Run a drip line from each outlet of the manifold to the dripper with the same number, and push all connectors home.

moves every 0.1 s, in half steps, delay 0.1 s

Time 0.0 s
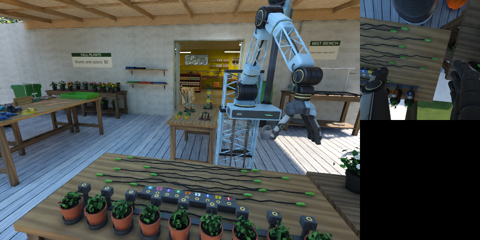C517 R633580441500600500599500489153t500408676i530590678m500590678r470590678e622435528

hold
Ri500503499r500503499
Ri500513494r500513494
Ri500520490r500520490
Ri500528483r500528483
Ri500522485r500522485
Ri500512491r500512491
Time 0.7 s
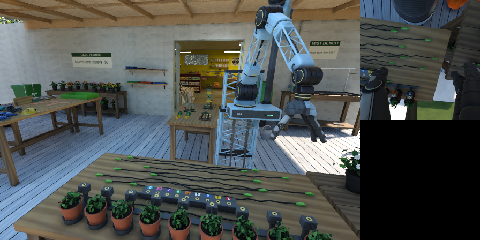C517 R633580441500600500599500489153t500407676i530615665m500590678r470615665e622435528

Ri500506495r500506495
Ri500503497r500503497
hold
R500498500t500504500m500497500
R500496500t500507500m500493500
Rt500510500m500490500
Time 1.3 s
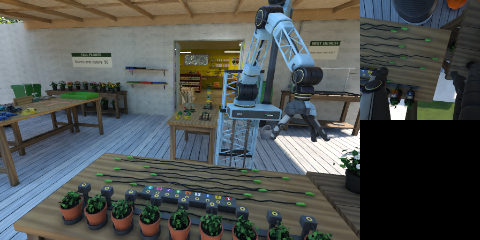C517 R633580441500600500599500489153t500408676i530621660m500589678r470621660e622435528

Rt500510499m500490499
Rt500510499m500490499
Rt500508500m500490500
Rt500507500m500490500
Rt500506500m500489500
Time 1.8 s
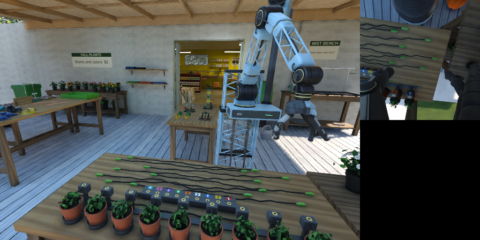C517 R633579441500600500599500489127t500423676i530621660m500573678r470621660e622435529

Rt500507500m500489500
Rt500507500m500489500
Rt500508499m500489500
Rt500508500m500488500
Rt500509499m500488497 B500500496
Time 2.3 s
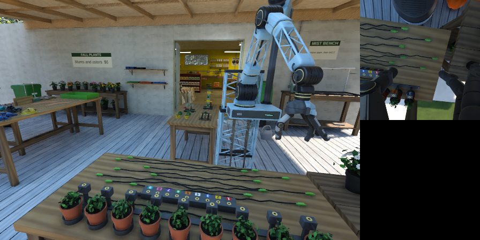C517 R633579441500600500599500489101t500432676i530621660m500557678r470621660e622435529

Rt500509500m500488492 B500500491
Rt500509500m500489487 B500500484
Rt500509500m500490485 B501500478
R498500500t500509500m500490490 B501500471
Rt500510496m500490495 B501500465
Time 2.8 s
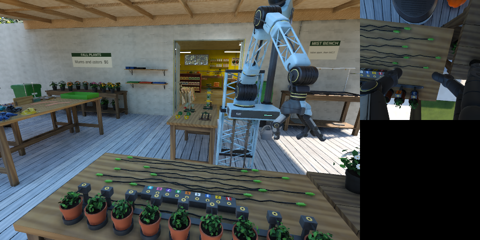C517 R627579441500600500599500484070t500444676i530621660m500537665r470621660e619435529

Rt500511491m500490499 B501500459
R498498502t500511486m500495500 B501500454
Rt500511486m500495500 B501500449
Rt500510490m500496500 B501500444
Rt500508495 B501500440
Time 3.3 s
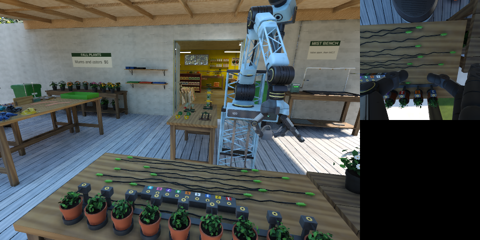C517 R601579442500600500595500469041t500462663i530621660m500526660r470621660e608435530

R498500500t500506499 B501500436
Rt500506500 B502500432
Rt500506501 B502500428
Rt500502500m500497499 B502500425
Rt500505498i500501499m500491496r500501499 B502500423
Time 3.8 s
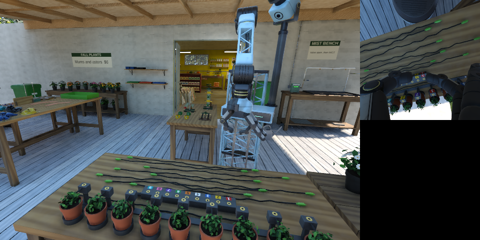C517 R564579451500600500585500447027t500472658i530621660m500522660r470621660e592435535

Rt500502500i500504497m500501500r500504497 B502500421
Rt500503499i500503497m500498499r500503497 B502500419
Rt500501501i500504496m500505502r500504496 B502500418
B502500418
B501500418
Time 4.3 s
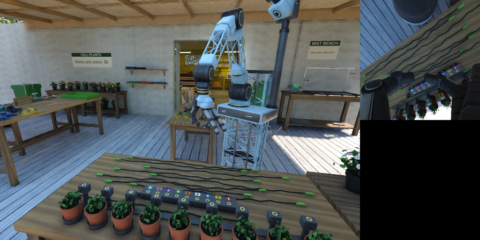C517 R523579475500600500566500425021t500476657i530623658m500519659r470623658e574435547

B501500419
R500500502 B502500420
B502500422
B502500423
B502500426
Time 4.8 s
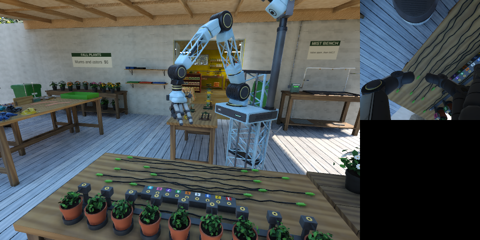C517 R490579510500600500541500409023t500476658i530625657m500522660r470625657e561435564

B502500429
R500500498 B502500433
B501500436
B501500441
B501500445
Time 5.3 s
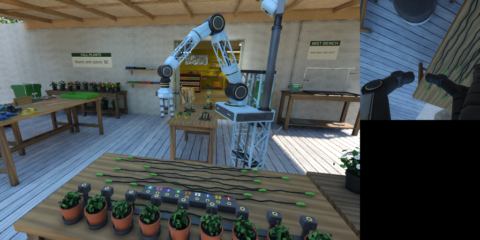C517 R472579547500600500516500401023t500476658i530625657m500522660r470625657e554435580

B502500450
B501500456
B501500462
R502500498 B501500467
B501500473
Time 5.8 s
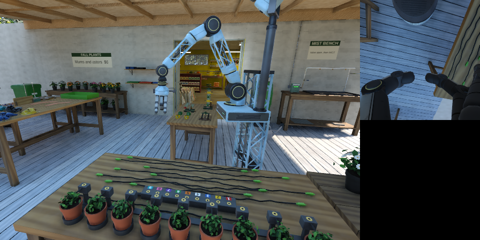C517 R465579574500600500498500400023t500476658i530625657m500522660r470625657e551435593

R500500498 B500500479
B500500486
R500498498 B500500492
B503500497
B511500500
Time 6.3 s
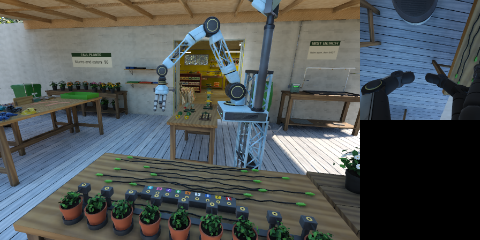C517 R464579585500600500491500400023t500476658i530625657m500522660r470625657e551435598

B523500501
B536500500
B547500500
B555500500
B561500500
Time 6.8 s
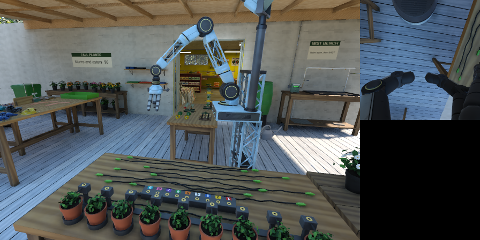C517 R449579586499600500491500400023t500476658i530625657m500522660r470625657e537435599

B565500500
B565500500
B562500500
B557500500
B549500500
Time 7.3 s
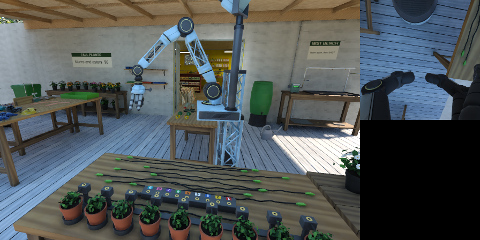C517 R416579589500600500491500400023t500476658i530625657m500522660r470625657e504435602

B538500500
B526500500
B513500500
B504500503
B501500510
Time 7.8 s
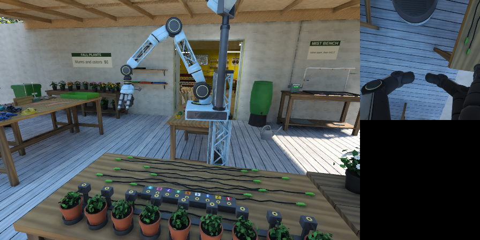C517 R398579590500600500491500400023t500476658i530625657m500522660r470625657e486435603

B502500520
B503500529
R500500496 B505500537
B506500545
B507500552
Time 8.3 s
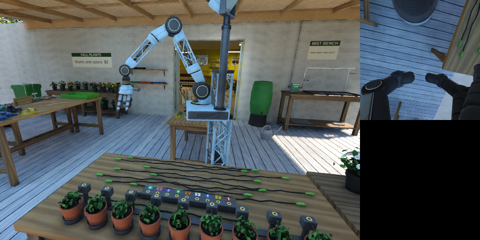C517 R398579578500600500499500400023t500476658i530625657m500522660r470625657e484435598

B508500559
B509500565
R500500498 B509500570
B510501573
B510501576
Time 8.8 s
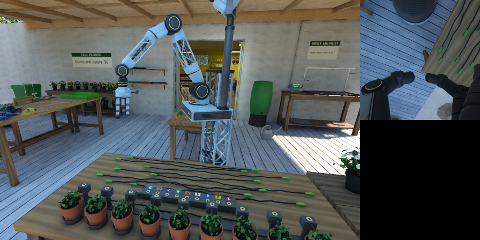C517 R403579543500600500521500402023t500476658i530625657m500522660r470625657e483435582

B511501578
B511501578
B511501578
B510501576
B510501574
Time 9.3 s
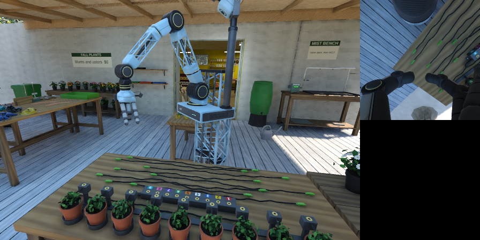C517 R421579501500600500548500412023t500476658i530625657m500522660r470625657e486435561

B509501570
B509501566
B508501560
B508500554
B506500546
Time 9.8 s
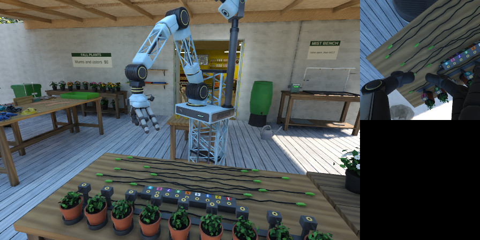C517 R446579470500600500569500427023t500476658i530625657m500522660r470625657e494435544

R498500502 B505500539
B504500531
B503500522
R498500502 B502500512
hold
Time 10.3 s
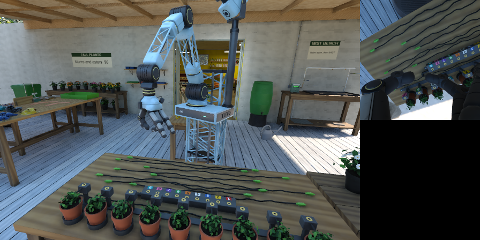C517 R462579456500600500578500437023t500476658i530625657m500522660r470625657e499435537

R498500502
hold
hold
R495492508
R490492515500504500500
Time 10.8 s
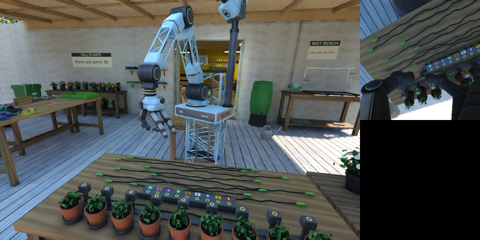C517 R462579456500600500578500438023t500476658i530625657m500522660r470625657e499435536

R485518526498514504500
R480552534495526509500
R480568534495532511500
R480566532495534511500
R480562532495536511500
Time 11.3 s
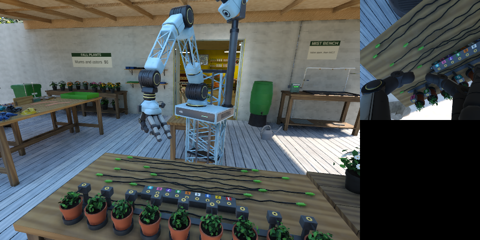C517 R458587463495600497567502426023t500476658i530625657m500522660r470625657e500435536

R483562530495536511500
R483562528495534511500
R483560528495534511500
R485560528495534511500
R485560528492534513500
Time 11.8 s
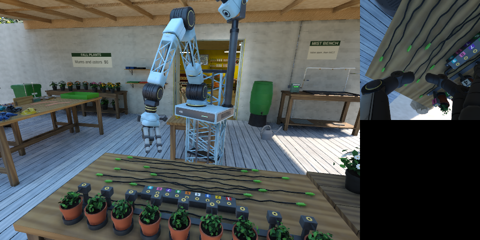C517 R452604470484599496539503408023t500476658i530625657m500522660r470625657e501440526

R483560528494534513500
R483562528495534511500
R483564528495534511500
R483566530494534513500
R485570530494534513500
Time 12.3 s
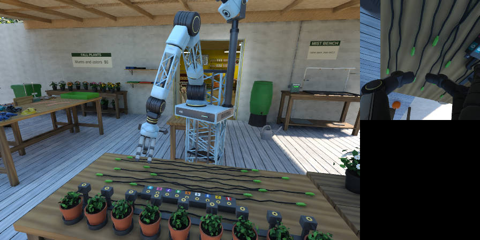C517 R448621478473596498507500400023t500476658i530625657m500522660r470625657e508450508

R487574527495532511500
R494568517497520508500
R501554508
R504532502
R502514502500500500500
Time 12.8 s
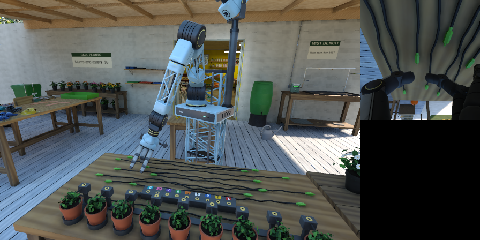C517 R445638483466594501486496401023t500476658i530625657m500522660r470625657e512466489

R502504500
R502502500
hold
hold
R504512502500498500500
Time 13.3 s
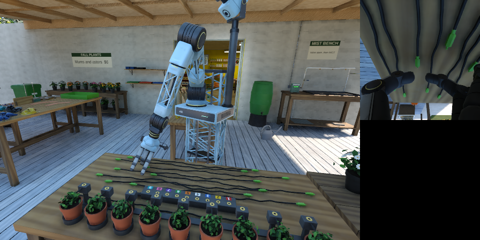C517 R445640484465594501485496401023t500476658i530625657m500522660r470625657e512468488

R510524503500496500500
R512530503502496500500
R512530503502496500500
R510528503
R508524501
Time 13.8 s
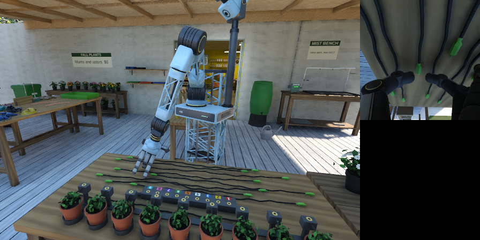C517 R448646484465594501488497401023t500476658i530625657m500522660r470625657e513473483

R504520498
R502516498
hold
hold
R500504500i500498502
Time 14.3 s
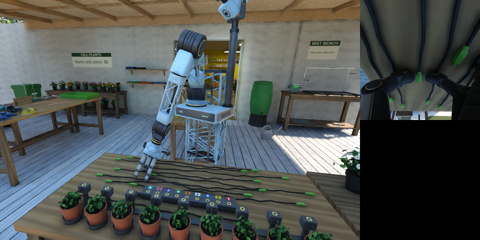C517 R449651484465594500488496401023t500476658i530626655m500522660r470625657e512477481

Ri500497503
Rt500502500i500498502m500498500
R500500500t500505500m500495500
hold
Rt500504500m500495500
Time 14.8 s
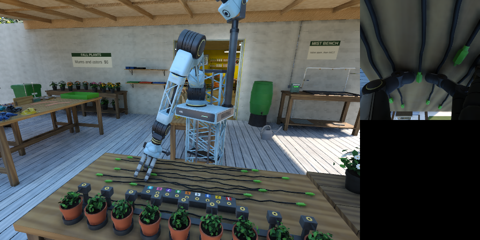C517 R449651484466594500489496401020t500478658i530626655m500520660r470625657e512477481

Rt500503500m500495500
Rt500503500m500495500
Rt500503500m500495500
Rt500503498i500497503m500493497r500499501
Rt500511493i500493506m500481488r500494505
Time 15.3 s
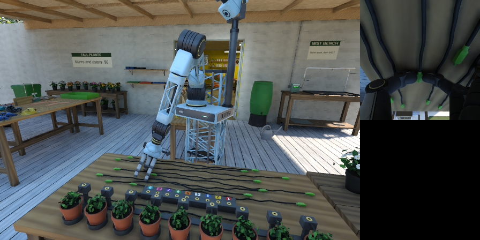C517 R449650484465594500489496401010t500482658i530626655m500514661r470625657e512477481

Rt500519488m500471479r500493506
Rt500520487i500493506m500470477r500492506
R500502500i500493506m500470478r500492506
Rt500520487i500493506r500492506
Rm500469478r500492505
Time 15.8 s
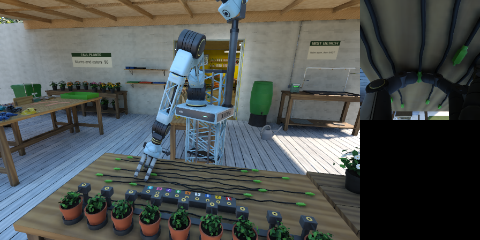C517 R449650484466594500489496401006t500483658i530625657m500512659r470616664e512477481

R500500502i500493506r500492505
R492488503r500492505
R481476506t500521486i500493506r500492505
R461470508502500498500i500492506m500468477r500492505
R443474510501502494500i500492506r500492504
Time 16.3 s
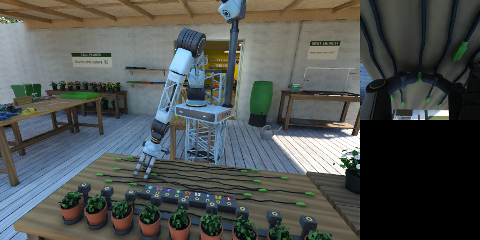C517 R447648485465594501489496401006t500483658i530618662m500512660r470604672e511474483

R426484512499504492500i500492506r500494503
R422492515499504492500i500492505
R424504514499504494500i500492505r500497501
R428516512498504496500
R443524510498502496500i500494503
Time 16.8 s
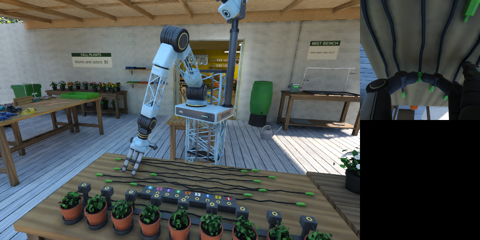C517 R429645488471596501486497401006t500484658i530606671m500512660r470595676e489470494

R465526506
R481522506500502500500
R490520503
Ri500492505m500468476
R494512501
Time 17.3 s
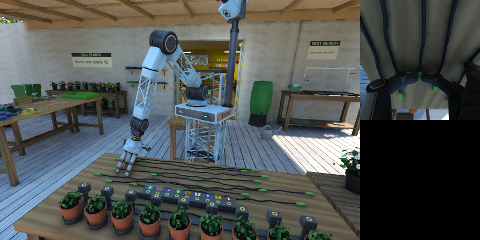C517 R421649489473596497486494401006t500484658i530610668m500512660r470594676e475473498

hold
hold
hold
Ri500492505
hold
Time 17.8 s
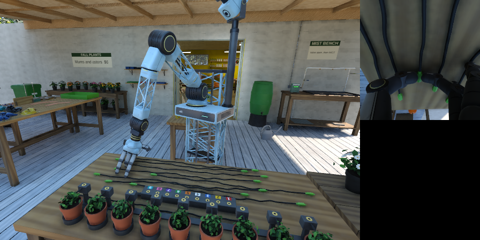C517 R420649489473596497487493401006t500484658i530612667m500512660r470594676e474473499

hold
hold
R498508500t500520486i500493505m500469477r500502499
R498506500t500512492i500499501m500480486r500511495
R498502500t500500497i500508494m500498496r500517491
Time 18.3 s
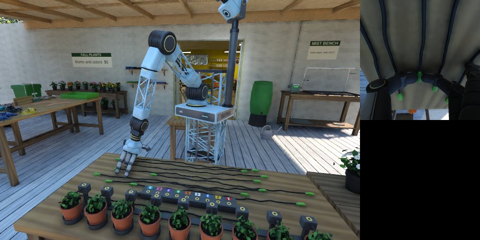C517 R420649490473596497486493401006t500483658i530612667m500512660r470594676e474473499

R500500498t500493500i500512491m500509500r500522486
R502500498t500492500i500512490m500511500r500519487
Rt500492501m500511501r500514490
Rt500496500i500502498m500505500r500508493
Rt500499500m500501500r500503497
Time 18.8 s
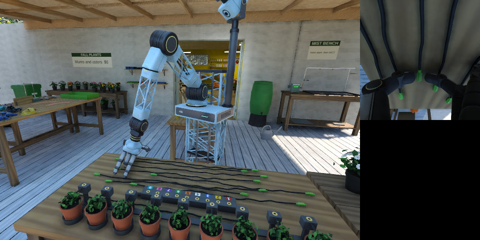C517 R420649489472596500485496401023t500477658i530625657m500522660r470622660e477474497

R500496500m500499500r500502498
R502480498i500502498r500503497
R508462497500502500500
R528452483502510502500m500499500r500505496
R550456467502522502500r500503497
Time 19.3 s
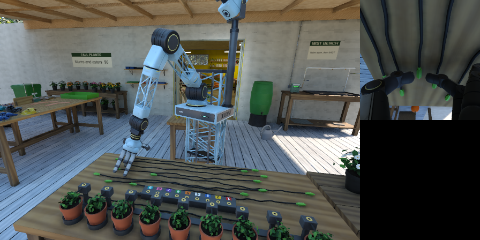C517 R421645489472596501484496401025t500475658i530623659m500523660r470621660e480470498

R568468451502528504500r500504496
R574482450504530504500r500501499e601498461
R580488449504532504500e597506465
R583492445503534506500e599512465
R587500445503534506500e599520463
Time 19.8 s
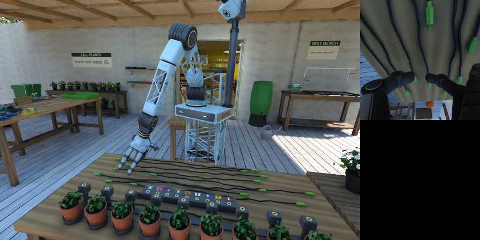C517 R438637478471595510460497408024t500475658i530623659m500522660r470625657e504467491

R582508447504530504500e593526464
R565518459502520502500e566530469
R541528474
R521528490500502500500
R508516497
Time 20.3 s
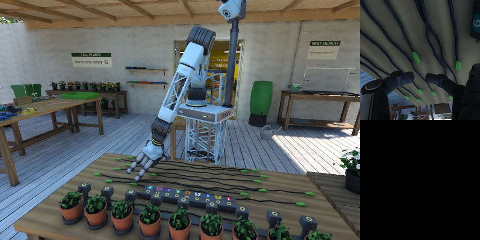C517 R457640466471594518441497419024t500475658i530623658m500522660r470625657e524473482

R504506498
hold
hold
hold
R512516499500496500500
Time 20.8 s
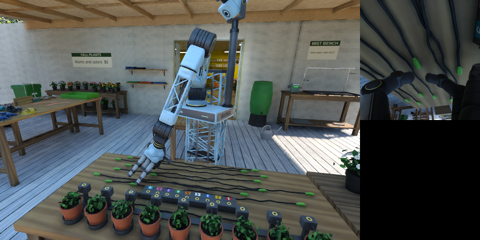C517 R458643465471594518441497419024t500475658i530623658m500522660r470625657e525475481

R523532496500494500500
R521532490
R511522487
R503516492
R500516498
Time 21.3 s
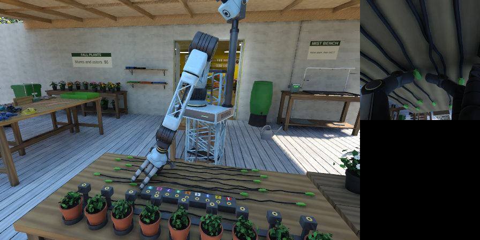C517 R462649463470594517443497418024t500475658i530623658m500522660r470625657e527480477

R500510502
R501504506i500502498
R502504516i500502498
R503502527
R504496523t500499501i500502498
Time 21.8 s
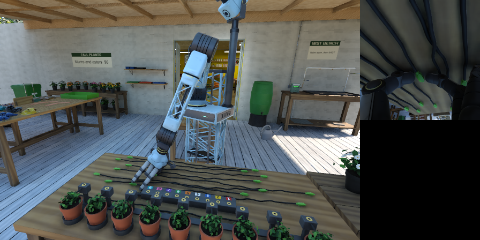C517 R462651465470594516443496418022t500477657i530625657m500522660r470625657e527481477

R501490510
R499492494t500499501i500501498
R498498484
R497508488
R498514496i500505496
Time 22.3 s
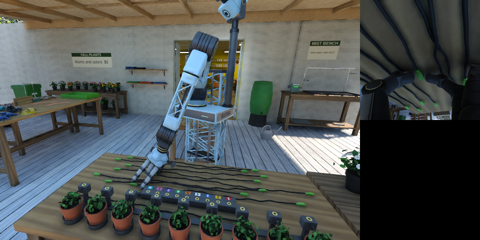C517 R462649465470594517443497418023t500476658i530621660m500522660r470625657e527480477

Ri500506494
R500506500i500506495
Ri500503498
Ri500503497
Rt500501500i500498501m500499500
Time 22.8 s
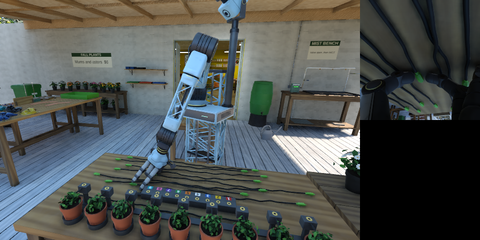C517 R462651465470594517443497418023t500476658i530627655m500522660r470625657e527481477

R500502500t500505500m500495500
R500500500i500498502
Rm500495500
Rt500504500m500495500
Rm500496500
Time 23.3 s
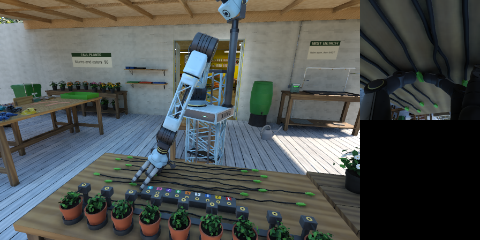C517 R462651465470594517443496418014t500480658i530625657m500517660r470625657e527481477

Rt500499500m500500501
Rt500507496i500498502m500488494r500497503
Rt500514491i500494505m500477485r500493506
Rt500520488i500490508m500470478r500493506
Rt500519489i500491507m500471479r500492506
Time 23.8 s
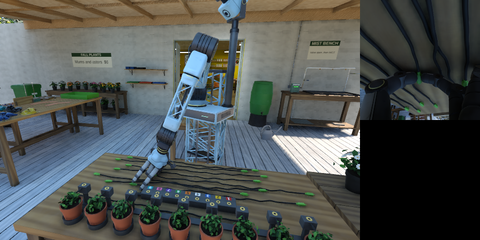C517 R462651465470594516443496418007t500483656i530624657m500512659r470620661e527481477

Rt500519489r500492506
R500502502i500492506r500492506
Rr500492505
Rr500492505
Ri500492506r500493504
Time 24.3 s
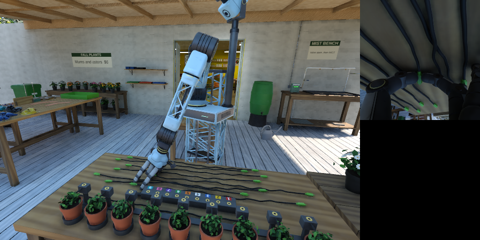C517 R462650465470594515443495418006t500484657i530621660m500512660r470609669e527481477

Rr500492505
hold
Ri500492506r500493504
hold
hold
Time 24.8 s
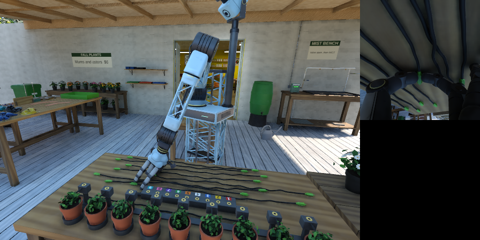C517 R462650465469594515443495418006t500484657i530619662m500512660r470606671e528481477

hold
Ri500492506
R500504504
R500490504
R498472504
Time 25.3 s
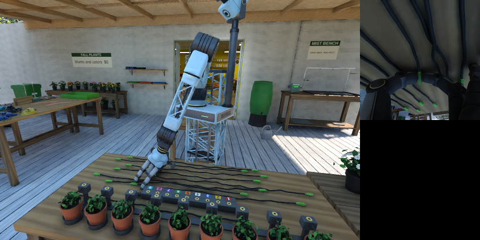C517 R462650465469594515443494418006t500484657i530617663m500512660r470604672e528481477

R479456504504498496500i500492505r500496502
R459446505500494496500t500514491i500492505m500476483r500495502
R429460508499488494500t500511493i500492505m500480487e438466529
R406482512497484492500t500513492i500492505m500477484r500496501e417486519
R394498510497482492500t500515490i500492504m500474481r500497501e403498517
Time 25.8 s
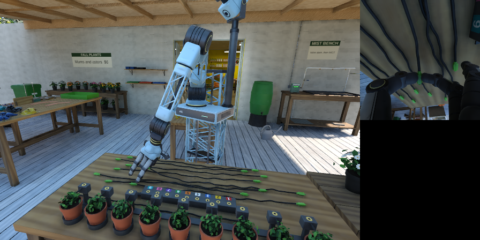C517 R451639466472595513449497414005t500484657i530604672m500512660r470596676e520472483

R390500512495482491500t500517489i500493503m500472479e397500523
R392498514495482491500t500518488i500495502m500471478e396500529
R392498514495480491500i500496502e396502533
R392500512495480491500r500501500e400508533
R390498512495480491500e406512534
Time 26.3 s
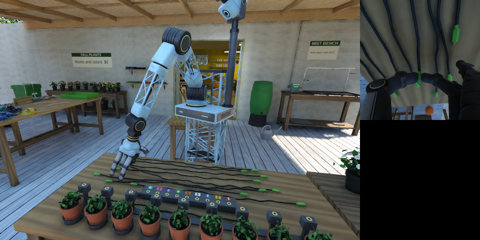C517 R422639469478597506464497407005t500484657i530595676m500512660r470594677e494472490

R392498512495482491500e407516536
R398500513497482490500e405518542
R412516510497484492500e411528536
R433538507496488496500e423540524
R463548504
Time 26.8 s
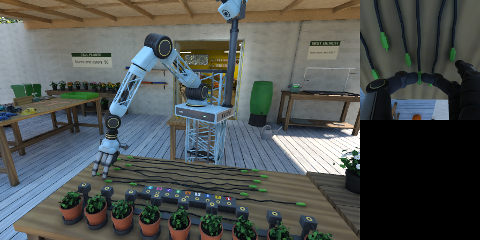C517 R396642473485599500479497402005t500484657i530594677m500512660r470595676e469477499

R486544500
R500530500
R502520500t500517489m500472479r500499500
R502518500t500518488m500470478
hold
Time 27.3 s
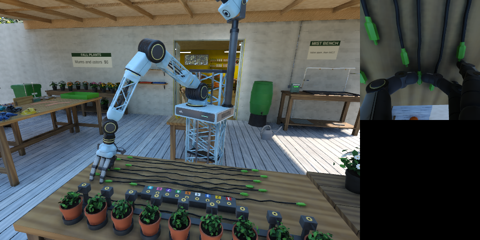C517 R393648473485599496481493402005t500484657i530597675m500512660r470594677e460483502

R504512498
Rr500501500
Rt500516489i500497501m500473480
Rt500508495i500499500m500486492
R502508498t500499500i500501500m500499500r500499500
R502504500i500500501m500501500
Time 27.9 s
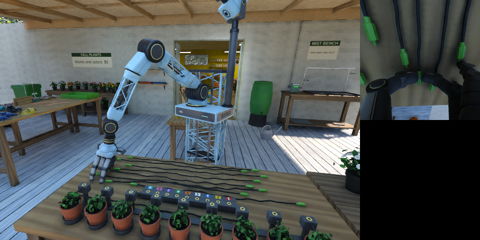C517 R393649473485599496481493402005t500484657i530597675m500512660r470595676e459483503

R500500502t500499500i500500501
R500500502t500499500i500498501m500501500
R500502500t500498500m500502500
Rt500494500i500502498m500506500r500506497
Rt500492500i500510494m500509499r500518490
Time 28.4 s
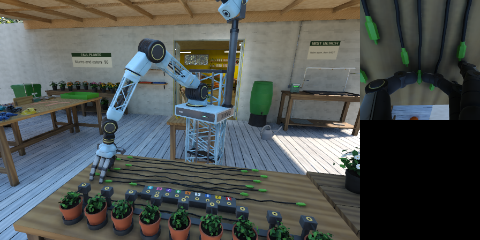C517 R392648473485599497481495402009t500482657i530599674m500514660r470594677e460483501

Rt500495501i500516491m500507500r500520489
Ri500518488m500504500r500519488
Ri500516488r500515490
Rr500510492
Rr500506495
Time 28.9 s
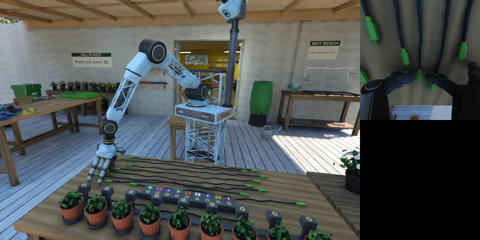C517 R393649473485599499481496402023t500476658i530619662m500522660r470618663e461484500

Rr500503497
hold
Rr500501499
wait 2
R500486500
R502468498
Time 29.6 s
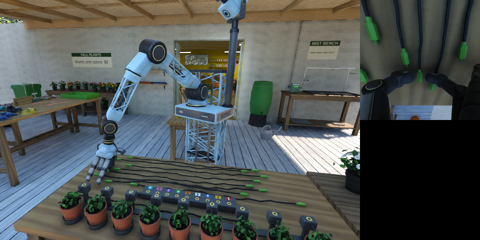C517 R393649473485599499481497402023t500476658i530625657m500522660r470624657e462484499

R520456486
R542456470
R561468457
R572478448500504500500
R579488444502514498500
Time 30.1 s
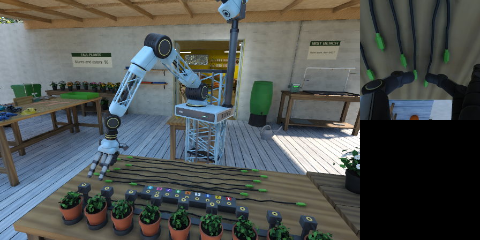C517 R400639467485599499481496402023t500476658i530625657m500522660r470624657e471477498

R581492441502524500500
R581494441500530500500e593508446
R581496443500534500500e592512450
R577502444500532500500e586518455
R574510448502528500500e577524458
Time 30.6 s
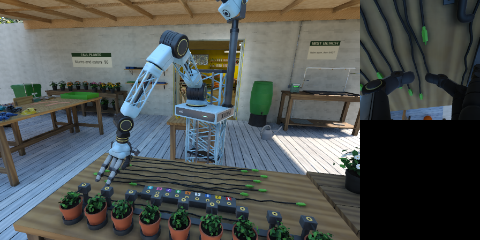C517 R422637452486599502460496409023t500476658i530625657m500522660r470624657e493477486

R559520460500520500500e554524468
R537528478500508500500e527522479
R517526492
R509514495
hold
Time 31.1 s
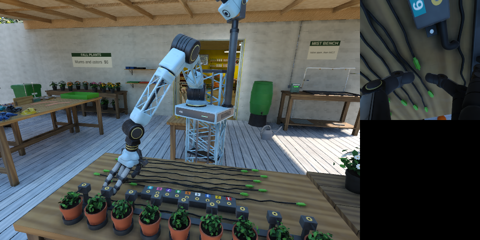C517 R435642443486599505447497416023t500476658i530625657m500522660r470624657e505483479

hold
hold
R514520500500498500500
R526538501
R524540501500498500500
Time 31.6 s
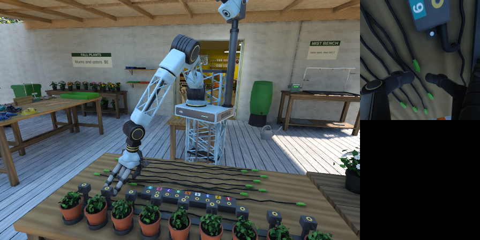C517 R436644443486599505447497415023t500476658i530625657m500522660r470624657e505484478

R512526499
R506518501
R502514500
hold
R500508498
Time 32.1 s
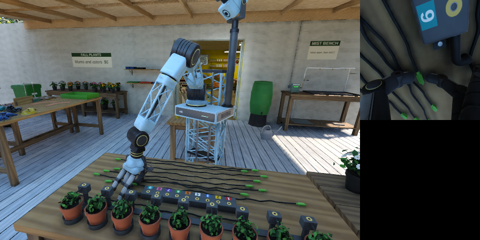C517 R440650443486599505448497415023t500476658i530625657m500522660r470624657e505487476

hold
Rt500499501
hold
Rt500501501m500498500
R500504498t500504501m500495500
Rm500495500
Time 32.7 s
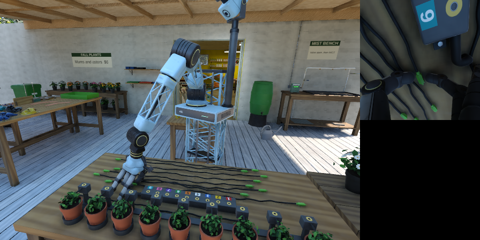C517 R440651443487599505448497415022t500476657i530625657m500521660r470624657e505488476

R500504498t500499501m500495500
Rt500499500m500495500
Rm500495500
Rm500495500
Rm500495500
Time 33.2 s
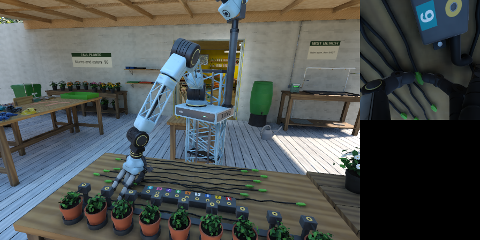C517 R440651443487599505448497415014t500476657i530625657m500513660r470624657e505487476

Rm500495500
Rt500501501m500499500
Rt500509497i500498502m500488493r500497503
Rt500516493i500495505m500479485r500494505
Ri500492506m500480487r500493506
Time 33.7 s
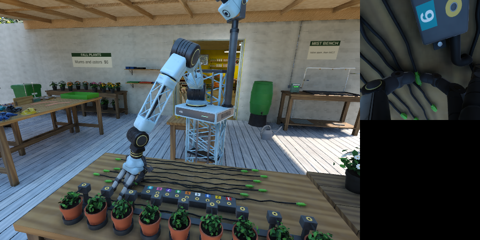C517 R440651443487599505448497415009t500477657i530624657m500509660r470623658e505487476

Rt500515494i500492507m500480487r500492506
Rt500514494i500492506r500492506
Rt500515493i500492506m500479485r500492506
R500502500t500515493m500477485r500492505
R500486502t500516492i500495504m500476483r500492505
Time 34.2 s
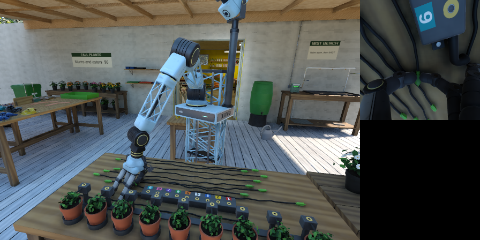C517 R440650442486599503448495415005t500481657i530618663m500509660r470611667e505487476

R494466503
R471452505502498500500t500517491i500498502m500474481r500494503
R445448504500494500500t500515492i500499500m500475483r500494503
R417466507498492498500t500513493i500498501m500478485r500492504
R397486507498490498500t500511494i500496502m500481487r500493504
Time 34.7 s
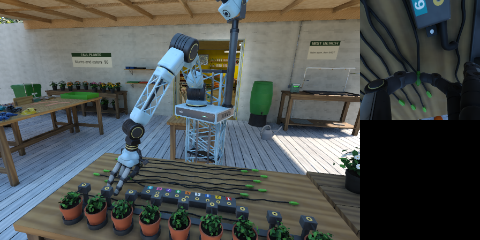C517 R432640443486599503450495413004t500482658i530610669m500509661r470601673e503481480

R386500507498488498500t500513493i500493504m500478485e416520517
R385500505496486498500t500515491i500493504m500475482e415524519
R387498505496488500500t500517490i500493504m500472480r500498501e415524525
R390502508496488500500t500519488i500494503m500470476e417528525
R407520506496490500500t500520488m500469476e426538518
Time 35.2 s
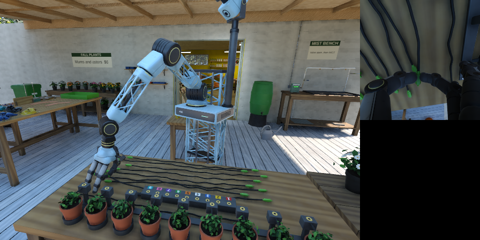C517 R402640445487599500460495408004t500482658i530602673m500509661r470595676e481486485

R431540504498494500500i500497501m500468475r500500499e437546509
R464548502t500520487i500497501m500468474e460542502
R490542501498500502500i500497501m500467473r500501500e480528496
R502526500t500519488i500497501m500469475r500500501e492516495
R504520500t500521487m500467474r500496502e496512496
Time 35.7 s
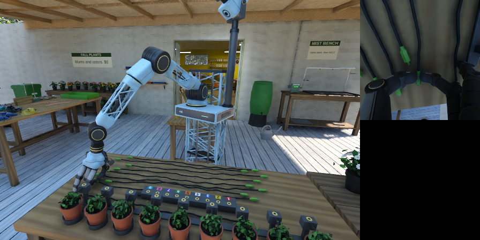C517 R390648446487599497464492407004t500482658i530597675m500509661r470599674e467495488

Rm500466473e499514494
Rr500494503
Rt500522486
hold
Ri500498501r500495503
Rt500516491i500504498m500476481r500501499
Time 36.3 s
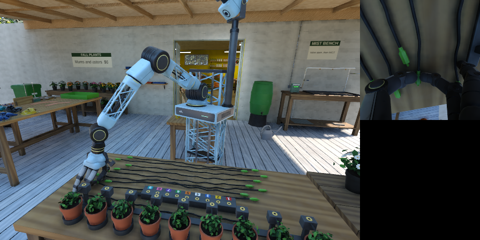C517 R389649445486599495464490407004t500482658i530597675m500509662r470601673e466495488

R502508502t500503497i500516491m500496493r500509495
R500504500t500494501i500524485m500511498r500519488
R498500498t500493501i500515490m500514499r500513491
R497496494t500492501i500515490m500514500r500512491
Rt500496499i500517488m500507500r500506495
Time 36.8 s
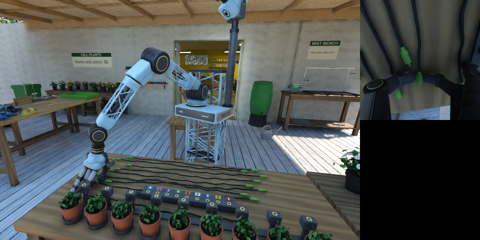C517 R389650446487599497465492407019t500478659i530605671m500519660r470616664e466496488

R501498492t500499499i500520486m500501500
R501498492500502500500i500522484r500505495
Ri500524481r500503497
R499498490i500527478r500503497
R499494488i500529475r500503497
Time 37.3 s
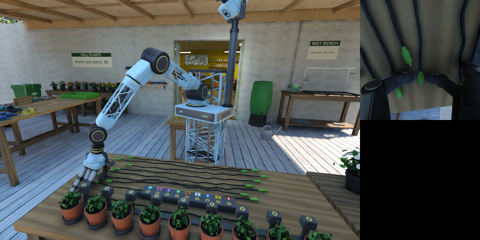C517 R389650447488599497465493407024t500475658i530607671m500522660r470621660e466496488

R497476488i500530472r500505496
R489454487i500531472
R462446482500498502500i500532470r500503497
R431462486504496502500i500503496
R411478470506496503500i500492508e473552491
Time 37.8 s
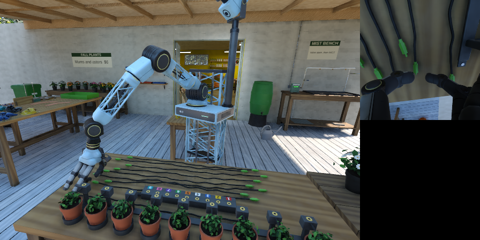C517 R384641444487599498466494406024t500475658i530636645m500522660r470625657e467494489

R411486450506496503500i500491509e470574485
R432492426i500497503e472584481
R449496416
R472510430
R489526456i500503497
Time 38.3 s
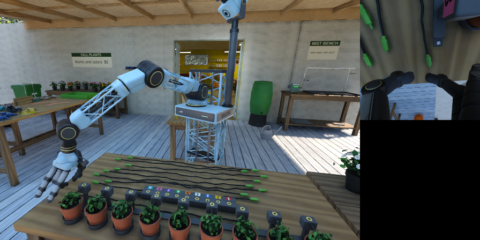C517 R366638428486599502468497405024t500475658i530623658m500522660r470625657e459513485

R498526480
R499516490
hold
hold
hold
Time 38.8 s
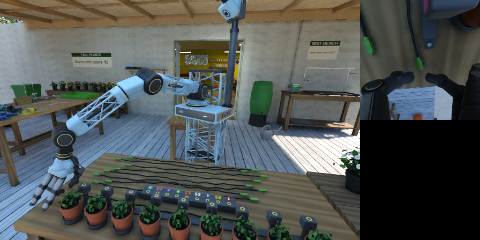C517 R365643424486599501468497405024t500475658i530623659m500522660r470625657e458522484

hold
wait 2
R502498498
hold
R500500500
hold
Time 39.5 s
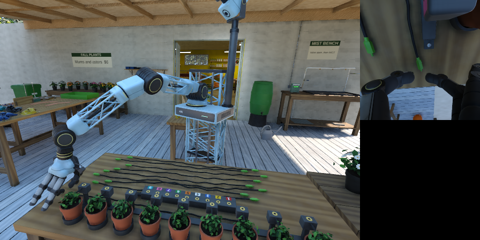C517 R365643423486599501469496405024t500475658i530623659m500522660r470625657e458521484

hold
R508506497500486500500
R517512496500474500500
R519516494500470500500
R517518496500472500500
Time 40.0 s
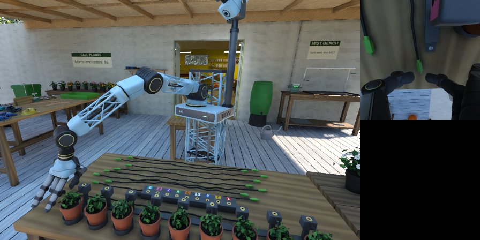C517 R367644423486599500478496403024t500475658i530623659m500522660r470625657e458520484

R514522498500482500500
R510522499
R508520499
R502516500
R500510500
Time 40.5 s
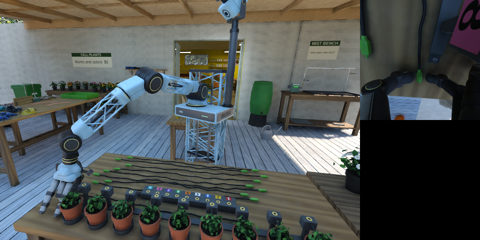C517 R370650422486599498491497400024t500475658i530623659m500522660r470625657e458521484

hold
hold
Rt500503501i500502498m500497500
Rt500504501m500495500
R500500500
Rt500503500m500495500
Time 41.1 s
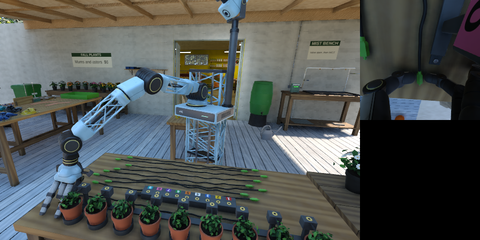C517 R370651422486599498491497400018t500478658i530622659m500519660r470625657e458521484

Rt500503500m500495500
Rt500503500m500495500
Rt500503500m500495500
Rt500502499i500502498m500494497r500499501
R500502500t500509494i500499501m500483489r500494505
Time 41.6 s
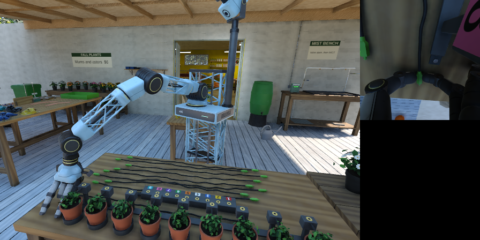C517 R370650422486599498491496400010t500481658i530622660m500514661r470625657e458521484

Rt500516489i500496504m500473480r500493506
Rt500518488i500493506m500472479r500492506
Rt500519489i500491507m500471480r500492506
Rr500492506
Ri500492506r500492505
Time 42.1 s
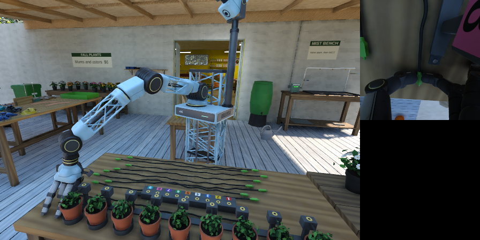C517 R370650422486599497491496401006t500483656i530618663m500512658r470615665e457521484

Ri500492506r500492505
Rr500492505
Ri500492506r500492505
Ri500492506r500492505
Ri500492506r500492504
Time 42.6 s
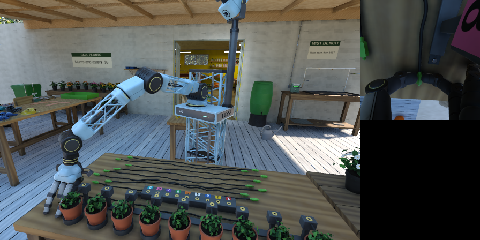C517 R370650422486599496491495401006t500483656i530616665m500512659r470604672e457521484

hold
hold
Rr500495502
R502500504
R502492504e505500492
R500480504e505488492
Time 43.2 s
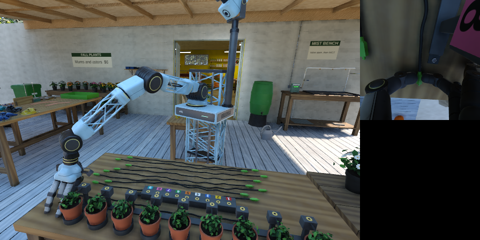C517 R370650422485599496491494401006t500483656i530613667m500512659r470598674e457520485

R500466500e503474494
R500454500e500462498
R500452500e502458500
R500460500e500464500
R500466500e500468500
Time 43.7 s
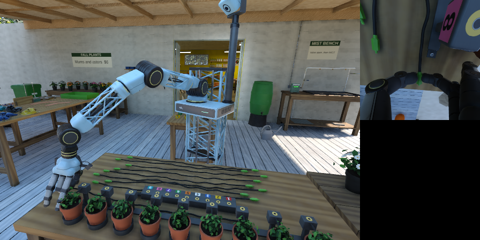C517 R370640422485599498491496400006t500483656i530608670m500512659r470596676e458512484

R500468502e500468498
R500462502e498462500
R500458500e498460500
R500460500e498462500
R500462500e500464500
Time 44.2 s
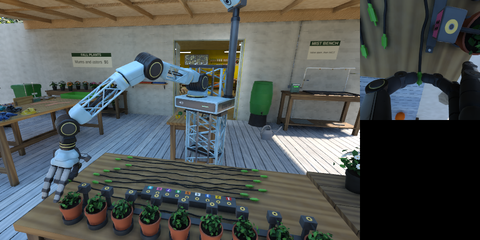C517 R370630422485599498491496400006t500483656i530608670m500512659r470596676e458502484

R500466500e500468500
R500468500e500470500
R502474500e500472498
R500466500e498466500
R500462500e498464500
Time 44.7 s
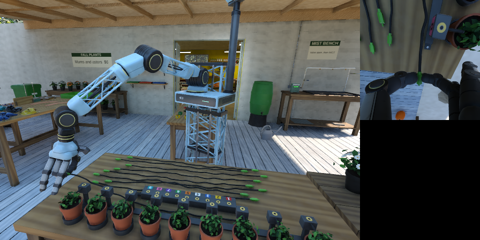C517 R370622422486599498491496400006t500483656i530608670m500512659r470596676e458493484

R500460502e498462500
R500464502e500464500
R500464500e498466498
R500464500e498464500
R500458500e498460500
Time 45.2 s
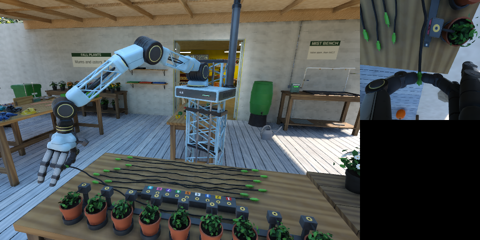C517 R370612422486599498491496400006t500483656i530608670m500512659r470596676e458483484

R500460500e500462500
R500462500e500464500
R500464500e500466500
R500468500e500468500
R500468500e498468500
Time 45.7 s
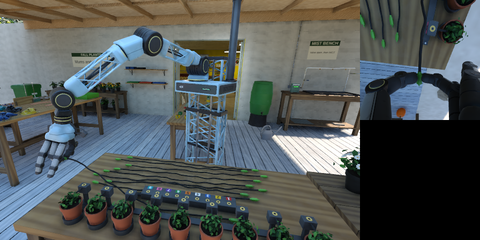C517 R370602422485599498491496400006t500483656i530608670m500512659r470596676e458473484

R500472500e498470500
R500480502e498478498
R502492502e496490498
R500496500e498496500
hold
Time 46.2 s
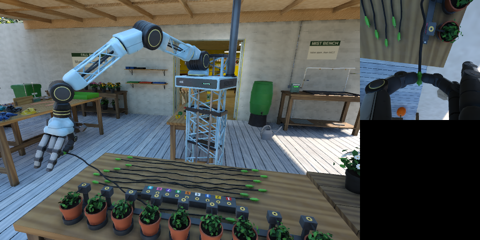C517 R370596422486599498491497400006t500483656i530608670m500512659r470596676e458467484

hold
hold
R504484496500492498500
R509468491500482496500
R513452487500474496500
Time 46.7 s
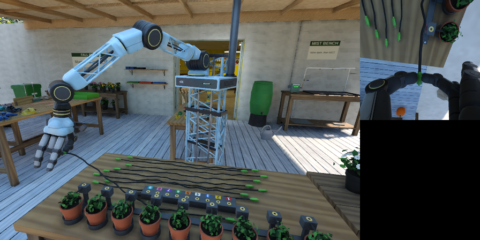C517 R370595422486599498493497400006t500483656i530608670m500512659r470596676e458466484

R516446486500466496500
R518436482501458494500
R522430482503454492500
R524422483503450492500
R526418481503448492500
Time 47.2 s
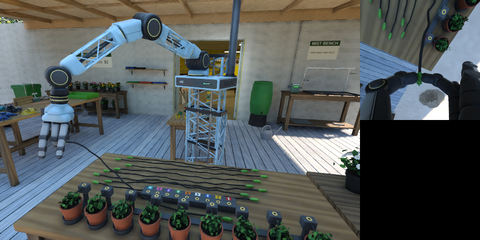C517 R375580418491599495526497403006t500483656i530608670m500512659r470596676e457455488

R528418481503446492500
R528420483505446494500e507466511
R528422485507448495500e507474507
R530424485507448493500e506482505
R529428489509448493500
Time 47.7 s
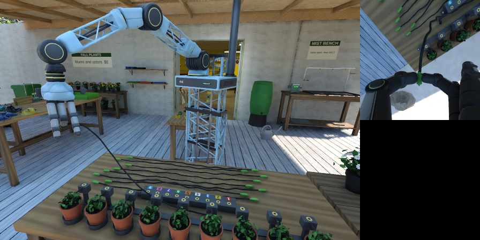C517 R382559413499600496569498427006t500483656i530608670m500512659r470596676e458445492

R529430491509448493500
R533432492511448495500
R533432492511446495500
R535432496510446497500
R532432498510448497500
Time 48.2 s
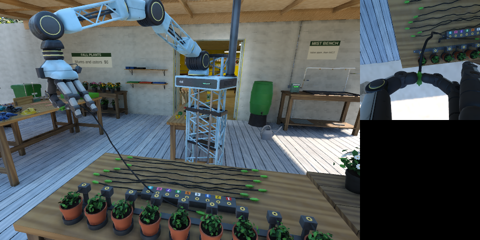C517 R391540411503600505595499469006t500483657i530608670m500512659r470596676e460440493

R532432500510448499500
R530432501512448499500
R528432503518450502500
R524432505522452504500
R524436505523452507500
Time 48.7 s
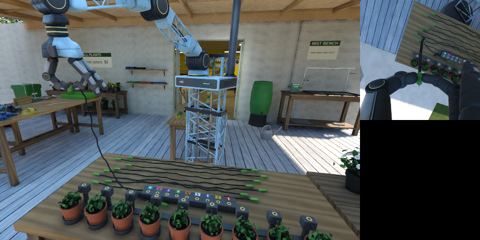C517 R399522411498599516599499517006t500483657i530608670m500512659r470596676e466433493

R523436507525452509500
R519436510525454513500
R517434512523454515500
R512434515520452516500
R508434517520452518500
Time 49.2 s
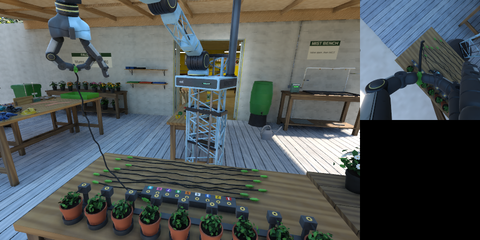C517 R404504414479593531582499558006t500483657i530608670m500512659r470596676e477426491

R504432519520456522500
R498430518519458524500
R494430521517462526500e561438527
R489432523515468528500
R487438523513472528500
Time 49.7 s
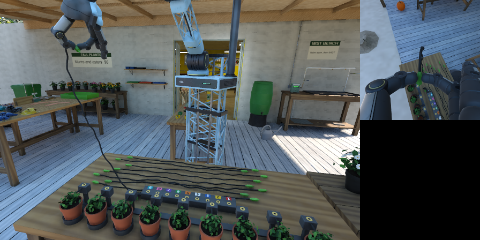C517 R404486418449580532552499585006t500483657i530608670m500512659r470596676e492409497

R486446521511476527500
R484452518509478525500
R486456517508480521500
R486462517506484519500
R489470513504486517500
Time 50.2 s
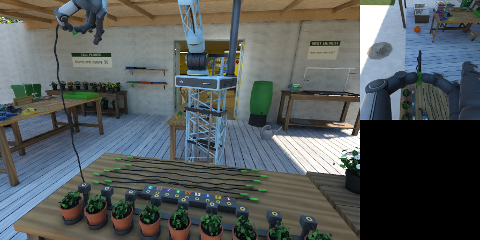C517 R399471424426563524531500595006t500483657i530608670m500512659r470596676e502398506

R491478509503490512500
R493484507501494508500
R495490506502496504500
R498494504
R500496502500498502500
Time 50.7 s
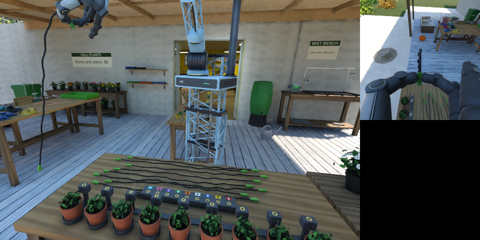C517 R397465426419555519523500597006t500483657i530608670m500512659r470596676e506393510

R500496500
R500498500
hold
hold
hold
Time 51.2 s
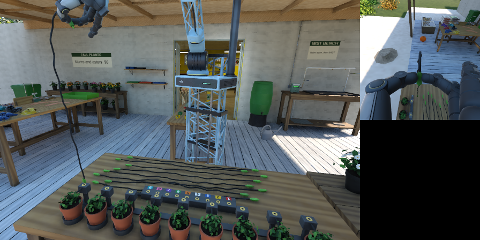C517 R397465426418554519522500598006t500483657i530608670m500512659r470596676e506393511

hold
R500500502
hold
hold
hold
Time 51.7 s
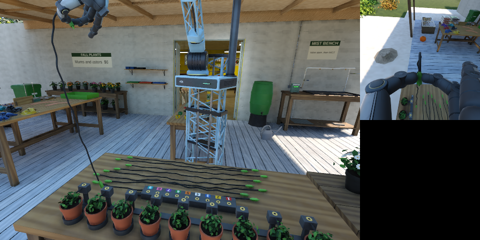C517 R397465426418554519522500598006t500483657i530608670m500512659r470596676e506393511

hold
hold
hold
hold
hold
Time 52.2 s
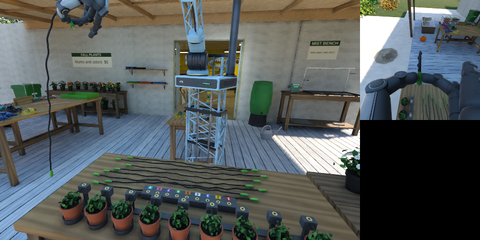C517 R397465426418554519522500598006t500483657i530608670m500512659r470596676e506393511

hold
hold
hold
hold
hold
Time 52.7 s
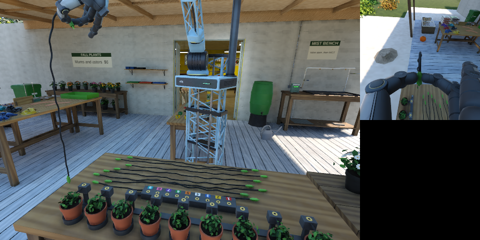C517 R397465426418554519522500598006t500483657i530608670m500512659r470596676e506393511

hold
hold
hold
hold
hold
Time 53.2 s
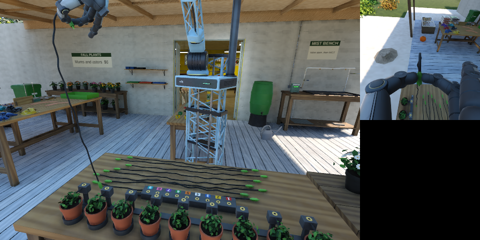C517 R397465426418554519522500598006t500483657i530608670m500512659r470596676e506393511

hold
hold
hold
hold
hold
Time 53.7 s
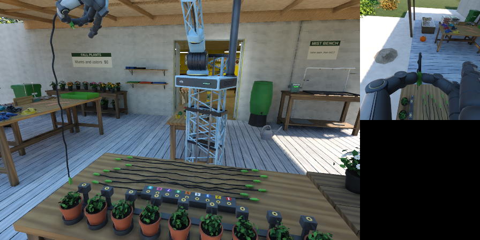C517 R397465426418554519522500598006t500483657i530608670m500512659r470596676e506393511

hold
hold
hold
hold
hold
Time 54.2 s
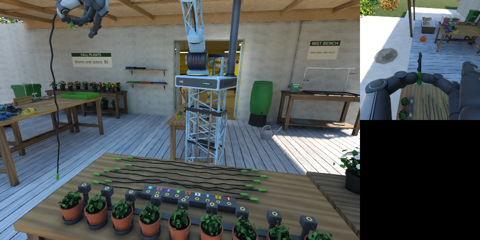C517 R397465426418554519522500598006t500483657i530608670m500512659r470596676e506393511

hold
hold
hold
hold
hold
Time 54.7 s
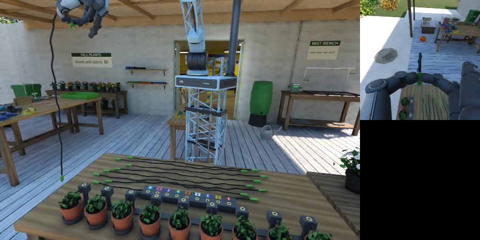C517 R397465426418554519522500598006t500483657i530608670m500512659r470596676e506393511

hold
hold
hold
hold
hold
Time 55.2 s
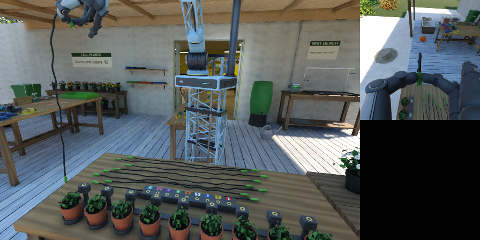C517 R397465426418554519522500598006t500483657i530608670m500512659r470596676e506393511

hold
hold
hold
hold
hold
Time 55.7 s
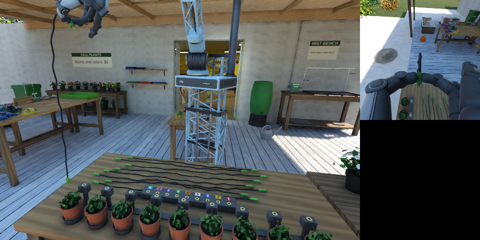C517 R397465426418554519522500598006t500483657i530608670m500512659r470596676e506393511

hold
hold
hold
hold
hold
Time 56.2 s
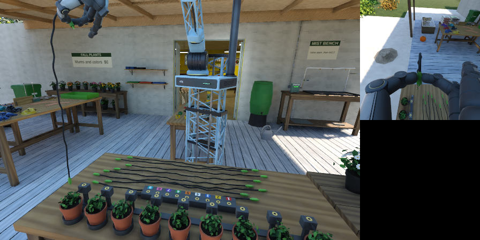C517 R397465426418554519522500598006t500483657i530608670m500512659r470596676e506393511

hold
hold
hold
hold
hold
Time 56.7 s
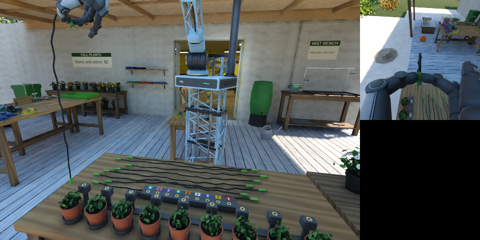C517 R397465426418554519522500598006t500483657i530608670m500512659r470596676e506393511

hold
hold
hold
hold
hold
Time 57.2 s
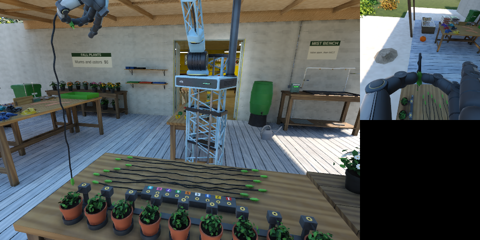C517 R397465426418554519522500598006t500483657i530608670m500512659r470596676e506393511

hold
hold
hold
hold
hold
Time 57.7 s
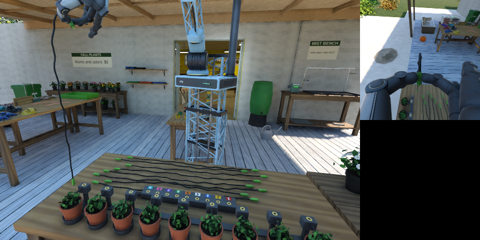C517 R397465426418554519522500598006t500483657i530608670m500512659r470596676e506393511

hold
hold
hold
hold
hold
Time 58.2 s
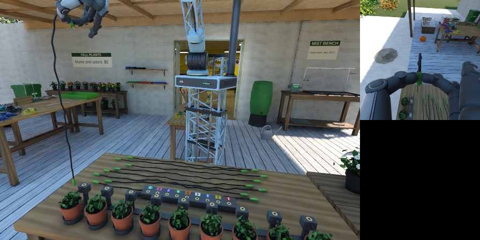C517 R397465426418554519522500598006t500483657i530608670m500512659r470596676e506393511

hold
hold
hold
Rt500519488m500471481r500499501
hold
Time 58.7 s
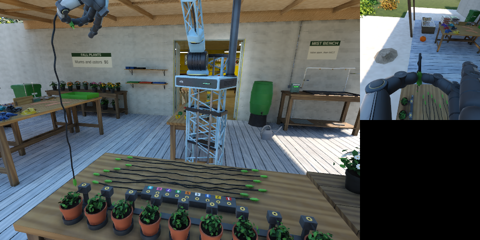C517 R397465426418554519522500598006t500483657i530608670m500512659r470596676e506393511

hold
hold
hold
hold
hold
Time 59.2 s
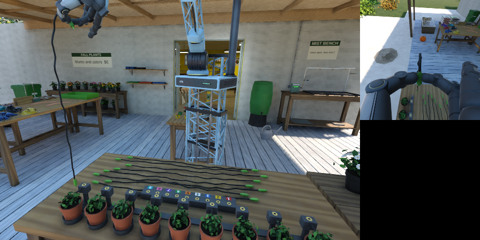C517 R397465426418554519522500598006t500483657i530608670m500512659r470595677e506393511

hold
hold
R512516503
R527536509
R549552512
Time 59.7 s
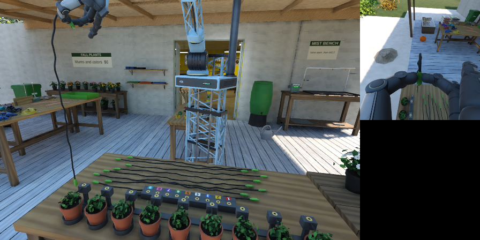C517 R398466426418554519522500597006t500483657i530608670m500512659r470595677e506393511

R565562515
R577566517500500496500
R582566519
R586566520499502494500
R586568522499502494500
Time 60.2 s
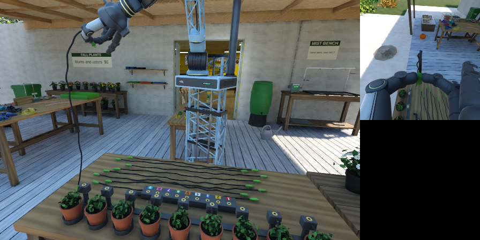C517 R415482430419555518522500598006t500483657i530608670m500512659r470595677e513391511

R586566522499500492500
R584568521499500492500
R582566523499502492500
R582568523499502492500
R582568523499500492500
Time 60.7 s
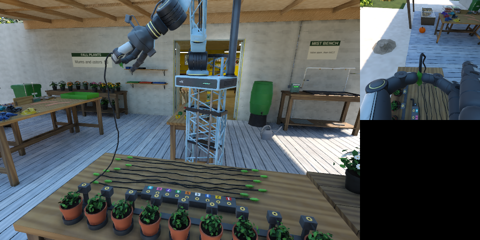C517 R438501436422560517522501598006t500483657i530608670m500512659r470595677e520390512

R584570523499500492500
R582570521499502492500
R583570517499500490500
R583570515499500490500
R583570515499500490500
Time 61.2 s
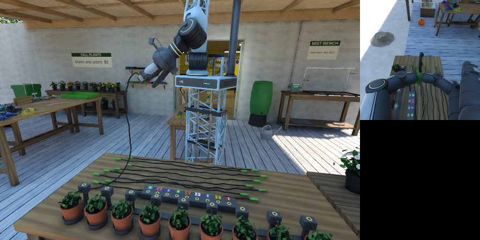C517 R460520441426565516522501598006t500483657i530608670m500512659r470595677e526391509

R581570511499500490500
R581570509499500490500
R581572509499502490500
R581572509497502490500e529526471
R582572507497500490500
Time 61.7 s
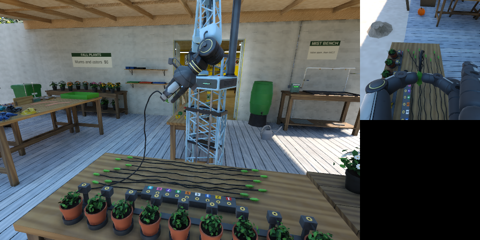C517 R482539444432571516523500597006t500484657i530608670m500512659r470595677e532397502

R582572505497500490500
R580572505499500490500
R580572503499500488500
R582572501497500488500
R583572499497498490500
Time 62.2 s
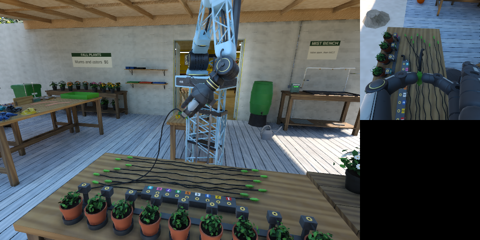C517 R504559445438577515523500597006t500484657i530608670m500512659r470595677e540405493

R583570497497500490500
R583570493497500490500
R582570489499502490500
R582570485499504490500
R583568479497504490500
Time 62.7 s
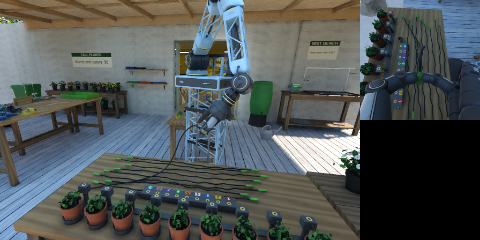C517 R527578444445582513523500597006t500484657i530608670m500512659r470595677e548418484

R581568477497504490500e536556470
R579566475497504492500e533558472
R576562472497504492500e527558473
R563550477497504492500
R546536483
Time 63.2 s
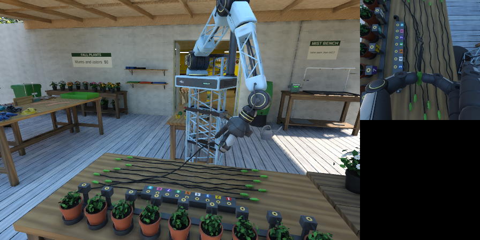C517 R549596437452587514528500596006t500484657i530608670m500512659r470595677e556434475

R527522489498502496500
R513510495
hold
hold
R500498500
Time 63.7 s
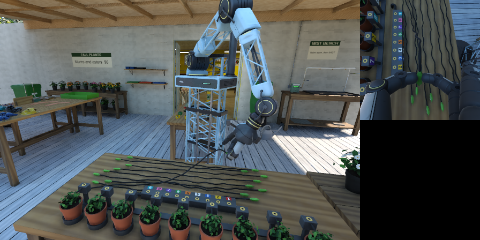C517 R556602434455588514529500596006t500484657i530608670m500512659r470595677e559440473

hold
hold
hold
hold
R485490488500508502500
R471482473502520504500
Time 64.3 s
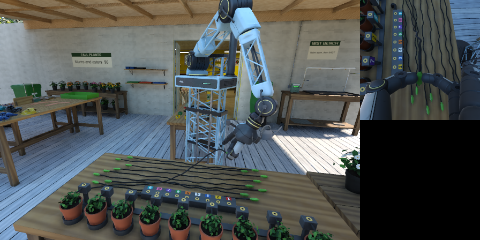C517 R556602434455588514529500596006t500484657i530608670m500512659r470595677e558440473

R455474457503532506500
R443470449503540508500
R430470446505548509500
R417476448507548511500
R402492457511532513500
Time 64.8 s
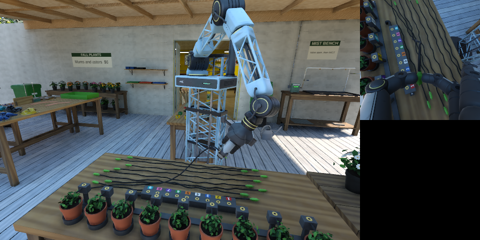C517 R544595424457585530557500582006t500484657i530608670m500512659r470595677e548444469

R395508468516514518500
R393524486518498522500
R396536498519490524500
R399544507519486524500
R400552511519484524500
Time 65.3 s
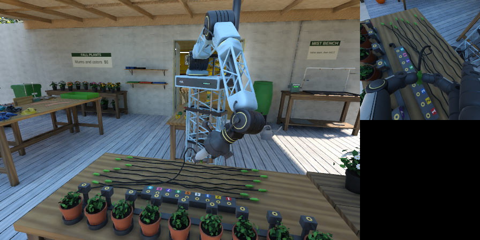C517 R516597417448572546567499575006t500484657i530608670m500512659r470595677e540462462

R400554511517482526500
R406554512515476526500
R426544510512462521500
R447534506508450517500
R457528505506444515500
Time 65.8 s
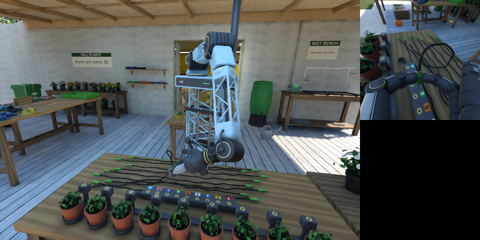C517 R491610420427552544551500586006t500484657i530608670m500512659r470595677e542481459

R459528505504442515500e577508511
R459528504502442514500
R461528504500442514500
R461528504498442514500
R461530506498444514500
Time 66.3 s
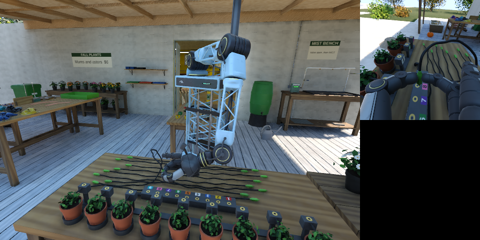C517 R479617419408539503504500600006t500484657i530608670m500512659r470595677e560485461

R461530506498444514500
R461530506497444512500e583588533
R463528506497448512500
R467526506497456510500
R469526507497466506500
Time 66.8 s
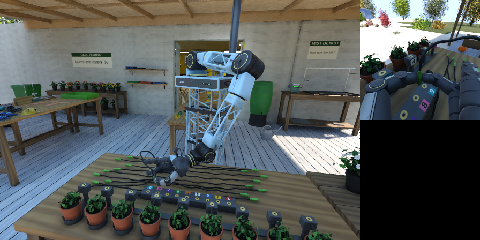C517 R468625419413527458456500590006t500484657i530608670m500512659r470595677e580505469

R471528509498476504500e482552502
R479522506498486502500e467522490
R488512503e471504489
Re483498492
hold
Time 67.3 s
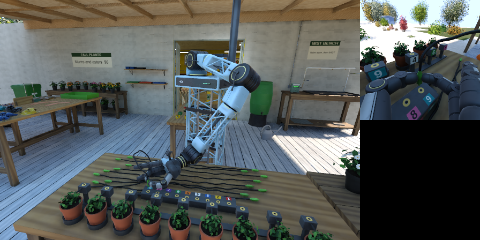C517 R462630419422522442440500580006t500484657i530608670m500512659r470595677e577516469

hold
hold
hold
hold
hold
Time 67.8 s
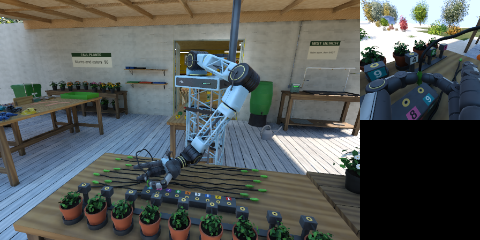C517 R462630419422522441440500580006t500484657i530608670m500512659r470595677e576516469

hold
hold
hold
R498508502500498498500
R494516503500498496500
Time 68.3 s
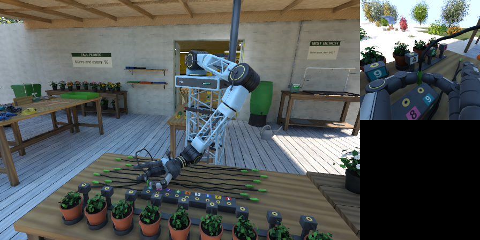C517 R462630419422522441440500580006t500484657i530608670m500512659r470595677e576516469

R491520505502500496500t500518488m500470479
R493518505502500496500
R496516504e483504494
R498516502500500498500e475500491
R498516500e481504494
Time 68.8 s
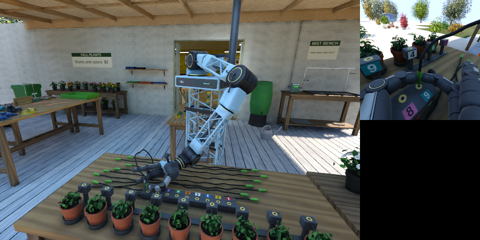C517 R461635420423525441439501580006t500483657i530608670m500512659r470595677e573518468

R500514500
R500510500
hold
hold
hold
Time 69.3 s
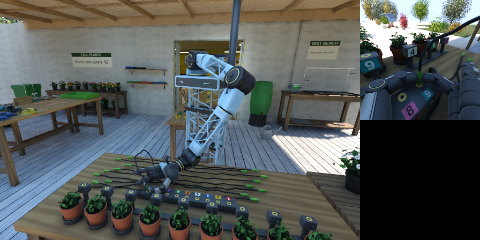C517 R461637420423525441440501580006t500483657i530608670m500512659r470595677e571519467

hold
hold
hold
hold
R500504502
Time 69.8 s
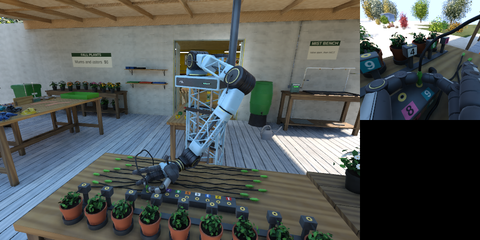C517 R461637420423526441439501580006t500483657i530608670m500512659r470595677e571519467

R500508502e488502497
R502510502e481500494
R502510504e488504497
R504510504e496506500
R507512507e502508502
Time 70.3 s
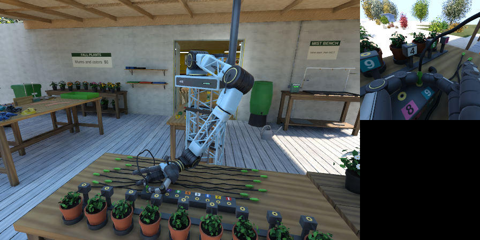C517 R461638420423525441440501580006t500483656i530608670m500512659r470595677e568518467

R505512507e502508502
R506514505e500510502
R506516505
hold
hold
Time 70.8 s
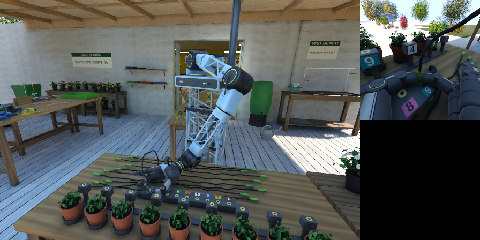C517 R462639420423525441440501580006t500484656i530608670m500512660r470595677e568520467

R506508505
R506504503
R504502504
hold
hold
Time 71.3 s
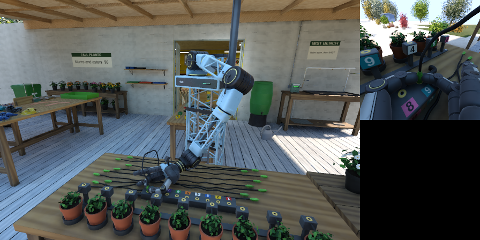C517 R462639420423525441439501580006t500484657i530608670m500512660r470595677e568519467

hold
hold
hold
hold
hold
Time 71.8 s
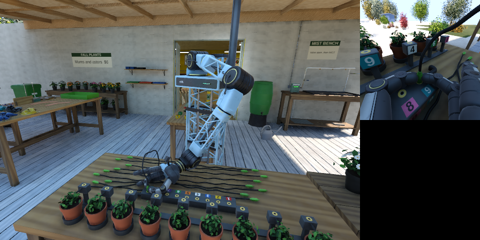C517 R462639420423525441440501580006t500484657i530608670m500512660r470595677e568519467

hold
hold
hold
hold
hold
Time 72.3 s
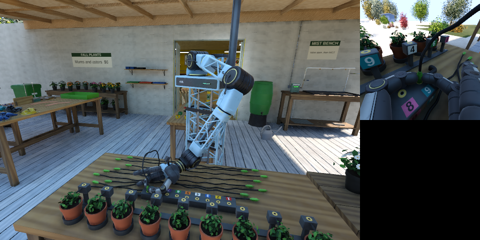C517 R462639420423525441440501580006t500484657i530608670m500512660r470595677e568519467

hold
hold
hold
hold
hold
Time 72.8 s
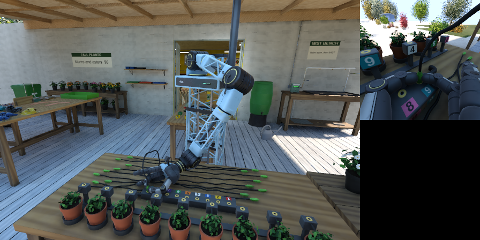C517 R462639420423525441440501580006t500484657i530608670m500512660r470595677e568519467

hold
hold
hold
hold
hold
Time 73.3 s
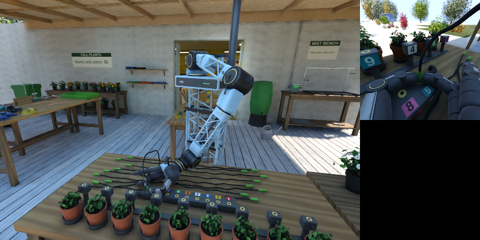C517 R462639420423525441440501580006t500484657i530608670m500512660r470595677e568519467

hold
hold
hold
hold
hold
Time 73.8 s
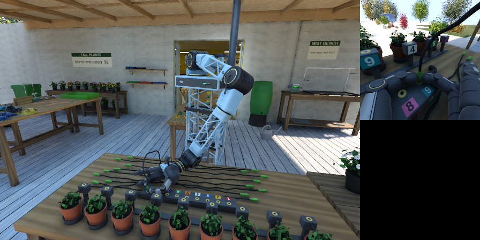C517 R462639420423525441440501580006t500484657i530608670m500512660r470595677e568519467

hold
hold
Rt500513492m500477485
Rt500504498m500492496
Rt500499500m500499500
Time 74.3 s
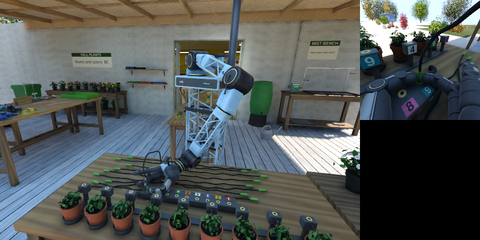C517 R462639420423525441440501580006t500483657i530608670m500512660r470595677e568519467

Rm500501500
Rt500499499
Rm500500499
Rt500497499m500502499
R500500500t500492501i500506496m500508499r500511494
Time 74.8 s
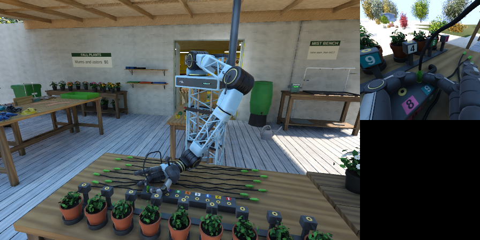C517 R462640421423526441440501580011t500481657i530608670m500515661r470595677e569519467

Rt500493501i500507495m500509499r500517491
Rt500496501m500506500r500519489
Rt500499501i500506496r500516489
Ri500505496m500500501r500512491
Ri500505496r500510492
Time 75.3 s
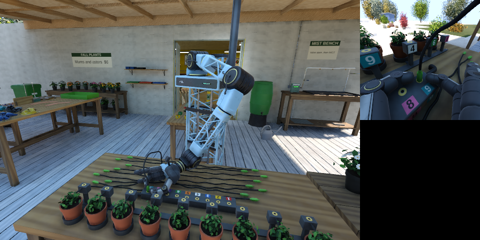C517 R462640421423526441440501580025t500475658i530615665m500523660r470616664e569519467

Ri500505496
Ri500505496r500503497
Ri500505495
Ri500505495
Rr500504497
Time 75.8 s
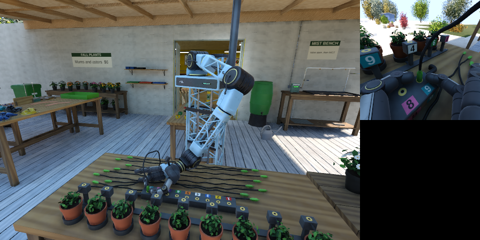C517 R462640421423526441440501580025t500475658i530620661m500523660r470622660e569519467

Ri500503497
Rr500503497
Ri500503497r500501499
Ri500503497
Ri500503497e481494492
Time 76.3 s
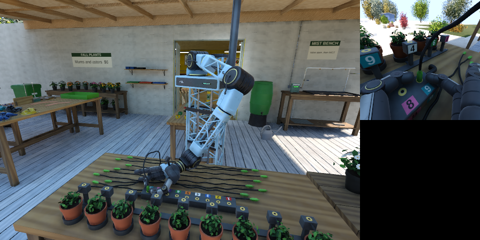C517 R462640421423526441440501580025t500475658i530618663m500523660r470625657e569519467

Ri500503497e460482483
R498500500e448476480
Ri500505496e446478482
Re440476481
R500500500i500505496e439480483
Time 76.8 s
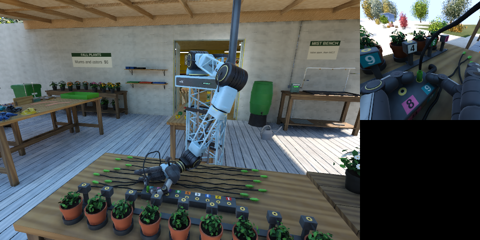C517 R462640421423525442440501580025t500475658i530617663m500523660r470625657e559515463

Ri500505496e439480485
R500500500i500504496e443486490
Re441488491
Ri500504496e439484491
R500500500e436488493
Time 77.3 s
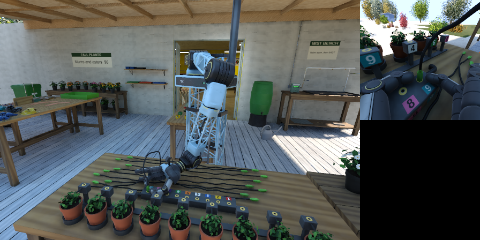C517 R462640421423525442440501580025t500475658i530620661m500523660r470625657e543510460

Re446492496
hold
R500500500
hold
hold
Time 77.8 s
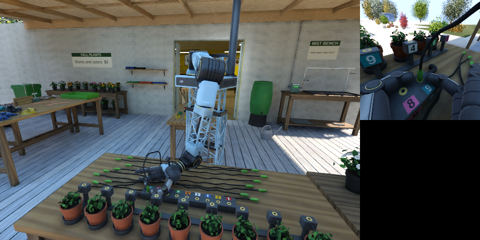C517 R462639421423525442440501580025t500475658i530621660m500523660r470625657e533508459

hold
hold
hold
R517496510500498498500
R538492522502494498500
R565488527507484495500e534472498
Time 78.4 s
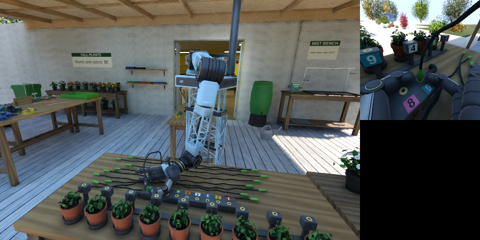C517 R463639421423526441439501580025t500475658i530621660m500523660r470625657e534507459

R584488523513476491500e538458498
R595490515515470488500e538454500
R602490505518466486500
R605496498518464486500
R604496487518464486500i500505496
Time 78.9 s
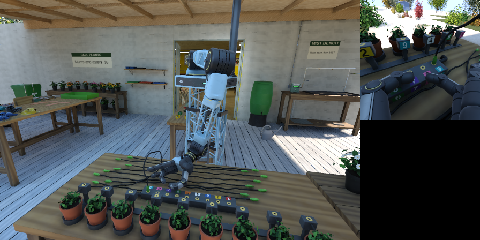C517 R486637426441539430423499564025t500475658i530621660m500523660r470625657e544497459

R603494481520464486500e526448505
R603492481519464488500i500503497e516440504
R601482479515470490500e521438506
R599472481511480489500
R592474486512500483500
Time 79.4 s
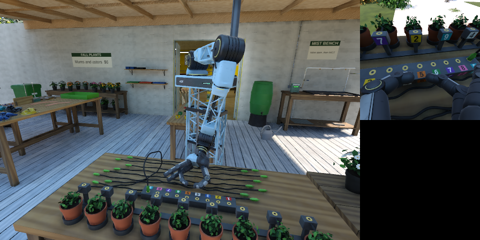C517 R514635421469556423407500538025t500475658i530625657m500523660r470625657e553483460

R585478493517520478500
R579484495519534474500
R577492497521538470500
R577496497522540468500
R575496494522540468500
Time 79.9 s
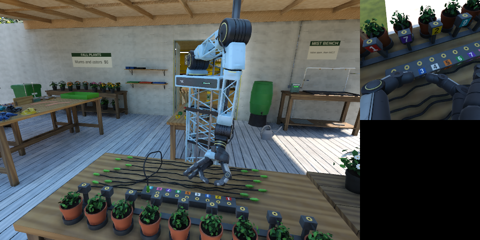C517 R537631420470572437417512554025t500475658i530625657m500523660r470625657e557465464

R577498497522540468500
R575500498521538470500
R567498495519534474500e534476518
R559498497517530476500e530482515
R555498496517528478500e496492502
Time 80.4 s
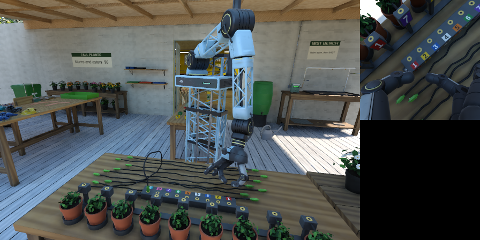C517 R557631419474589462446519582025t500475658i530625657m500523660r470625657e562456467

R553500496517528478500e449500486
R553502496515528475500e418510477
R559502497517530474500e406520475
R567500495519534472500
R573504496519538470500
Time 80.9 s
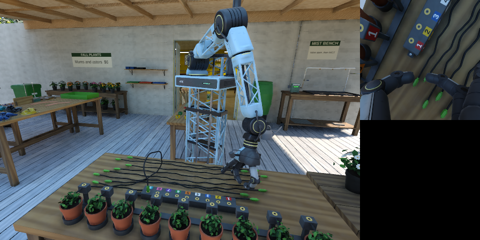C517 R573631419487597481474516595025t500475658i530625657m500523660r470625657e551457464

R569506498519538470500
R559512498519534470500
R540524498517530474500
R518538500512524479500
R502548502507514489500
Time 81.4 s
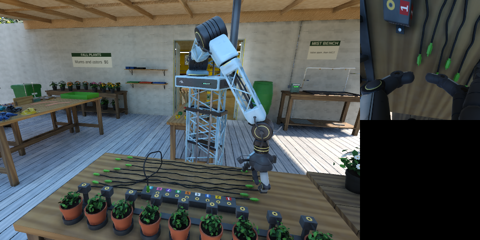C517 R590634418509600498509501600025t500475658i530625657m500523660r470625657e530471460

R492546503503504494500
R494528503
R496512502
hold
hold
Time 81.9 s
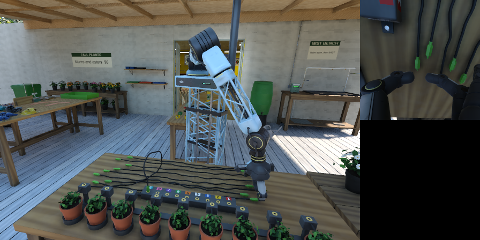C517 R590643419514599501515497599025t500475658i530625657m500523660r470625657e525481458

hold
R490508501
R482518500
R478522498502500500500
R478520498
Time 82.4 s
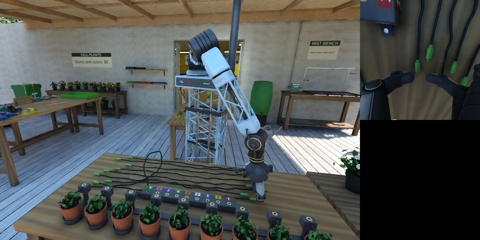C517 R588645419514599501514497599025t500475658i530625657m500523660r470625657e524482458

R482522500500498500500
R490524503
R496520502
R498516500
hold
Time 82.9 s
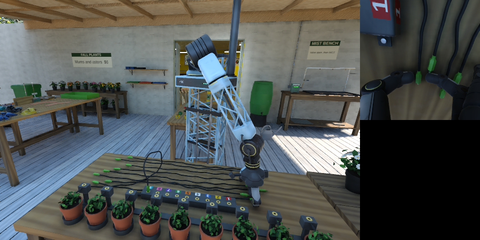C517 R584651419514599502513496599025t500475658i530625657m500523660r470625657e521488458

hold
hold
Rt500501501m500498500
R500500502t500504501m500495500
Rm500495500
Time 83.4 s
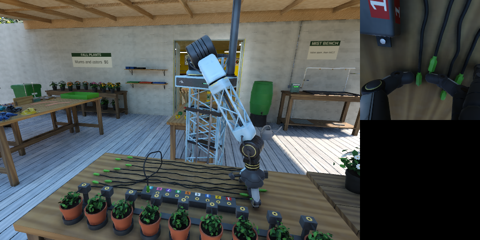C517 R584651418514599501513497599024t500476657i530625657m500522660r470625657e522488458

Rt500504500m500495500
Rt500503500m500495500
Rt500503500m500495500
Rt500503500m500495500
Rt500499500m500499499
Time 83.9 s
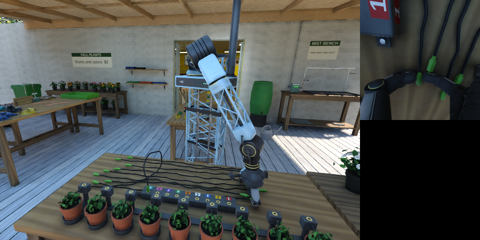C517 R584651418514599501514497599012t500480658i530625657m500515660r470625657e522488458

Rt500507496i500496504m500487492r500496504
Rt500514491i500493506m500476483r500493506
Rt500519488i500493506m500471478r500493506
Rt500518489i500492506m500472480r500492506
Rt500519489i500492506m500471480r500492506
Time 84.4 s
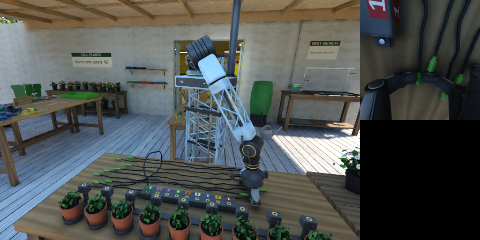C517 R584651419514599502514497599006t500482656i530620661m500512658r470619662e522488458

Ri500492506r500492506
Ri500492506r500492505
Ri500492506r500492505
Rr500492505
Ri500492506r500492505
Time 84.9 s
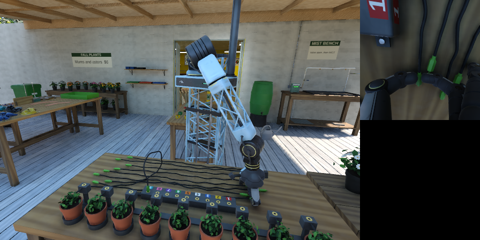C517 R584651419514599502514496599006t500483656i530616664m500512659r470607670e521488458

hold
Ri500492505r500496502
hold
hold
Ri500492505r500496502
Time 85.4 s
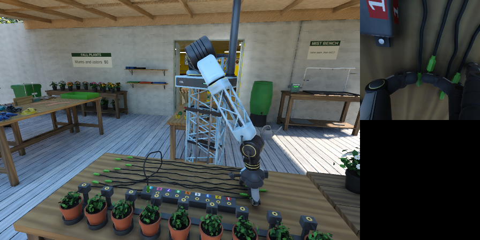C517 R584651419514599503514495599006t500483656i530614666m500512659r470603673e521489458

hold
R498500496
R498484496
R494464495496502502500
R488442497497508506500i500492505r500497501
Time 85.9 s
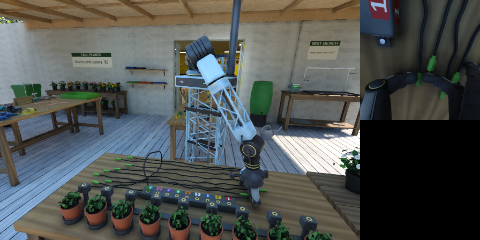C517 R584650419514599503514495599006t500483656i530610668m500512659r470600674e520488458

R481428494501514512500i500492505
R475422491504522521500
R471420491507528527500r500497501
R465414486510534533500
R459408485512536536500
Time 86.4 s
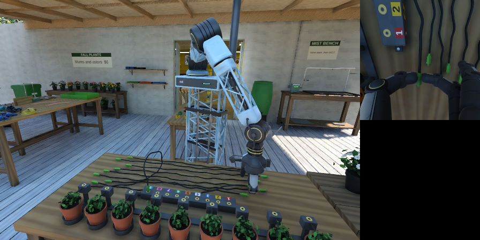C517 R579632417501600503530497595006t500483656i530600675m500512659r470596676e527469460

R455404485516538534500
R451406486518540534500
R443412488523540533500
R433422488525536531500
R416440493525528531500
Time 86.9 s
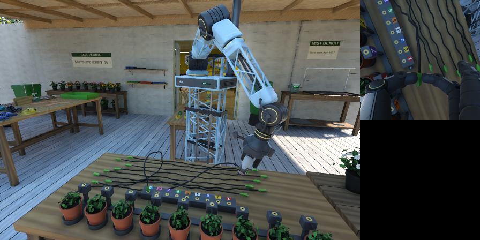C517 R566607414477595521561498579006t500483656i530599675m500512659r470595676e535457463

R405458499525516529500
R399484507525502527500
R396506511525492527500
R398526513525486529500
R400538515523484529500
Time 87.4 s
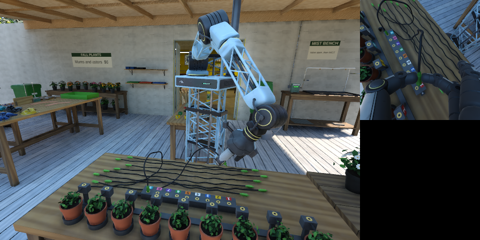C517 R541598414458580543570499571006t500483656i530599675m500512659r470595676e534463461

R401544517523486529500
R401546517521484529500
R406548514519478526500
R414546513515468526500
R426538510512458521500
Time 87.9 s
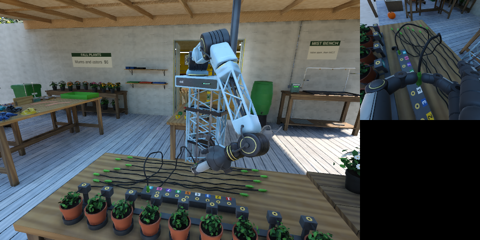C517 R515608418435558548559499581006t500483656i530599675m500512659r470594676e537481458

R441532509508450517500
R449530508504448515500
R451530509503446512500
R451530505503446512500
R453530505503446512500
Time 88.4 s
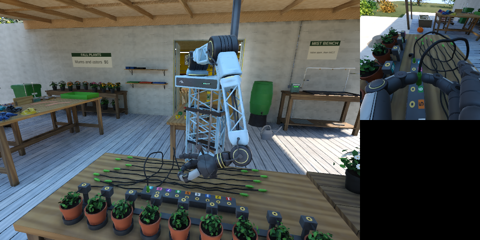C517 R498616419412543518520500598006t500483656i530599675m500512659r470594676e546484459

R451532505500446514500e544516507
R451532505498446514500
R451534507497448512500
R453532507497448512500
R457530507497452510500
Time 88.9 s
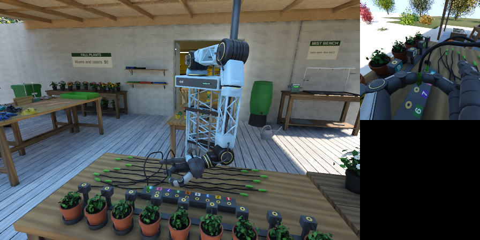C517 R484624419409532474473501596006t500483656i530599675m500512659r470594676e558489461

R459530505497458510500
R463532506497468506500e506560505
R467530506498476504500e490550501
R475520505498486502500e492534501
R485512504500494502500e498522502
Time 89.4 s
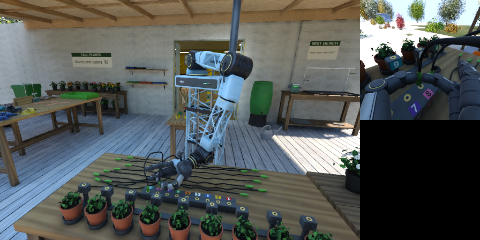C517 R475631419421524444443500582006t500483656i530599675m500512659r470594676e562503462

hold
hold
hold
hold
hold
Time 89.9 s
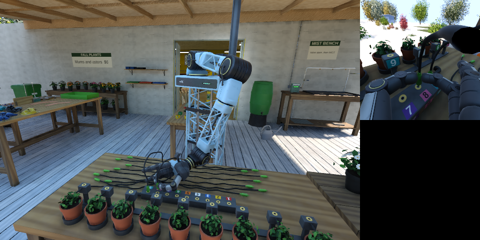C517 R473633419422523442440500580006t500483656i530599675m500512659r470594676e562506463

hold
hold
hold
hold
hold
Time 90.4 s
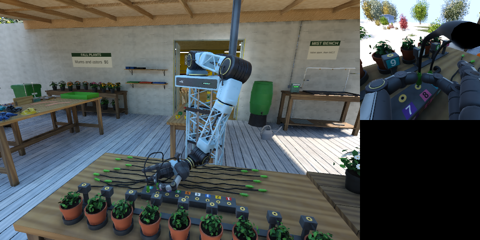C517 R473633419422523442440500580006t500483656i530599675m500512659r470594676e562506463

hold
hold
hold
hold
hold
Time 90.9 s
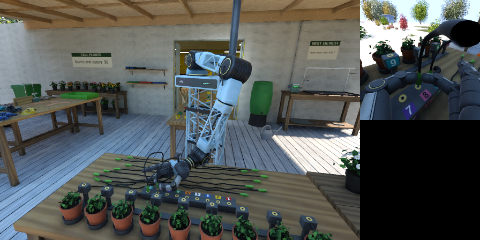C517 R473633419422523442440500580006t500483656i530599675m500512659r470594676e562506463

R496502496502498498500
R491506491502498496500
R493510493502500496500
R498514498
R502516500
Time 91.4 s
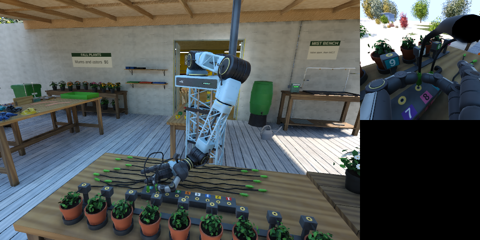C517 R472634418423526442440500580006t500483656i530599675m500512659r470594676e561506462

R500516502
hold
R500504502
hold
hold
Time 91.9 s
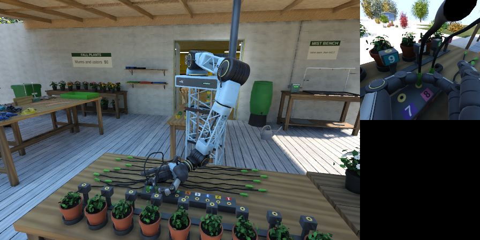C517 R472637418423526442440500580006t500483656i530599675m500512659r470594676e560509462

R500508502
R500512502
R502512502
R506510505
R507512507
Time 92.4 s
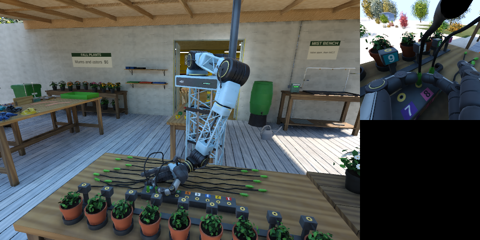C517 R472637418423526442440500580006t500483656i530599675m500512659r470594676e560509463

R507514507
R506516505
R506520505
R504516504
R506512505
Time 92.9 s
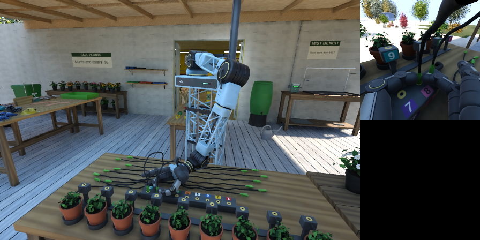C517 R472639418423525442440500580006t500483657i530599675m500512659r470594676e561511463

R506508503
R506502503
R504502504
R504502502
hold
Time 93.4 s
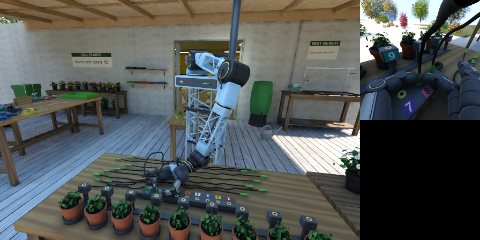C517 R473638418423526442440500580006t500483657i530599675m500512659r470594676e561510463

hold
Rt500509495m500483491
Rt500500499m500499500
Rt500499500m500499500
R502502502m500500499
Rt500499500m500500499
Rm500500499
Rt500495500i500502499m500504499r500502499
Rt500492500i500513492m500509499r500515492
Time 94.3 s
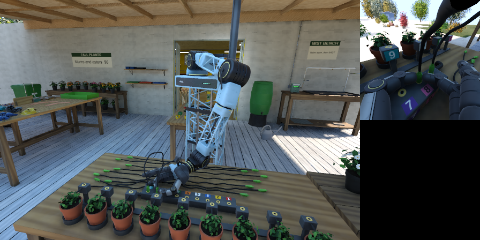C517 R473639419423526442440500580011t500481657i530599675m500514660r470594676e561510463

Ri500519488r500517491
Rt500497500i500518488m500505500r500517490
Rt500500501i500511491m500501501r500515490
Ri500507494r500513490
Rr500509492
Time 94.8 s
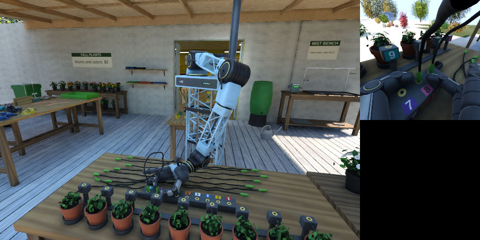C517 R473639419423526442440500580025t500474657i530618663m500523659r470615665e561510463

Rt500501500i500503497r500505495
Ri500505496
Rr500502499
Ri500505496
R509498505500498500500i500505496
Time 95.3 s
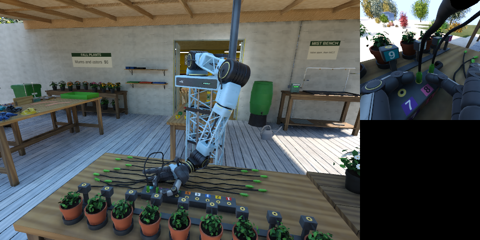C517 R473639419423526442440500580024t500475658i530620661m500522660r470625657e561510463

R525494515e510490501
R548490523504492496500
R570490526511480493500i500502498
R588492522515470490500
R597492513517466488500
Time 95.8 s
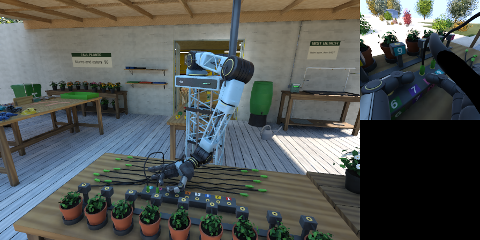C517 R483637423428530437434498575024t500475658i530623659m500522660r470625657e567506464

R600492501518466486500i500503497e537448510
R602494491518466486500e525444507
R602496487520466486500
R604496485520464486500
R605490482515468488500
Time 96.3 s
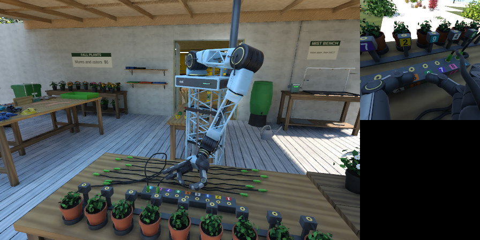C517 R510636422455549425414497550024t500475658i530623659m500522660r470625657e576493466

R603490479513476491500
R595486476511490489500
R587482478510508485500
R575478478513524477500
R567478479517534472500
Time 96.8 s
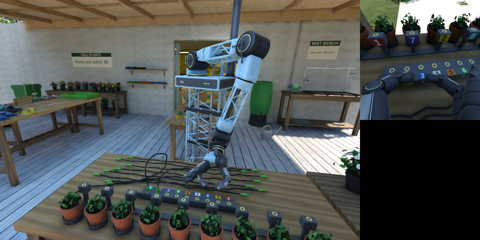C517 R537633416472561426407503537024t500475658i530622659m500522660r470625657e582478470

R563480479517538470500
R562482483517540470500
R560482483517540470500
R560484483519540470500
R550488483517532474500e545480529
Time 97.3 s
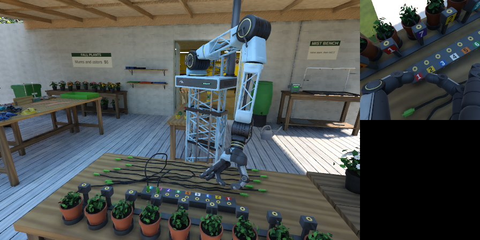C517 R554629412469579447429518568024t500475658i530622659m500522660r470625657e582461473

R536492488510522481500e549494528
R521496494507514489500e549506526
R508502501507510493500e568520536
R506500501505510494500
R517494494503510494500e606548564
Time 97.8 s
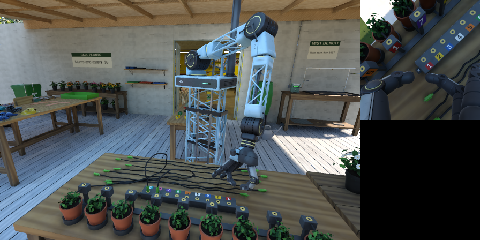C517 R562628410474588461447521582024t500475658i530622659m500522660r470625657e596460481

R519492490503508492500e596548563
R517492494503508492500e578550555
R523494494505516489500e567550552
R541494496510526481500e550546540
R554494504515534475500e524528519
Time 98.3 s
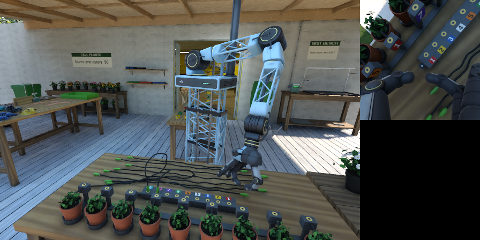C517 R568626408478592467458522588024t500475658i530622659m500522660r470625657e618473496

R552498518517538472500
R540508537517540470500
R524516553518540468500
R511522560518538468500
R504526557517536470500
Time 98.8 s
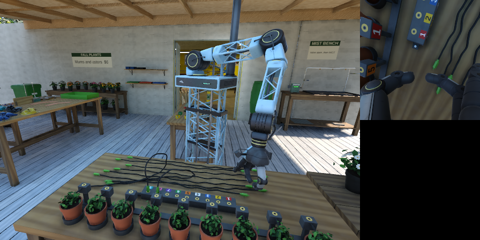C517 R581627415495599486495514599024t500475658i530622659m500522660r470625657e618473496

R503530547515534472500
R500536532515532474500
R498542516512524479500
R491548507507512489500
R491544505503504494500
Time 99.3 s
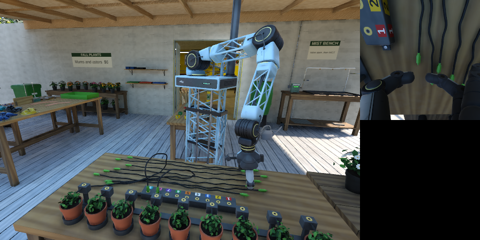C517 R582636426516599497526498596024t500475658i530622659m500522660r470625657e605473485

R496528504
R496512502
hold
hold
hold
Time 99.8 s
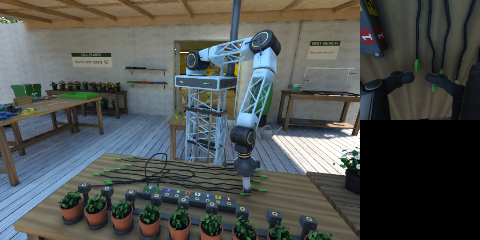C517 R581643426518598498528497596024t500475658i530622659m500522660r470625657e602478481

R490518497500498502500
R481534494500496502500e495540491
R480538498500496500500
R488528501
R494518503
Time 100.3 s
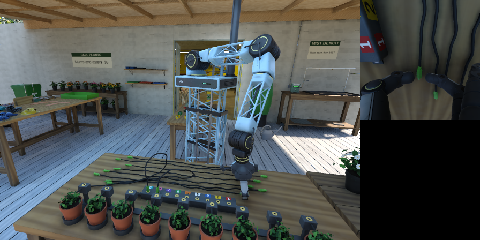C517 R578648425517598499526497597024t500475658i530622659m500522660r470625657e601484480

R498512502
R500508500
Ri500504496
hold
Ri500504496
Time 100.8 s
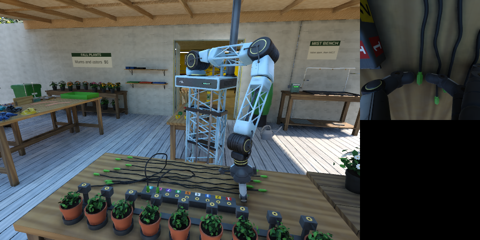C517 R577651426518598500526496597024t500476657i530623658m500522660r470625657e600486479

Rt500501501i500502498m500498500
R500502502t500504501i500501499m500495500
R500500502m500495500
Rt500504500m500495500
Rt500503500m500495500
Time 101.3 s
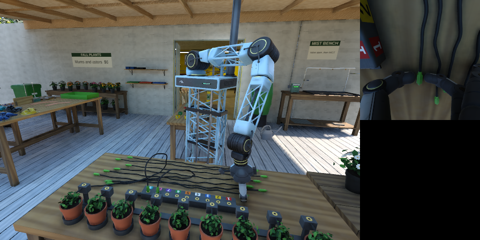C517 R577651426517598499526496597017t500478658i530624658m500519660r470625657e600486479

Rt500503500i500501499m500495500
Rt500503500m500495500
Rt500502498m500494497
Rt500510494i500498502m500482489r500497503
Rt500518489i500494505m500472480r500493506
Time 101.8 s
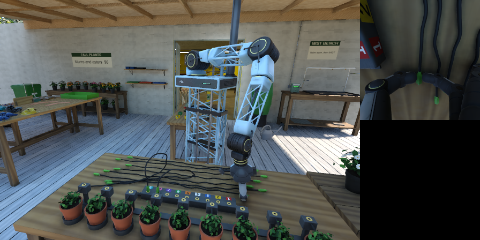C517 R577651426518598499526496597010t500481658i530624658m500514661r470625657e600486479

Rt500520488i500490508m500470478r500491508
Rr500492506
R500500498i500492506r500492506
Ri500492506m500470479r500493505
hold
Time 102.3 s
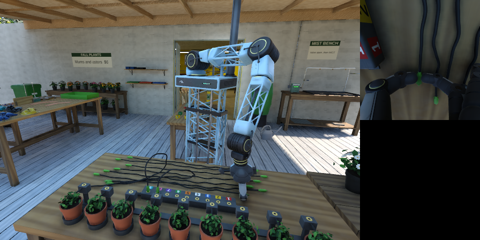C517 R577651426518598500526495596006t500483657i530622660m500512659r470611668e600486479

hold
hold
Re485490490
Rt500520488i500492506r500502499e470476483
Re457472475
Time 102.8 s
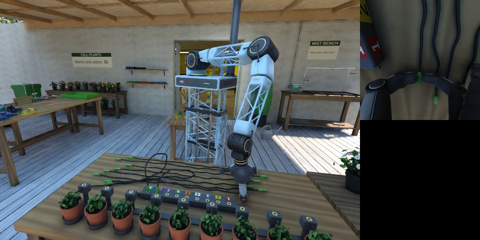C517 R577651426517598500526495596006t500483657i530621660m500512659r470606672e599485479

Re456472477
Re454474477
R502502498e456476479
R502494498e464474484
R502472498e479464494
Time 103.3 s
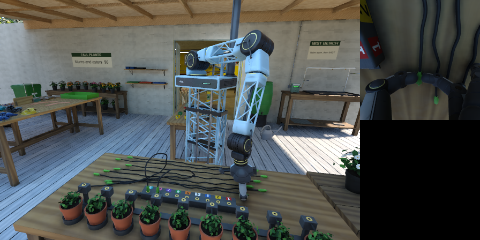C517 R577651426517598500526495596006t500483657i530620661m500512659r470608670e588479473

R502450498496500502500i500492506m500469478
R500430502491500509500i500492505
R500422500486502519500i500492505
R502426500479504526500i500492505
R502436502476504532500i500492505
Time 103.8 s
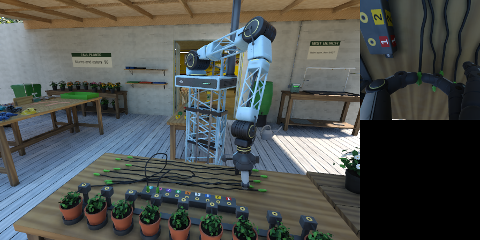C517 R577635425509599492527506596006t500483657i530607670m500512659r470608670e590465477

R498446502474504533500i500492505
R500460500472504535500i500492504e575480565
R500480502472506535500e557498549
R502496500470504533500e543512531
R500502498470504531500i500498501e543526527
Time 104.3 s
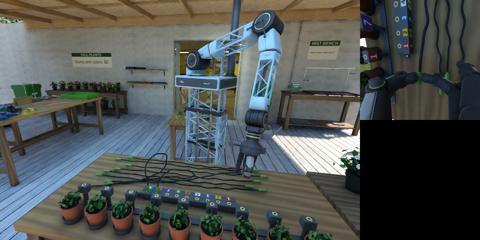C517 R576625425480593468525536590006t500483657i530596676m500512659r470608670e606455491

R498502502470504531500
R500502502466502530500
R502502502465500528500
R500502500465498526500e558566543
R500500500469498525500
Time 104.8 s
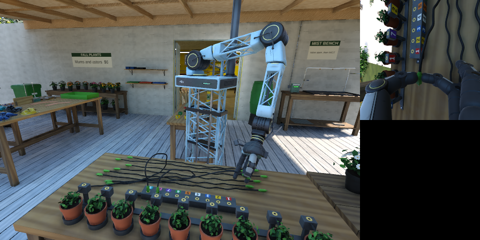C517 R576624425457572445513565575006t500483657i530595676m500512659r470608670e620465500

R500500500480500516500
hold
hold
hold
hold
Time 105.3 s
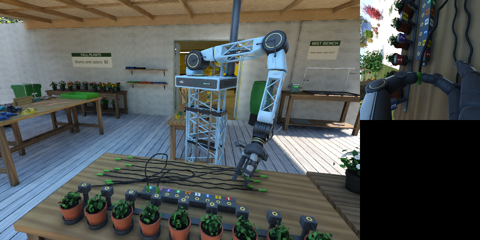C517 R575624424451561438507574567006t500483657i530595676m500512659r470608670e627474505

hold
R500502500
hold
hold
hold
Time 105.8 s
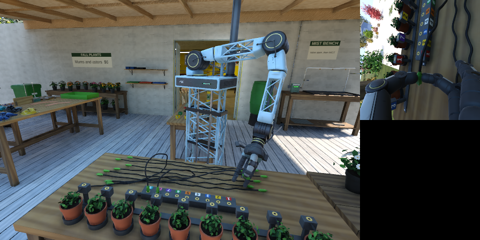C517 R576625424451561438507574567006t500483657i530595676m500512659r470608670e627474505

R477470487508512501500e463456468
R455440473518524502500
R442428463520530500500
R441432467520532498500
R443436469520532498500e402434441
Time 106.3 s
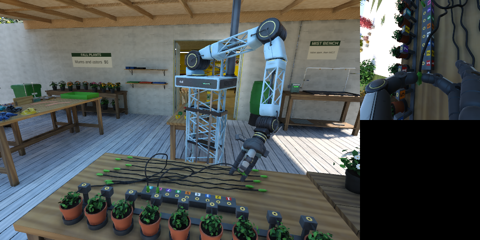C517 R566613420442567453518566573006t500484657i530595676m500512659r470608670e614461496

R437442471520530498500e411448452
R433450472520528498500e401458449
R418458475522528500500e386470441
R402472477526524503500e386490441
R397496486531516510500e406522445
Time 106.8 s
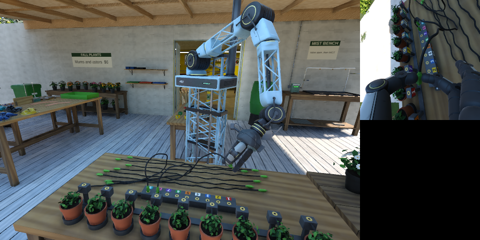C517 R548600413434573483538551577006t500484657i530595676m500512659r470608670e588448481

R400520499534508516500
R403540505536504520500
R409550508536500522500
R414550511532494522500
R426544510526484519500
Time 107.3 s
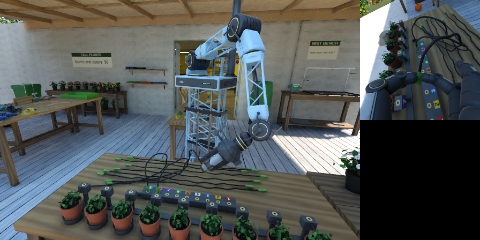C517 R521608414423563509536530588006t500484657i530595676m500512659r470608670e569462468

R443536508520472516500
R453530505514464516500
R459526505512460515500
R461526506510458517500
R461526506508458517500
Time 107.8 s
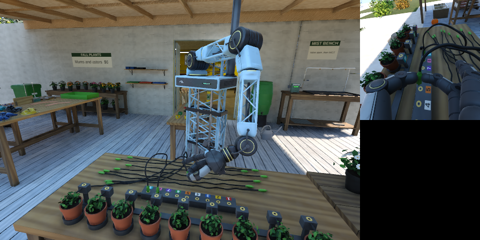C517 R507617415413550496505517598006t500484657i530595676m500512659r470608670e572476466

R461528506508460517500
R461528506506460519500
R461528506504460519500
R461528506502458518500
R461528506502460520500
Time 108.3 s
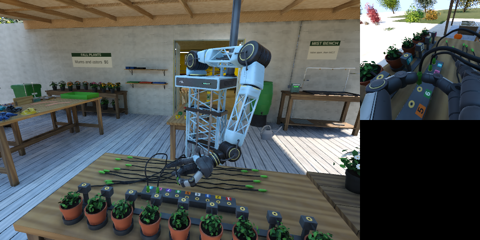C517 R496624416413536467468509594006t500483657i530595677m500512659r470608670e586491471

R461530508500460520500
R461528506498464518500
R463528506498476514500
R467526504499486510500e482550500
R479518504e471518487
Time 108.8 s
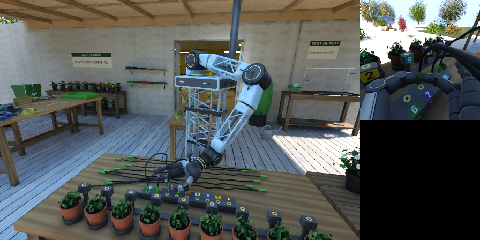C517 R486631416421522443441501581006t500483657i530595677m500512659r470608670e596516479

R490510503e475500485
R498502502500498500500e489498493
hold
hold
hold
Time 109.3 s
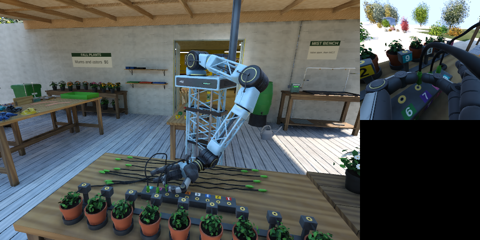C517 R484633416422521441439500580006t500483657i530595677m500512659r470608670e591518477

hold
hold
hold
R498498500
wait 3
R500500502e489498493
Re479488486
R500500500e472482481
Re466480478
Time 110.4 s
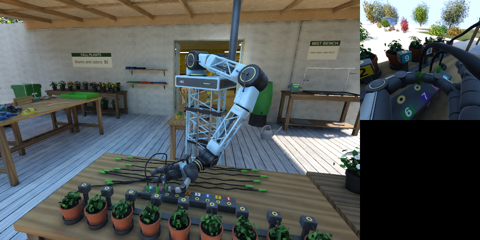C517 R484633417422521441440500580006t500483657i530595677m500512659r470608670e589517475

Re464482478
R500504498
R500506496502500500500
R500510496
R500512498
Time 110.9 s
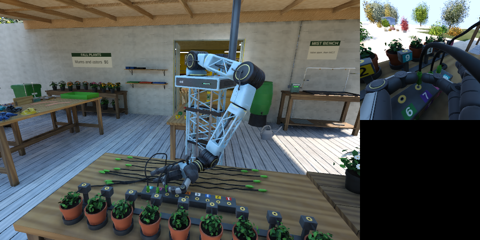C517 R484634416422521441440499580006t500483657i530595677m500512659r470608670e583514471

R498516500
R498514502
R500510502
hold
R500504500
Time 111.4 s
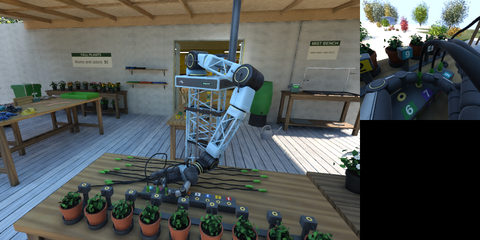C517 R484637416422521441440499580006t500484657i530595677m500512659r470608670e582517472

hold
hold
R500508502e487500494
R502514502e475502489
R502520502e473504489
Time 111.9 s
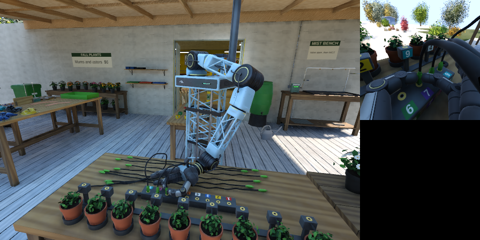C517 R484637416422521441440499580006t500483657i530595677m500512659r470608670e581516471

R502522502e475508491
Re483506494
hold
R500510500e508508505
R500504500e515508508
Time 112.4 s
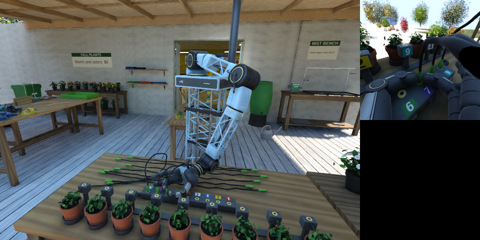C517 R484639416422521441440500580006t500484657i530595677m500512659r470608670e576516469

Re515506508
R500504500
hold
hold
Rt500511494m500481489
Rt500501499m500497499
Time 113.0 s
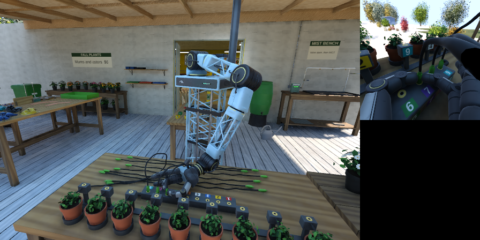C517 R484639416422521441440499580006t500483657i530595677m500512660r470608670e579517470

Rt500499500m500499500
Rm500499500
R498502500t500499500m500499500
Rm500500499
Rt500496499m500503499
Rt500491501i500515492m500509499r500508494
Rt500490501i500520488m500510500r500512491
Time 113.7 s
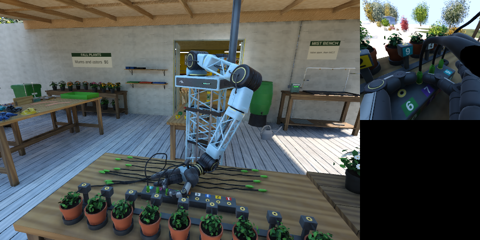C517 R484639416422521441440499580012t500481657i530595677m500515660r470608670e579517470

Rt500496501i500521487m500506501r500512490
Rt500501500i500516489m500501500r500509493
Ri500511492m500499500r500505496
Ri500506495
Ri500503497r500505496
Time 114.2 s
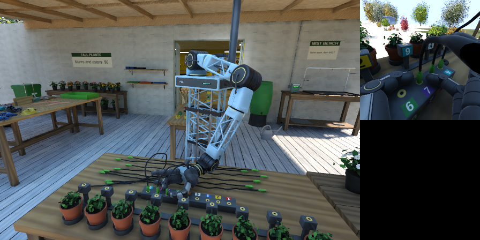C517 R484639416422521441440499580025t500475657i530621660m500523660r470620661e579517470

hold
Ri500501499
Ri500504497
R508498505r500502498
R525494515i500502498
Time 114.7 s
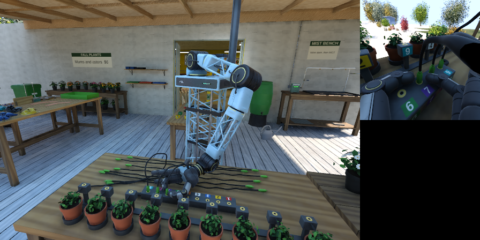C517 R484639416422521441440499580024t500476658i530623659m500522660r470623659e579517470

R548490523504492496500
R572490526511480491500r500503497
R588490522517472488500
R599492513520466486500
R604492502520464484500e539436514
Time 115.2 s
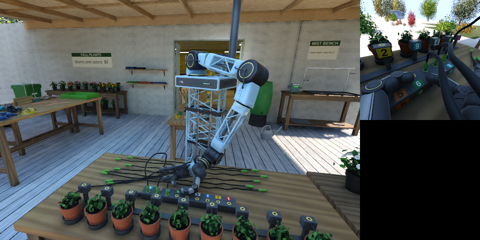C517 R499637421431530434430497571024t500476658i530625657m500522660r470622659e589510474

R607494494522466484500e525432509
R610492488522466486500
R612492486522464486500
R611486482517468488500
R601478479513478489500
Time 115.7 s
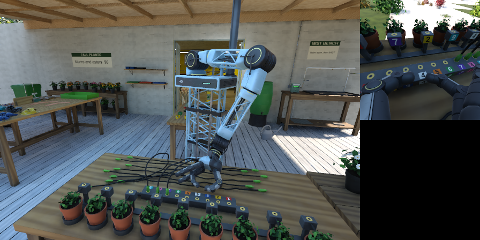C517 R528636419461552424410497544024t500476658i530625657m500522660r470622659e596493476

R590472488509494491500
R580476505507518493500
R573484516507534491500
R566490517507540489500
R561494515508542487500e523464525
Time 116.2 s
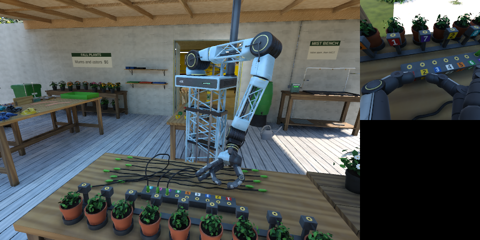C517 R552631418464561429411502546024t500476658i530625657m500522660r470622659e605478483

R562498519508544481500e499460508
R566498519511544473500
R568500520514544467500
R570500520514542465500
R570500518514538463500
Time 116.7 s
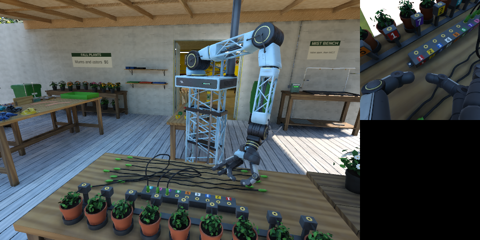C517 R569631423455575451437512577024t500476658i530625657m500522660r470622659e605467486

R568500518516536462500
R568500520519536460500
R568500518519536458500
R568502518521534458500
R568502518523530458500
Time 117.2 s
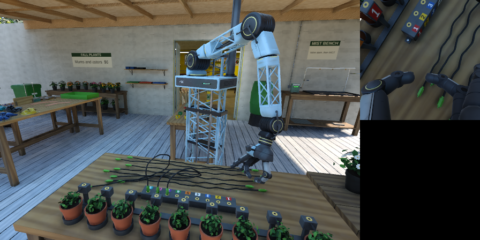C517 R588631429472593476472516595024t500476658i530625657m500522660r470622659e586457476

R564504517523528458500
R561506517523528458500
R547516513520526462500
R527530507518522466500
R509542505513514475500
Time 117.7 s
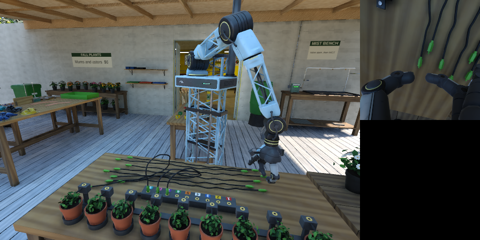C517 R606633434503600497501503600024t500476658i530625657m500522660r470622659e556462464

R494548501506508487500
R492538501
R494522501
hold
hold
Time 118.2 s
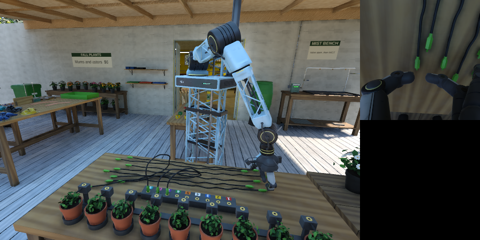C517 R607642435514599502507497600024t500476658i530625657m500522660r470622659e546474460

R500500500
hold
hold
R488514497502502500500
R477530493502506500500
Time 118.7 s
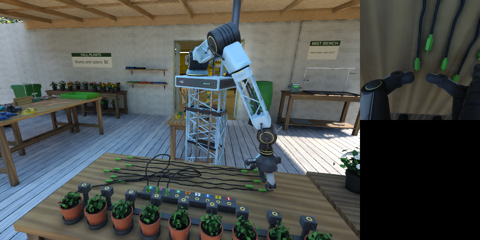C517 R607643435514599502508497600024t500476658i530625657m500522660r470622659e545474460

R477536493
R486530496
R494520501
R496514502
R498508500
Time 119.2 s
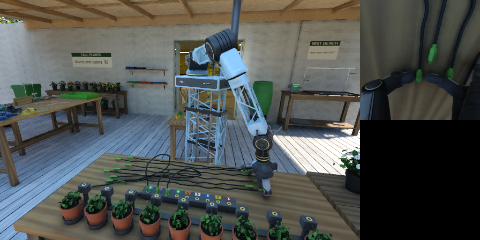C517 R603650434514599503510496599024t500476658i530625657m500522660r470622659e543481459

hold
hold
Rt500502501m500498500r500502498
Rt500504500m500495500
hold
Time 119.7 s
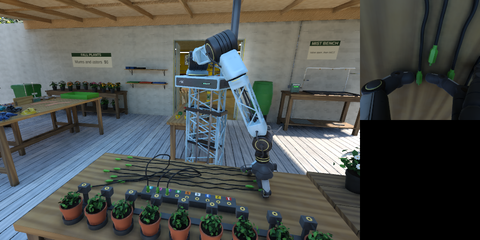C517 R602651434514599503510496599023t500476657i530625656m500522660r470622659e543482459

Rt500504500m500495500r500503497
Rm500495500
Rt500503500m500495500
Rt500503500m500495500
Rt500501499i500499501m500497498
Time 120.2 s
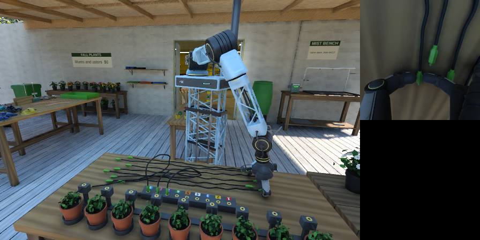C517 R602651434514599503510496599011t500481657i530625656m500515660r470621660e543482459

Rt500509495i500495505m500484491r500501499
Rt500516490i500493506m500474482r500497502
Rt500519488i500493506m500470478r500494505
Rt500519489i500493506m500471479r500493506
Ri500492506r500494505
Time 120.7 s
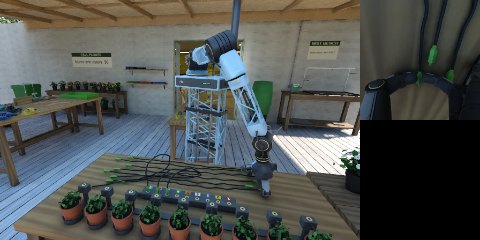C517 R602651434514599504510495599006t500483656i530623659m500512659r470617664e542482459

Rt500519489r500493505
Ri500492506m500470479
hold
Ri500492506r500497502
R500502498496500500500
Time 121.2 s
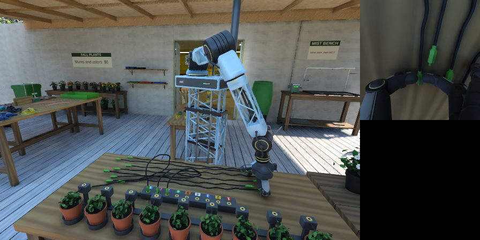C517 R602651434514599504510494599006t500483656i530620660m500512659r470609670e541483459

hold
hold
hold
hold
hold
R498484500
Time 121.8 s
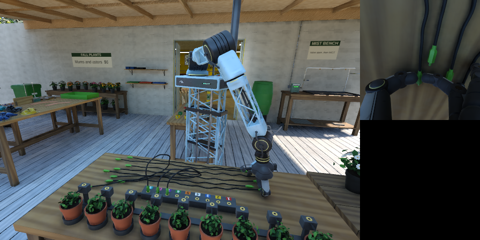C517 R602651434514599504510494599006t500483657i530620661m500512659r470606671e541483458

R490464501496500502500
R464456502497502508500i500492506
R437460507500504516500i500492505
R413468506502506522500i500492505
R401472501503508527500i500492505
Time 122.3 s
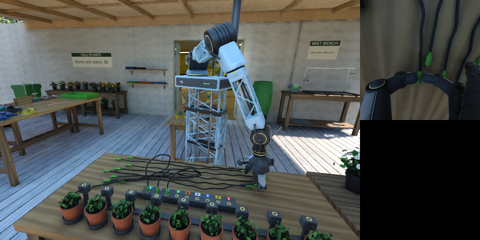C517 R595643435509600503512496599006t500483657i530610668m500512659r470606672e542472460

R405460489503514528500i500492505
R412444476505522529500i500492504
R423430467507528527500
R430422460507532525500
R436418457509534525500i500497501
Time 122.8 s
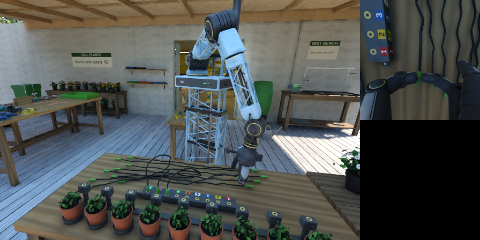C517 R570631431486599507529497596006t500483657i530598675m500512659r470606672e541460463

R441418455511534525500
R439422453511532523500
R431428454513532524500
R418446457517524528500
R410470460522514535500
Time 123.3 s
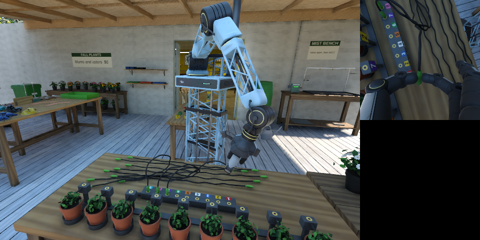C517 R553610420471593523556498583006t500483657i530595676m500512659r470606672e536453464

R407506471528504539500
R409534484531494544500e567624477
R416550495527482543500e580622487
R432546498522470539500
R443538502515458532500
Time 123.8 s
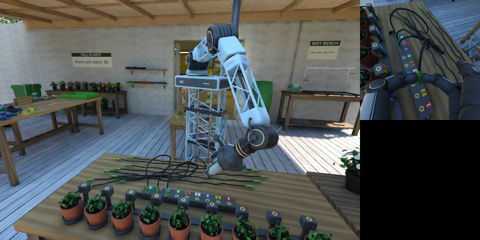C517 R528611414443571542558498582006t500483657i530595676m500512659r470606672e546476460

R453530503509450525500
R463528504508446521500
R465526504506446521500
R463528504502446520500
R463528506500446518500
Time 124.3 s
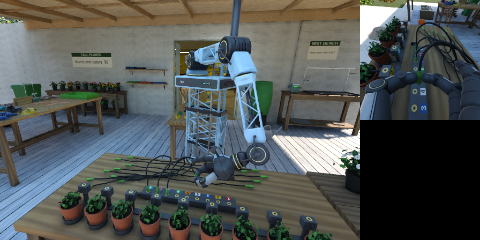C517 R515618414416551517519499598006t500483657i530595676m500512659r470606672e560485462

R465528506500446518500
R465528506498446518500
R465530506496448518500
R465528508494448517500
R465528508494452517500
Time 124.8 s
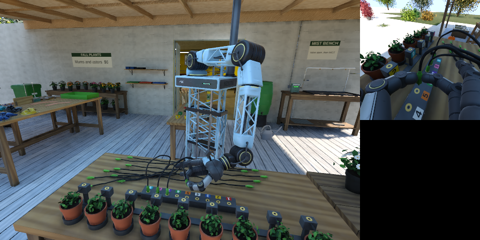C517 R505625413410536474472500596006t500483657i530595676m500512659r470606672e578491467

R467528508494458513500
R467530506495468509500
R467530506495480506500
R477522506498488504500
R487512505
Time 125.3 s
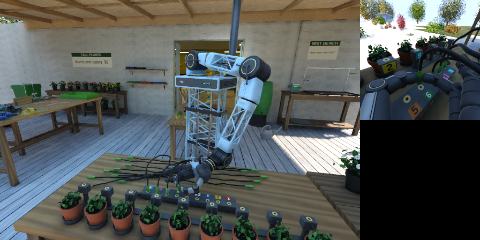C517 R497632414420524444443500582006t500483657i530595676m500512659r470606672e590508474

hold
hold
hold
hold
R498508500502498496500
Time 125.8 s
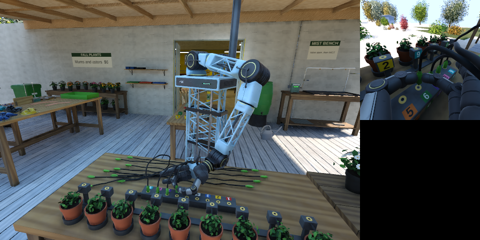C517 R495633414422523442441500580006t500483657i530595676m500512659r470606672e590511475

R496514498505498494500
R494514497
R498514498
R500516500
R500516502e494512499
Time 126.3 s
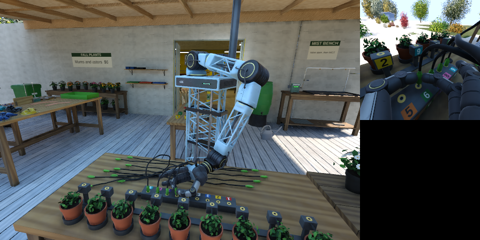C517 R495636413423526442440499580006t500483657i530595676m500512659r470606672e589512474

R500510502e492506497
hold
hold
hold
R500508502
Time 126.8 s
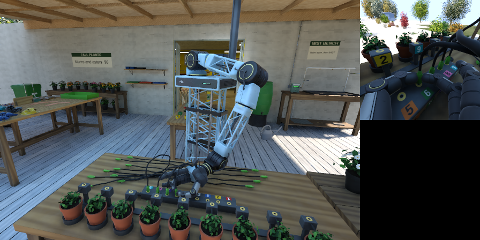C517 R495638413423526442440500580006t500483656i530595676m500512659r470606672e588513474

R500512502
R502514502
R504514504
R505514507
R505516507
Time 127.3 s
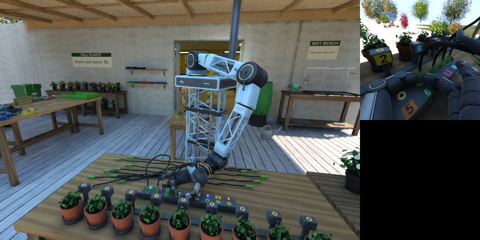C517 R495638414423526442440500580006t500483656i530595676m500512659r470606672e588514474

R505520507
R504520504
hold
R506516505
R504510504
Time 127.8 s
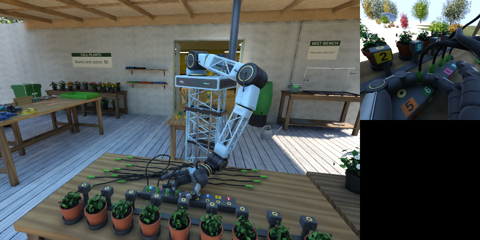C517 R495639414423525442440500580006t500483657i530595676m500512659r470606672e588515474

R504506504
hold
R502506504
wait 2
Rt500510495m500483491r500501499
Rt500500499m500499500r500501500
Rt500499500m500499500r500501500
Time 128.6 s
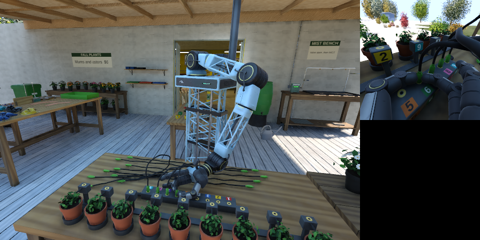C517 R495639414423526442440500580006t500483657i530595676m500512659r470605672e588515474

R502506502m500500499
Rt500500499m500500499
Rt500499499m500501499
Rt500495500i500502499m500505500r500502499
Rt500492501i500514492m500509500r500508494
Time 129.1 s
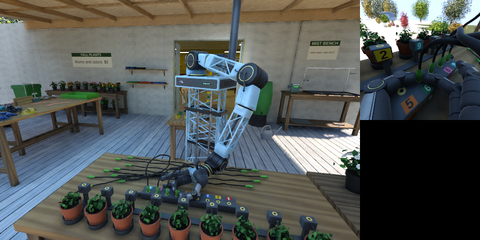C517 R496640414423526442440499580011t500481657i530595676m500515660r470605672e588515474

Ri500520489r500510493
Rt500497501i500518489m500504500r500515489
Rt500501500i500513491
Rt500501500i500511492r500507494
Rt500501500i500508493r500505496
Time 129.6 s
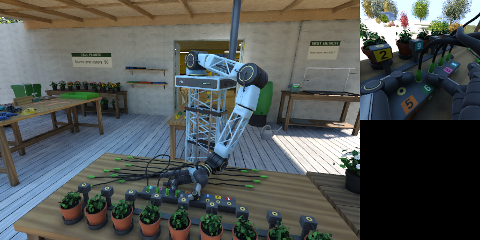C517 R496640414423526442440499580025t500475658i530617663m500522660r470619662e588515474

Ri500505496r500505496
Rr500505496
hold
hold
R517496512500498500500
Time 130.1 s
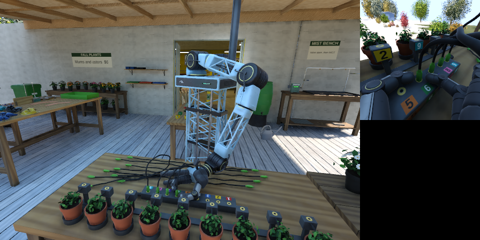C517 R496640414423526442440499580024t500475658i530624657m500522660r470624658e588515474

R538492522502494498500
R558488525507484493500
R568490520513474489500
R581492517520466486500e542446519
R591492510522460484500e531442513
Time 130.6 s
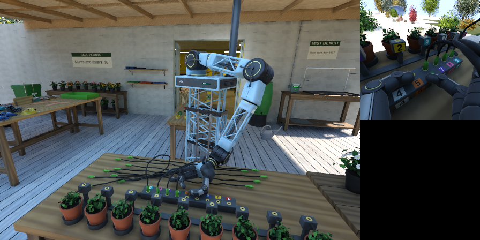C517 R509638419434534434429498570024t500475658i530624657m500522660r470625657e597509478

R599492501522456482500
R603496493524456483500
R606496488522460484500
R604494485517468488500
R600488489511488491500
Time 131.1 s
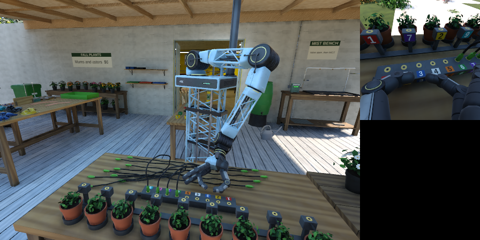C517 R537637417467556424408499539024t500475658i530624657m500522660r470625657e602493480

R591484496505508494500
R568484504500524498500
R543488509500534498500
R531488512500538496500e524478523
R534486518503542490500e507460511
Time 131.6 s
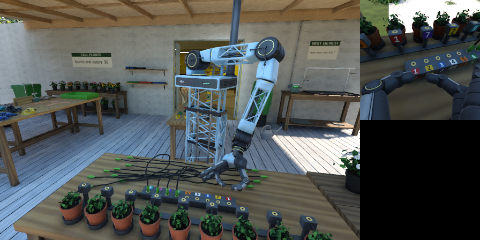C517 R555634418459560431415501552024t500475658i530624657m500522660r470625657e612484489

R538486522504546482500e494452501
R543488525505548474500
R542490525505548470500
R542492525508544467500
R541496527510540463500
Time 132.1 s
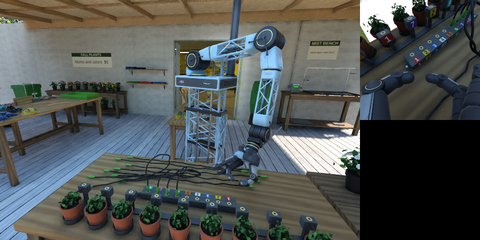C517 R566631425449572453444514582024t500475658i530624657m500522660r470625657e609471488

R541498527512536461500
R539500527513536459500
R539502527515534457500
R541504527517532458500
R539504527519532458500
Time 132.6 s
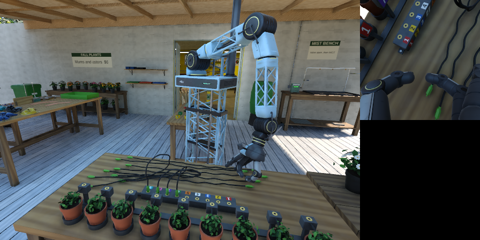C517 R579632432467591476480518596024t500475658i530624657m500522660r470625657e591458479

R538508524519530458500e387488453
R536512522519528458500e392500458
R534514522519526460500e386514457
R528518519518524462500e374526456
R520522516516520468500e376538460
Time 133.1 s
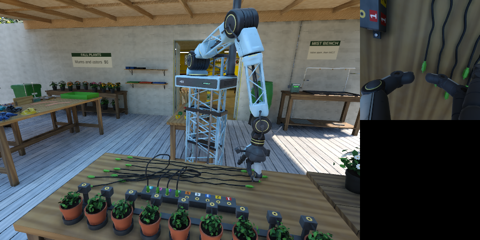C517 R590635439498600496510505599024t500475658i530624657m500522660r470625657e565456468

R513530513511514477500e413546470
R505540513e462546482
R501534508e491532491
R499518506e498516496
R498506504
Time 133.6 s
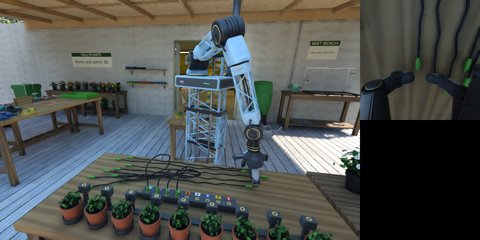C517 R593643442511599501518497598024t500475658i530624657m500522660r470625657e550465462

hold
hold
hold
R486518498
R476536495
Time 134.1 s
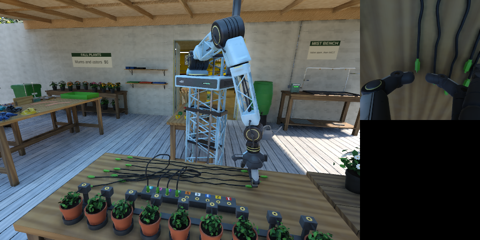C517 R593643442511599501518497598024t500475658i530624657m500522660r470625657e550466462

R478538498
R486528498
R494518501
R498512502
hold
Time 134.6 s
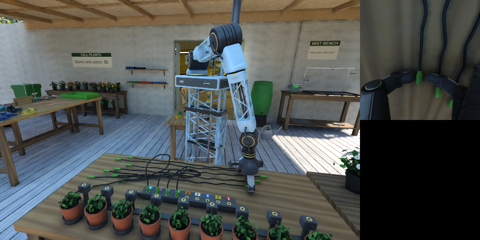C517 R588651442511599501518497598024t500476657i530624657m500522660r470625657e548473460

R500504502
Rt500500501
hold
Rm500499500
R500502502t500504501m500495500
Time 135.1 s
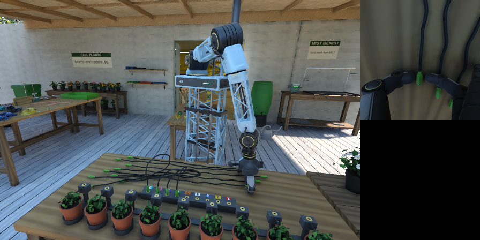C517 R588651441511599501518497598023t500476657i530624657m500522660r470625657e549473460

R500500502
Rm500495500
Rt500503500m500495500
Rt500503500m500495500
Rt500503500m500495500
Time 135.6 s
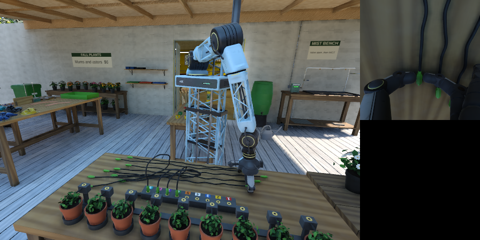C517 R588651441511599501518497598013t500480657i530624657m500516660r470625657e548473460

Rt500499500m500499500
Rt500506497i500497503m500489494r500497503
Rt500513492i500493506m500478485r500493506
Rt500519488i500493506m500471478r500493506
Rt500518489i500492506m500473480r500492506
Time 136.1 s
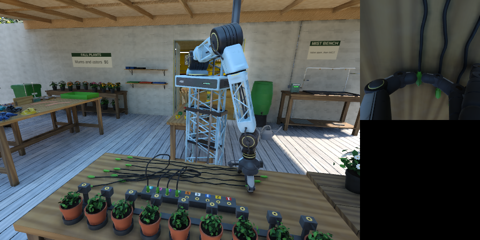C517 R589652442511599501518497598007t500482656i530620661m500512658r470621661e548473460

Rt500519489i500492506m500471480r500492506
Ri500492506r500492506
Ri500492506r500492505
Rr500492505
R500500498t500519489i500492506m500470479r500493504
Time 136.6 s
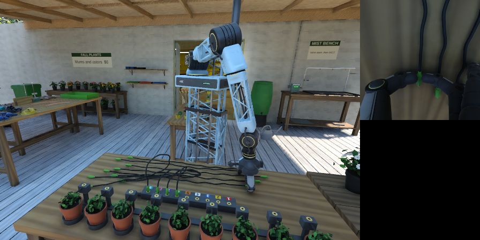C517 R588651442511599502518496598006t500483656i530616664m500512659r470609669e547474460

R500500498r500492505
hold
hold
hold
hold
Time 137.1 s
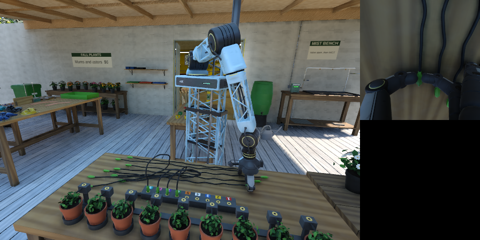C517 R589651442511599503518495598006t500483656i530613667m500512659r470604672e546474460

R496484496
R493462493496500502500
R480444484499504510500
R467434474502508522500
R452430462504512533500
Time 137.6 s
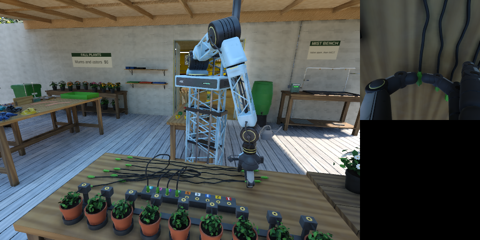C517 R585642439506600502520497598006t500483656i530609670m500512659r470600674e546467461

R443430455508516539500
R435430450511518542500
R429432448513518542500
R425438447513518544500
R419446449515516544500
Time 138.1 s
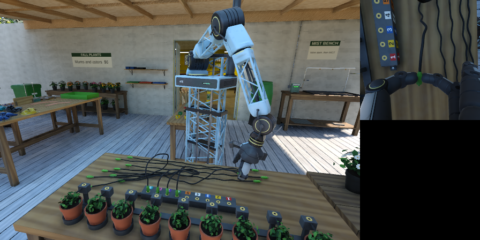C517 R568624427474596512535498594006t500483656i530609670m500512659r470600675e549457464

R415460452515512544500
R404472457517506544500
R399490465517500544500
R397508470517496544500
R402522477515488542500
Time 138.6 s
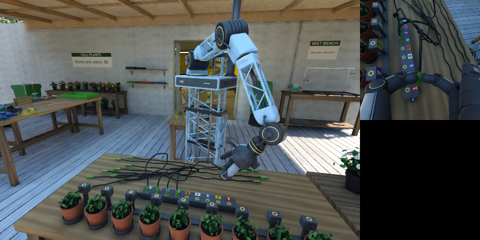C517 R543615417442577528542499591006t500483656i530608670m500512659r470600675e554468462

R409528484514478540500
R430526492508464533500
R450524496505452527500
R462520500501448524500
R462522502502448522500
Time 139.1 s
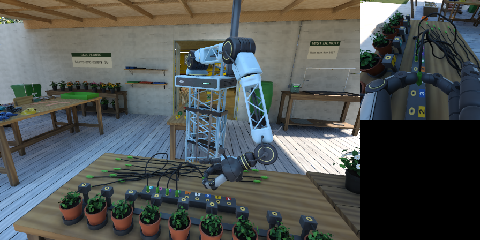C517 R524621413417554513515500599006t500483656i530608670m500512659r470600675e563485462

R464524502500446520500
R464526502498446520500
R465526504496448520500
R465526504494448519500
R465524504492452517500
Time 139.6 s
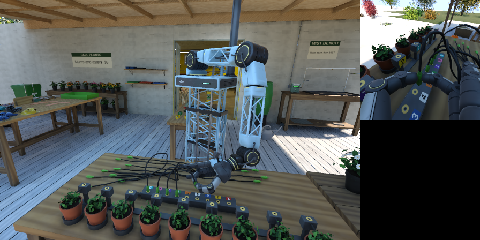C517 R515627412412537471468500595006t500483656i530608670m500512659r470600675e581491469

R467524504492456515500
R467524504495466511500
R469526507495478506500
R477520506498488504500
R485512504500494502500
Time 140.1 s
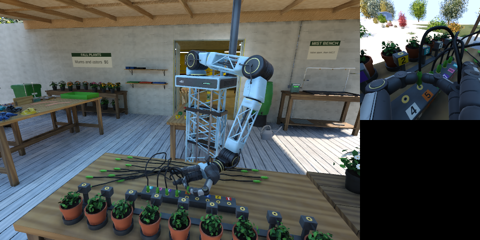C517 R507633412422526444442500581006t500483656i530609670m500512659r470600675e594506476

R496504502500496500500
hold
hold
hold
hold
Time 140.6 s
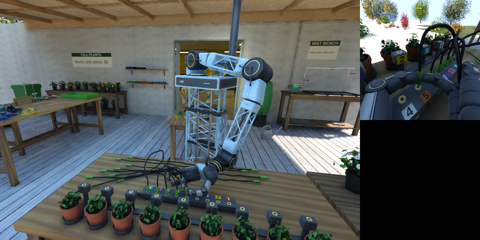C517 R506633412423525442440500580006t500483656i530609670m500512659r470600675e595508477

hold
hold
R496504498496500504500
R494508495493500505500
R496514496
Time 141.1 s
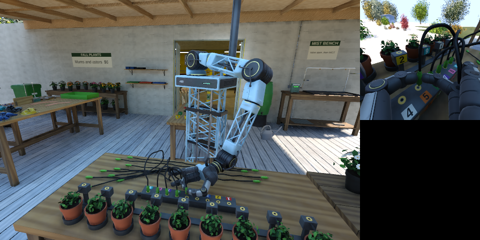C517 R506634412422523442440500580006t500483656i530609670m500512659r470600675e595510477

R498512498
R498516500
R500516500
R500510500
hold
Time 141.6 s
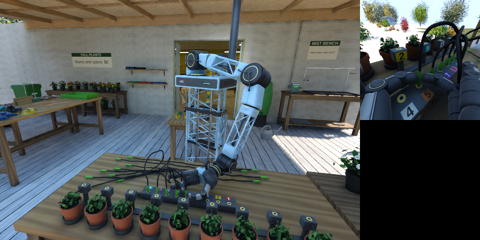C517 R506637411422521442440501580006t500483656i530609670m500512659r470600675e594515478

hold
hold
R498508500
R498512502
R500512504
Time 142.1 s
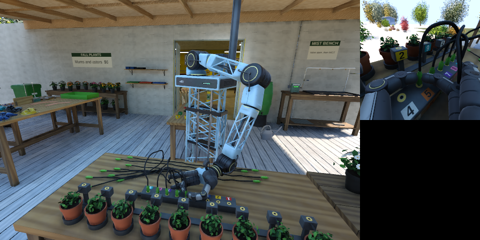C517 R506638411422522442440501580006t500483656i530609670m500512659r470600675e594515478

R504510504
R504512504
R504512504500498500500
R504514504
R504516504
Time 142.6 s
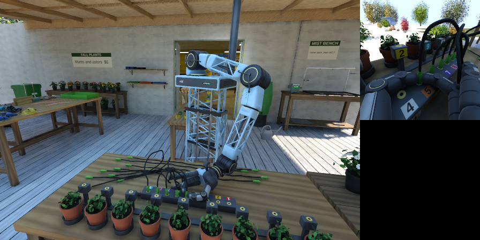C517 R507639412422521441440501580006t500483656i530609670m500512659r470600675e594517478

hold
hold
R502508504
R502504504
hold
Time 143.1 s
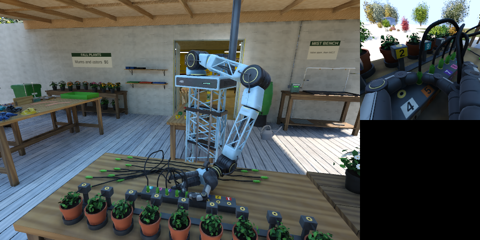C517 R507639412422521441440501580006t500483656i530609670m500512659r470600675e594517478

R502504502
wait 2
Rt500517490i500501499m500472481r500503498
Rt500508495i500506496m500486491r500511493
Rt500496500i500509493m500503499r500519487
Rt500492502i500509493m500510501r500516489
Rt500492502i500511491m500511501r500518486
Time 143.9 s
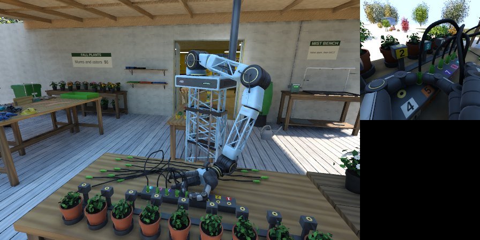C517 R507639412422521441440501580008t500482657i530613666m500513659r470608669e594517478

Ri500512489m500510501r500516487
Rt500498500i500510490m500506501r500513488
Ri500506494r500508492
Rr500504496
Rr500502497
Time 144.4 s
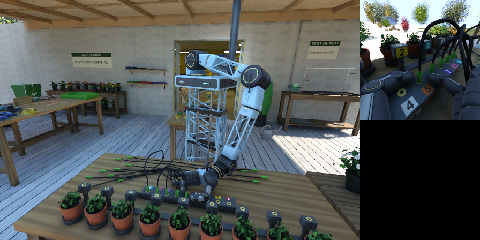C517 R507640412422522441440501580027t500475658i530626656m500525660r470629653e594517478

Ri500503496m500499500r500499500
Ri500501498r500498501
Rm500498500r500500501
Ri500503496m500498500r500501500
Ri500504495m500498500
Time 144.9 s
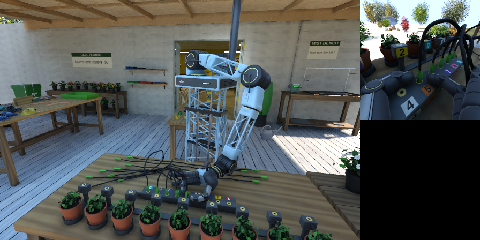C517 R507640412422522441440501580026t500475658i530626656m500524660r470627654e594517478

Rm500498500r500498502
Ri500504494r500498502
Ri500504494r500498502
Ri500505493
Ri500506492
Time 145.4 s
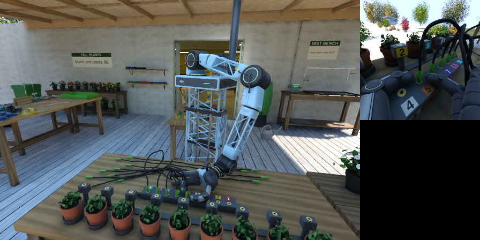C517 R507640412422522441440501580024t500475658i530625656m500522660r470626656e594517478

Ri500507491
R502498502i500508490m500501500
R515494514500500498500i500507491
R532488524503502494500i500501499
R547482531510508485500i500499501
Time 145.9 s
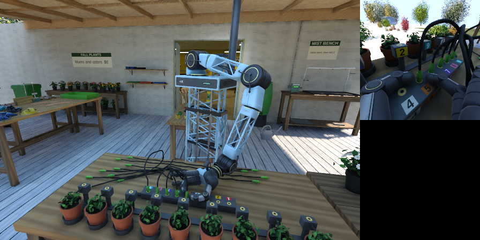C517 R508639413422522441440501580024t500475658i530629653m500522660r470625657e595516479

R555476534515514475500i500498502
R562470539520518468500i500499501
R568468542522520462500e536378520
R580472541523522460500i500501499e526380521
R594478541516524462500i500501499e484390498
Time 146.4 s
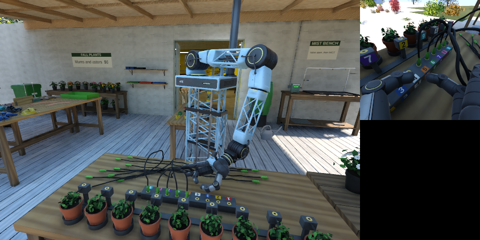C517 R523634423424547455450502587024t500475658i530625657m500523660r470625657e600491479

R593484537499532470500e477420493
R593490535482540478500i500501499
R602496538479540475500
R601496533484536464500
R593500533493530455500
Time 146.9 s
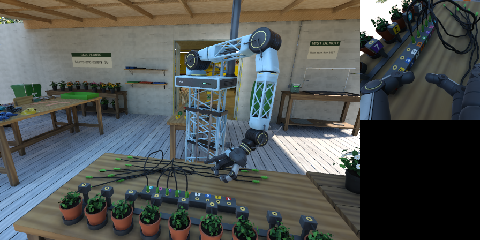C517 R549630433430566472478518596024t500475658i530624658m500523660r470625657e601473482

R593500533499526452500
R597500533504522450500
R597502533506520448500
R595504533508520447500
R595508533512520447500
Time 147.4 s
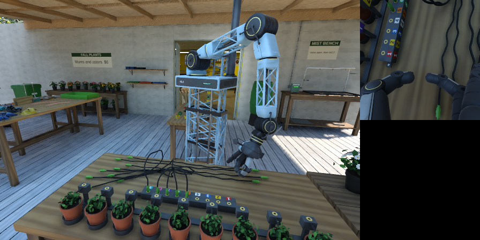C517 R575631442459590484510522597024t500475658i530624658m500523660r470625657e592457480

R591510530514518449500
R585514528514516451500
R574520524513516455500
R562526521510512463500
R539536514507508477500
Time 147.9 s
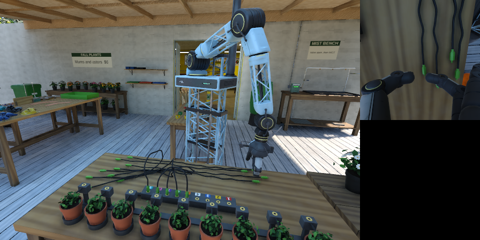C517 R600635450498600497531503595024t500475658i530624658m500523660r470625657e572455471

R521540510503504488500
R507532507
R502516502
hold
hold
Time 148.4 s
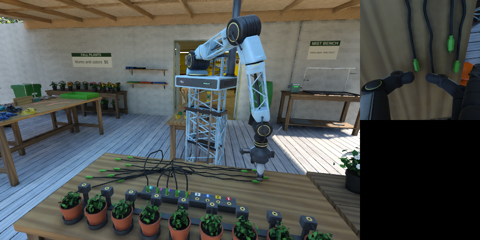C517 R606643453509600500535497594024t500475658i530624658m500523660r470625657e568463467

hold
R492510499500504500500
R486522496500506498500
R485528494500508498500
R485528494500508500500
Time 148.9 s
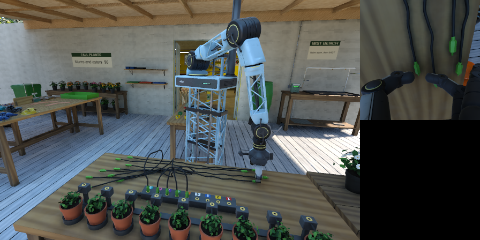C517 R604646452510600500538497593024t500475658i530624658m500523660r470625657e568465467

R486526498500506500500
R490522501
R494518501
R498514502
R500508502
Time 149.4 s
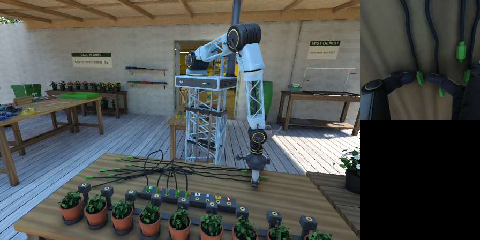C517 R602651452510600499541497591024t500476657i530624658m500523660r470625657e569471466

R500508502
Rt500500502
Rt500499501i500501499m500499500
Rt500502500i500499500m500494498r500498502
R500504502t500509497i500497502m500484493r500495504
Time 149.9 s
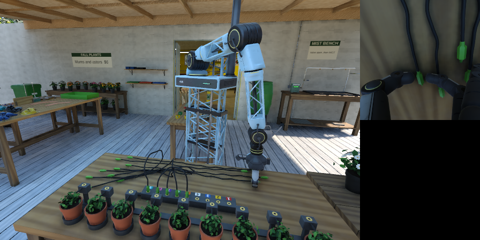C517 R602652452510600499541497591024t500476656i530623658m500522659r470625657e570471466

R500500502t500516493i500495504m500475485r500492506
Rt500519491i500494505m500473483r500492506
Rt500517492i500493505m500477487r500492506
Rt500517491i500493505r500492506
Rt500518491i500492505m500475485r500492505
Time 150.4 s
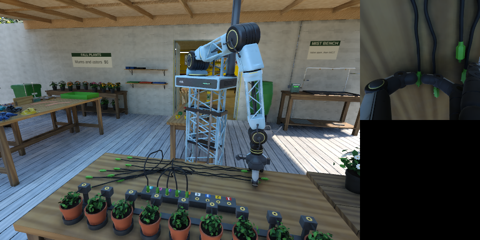C517 R602651452510600500541496591006t500483656i530616665m500512656r470614665e568471466

Rt500519489i500492505m500473483r500492505
Ri500492505r500492505
Rt500519489i500492505m500472482r500492505
Ri500492505m500472481r500492505
hold
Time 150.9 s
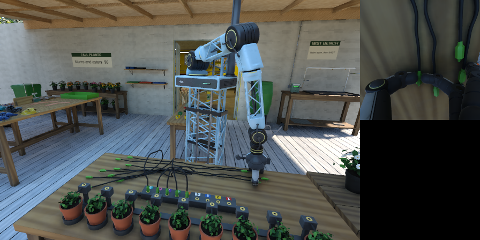C517 R602651452510599500541495591006t500484657i530612667m500512658r470605671e567471465

Rt500520487i500492505m500471480
hold
hold
Ri500492505r500496502
hold
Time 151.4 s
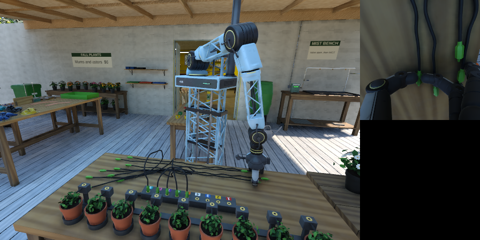C517 R602651452510599501541495591005t500484657i530611668m500512658r470603673e565471465

hold
hold
R498488498i500492505r500495502
R493468493498500504500
R482448478499498510500t500521487i500492505r500495502
R468436464504498517500i500494503m500470479r500496502
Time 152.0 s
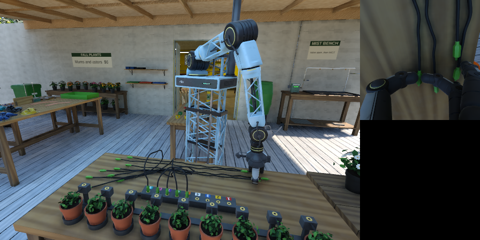C517 R601647451509600501541496591005t500484657i530603672m500512659r470598675e565468465

R455432449509500525500
R446432440513502532500
R443434437514502536500i500497501
R441438437516502536500
R435442436516500536500i500497501
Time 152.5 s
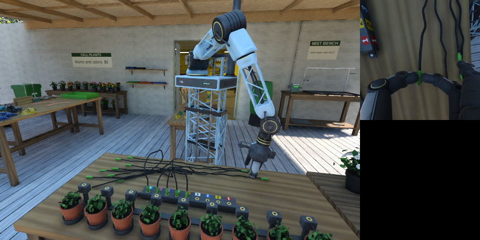C517 R587629437483598510542498591005t500485658i530597675m500513659r470595676e551461463

R431448436516500536500
R425456437516500536500
R420464441516500536500
R413476446514498538500
R409492454514496538500
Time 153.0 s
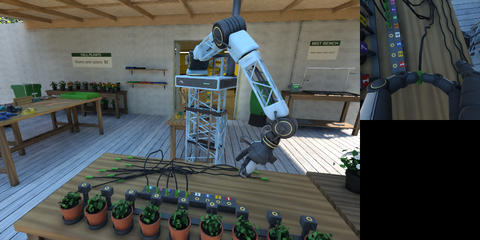C517 R567616421455586524543497590005t500485658i530595676m500513660r470595676e551466462

R406506461514496538500
R405518469514494538500
R414524478512488536500
R429524486509480531500
R449520490505472525500
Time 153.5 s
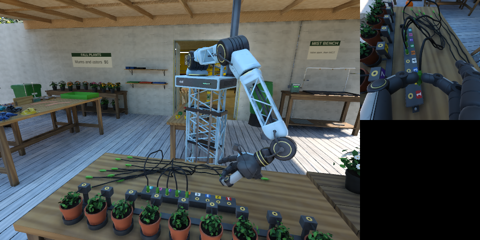C517 R543618413429564529537498593005t500485658i530595676m500513660r470595676e556485461

R462516494504466521500
R472514499502464516500
R476514499502464514500
R474514499500464516500
R474516499500464516500
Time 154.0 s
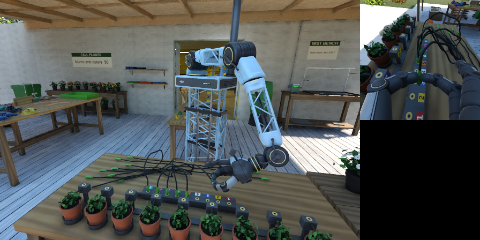C517 R534622411414551508508499600005t500485658i530595676m500513660r470595676e565490463

R478518502498464514500
R478518502498464514500
R476516501498464514500
R476516501496464514500
R478516502494464513500
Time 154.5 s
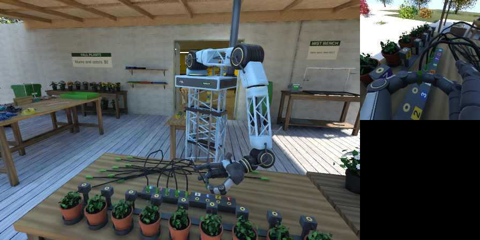C517 R527626410410538478476499597005t500485658i530595676m500513660r470595677e575492466

R478516502494464513500
R476518501494464513500
R473520503494464513500
R471522505495472509500e525542515
R471524505495480506500e507538507
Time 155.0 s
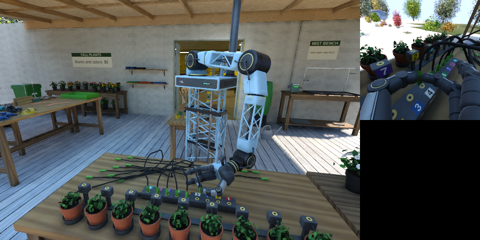C517 R521630409418526448446499584005t500485658i530595676m500513660r470595677e587499472

R480518502496488504500
R488510503
hold
hold
hold
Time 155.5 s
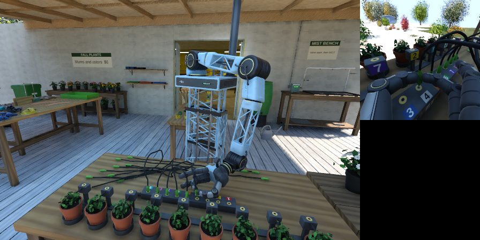C517 R518633409422523442440500580005t500485658i530595676m500513660r470595677e588505473

hold
hold
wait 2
R500504500498498502500
R500506500
R498510500498498502500
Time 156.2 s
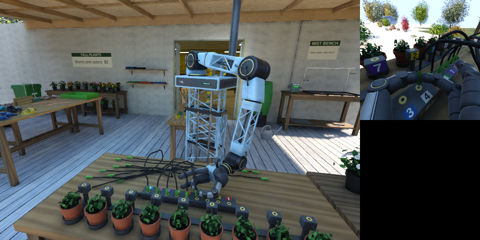C517 R518634409422522441440500580005t500485658i530595676m500513660r470595677e588506473

R498510498
R500516500
R500516500
R500510502
hold
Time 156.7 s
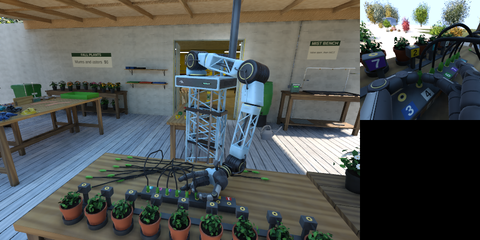C517 R518637409422521441439501580005t500485658i530595676m500513660r470595677e588510474

hold
hold
Rm500469476
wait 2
R500508500
R500512502
R506514505
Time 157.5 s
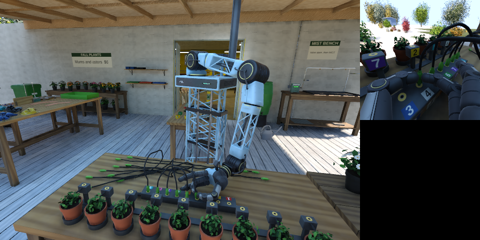C517 R518637409422521441439501580005t500485658i530595676m500513660r470595677e588511474

R509514509
R513512511
R517512514
R517514512
R513516508
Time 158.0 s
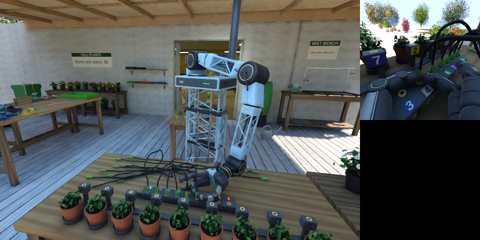C517 R519638410422520441440501580005t500485659i530595676m500513660r470595677e589512474

R509514507
hold
R507504507
R508500505
R508498505
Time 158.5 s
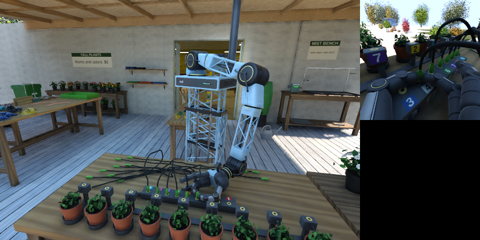C517 R519639410422520441440501580006t500485659i530595676m500513661r470595677e589513475

hold
R506500505
hold
hold
R504500504t500516489m500475483
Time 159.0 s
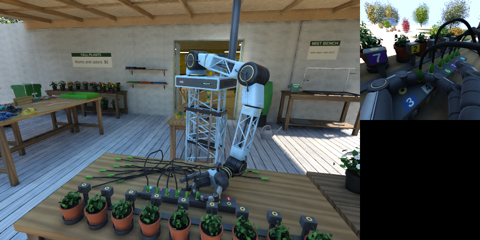C517 R519639410422520441439500580006t500485659i530595676m500513661r470595677e589513475

R502500502t500506496m500491495
Rt500499500m500500501
R500500500m500501500
R500500500t500499500
R500496500t500499500m500501500
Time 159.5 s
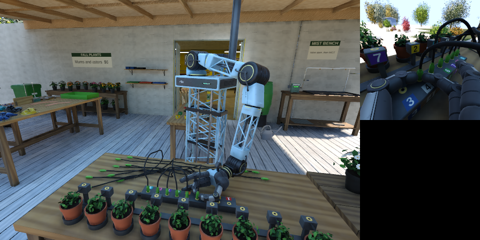C517 R519639410422521441439500580008t500484659i530595676m500514661r470595677e590512475

R500492502t500496500m500503500
R502490502t500492499i500510495m500507499r500510495
Ri500519489m500509499r500517491
R500498500t500496499i500520488m500505499r500517490
Ri500519487m500501500r500516489
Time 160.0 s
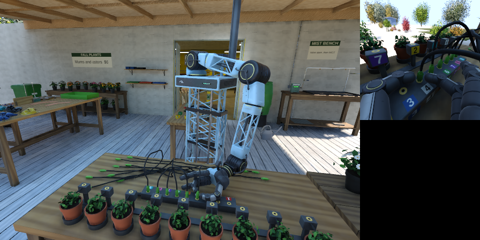C517 R520638411422521441439500580022t500477658i530607670m500522660r470607671e590511474

Ri500513491r500514490
Ri500508494r500511491
R494498499i500504497
R490498497r500503497
R488500497i500501499
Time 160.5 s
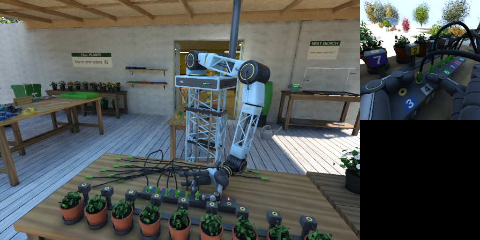C517 R519638411422521441439500580022t500476658i530624657m500521660r470623658e590511474

R492500497r500501499
R496500498
Ri500502498
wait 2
Rt500504500i500502498m500496500
Rt500505500m500495500
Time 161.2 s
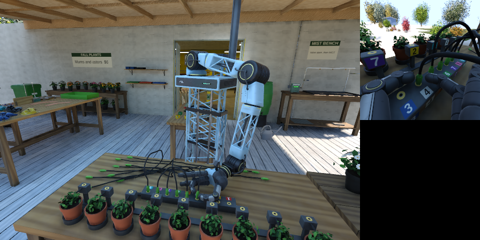C517 R518638410422521441439500580022t500476658i530623659m500521660r470624657e589511474

Rt500505500m500495500
Rt500504500m500495500
Rt500498500m500495500
Rt500502498i500502498m500494497r500500501
Rt500510493i500499501m500483489r500496504
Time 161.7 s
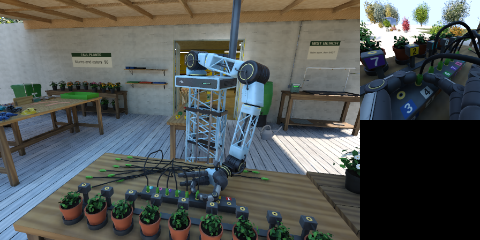C517 R518638410422521441439500580013t500480658i530622659m500515661r470624657e589511474

Rt500518489i500496504m500474481r500493506
Rt500519488i500493506m500472480r500493506
Rt500519489i500491507m500472481r500492506
Ri500492506m500472482r500492506
Ri500494504r500492506
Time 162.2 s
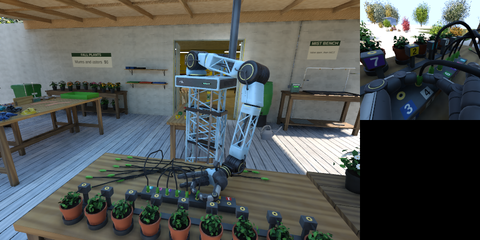C517 R517638410422521441439500580007t500482656i530614666m500512658r470616664e589511474

Rr500492505
Ri500496502r500492505
R498500500i500495503r500492505
R494502495i500494504r500492504
R492506495i500494503r500494503
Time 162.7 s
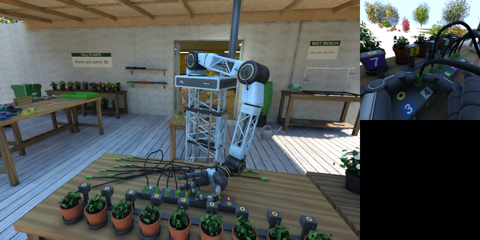C517 R517638409422521441439501580007t500483656i530606671m500512658r470604672e589511474

R494510495
R496514498i500498501r500496502
R496518498i500496502r500496502
R496520498
R496518500
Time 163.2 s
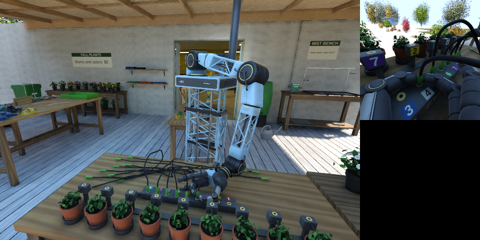C517 R517638409422521441439501580007t500483655i530599675m500513658r470596676e588512474

R496514500
R498508502
R496504502
R496504500
hold
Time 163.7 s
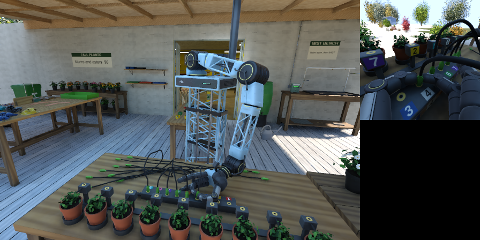C517 R517638409422522441439501580006t500483655i530597676m500513658r470596676e588512474

hold
R498504502t500509496m500484492
R498502502t500501500m500499500
R498500502t500499500
Rm500500499e494502497
R500500500t500500499m500499499
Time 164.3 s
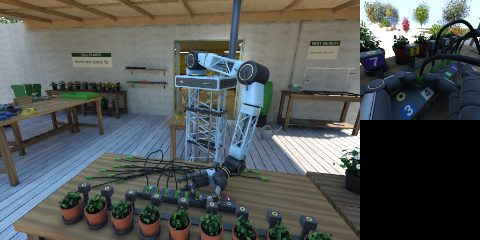C517 R517638409422521441439501580010t500482656i530597676m500514659r470596676e589512474

R500498500t500499499m500500499
R502496502t500496500i500502499m500503500r500502499
R502494502t500494501i500514492m500506500r500515492
Rt500494502i500520488m500507501r500522487
Rt500498502i500520486m500504501r500520487
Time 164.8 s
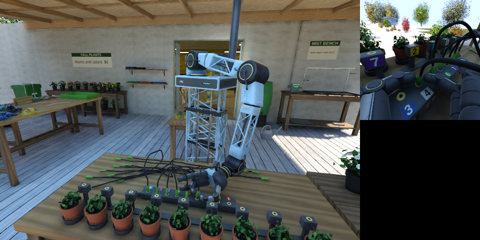C517 R517638409422521441439500580016t500478656i530601674m500517659r470600674e588511474

hold
Rr500506495
Ri500504497
R500500502t500501500i500505496r500505496
R502502504r500505496
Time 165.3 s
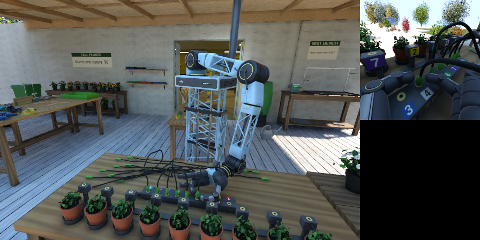C517 R517637409422521441439500580023t500476657i530616664m500521660r470619662e588511474

R501502506i500505496r500504496
R502502504i500505496r500503497
Ri500505496r500503497
Rr500505496
hold
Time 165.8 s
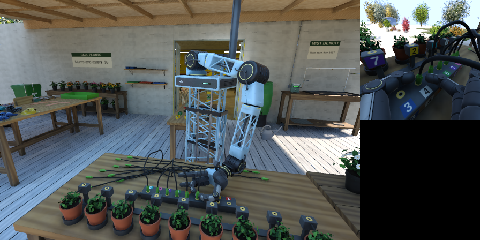C517 R518638410422521441439500580022t500477657i530623659m500521660r470621660e589511474

Rr500503497
Rt500501500m500499500
Rt500505500m500495500
hold
Rm500495500
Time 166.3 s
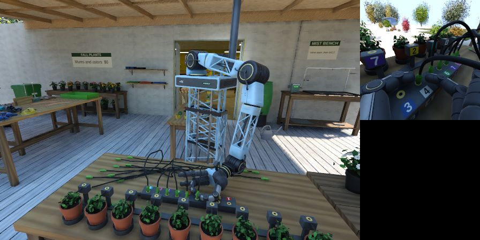C517 R518638410422521441439500580020t500478657i530624657m500520660r470625657e589511474

Rt500499500m500495500
Rm500495500
Rt500502498i500499501m500495497r500499501
Rt500511494i500495504m500484490r500493506
Rt500518489i500493506m500475482
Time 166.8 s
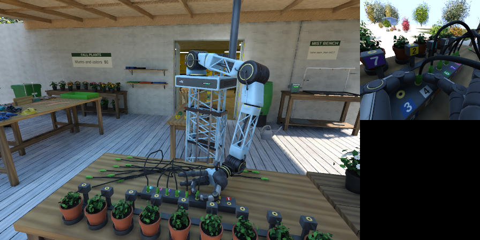C517 R518638410422521441439500580012t500479658i530624657m500514660r470625657e589511474

Rt500519489i500493506m500473481r500492506
Rt500520489i500492506m500473482r500492506
Ri500492506m500474483r500492506
Ri500492506r500492505
Ri500492505m500473483r500492505
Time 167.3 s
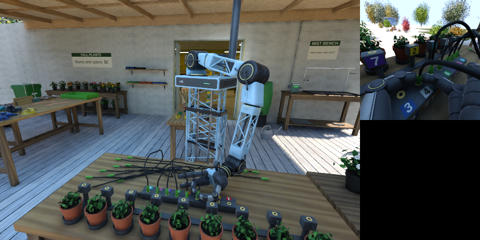C517 R518638410422521441439501580007t500482657i530614666m500512657r470613666e589511474

Ri500493505r500492505
Rr500492505
Rt500519488i500496502r500492505
Ri500502499r500493504
R496502498
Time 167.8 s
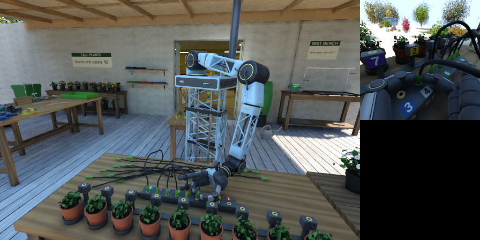C517 R518638410422521441439501580007t500482657i530605672m500512658r470601673e589511474

R493504493i500499500r500498501
R492508495i500499500
R494512497
R496516498i500496502r500499500
R496520498
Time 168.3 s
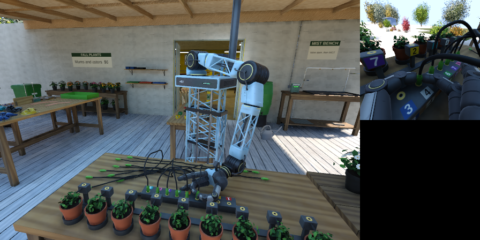C517 R517638409422521441439501580006t500483656i530605672m500512657r470597676e588512474

R496520498t500518489i500494503m500472482r500499500
Ri500496502r500498500
R496512500
R494506499i500497501
R494506497
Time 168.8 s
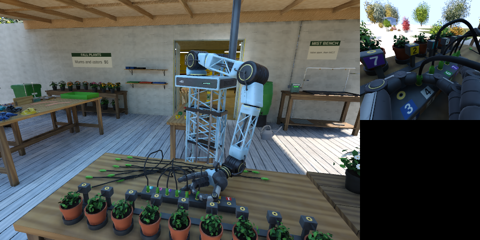C517 R517638409422522441439501579006t500483656i530599675m500512657r470594676e588512474

R496506498i500497501
hold
hold
hold
R496512500
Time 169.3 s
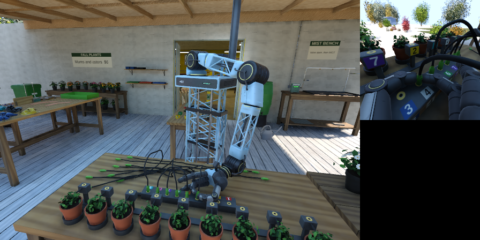C517 R517638409422521441439501580006t500483656i530595676m500512657r470594676e588512474

R496516500
R496520500
R496524498
R496526500
R496522500
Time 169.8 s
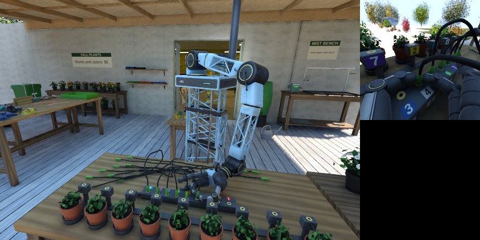C517 R517639409422521441439501580006t500483656i530595676m500512657r470594676e588512474

R496512500
R496504500
R496504500
R496504500
hold
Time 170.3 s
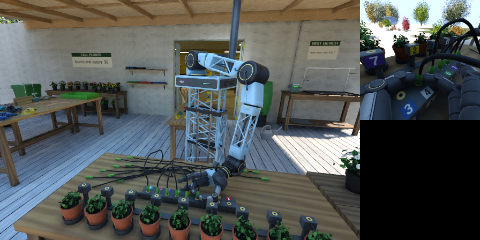C517 R517639409422522441439501579006t500483656i530595676m500512657r470594676e588512474

hold
hold
R496512500
R496518500
R496526500
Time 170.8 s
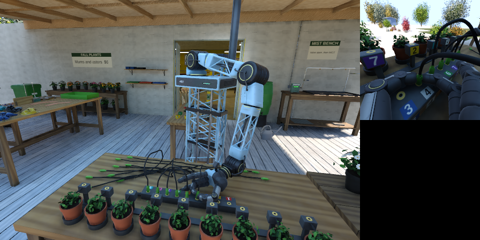C517 R517639409422521441439501580006t500483656i530595676m500512657r470594676e588512474

R496532500
hold
R496514500
R496500500e491500495
R496488500e496488496
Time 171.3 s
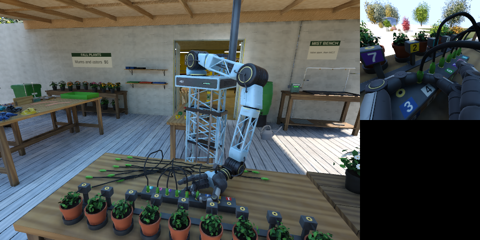C517 R517641409423521440439501579006t500484655i530595676m500512658r470594676e588515474

R496486500
hold
hold
hold
hold
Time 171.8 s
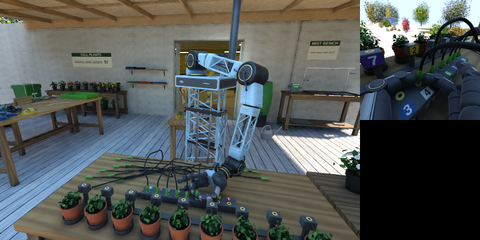C517 R517639409422521441439500580006t500483655i530595676m500512658r470594676e588512474

hold
hold
hold
hold
hold
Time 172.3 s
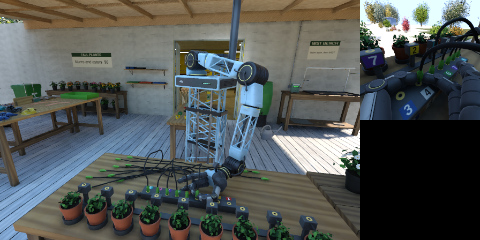C517 R517639409422521441439500580006t500483655i530595676m500512658r470594676e588512474

R500496500507500495500
R500490500513502491500
R502490498515502490500
R502496500513500491500
R502496500511500491500
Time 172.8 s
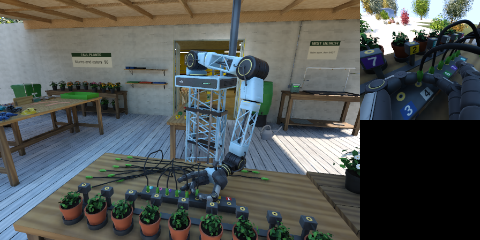C517 R517638409423530443440497580006t500483655i530595676m500512658r470594676e586506472

R500498502509502493500
hold
hold
hold
hold
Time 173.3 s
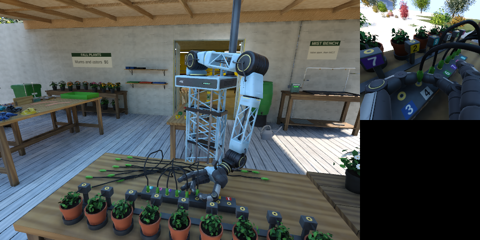C517 R517638409424536445440496580006t500483655i530595676m500512658r470594676e584501470

R498500500
R498502500500500498500
R498506500
R500510500
R500516500
R500516500
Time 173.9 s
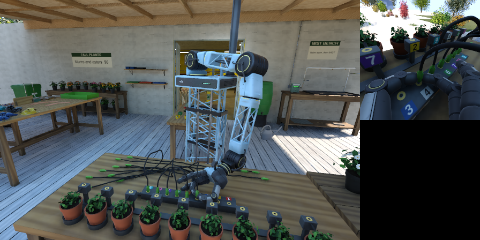C517 R517639409424536445440496580006t500483655i530595676m500512658r470594676e584502470

hold
R500506502
hold
hold
hold
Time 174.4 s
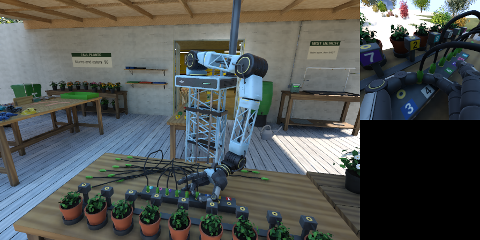C517 R517641409425536445440496580006t500484655i530595676m500512658r470594676e584503470

hold
R500508500
R500512500
R500516502
R500518502
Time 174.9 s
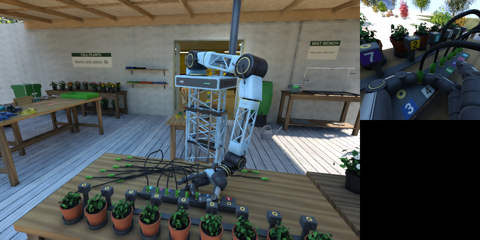C517 R517641409425536445440496580006t500484655i530595676m500512658r470594676e584504470

R500518502
hold
R500514502
R500510502
hold
hold
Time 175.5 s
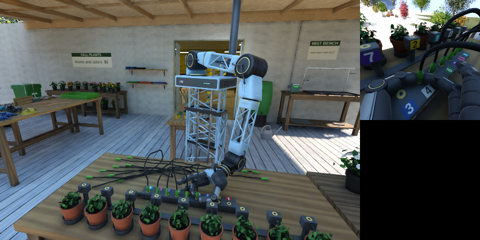C517 R517641409425536445440497580006t500484655i530595676m500512658r470594676e584504470

R500498502
R502484502
R514468502502508500500e496466496
R526458501502520498500e485452490
R534462500505532494500
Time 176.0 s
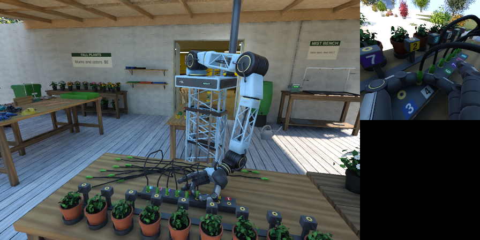C517 R518638409424537447442496581006t500483656i530595676m500512659r470594676e584500470

R540470500505540492500
R546472501503546490500
R552474502503550490500
R556476502503552488500
R558478504501554488500
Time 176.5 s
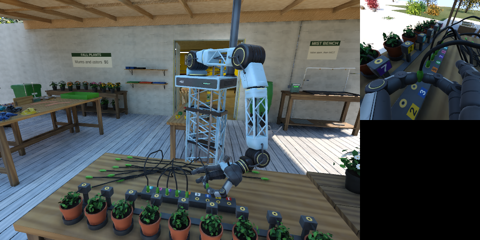C517 R529630410413544478474497596006t500483656i530595676m500512659r470594676e576492467

R559482509500554486500
R565486513500552482500
R578490519497542472500
R590492526492534461500
R597500533489530456500
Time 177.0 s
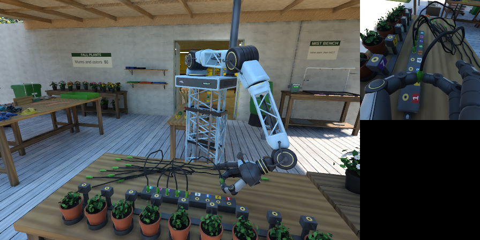C517 R547626414421558516518497598006t500483656i530595676m500512659r470594676e568493464

R593508537487528454500
R583520533485524452500e443442490
R569524530483520450500
R553528526481514450500
R540528523479512449500
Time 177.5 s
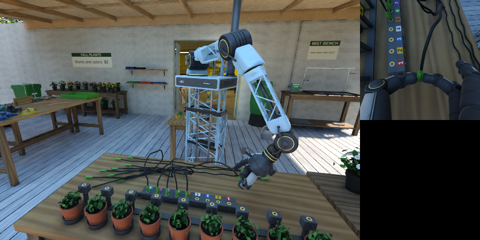C517 R570630422455587521538498592006t500483656i530595676m500512659r470594676e557478461

R532530520478510447500
R524532517478508447500
R520532516479508451500
R518534516481508458500
R517540514484506464500
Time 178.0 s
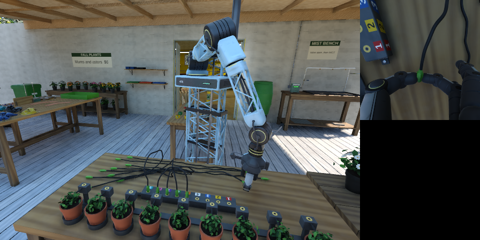C517 R580639426497600504545498589006t500483656i530595676m500512659r470594676e540469460

R515546512487504472500
R507544509
R506534505497500494500
R500524502
R498524504
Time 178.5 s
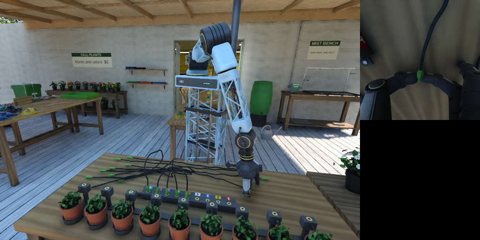C517 R583648428516599496547496588006t500483656i530598674m500512659r470594676e535474459

hold
R501518506
hold
hold
R501516506t500509495i500497501m500484491
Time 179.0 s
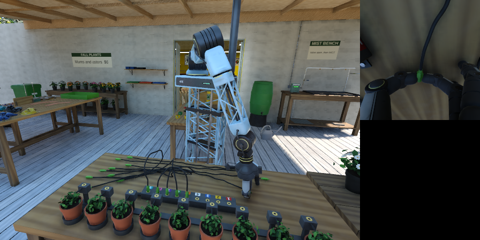C517 R583649428518598498547493588006t500483656i530600674m500512659r470594676e529478458

R501514506t500501500i500500501m500499500
R500512504492502503500t500499500i500500501
R500510502i500499501m500500499
R500508502t500499499i500498501m500499499
Rt500499499i500499500m500500499r500502499
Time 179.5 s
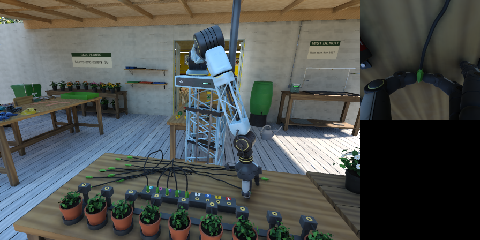C517 R583650428517598498547494588010t500481656i530603672m500514660r470594676e530477459

Rt500495499m500504499r500504498
Rt500492501i500509495m500508500r500514493
Ri500515490m500508500r500522488
Rt500497502i500515489m500505501r500520488
Rt500501502i500515488m500501501r500515490
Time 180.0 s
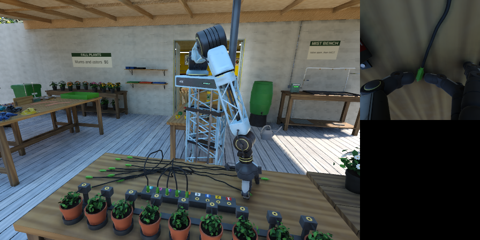C517 R583650428517598496548495588023t500475656i530612667m500521659r470608670e533477459

Rt500502501i500510492r500509493
Ri500504497
Rr500503497
hold
hold
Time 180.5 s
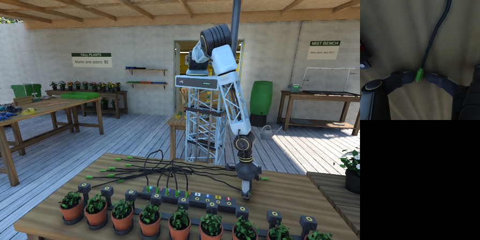C517 R583651428516599495548497588024t500476658i530625656m500522660r470623658e537476459

R496500502498512498500
R493500505498522496500
R495498508498526496500
R493500505498526496500
R496504504498518498500
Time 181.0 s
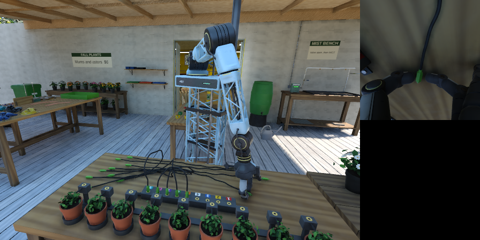C517 R582650429518598491558497581023t500476658i530625657m500522660r470625657e542473460

R498510502
hold
Rt500499501
hold
R500504502
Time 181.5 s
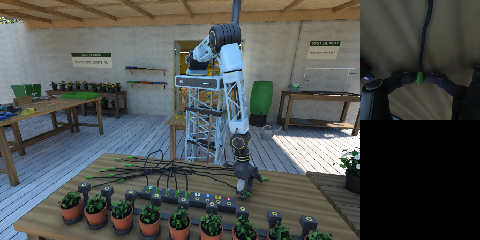C517 R582651429518598489565497576023t500477657i530625657m500522660r470625657e547473460

Rt500500501m500498500
R500502502t500504501m500495500
hold
Rm500495500
Rt500503501m500495500
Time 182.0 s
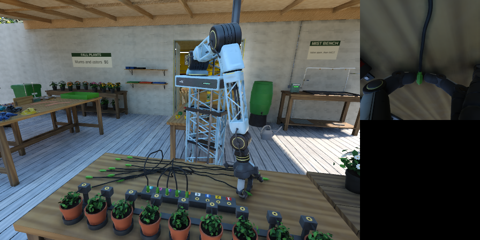C517 R582651429518598489565497576017t500479657i530625657m500518660r470625657e547473460

Rt500503501m500495500
Rt500503500m500495500
R500502502t500502498i500499501m500493496r500499501
Rt500510494i500494505m500482488r500494505
Rt500516489i500493506m500473479r500493506
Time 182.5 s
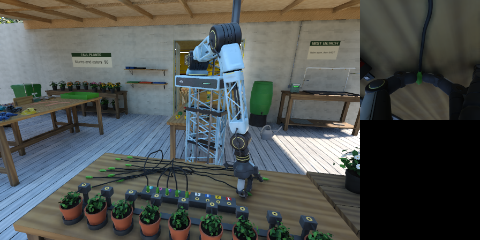C517 R582651429518598489565497576009t500482658i530625657m500514661r470624657e547472460

Rt500517489i500492506m500474481r500492506
R500500500t500515492i500492506m500478486r500492506
Rt500514493i500492506m500478487r500492506
Rt500515492i500492506m500475485r500492505
Rt500518489m500471480r500492505
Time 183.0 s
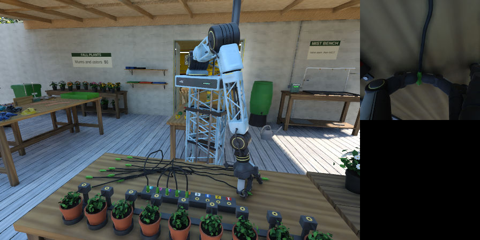C517 R582651429518598490565496576006t500483656i530619662m500512659r470613666e545473460

Ri500492506r500492505
Rt500519489m500470479r500492505
R500500500r500492505
Ri500492506r500493503
hold
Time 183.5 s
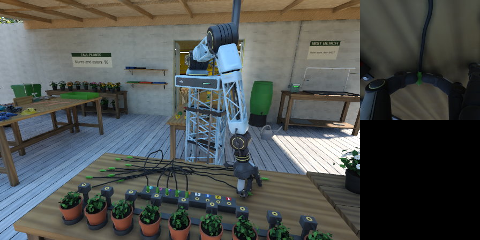C517 R582651429519598490565495576006t500483657i530617663m500512659r470601674e544473460

R498502498
R498500498i500492505r500497501
R496484498
R494466497
R489452491503496508500t500517490i500492505m500471481r500498501
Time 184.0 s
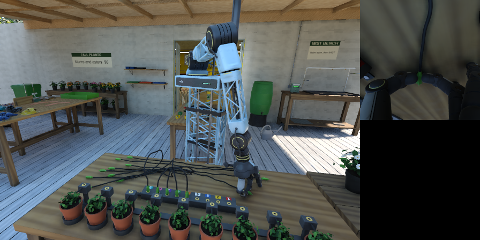C517 R582650429519598490565495576006t500483657i530611667m500512659r470596675e543472460

R481446486510492517500t500514492i500492505m500476485r500495502
R472448479517490526500t500511494i500492505m500481489r500493503e464478502
R468454478523488533500i500491504r500497502e484494500
R466454476526486537500t500514492i500493503m500478486r500501500e512500501
R461454471528486541500t500516491i500495502m500475484r500503499e534512500
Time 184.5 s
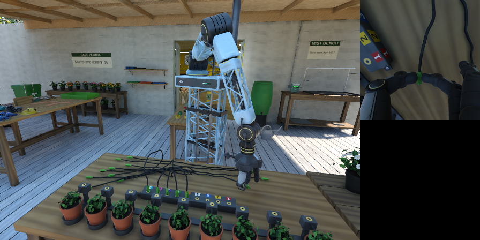C517 R576637425502600501560498580006t500483657i530600674m500512660r470590678e537464461

R457454471529486544500t500518489i500497501m500472481r500503499e548524499
R453458473529484546500t500519487m500470478e557538498
R445464472527482547500t500519488r500502499e563550499
R437468471523482549500e564556501
R421480473521480549500i500501500
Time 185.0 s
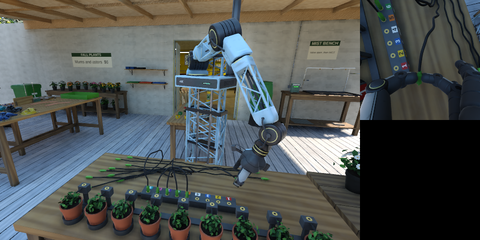C517 R563625419464590523548497587006t500483657i530594676m500512659r470594677e548471461

R408490474519478548500
R402504477517476548500
R409512482515472546500
R431516490510462539500
R452514495505454531500
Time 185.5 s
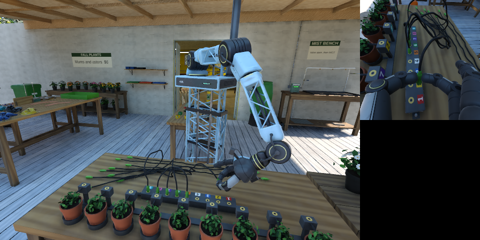C517 R539623412427563525531498595006t500483657i530595676m500512659r470594676e560489461

R464512498501450526500
R468512498500448522500
R470514499498448522500
R470514499496448522500
R470516501496448520500
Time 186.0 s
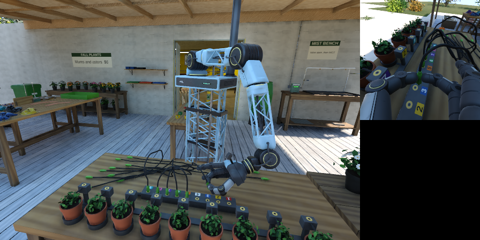C517 R528626410411544489488499599006t500483657i530595676m500512659r470594676e575492466

R472516501494450519500e561530529
R472516503492454517500
R473516503492460515500
R473520503495470511500
R473522503497480506500
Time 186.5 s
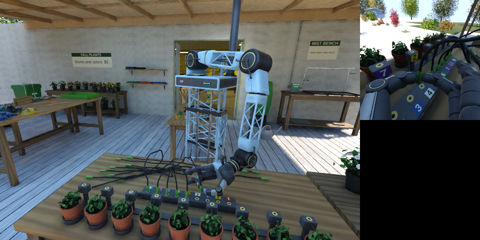C517 R521629409417527450448499586006t500483657i530595676m500512659r470594676e590499473

R479516504498490504500t500518489i500499500m500472481r500499500
R488508503498494502500t500516490m500474483
Rt500513493i500495502m500479488r500496502
R500500502500500500500t500510495i500495502m500484491r500495502
R500500500t500509495i500498501m500485492r500498501
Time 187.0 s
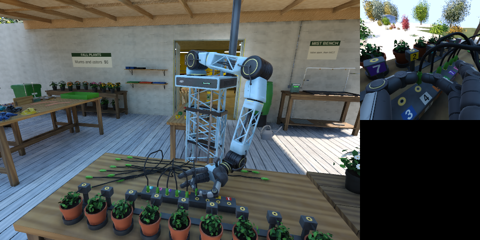C517 R517633409422523441440499580006t500483657i530593677m500512660r470593677e593506475

Ri500501500r500501499
Ri500503499r500503499
hold
R502504502502500498500
R504510502504500496500i500502499r500501499
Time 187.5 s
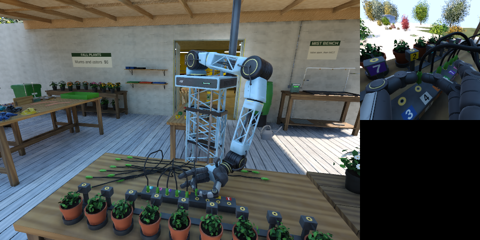C517 R517633409422523442440499580007t500483658i530592677m500512660r470593677e593506475

R502514500
R500516500
R500516502
R500514502
R500510500
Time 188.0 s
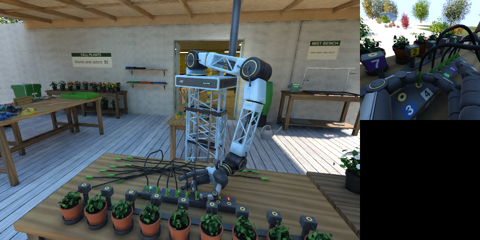C517 R518636409422525442440499580007t500483658i530594676m500512660r470594676e592508475

Rt500510494m500484491r500501500
Rt500512492m500481488
Rt500514491m500478486
Rt500516490m500475483
Rt500519488m500471480
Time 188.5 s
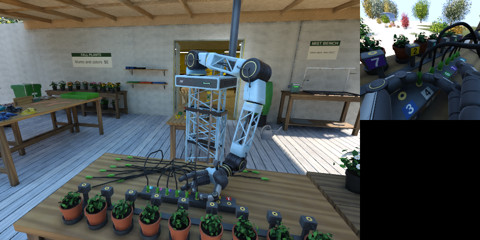C517 R518637409422525442440499580006t500483657i530594676m500512660r470595676e592509475

R500510502t500519487m500470478
R502516502
R502522502t500519488
R502524504
hold
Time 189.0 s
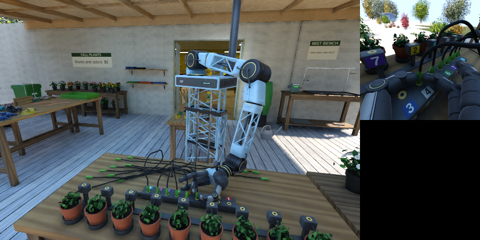C517 R518638409422525442440499580006t500484657i530594676m500512660r470595676e592510475

R500514502
R500508502
R500504502
hold
R500504502
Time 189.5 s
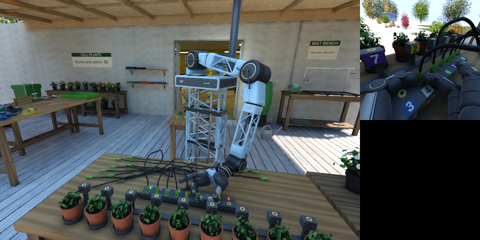C517 R518639409422525442440499580006t500484657i530594676m500512660r470595676e592511476

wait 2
Rt500510495m500483490
Rt500499500m500499500
Rm500500501
Rm500501500
R498502500t500500499
Rt500499499m500500499
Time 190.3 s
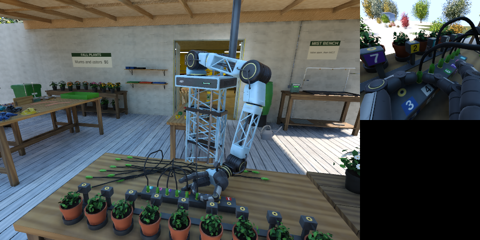C517 R518639410422525442440499580009t500482657i530594676m500514661r470595676e592511476

Rt500495500i500502499m500504499r500502499
Rt500491501i500515492m500509499r500515492
Rt500491502i500517491r500520489
Rt500496501i500517490m500505501r500520488
Rt500501500i500515489r500516489
Ri500513490r500510492
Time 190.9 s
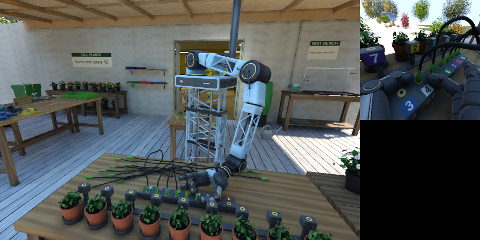C517 R518639410422525442440499580026t500473658i530610668m500523660r470613666e592511476

Ri500510492m500499500r500506494
Rr500503497
hold
Rr500502499
Ri500501499
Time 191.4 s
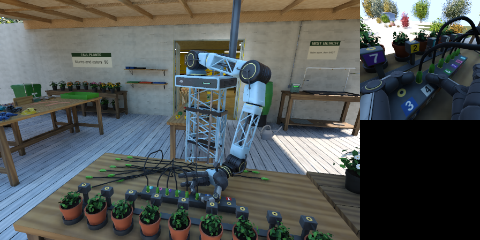C517 R518639410422525442440499580024t500476657i530624658m500522660r470624657e592511476

R509498505
R526494517500498498500
R552490524505492494500
R578488527511486491500e535450514
R594488521515482488500
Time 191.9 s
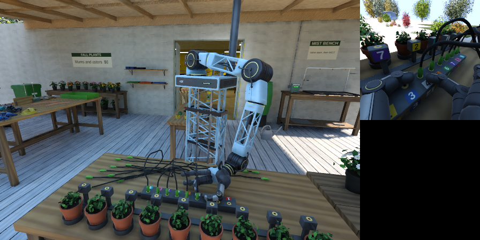C517 R524639412425528440438499578024t500476658i530624657m500522660r470625657e596508477

R604490510518478484500
R607492500518476482500
R608496492520476482500
R606494486520478482500
R607492482518476482500
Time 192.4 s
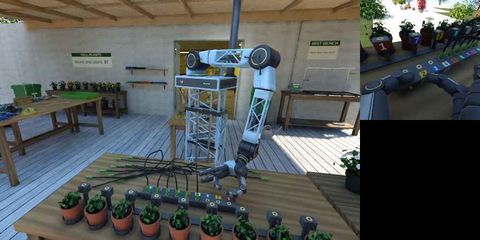C517 R552637414442547433423497564024t500476658i530625657m500522660r470625657e604491482

R603484493514484485500
R593474512505498491500e518456518
R579470527495516493500e520474518
R562480539485536492500
R549490546483546488500
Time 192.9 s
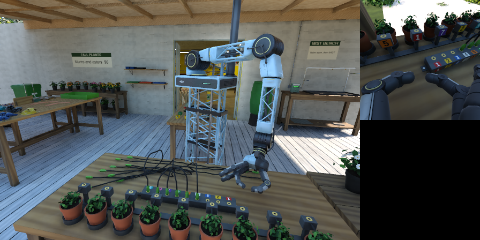C517 R578632415452558433419501559024t500476658i530625657m500522660r470625657e608479486

R547496550488546479500
R545494549491544469500
R545494547494542463500
R545498549498538460500
R545500547505534456500
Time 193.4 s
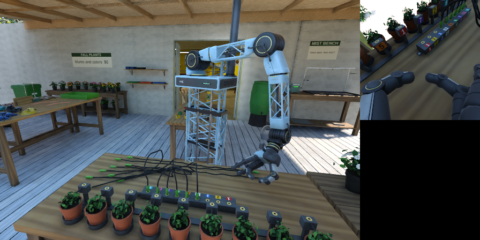C517 R591630428442564449452523585024t500476658i530625657m500522660r470625657e608475487

R545500549511530455500
R545498547513528453500
R545500547514528451500
R545500549515528451500
R545502549517526452500
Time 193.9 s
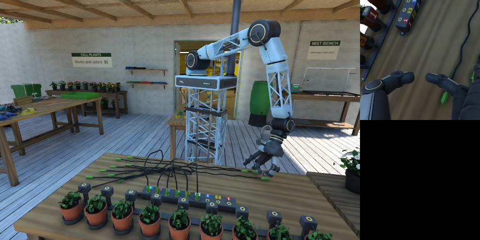C517 R604631441462587469488529595024t500476658i530625657m500522660r470625657e597462482

R545502549521526452500
R543504549523524454500
R541504545521524454500
R534512536519522458500
R521524527518518462500
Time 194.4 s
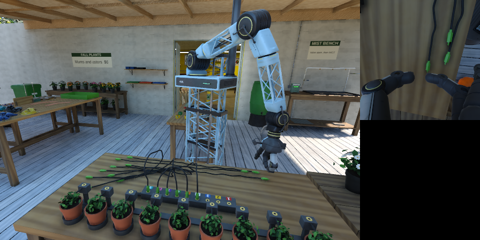C517 R617632454496599489520511597024t500476658i530625657m500522660r470625657e581455474

R506538515513514471500
R493548507508508483500
R491544505
R492526501
R494510501
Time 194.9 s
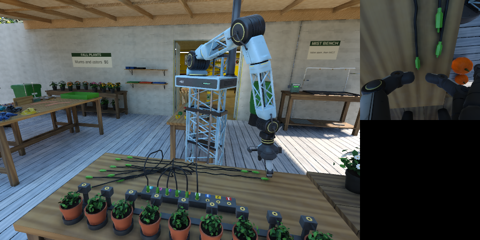C517 R620641458516599498531497595024t500476658i530625657m500522660r470625657e574463469

hold
hold
hold
R494520499500488500500
R490540497500478500500
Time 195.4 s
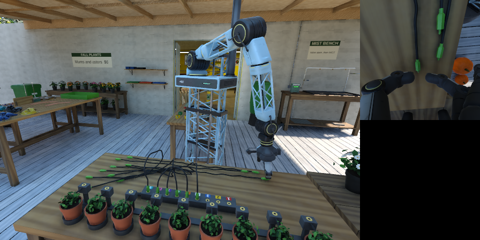C517 R620643458516599498531497595024t500476658i530625657m500522660r470625657e575464470

R490540497500484500500
R496526500
R491512505
R483502504e498498500
R488498501500500500500e485502494
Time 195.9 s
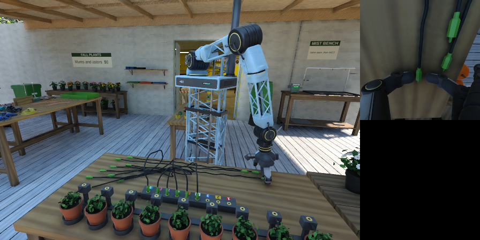C517 R618651459516599500521497598024t500476658i530625657m500522660r470625657e571472466

R500500498e487504494
R506504501e504506500
R504508500e506508501
R500506500e504506500
Re502504500
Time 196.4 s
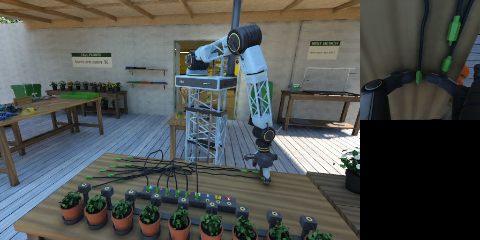C517 R617651458516599500521497598023t500476657i530625657m500522660r470625657e570473466

Rt500499501
hold
Rt500501501m500498500
Rt500504501m500495500
hold
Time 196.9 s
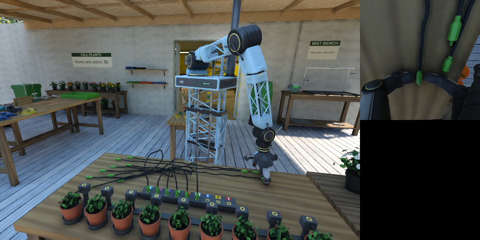C517 R617651458516599500521497598022t500477657i530625657m500521660r470625657e570473466

Rt500504501m500495500
Rt500503501m500495500
Rt500503500m500495500
Rt500503500m500495500
Rt500502499i500499501m500494497r500499501
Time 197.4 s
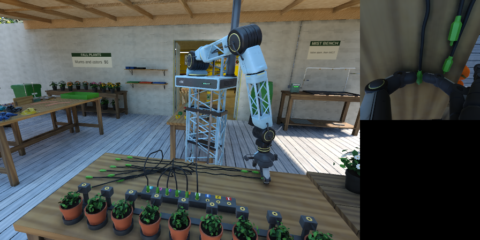C517 R617651458516599500521497598011t500481658i530625657m500515661r470625657e570473466

Rt500509494i500495504m500483489r500496503
Rt500516489i500493506m500473480r500493506
Rt500518489i500492506m500472479r500493506
Rt500519489i500492506m500471480r500492506
Ri500492506r500492506
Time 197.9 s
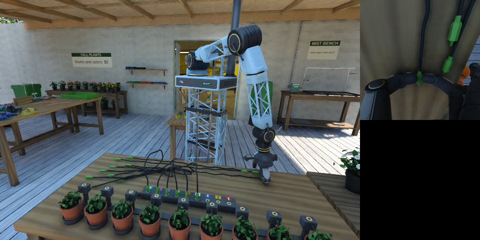C517 R617652458516599500521497598006t500483656i530617663m500512658r470618663e570473466

Ri500492505r500492506
Ri500492505r500492505
Ri500492505r500492505
hold
Ri500492505r500494503
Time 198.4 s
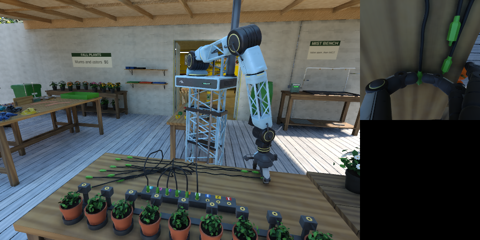C517 R617652459516599500521497598006t500484656i530611667m500512659r470607671e570474466

hold
Ri500492505r500494503
Ri500492505r500493504
hold
R499498494
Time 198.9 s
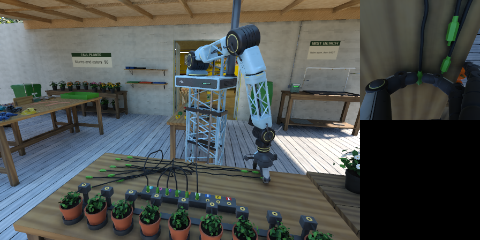C517 R617651459516599501521496598006t500484656i530609669m500512659r470604672e568474465

R499480494i500492505
R495460491
R483440486499500506500i500492505r500497501
R466430478501502512500i500493503
R447434466503504525500r500498501
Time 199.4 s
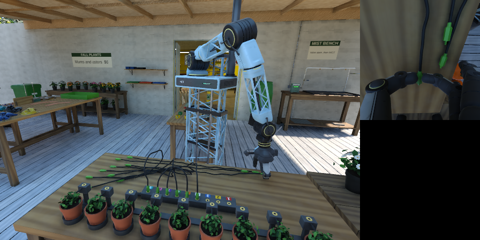C517 R614642457513599500522497598006t500484656i530601674m500512659r470598675e564468465

R436446461508506537500i500496502r500497501
R425456453511510544500
R415462446513510548500
R410468444513510550500
R410474442513508548500
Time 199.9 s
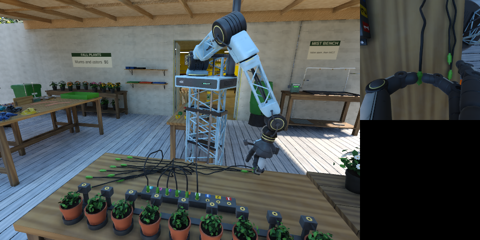C517 R594629445479597509529498596006t500484656i530596676m500512659r470594676e551463463

R412478438513504544500
R411482436511498542500
R411486434510492539500
R411492434510490539500
R411498432508492539500
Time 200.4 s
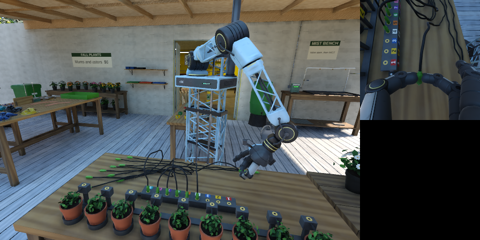C517 R570623429446582518529498596006t500484656i530595676m500512659r470594676e555472462

R411504432508490539500
R416508440506480539500e526574501
R425512453504470537500e536562506
R439514467500460532500e545538509
R456514479499452528500
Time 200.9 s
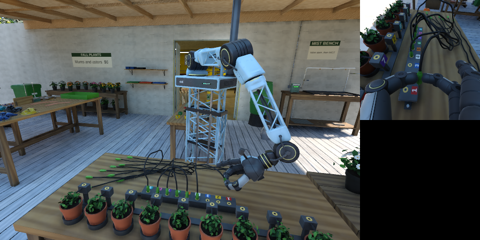C517 R547624414420559511513499599006t500484656i530595676m500512659r470594676e561489462

R466512484497448526500
R465522490497446526500
R467520490493446525500
R468520494491448523500
R468520496492452521500
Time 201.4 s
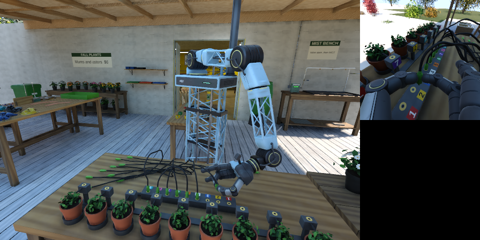C517 R537627409413538470468500595006t500484656i530595676m500512659r470594676e575493466

R468520496492456517500e542536519
R470524497492466513500e525540513
R470526501495478508500
R478518502496488504500
R488510501498494502500
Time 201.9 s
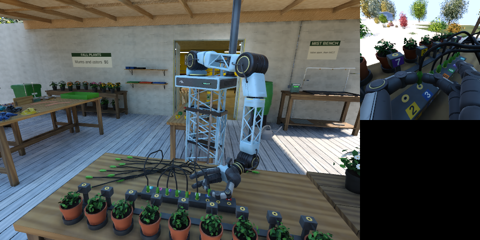C517 R530633407422525444441500581006t500484656i530595676m500512659r470594676e584501470

hold
hold
hold
hold
hold
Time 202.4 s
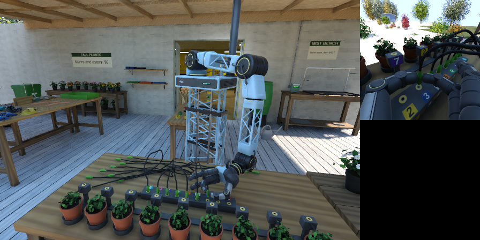C517 R529633407422525442440500580006t500484656i530595676m500512659r470594676e584503470

hold
hold
hold
R498506500498498504500
R496512500497498508500
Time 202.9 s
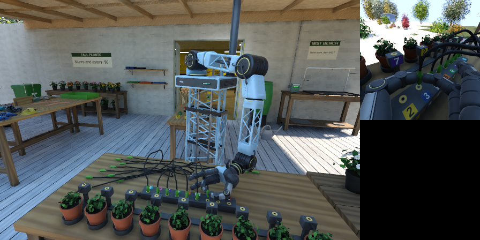C517 R529633407422524442440500580006t500484656i530595676m500512659r470594676e584503470

R496514500
R498514500
R498514500
R500516502
R500512502
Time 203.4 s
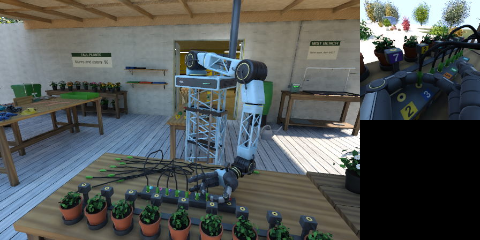C517 R528637407422521441440499580006t500484656i530595676m500512659r470594676e585509471

hold
hold
hold
hold
R500510502
R500516502
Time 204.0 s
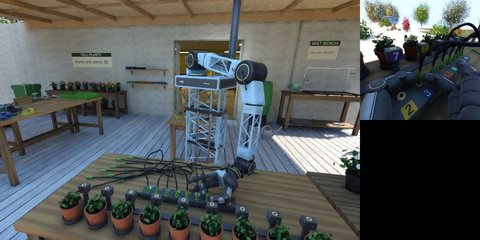C517 R529638407422521441439499580006t500484656i530595676m500512659r470594676e585510471

R500520502
R500524502
hold
hold
R498510502
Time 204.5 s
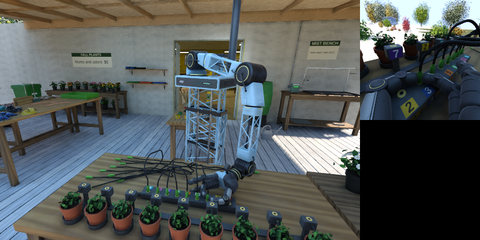C517 R529640407422521441439499580006t500484656i530595676m500513659r470594676e585512472

R498504502
hold
hold
Rt500513492i500499500m500476485
Rt500505498i500499500m500491496
Rt500499500i500501500m500499500
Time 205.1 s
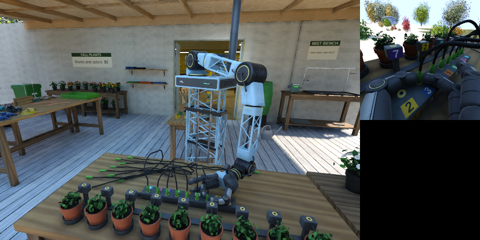C517 R529639407422521441439499580006t500484656i530595677m500513659r470594676e585512472

Ri500501500m500499500
Rt500499500m500500499
hold
Rt500498500m500502500
Rt500493501i500509495m500508500r500510495
Rt500492501i500516491m500509500r500519489
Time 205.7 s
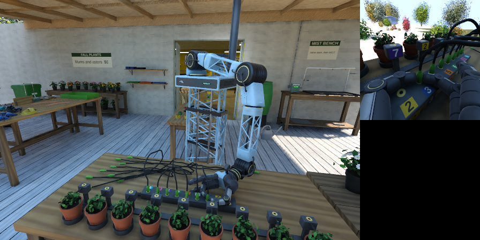C517 R529640407422521441439499580011t500481657i530596676m500515659r470594676e585512472

Ri500520487m500506501r500520488
Rt500498501i500516489m500502501r500519487
Rt500501501i500513490r500513491
Ri500509493r500508493
Ri500506495r500504497
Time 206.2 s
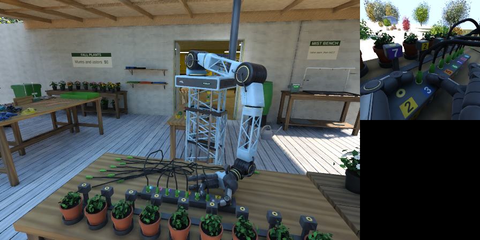C517 R529640407422521441439499580025t500474658i530618662m500523660r470620661e585512472

Rr500502498
hold
hold
R519494512r500503497
R542490523502498496500
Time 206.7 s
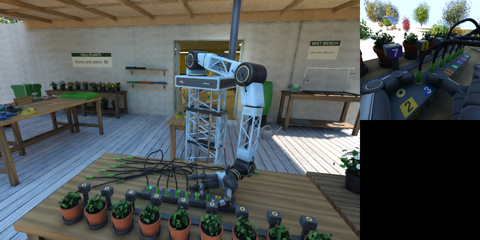C517 R529640407422521441439499580024t500476658i530624657m500523660r470621660e585512472

R570488526509494489500e522450504
R588488524516490482500
R601490515521488476500r500504496
R610490508523488474500
R610486504523488474500
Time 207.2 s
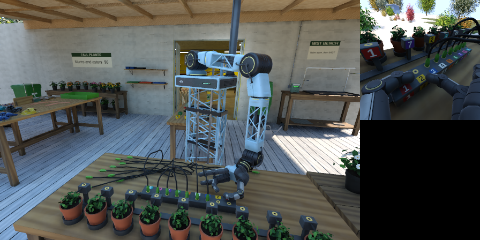C517 R548638413430536439434498575024t500476658i530624657m500522660r470622659e591499473

R604484510521490474500e492426497
R589480528511502475500
R571476546498518478500
R558478561488534479500
R549482562483542476500
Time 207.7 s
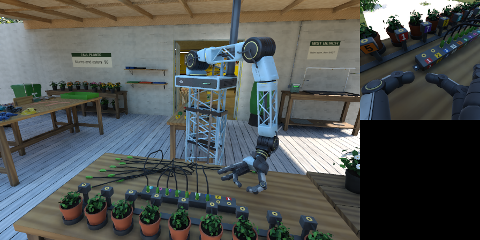C517 R574634419441557443434505575024t500476658i530624657m500522660r470622659e592482475

R545488561485544470500e492474499
R543488561490542463500
R543492561497538457500
R543496563499534456500
R545498563503532454500
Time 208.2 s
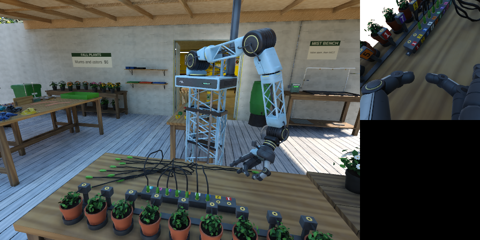C517 R587631436442570459470528591024t500476658i530624657m500522660r470622659e590473475

R545500563507530453500e436452479
R543502563512528451500e432458478
R541504561512528449500e434464481
R545506563514528451500e428474478
R543508563517528452500
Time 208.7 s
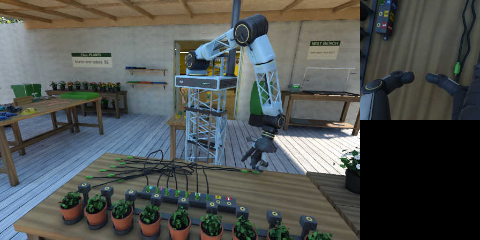C517 R600632452469592475508529595024t500476658i530624657m500522660r470622659e577461471

R542512559519526452500
R538514555519524454500
R534518552517520458500
R527524545514518463500
R516534534511512477500
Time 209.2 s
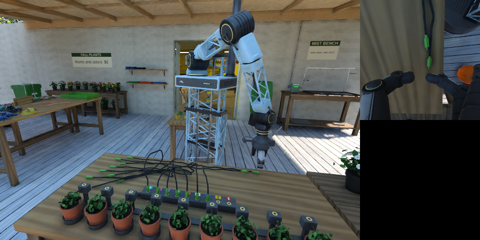C517 R612635468504600492537506593024t500476658i530624657m500522660r470622659e558462465

R505542525505506489500
R502532514
R499516508
hold
R500502502
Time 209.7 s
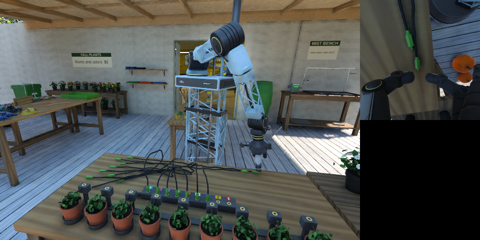C517 R615642474515599496543497590024t500476658i530624657m500522660r470622659e549474461

hold
hold
R486520498500486498500
R474538497502472498500
R476540499502478498500
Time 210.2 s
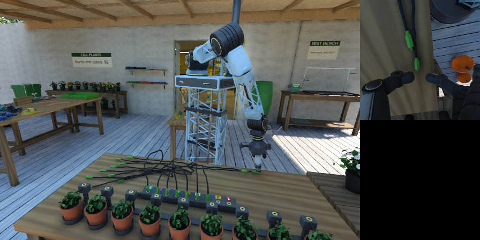C517 R614644474516599497539497592024t500476658i530624657m500522660r470622659e549475460

R488528501
R494520503
R498512500
R500506500
R500504502
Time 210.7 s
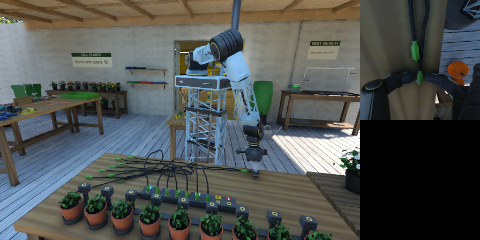C517 R610651474516599499530496595024t500476658i530624657m500522660r470622659e549480460

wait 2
R500502502t500502501m500497500r500503497
R500500502t500504501m500495500
Rm500495500
Rt500504500m500495500
Rt500503500m500495500
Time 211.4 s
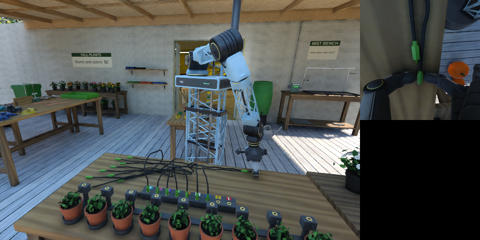C517 R610651474516599499530496595017t500479658i530624657m500519660r470621660e549480460

Rt500503500m500495500
Rt500503500m500495500
Rt500503498i500499501m500493496r500503497
Rt500510493i500494505m500482488r500499500
Rt500517489i500493506m500473480r500496503
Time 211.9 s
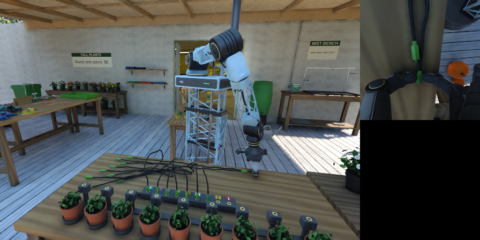C517 R610651474516599499530496595009t500482658i530624657m500514661r470621660e549480460

Rt500518488i500492506m500472479r500494505
Rt500519489i500492506m500471480r500495504
Ri500492506r500496503
Ri500492505
Rt500518489i500492505r500497502
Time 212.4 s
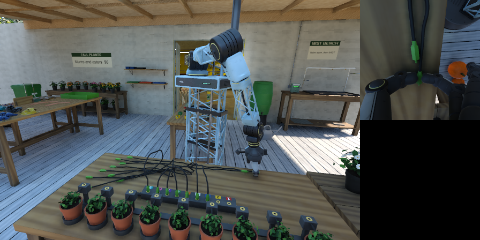C517 R610652474516599499530496595006t500484656i530613666m500512659r470612668e549480460

Ri500492505
R500498500i500492505
Ri500492505r500499501
hold
hold
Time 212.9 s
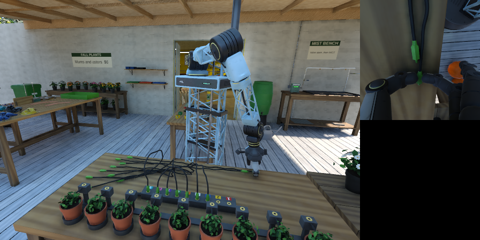C517 R610651474516599499530496595006t500484656i530601674m500512659r470609670e549480460

R500480500
R496458498500500502500
R487442489501500506500
R478436477503500510500e555404528
R477446469503500512500e557416531
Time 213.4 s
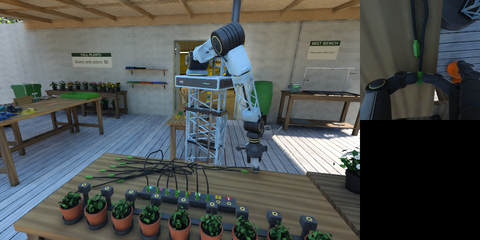C517 R609644473515599499530496595006t500484656i530598676m500512659r470606672e552471461

R477466473503500512500e542448523
R481480476502500514500e509478509
R482482478502500514500e480494498
R480482478504500515500e469500492
R480482478505500513500e471502493
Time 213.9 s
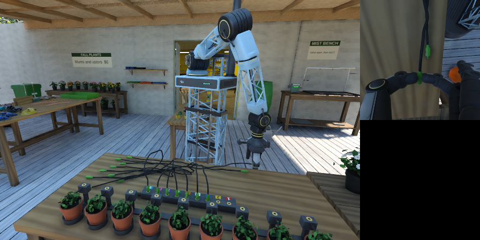C517 R604635466504600502530497595006t500484656i530598676m500512659r470606672e557459465

R474480467506498519500
R452472442509498531500e477508493
R436466424510498539500e491512495
R431470416511498544500
R431476416511494544500
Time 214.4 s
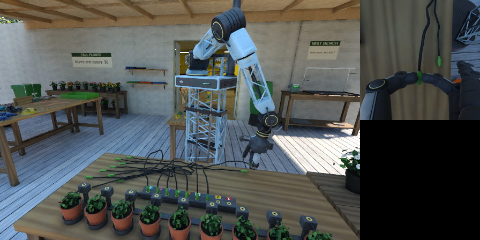C517 R593628454481598508530498595006t500484656i530598676m500512659r470606672e550460464

R429484416509486543500
R427488415507480545500
R427494415505478547500
R425500413503478547500
R423506415503478545500
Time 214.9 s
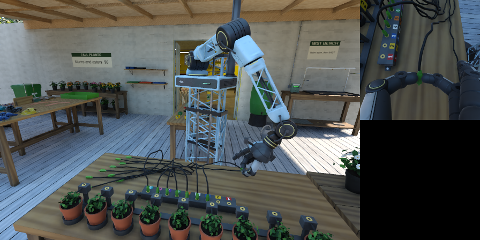C517 R573623432445583512518497598006t500484656i530598676m500512659r470606672e558471463

R426508421499476544500
R431512430497468544500e553576510
R444514443496460540500e553560514
R456516459492454533500e556538518
R463514470491450529500e556524520
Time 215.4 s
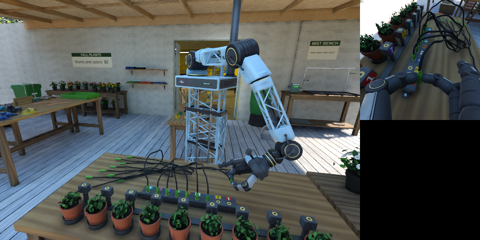C517 R554625413417556497495498600006t500484656i530598676m500512659r470606672e570489464

R468518480489448529500e558528523
R468520480487448527500
R472524485487452523500
R471522489490460519500
R471524493492472513500
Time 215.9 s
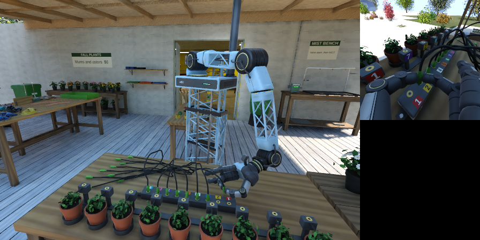C517 R545629406416533456453499589006t500484656i530598676m500512659r470606672e583497470

R474522497493482507500
R484514498496490504500
R492508499498494502500
hold
hold
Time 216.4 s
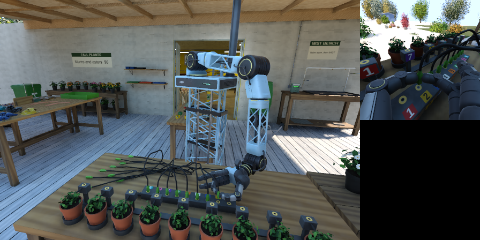C517 R540633405422525442440500580006t500484656i530598676m500512659r470606672e587504472

hold
R498504500502500500500
R498510498
R498514498
R498514500
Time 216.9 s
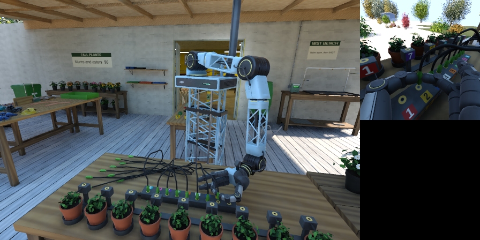C517 R540634405422525442440499580006t500484656i530598676m500512659r470606672e587505472

R498516502
R500516502
R500510500
hold
hold
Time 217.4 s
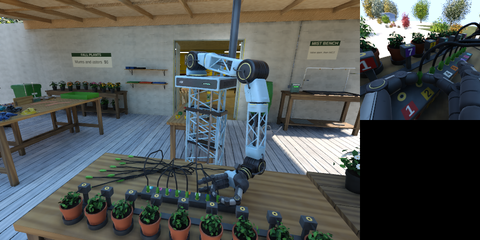C517 R540638405422525442440499580006t500484656i530598676m500512659r470606672e587508472

hold
R500508500
R500512500
R502512502
R504510504
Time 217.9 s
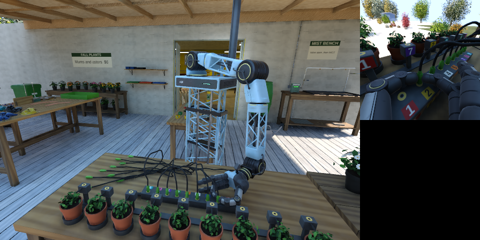C517 R540638404422525442440499580006t500484656i530598676m500513659r470606672e587509472

R505512507
R505510507
R506514505
R504516504
R506516505
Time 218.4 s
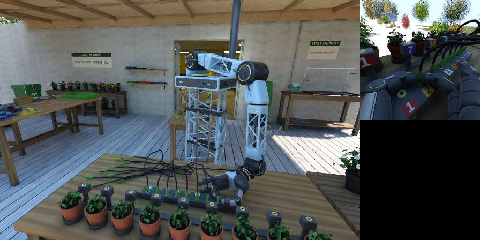C517 R540639405422525442440499580006t500484656i530598676m500513659r470606672e587510473

Re494510499
R504510504
R504504502
hold
hold
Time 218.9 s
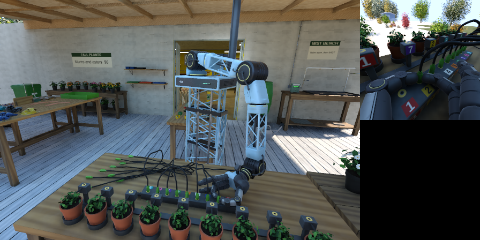C517 R541639405422525442440499580006t500484656i530598676m500513659r470606672e586510472

hold
R502504502t500509495m500483491r500501499
Rt500500499m500499500r500501500
Rt500499500m500500501
Rm500501500r500501499
Rt500499500
Rm500500499
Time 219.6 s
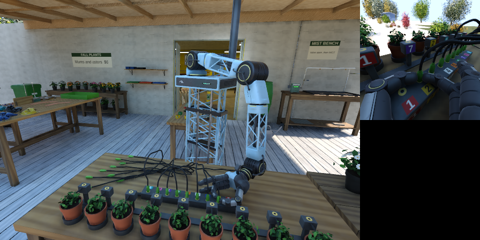C517 R541640405422525442440499580010t500482657i530598676m500515661r470606672e587510472

Rt500495500i500502499m500504499r500502499
Rt500491501i500514492m500508499r500510493
Ri500515491r500513490
Rt500497501i500513491m500504500r500511492
Ri500509493r500510492
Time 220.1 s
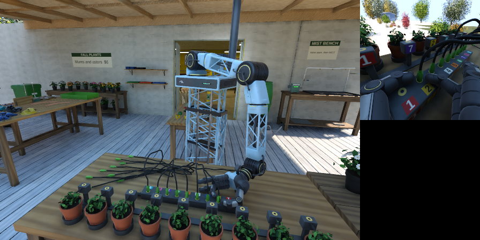C517 R541640405422525442440499580024t500475657i530610669m500522659r470615665e586510472

Ri500511491r500507494
Ri500510492
Ri500507494r500504497
Ri500504497
Rr500503497
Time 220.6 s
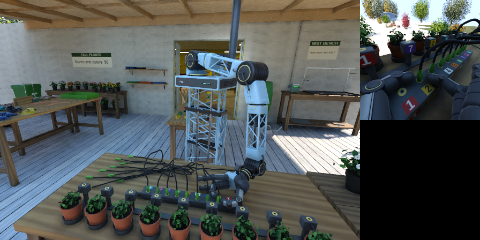C517 R541640405422525442440499580024t500475658i530623658m500522660r470623659e586510472

hold
R507498507502500498500
R525494515
R544488519507500491500
R556486518514500481500
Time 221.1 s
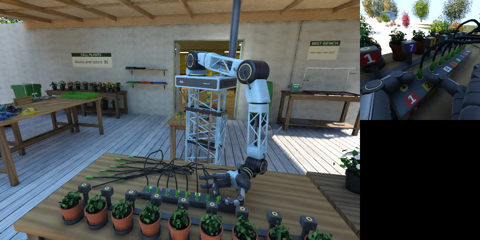C517 R544639407423527443440498580024t500475658i530625657m500522660r470625657e588509473

R565482513521500470500
R571482514526500465500
R576478521531500461500e454394479
R576476537533502457500e442392479
R567474552525510458500e443408484
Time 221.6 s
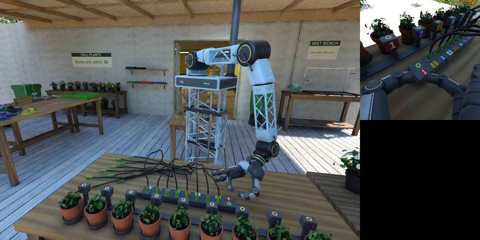C517 R563635412436559452439499580024t500475658i530625657m500522660r470625657e584487470

R557476569508526465500e464432494
R547482580500538468500e472452497
R543488583500540466500
R539492585502538462500
R537494585505536458500
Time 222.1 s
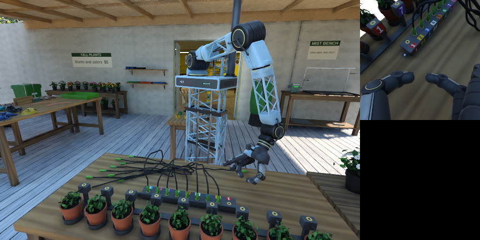C517 R578631432449581470463512592024t500475658i530625657m500522660r470625657e574469468

R539496585509532457500
R539500585511530455500e431462488
R539502587513528453500e425472486
R537506587515526453500e425482486
R537510583515524453500e423498483
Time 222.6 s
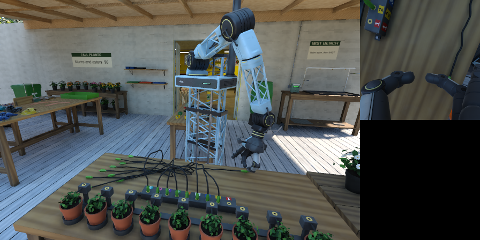C517 R589631454479597486495513599024t500475658i530625657m500522660r470625657e561458466

R536516578517522456500
R530520572517520460500
R523524563514518463500
R517530550511514473500
R506538533506508485500
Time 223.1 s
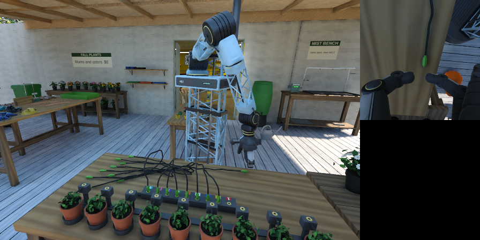C517 R598636473512599499516499599024t500475658i530625657m500522660r470625657e540464461

R502536518
R499522508
R500508504
R500502502
hold
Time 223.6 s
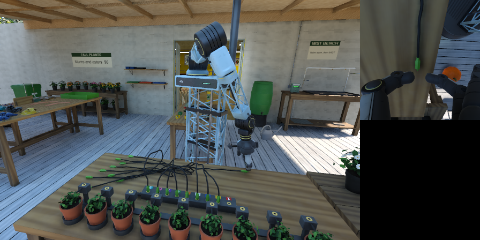C517 R598643477516599500518497598024t500476658i530625657m500522660r470625657e531475459

hold
hold
R488522499502498500500
R478542496
R480542498
R486528500
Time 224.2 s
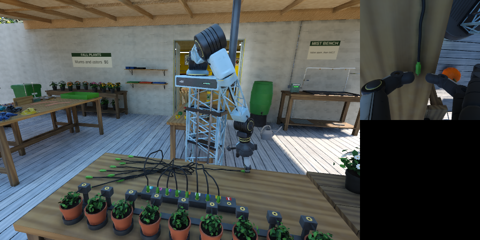C517 R596647476516599501517496598024t500475658i530625657m500522660r470625657e530478458

R494518503
R498514500
hold
hold
hold
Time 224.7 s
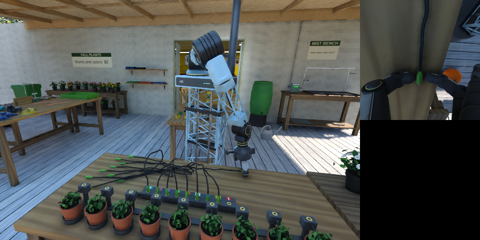C517 R594652476516599501517496598023t500477657i530625657m500522660r470625657e528483458

R500502502t500502502m500497501
Rt500503501m500496500
Rt500503501m500495500
Rt500503501m500495500
Rt500503501m500495500
Rm500495500
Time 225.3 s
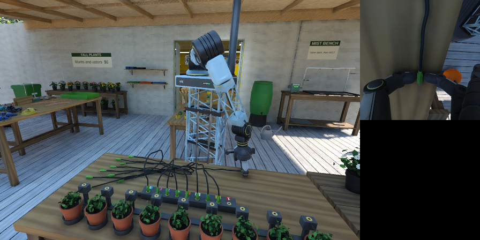C517 R594652476516599501517497598015t500479657i530625657m500518660r470625657e528483458

Rt500503501m500495500
Rt500499500m500499499
Rt500506496i500498502m500489493r500496503
Rt500513492i500495505m500478485r500493506
Rt500518489i500491507m500471479r500493506
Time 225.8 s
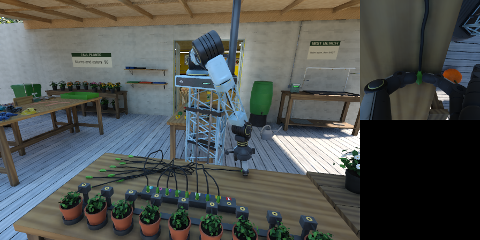C517 R594652476516599501517497598009t500481657i530624657m500513659r470624658e528483458

R500500502i500492507m500473481r500492506
Rt500519490i500492506m500472481r500492506
Ri500492506r500492506
Ri500492505r500492505
Ri500492505r500492505
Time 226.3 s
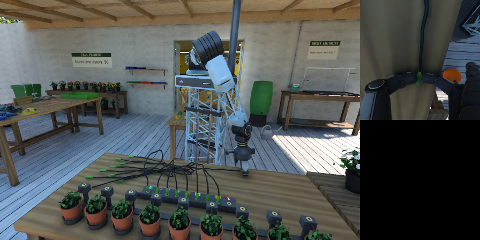C517 R594652476516599501517496598006t500483656i530612667m500512658r470612667e528483458

Ri500493504r500492505
R500498500i500493504r500492505
Ri500494503r500492504
hold
Ri500496502
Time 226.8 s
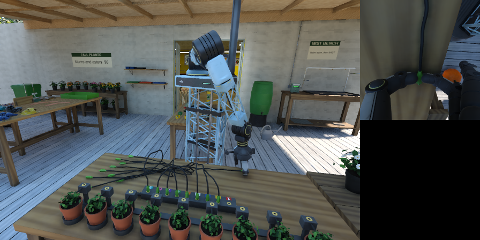C517 R594652476516599501517496598006t500483656i530601674m500512659r470600674e529483458

R500498500i500496502r500497501
R500480500
R504462498
R519450488501500506500e532444506
R535448478502502514500e565438509
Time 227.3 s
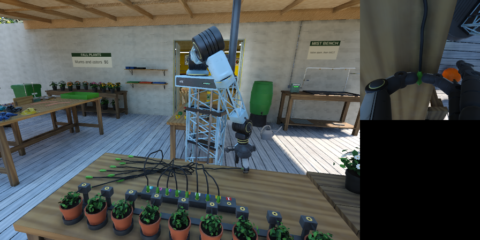C517 R595647476516599501517496598006t500483656i530596676m500512659r470595676e529479458

R546458469502502520500e583450511
R548472469504502523500e581476511
R548480471503504525500
R547480461505504529500
R549480443506504535500
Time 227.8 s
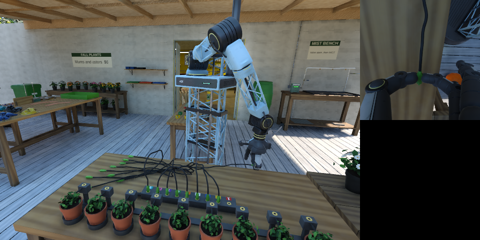C517 R606637468497600504521497598006t500483656i530596676m500512659r470595676e547470461

R526478428506500537500
R489480418506494537500e534538502
R455482414504488537500
R434488420504486537500
R426490427502486536500
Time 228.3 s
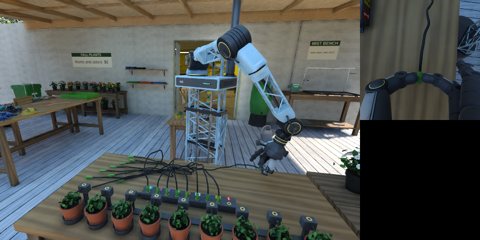C517 R604632448465593509517497599006t500483656i530596676m500512659r470595676e558477462

R419492433502486536500
R415494432500484538500
R415496434500484538500e532538506
R417496434498484538500e524540505
R417498432496484538500
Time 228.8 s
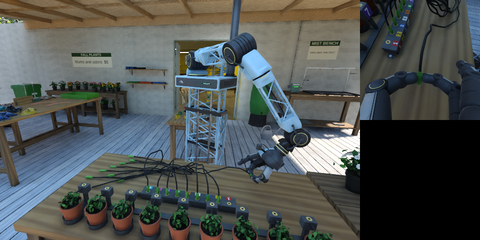C517 R583629431436577505505497600006t500483656i530596676m500512659r470595676e565484463

R425500437496480536500
R437502449494476532500
R452502458493470529500
R462502466493468525500
R469504470493466523500
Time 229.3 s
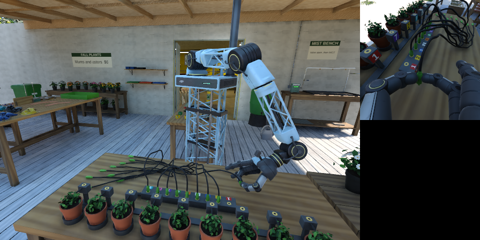C517 R566629417418556488485499599006t500483656i530596676m500512659r470595676e572493465

R471504471492466521500
R471506471492466521500e529522511
R471508471490466521500e525526511
R471510473490466521500
R471510473488466519500
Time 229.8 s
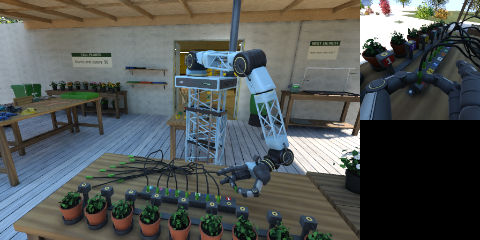C517 R559630409416538460457499590006t500483656i530596676m500512659r470595676e580498468

R468514476490472515500
R466520482493480511500
R473518489495488508500
R485512494
R492504499498496500500
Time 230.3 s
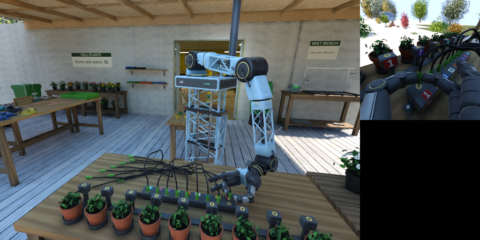C517 R552633403422525443441499581006t500483656i530596676m500512659r470595676e584505471

hold
R500500500500500500500
R500500500
hold
hold
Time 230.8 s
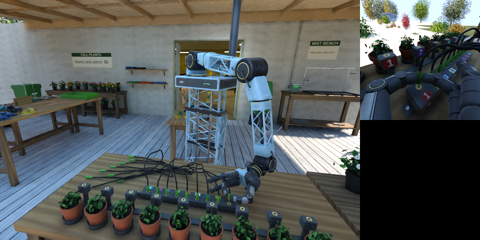C517 R551634403422525443441500580006t500483656i530596676m500512659r470595676e584506471

R498502500
R498506498502498502500
R498510498
R498510498
R500512500
R500516500
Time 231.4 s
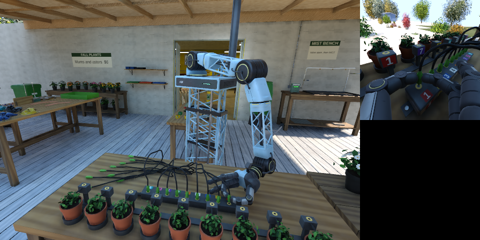C517 R551636402422525442440498580006t500483656i530596676m500512659r470595676e584508471

R500514502
hold
hold
hold
R500506500
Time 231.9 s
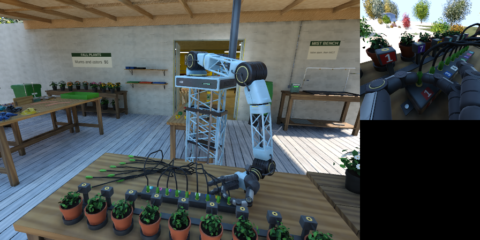C517 R551638402422525442440499580006t500483656i530596676m500512659r470595676e584510471

R500510500
R502512502
R504510504
R506510505
R506510505
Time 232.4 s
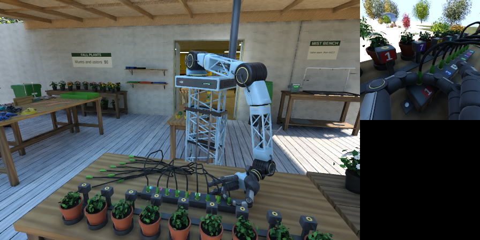C517 R551639403422525442440499580006t500484656i530596676m500512659r470595676e585511472

R506512505
R506516505e494514501
hold
hold
R504508504
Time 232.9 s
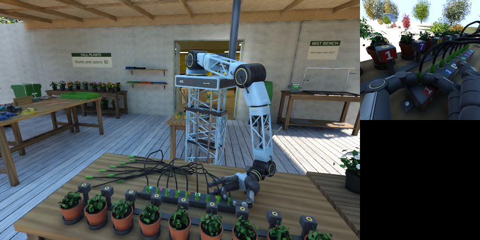C517 R552639403422524442440499580006t500484656i530596676m500513659r470595676e584513472

R504504504
Ri500499500m500470478
R504504504
hold
R502504502
Rt500513492m500476485
Rt500505498m500491496
Rt500499500m500499500
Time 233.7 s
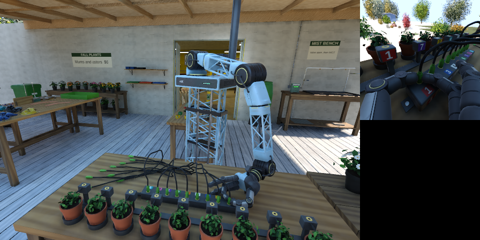C517 R552639403422525442440499580006t500484657i530595676m500513659r470595676e584512472

Rm500501500
R502504502t500499499
Rm500500499
Rt500497499m500501499
Rt500493500i500510495m500507499r500510495
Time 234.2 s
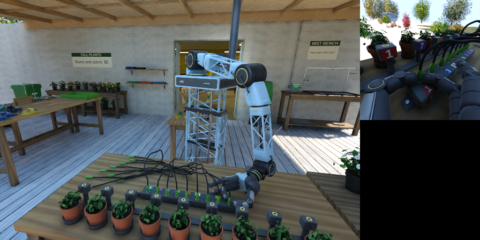C517 R552640403422525442440499580011t500482657i530595676m500515660r470595676e584512472

Rt500492501i500517491m500509500r500519489
Rt500496501i500517490m500506500r500520488
Rt500499501i500516489r500518488
Ri500514490r500511492
Ri500510492r500508494
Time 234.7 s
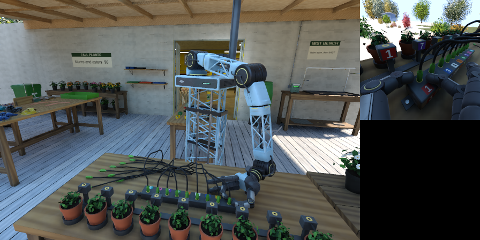C517 R552640403422525442440499580024t500475657i530616664m500523660r470618662e584512472

Ri500506495r500505496
hold
Rr500501499
Ri500501499
R502498502
R517494510500500498500
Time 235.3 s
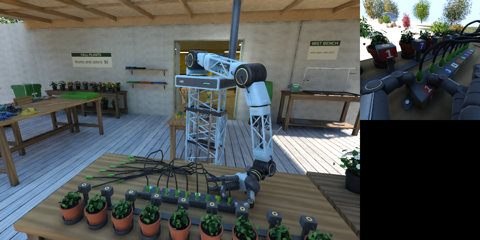C517 R552640403422525442440498580024t500476657i530624658m500523660r470624658e584512472

R536490518503500494500r500502498
R554486520512500485500
R563480515521500474500
R561470513526502465500r500503497
R551458512529502461500
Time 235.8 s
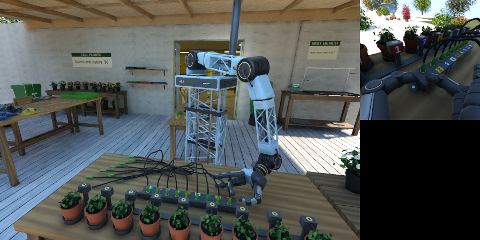C517 R563637407426537444439499580024t500476657i530624657m500523660r470622659e586502471

R513444510529502461500e413366468
R475436509524504462500e389368469
R445432510514512463500e382376479
R430432510498526464500e390390490
R422430511488536464500e396402498
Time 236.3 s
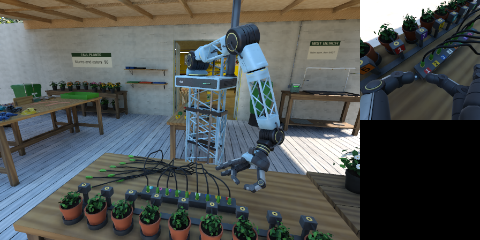C517 R564624410442570457443503582024t500476657i530624657m500523660r470622659e565470465

R416432511486540466500
R412434510485542468500
R411438508485542468500
R411442508485544468500
R408446510487544470500
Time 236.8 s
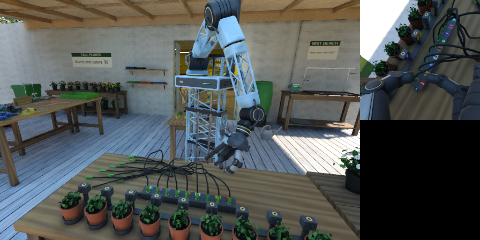C517 R543607413452581465479528594024t500476657i530624657m500523660r470622659e539445467

R406452512489544471500e398442531
R404458511489546471500e396448535
R398466511489546473500e399456537
R398472511491546473500
R398476511493546475500
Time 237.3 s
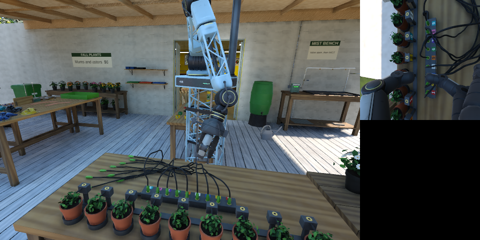C517 R518595416462589473527539588024t500476657i530624657m500523660r470622659e512430476

R398482511495548475500
R396490511495548475500
R394496510495548475500
R394498510496550479500e405504538
R396498511496550481500
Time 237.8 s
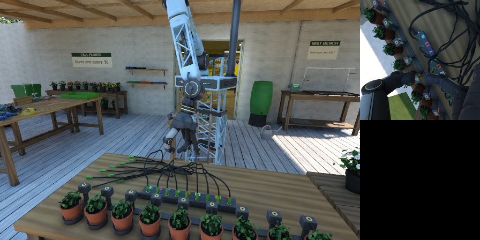C517 R490591420474595481570532564024t500476657i530624657m500523660r470622659e489425486

R396500513498550482500
R394500510498550484500
R394500510498552484500
R396498511500552484500
R394500512502552486500
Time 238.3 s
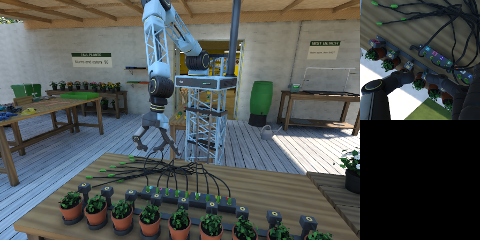C517 R463591423483598489595519522024t500476657i530624657m500523660r470622659e466429496

R394500510501552488500e427534540
R396500511503552488500
R396500511503552488500
R394500510501552490500
R394500510496554496500
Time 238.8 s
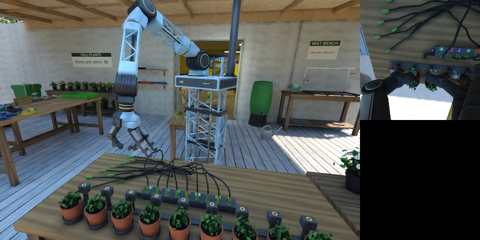C517 R435591426492600498596507475024t500476657i530624657m500523660r470622659e447438507

R396500511496554502500
R396500511496554504500
R396504511496552504500
R394512512494552503500
R396522511494554503500
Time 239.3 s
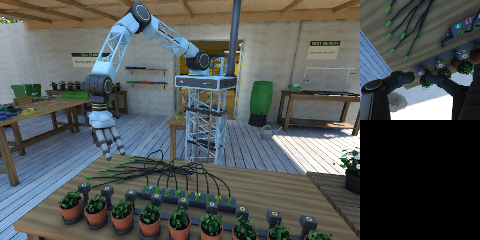C517 R407591429492600498572504431024t500476657i530624657m500523660r470622659e440444511

R400534511494554503500
R415552509494554503500e481560490
R431572508493552505500e483568486
R451588507493552505500e493574475
R476598501492552503500
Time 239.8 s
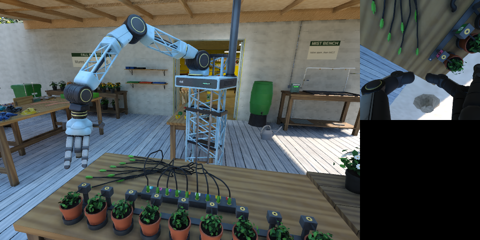C517 R382602432489599497530501405024t500476657i530624657m500523660r470622659e434458510

R492602499492552503500
R500600500491550505500
R504592500492546503500
R506584501492540503500
R506572503496530504500
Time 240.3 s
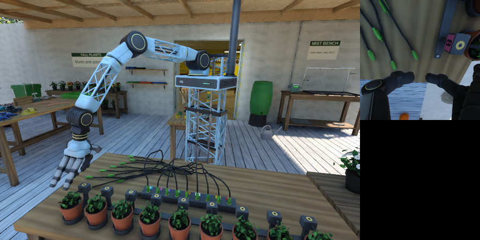C517 R378628432486599496483494402024t500476657i530624657m500523660r470622659e436478501

R508562503498514502500
R508546503
R506526503
R502508500498500502500
hold
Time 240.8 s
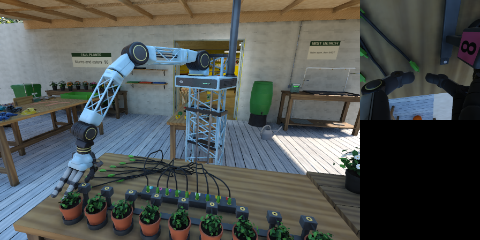C517 R379642433485599496469492405024t500476657i530624657m500523660r470622659e438489498

R502500500500500500500
R500500500
hold
R503506506500502500500t500496500m500503500
R508516515500504500500
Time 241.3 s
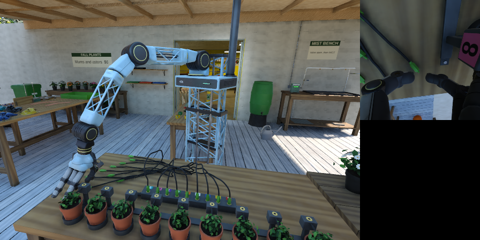C517 R380643433484599496469491405024t500476657i530624657m500523660r470622659e438489498

R510524517502504500500
R507528509
R503526506
R499518512500498500500
R496508522498492500500
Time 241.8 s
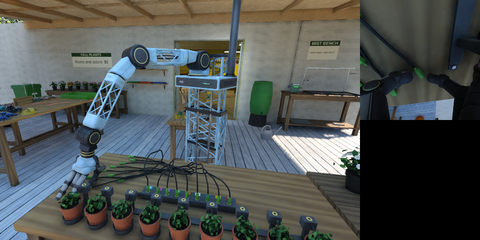C517 R381649436484599497467492406031t500472658i530624657m500525660r470622659e439493497

R497502530498486500500
R496500536500482500500
R496498540500482500500
R497498528500486500500
R499498508
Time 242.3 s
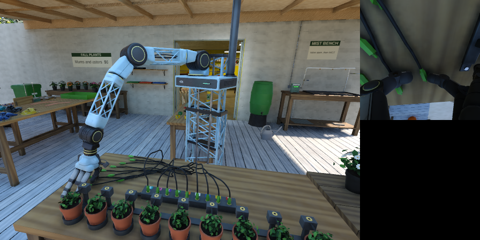C517 R380650443484599495479491403031t500472658i530624657m500526660r470622659e435489502

R501498492500498500500
hold
R500500496
hold
hold
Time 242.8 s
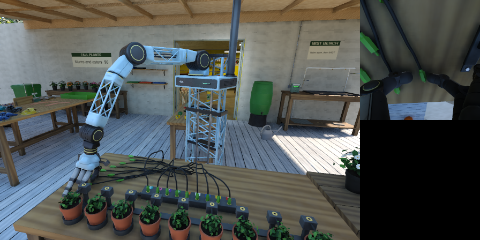C517 R380650444484599494482491402031t500472658i530624657m500526660r470622659e434489503

R500498500
hold
hold
R500502498502490502500t500504500m500499500r500502498
R501502494504480504500t500502500
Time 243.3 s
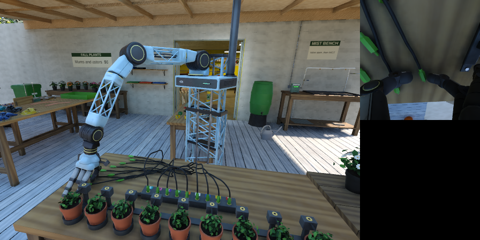C517 R380649444484599494482491402031t500472658i530624657m500526660r470622659e434489502

R499502492503478506500t500505499i500497502m500494498r500501499
R499502492501480506500t500501500i500501500m500499500r500503497
R500506496502486504500i500501500m500498500
R500510500t500505498i500497503m500492497r500501499
Rt500500501i500499500m500500501r500504496
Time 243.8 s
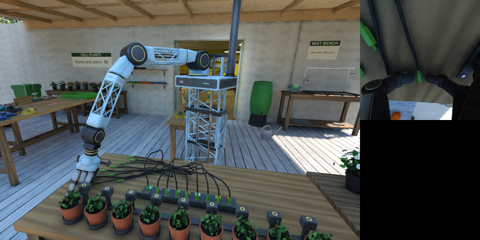C517 R380650442481598494499493400025t500475657i530625657m500523659r470621660e435490501

R500504500t500502500i500499501m500497499r500503497
Rt500498501i500503498m500504502r500505496
Rt500498501i500503497r500503497
Rt500500501i500500499m500500501r500505496
R500500502t500503502m500496501
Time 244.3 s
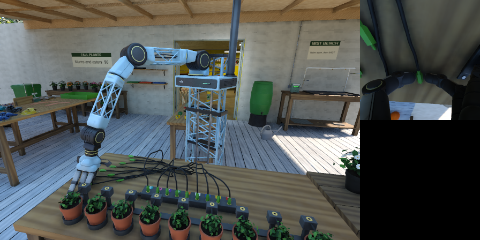C517 R380651442481598493500493400021t500478656i530625657m500521659r470621660e435490501

R500498502t500504501
Rt500504501i500501499m500495500
Rt500504500m500495500
Rt500503500m500495500
Rt500503500m500495500
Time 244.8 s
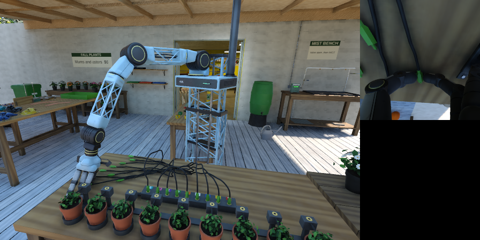C517 R380650442481598493499493400011t500482658i530623659m500516660r470623659e435490501

Rt500502498i500501499m500495497r500501499
Ri500499500r500499500
Rt500503498i500499501m500494497r500499501
Ri500498501
Rr500502499
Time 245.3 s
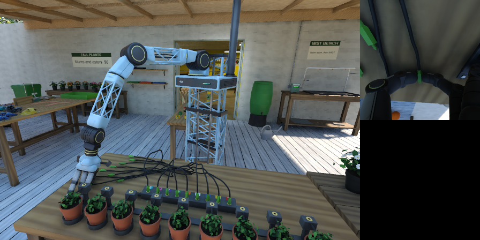C517 R380650442481598493499493400008t500483657i530622659m500513660r470619662e435490501

Ri500498501
hold
Rr500498502
hold
R500502502
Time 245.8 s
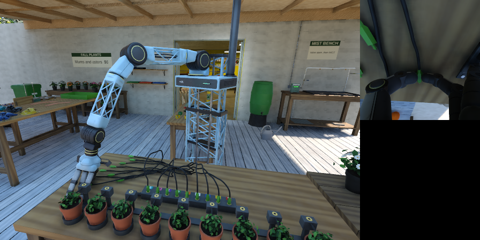C517 R380650442481598492499492400007t500483657i530621660m500513660r470621661e435489501

Rr500501499
hold
hold
R500482502
R504462504
R515442510502496500500
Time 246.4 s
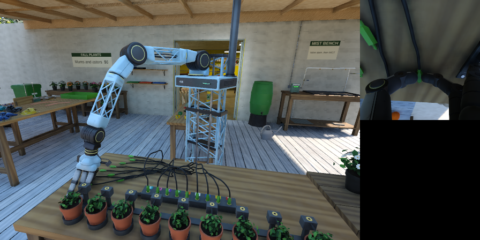C517 R380649442481598493499492400007t500483657i530618662m500513660r470618663e435488501

R528430517502488498500t500504499i500504497m500494497r500502498
R543420525503478492500t500504498i500504497m500493496r500501499
R559418531503468488500t500505498i500505496m500492496
R564414535503462488500
R568418540503460488500t500506497m500491495r500502498e474414572
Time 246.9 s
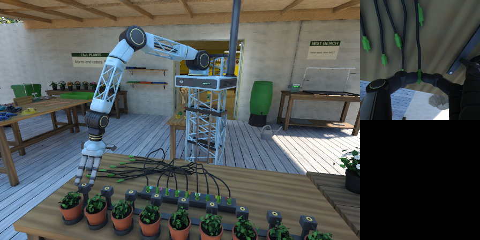C517 R389631448486599492514494401006t500483658i530618663m500512660r470616664e434466506

R570422540504460486500m500490495e475422576
R568424542506462487500t500507496i500499501m500489494e482430570
R574426538507462489500
R581430535507460489500t500508496m500488493r500504497
R587438530507460489500
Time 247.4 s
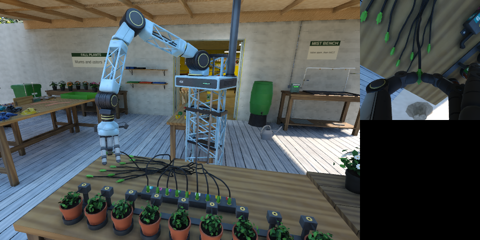C517 R407610458497600493547495412006t500484658i530618663m500512660r470613666e432445522

R590444524509460489500t500509495i500499501m500486492r500503497
R595452515511454489500
R596460509511448491500t500510495i500499501m500485491
R594470502511446491500t500510494m500484490r500502498
R593476498511446493500
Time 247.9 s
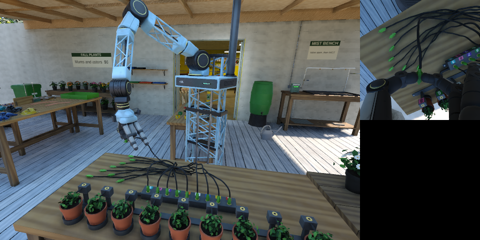C517 R432597464506600502578497437005t500484658i530617664m500512660r470612668e435432528

R593484492511446495500t500511494i500499501m500482490r500504497
R594490486511446495500e518506466
R592494484510446497500t500512493i500499501m500481488
R590496484510446497500
R592496484512448499500i500499501m500480487r500503498
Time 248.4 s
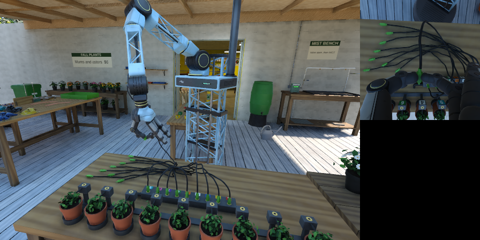C517 R456593462505599514598497482005t500484658i530615665m500512660r470611668e441431520

R593498482512448501500
R591498482510446501500t500513492i500499501m500479486r500502499
R591498482510446503500t500514491m500478485
R589498480509448505500e555512438
R587498474509448505500i500499501m500477484r500499501
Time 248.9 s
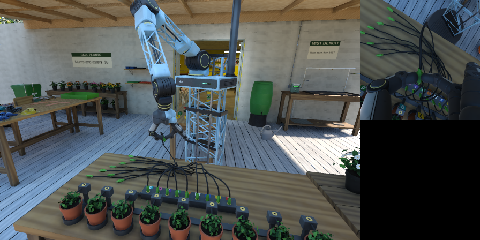C517 R480592458495597524595497532005t500484658i530614666m500512660r470613667e454433504

R583500463509446505500
R580502455509446507500t500515490i500499500m500475483
R571504444511450511500
R560506434512452517500t500516490i500498501m500474482r500499500
R544510426515454524500t500517489i500494504m500474481e595548428
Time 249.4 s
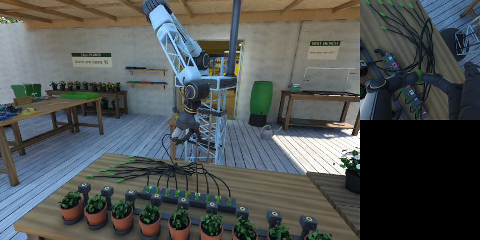C517 R501592447476593526569498572005t500484658i530611668m500512660r470612668e472438486

R531510421515454528500i500492505m500473481e600554431
R517512417513456530500m500473480r500503498e599554439
R505512416511456531500t500518488m500472479r500504497e599552447
R495514417508456535500i500497501e593552456
R487514418504456535500i500497501m500471478r500503498
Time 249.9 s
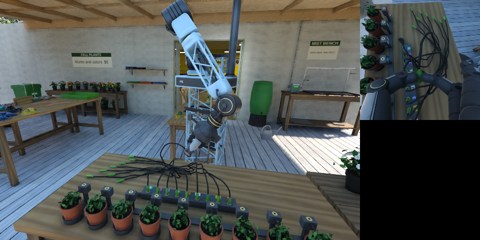C517 R508594426445580522534498594005t500484658i530603672m500512660r470606671e497452469

R481518419502456534500t500519487i500496502m500470477r500503498
R474518423500456534500i500495502
R465520434496452532500
R460520445493450527500e537524490
R454520459491450525500t500520486i500498501m500469476r500502498
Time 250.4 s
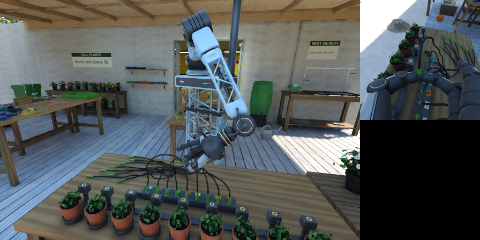C517 R503599405419559496494498600005t500484658i530597675m500512660r470606672e517464462

R449522470492448521500
R446522482492448519500
R445522492490448519500e496512498
R442524496488448517500
R442526498486450515500
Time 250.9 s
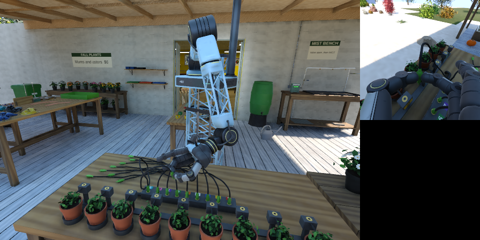C517 R490603396421541455450499587005t500485658i530595676m500512660r470602674e521467460

R444528498487454513500
R450532498487458511500e472550495
R458536495491470507500e468550496
R468540496494480503500
R480528496496490502500t500520487i500499500m500470478r500506496
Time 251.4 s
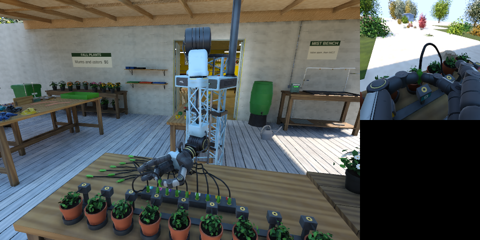C517 R479611393440526424421499562005t500485658i530595676m500512660r470602674e517478459

R488514499
R492504501498498500500t500517489i500498501m500473481r500505497
Rt500514492i500495502m500477486r500502499
Rt500510494m500482490
Ri500499501m500483490r500503498
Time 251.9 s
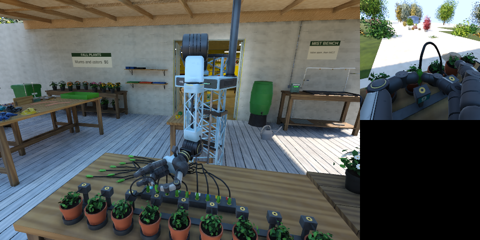C517 R476615392444524421418500557004t500485658i530592677m500512661r470603673e515483459

Ri500502499
hold
Ri500503499r500503498
hold
hold
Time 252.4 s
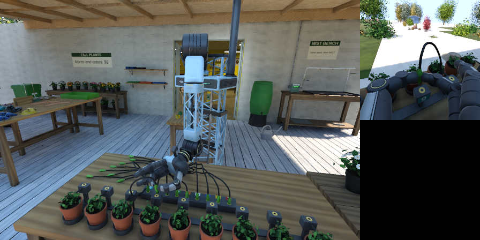C517 R476615392444524421418500558005t500485658i530592677m500512661r470604673e515483459

hold
hold
hold
hold
hold
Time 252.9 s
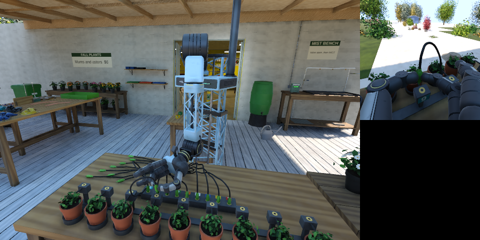C517 R476615392444524421418500558005t500485658i530594677m500512661r470604673e515483459

R497508506491502507500
R495516509485506512500
R497520512480508514500t500511493m500481488r500504497
R497518510480506514500t500513492m500478486
R499518510487504509500t500515490m500476483
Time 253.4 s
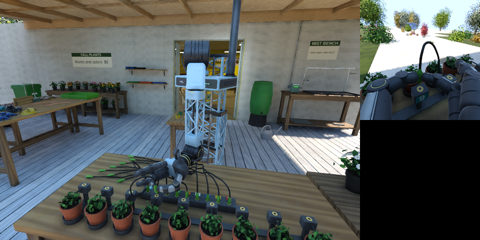C517 R475617394440515421420500560005t500485658i530594677m500512661r470604673e517491458

R500520504t500518488m500472480e498538502
R500520498t500520487m500470478
R502522496t500521485m500467475
R504518496
Rt500521485
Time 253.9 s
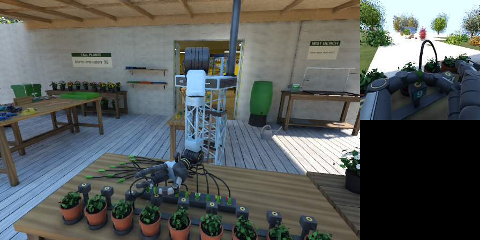C517 R474620395439511422421499561004t500485658i530594677m500512661r470602674e517497458

hold
R502508496489502505500
hold
R500508498
R500508498
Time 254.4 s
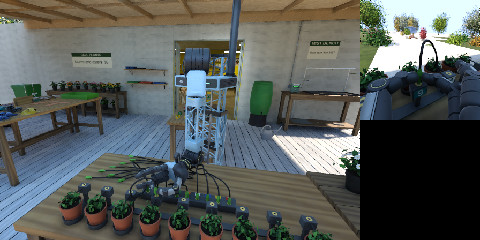C517 R475621395439511421421499561004t500485658i530594677m500512661r470602674e518497458

hold
hold
hold
hold
R500512498
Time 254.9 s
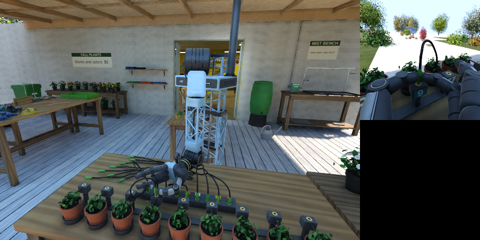C517 R475621395439511421421499561004t500485658i530594677m500512661r470602674e518498458

R500516498e522534500
R502518500e532538500
R502518502e536534500
R504518502
R504520504
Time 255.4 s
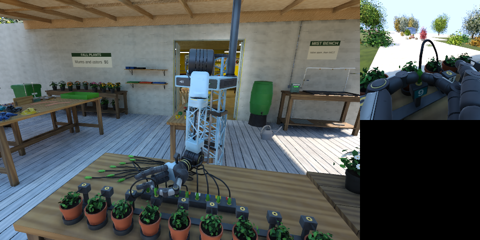C517 R475621395440511421420499561004t500485659i530594677m500512661r470602674e522498458

R504524504
R502526504
Rt500523484m500467474
hold
R502516502
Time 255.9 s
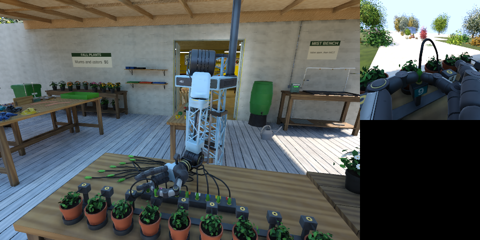C517 R475622395440511421420499561004t500484659i530594677m500511662r470602674e523499458

R502510502
R502508502
hold
hold
R502512502
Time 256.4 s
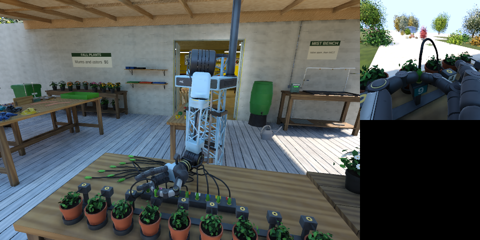C517 R475622395440512421420499561004t500484660i530594677m500511662r470602674e523499458

R502518502
R502522502
R502526502
R502528502
R502526504
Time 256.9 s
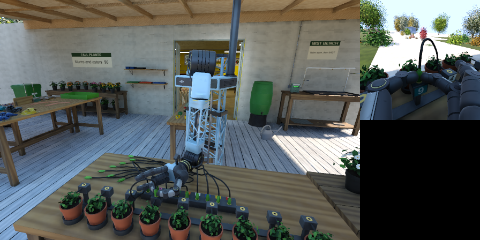C517 R475623395440511421420499561004t500484660i530594677m500511662r470602674e523500458

R502516502
R502508502
R502506502
Re500532502
hold
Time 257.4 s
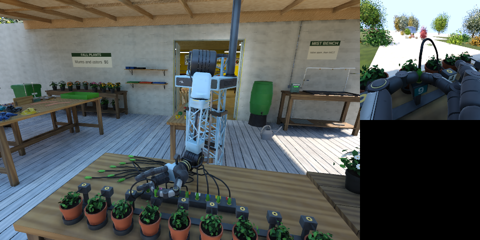C517 R475623395440512421420499561004t500484660i530594677m500511662r470601674e524499458

hold
R502514502
R502522502
R502528502
R502534502
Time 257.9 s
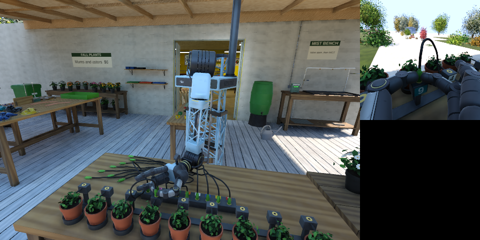C517 R475623395440511421420499561004t500484660i530594677m500511662r470602674e523500458

R502536504
R502532504
R502520502
R502508502e502524502
R502504502
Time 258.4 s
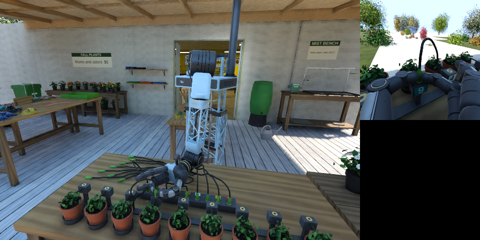C517 R475623395440512421420499561004t500484660i530594677m500511662r470601674e524500458

hold
hold
hold
Rt500521485i500503498m500470476r500508495
Rt500510491i500515492m500485487r500509494
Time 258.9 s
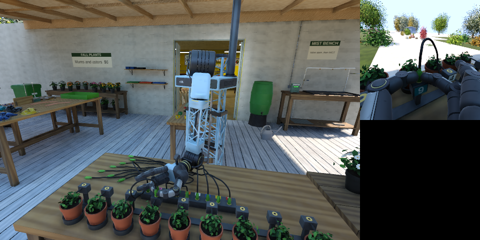C517 R475623395440511421420499561004t500484660i530594677m500511662r470601674e523500458

Rt500497497i500522487m500504496r500516489
Rt500491499i500521486m500511498r500522483
Rt500490500i500516489m500512499r500521483
Rt500492500i500511492r500516486
Rt500497500m500503501r500514487
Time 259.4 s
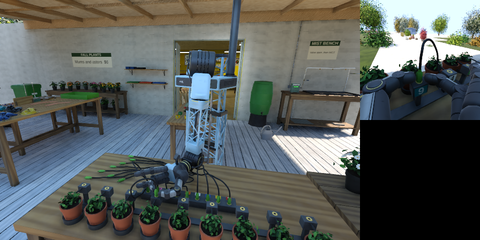C517 R475622395440510421420500561021t500477658i530621660m500521659r470618663e523500458

Ri500502498r500511489
Rt500501500r500511488
Ri500502498r500508491
Ri500504497
hold
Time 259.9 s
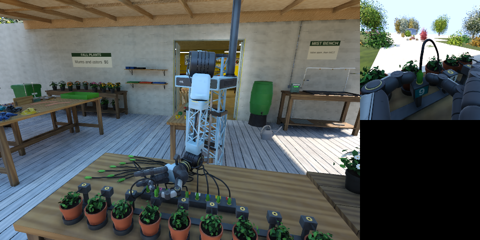C517 R475622394440509420420501560024t500476658i530622659m500522660r470626655e523501458

Ri500502498r500506494
Rr500505495
R499508506504506500500
R496506502513508493500r500504496
R494502501515508492500r500504496
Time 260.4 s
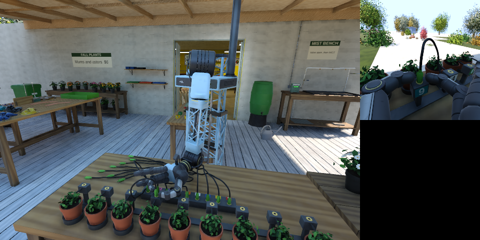C517 R475623394440513421420500561024t500476658i530625657m500522660r470626655e523500458

Rr500504497
Rr500503498
hold
Rr500501500
Rr500499500
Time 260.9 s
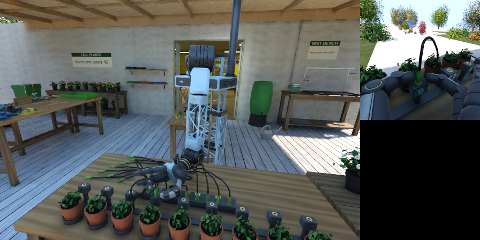C517 R474623394439519423422499562024t500476658i530625657m500522660r470628654e522495458

Rr500499500
Rr500501499
hold
hold
Rt500504500m500496500r500501500
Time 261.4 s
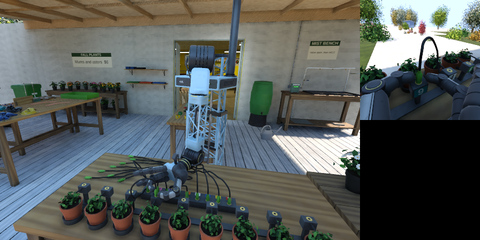C517 R474623394438519423422499563024t500476658i530625657m500522660r470625656e522495458

Rt500505500m500495500r500500501
Rm500495500
Rt500504500m500495500
Rt500498500m500495500
Rm500495500
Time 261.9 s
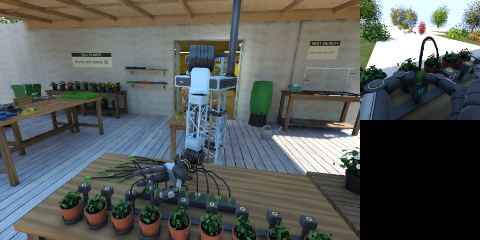C517 R474623394438519424422499563013t500480658i530625657m500516660r470623658e522495458

Rm500495500
Rt500504498i500499501m500493496r500501500
Rt500514494i500494505m500482489r500495504
Rt500521489i500493506m500472480r500493506
Rt500518490i500493506m500476483r500492507
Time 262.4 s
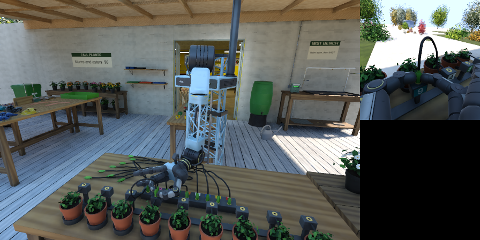C517 R474623395438519424422499563007t500481657i530622659m500510659r470620662e522495458

Rt500516491i500492506m500477485r500496503
Rt500517491i500492506m500476484r500497502
Rt500517490i500492506m500475483
Rt500518490i500492505m500474482r500497502
R498504500t500518489i500494504m500473481r500496502
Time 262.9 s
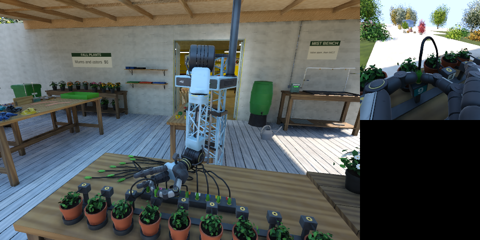C517 R474623395438519424422499563006t500482657i530611668m500511659r470611668e522494458

R498508500
R498514500t500519489i500495503m500471480r500495503
R498518500t500519488i500496502m500471479r500494504
R498520500m500470479r500493504
Rt500520488i500497501m500470478r500496502
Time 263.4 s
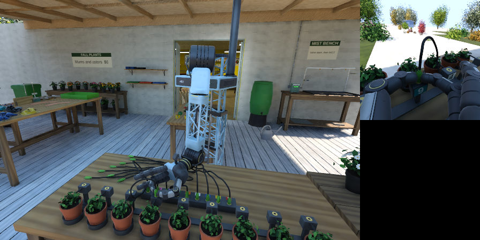C517 R474623394438519424422499563005t500483657i530602673m500511659r470604672e522495458

R498516500i500496502m500469478r500498501e492516501
R498508500i500496502r500498501
R496506502i500495502r500497501
hold
hold
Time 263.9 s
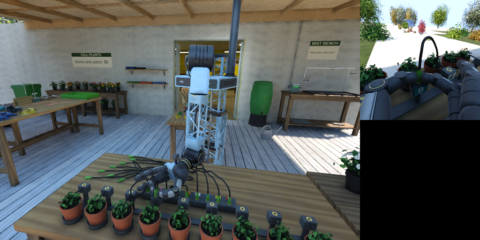C517 R474623395438520424422499563005t500483657i530597676m500511660r470598675e521494458

Rt500521487i500499500m500469477r500497501
R498508500
R502510504
R503514508
R505518511
R505522511
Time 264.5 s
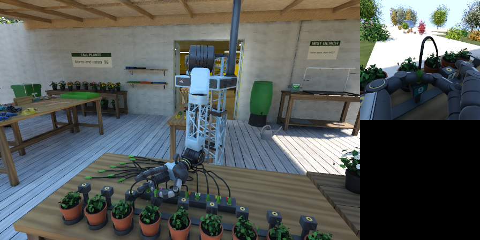C517 R475623395438519424422499563005t500483658i530595676m500511660r470594676e522495458

Rm500468475
R505520509
R505514509
R505510507
R503508506
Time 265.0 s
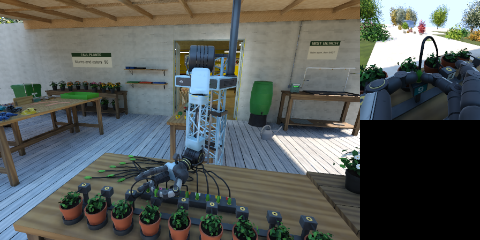C517 R475623395438519424422499563005t500483658i530595676m500511661r470594676e522495458

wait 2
Rm500468476r500501499
R503508508t500514491i500509496m500478484r500510495
Rt500501497i500517491m500497495r500517491
Rt500493500i500522487m500510499r500526484
Rt500492500m500512500r500521485
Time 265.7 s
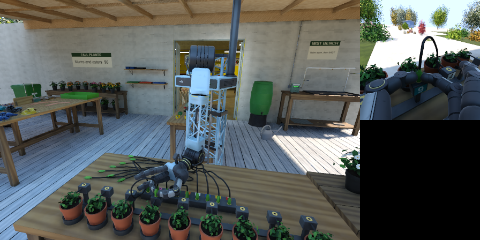C517 R475623395438519424422499563007t500482658i530606670m500511660r470605671e522495458

Rt500492501i500514489m500513501r500520484
Rt500496500i500509492m500506500r500517485
Rt500499500i500506495m500501500r500514487
Rr500511489
Rr500507493
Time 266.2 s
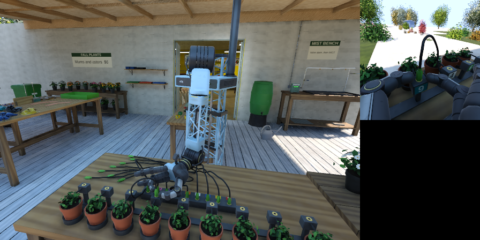C517 R475624395439519423422500562025t500475658i530624657m500523660r470628654e522495458

hold
Rr500505495
R501504508r500505495
R505502511r500504496
R515498524502504500500r500503497
R528494535504508496500r500503497e506480499
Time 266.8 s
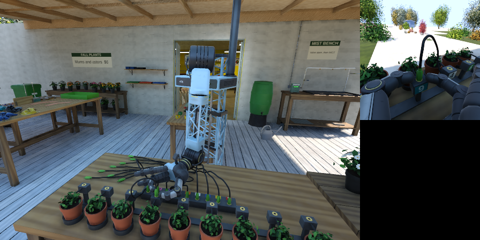C517 R475624395439519423422500562024t500475658i530625657m500522660r470627655e522495458

R540488541511516489500r500504496e502454500
R548486538520524480500e500430502
R559486531525530471500e495410506
R565484527530534467500r500509490e485404510
R566476525532536463500r500510490
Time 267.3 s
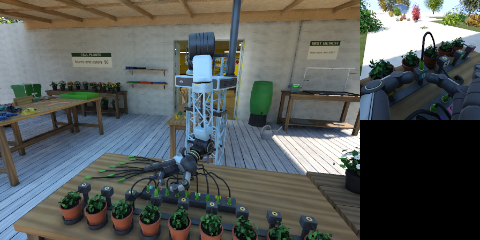C517 R485621402435539435430502571024t500475658i530625657m500522660r470622660e521482458

R554466524532536461500r500508491
R515458526531534461500r500504496
R481458530528534463500r500499500e422408536
R458462530512536463500r500498502
R455468525498540466500r500499500
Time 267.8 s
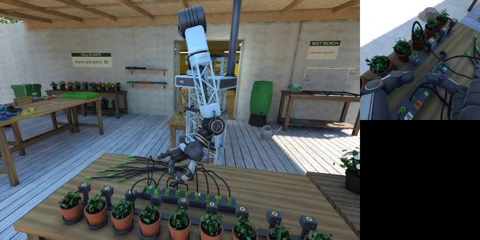C517 R491613411439572468455501589024t500475658i530625657m500522660r470625657e511456464

R453474523487542468500r500501499
R453478523483542470500r500503497
R449484524481544472500r500503497
R451486525483544472500r500504496e421476539
R451488525485544472500e421480541
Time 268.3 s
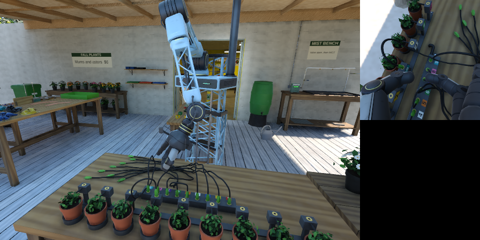C517 R478607418450584479495522597024t500475658i530625657m500522660r470622659e491445474

R451490525485546474500e427482542
R449492524487546474500
R451492523487546474500
R449492522489546477500
R451496525491546477500
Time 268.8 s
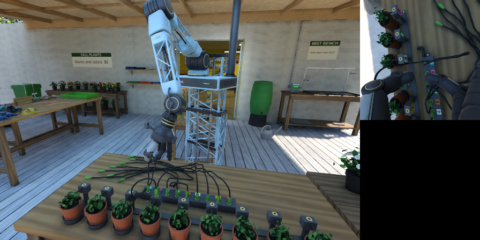C517 R465605424463592485541530586024t500475658i530625657m500522660r470622660e472440485

R451496523493548477500e437498545
R451498525492548479500e434504547
R449498524494548481500e441506544
R449498524494550481500
R451498523496552483500
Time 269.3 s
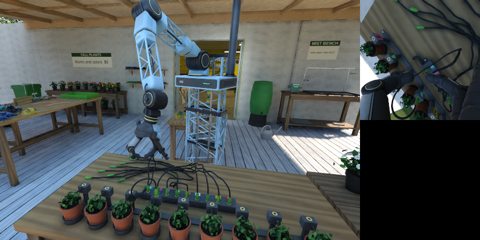C517 R453604431476597491579524556024t500475658i530625657m500522660r470622660e456440496

R451500523496550483500
R449500522498550486500
R449502524500552486500
R451504525500552486500e453520539
R451506525499552488500e455520539
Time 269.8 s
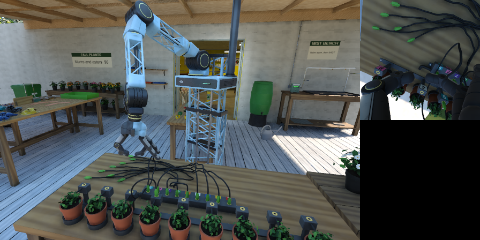C517 R440605437488599497599512511024t500475658i530625657m500522660r470622660e444442506

R449506524499552490500
R451510523499552492500
R451514523496552496500
R453518523496552500500
R455522521496552504500
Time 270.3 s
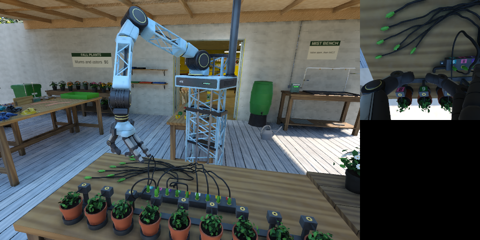C517 R426607444495600499593505463024t500475658i530625657m500522660r470622660e436446514

R460528520496552504500
R466536516494554503500
R470542515494554503500
R481548510494552503500
R489552505493552505500
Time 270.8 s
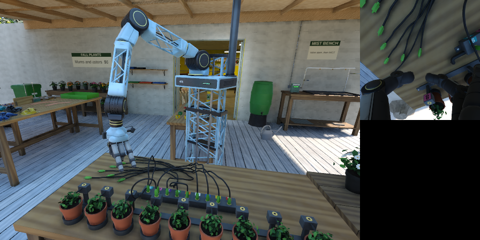C517 R417617448491600498563504422024t500475658i530625657m500522660r470622660e437449511

R498556502491552505500e530528451
R500554500492552503500e532530451
R500552502492550503500e536532450
R500548500492546503500e540530448
R504544500494542503500e537528454
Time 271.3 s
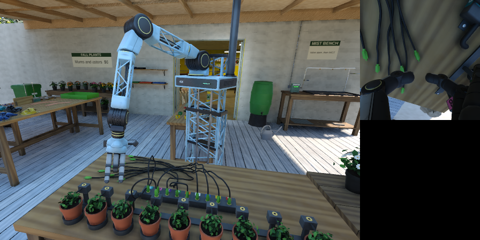C517 R416631449487599495520498402024t500475658i530625657m500522660r470622660e444457499

R504542500494534503500
R506544503496520502500
R506544501
R504530500500502502500
R502514500
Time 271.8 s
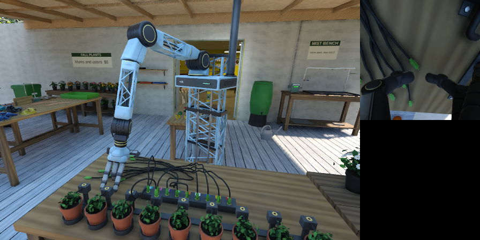C517 R417643449485599495499494400024t500475658i530625657m500522660r470622660e450466490

R502504500
hold
R500500500
hold
hold
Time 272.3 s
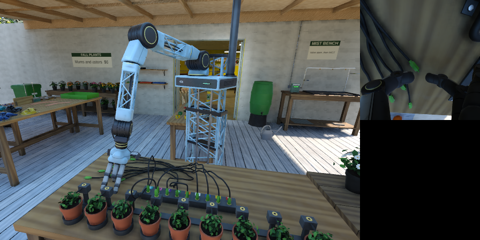C517 R417644449484599495499494400024t500475658i530625657m500522660r470622660e452468488

R500500502500498500500
R502504504502486500500
R505508509502472500500
R507510511502466500500
R505510511500466502500
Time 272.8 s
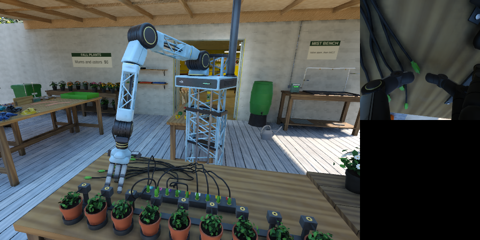C517 R418645450485599494512496401024t500475658i530625657m500522660r470622660e451468489

R505510509500466502500
R507510511502470500500
R507516509502482500500
R507520509
R506520503500498500500
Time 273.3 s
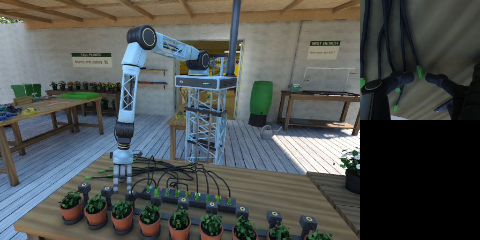C517 R419648452486599491535496407024t500475658i530626656m500522660r470622660e450470489

R506520501
R506516499
R508510497i500495505
Ri500494506
hold
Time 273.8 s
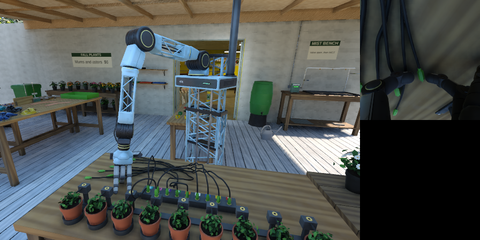C517 R419650453487599488535493407024t500475658i530628653m500522660r470622660e448472491

Ri500496504
Rt500501500
R506506497i500496504
R506504497
R504504498i500495504
hold
Ri500494505
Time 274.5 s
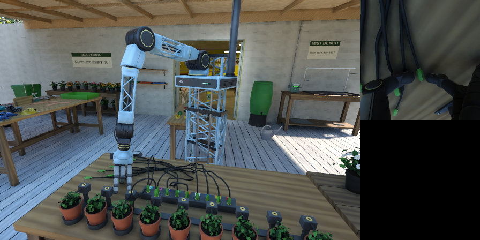C517 R419650453488599488535493407024t500476658i530627654m500522660r470622660e448472491

Ri500491507
Rt500501500i500494506m500498500r500503497
R506502499t500505500i500496504m500495500
R504500498i500497503
R504498498m500495500
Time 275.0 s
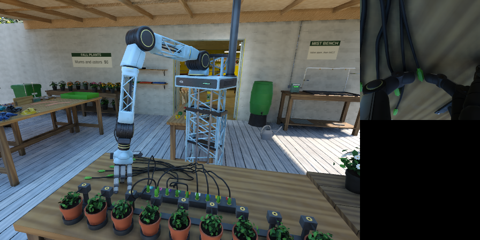C517 R420649453488599488535493407019t500478658i530627655m500520660r470621660e448471491

Rt500503500m500495500
Rt500503500i500498502m500495500
Rt500503500m500495500
R500504498t500504500m500495500
Rt500501500m500499500
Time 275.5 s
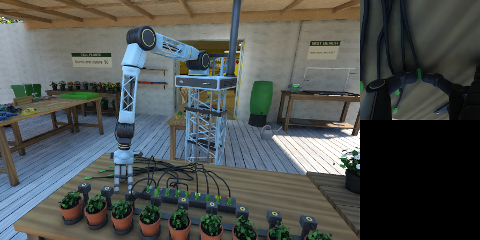C517 R420649453487599489536495407008t500482658i530628654m500513660r470621660e449471490

Rt500502498i500495505m500495497r500502498
Rt500503498i500494506m500494497r500501499
Rr500501499
Rr500501499
Ri500494505
Rm500497499
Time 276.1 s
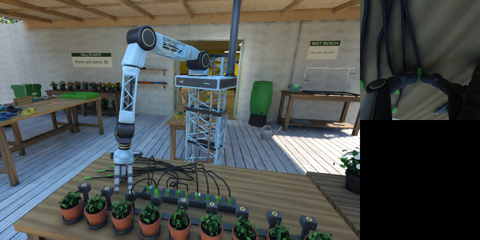C517 R420649452487599489536495407004t500483658i530627655m500510659r470619662e449471490

hold
Ri500493506
Ri500495504m500498499r500502498
Rt500501500i500498502m500499500r500501499
Rt500499500i500501500m500501500r500501499
hold
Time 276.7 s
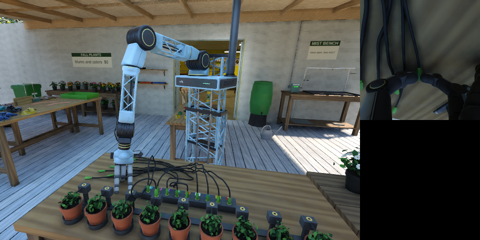C517 R420649452487599489536495407004t500484658i530627655m500510659r470616664e449471490

Rt500498500m500501500
Rt500498500i500501499m500501500r500503498
Rt500496500m500503500
Rt500494500m500507500r500505496
Rt500496500m500507500r500506495
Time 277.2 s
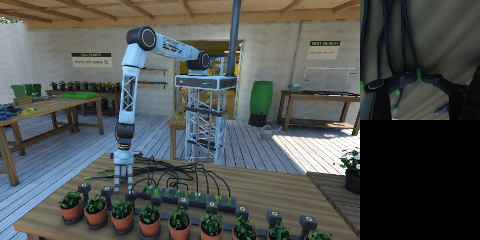C517 R420649453487599490536495407010t500480658i530629653m500513659r470617663e449471489

Rt500498500i500499501r500505495
Ri500498502m500503501r500504496
Ri500497503r500503497
hold
R502504498i500496503
R502506496i500496503r500505496
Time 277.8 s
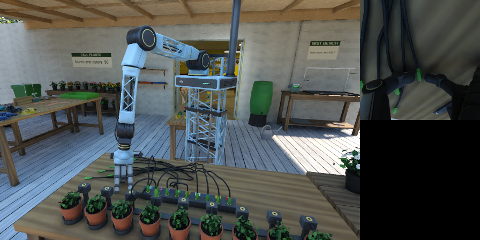C517 R420649453487599490536495407020t500477658i530628654m500520660r470620661e449471489

R502510496i500494505
R500512496r500504496
R500512496i500490509
Ri500489509r500501499
R502508496
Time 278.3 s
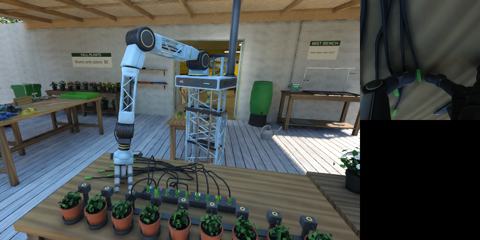C517 R420650452488598487537493407020t500477658i530629653m500520660r470624657e448472491

Ri500492507
Rt500502500i500494506m500498500
Rt500505500i500497504m500495500
Ri500497503m500495500
Rt500504500m500495500
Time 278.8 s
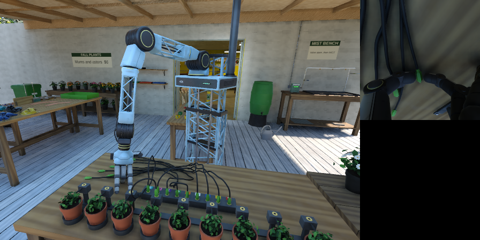C517 R420650452488598487537492407014t500480658i530628653m500517660r470625657e447472491

Rt500504500m500495500
Rm500495500
Rt500502498i500495505m500495497r500499501
Rt500509494i500493506m500483489r500494505
Rt500516489m500474480r500493506
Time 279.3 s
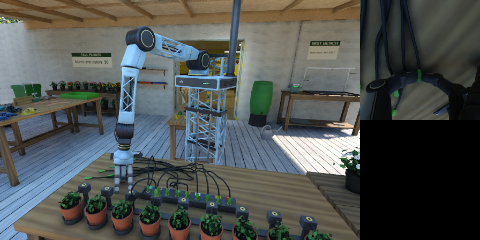C517 R420650452488598488537493407007t500483658i530629653m500513660r470625657e448472491

Rt500519487i500493507m500471478r500493506
Rt500521486i500492507m500470479r500492506
Ri500493506r500492506
Ri500490509m500471481r500492506
Rt500523483i500488511m500475486r500492505
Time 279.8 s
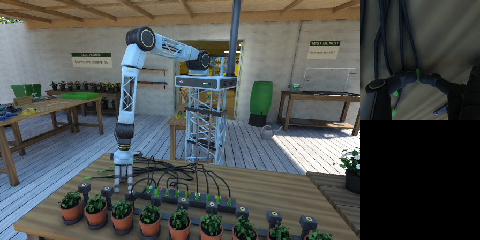C517 R420649452488598488537493407000t500483659i530625656m500504654r470613666e448472490

Rt500520486i500488511m500478487r500492505
Rt500520486i500488510r500493504
R500508502i500494505r500494503
R500498502t500513491i500496504m500486492r500502499
R498488500t500501496i500499501m500504501r500514491
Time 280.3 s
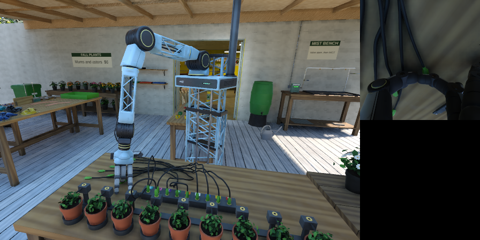C517 R420649452488598487536492407000t500486658i530622660m500503655r470602673e447471491

R500484486510492501500t500491500i500505496m500517505r500516489
R500486482511482495500t500490500m500519505r500514490e449506547
R496494481509482491500t500491501i500505496r500511491e442520552
R498494480507484491500i500504496e450520547
R502494480505488492500t500498500m500502501e464516536
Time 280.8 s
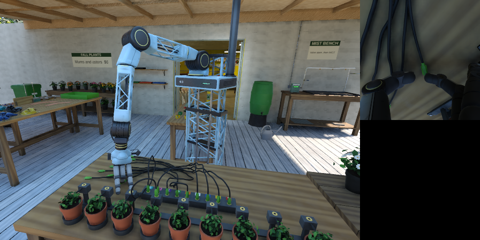C517 R419647450492600494546498411021t500477658i530617664m500521659r470623659e441472498

R504496484504492496500i500508493r500503497e480518518
R501500494502496498500i500509492e489510511
R500500498i500510491e495502506
Ri500508492e502498498
Ri500507493
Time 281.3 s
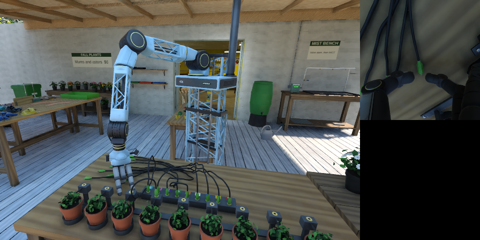C517 R420646447496600495551498414024t500475658i530623659m500522660r470622659e435475504

Ri500505495
R500500502500498500500i500502498
R509506505496490498500
R519512508494480495500
R517518510496484496500
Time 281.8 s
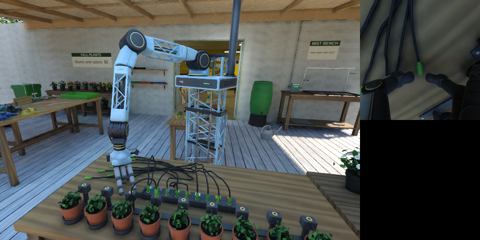C517 R421647448497600494555496417024t500475658i530624658m500522660r470622659e434475504

R509520507
R504518502
R502514500r500502498
Rr500502498
R502506500r500502498
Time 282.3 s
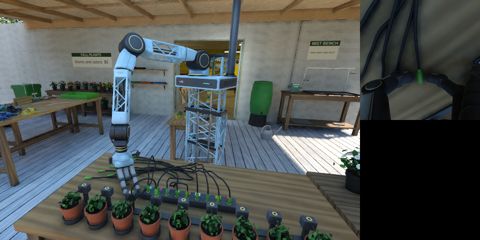C517 R423651449499600492559494420024t500475658i530623658m500522660r470624658e432478506

Rr500503498
R502504498r500503497
Rt500502500i500502498m500498500r500501499
R502500498t500505500m500495500
R502498498m500495500r500499501
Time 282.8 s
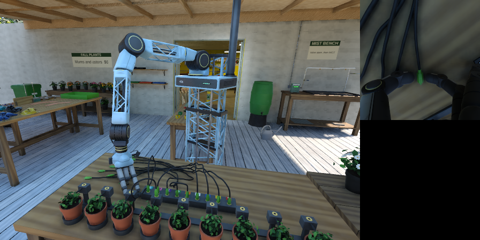C517 R423651449499600492559494419022t500476658i530623659m500521660r470626656e432479506

Rt500504500i500502498m500495500
Rt500503500m500495500
Rt500503500m500495500
Rt500504500m500495500
Rt500504500m500495500
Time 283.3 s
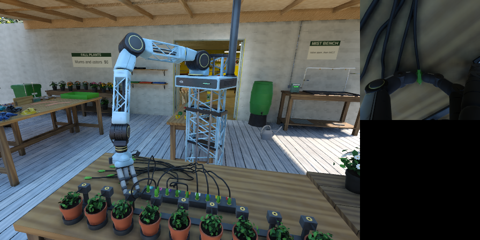C517 R423651449499600492559494419009t500481658i530622660m500514660r470625657e432478506

Rt500502498m500495497r500499501
Ri500501499r500497503
Rt500503498m500493497r500496503
Ri500500499m500494498r500497503
Ri500501499m500495498
Ri500501499r500495504
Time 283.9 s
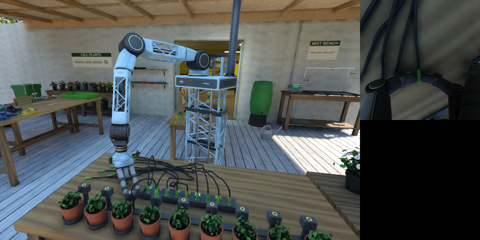C517 R423650449499600492559494420006t500482658i530620662m500511660r470624658e432478506

Rr500497503
hold
R500502502m500495497r500496504e514496483
Rr500497502e523490474
Re528490469
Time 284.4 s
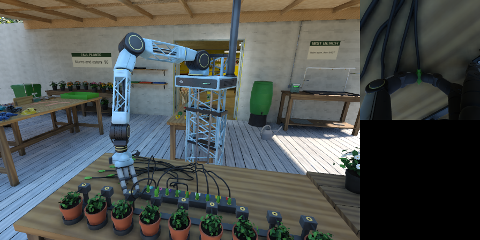C517 R423650449499600492559494419006t500483658i530617663m500511661r470623658e433478506

Re528496467
R500504504t500504498m500494496r500499501e528496469
Rt500505498i500502498m500492496e528498469
Re527496471
Rt500506498i500502498m500491495r500498501e527498471
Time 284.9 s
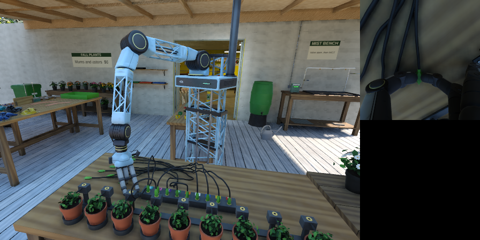C517 R423650449500600491559493419006t500483658i530617664m500511660r470621661e438476500

Re527500471
Rt500506497i500503497m500489494r500498502e527498473
Re527498473
R500500500t500507497i500504497m500487493r500502498e525496477
R500484500e520484484
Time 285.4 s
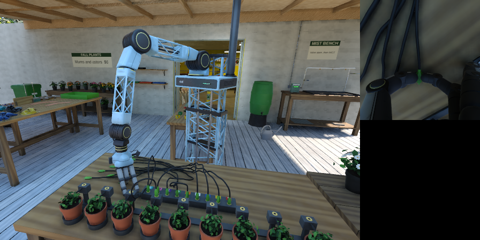C517 R423650449499600492559494420005t500483658i530613667m500512661r470616665e442475495

R500464502t500508496i500504497m500486492e513466495
R497444506504500496500i500501499m500485491r500503498e501450512
R495434511509500491500t500509495i500498501m500485490r500502498e487452525
R490438515518502482500i500496503m500484490r500499500e469472539
R486448517525504471500i500494504m500483489e456500547
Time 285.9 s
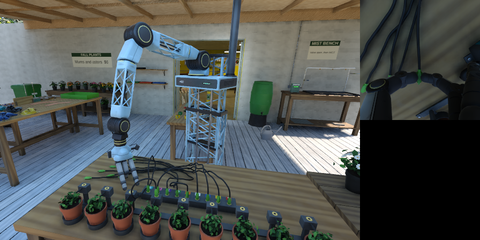C517 R423640450502600495559495420005t500483658i530616665m500511661r470614666e444466496

R482452516528506465500t500510494i500493505r500501499e460524536
R481452512529508461500i500496503m500482488e469538525
R484452502525518460500t500511494i500497502r500506496
R481456490520532464500i500500499m500481487
R482462480518542468500t500512493i500502499m500480486r500506496
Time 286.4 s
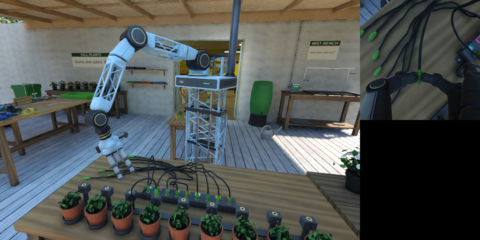C517 R420626454531594515552497414005t500483658i530609669m500511661r470607671e435470504

R483470476513548469500i500499500
R485476472509550471500m500479486
R483478470508550469500t500513492i500502498m500478485
R483478468506548468500
R486480466501548470500t500514492i500509494m500477484
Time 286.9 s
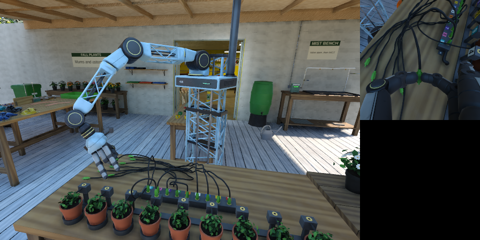C517 R416618447560580505512498401005t500484658i530604673m500511661r470613667e428485510

R486482466497550470500
R483484468495550469500t500515491m500476482r500499501
R479486468493550469500
R480488466489550471500i500502499m500474481
R478490465487550472500
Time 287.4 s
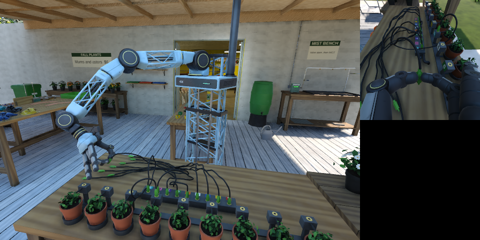C517 R412612437575561474468499405005t500484658i530610669m500511661r470612667e421498521

R476490463485550472500t500516490m500473480r500499501
R474494463483550474500
R472498463481550476500t500517489i500499501m500472479
R470500464478550477500
R470502466476552481500t500518489m500471478r500499500
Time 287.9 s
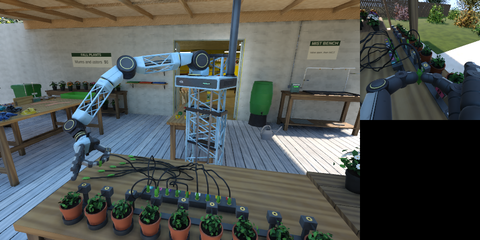C517 R406610427567537436431500428005t500484658i530611668m500511661r470610669e414507537

R470504466474550483500
R472506467474548485500t500519488i500499500m500470476
R473510469475546487500
R477512471477542489500t500519487m500469475r500504497e509574547
R483520474483530494500e515558510
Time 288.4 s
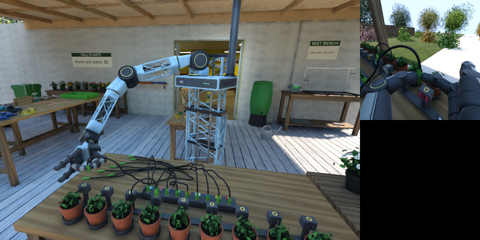C517 R397611417537511408407500463004t500484658i530605672m500511661r470604673e412523554

R489532475490518497500e519542476
R494532481e516526468
R499518490498504500500i500505497e511510477
R498506498t500517488m500471477r500505497e505502492
Rt500514491i500502499m500475482r500503498e500500496
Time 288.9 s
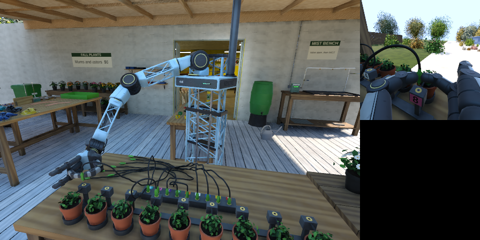C517 R393616412523502403403500477004t500484658i530603673m500511661r470602674e416532551

Rt500511493i500498501m500480486r500501499
Rt500509495i500499501m500483489r500502499
Ri500501499r500504497
Rr500507496
R502506500
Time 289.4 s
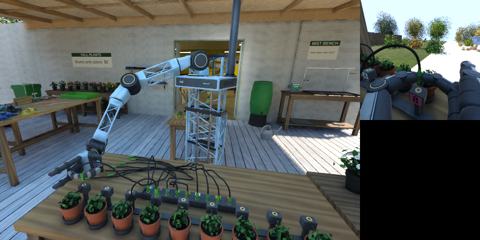C517 R393616411522502403403500478005t500484658i530605672m500511661r470602674e416532550

R502514500502502498500i500505497
R500518500504502498500
R500516500e504502484
R500516500e507502477
R500516498e508506481
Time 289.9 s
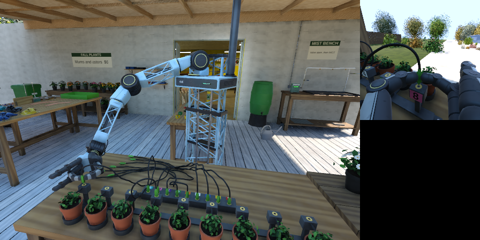C517 R393620412522503402402501478005t500484658i530607671m500511661r470606672e417533549

R502512500e505506491
Rr500502499
Rt500511494m500480486
Rt500513492m500477483
Rt500516490m500473480
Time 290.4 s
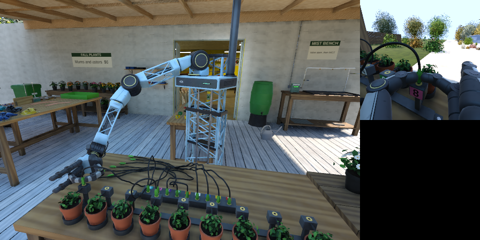C517 R393622411522503402402501478005t500484658i530607671m500511661r470607671e418534546

R500508500t500518488m500470476
R500514502t500519487m500468474e506506485
R502518502e506508481
R502520500e508510483
R500516502e505512489
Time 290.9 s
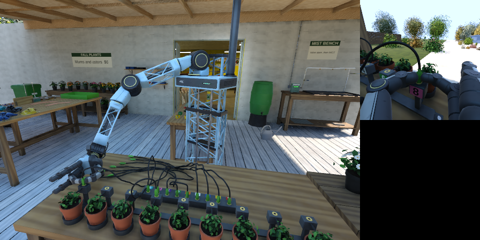C517 R393623411522503402402501478005t500484658i530608671m500511661r470608671e419534544

Rt500520486m500469475e505506492
R502512500
R502506500
hold
R500504502
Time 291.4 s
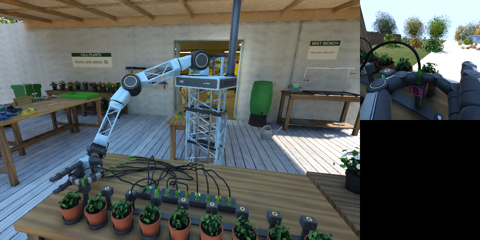C517 R393623411522503402402501478004t500484658i530608671m500511661r470608671e419534543

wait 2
Rt500513492m500478486
Rt500503498m500494497
Rt500499500m500500501
Rm500501500
Rt500499500
Rt500499500m500501500
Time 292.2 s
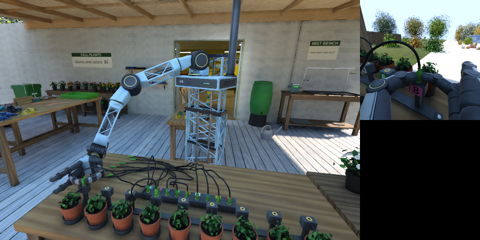C517 R393623412522503402402501478006t500483658i530608671m500512661r470608671e419534543

Rt500496500m500504500
Rt500492500i500507495m500510499r500507495
Rt500491500m500511499r500512491
Rt500495500i500513490m500507499r500512491
R500500500t500499500i500510492m500502500
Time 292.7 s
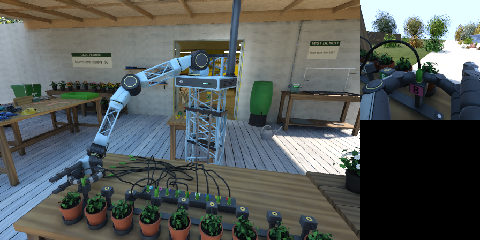C517 R393624412522503402402501478021t500476658i530611668m500520660r470613667e419534543

Ri500509493r500506494
Ri500506495r500505496
Rr500505496
hold
Rr500503497
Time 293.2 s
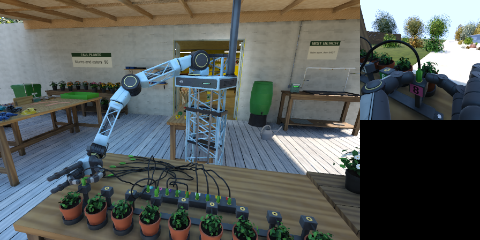C517 R393624412522503402402501478024t500475658i530623658m500522660r470622660e419534543

Ri500501499
R499498506
R496494522502500500500
R492490533508500501500
R492490535520498504500
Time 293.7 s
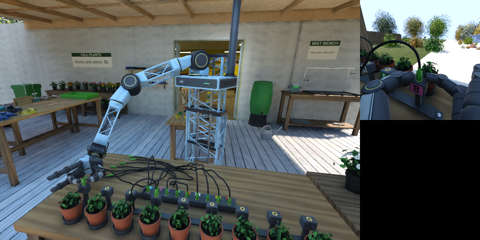C517 R393623413521504402402501479024t500475658i530625657m500522660r470624657e418532545

R492488531531498508500
R492486533541498511500e467388526
R494486538547498511500e473382529
R491484541551498512500e480380514
R490486539555498512500e493370487
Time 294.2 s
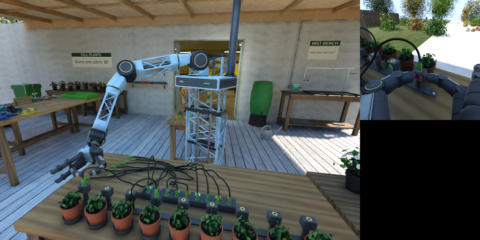C517 R391621423520533408402501479024t500475658i530625657m500522660r470624657e410509552

R488490539555498514500e509372459
R481494540553496514500e524380432
R473504543545492515500e533404417
R467512541536486516500e538434410
R472516531528472519500
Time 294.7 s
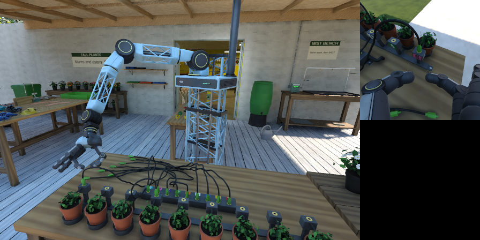C517 R386620435516572432403500477024t500475658i530625657m500522660r470624657e412480543

R477514522522458523500
R480514518517452524500
R478516518517454524500
R478518518517454524500
R480518518517454524500
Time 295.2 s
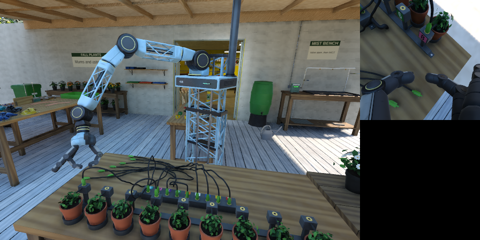C517 R380625442519586453418488445024t500475658i530625657m500522660r470624657e420476526

R482518518517454524500
R482518518515454524500
R480518518515454524500
R480518518517456524500
R482516516517456524500
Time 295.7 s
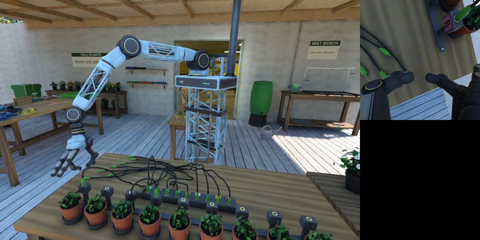C517 R374630448515595474452484414024t500475658i530625657m500522660r470624657e425479516

R482516516515456524500
R482518518515456524500
R484518516514460522500
R489518513512464519500
R493522509510472515500
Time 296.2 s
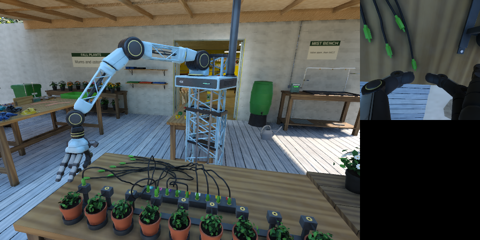C517 R369634453501600491492491401024t500475658i530625657m500522660r470624657e431481507

R497534510507484509500
R503540506
R502530504
R500512502
R502502502500500502500
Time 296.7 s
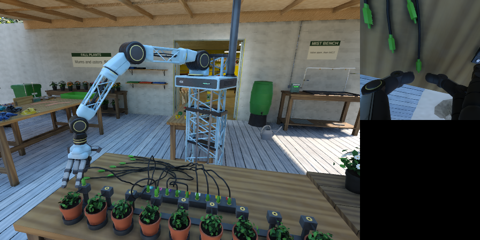C517 R368642455495600496507496400024t500475658i530625657m500522660r470624657e433487504

hold
R500500500
hold
R502506500500498500500
R512520501500492498500
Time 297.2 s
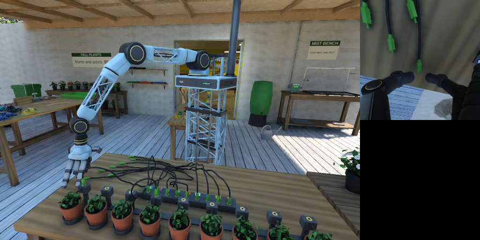C517 R368643455495600496507496400024t500475658i530625657m500522660r470624657e433487503

R518532502500490498500
R516532502500494500500
R512526501
R506518501
R502512500
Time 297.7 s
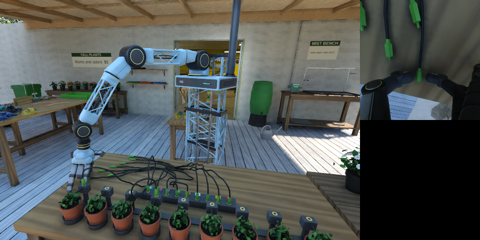C517 R372649455495600496512496401024t500475658i530625657m500522660r470624657e433491503

hold
hold
hold
R500500500t500502500m500497500
R500498500t500505500m500495500
Rm500495500
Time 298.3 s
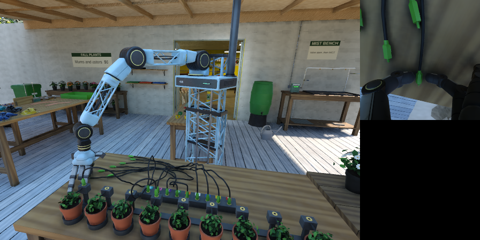C517 R372651455495600496512496401022t500476658i530625657m500521660r470624657e433493503

Rt500504500m500495500
Rt500503500m500495500
Rt500503500m500495500
Rt500504500m500495500
Rt500500499m500499499
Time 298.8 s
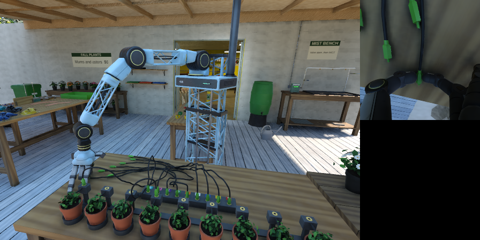C517 R372651455495600496512496401009t500482658i530625657m500514661r470624657e433492503

Rt500502498i500498502m500495497r500498502
Rt500503498i500497503m500493497r500496504
Rm500494497r500495504
Rm500495498r500497503
Ri500498501
Rr500498501
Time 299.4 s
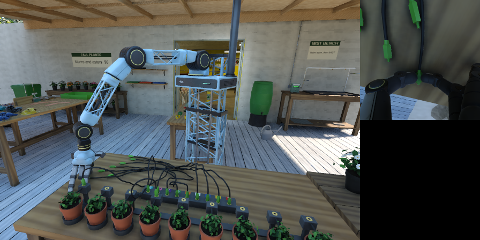C517 R372650455495600496512496401006t500482657i530622660m500512659r470620661e433492503

Rr500499500
Ri500498502r500499500
Rr500499501
hold
hold
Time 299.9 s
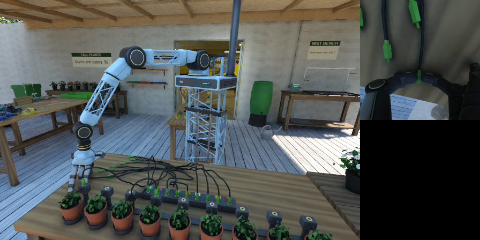C517 R372650455495600496512496401006t500482657i530619662m500512659r470618662e433492503

R500500500
Ri500501499
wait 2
R502482500i500499501
R504462500500498500500
R512440501500496500500t500504499m500495498
R523430507502492498500t500504498i500500499
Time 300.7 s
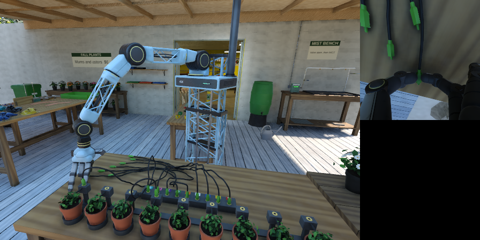C517 R372645455495600496513496401006t500482658i530618663m500512660r470617663e433488503

R536418506503480494500t500505498i500501499m500493497r500499501e512410503
R547410507503468492500i500499500m500492496r500498501
R557406510503462492500t500506498i500497502m500491496r500498502
R561408513505462491500
R565412509507460491500t500507496i500497502m500489494r500498501
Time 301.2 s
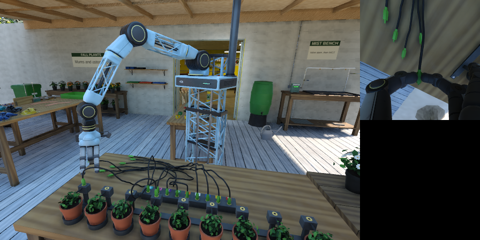C517 R384623458500600497536497407006t500483658i530616664m500512661r470616664e436464505

R568414504507460491500t500507496m500488493r500502499
R573416494507460491500t500508496i500498502m500487493r500502498
R572422486507458491500i500498502m500487492r500498501
R563440479509454489500
R551460478511450489500t500509495i500497502m500485491r500495503
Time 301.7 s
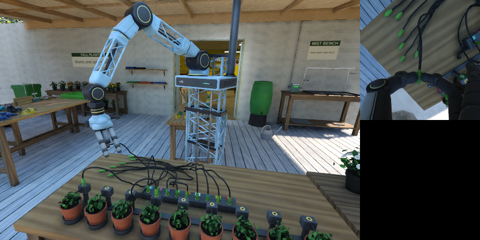C517 R403601457507600504568498427005t500483658i530613666m500512661r470614665e443442509

R537474478513448489500
R530480479515448492500t500510494i500498501m500484490r500497502
R529484479515448494500
R529486477515448494500t500511494i500498501m500482489r500498502
R529488477517448496500
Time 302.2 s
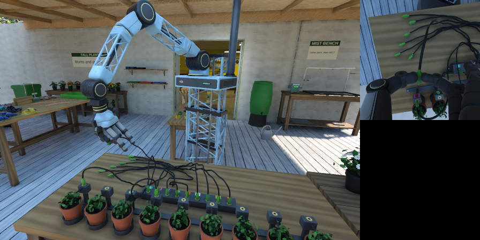C517 R412594451509598520594498467005t500484658i530610668m500512661r470610668e447441504

R525490477516448498500t500512493i500498501m500481488r500498501
R527492473516450500500
R527492473516450502500t500513492i500498501m500480487r500498501
R527494473516448502500i500498501m500479486r500498501
R525494471514448504500
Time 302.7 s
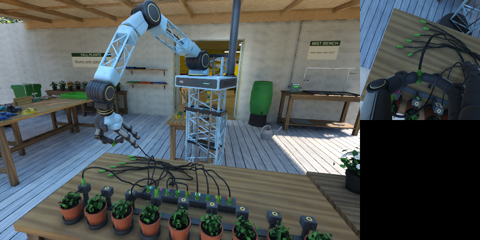C517 R419592445496594535599499514005t500484658i530607669m500512661r470607670e455444495

R523496470513448506500t500514491i500498502m500478485r500498501e553504458
R523498472513448508500
R523498470513448508500t500515491i500497502m500476484r500498501
R521500470513448510500
R519502470511448511500t500515490m500475483r500497502
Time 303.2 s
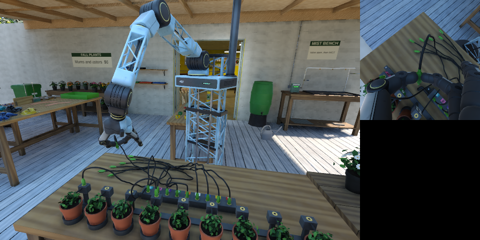C517 R425591437473588539581499558005t500484658i530604672m500512661r470605671e468445485

R520504468511448513500t500516490i500498501m500474482
R518504468509448513500
R516508468509448513500t500517489i500498501m500473481r500498501
R512510469508450517500
R510514469507452523500t500517488i500498501m500472479r500497501
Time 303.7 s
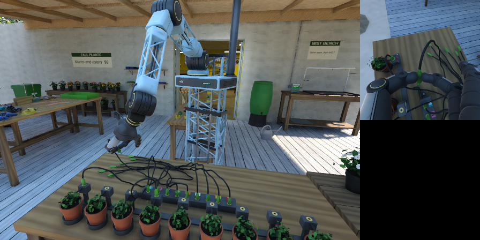C517 R428592428447580528545499589005t500484658i530602673m500511661r470602673e482445477

R505518470507452527500
R501522472505454529500t500518488i500497501m500471478r500498501
R497524475503454530500
R494524477500456532500t500519487i500498501m500470477r500498501
R492526481498456532500e588558466
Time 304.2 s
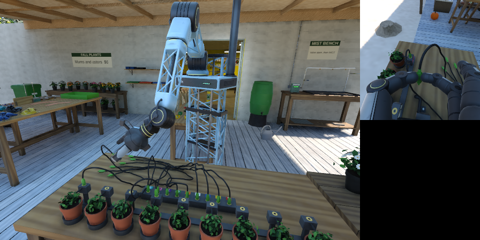C517 R428597420422563503503499600005t500484658i530598674m500511661r470599674e503451468

R488528483494456532500t500520486i500498501m500469475r500497501
R483528486492454531500e592584470
R483528486490454533500e585598473
R486528484487456531500i500498501m500468475r500499501e553604480
R484530484485456528500e518604486
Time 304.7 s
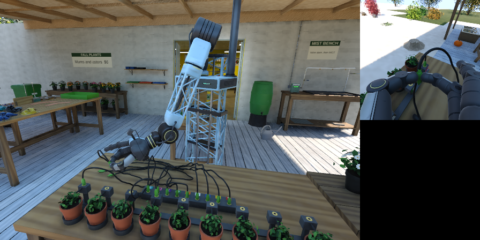C517 R425603413414538466463499593005t500484658i530597675m500511661r470596675e526470460

R481530486483456526500
R485530486481456524500
R487530487479458522500t500521486m500467475r500499501
R485532486482464518500
R485538488487476513500
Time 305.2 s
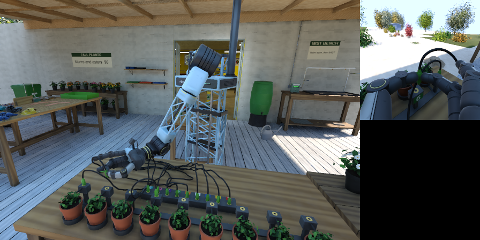C517 R422611408428512432431500573004t500484659i530595676m500511661r470595676e526497458

R487540490491486507500
R491528493
R492514497498496502500
hold
hold
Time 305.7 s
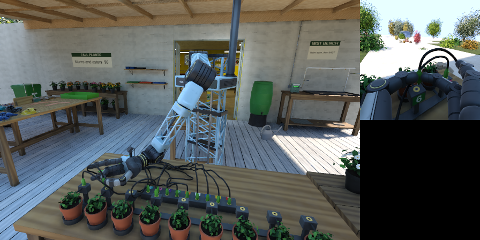C517 R420618405435505425424500566004t500484659i530595676m500511661r470595677e522513460

hold
hold
hold
hold
R500500500
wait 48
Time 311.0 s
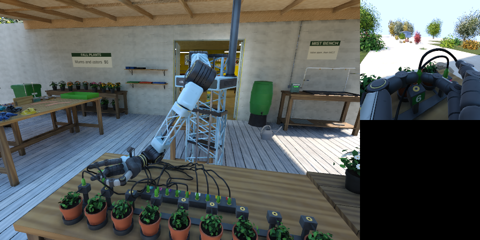C517 R420617405435505425424500566004t500484659i530595676m500511661r470595677e522513460

hold
hold
hold
hold
hold
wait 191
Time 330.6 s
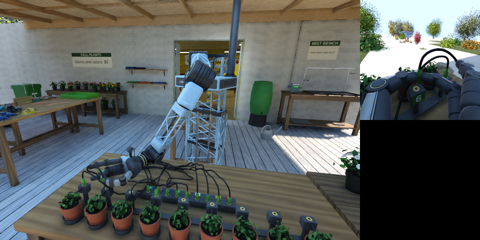C517 R420617405435505425424500565004t500484659i530595676m500511661r470595677e522513460

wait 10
R506500501498500500500
R514502502496502502500
R512506501
R504512498
R498516500
R500516502e490510503
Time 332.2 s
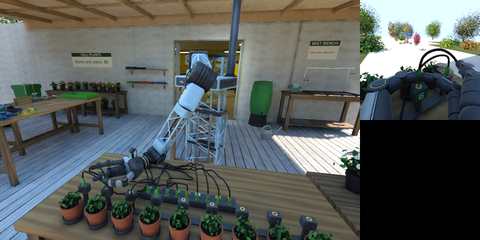C517 R422619405434503425425501566004t500484659i530595676m500511661r470595677e523515460

R500510502e494502501
hold
hold
Rt500522485m500467474
hold
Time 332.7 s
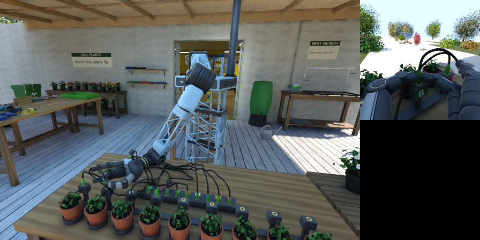C517 R421621405434504425425501566004t500484659i530595676m500511661r470595677e522516460

R500504502
R502508502
R502514502
R502520502
R502522502
hold
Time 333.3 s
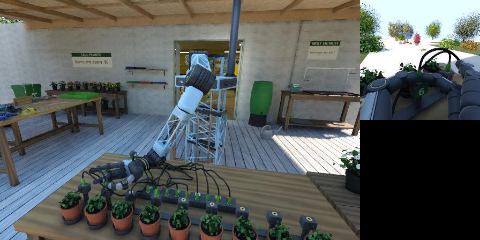C517 R422622405434503425425501566004t500484659i530595676m500511661r470595677e522518460

hold
R500508502
R500504502
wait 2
R502506504
R504510504
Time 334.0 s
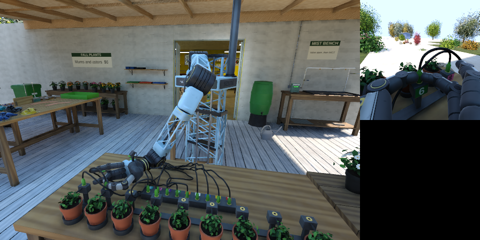C517 R422622406434503425425501566004t500484659i530595676m500511662r470595677e522518461

R504514504
R503516506
hold
hold
R504510504
R504504504
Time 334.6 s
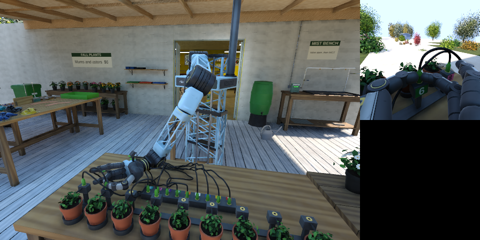C517 R422622406434502425425501566004t500485659i530595676m500511662r470595677e522519461

R504502504
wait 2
R504506504
R504510504
R504514504
R502518504
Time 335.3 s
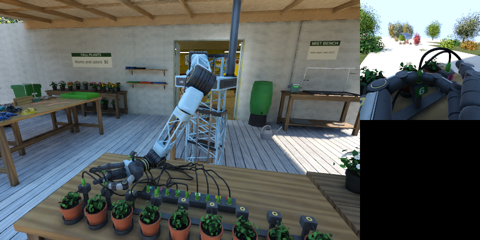C517 R422622406434503425425501566004t500485659i530595676m500511662r470595677e523519461

hold
hold
R504510504
R504504504e494494499
R504502504e494494499
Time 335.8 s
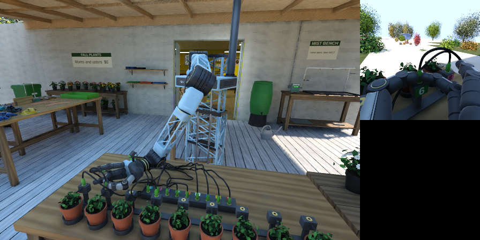C517 R422622406434503425425501566004t500485659i530595676m500511662r470595677e523519461

Re500498500
hold
hold
R504508504
R504512504
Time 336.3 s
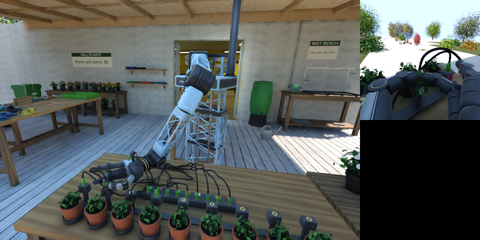C517 R422622406434503425425501566004t500485659i530595676m500511662r470595677e522518461

R504516504
R504520504
hold
hold
R504512504
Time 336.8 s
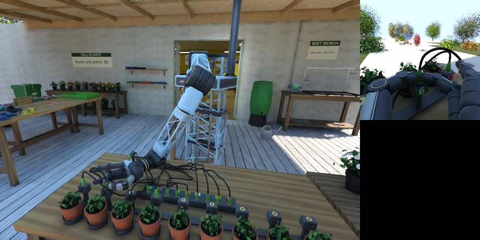C517 R422622406434502425425501566004t500485659i530595676m500511662r470595677e522519461

R504504504
R504502504
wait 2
Rt500520486i500502499m500469476r500503498
Rt500509492i500514493m500484487r500514492
Rt500496498i500517491m500503496r500520489
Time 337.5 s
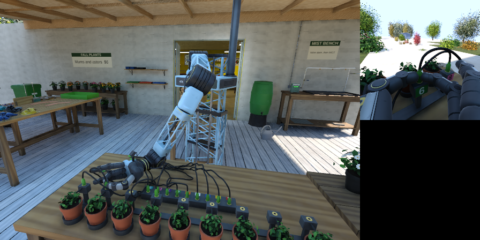C517 R422622406434503425425501566004t500485659i530595676m500511662r470595676e522518461

Rt500491500i500521487m500511498r500522487
Rt500490501i500519486m500512499r500516489
Rt500491500i500518484
R500500500500500500500t500496499i500515486m500503500r500506495
Rt500499499i500511489
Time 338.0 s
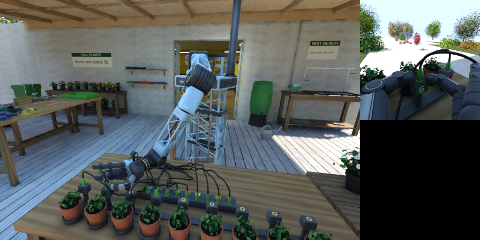C517 R422623406434504425425500566024t500476659i530622659m500522660r470621661e523518461

Rt500501500m500499500
Ri500501498r500501499
Ri500501499
Ri500501499
Ri500502498
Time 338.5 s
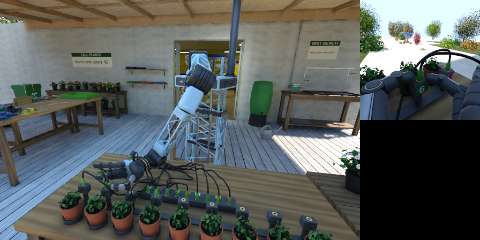C517 R422623406434504425425500566024t500475658i530628653m500522660r470623658e523518461

Ri500499501
Ri500498502
R507496509502500498500i500497502
R519486524505500494500i500497502
R532470534509506491500e544444489
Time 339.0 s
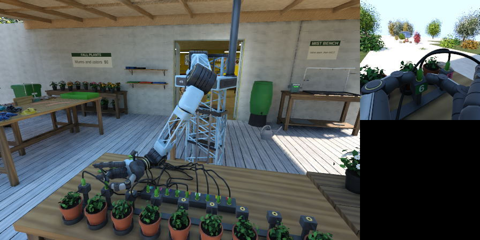C517 R423622407434506425425500566024t500475658i530626656m500522660r470623658e523517460

R536456538515516488500e572418488
R534448534518524484500i500500501e582398491
R529446531518530480500e565384495
R521446529519534478500
R514450534517540478500
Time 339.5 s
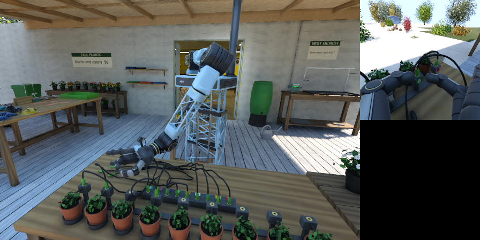C517 R432611417424525440438501578024t500475658i530626656m500522660r470623658e539495458

R512458540515546475500
R508472537513548477500e487400513
R505482531510548481500e450410513
R499488530508550481500e418422513
R499490528504550480500e396428516
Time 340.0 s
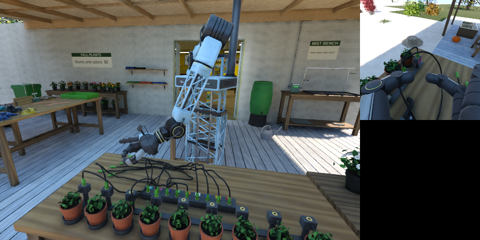C517 R434603427414546476474500596024t500475658i530625657m500522660r470623658e537467460

R499490530502552480500e391444518
R494492534502554478500
R492492533500554478500
R494494534496554477500
R492496533494554477500
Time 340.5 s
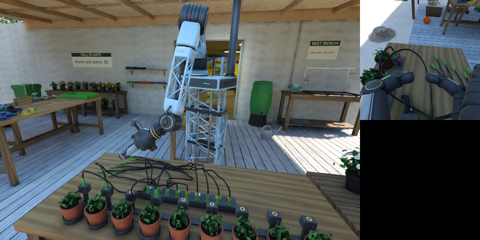C517 R434601437423561516521500598024t500475658i530625657m500522660r470623658e513453465

R488496533494554479500
R486500535492554481500
R486502535490554481500
R482504534488554483500
R478506532488554483500
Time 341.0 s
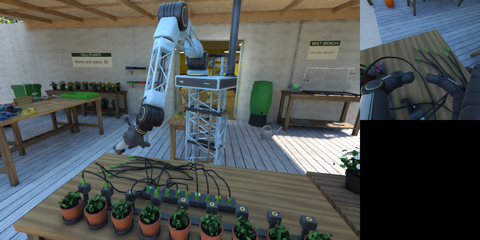C517 R432601446449575542564500577024t500475658i530625657m500522660r470623658e490450472

R476508532488554485500
R474510533485554488500
R472514531485554490500
R471514529483554490500
R469516527483554492500
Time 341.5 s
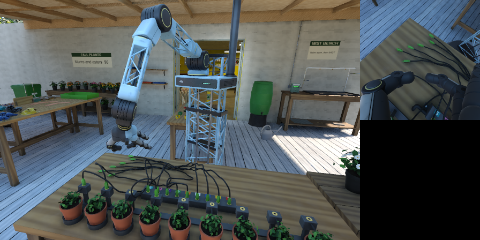C517 R426604455481585549592499538024t500475658i530625657m500522660r470623658e470451481

R467518526483554494500
R469520523482554496500
R470520521482554498500
R468522519482554500500
R468524519482554502500
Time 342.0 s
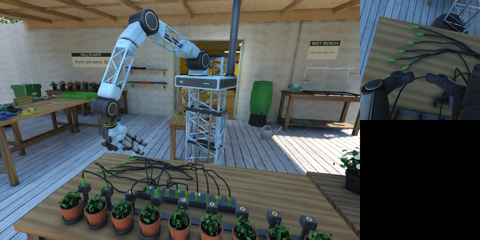C517 R419609460505592538599498489024t500475658i530625657m500522660r470623658e453453493

R468528517481552504500
R466534514479550506500
R463542510479550510500
R457552505477550511500
R458560497476548515500
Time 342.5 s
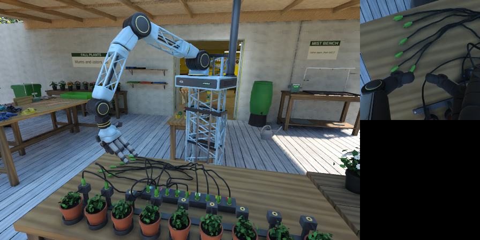C517 R410619463513598516583498445024t500475658i530625657m500522660r470623658e441455503

R461562492478546518500
R469560490482542518500
R475560491484538518500
R483558494488526515500
R492556497493514507500
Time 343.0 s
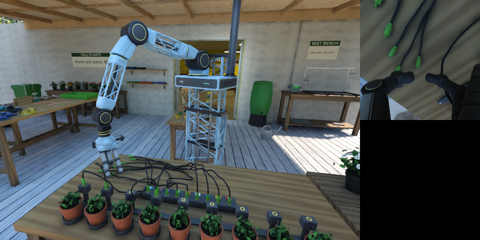C517 R400635461500600496556497417024t500475658i530625657m500522660r470623658e437463504

R496542500
R500524502498502502500
R500508500
R502502500
hold
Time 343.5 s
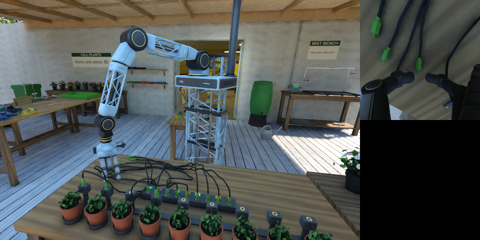C517 R399643461498600494552496415024t500475658i530625657m500522660r470623658e436470503

hold
R502502502500500504500
R513518508492504515500
R523532513487506525500
R523534515490504519500
R513526510
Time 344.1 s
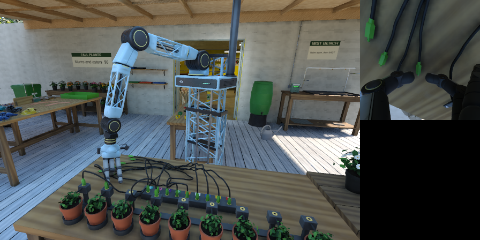C517 R401646462488599489550497414024t500475658i530625657m500522660r470623658e440470498

R504520504
R500514500
hold
hold
hold
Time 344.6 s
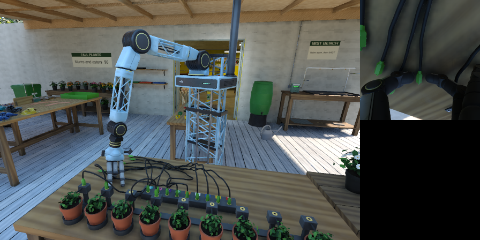C517 R403651463485598488550497413024t500475658i530625657m500522660r470623658e442473496

hold
Rt500502500m500499500
R502500500t500505500m500495500
hold
Rm500495500
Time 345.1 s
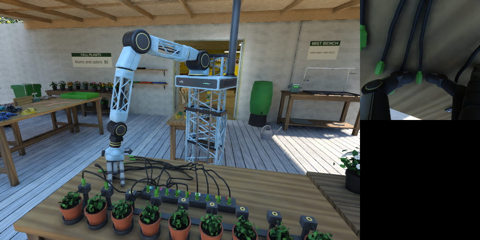C517 R403651463485598488550497413022t500476658i530625657m500521660r470623658e442473496

Rt500504500m500495500
Rm500495500
Rt500504500m500495500
Rt500501499m500495500
Rt500505497i500499501m500493496r500500499
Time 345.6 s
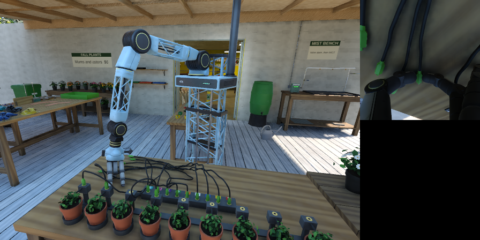C517 R403651463485598488550497413011t500480659i530625657m500514660r470623658e442473496

Rt500513492i500496504m500481488r500497502
Rt500520488i500492507m500471479r500494505
Rt500521487i500491507m500471478r500494505
Rt500520488i500492507r500495504
Ri500492506m500470478r500495503
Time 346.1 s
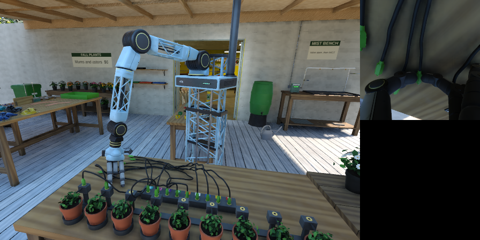C517 R403651463485598488550497414007t500483657i530620661m500512659r470614666e442473496

Ri500492506r500496503
Rm500469478r500497502
Rt500520488i500492506r500495503
Rr500498501
Ri500492506r500498501
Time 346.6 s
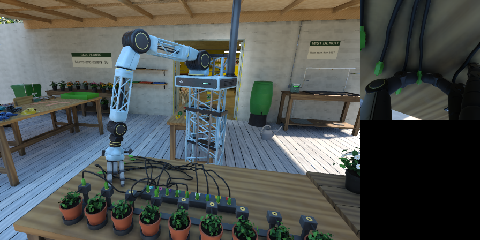C517 R403650463486598487550496414006t500483657i530617664m500512660r470608670e441473497

R498498502t500520487m500469477r500497502
R498482502
R502462502
R510438501504496500500
R522424502507488495500
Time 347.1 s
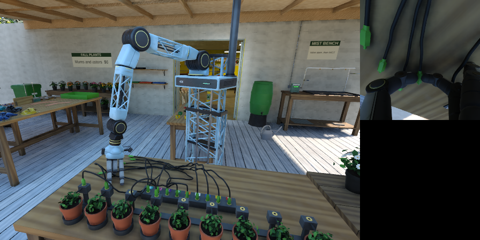C517 R403647463485598487550496413006t500484657i530610669m500512660r470604673e441469497

R530418501509476489500
R534418502512466483500
R542412503516460482500e500430534
R548408501520456480500e511432523
R556406500522454480500e521436514
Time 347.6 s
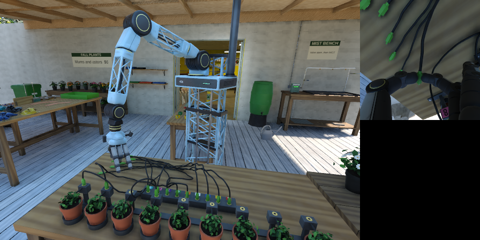C517 R412625464497600494569498427006t500484657i530609669m500512660r470603673e443450504

R559408498524452483500
R565412493526450485500
R572420484528450487500
R578432472525450489500
R578442466523450493500
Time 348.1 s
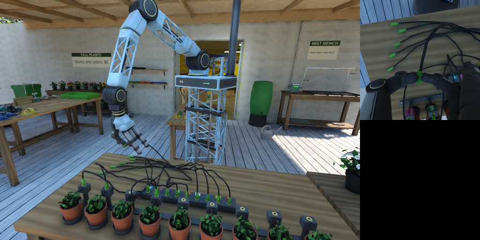C517 R429602463508598517593498464006t500484657i530609669m500512660r470603673e452435503

R578452464521448496500
R581462461520446498500
R582472455518446500500
R580480453516446502500
R580484451516446504500
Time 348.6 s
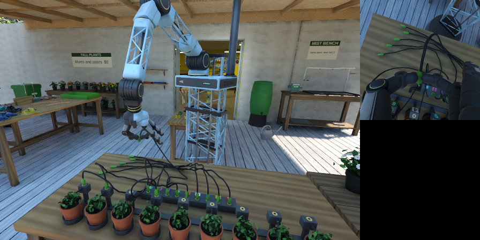C517 R450590454498593536599498511006t500484657i530609669m500512660r470603673e469431492

R580486449515446506500
R580488449515446508500
R580490451513448510500
R578490448513448510500
R578490448513446511500
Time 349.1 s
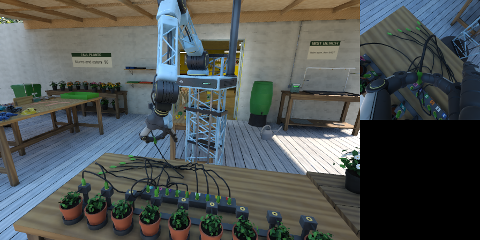C517 R470586440473587541582498557006t500484657i530609669m500512660r470603673e491432480

R578494448511446513500
R578496448509446513500
R578498448507446513500
R578500448506446515500
R578506448504448517500
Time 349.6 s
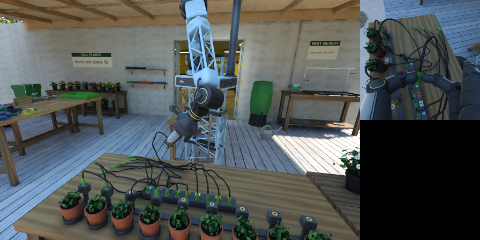C517 R490584426446579529545498589006t500484657i530609669m500512660r470603673e515436472

R576512446504448521500
R574516446502448522500
R574522446501450524500
R572530446499450526500
R568536447495450528500
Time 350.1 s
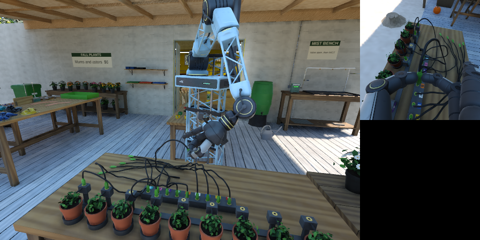C517 R510587410425566501499498600006t500484657i530609669m500512660r470603673e541444468

R565542445491450525500
R558544446491450525500
R546546453489450525500
R533546459485450525500
R518544466483452524500
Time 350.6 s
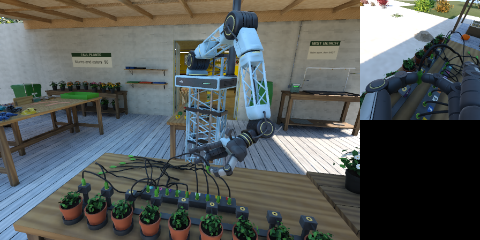C517 R527598395420546462456497590006t500484657i530609670m500512660r470603673e567461467

R505544470481454522500
R499546474482458520500
R494548477484464516500
R490550483489474511500e508580497
R487546487493486505500
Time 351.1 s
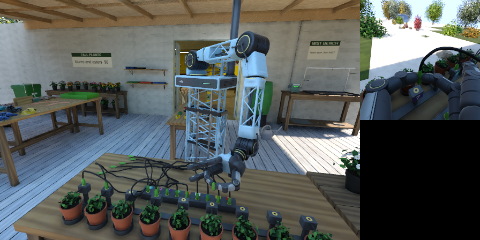C517 R530609386434523428426497567006t500484657i530609670m500512660r470603673e582482469

R489532493496494502500
R494516495
R496504500498498500500
hold
hold
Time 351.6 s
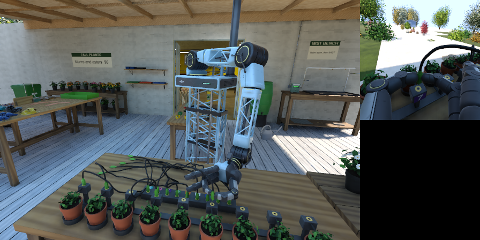C517 R529616383440519423421497561006t500484657i530609670m500512660r470603673e581492469

R500500500
hold
hold
hold
hold
R500508500500496500500
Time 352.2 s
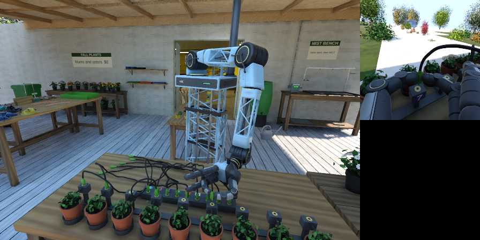C517 R529616384440519423421497561006t500484657i530609670m500512660r470603673e581492469

R502516500502492500500
R502518500
R500516498
R500516498
R500516500
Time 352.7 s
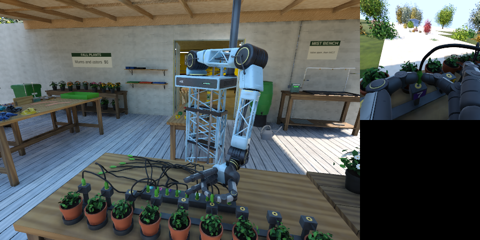C517 R529619383443521421418496558006t500484657i530609670m500512660r470603673e581494469

R500512500
hold
hold
hold
hold
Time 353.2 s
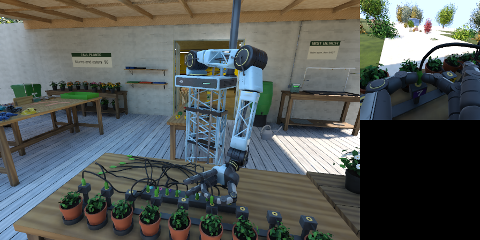C517 R529621383443522421418496557006t500484657i530609670m500512660r470603673e581495469

hold
hold
R502512500
R504518502
R504524504
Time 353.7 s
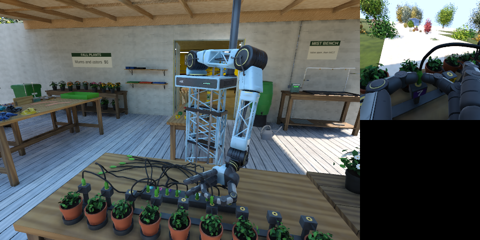C517 R529621383443522421418496558006t500484657i530609670m500512660r470604673e581495469

R504526504
R504524504
hold
R502514502
R502506502
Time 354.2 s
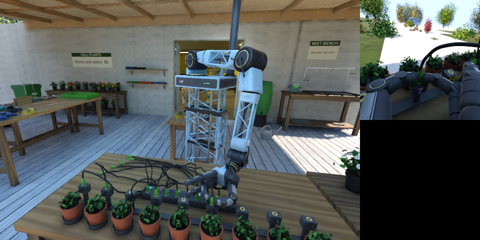C517 R529623384443522421418495557006t500483658i530609670m500512660r470605672e581496469

R502504502
hold
hold
hold
hold
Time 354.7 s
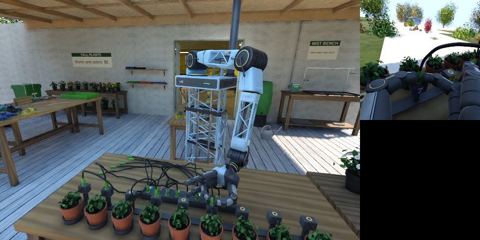C517 R529623384443523421418495557006t500483658i530609670m500512660r470605672e581496469

hold
Rt500518488m500471479r500502499
Rt500509494i500507495m500485489r500509493
Rt500497500i500512491m500503498r500510493
Rt500492501i500510492m500510500r500514489
Rt500491501m500511500r500516487
Rt500493500i500505496m500510501r500513488
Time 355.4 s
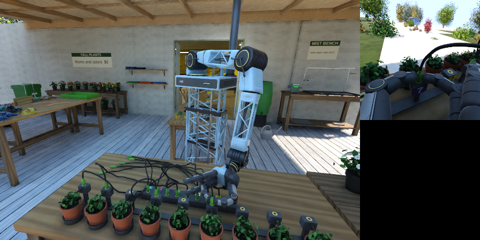C517 R529622384443522421418495557011t500481658i530618663m500515659r470614666e582496469

Rt500497500i500509492m500503500r500509491
Ri500508493r500507493
Rt500501500i500505496r500506493
Rm500499500
Rr500505494
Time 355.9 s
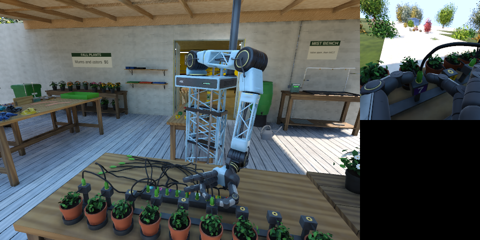C517 R530623384443522421418496558025t500475658i530624657m500523660r470626656e582497469

R500504500r500506493
hold
hold
Rr500505493
Rr500506492
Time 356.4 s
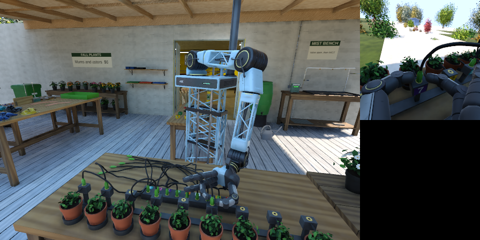C517 R530623384443522421418496558024t500476658i530625657m500522660r470626655e582497469

Rr500506491
R507498509498502500500r500507490
R523490525502502496500r500507490e510478503
R540476539507510493500r500508490e511446505
R553456544511522489500r500508489e509418507
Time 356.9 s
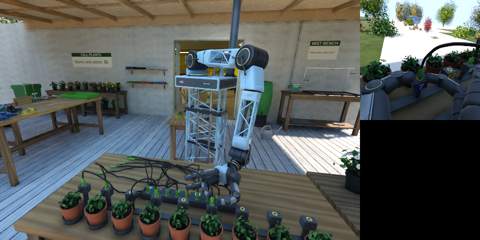C517 R532622387443525422419496558024t500476658i530625657m500522660r470628654e582494469

R555440548516534486500r500508489
R550436554518542482500r500507490
R533436562516548482500r500502497
R510446576514554483500r500497503
R489458583512556485500r500496505
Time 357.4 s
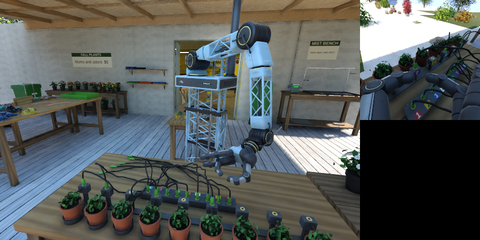C517 R544607402426543448442497581024t500476658i530625657m500522660r470631651e582469471

R478468586508556485500e443450490
R472474589506558485500r500498502
R466476589506558485500
R462480588504558484500
R458480586502558484500
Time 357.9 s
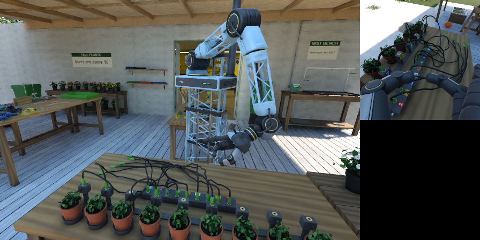C517 R537600426418557491487498599024t500476658i530625657m500522660r470626656e568455470

R454484583502558484500
R449486581500556484500
R441490578498556484500
R433492575496558483500
R426494570496558485500
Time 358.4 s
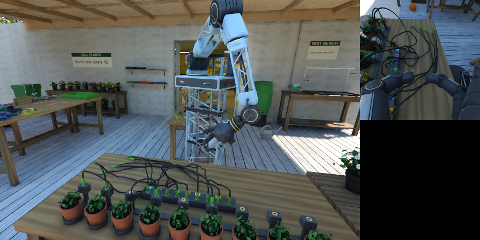C517 R524597449432568527536498593024t500476658i530625657m500522660r470625657e547445468

R420498566494558485500
R415500559491556487500
R409504554491556487500
R406506548491556489500
R403510541489556489500
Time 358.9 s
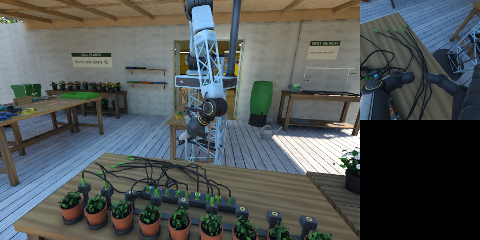C517 R503597465461578549577498564024t500476658i530625657m500522660r470625657e518437471

R403512537487556490500
R401510537487556492500
R401510537485554494500
R401512535484554496500
R403512535484554498500
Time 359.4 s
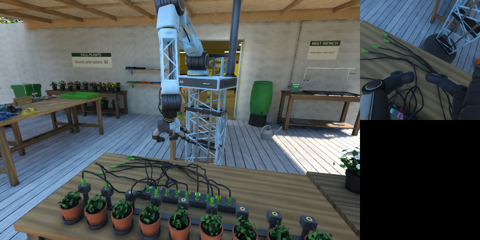C517 R478601475493586550598497519024t500476658i530625657m500522660r470625657e486434481

R402514533484554498500
R402516531484554500500
R402520527484554502500
R403524523485552504500
R403528521485552506500
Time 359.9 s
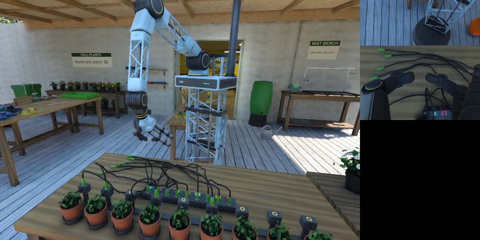C517 R452606483514592535595497469024t500476658i530625657m500522660r470625657e459434498

R403532517483552508500
R406536514483554508500
R409540508485552512500
R411544502484552514500
R416548497486552517500
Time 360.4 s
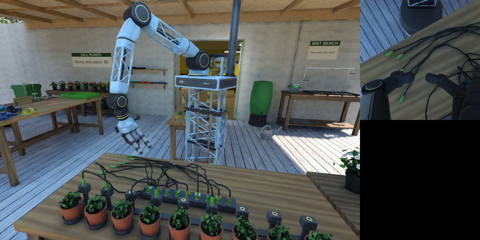C517 R427615486518597514569497428024t500476658i530625657m500522660r470625657e440440513

R416550493488552517500
R419554491488550519500
R423556489490550519500
R429556490492548519500
R435556491494542519500
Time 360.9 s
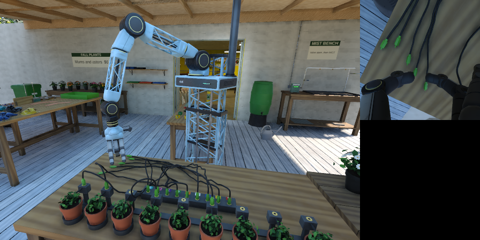C517 R404629484506600498528496404024t500476658i530625657m500522660r470625657e432452516

R449556492496532516500
R470554495499520510500
R486542496499510506500
R496524496500504504500
R498510496
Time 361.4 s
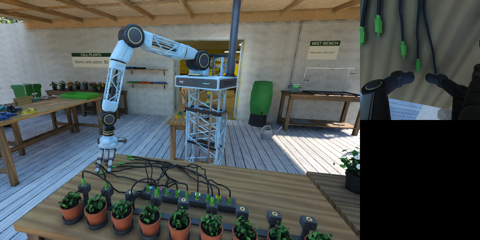C517 R394642483496600496507496400024t500476658i530625657m500522660r470625657e431465511

R502504498500500502500
R502500500
hold
hold
hold
hold
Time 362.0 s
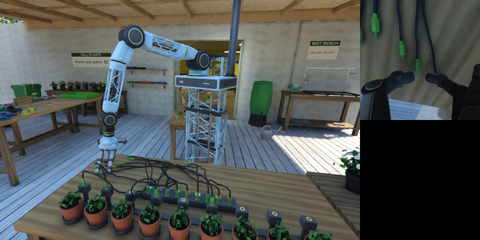C517 R394643483495600496507496400024t500476658i530625657m500522660r470625657e432466510

hold
R500500498
hold
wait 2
R511518507500494500500
R521534512500490500500
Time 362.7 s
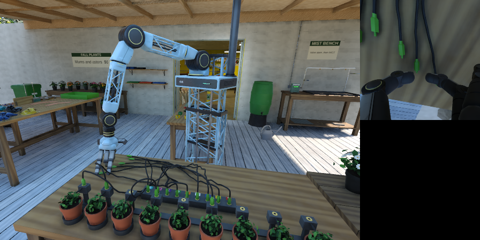C517 R394643482495600496507496400024t500476658i530625657m500522660r470625657e432466510

R519536510500492500500
R512526503
R508520501
R502514500
R498506500
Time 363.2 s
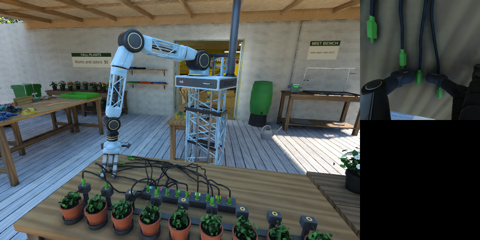C517 R398651484496600496512496401024t500476658i530625657m500522660r470625657e431472509

hold
hold
R498504498t500499501
R498506498
hold
hold
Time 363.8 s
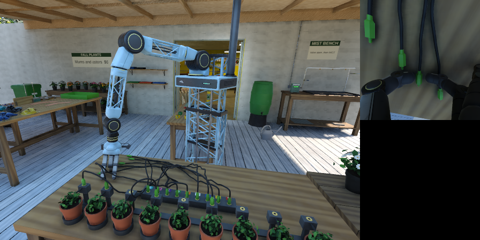C517 R398651484495600496512497401023t500476657i530625657m500522660r470625657e431473509

R500502500t500502501m500497500
R500500500t500504501m500495500
hold
R500500498t500504500m500495500
Rm500495500
Rt500503500m500495500
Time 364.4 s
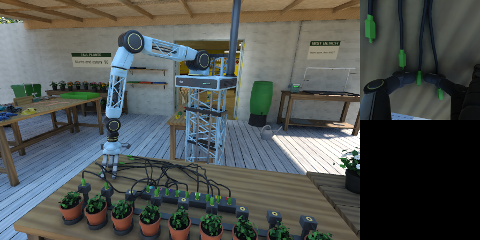C517 R398651484495600496512496401015t500480657i530625657m500517660r470625657e431473509

Rt500503500m500495500
Rt500502499i500499501m500495498r500499501
Rt500502499i500497503m500494497r500498502
Rt500503499i500496503r500497503
hold
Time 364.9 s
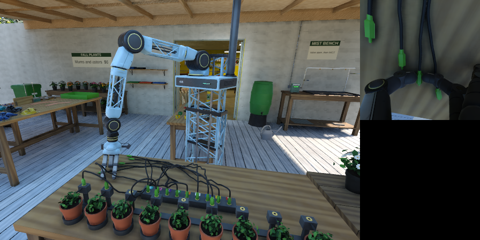C517 R398651484495600496512496401010t500481658i530624657m500514660r470624657e431472509

Ri500498502r500498502
Ri500497502
hold
Ri500499501r500499501
hold
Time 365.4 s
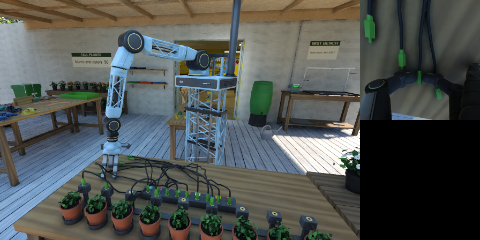C517 R398651484495600496512496401009t500482658i530617664m500513660r470621660e431472509

hold
hold
hold
hold
R500500500
hold
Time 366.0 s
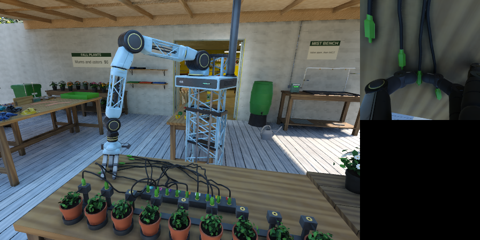C517 R398651484495600496512496401009t500482658i530620661m500513660r470621660e431472509

hold
hold
R500482500
R500460498
R505438494502496500500m500495498
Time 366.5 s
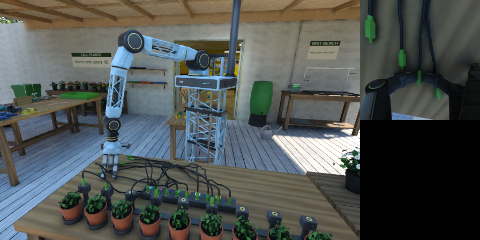C517 R398650484495600496512496401007t500482658i530620661m500512659r470621660e431471509

R513426489502490496500t500503499
R516420484503476494500t500504498m500494497r500499501e515432508
R516420480503464490500t500505498i500499501m500493497e512434515
R523416476505456489500t500505497m500492496r500498501
R525410473506452487500t500506497m500491495
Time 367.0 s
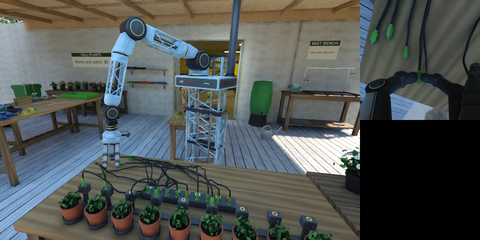C517 R401631481499600497528497404006t500483658i530620661m500512660r470620661e434454511

R530406467508448487500
R532408463510446487500t500507496i500499501m500489494r500495504
R541416454511446489500
R546426451511446489500t500508496i500498501m500488493r500494504
R543444455513446489500
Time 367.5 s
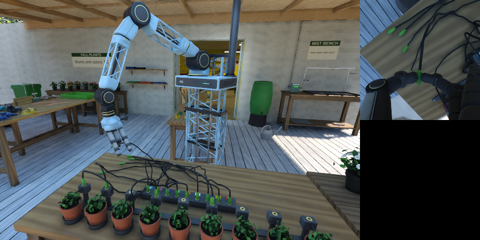C517 R410607472509599506569498427006t500483658i530619662m500512660r470615665e441439514

R537460460513446489500i500499501m500486492r500497501
R532472463515446492500t500509495i500495504r500499501
R532476465515448494500m500485491r500499501
R532480465517448496500t500510494i500498501m500484490r500498501
R534484466516446498500i500500499m500483490r500498502
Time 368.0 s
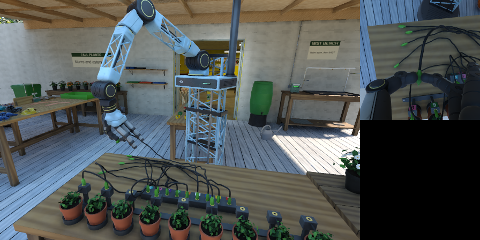C517 R420596462509597523595498469006t500483658i530614666m500512660r470611667e448436507

R534486466516446500500t500511494i500499500m500483489r500498501
R534486466516448502500i500495503m500482489r500498501
R532486465516448502500
R532488463516446504500t500512493i500495503m500481487r500499501e558504452
R534492464513446506500e562502453
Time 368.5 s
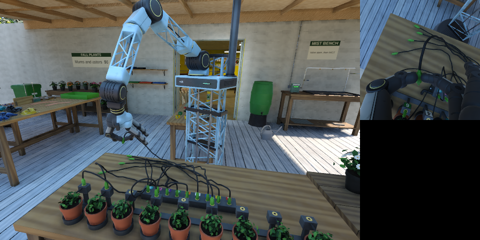C517 R428592453495592538598498518005t500483658i530610668m500511660r470608669e458439495

R536494464513446508500t500513492i500497502m500479486r500498501
R534494464513446510500
R532496463513448510500i500497502m500478485r500497501
R532498461511448511500
R531500461511446511500t500514491i500498501m500477484r500498501
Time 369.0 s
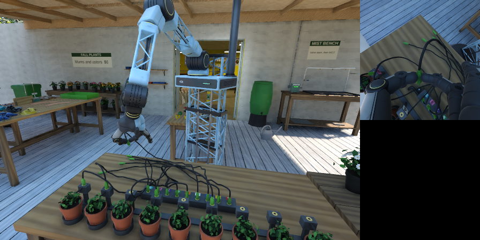C517 R437590443469586540578499563005t500483658i530606671m500511660r470605671e474439484

R531502461509446513500
R529504461506446515500t500515491i500498501m500476483r500498501
R527508461506446517500t500516490i500498501m500475482r500498502
R525510460506448519500
R520514462506450523500i500498501m500474481r500498501
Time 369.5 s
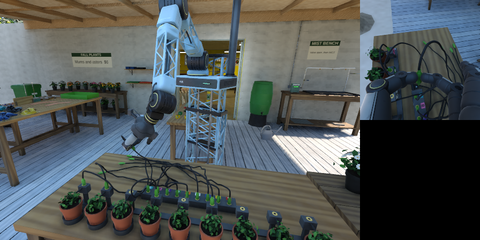C517 R443590432442578524538499592005t500483658i530603672m500511660r470603672e492439476

R518516464503450527500
R514520467501452528500t500517489i500497501m500473480r500498501
R512522467499452528500i500497502m500472479r500498501
R508526469497452530500e580550471
R506528468493452529500t500518488i500498501m500471478r500498501
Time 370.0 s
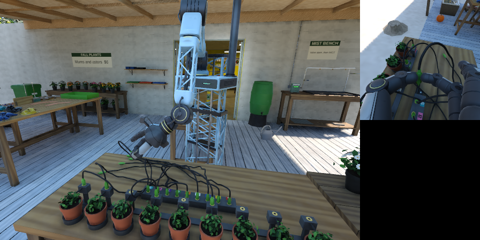C517 R447595421421561496494499600005t500483658i530600674m500511660r470600674e515446468

R501530470491452527500
R499532472489450527500t500519487i500498501m500470476r500498501
R499534472485450526500
R499534472483450524500t500520487i500498501m500469476r500497501e510592479
R499534474481452522500
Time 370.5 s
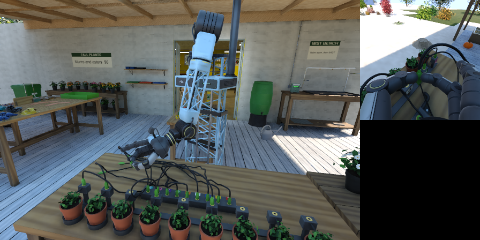C517 R448602411419538455451499587005t500483658i530597675m500511660r470598675e529464461

R497534475480454520500
R497536475480458516500
R497536475482462514500
R494540479487474509500
R494542483491486505500
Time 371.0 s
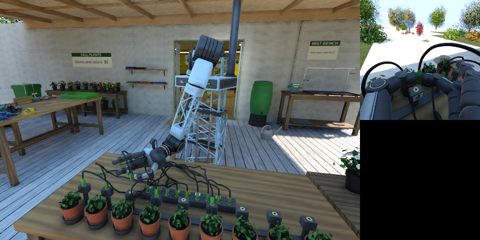C517 R449610403439517422421500562005t500484658i530596676m500511660r470595676e528489458

R493530489496494502500
R494516495e490520501
Rt500521486i500499501m500468476r500499501e488504501
R498500500498500500500
hold
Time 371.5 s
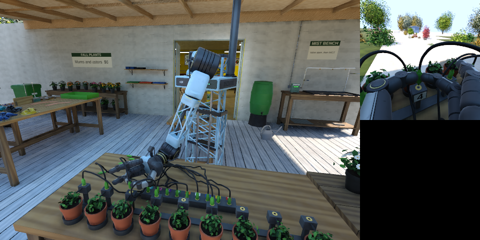C517 R448617400444513418417500556005t500484658i530596676m500511661r470595676e526499458

hold
hold
hold
hold
hold
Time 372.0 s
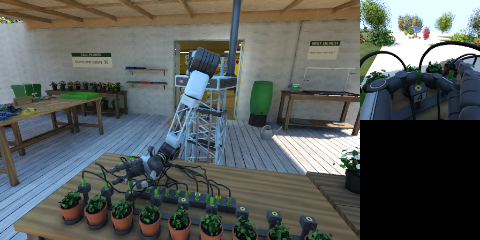C517 R448617400445512418417500556004t500484658i530595677m500511661r470594677e526499458

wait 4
R502504500498504502500
R502508500496506504500
R502512500496504504500
R500512500
R500514500
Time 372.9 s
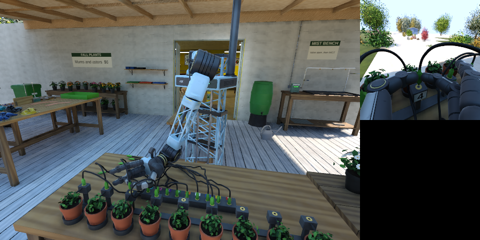C517 R448618400442510419418500558004t500484658i530595677m500511661r470594677e526502458

R500514500
R502512500
R500506500498502500500
hold
Rt500522485m500467474
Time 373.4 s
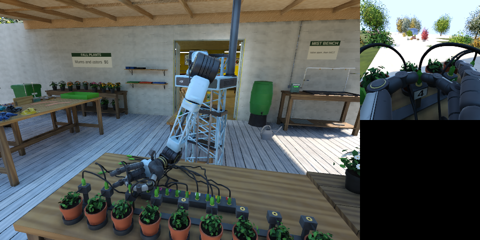C517 R448620400442510419418500558004t500484658i530595677m500511661r470594677e526505458

hold
hold
R502506502
R502510502
R502510502
R504510504
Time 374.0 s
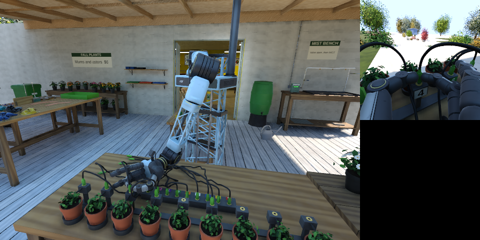C517 R448621400442510419418500558004t500484659i530595677m500511661r470594677e526505458

R505510507
R505512509
R505514507
R503516506
hold
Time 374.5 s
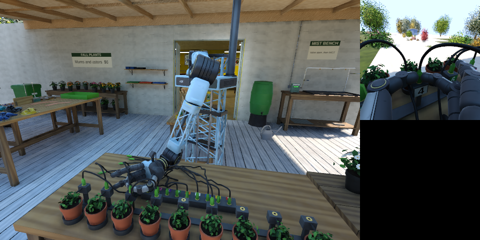C517 R448622400442509419419500558004t500485659i530595677m500511662r470594677e526507459

R503514506
R503510506
R503504506
hold
hold
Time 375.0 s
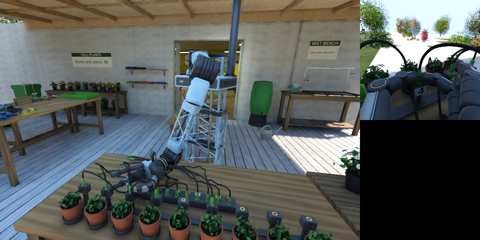C517 R448622400442509419419500558004t500485659i530595677m500511662r470594677e527507459

Ri500500499r500501499
Rt500515489i500508496m500475481r500508496
Rt500502496i500520488m500494493r500517491
Rt500492500i500522486m500509498r500526484
Rt500490500i500519487m500512498r500523484
Rt500490501i500512491m500512500r500519485
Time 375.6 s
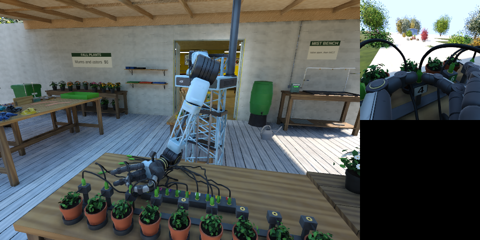C517 R449623401442509419419500558010t500481658i530613665m500515659r470615665e527507459

R500500500t500495500i500508494m500506501r500512489
Rt500499499i500505496m500501500r500508492
Rm500499500r500504496
Rr500501498
Rr500499500
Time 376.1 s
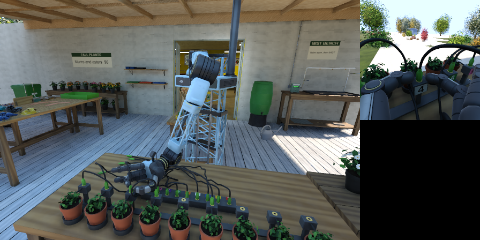C517 R449623401442510419419500558025t500475658i530625657m500523660r470630652e527507459

Rr500498501
Rr500499501
Rr500501500
hold
R504498502500500500500r500499502
R516492516502500498500r500498502e502484498
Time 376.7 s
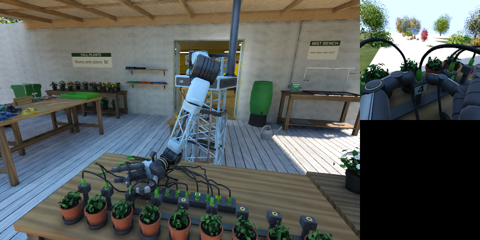C517 R449623401442510419419500558024t500475658i530625657m500522660r470628654e527507459

R531484530507502495500r500498502
R544470537511512491500r500498502
R552456540515522488500
R552442540520532484500e564376505
R542436541520540480500e587372514
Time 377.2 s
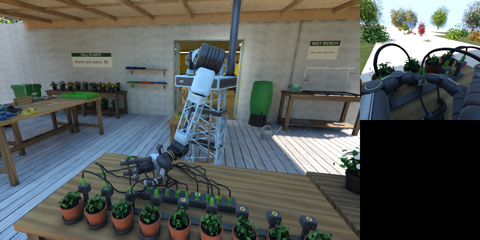C517 R457617408437520425423500564024t500475658i530625657m500522660r470625657e532492458

R527442545518546480500e564380519
R515450548516552480500e520388520
R500466550514554479500e492408519
R495468544510554481500e478422518
R493472544508554483500e464440514
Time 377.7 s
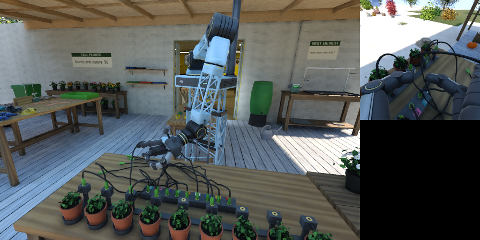C517 R463604421419542459455500589024t500475658i530625657m500522660r470624657e543462462

R493476542506554481500
R487478541504554480500
R483480542502556480500
R483482544500556478500
R481482542498554478500
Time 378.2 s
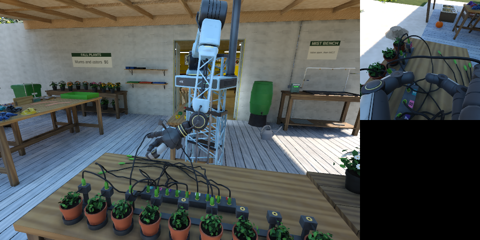C517 R461598434418558501501500600024t500475658i530625657m500522660r470624657e530448466

R477484544498554480500
R473488541496554481500
R469490541494554481500
R465492540492554481500
R459492540490554483500t500501500i500502498
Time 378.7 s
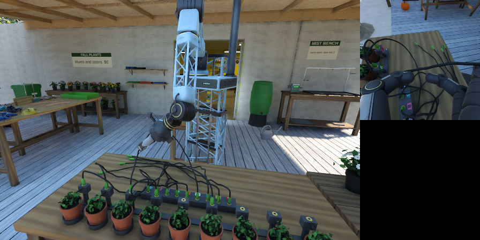C517 R456595445439572533548500588024t500475658i530623658m500522660r470624657e507441471

R455496541490554485500i500503496
R451498541487554487500i500506495
R447500542487556489500i500508493
R443502544487556490500i500510491m500503502
R439504545487554490500i500510491m500505504
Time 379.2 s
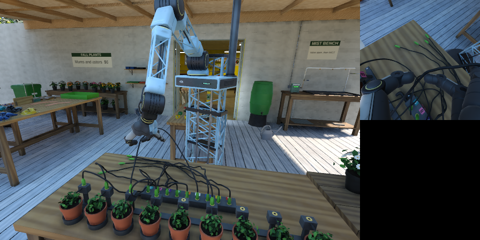C517 R446595454469582547583500555020t500476658i530619661m500518657r470624657e483439480

R436504547485554492500i500511490m500506504
R434506549485554494500i500510490m500507505
R434508551485554494500i500508492m500507505
R432508551482552496500
R430510551482552498500i500507492
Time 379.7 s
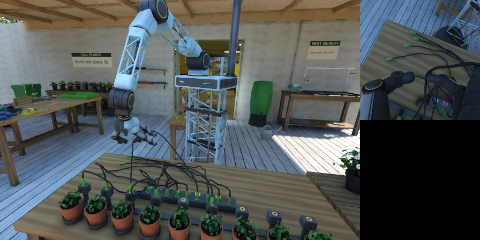C517 R432597459497590544600499509028t500476658i530625656m500527661r470624657e463440491

R430512549484552500500i500506493m500492499
R429514544484550500500m500485496
R429516540484550502500i500506493m500479494
R429520540485550504500m500473491
R429522538485550506500m500468488
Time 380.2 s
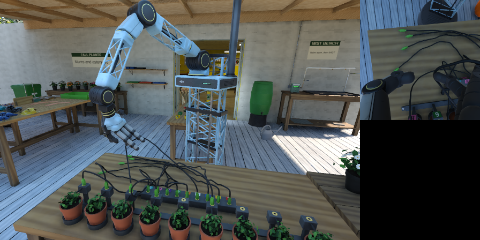C517 R417601465513596526592498460045t500476658i530627655m500544667r470624657e447442504

R435526521485550508500i500502498m500488495
R443534510487548511500i500500501m500502500
R439550503487544513500m500507503
R429564502486538515500i500498502
R432580494486532517500
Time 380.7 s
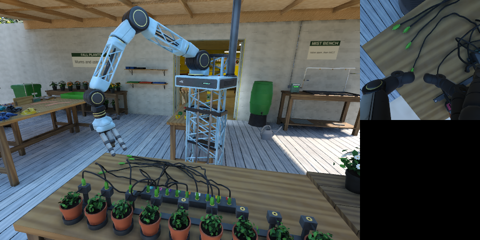C517 R400610471513599508565498424020t500476658i530626655m500519659r470624657e437447513

R443592486488528517500
R456598481490524517500
R466596480490520517500
R479580488492514513500
R492560497495508508500
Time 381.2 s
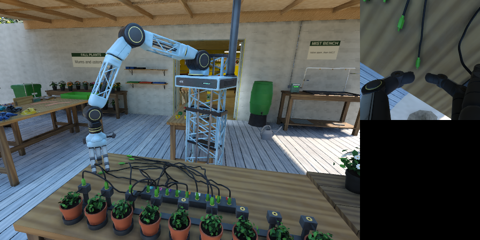C517 R385634467500600497544497410023t500476658i530625657m500522660r470624657e432467510

R498536500
R500518500
hold
hold
hold
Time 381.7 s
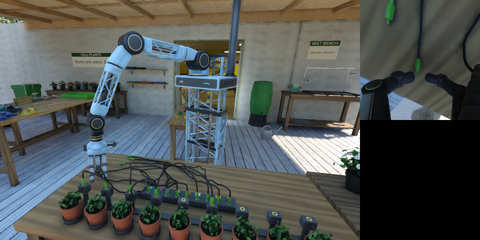C517 R384643467497600495540496409023t500476658i530625657m500522660r470624657e431474508

hold
R511518509500502500500
R520534516500504502500
R519538514
R511526505
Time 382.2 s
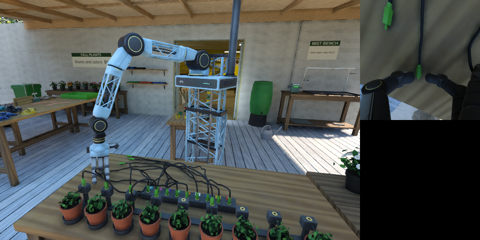C517 R387648469496600495539497408023t500476658i530625657m500522660r470624657e431476508

R506520503
R502514502
Ri500499500
R500504500
Rt500499501i500499500
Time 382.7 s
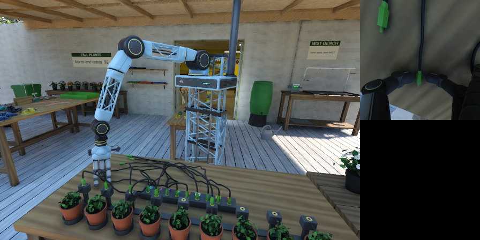C517 R387651469496600495539497408022t500476657i530625657m500522660r470624657e431479507

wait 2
R500504500
R500506500t500498501i500499501
Rt500498502m500501500
Ri500499502
R500506500
Rm500501501
Rt500498503
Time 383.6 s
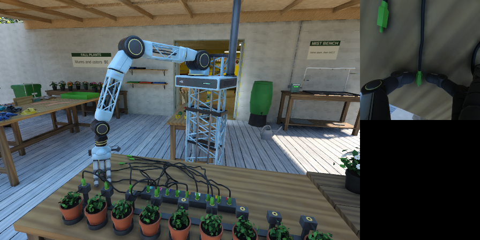C517 R387651469496600495539497408023t500476657i530626656m500522660r470624657e431480507

Rt500500502i500499501m500499501
R500504500t500504501m500495500
R500500500
Rm500495500
Rt500503500m500495500
Rt500503500m500495500
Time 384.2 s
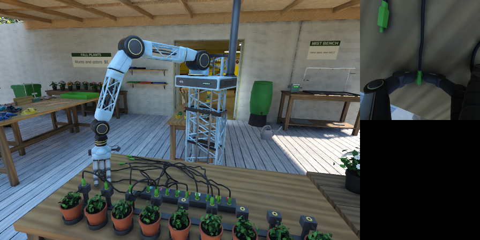C517 R387651469496600495539497408015t500479658i530625657m500517660r470624657e431479507

Rt500503500m500495500
Rt500499500m500499500
Rt500502499i500499501m500495497r500499501
Rt500503499i500497502m500494497r500498502
Rt500503499i500497503r500497502
hold
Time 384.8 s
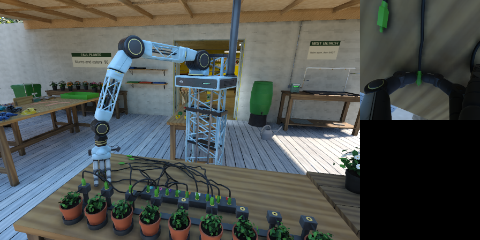C517 R387651469496600495539497408010t500481658i530624658m500513660r470624658e431479507

Ri500495504r500499501
Rt500503499i500497502r500497502
hold
Ri500497502
hold
hold
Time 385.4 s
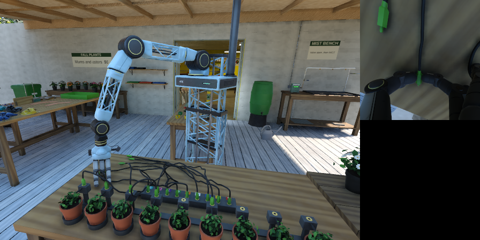C517 R387651469496600495539497408009t500481658i530619661m500513660r470618662e431479507

R500500500
hold
hold
hold
R502480500
R504460502500498498500
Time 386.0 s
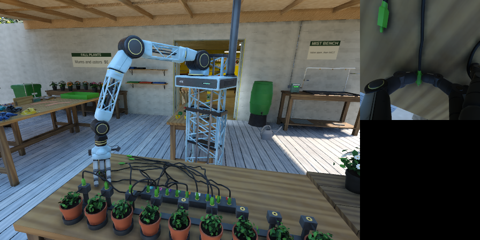C517 R388651469496600495539497408008t500481658i530619661m500512660r470618662e431479507

R513440506502492498500t500503499m500496498r500500501
R527430509504486496500t500504499i500499501m500495498r500499501e511430505
R543420513505474492500t500504498i500498502m500494497r500498502e513420510
R556416518507464489500t500505498m500493497
R566416521510460487500i500497502m500492496r500498501
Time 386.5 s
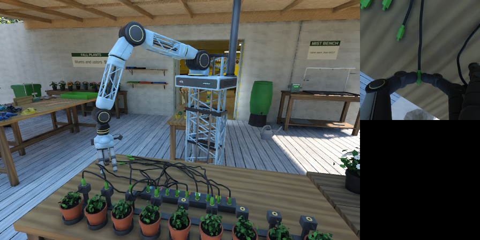C517 R395633472500600497552497415006t500483658i530617663m500512660r470617664e433463509

R572420522512458485500t500506497m500491495
R580428519511456487500i500498501m500490495r500498501
R587436518513456487500
R595446513513456489500t500507496i500499501m500488494r500498501
R602454507515456492500
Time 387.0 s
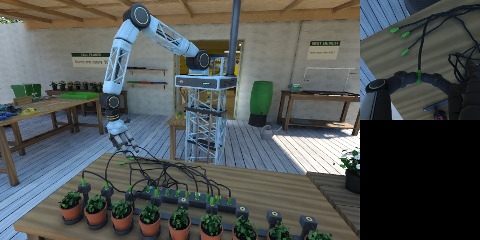C517 R416614477509599509580497441006t500483658i530614665m500511660r470614665e440443512

R606464504515456492500t500509496i500498502m500487493r500498502
R609470500515456494500t500509495i500497502m500486492r500499501
R611478498515456496500
R611484494515454496500t500510494i500498501m500484490r500498501e583482441
R612490492516454498500e585490439
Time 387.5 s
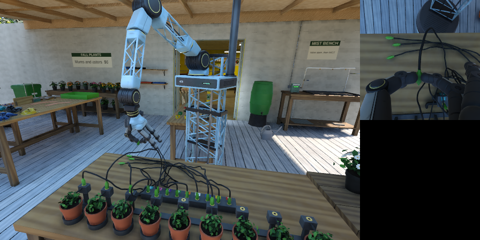C517 R444605478507597524597498478005t500483658i530611668m500511661r470611667e456432502

R612490492516454498500t500511494i500498501m500483489r500498501e591492440
R612492492514456500500e597492442
R614492491514456502500t500512493i500498501m500481488r500498501
R614492493516456504500
R614492491516454504500t500513493i500498501m500480487r500498502
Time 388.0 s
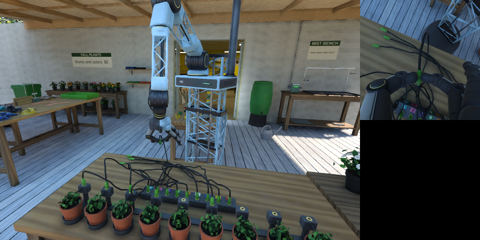C517 R474603476494593537598499519005t500483658i530608669m500511661r470608669e481429486

R614492491513454506500
R612492488513454506500t500513492i500498502m500478486r500498502
R612492484513454508500
R611494478511456507500t500514491i500498502m500477484r500498501
R608496470511456509500
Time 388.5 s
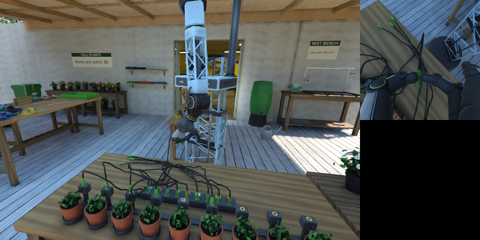C517 R504601472472587541581499558005t500484658i530606671m500511661r470606671e513430476

R605496461511454511500t500515490i500498501m500476483
R604498453510454515500m500475482r500498501
R601498447512454517500e626538490
R595500440510454519500t500516490i500498501m500474482r500497501e621544495
R590502434508454519500t500517489i500497501m500473481r500497501e615546501
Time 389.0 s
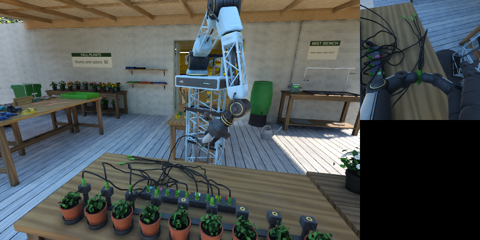C517 R531600460446577532550499587005t500484658i530604672m500511661r470604672e544437472

R582502429506454519500
R579502424506456521500i500498501m500472480r500498501
R577504422504456523500
R575504422502454522500t500518488i500498501m500471478r500498501
R573506420498454520500
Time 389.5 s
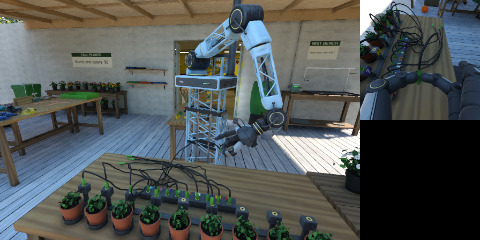C517 R553600439424564510512499599005t500484658i530601673m500511661r470600674e572450472

R569506419496454520500t500519487i500497501m500470477r500498501
R566508417496454522500
R562512412494454521500t500520487i500498501m500469476r500497501
R554514409491454523500
R549516407489454525500t500520486i500498501m500468475r500498501
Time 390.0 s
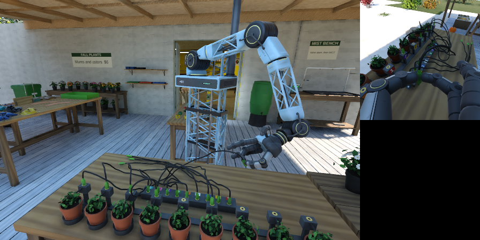C517 R571602416416548475471499596004t500484658i530597675m500511661r470597675e593466478

R541520406485454526500
R533522405483454526500
R523526406481454526500i500499501r500499501
R516530407479456524500
R510534413480460520500
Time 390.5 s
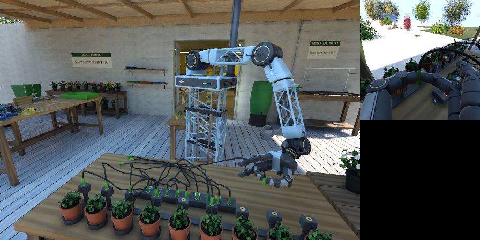C517 R581607390424522438437499577004t500484658i530596676m500511661r470596676e607488484

R507536420482466516500
R500540442487476511500
R496540463491486505500
R492526479496492502500
R491514489
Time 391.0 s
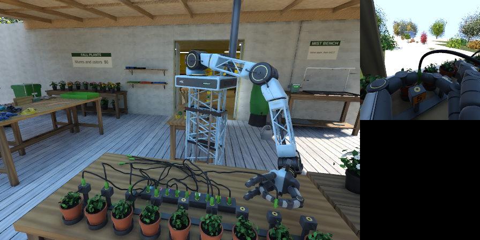C517 R584616374438505422422500563004t500484658i530595676m500511661r470595676e608513487

R494504495
hold
hold
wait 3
R498498502
hold
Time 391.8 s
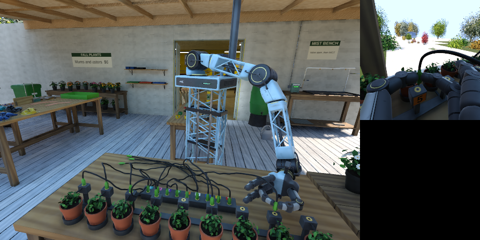C517 R583617374439505421421500562004t500484658i530595676m500511661r470595676e607515487

hold
hold
R498500500
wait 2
R500498502
Re498496496
R500498500e500496496
Re502498496
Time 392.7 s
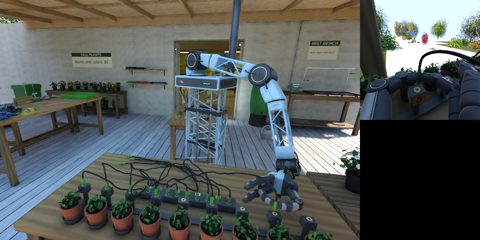C517 R583616374439505421421500562004t500484658i530595676m500511661r470595676e607514487

Re506498499
Re506498501
Re506498501
Re506498499
Re506498501
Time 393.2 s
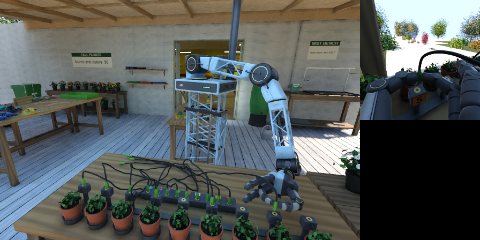C517 R583616374439505421421500561004t500484658i530595676m500511661r470595676e609514486

R500496500e506496501
Re506498501
Re506500503
Re506500503
R500498500e504500504
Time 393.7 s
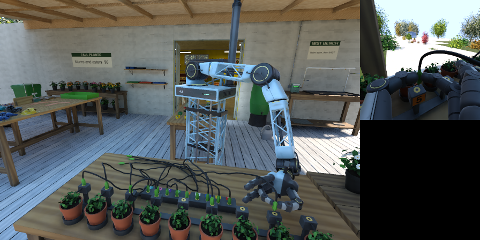C517 R582616374439506421421500561004t500484658i530595676m500511661r470595676e610514487

Re504502504
Re502504504
Re500504504
Re500504504
Re500504504
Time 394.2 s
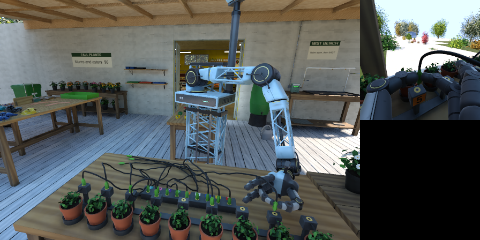C517 R583616374439506421421500561004t500484658i530595676m500511661r470595676e611514488

Re500504504
R500500500e500504504
Re500506504
hold
Re500504504
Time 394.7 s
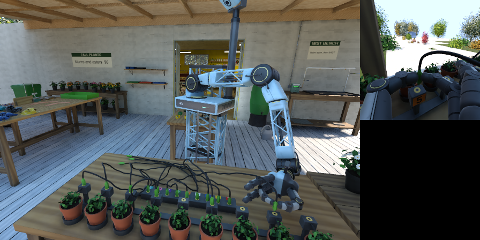C517 R582616374439505421421500562004t500484658i530595676m500511661r470595676e611515489

hold
R500504502e500506502
hold
hold
hold
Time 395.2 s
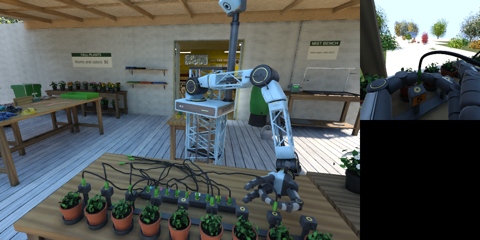C517 R583617374438505421421500562004t500484658i530595676m500511661r470595676e611516490

hold
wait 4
R504502502500500502500
R508506503498500504500
R508512503
R502514500m500468474r500499500
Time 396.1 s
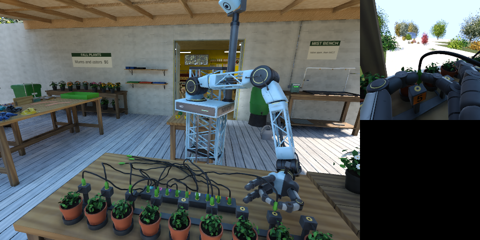C517 R583617374438504421421500562004t500484658i530595676m500511661r470595676e611517490

R500516500
R500516502
R500510502
hold
hold
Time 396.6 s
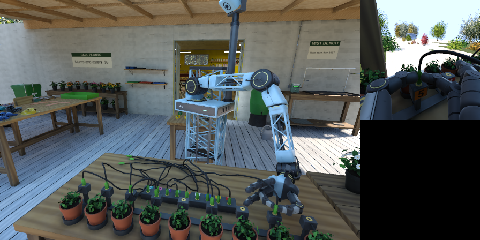C517 R584620374438503421421500562004t500484658i530595676m500511661r470594676e612521490

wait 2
R500510502
R500516502
R500520502
R500522502
R500522502
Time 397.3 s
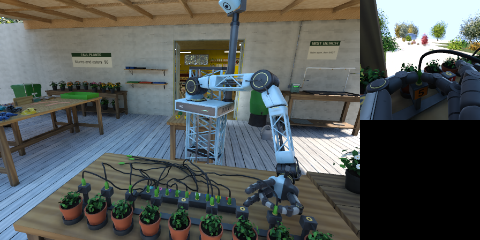C517 R584621374438503421421500562004t500484658i530595676m500511661r470594676e612522489

hold
R500508502
R500504502
R500502502
hold
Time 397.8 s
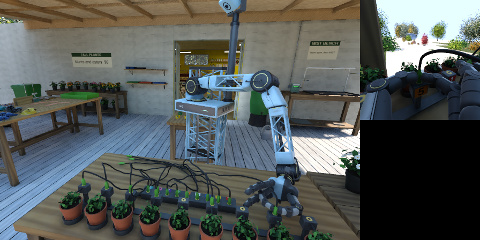C517 R584622374438503421421500562004t500484658i530595676m500511661r470594676e612523489

hold
Rt500511494m500482489
Rt500499500m500499500
Rm500501500
hold
Rt500499500m500501500
Rt500498500m500501500
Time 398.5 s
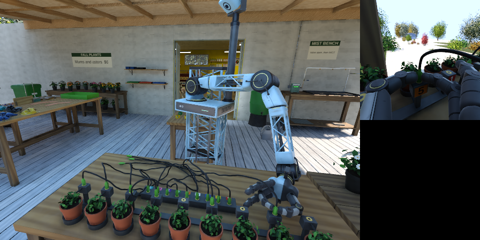C517 R584622374438503421421500562007t500483658i530595676m500512661r470594676e612522490

Rt500494500i500502499m500505500r500502499
Rt500490500i500515492m500510499r500515492
R500500500t500493500i500520488m500510499r500520489
Rt500497499i500520487m500506499r500517490
Ri500515489r500514490
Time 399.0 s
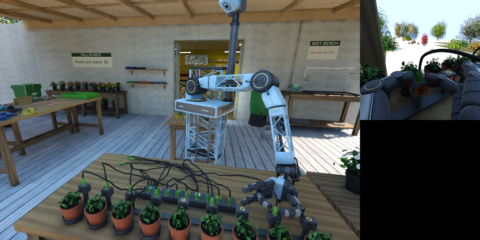C517 R584623374438504421421500562024t500475658i530610668m500522660r470610668e612523489

Ri500511492r500511491
Rt500501500r500509493
Ri500503497m500499500
Ri500501499r500503498
Ri500501499
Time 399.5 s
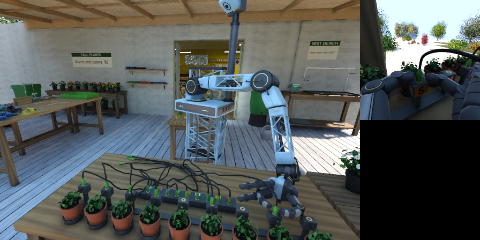C517 R584623374438504421421500562024t500476657i530623658m500522660r470624658e612523489

hold
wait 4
R518496516502500498500
R539492532505502494500
R561482547509506493500
R570476554511512491500
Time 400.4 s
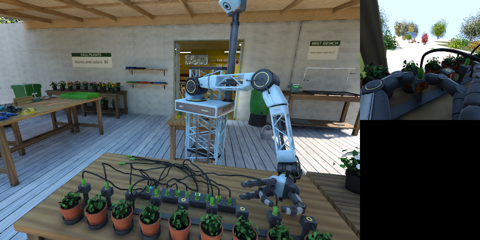C517 R588622377438506422421500562023t500476658i530624657m500522660r470624657e614520491

R570466562513522487500
R559456567516532484500e491444507
R535454564516542482500e476448495
R513454560517546478500
R500456556517548476500
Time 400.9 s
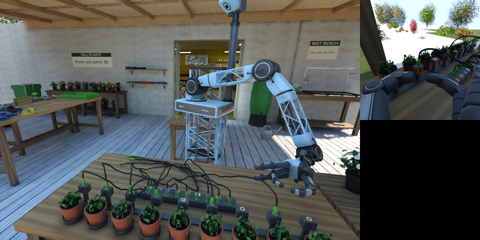C517 R603613394425524439437500578023t500476658i530624657m500522660r470624657e614506495

R492456555515550475500
R482460556513550473500
R470464555509550473500
R453464559507552475500
R438470566505552476500
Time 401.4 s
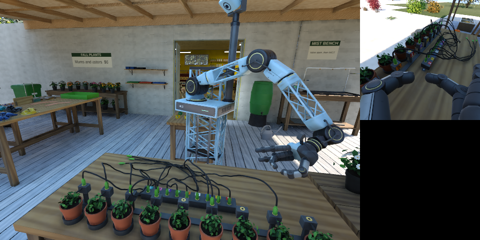C517 R601604410415548478475501597023t500476658i530624657m500522660r470624657e603493491

R424474568502550478500
R414478569502548482500
R406482566502548484500
R403488562500546484500
R401490559498546486500
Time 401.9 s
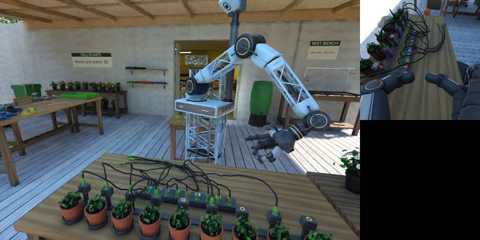C517 R582598429424564513517500598023t500476658i530624657m500522660r470624657e584476488

R399490559496548485500
R397490559496548485500
R395492559494546485500e412442514
R395494559494546485500e415446519
R397496557491548487500
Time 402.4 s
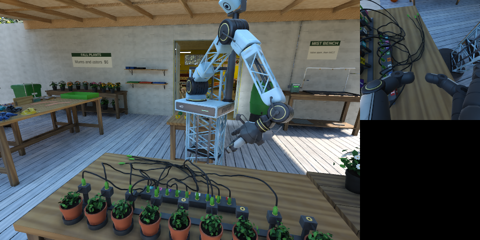C517 R556596445444574537555500584023t500476658i530624657m500522660r470624657e561460490

R394498552491548489500
R392500552489546489500
R392504550489546491500
R392506546489546491500
R393510542489548493500e425476522
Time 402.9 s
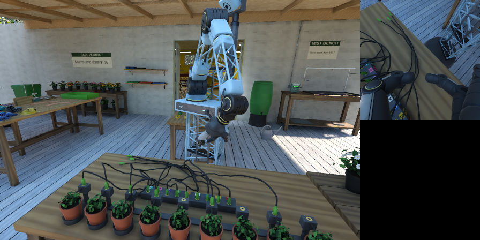C517 R529596459470583548585499553023t500476658i530624657m500522660r470624657e538448496

R393510542489548495500
R393512540488548497500
R391516538488546497500
R392518534486546496500
R392516534486546498500
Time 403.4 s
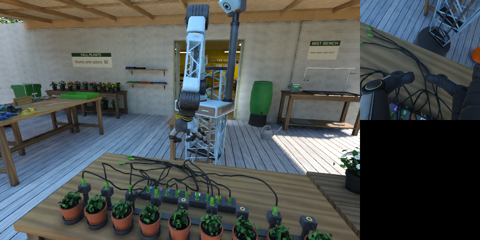C517 R501600470496589546599499512023t500476658i530624657m500522660r470624657e518443502

R392516534486546500500e433496521
R393518536488546503500
R396518535488546503500
R394518534487546505500
R392520534487546505500
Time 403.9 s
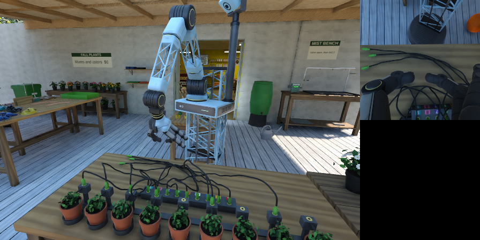C517 R473605479513594533595498469023t500476658i530624657m500522660r470624657e499442507

R394522532487546507500
R396526529489546509500e440516517
R396532529489546509500e442520514
R399538525489546511500e440524513
R401540523486548515500e440524513
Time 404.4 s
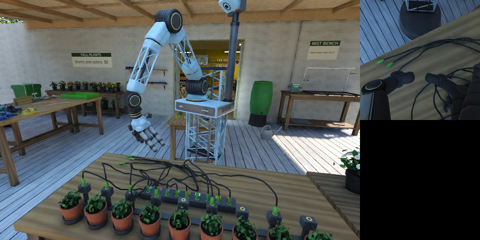C517 R444612487518597516573498432023t500476658i530624657m500522660r470624657e480446513

R405546520488550517500
R410552516490552517500
R416558511490550519500
R421560507492548519500
R431560506494542517500
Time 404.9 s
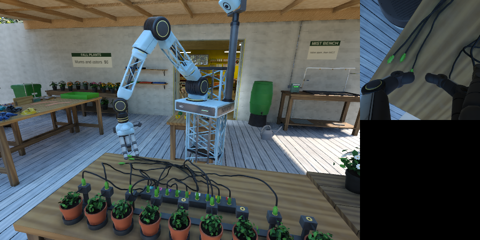C517 R418625492508600500535497407023t500476658i530624657m500522660r470624657e465455514

R439564505496536516500
R459560504497524512500
R482552502499512508500
R494534499499506506500
R498516498
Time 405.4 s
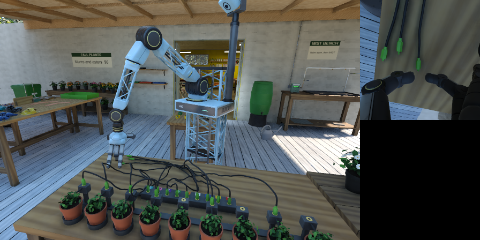C517 R404641494496600497508497400023t500476658i530624657m500522660r470624657e455467511

R500504498
hold
hold
hold
hold
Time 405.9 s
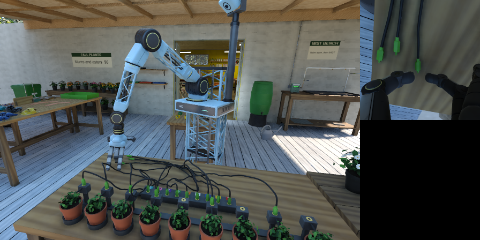C517 R404643493495600497507497400023t500476658i530624657m500522660r470624657e454469511

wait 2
R512516503500496498500
R521532506498492498500
R521536506498492500500
R513528506
R508520501500500500500
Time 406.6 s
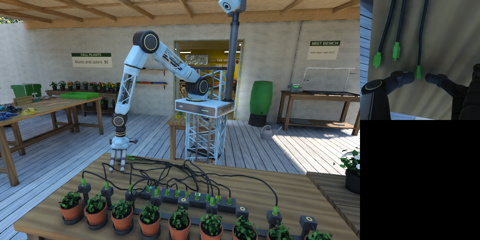C517 R407648494495600496511496401023t500476658i530624657m500522660r470624657e450471512

R502514500
hold
hold
hold
Rt500499501
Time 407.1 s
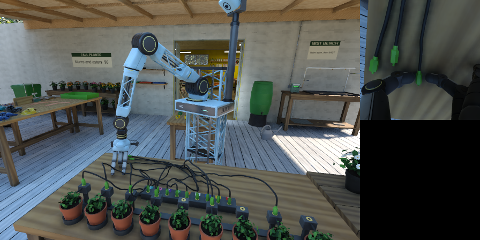C517 R408651495495600496511496401023t500476657i530624657m500522660r470624657e449474512

hold
R500502500
R500506500
hold
Rt500499502
hold
Rm500501500
Rt500498502
R500504500t500502501m500497500
R500500500t500504501m500495500e502500498
R500498500
Rt500504500m500495500
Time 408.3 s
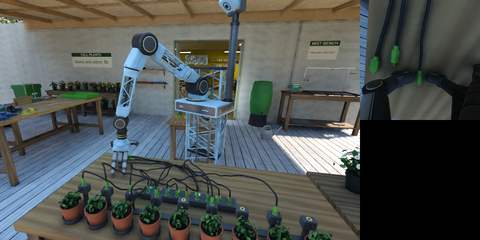C517 R408651495495600496511497401019t500478658i530624657m500520660r470624657e449474511

Rt500504500m500495500
Rm500495500
Rt500504500m500495500
Rt500502498i500499501m500495497r500499501
Ri500497503r500497503
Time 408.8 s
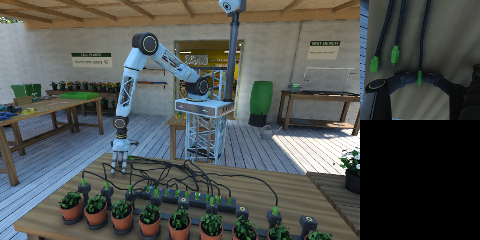C517 R408651495495600496511496401010t500482658i530624657m500514661r470624657e450474511

Rt500503498i500495504m500494497r500496504
Ri500497503r500497502
hold
Ri500498502r500499501
Ri500499500r500498502
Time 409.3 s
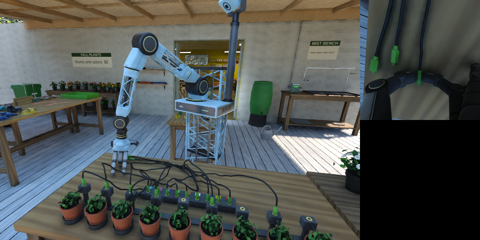C517 R408651495495600496511496401009t500482658i530621661m500513660r470620661e450474511

hold
Ri500501499r500499500
R500498500
Rr500499500
R500500500
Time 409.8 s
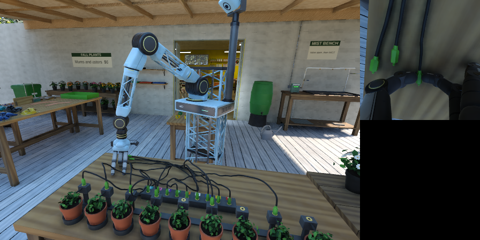C517 R408651495495600496511496401008t500482658i530617664m500513660r470618662e450473511

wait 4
R500500500
hold
hold
R502480500
R504460498500496500500
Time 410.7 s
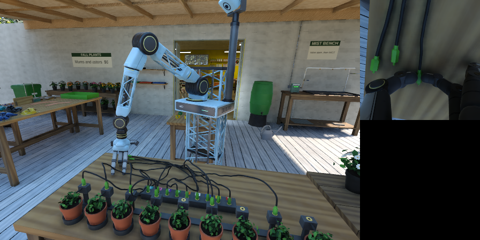C517 R408650495496600496511496401006t500483657i530617663m500512659r470617662e450473511

R515438496500488498500
R527430495501480494500t500504499m500495498r500499501
R541428495503470490500t500504498i500502498m500494497
R551430492505460489500t500505498m500493497r500498502
R562432489506452487500t500506497i500502498m500492496r500498502e554450504
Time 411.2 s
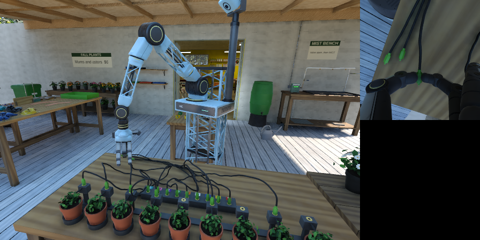C517 R415633493501600496529496404006t500483658i530616664m500512660r470617663e458461515

R570432488508448487500m500491495r500498502e556454504
R578438485510446487500t500507497i500503497m500490495r500498502e558458500
R586448483511446487500e559464495
R595456480511446487500t500507496i500504497m500488493r500498501e562470487
R603462479513448489500t500508496i500504497m500487493r500499500
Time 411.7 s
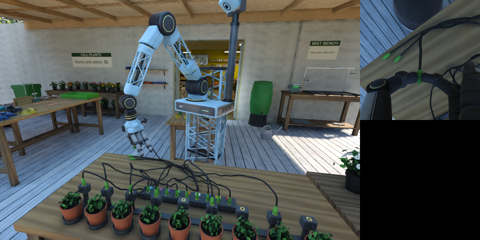C517 R436617490511599507570497429006t500484658i530613667m500512660r470614666e473448516

R609470480513450489500
R609476478515450492500t500509495m500485492r500498501
R611480478515450494500
R613484476515450494500t500510494i500499500m500484490r500497502
R613486476517450496500e578498470
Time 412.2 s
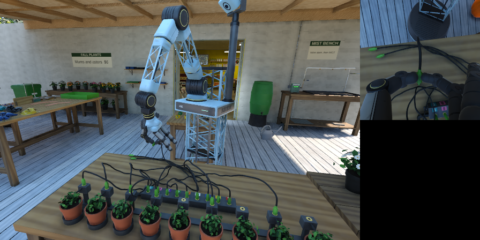C517 R465610484510597524595498468005t500484658i530617664m500512661r470611667e491442511

R611488478516450498500t500511494i500497502m500483489r500497502e582500469
R613488478516452498500i500493504m500482489e582500473
R613488478516452500500t500511493i500492505m500481488r500498502
R613488478516450502500
R613488476516448504500t500512493i500497502m500480487r500498501
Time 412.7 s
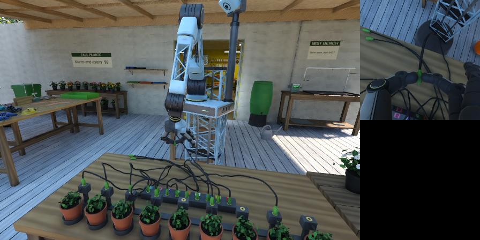C517 R495607479496592540599498514005t500484658i530609668m500512661r470609669e513441504

R614488474516450504500
R612490470513450506500t500513492i500498502m500479486r500498501e589514480
R611490464513450508500i500498502m500478485r500498501e593518480
R611492460513450510500e591524480
R606494455513452510500t500514491i500498501m500477484r500498501e587532480
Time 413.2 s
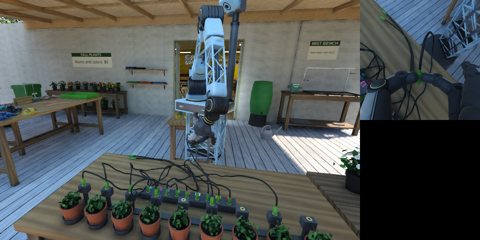C517 R525603470471585544582499557005t500484658i530606671m500512661r470606671e536444499

R602496449513454511500
R601496443512454515500t500515491m500475483r500498501
R599498439510454517500t500516490i500498501m500475482r500497502
R594500434508456517500
R588502429508456517500i500497502m500474481r500497501e590558484
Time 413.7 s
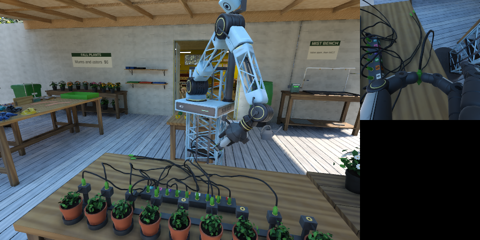C517 R551602455443575534551499586005t500484658i530604672m500512661r470603672e559455493

R585502427506456519500
R585502425506456521500t500517489i500497501m500472480r500498501
R583502425504456521500
R581504423502454518500t500518488m500471478r500498501
R581504423498454518500i500498501r500498501
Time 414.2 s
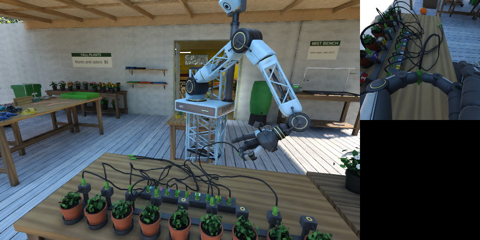C517 R574602435422562512513498599005t500484658i530599674m500512661r470600674e581471490

R579504422496456520500
R575506420496456520500t500519487i500497501m500470476r500498501
R570508415496454520500
R562510412492454521500t500520486i500498501m500469475r500498501
R556512410489454523500
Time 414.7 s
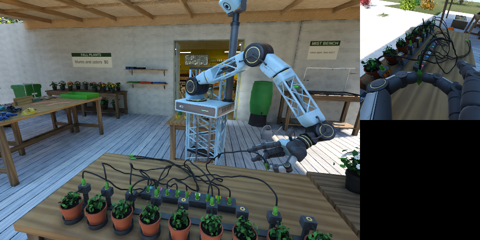C517 R594603413415547478474499597005t500484658i530596675m500512661r470597675e599487491

R551516405487454527500i500499501r500498501
R543520400483454528500
R533524401479454528500
R527524402479454526500
R520528408479458522500
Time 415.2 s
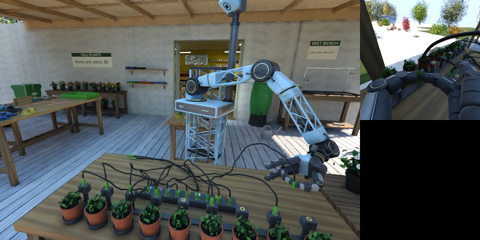C517 R607607386422521440439500579005t500484658i530595676m500512661r470595676e612508493

R514534415482466516500
R505540436487476511500
R499538458493486505500
R494526477498492502500
R493512489
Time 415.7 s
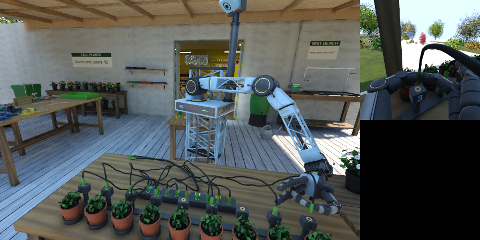C517 R611616369436505424424500564005t500484658i530595676m500512661r470595676e616528492

R494504495
R496502500500498500500
hold
hold
R498498500
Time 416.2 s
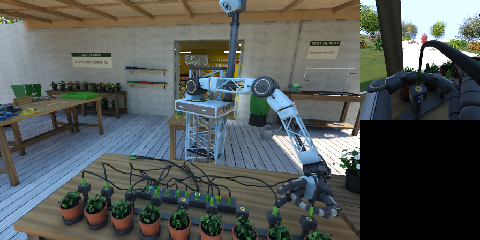C517 R611617368437504422422500563005t500484658i530595676m500512661r470595676e616530492

hold
hold
R498498502
hold
hold
hold
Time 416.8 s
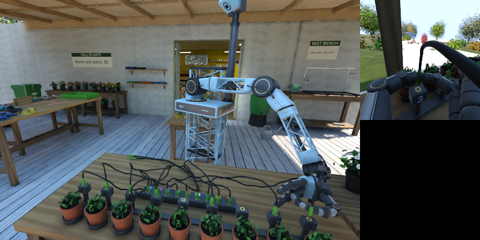C517 R610617368437504422422500563005t500484658i530595676m500512661r470595676e616529492

R502504502498500500500
R504506504
R502510504
R500512502
R498516500
R500514500
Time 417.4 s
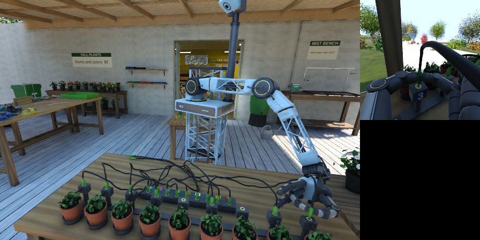C517 R611619369437504422422500563005t500484658i530595676m500512661r470595676e616532492

R500508500
hold
R498504502500500500500
R498502502
hold
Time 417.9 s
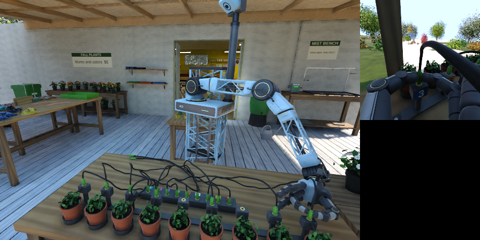C517 R611621369437503422422501563005t500484658i530595676m500512661r470595676e616534492

R498502502
R500508502
R500514504
R500518504
R500520502
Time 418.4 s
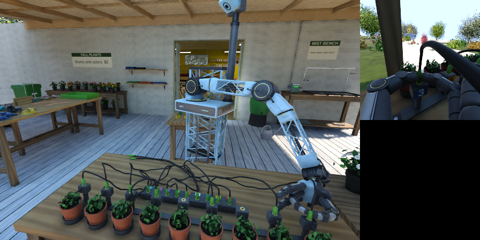C517 R611622369437503422422501563005t500484658i530595676m500512661r470595676e616535492

hold
hold
R500508502
R500504504
R500502504
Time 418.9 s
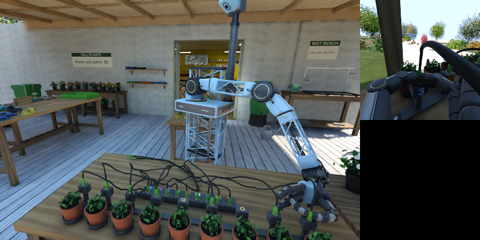C517 R611622369437503422422501563005t500484658i530595676m500512661r470595676e616536492

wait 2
Rt500510494m500482489
Rt500499500m500499500
Rm500501500
Rt500499500
Rt500499500m500501500
Rt500499500m500502500
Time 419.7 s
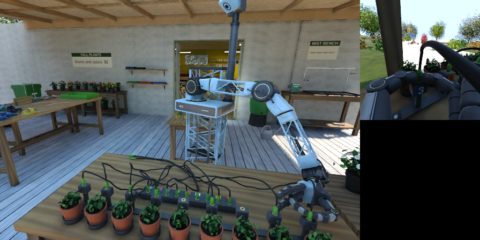C517 R611623369437503422422501563007t500483659i530595676m500512661r470595676e616536492

Rt500495500i500502499m500506500r500502499
Rt500491500i500515492m500509499r500515492
Rt500491499i500517491m500508499r500520489
Rt500496499i500519488r500519488
Ri500515489r500515489
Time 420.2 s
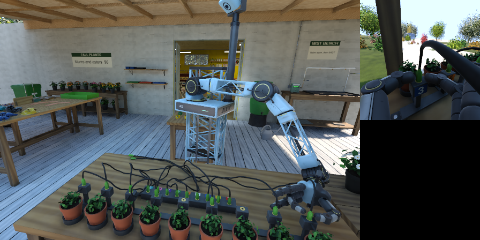C517 R611623369437504422422500563023t500475658i530609669m500521660r470611668e616535492

Rt500501500i500512491r500510492
Ri500508494r500507494
hold
hold
Ri500501499r500501499
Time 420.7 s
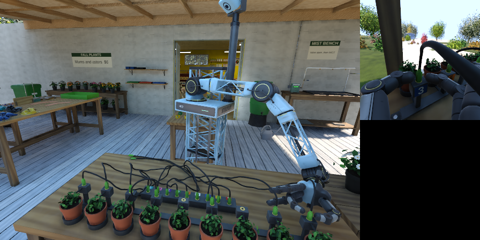C517 R611623369437504422422500563024t500475658i530623659m500522660r470624658e616535492

Ri500502498
R500500500
Ri500503497
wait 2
R519496514502500498500
R541492527507502495500
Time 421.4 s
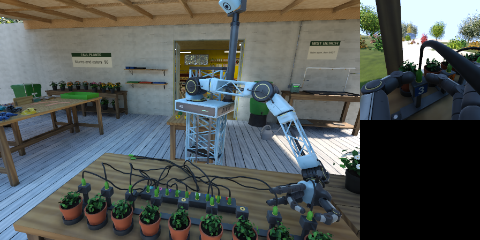C517 R611623369437504423422500563024t500475658i530622659m500522660r470624657e616536492

R569486534509502491500
R583484535511504489500
R592478540515510488500
R592470544518518486500
R569462548518528482500
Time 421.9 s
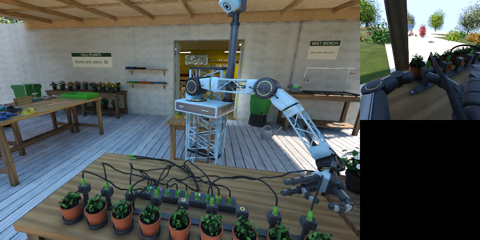C517 R631619379434518427426501567024t500475658i530622659m500522660r470624657e620531496

R544458553521536478500
R532452558521542474500
R531448566519544474500
R530446570515546475500
R530444574513548477500i500504496
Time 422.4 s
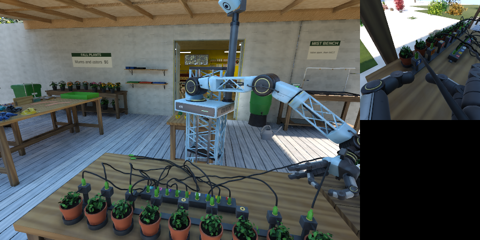C517 R635612389424549457451501587024t500475658i530622659m500522660r470624657e616525493

R522440577508550479500
R511436582504552480500
R494436590500552486500i500505495
R468446589497550494500e461432492
R416480567498548496500i500504496
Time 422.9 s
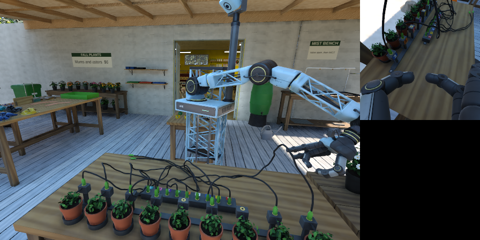C517 R635601410430571492489500599024t500475658i530623659m500522660r470624657e607509488

R394490552501546494500
R393490556501544494500
R397490561501542494500
R399496559499540494500
R401498557499540494500
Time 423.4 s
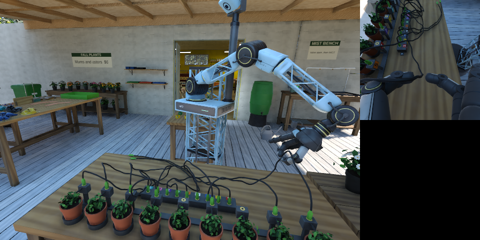C517 R609599425437576518527500596024t500475658i530623659m500522660r470624657e587486484

R401494559499540492500t500501500
R399496559499540492500
R397496557497540494500
R397496557497540494500
R399496557497540494500e423440520
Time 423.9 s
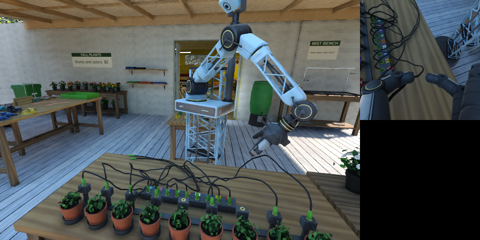C517 R584598440452580535558500581024t500476658i530623659m500522660r470624657e566468485

R397498557497540494500e427444524
R397500557497540494500
R397500557495540493500
R397502555494540495500
R399504555494540495500
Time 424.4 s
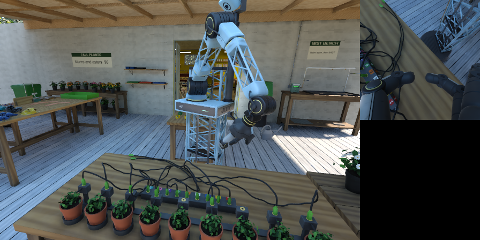C517 R558598456471585545583499556023t500476658i530623659m500522660r470624657e546453492

R397506553492540495500
R398508551492542495500e434464535
R398510551491542495500
R400512549490542497500
R398514549490544499500
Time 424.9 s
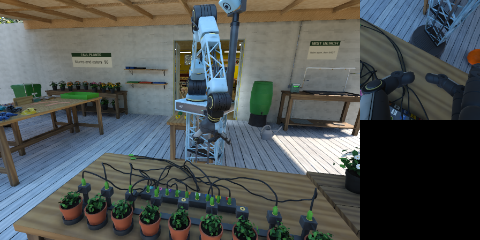C517 R531601470492589545598498521023t500476658i530623659m500522660r470624657e528443501

R398516549490544499500
R398516547490544499500
R400516545490542501500e441488528
R400518547490542503500e445490526
R400518547490542503500e441494528
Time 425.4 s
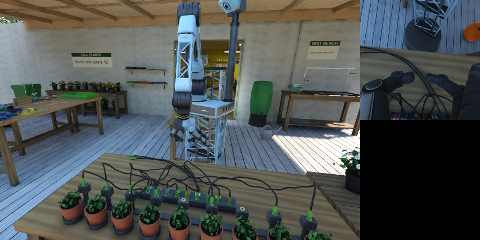C517 R504605482509593536598498480023t500476658i530623659m500522660r470624657e510438509

R398516547492542503500e438496529
R398516547492542503500e438498531
R402518545491542505500
R402518545491542507500
R400518545491542507500
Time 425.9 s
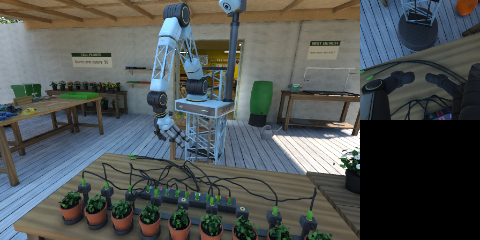C517 R478610494518596522583497444023t500476658i530623659m500522660r470624657e493438516

R400520545491542507500
R401524543493542507500
R403528541493542509500
R405530542493544511500e443518522
R405532540493546511500
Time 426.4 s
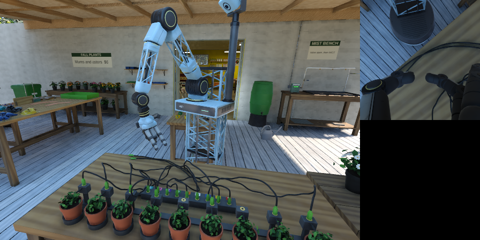C517 R451617506518598508554497416023t500476658i530623659m500522660r470624657e475441525

R405536538494546513500
R405542536494548515500
R408546532496548516500
R412550530496546516500
R418554527498544516500
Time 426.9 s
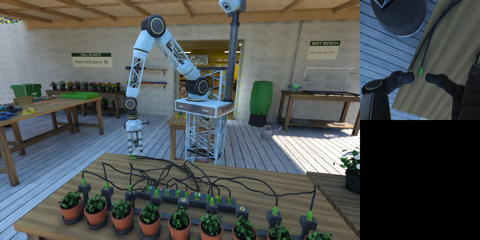C517 R425628515507600498513497401023t500476658i530623659m500522660r470624657e459449530

R429558524498540514500
R452558517501530510500
R475554509501518508500
R494534503
R500510500500502502500
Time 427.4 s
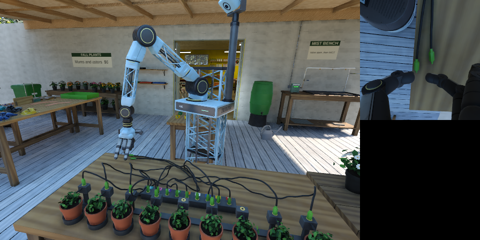C517 R412642521498600497486497401023t500476658i530623659m500522660r470624657e445461531

hold
R500498496
hold
R502504500
R512518503
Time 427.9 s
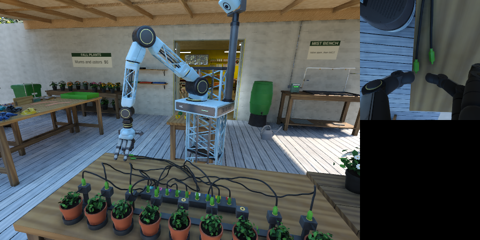C517 R411643520497600497485497401023t500476658i530623659m500522660r470624657e444462530

R522532504
R520534502
R514528502
R506520501
R502514500
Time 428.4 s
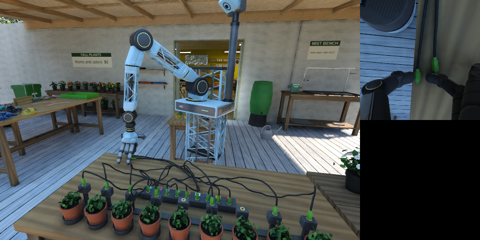C517 R415650521497600497485497401023t500476658i530623659m500522660r470624657e440467531

R500508500
hold
hold
Rt500499500m500500501
hold
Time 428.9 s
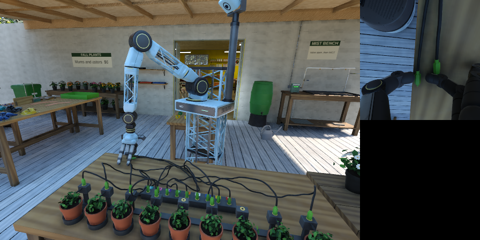C517 R415651521497600497485497401023t500476658i530623659m500522660r470624657e439469531

hold
hold
hold
R502504500m500501501
R502506500
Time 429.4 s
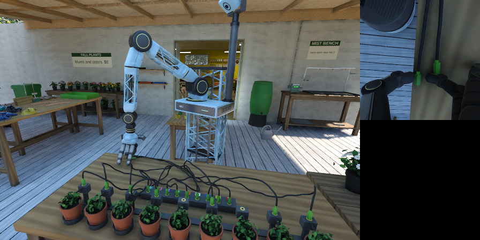C517 R415651521497600497485497401023t500476657i530623659m500522660r470624657e439469532

Rt500500501
hold
hold
hold
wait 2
R502502498t500503501i500502498m500497500
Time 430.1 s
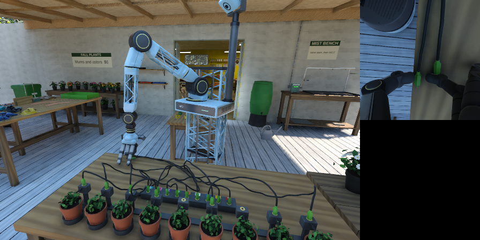C517 R415651521497600497485497401023t500476657i530623659m500522660r470624657e438469532

R502500498t500504501m500495500
R500500500
R500500500t500504500m500495500
Rt500503500m500495500
Rt500503500m500495500
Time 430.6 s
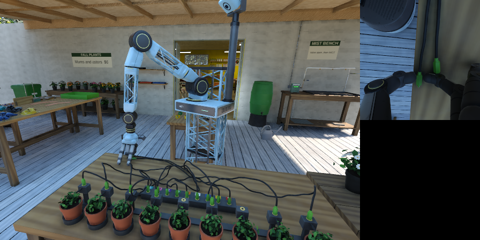C517 R415651521497600497485497401013t500480658i530622660m500516660r470624657e439469531

Rt500504500m500495500
Rt500503497i500502498m500493496r500499501
Rt500511493i500499501m500482488r500494505
Rt500517488i500496504m500472479r500493506
Rt500518488i500493506m500472479r500492506
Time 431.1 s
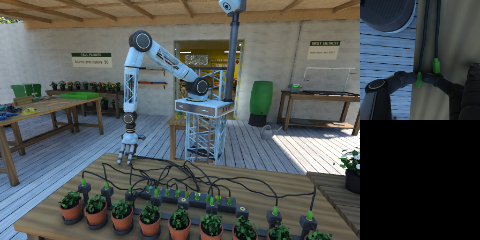C517 R415651521497600497485497401007t500483657i530620661m500513659r470621660e439469531

Rt500519489i500492506m500471480r500492506
Rt500518490i500492506r500492506
Ri500492506r500492505
Rr500492505
Ri500494504r500492505
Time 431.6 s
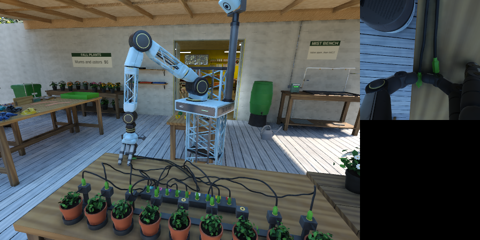C517 R415651521497600496485496401006t500484656i530614666m500512659r470611667e438469532

Rr500492505
hold
R502502504504500500500r500492505
hold
Rr500492505
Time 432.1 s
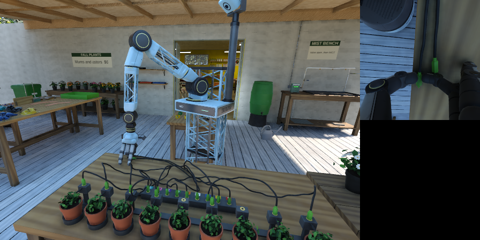C517 R415651521496600496486495401006t500484656i530609669m500512659r470606671e438468534

Rr500492505
hold
Rr500494503
hold
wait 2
R502486502r500493504
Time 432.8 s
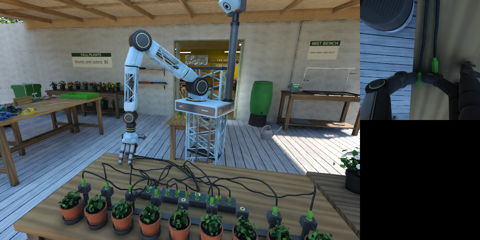C517 R415650521496600495486495401006t500484656i530608670m500512659r470605671e438468534

R502466500504498498500
R509446489504490498500
R514434479502482496500e566448469
R519430472503470492500e567448473
R521438470503464492500e556456484
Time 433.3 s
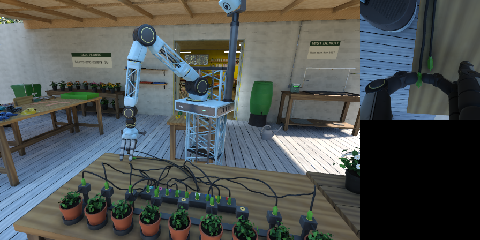C517 R417640519498600496492496400006t500484656i530604673m500512659r470598675e447459531

R514462481501476494500e533474492
Re511492495
R500500500
hold
hold
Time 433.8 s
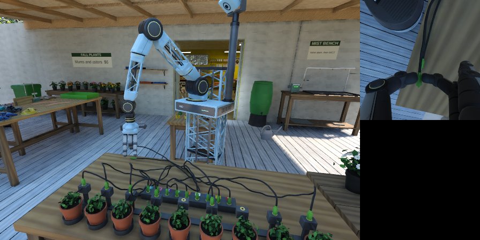C517 R420631515503600497509497400006t500484656i530604673m500512659r470598675e455453529

hold
R500500498
R500500498
R500500498
hold
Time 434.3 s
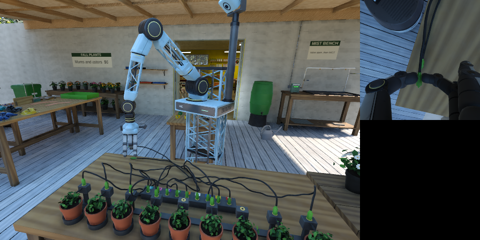C517 R420631514503600497509497400006t500484656i530604673m500512659r470598675e455453528

hold
R514472481502478496500
R529442461503456490500
R538428450503446488500
R538430450505446489500
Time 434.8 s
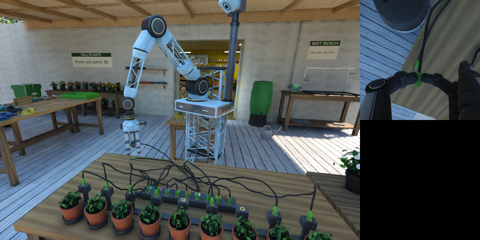C517 R424624509507600499529497404006t500484656i530604673m500512659r470598675e460450527

R540436448505446491500
R546442445507446491500
R551448443509446489500
R551454441509448489500
R555460442511448491500
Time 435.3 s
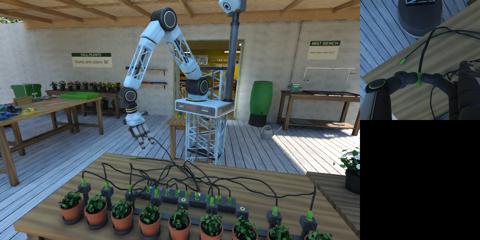C517 R437608495514598511572498430006t500484656i530604673m500512659r470598675e474441525

R559462442511448493500
R561468438513448493500
R561472440513448493500
R561476438515446496500
R563478441514446498500e549508457
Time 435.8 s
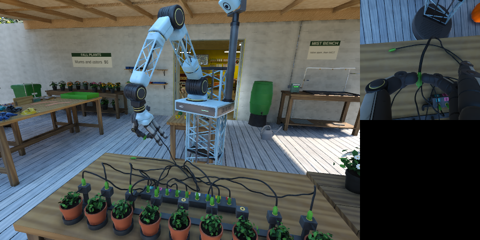C517 R452599479510596527596498472006t500484656i530604673m500512659r470598675e485440518

R565482439514448498500e551510457
R565484439514448500500
R565484441514448502500
R565482441514448504500
R565482439514448504500
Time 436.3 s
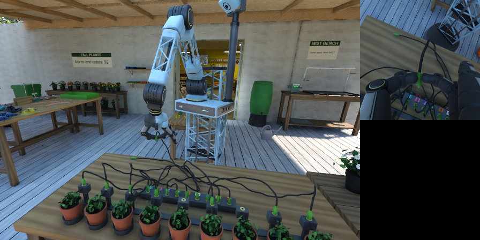C517 R469594463493591541598498521006t500484656i530604673m500512659r470598675e498443507

R565482439511448505500
R563482441511446507500
R563482441511446507500
R561484436511448509500
R560488434509448511500e563516473
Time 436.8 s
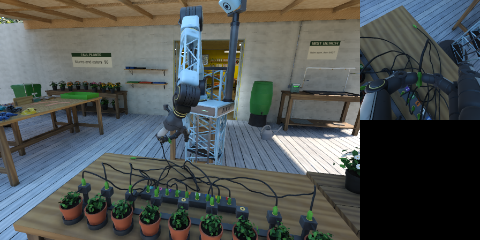C517 R486588447467585541576498565006t500484656i530604673m500512659r470598675e512446499

R558490430507446511500e565516475
R552492429507446513500
R542496428506448515500
R536500430506448517500
R528504433504450521500
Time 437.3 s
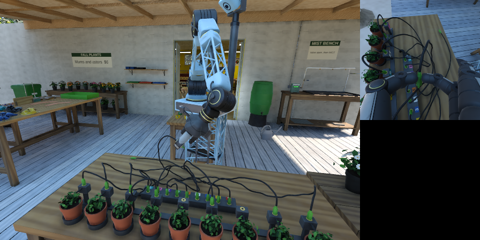C517 R499586428442577525537498593006t500484656i530604673m500512659r470598675e527451493

R517506436502450522500
R507512436501450524500
R503514436499450524500
R499520437497450524500
R495520439493448523500
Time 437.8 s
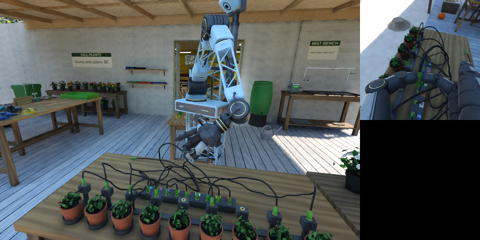C517 R502588409422563495492499600006t500484656i530604673m500512659r470598675e540457487

R492526443491448523500
R494530445489450525500
R494536449487452527500
R495542457485454526500
R495548471481458526500
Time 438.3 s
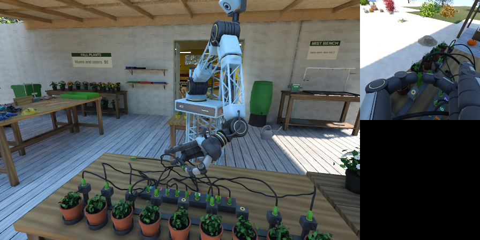C517 R501595392421542455450499587006t500484656i530604673m500512659r470598675e552465483

R496552485477462528500t500519489m500470479r500499500
R499556494475464525500
R498558498478470520500e521600456
R496558502485480512500r500498501
R494554501491488507500
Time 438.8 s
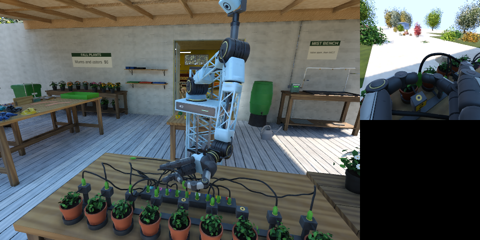C517 R502609388434515427426500567006t500484656i530604673m500513659r470597676e562486473

R498536500495494506500
R498520500
hold
hold
hold
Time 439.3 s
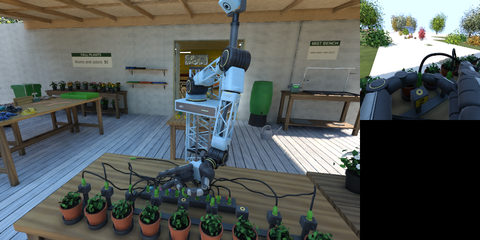C517 R502615388437512423423500563006t500484657i530604673m500513659r470595677e563496469

hold
hold
hold
hold
hold
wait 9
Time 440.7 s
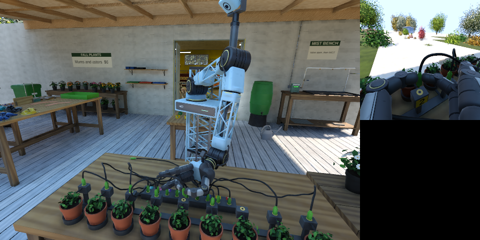C517 R502615388437512423423500563006t500484657i530604673m500513659r470595677e563496469

hold
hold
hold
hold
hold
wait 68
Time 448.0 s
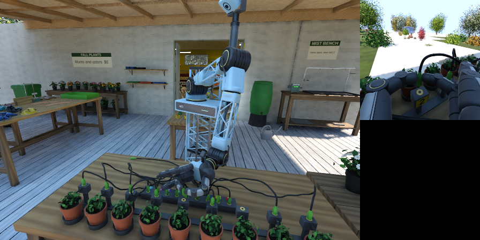C517 R502615388437512423423500564006t500484657i530605672m500513659r470595677e563496469

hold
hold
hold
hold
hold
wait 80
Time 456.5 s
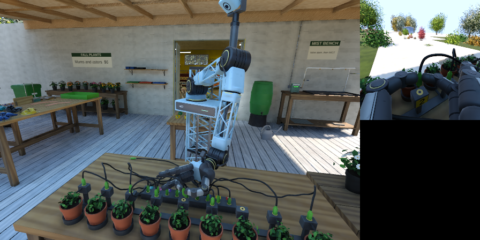C517 R502615388437512423423500564006t500484656i530605672m500513659r470595677e563496469

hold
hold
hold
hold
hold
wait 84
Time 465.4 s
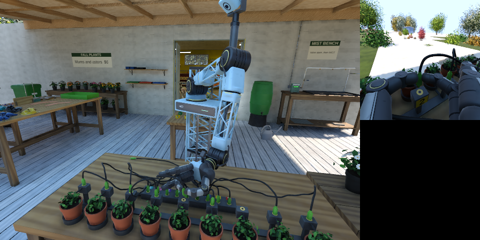C517 R502615388437511423423500563006t500484656i530606672m500513659r470595677e563496469

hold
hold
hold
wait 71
R494502503
R493510505
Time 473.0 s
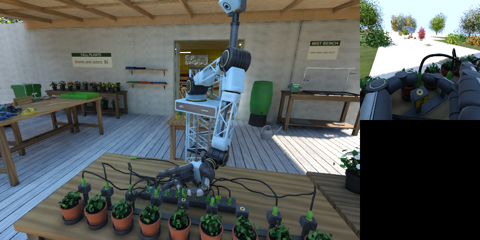C517 R502615388437511423423500563006t500484656i530606672m500513659r470595677e563496469

R491516507500502504500
R493518505
R494516503
R496518504
R496520502
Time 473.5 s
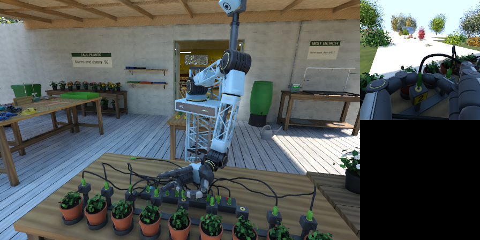C517 R501618388437511423423499564006t500484656i530606672m500513659r470595677e563499468

R496516502498502504500
hold
hold
hold
R496506502496502502500
hold
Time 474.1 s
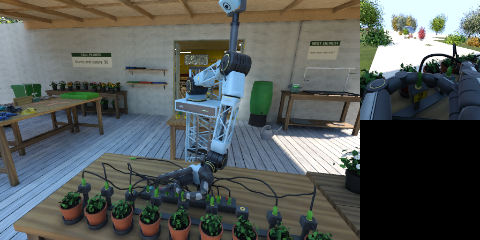C517 R501620388437511423423498563006t500484656i530606672m500513659r470595677e563501468

hold
hold
R498510502
R498514502
R500516504
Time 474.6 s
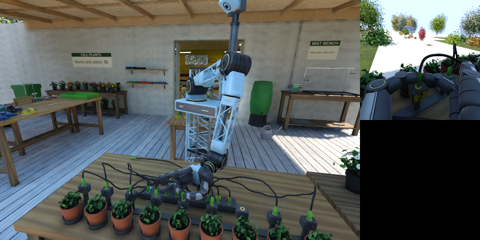C517 R501620388437511423422498563006t500484656i530606672m500513659r470595677e563501468

R499516506
R501514510
R503516510
R501520508
R501522506
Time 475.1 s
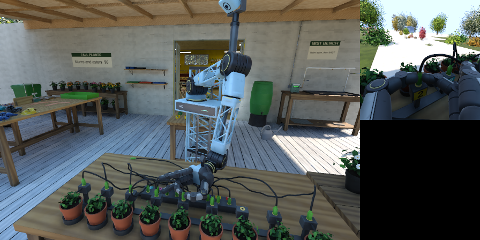C517 R502621389438512423422498563006t500484657i530606672m500513660r470595676e564501468

R499522506
R499518506t500519488m500469477
R501512506
R499506506
hold
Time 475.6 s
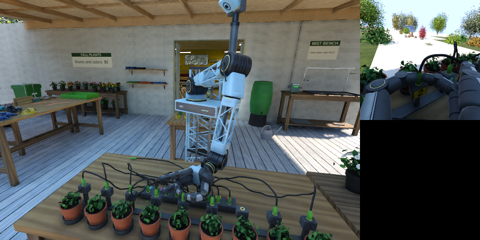C517 R502621389438513423422497562006t500484657i530606672m500513660r470595676e564501468

Re499520494
hold
R500506504
hold
R500510504
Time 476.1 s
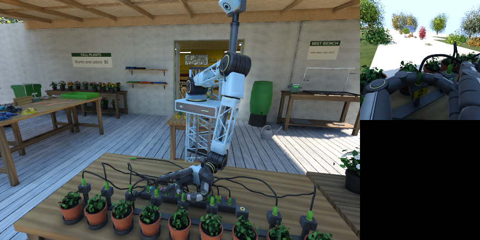C517 R502621389437512423422497563006t500484657i530606672m500512660r470595676e563501468

R498512502
R498516502
R500518502
R500518502
hold
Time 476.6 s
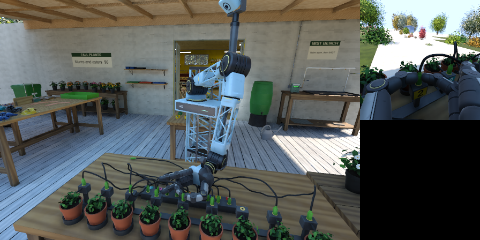C517 R502622389438512423422497563006t500484657i530606672m500512660r470595676e563502467

R500512504
R500506504
R500504502
hold
hold
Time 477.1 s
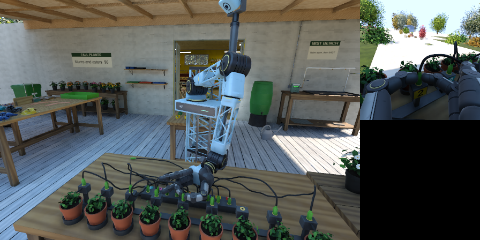C517 R502621389438513423422496563005t500484657i530606672m500512660r470596676e563501468

Rt500517489i500504497m500472480r500502499
Rt500508495i500505496m500486490r500513493
Rt500496500i500513491m500503498r500521487
Rt500492501i500514490m500509500r500521486
Rt500491501i500514489m500510500r500519486
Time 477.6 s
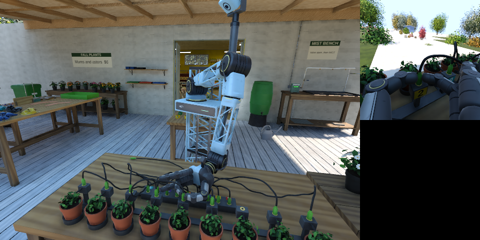C517 R502621389437512423422497563010t500482657i530610669m500515659r470611668e563502468

R498506504t500492501m500509501r500516486
Rt500494501i500512489m500504501r500513488
Rt500496500i500512489m500500501
Ri500506494r500507492
Ri500499501r500504496
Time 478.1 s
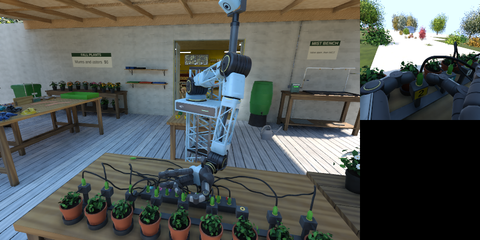C517 R502621389438512423422497563027t500473658i530629653m500523660r470629653e563502468

Ri500496504
Rt500500501r500503497
Rt500501501r500501499
Rr500499500
Rt500502500r500498501
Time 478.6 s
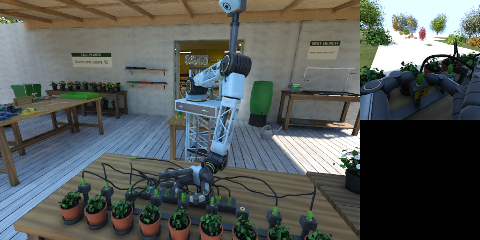C517 R502621389438512423422498563027t500473658i530626656m500523661r470629653e563502468

R507502513498504500500t500502500r500499501
R521496527500504498500t500502500r500500499
R541484543505510492500r500501499
R558472557511518487500e517428532
R563456565516528484500r500501499e509404543
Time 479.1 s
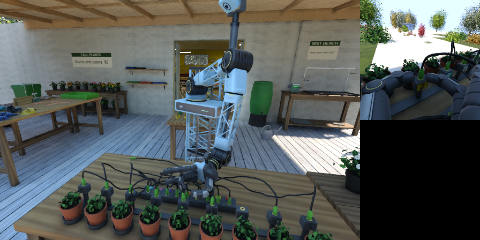C517 R508619394436517425424498565024t500476658i530625657m500522661r470625656e566497470

R560448573518536480500r500499501
R552450578519542476500
R534456572517548478500
R511466566512552479500
R501470563510556479500
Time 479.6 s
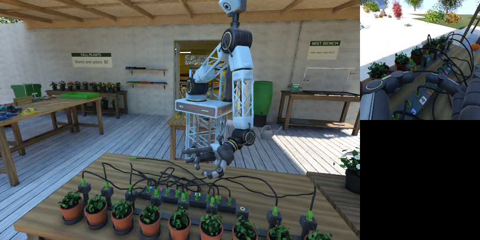C517 R521608413420540456451499587024t500476658i530625657m500522661r470625656e566473482

R499472564508556479500
R499472564506556479500
R497474564504556478500
R493472564502556478500
R489476565501556476500
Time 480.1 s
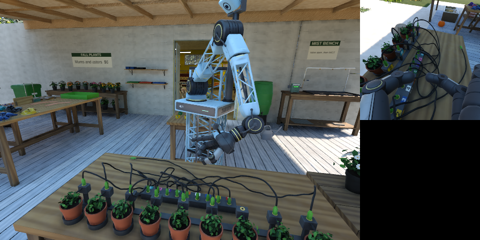C517 R521601430418557498497499600024t500476658i530625657m500522661r470625656e556463486

R485478565498556478500
R481480564496556477500
R477484564494556479500
R467488565492558481500
R458492568490558483500
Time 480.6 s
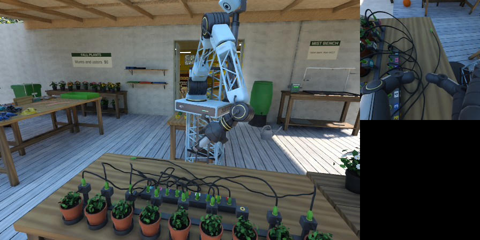C517 R517596447438572531543499590024t500476658i530625657m500522661r470625656e541454490

R450498569490558483500
R442502568490558485500
R434506565491558489500
R431510561489558491500
R429516556487556490500
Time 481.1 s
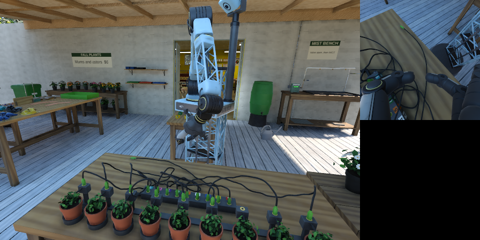C517 R504597465467582547582500557024t500476658i530625657m500522661r470625656e523446497

R426518552487556492500
R424520548487556492500
R426520546487554494500
R424520546484554498500
R426520546484554500500
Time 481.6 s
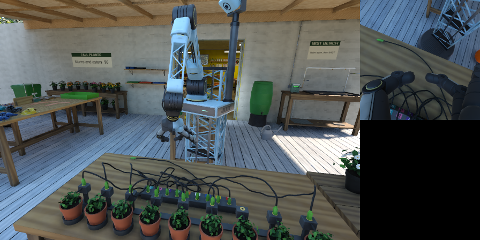C517 R485602478496589546599499510024t500476658i530625657m500522661r470625656e504443505

R427522544484554500500
R426522546486554502500
R427524544485552504500
R427526542485552504500
R425528542487554507500e449504526
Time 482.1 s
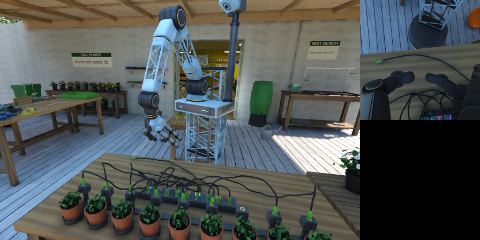C517 R465609489514594530592499461024t500476658i530625657m500522661r470625656e487442514

R423530540487554509500e451506525
R423534540487554511500e449510526
R419538539489554511500
R417542539490552513500
R416548535490552513500
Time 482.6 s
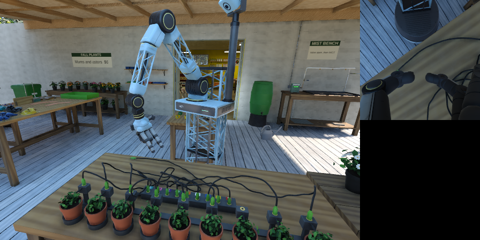C517 R444618500516598511561499421024t500476658i530625657m500522661r470625656e473445521

R418552531492552515500
R420554529494552515500
R427556524494548515500
R435556521496544516500
R450556519497534512500
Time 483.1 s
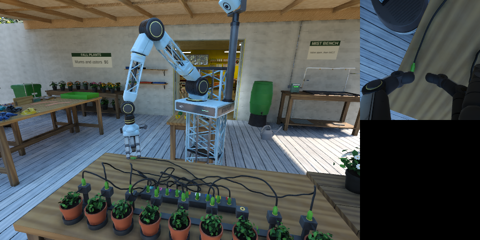C517 R423632508506600500518499402024t500476658i530625657m500522661r470625656e457454524

R473554511499522508500
R487542507499512506500
R496524500
hold
R500500500500500500500
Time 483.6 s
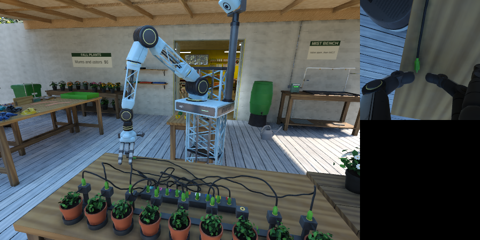C517 R417643510501600499503499400024t500476658i530625657m500522661r470625656e448463523

hold
hold
R515520506498498504500
R529536511495498506500
R527538511
R516528504
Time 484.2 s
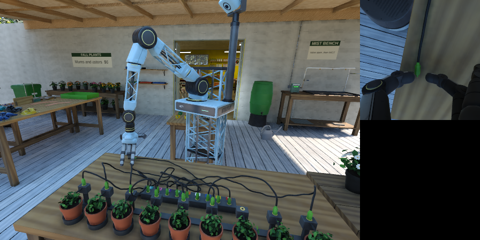C517 R420647511499600498503498400024t500476658i530625657m500522661r470625656e446466524

R506520501
R502514500
hold
R500506500
hold
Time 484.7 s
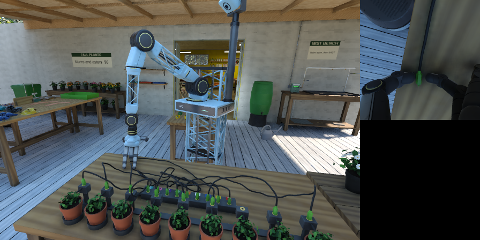C517 R421651512499600497503497400023t500476657i530625657m500522660r470625656e443469524

Rt500499501
R500504500t500500501m500498500
R500502500t500504501m500495500
R500500500
Rm500495500
Rt500503500m500495500
Rt500503500m500495500
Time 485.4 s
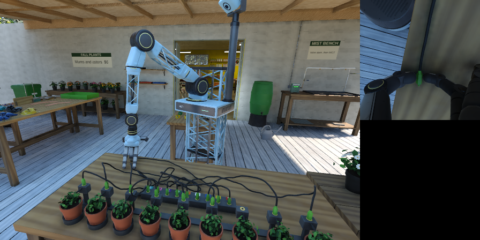C517 R421651512499600497503497400014t500480658i530625657m500517660r470625656e443469525

Rt500503500m500495500
Rt500499500m500499499r500500501
Rt500506496i500497502m500488493r500498502
Rt500513491i500494505m500477484r500494505
Rt500519488i500493506m500471479r500493506
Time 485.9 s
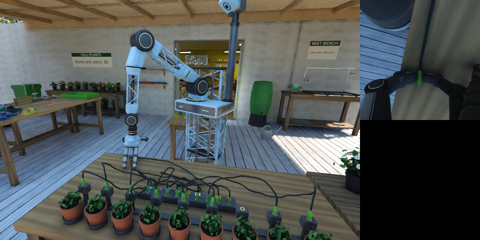C517 R421651512499600497503497400008t500481657i530623658m500512659r470624658e443469525

R500498500i500492506r500492506
Rt500520489i500492506m500472481r500492506
Ri500492506r500492506
Ri500492505m500471479r500492505
Ri500492505r500492505
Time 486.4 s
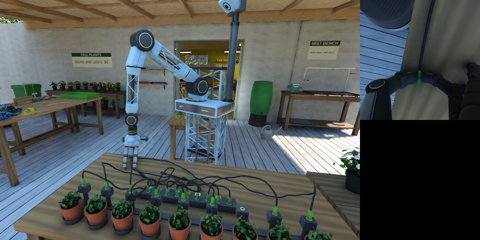C517 R421651512499600497504497400005t500484657i530614666m500512659r470613666e443469525

Ri500492505r500492505
Ri500492505r500492505
hold
Ri500492505r500492505
hold
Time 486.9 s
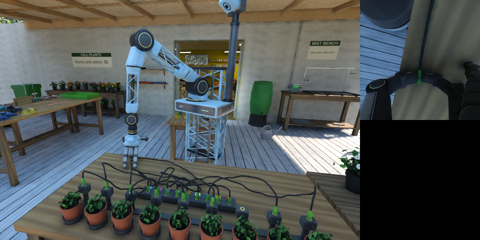C517 R421651511499600496504496400005t500484657i530610668m500512659r470608669e442468527

R502500502i500492505r500492505
R502484502
R504466500i500492505r500492505
R515444494504492498500i500493503r500494503
R524430485502484496500
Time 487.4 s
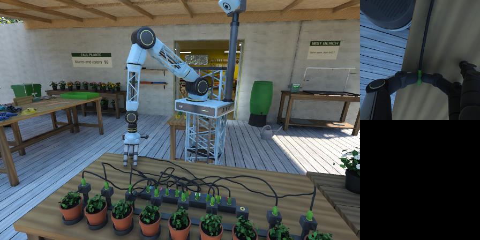C517 R422646511499600496504496400005t500484657i530601674m500512659r470600674e445465527

R534430480503472494500e563444491
R541434476503462490500i500497501r500497501e561450491
R548436471503454488500
R552436468505448489500
R558438466507446489500
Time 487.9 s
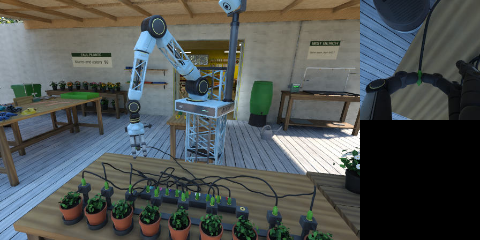C517 R433627505507600499536497407005t500484657i530595676m500512659r470595676e460451526

R565442463507446489500
R569448461507446489500
R573454460509446489500
R582458455511448491500
R592462452513448491500
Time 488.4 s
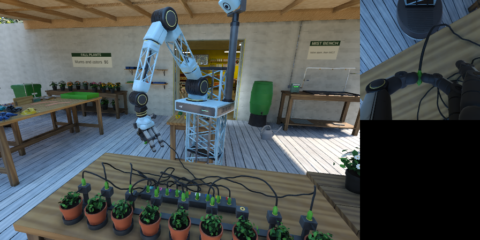C517 R451613495513598512576498436005t500484657i530595676m500512659r470595676e476441524

R596468452513448491500e566490465
R598474451515448494500e565496461
R602478451515448496500e563500461
R602482451515448496500e563504461
R602484451514448498500
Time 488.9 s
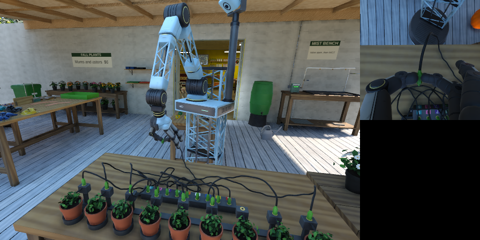C517 R478605482508595529598499479005t500484657i530595676m500512659r470595676e493438515

R602486451514448500500
R602486451516448500500
R602484451516446502500
R602484449514446504500
R604486451513448506500
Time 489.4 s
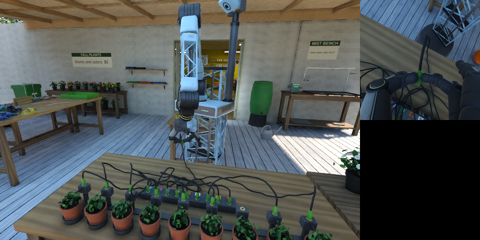C517 R504601469489590542596499528005t500484657i530595676m500512659r470595676e511441505

R604486451513448508500
R602486449511448507500e582524467
R602486449511448509500e586526471
R603484447511446509500e584528473
R597488440509446511500
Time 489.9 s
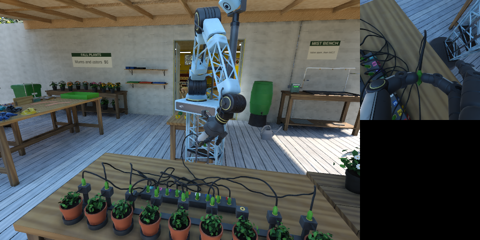C517 R532597455462584540572499570005t500484657i530595676m500512659r470595676e531447496

R590490434507448513500
R580494428506448515500
R571496421506448517500
R555498418506448521500
R542502414506448523500
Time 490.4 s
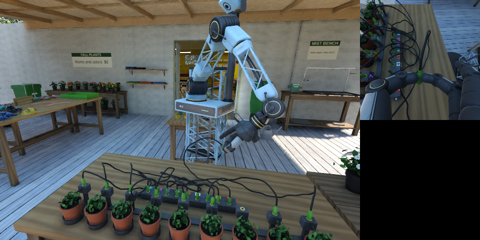C517 R553594436437574521531499595005t500484657i530595676m500512659r470595676e552458489

R528506413501450524500
R516508409499450526500
R508510408497448526500
R504512408495448526500
R500516409491448523500
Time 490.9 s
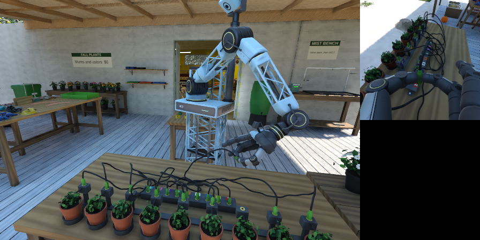C517 R559595411419558489485498599005t500484657i530595676m500512659r470595676e567471484

R496518411489448523500
R493524417487450525500
R492530425483452526500
R489538438481454528500
R487542452479456528500
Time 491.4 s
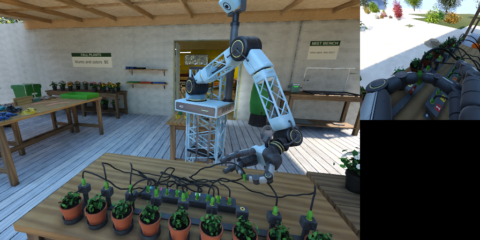C517 R559601388422535448445500583005t500484657i530595676m500512659r470595676e578481482

R486548464477460526500
R483554474477466522500
R484554482482476514500t500519488m500469477
R487552489489484509500
R489536495493492505500
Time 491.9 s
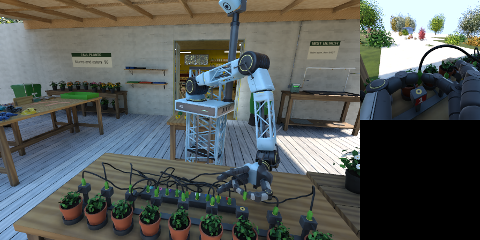C517 R557613379437510423423500564005t500484657i530595676m500512660r470595676e590499480

R490518497
R494504499
R496500502500500502500
hold
hold
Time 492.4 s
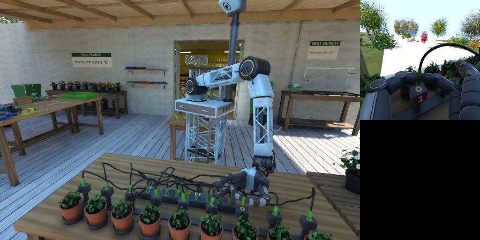C517 R556617379438507422421499562005t500484657i530595676m500512660r470595676e591505478

hold
hold
hold
R498498502
hold
hold
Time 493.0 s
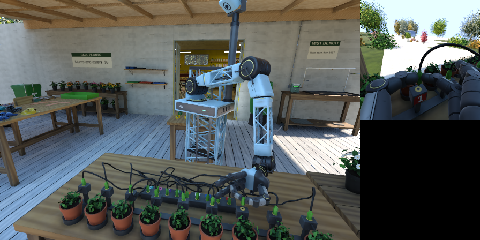C517 R556617379438507422421499562005t500484657i530595676m500512660r470595676e591505478

hold
R502504502498500502500
R502508502496500502500
R502512502
R500512500
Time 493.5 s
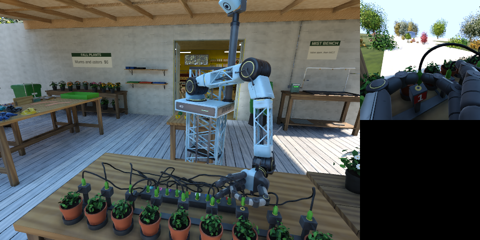C517 R556618379438505422421500562005t500484657i530595676m500512660r470595676e592507478

R500514500
R500518500
R500516500
hold
hold
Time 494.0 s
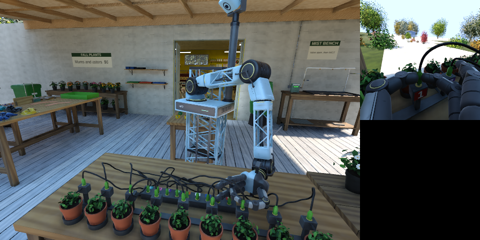C517 R556620379438506422421499562005t500484657i530595676m500512660r470595676e592509478

hold
R500510504
R502516504
R502522504
R502526504e499524494
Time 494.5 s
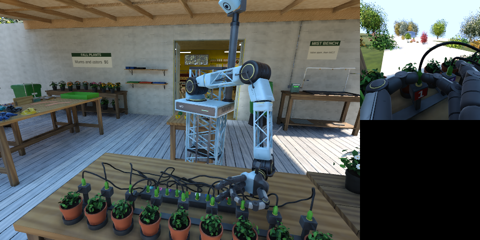C517 R556621379438506422421500562005t500484657i530595676m500511660r470595676e592510478

hold
hold
R500508504
R500502504
hold
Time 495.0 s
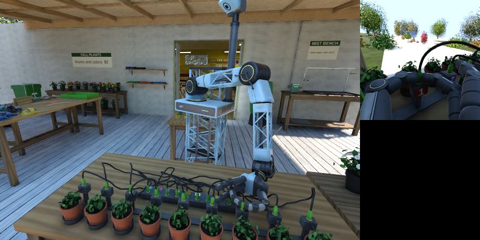C517 R556622379438506422421499562005t500484657i530595676m500512660r470594676e592512477

hold
Rt500518489i500502499m500471479r500503498
Rt500508495i500513494m500486490r500515492
Rt500496500i500522487m500504498r500522488
Rt500491502i500521487m500511500r500519489
Rt500490502i500516489m500512501r500519486
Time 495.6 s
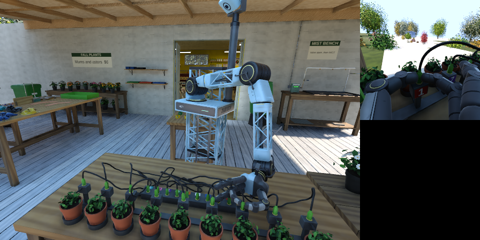C517 R556622379438506421421500562006t500483657i530607670m500512660r470606671e592511477

Rt500493500i500511491r500513489
Rt500497499m500503500r500513488
R500502504t500500499r500513488
Rm500499500r500512488
Rr500512487
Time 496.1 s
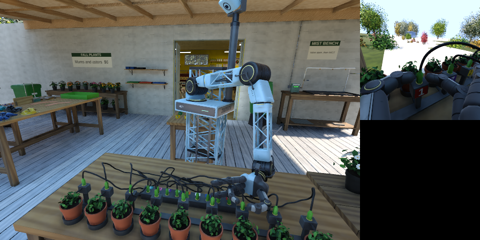C517 R556622379438506421421500562025t500475657i530624657m500523660r470623659e592512477

Rr500509490
Rr500506493
Rr500506493
R508498515502500498500
R521490529504500496500r500506492
R537476548509504493500r500506492
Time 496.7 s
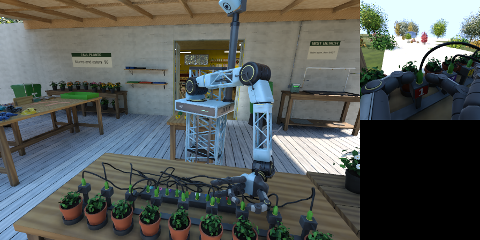C517 R557622379439506421421500561024t500475657i530625657m500522660r470627655e592511477

R551458566515508490500
R560444579520512486500r500508489e496394536
R557440585522516484500r500510488
R549444588520520482500r500506493
R540452595518522482500t500500501r500501499
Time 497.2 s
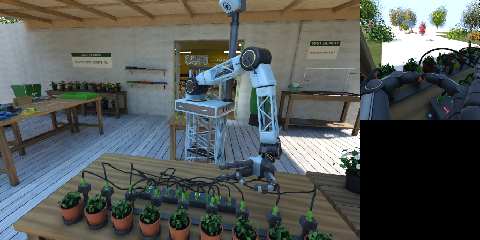C517 R569612395436521426424500565024t500476657i530625657m500522660r470628654e593490485

R535460603518524484500r500499501
R533466604518524484500r500499501
R531470604516524482500r500499501
R529472602514524481500
R524478591512520485500e477454524
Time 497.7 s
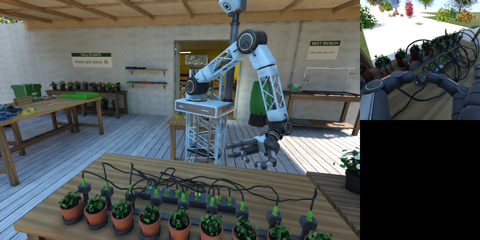C517 R578602422429542444438501579024t500476658i530625657m500522660r470625657e589470496

R520484573509516489500r500500499
R513488548507512491500
R505494527r500502498
R501498510502504498500
R500500502502502500500
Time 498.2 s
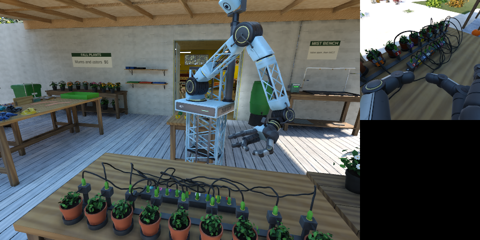C517 R583599439428553455448501585024t500476658i530625657m500522660r470621660e585461500

hold
hold
hold
hold
hold
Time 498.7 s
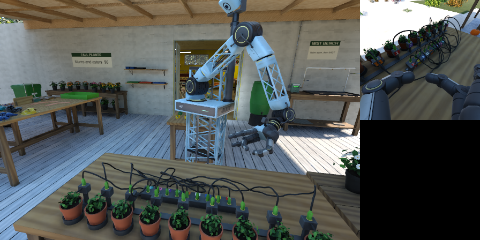C517 R583599439427553456449500586024t500476658i530625657m500522660r470623658e585461500

hold
hold
hold
hold
hold
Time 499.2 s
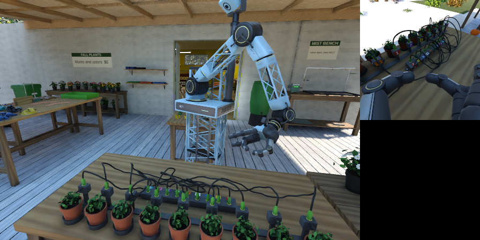C517 R583599439427553456449500586024t500476658i530625657m500522660r470623658e585461500

hold
hold
hold
hold
hold
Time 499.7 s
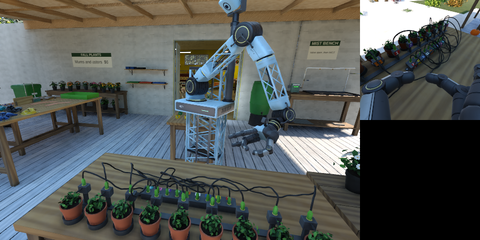C517 R583599439427553456449500586024t500476658i530625657m500522660r470623658e585461500

done
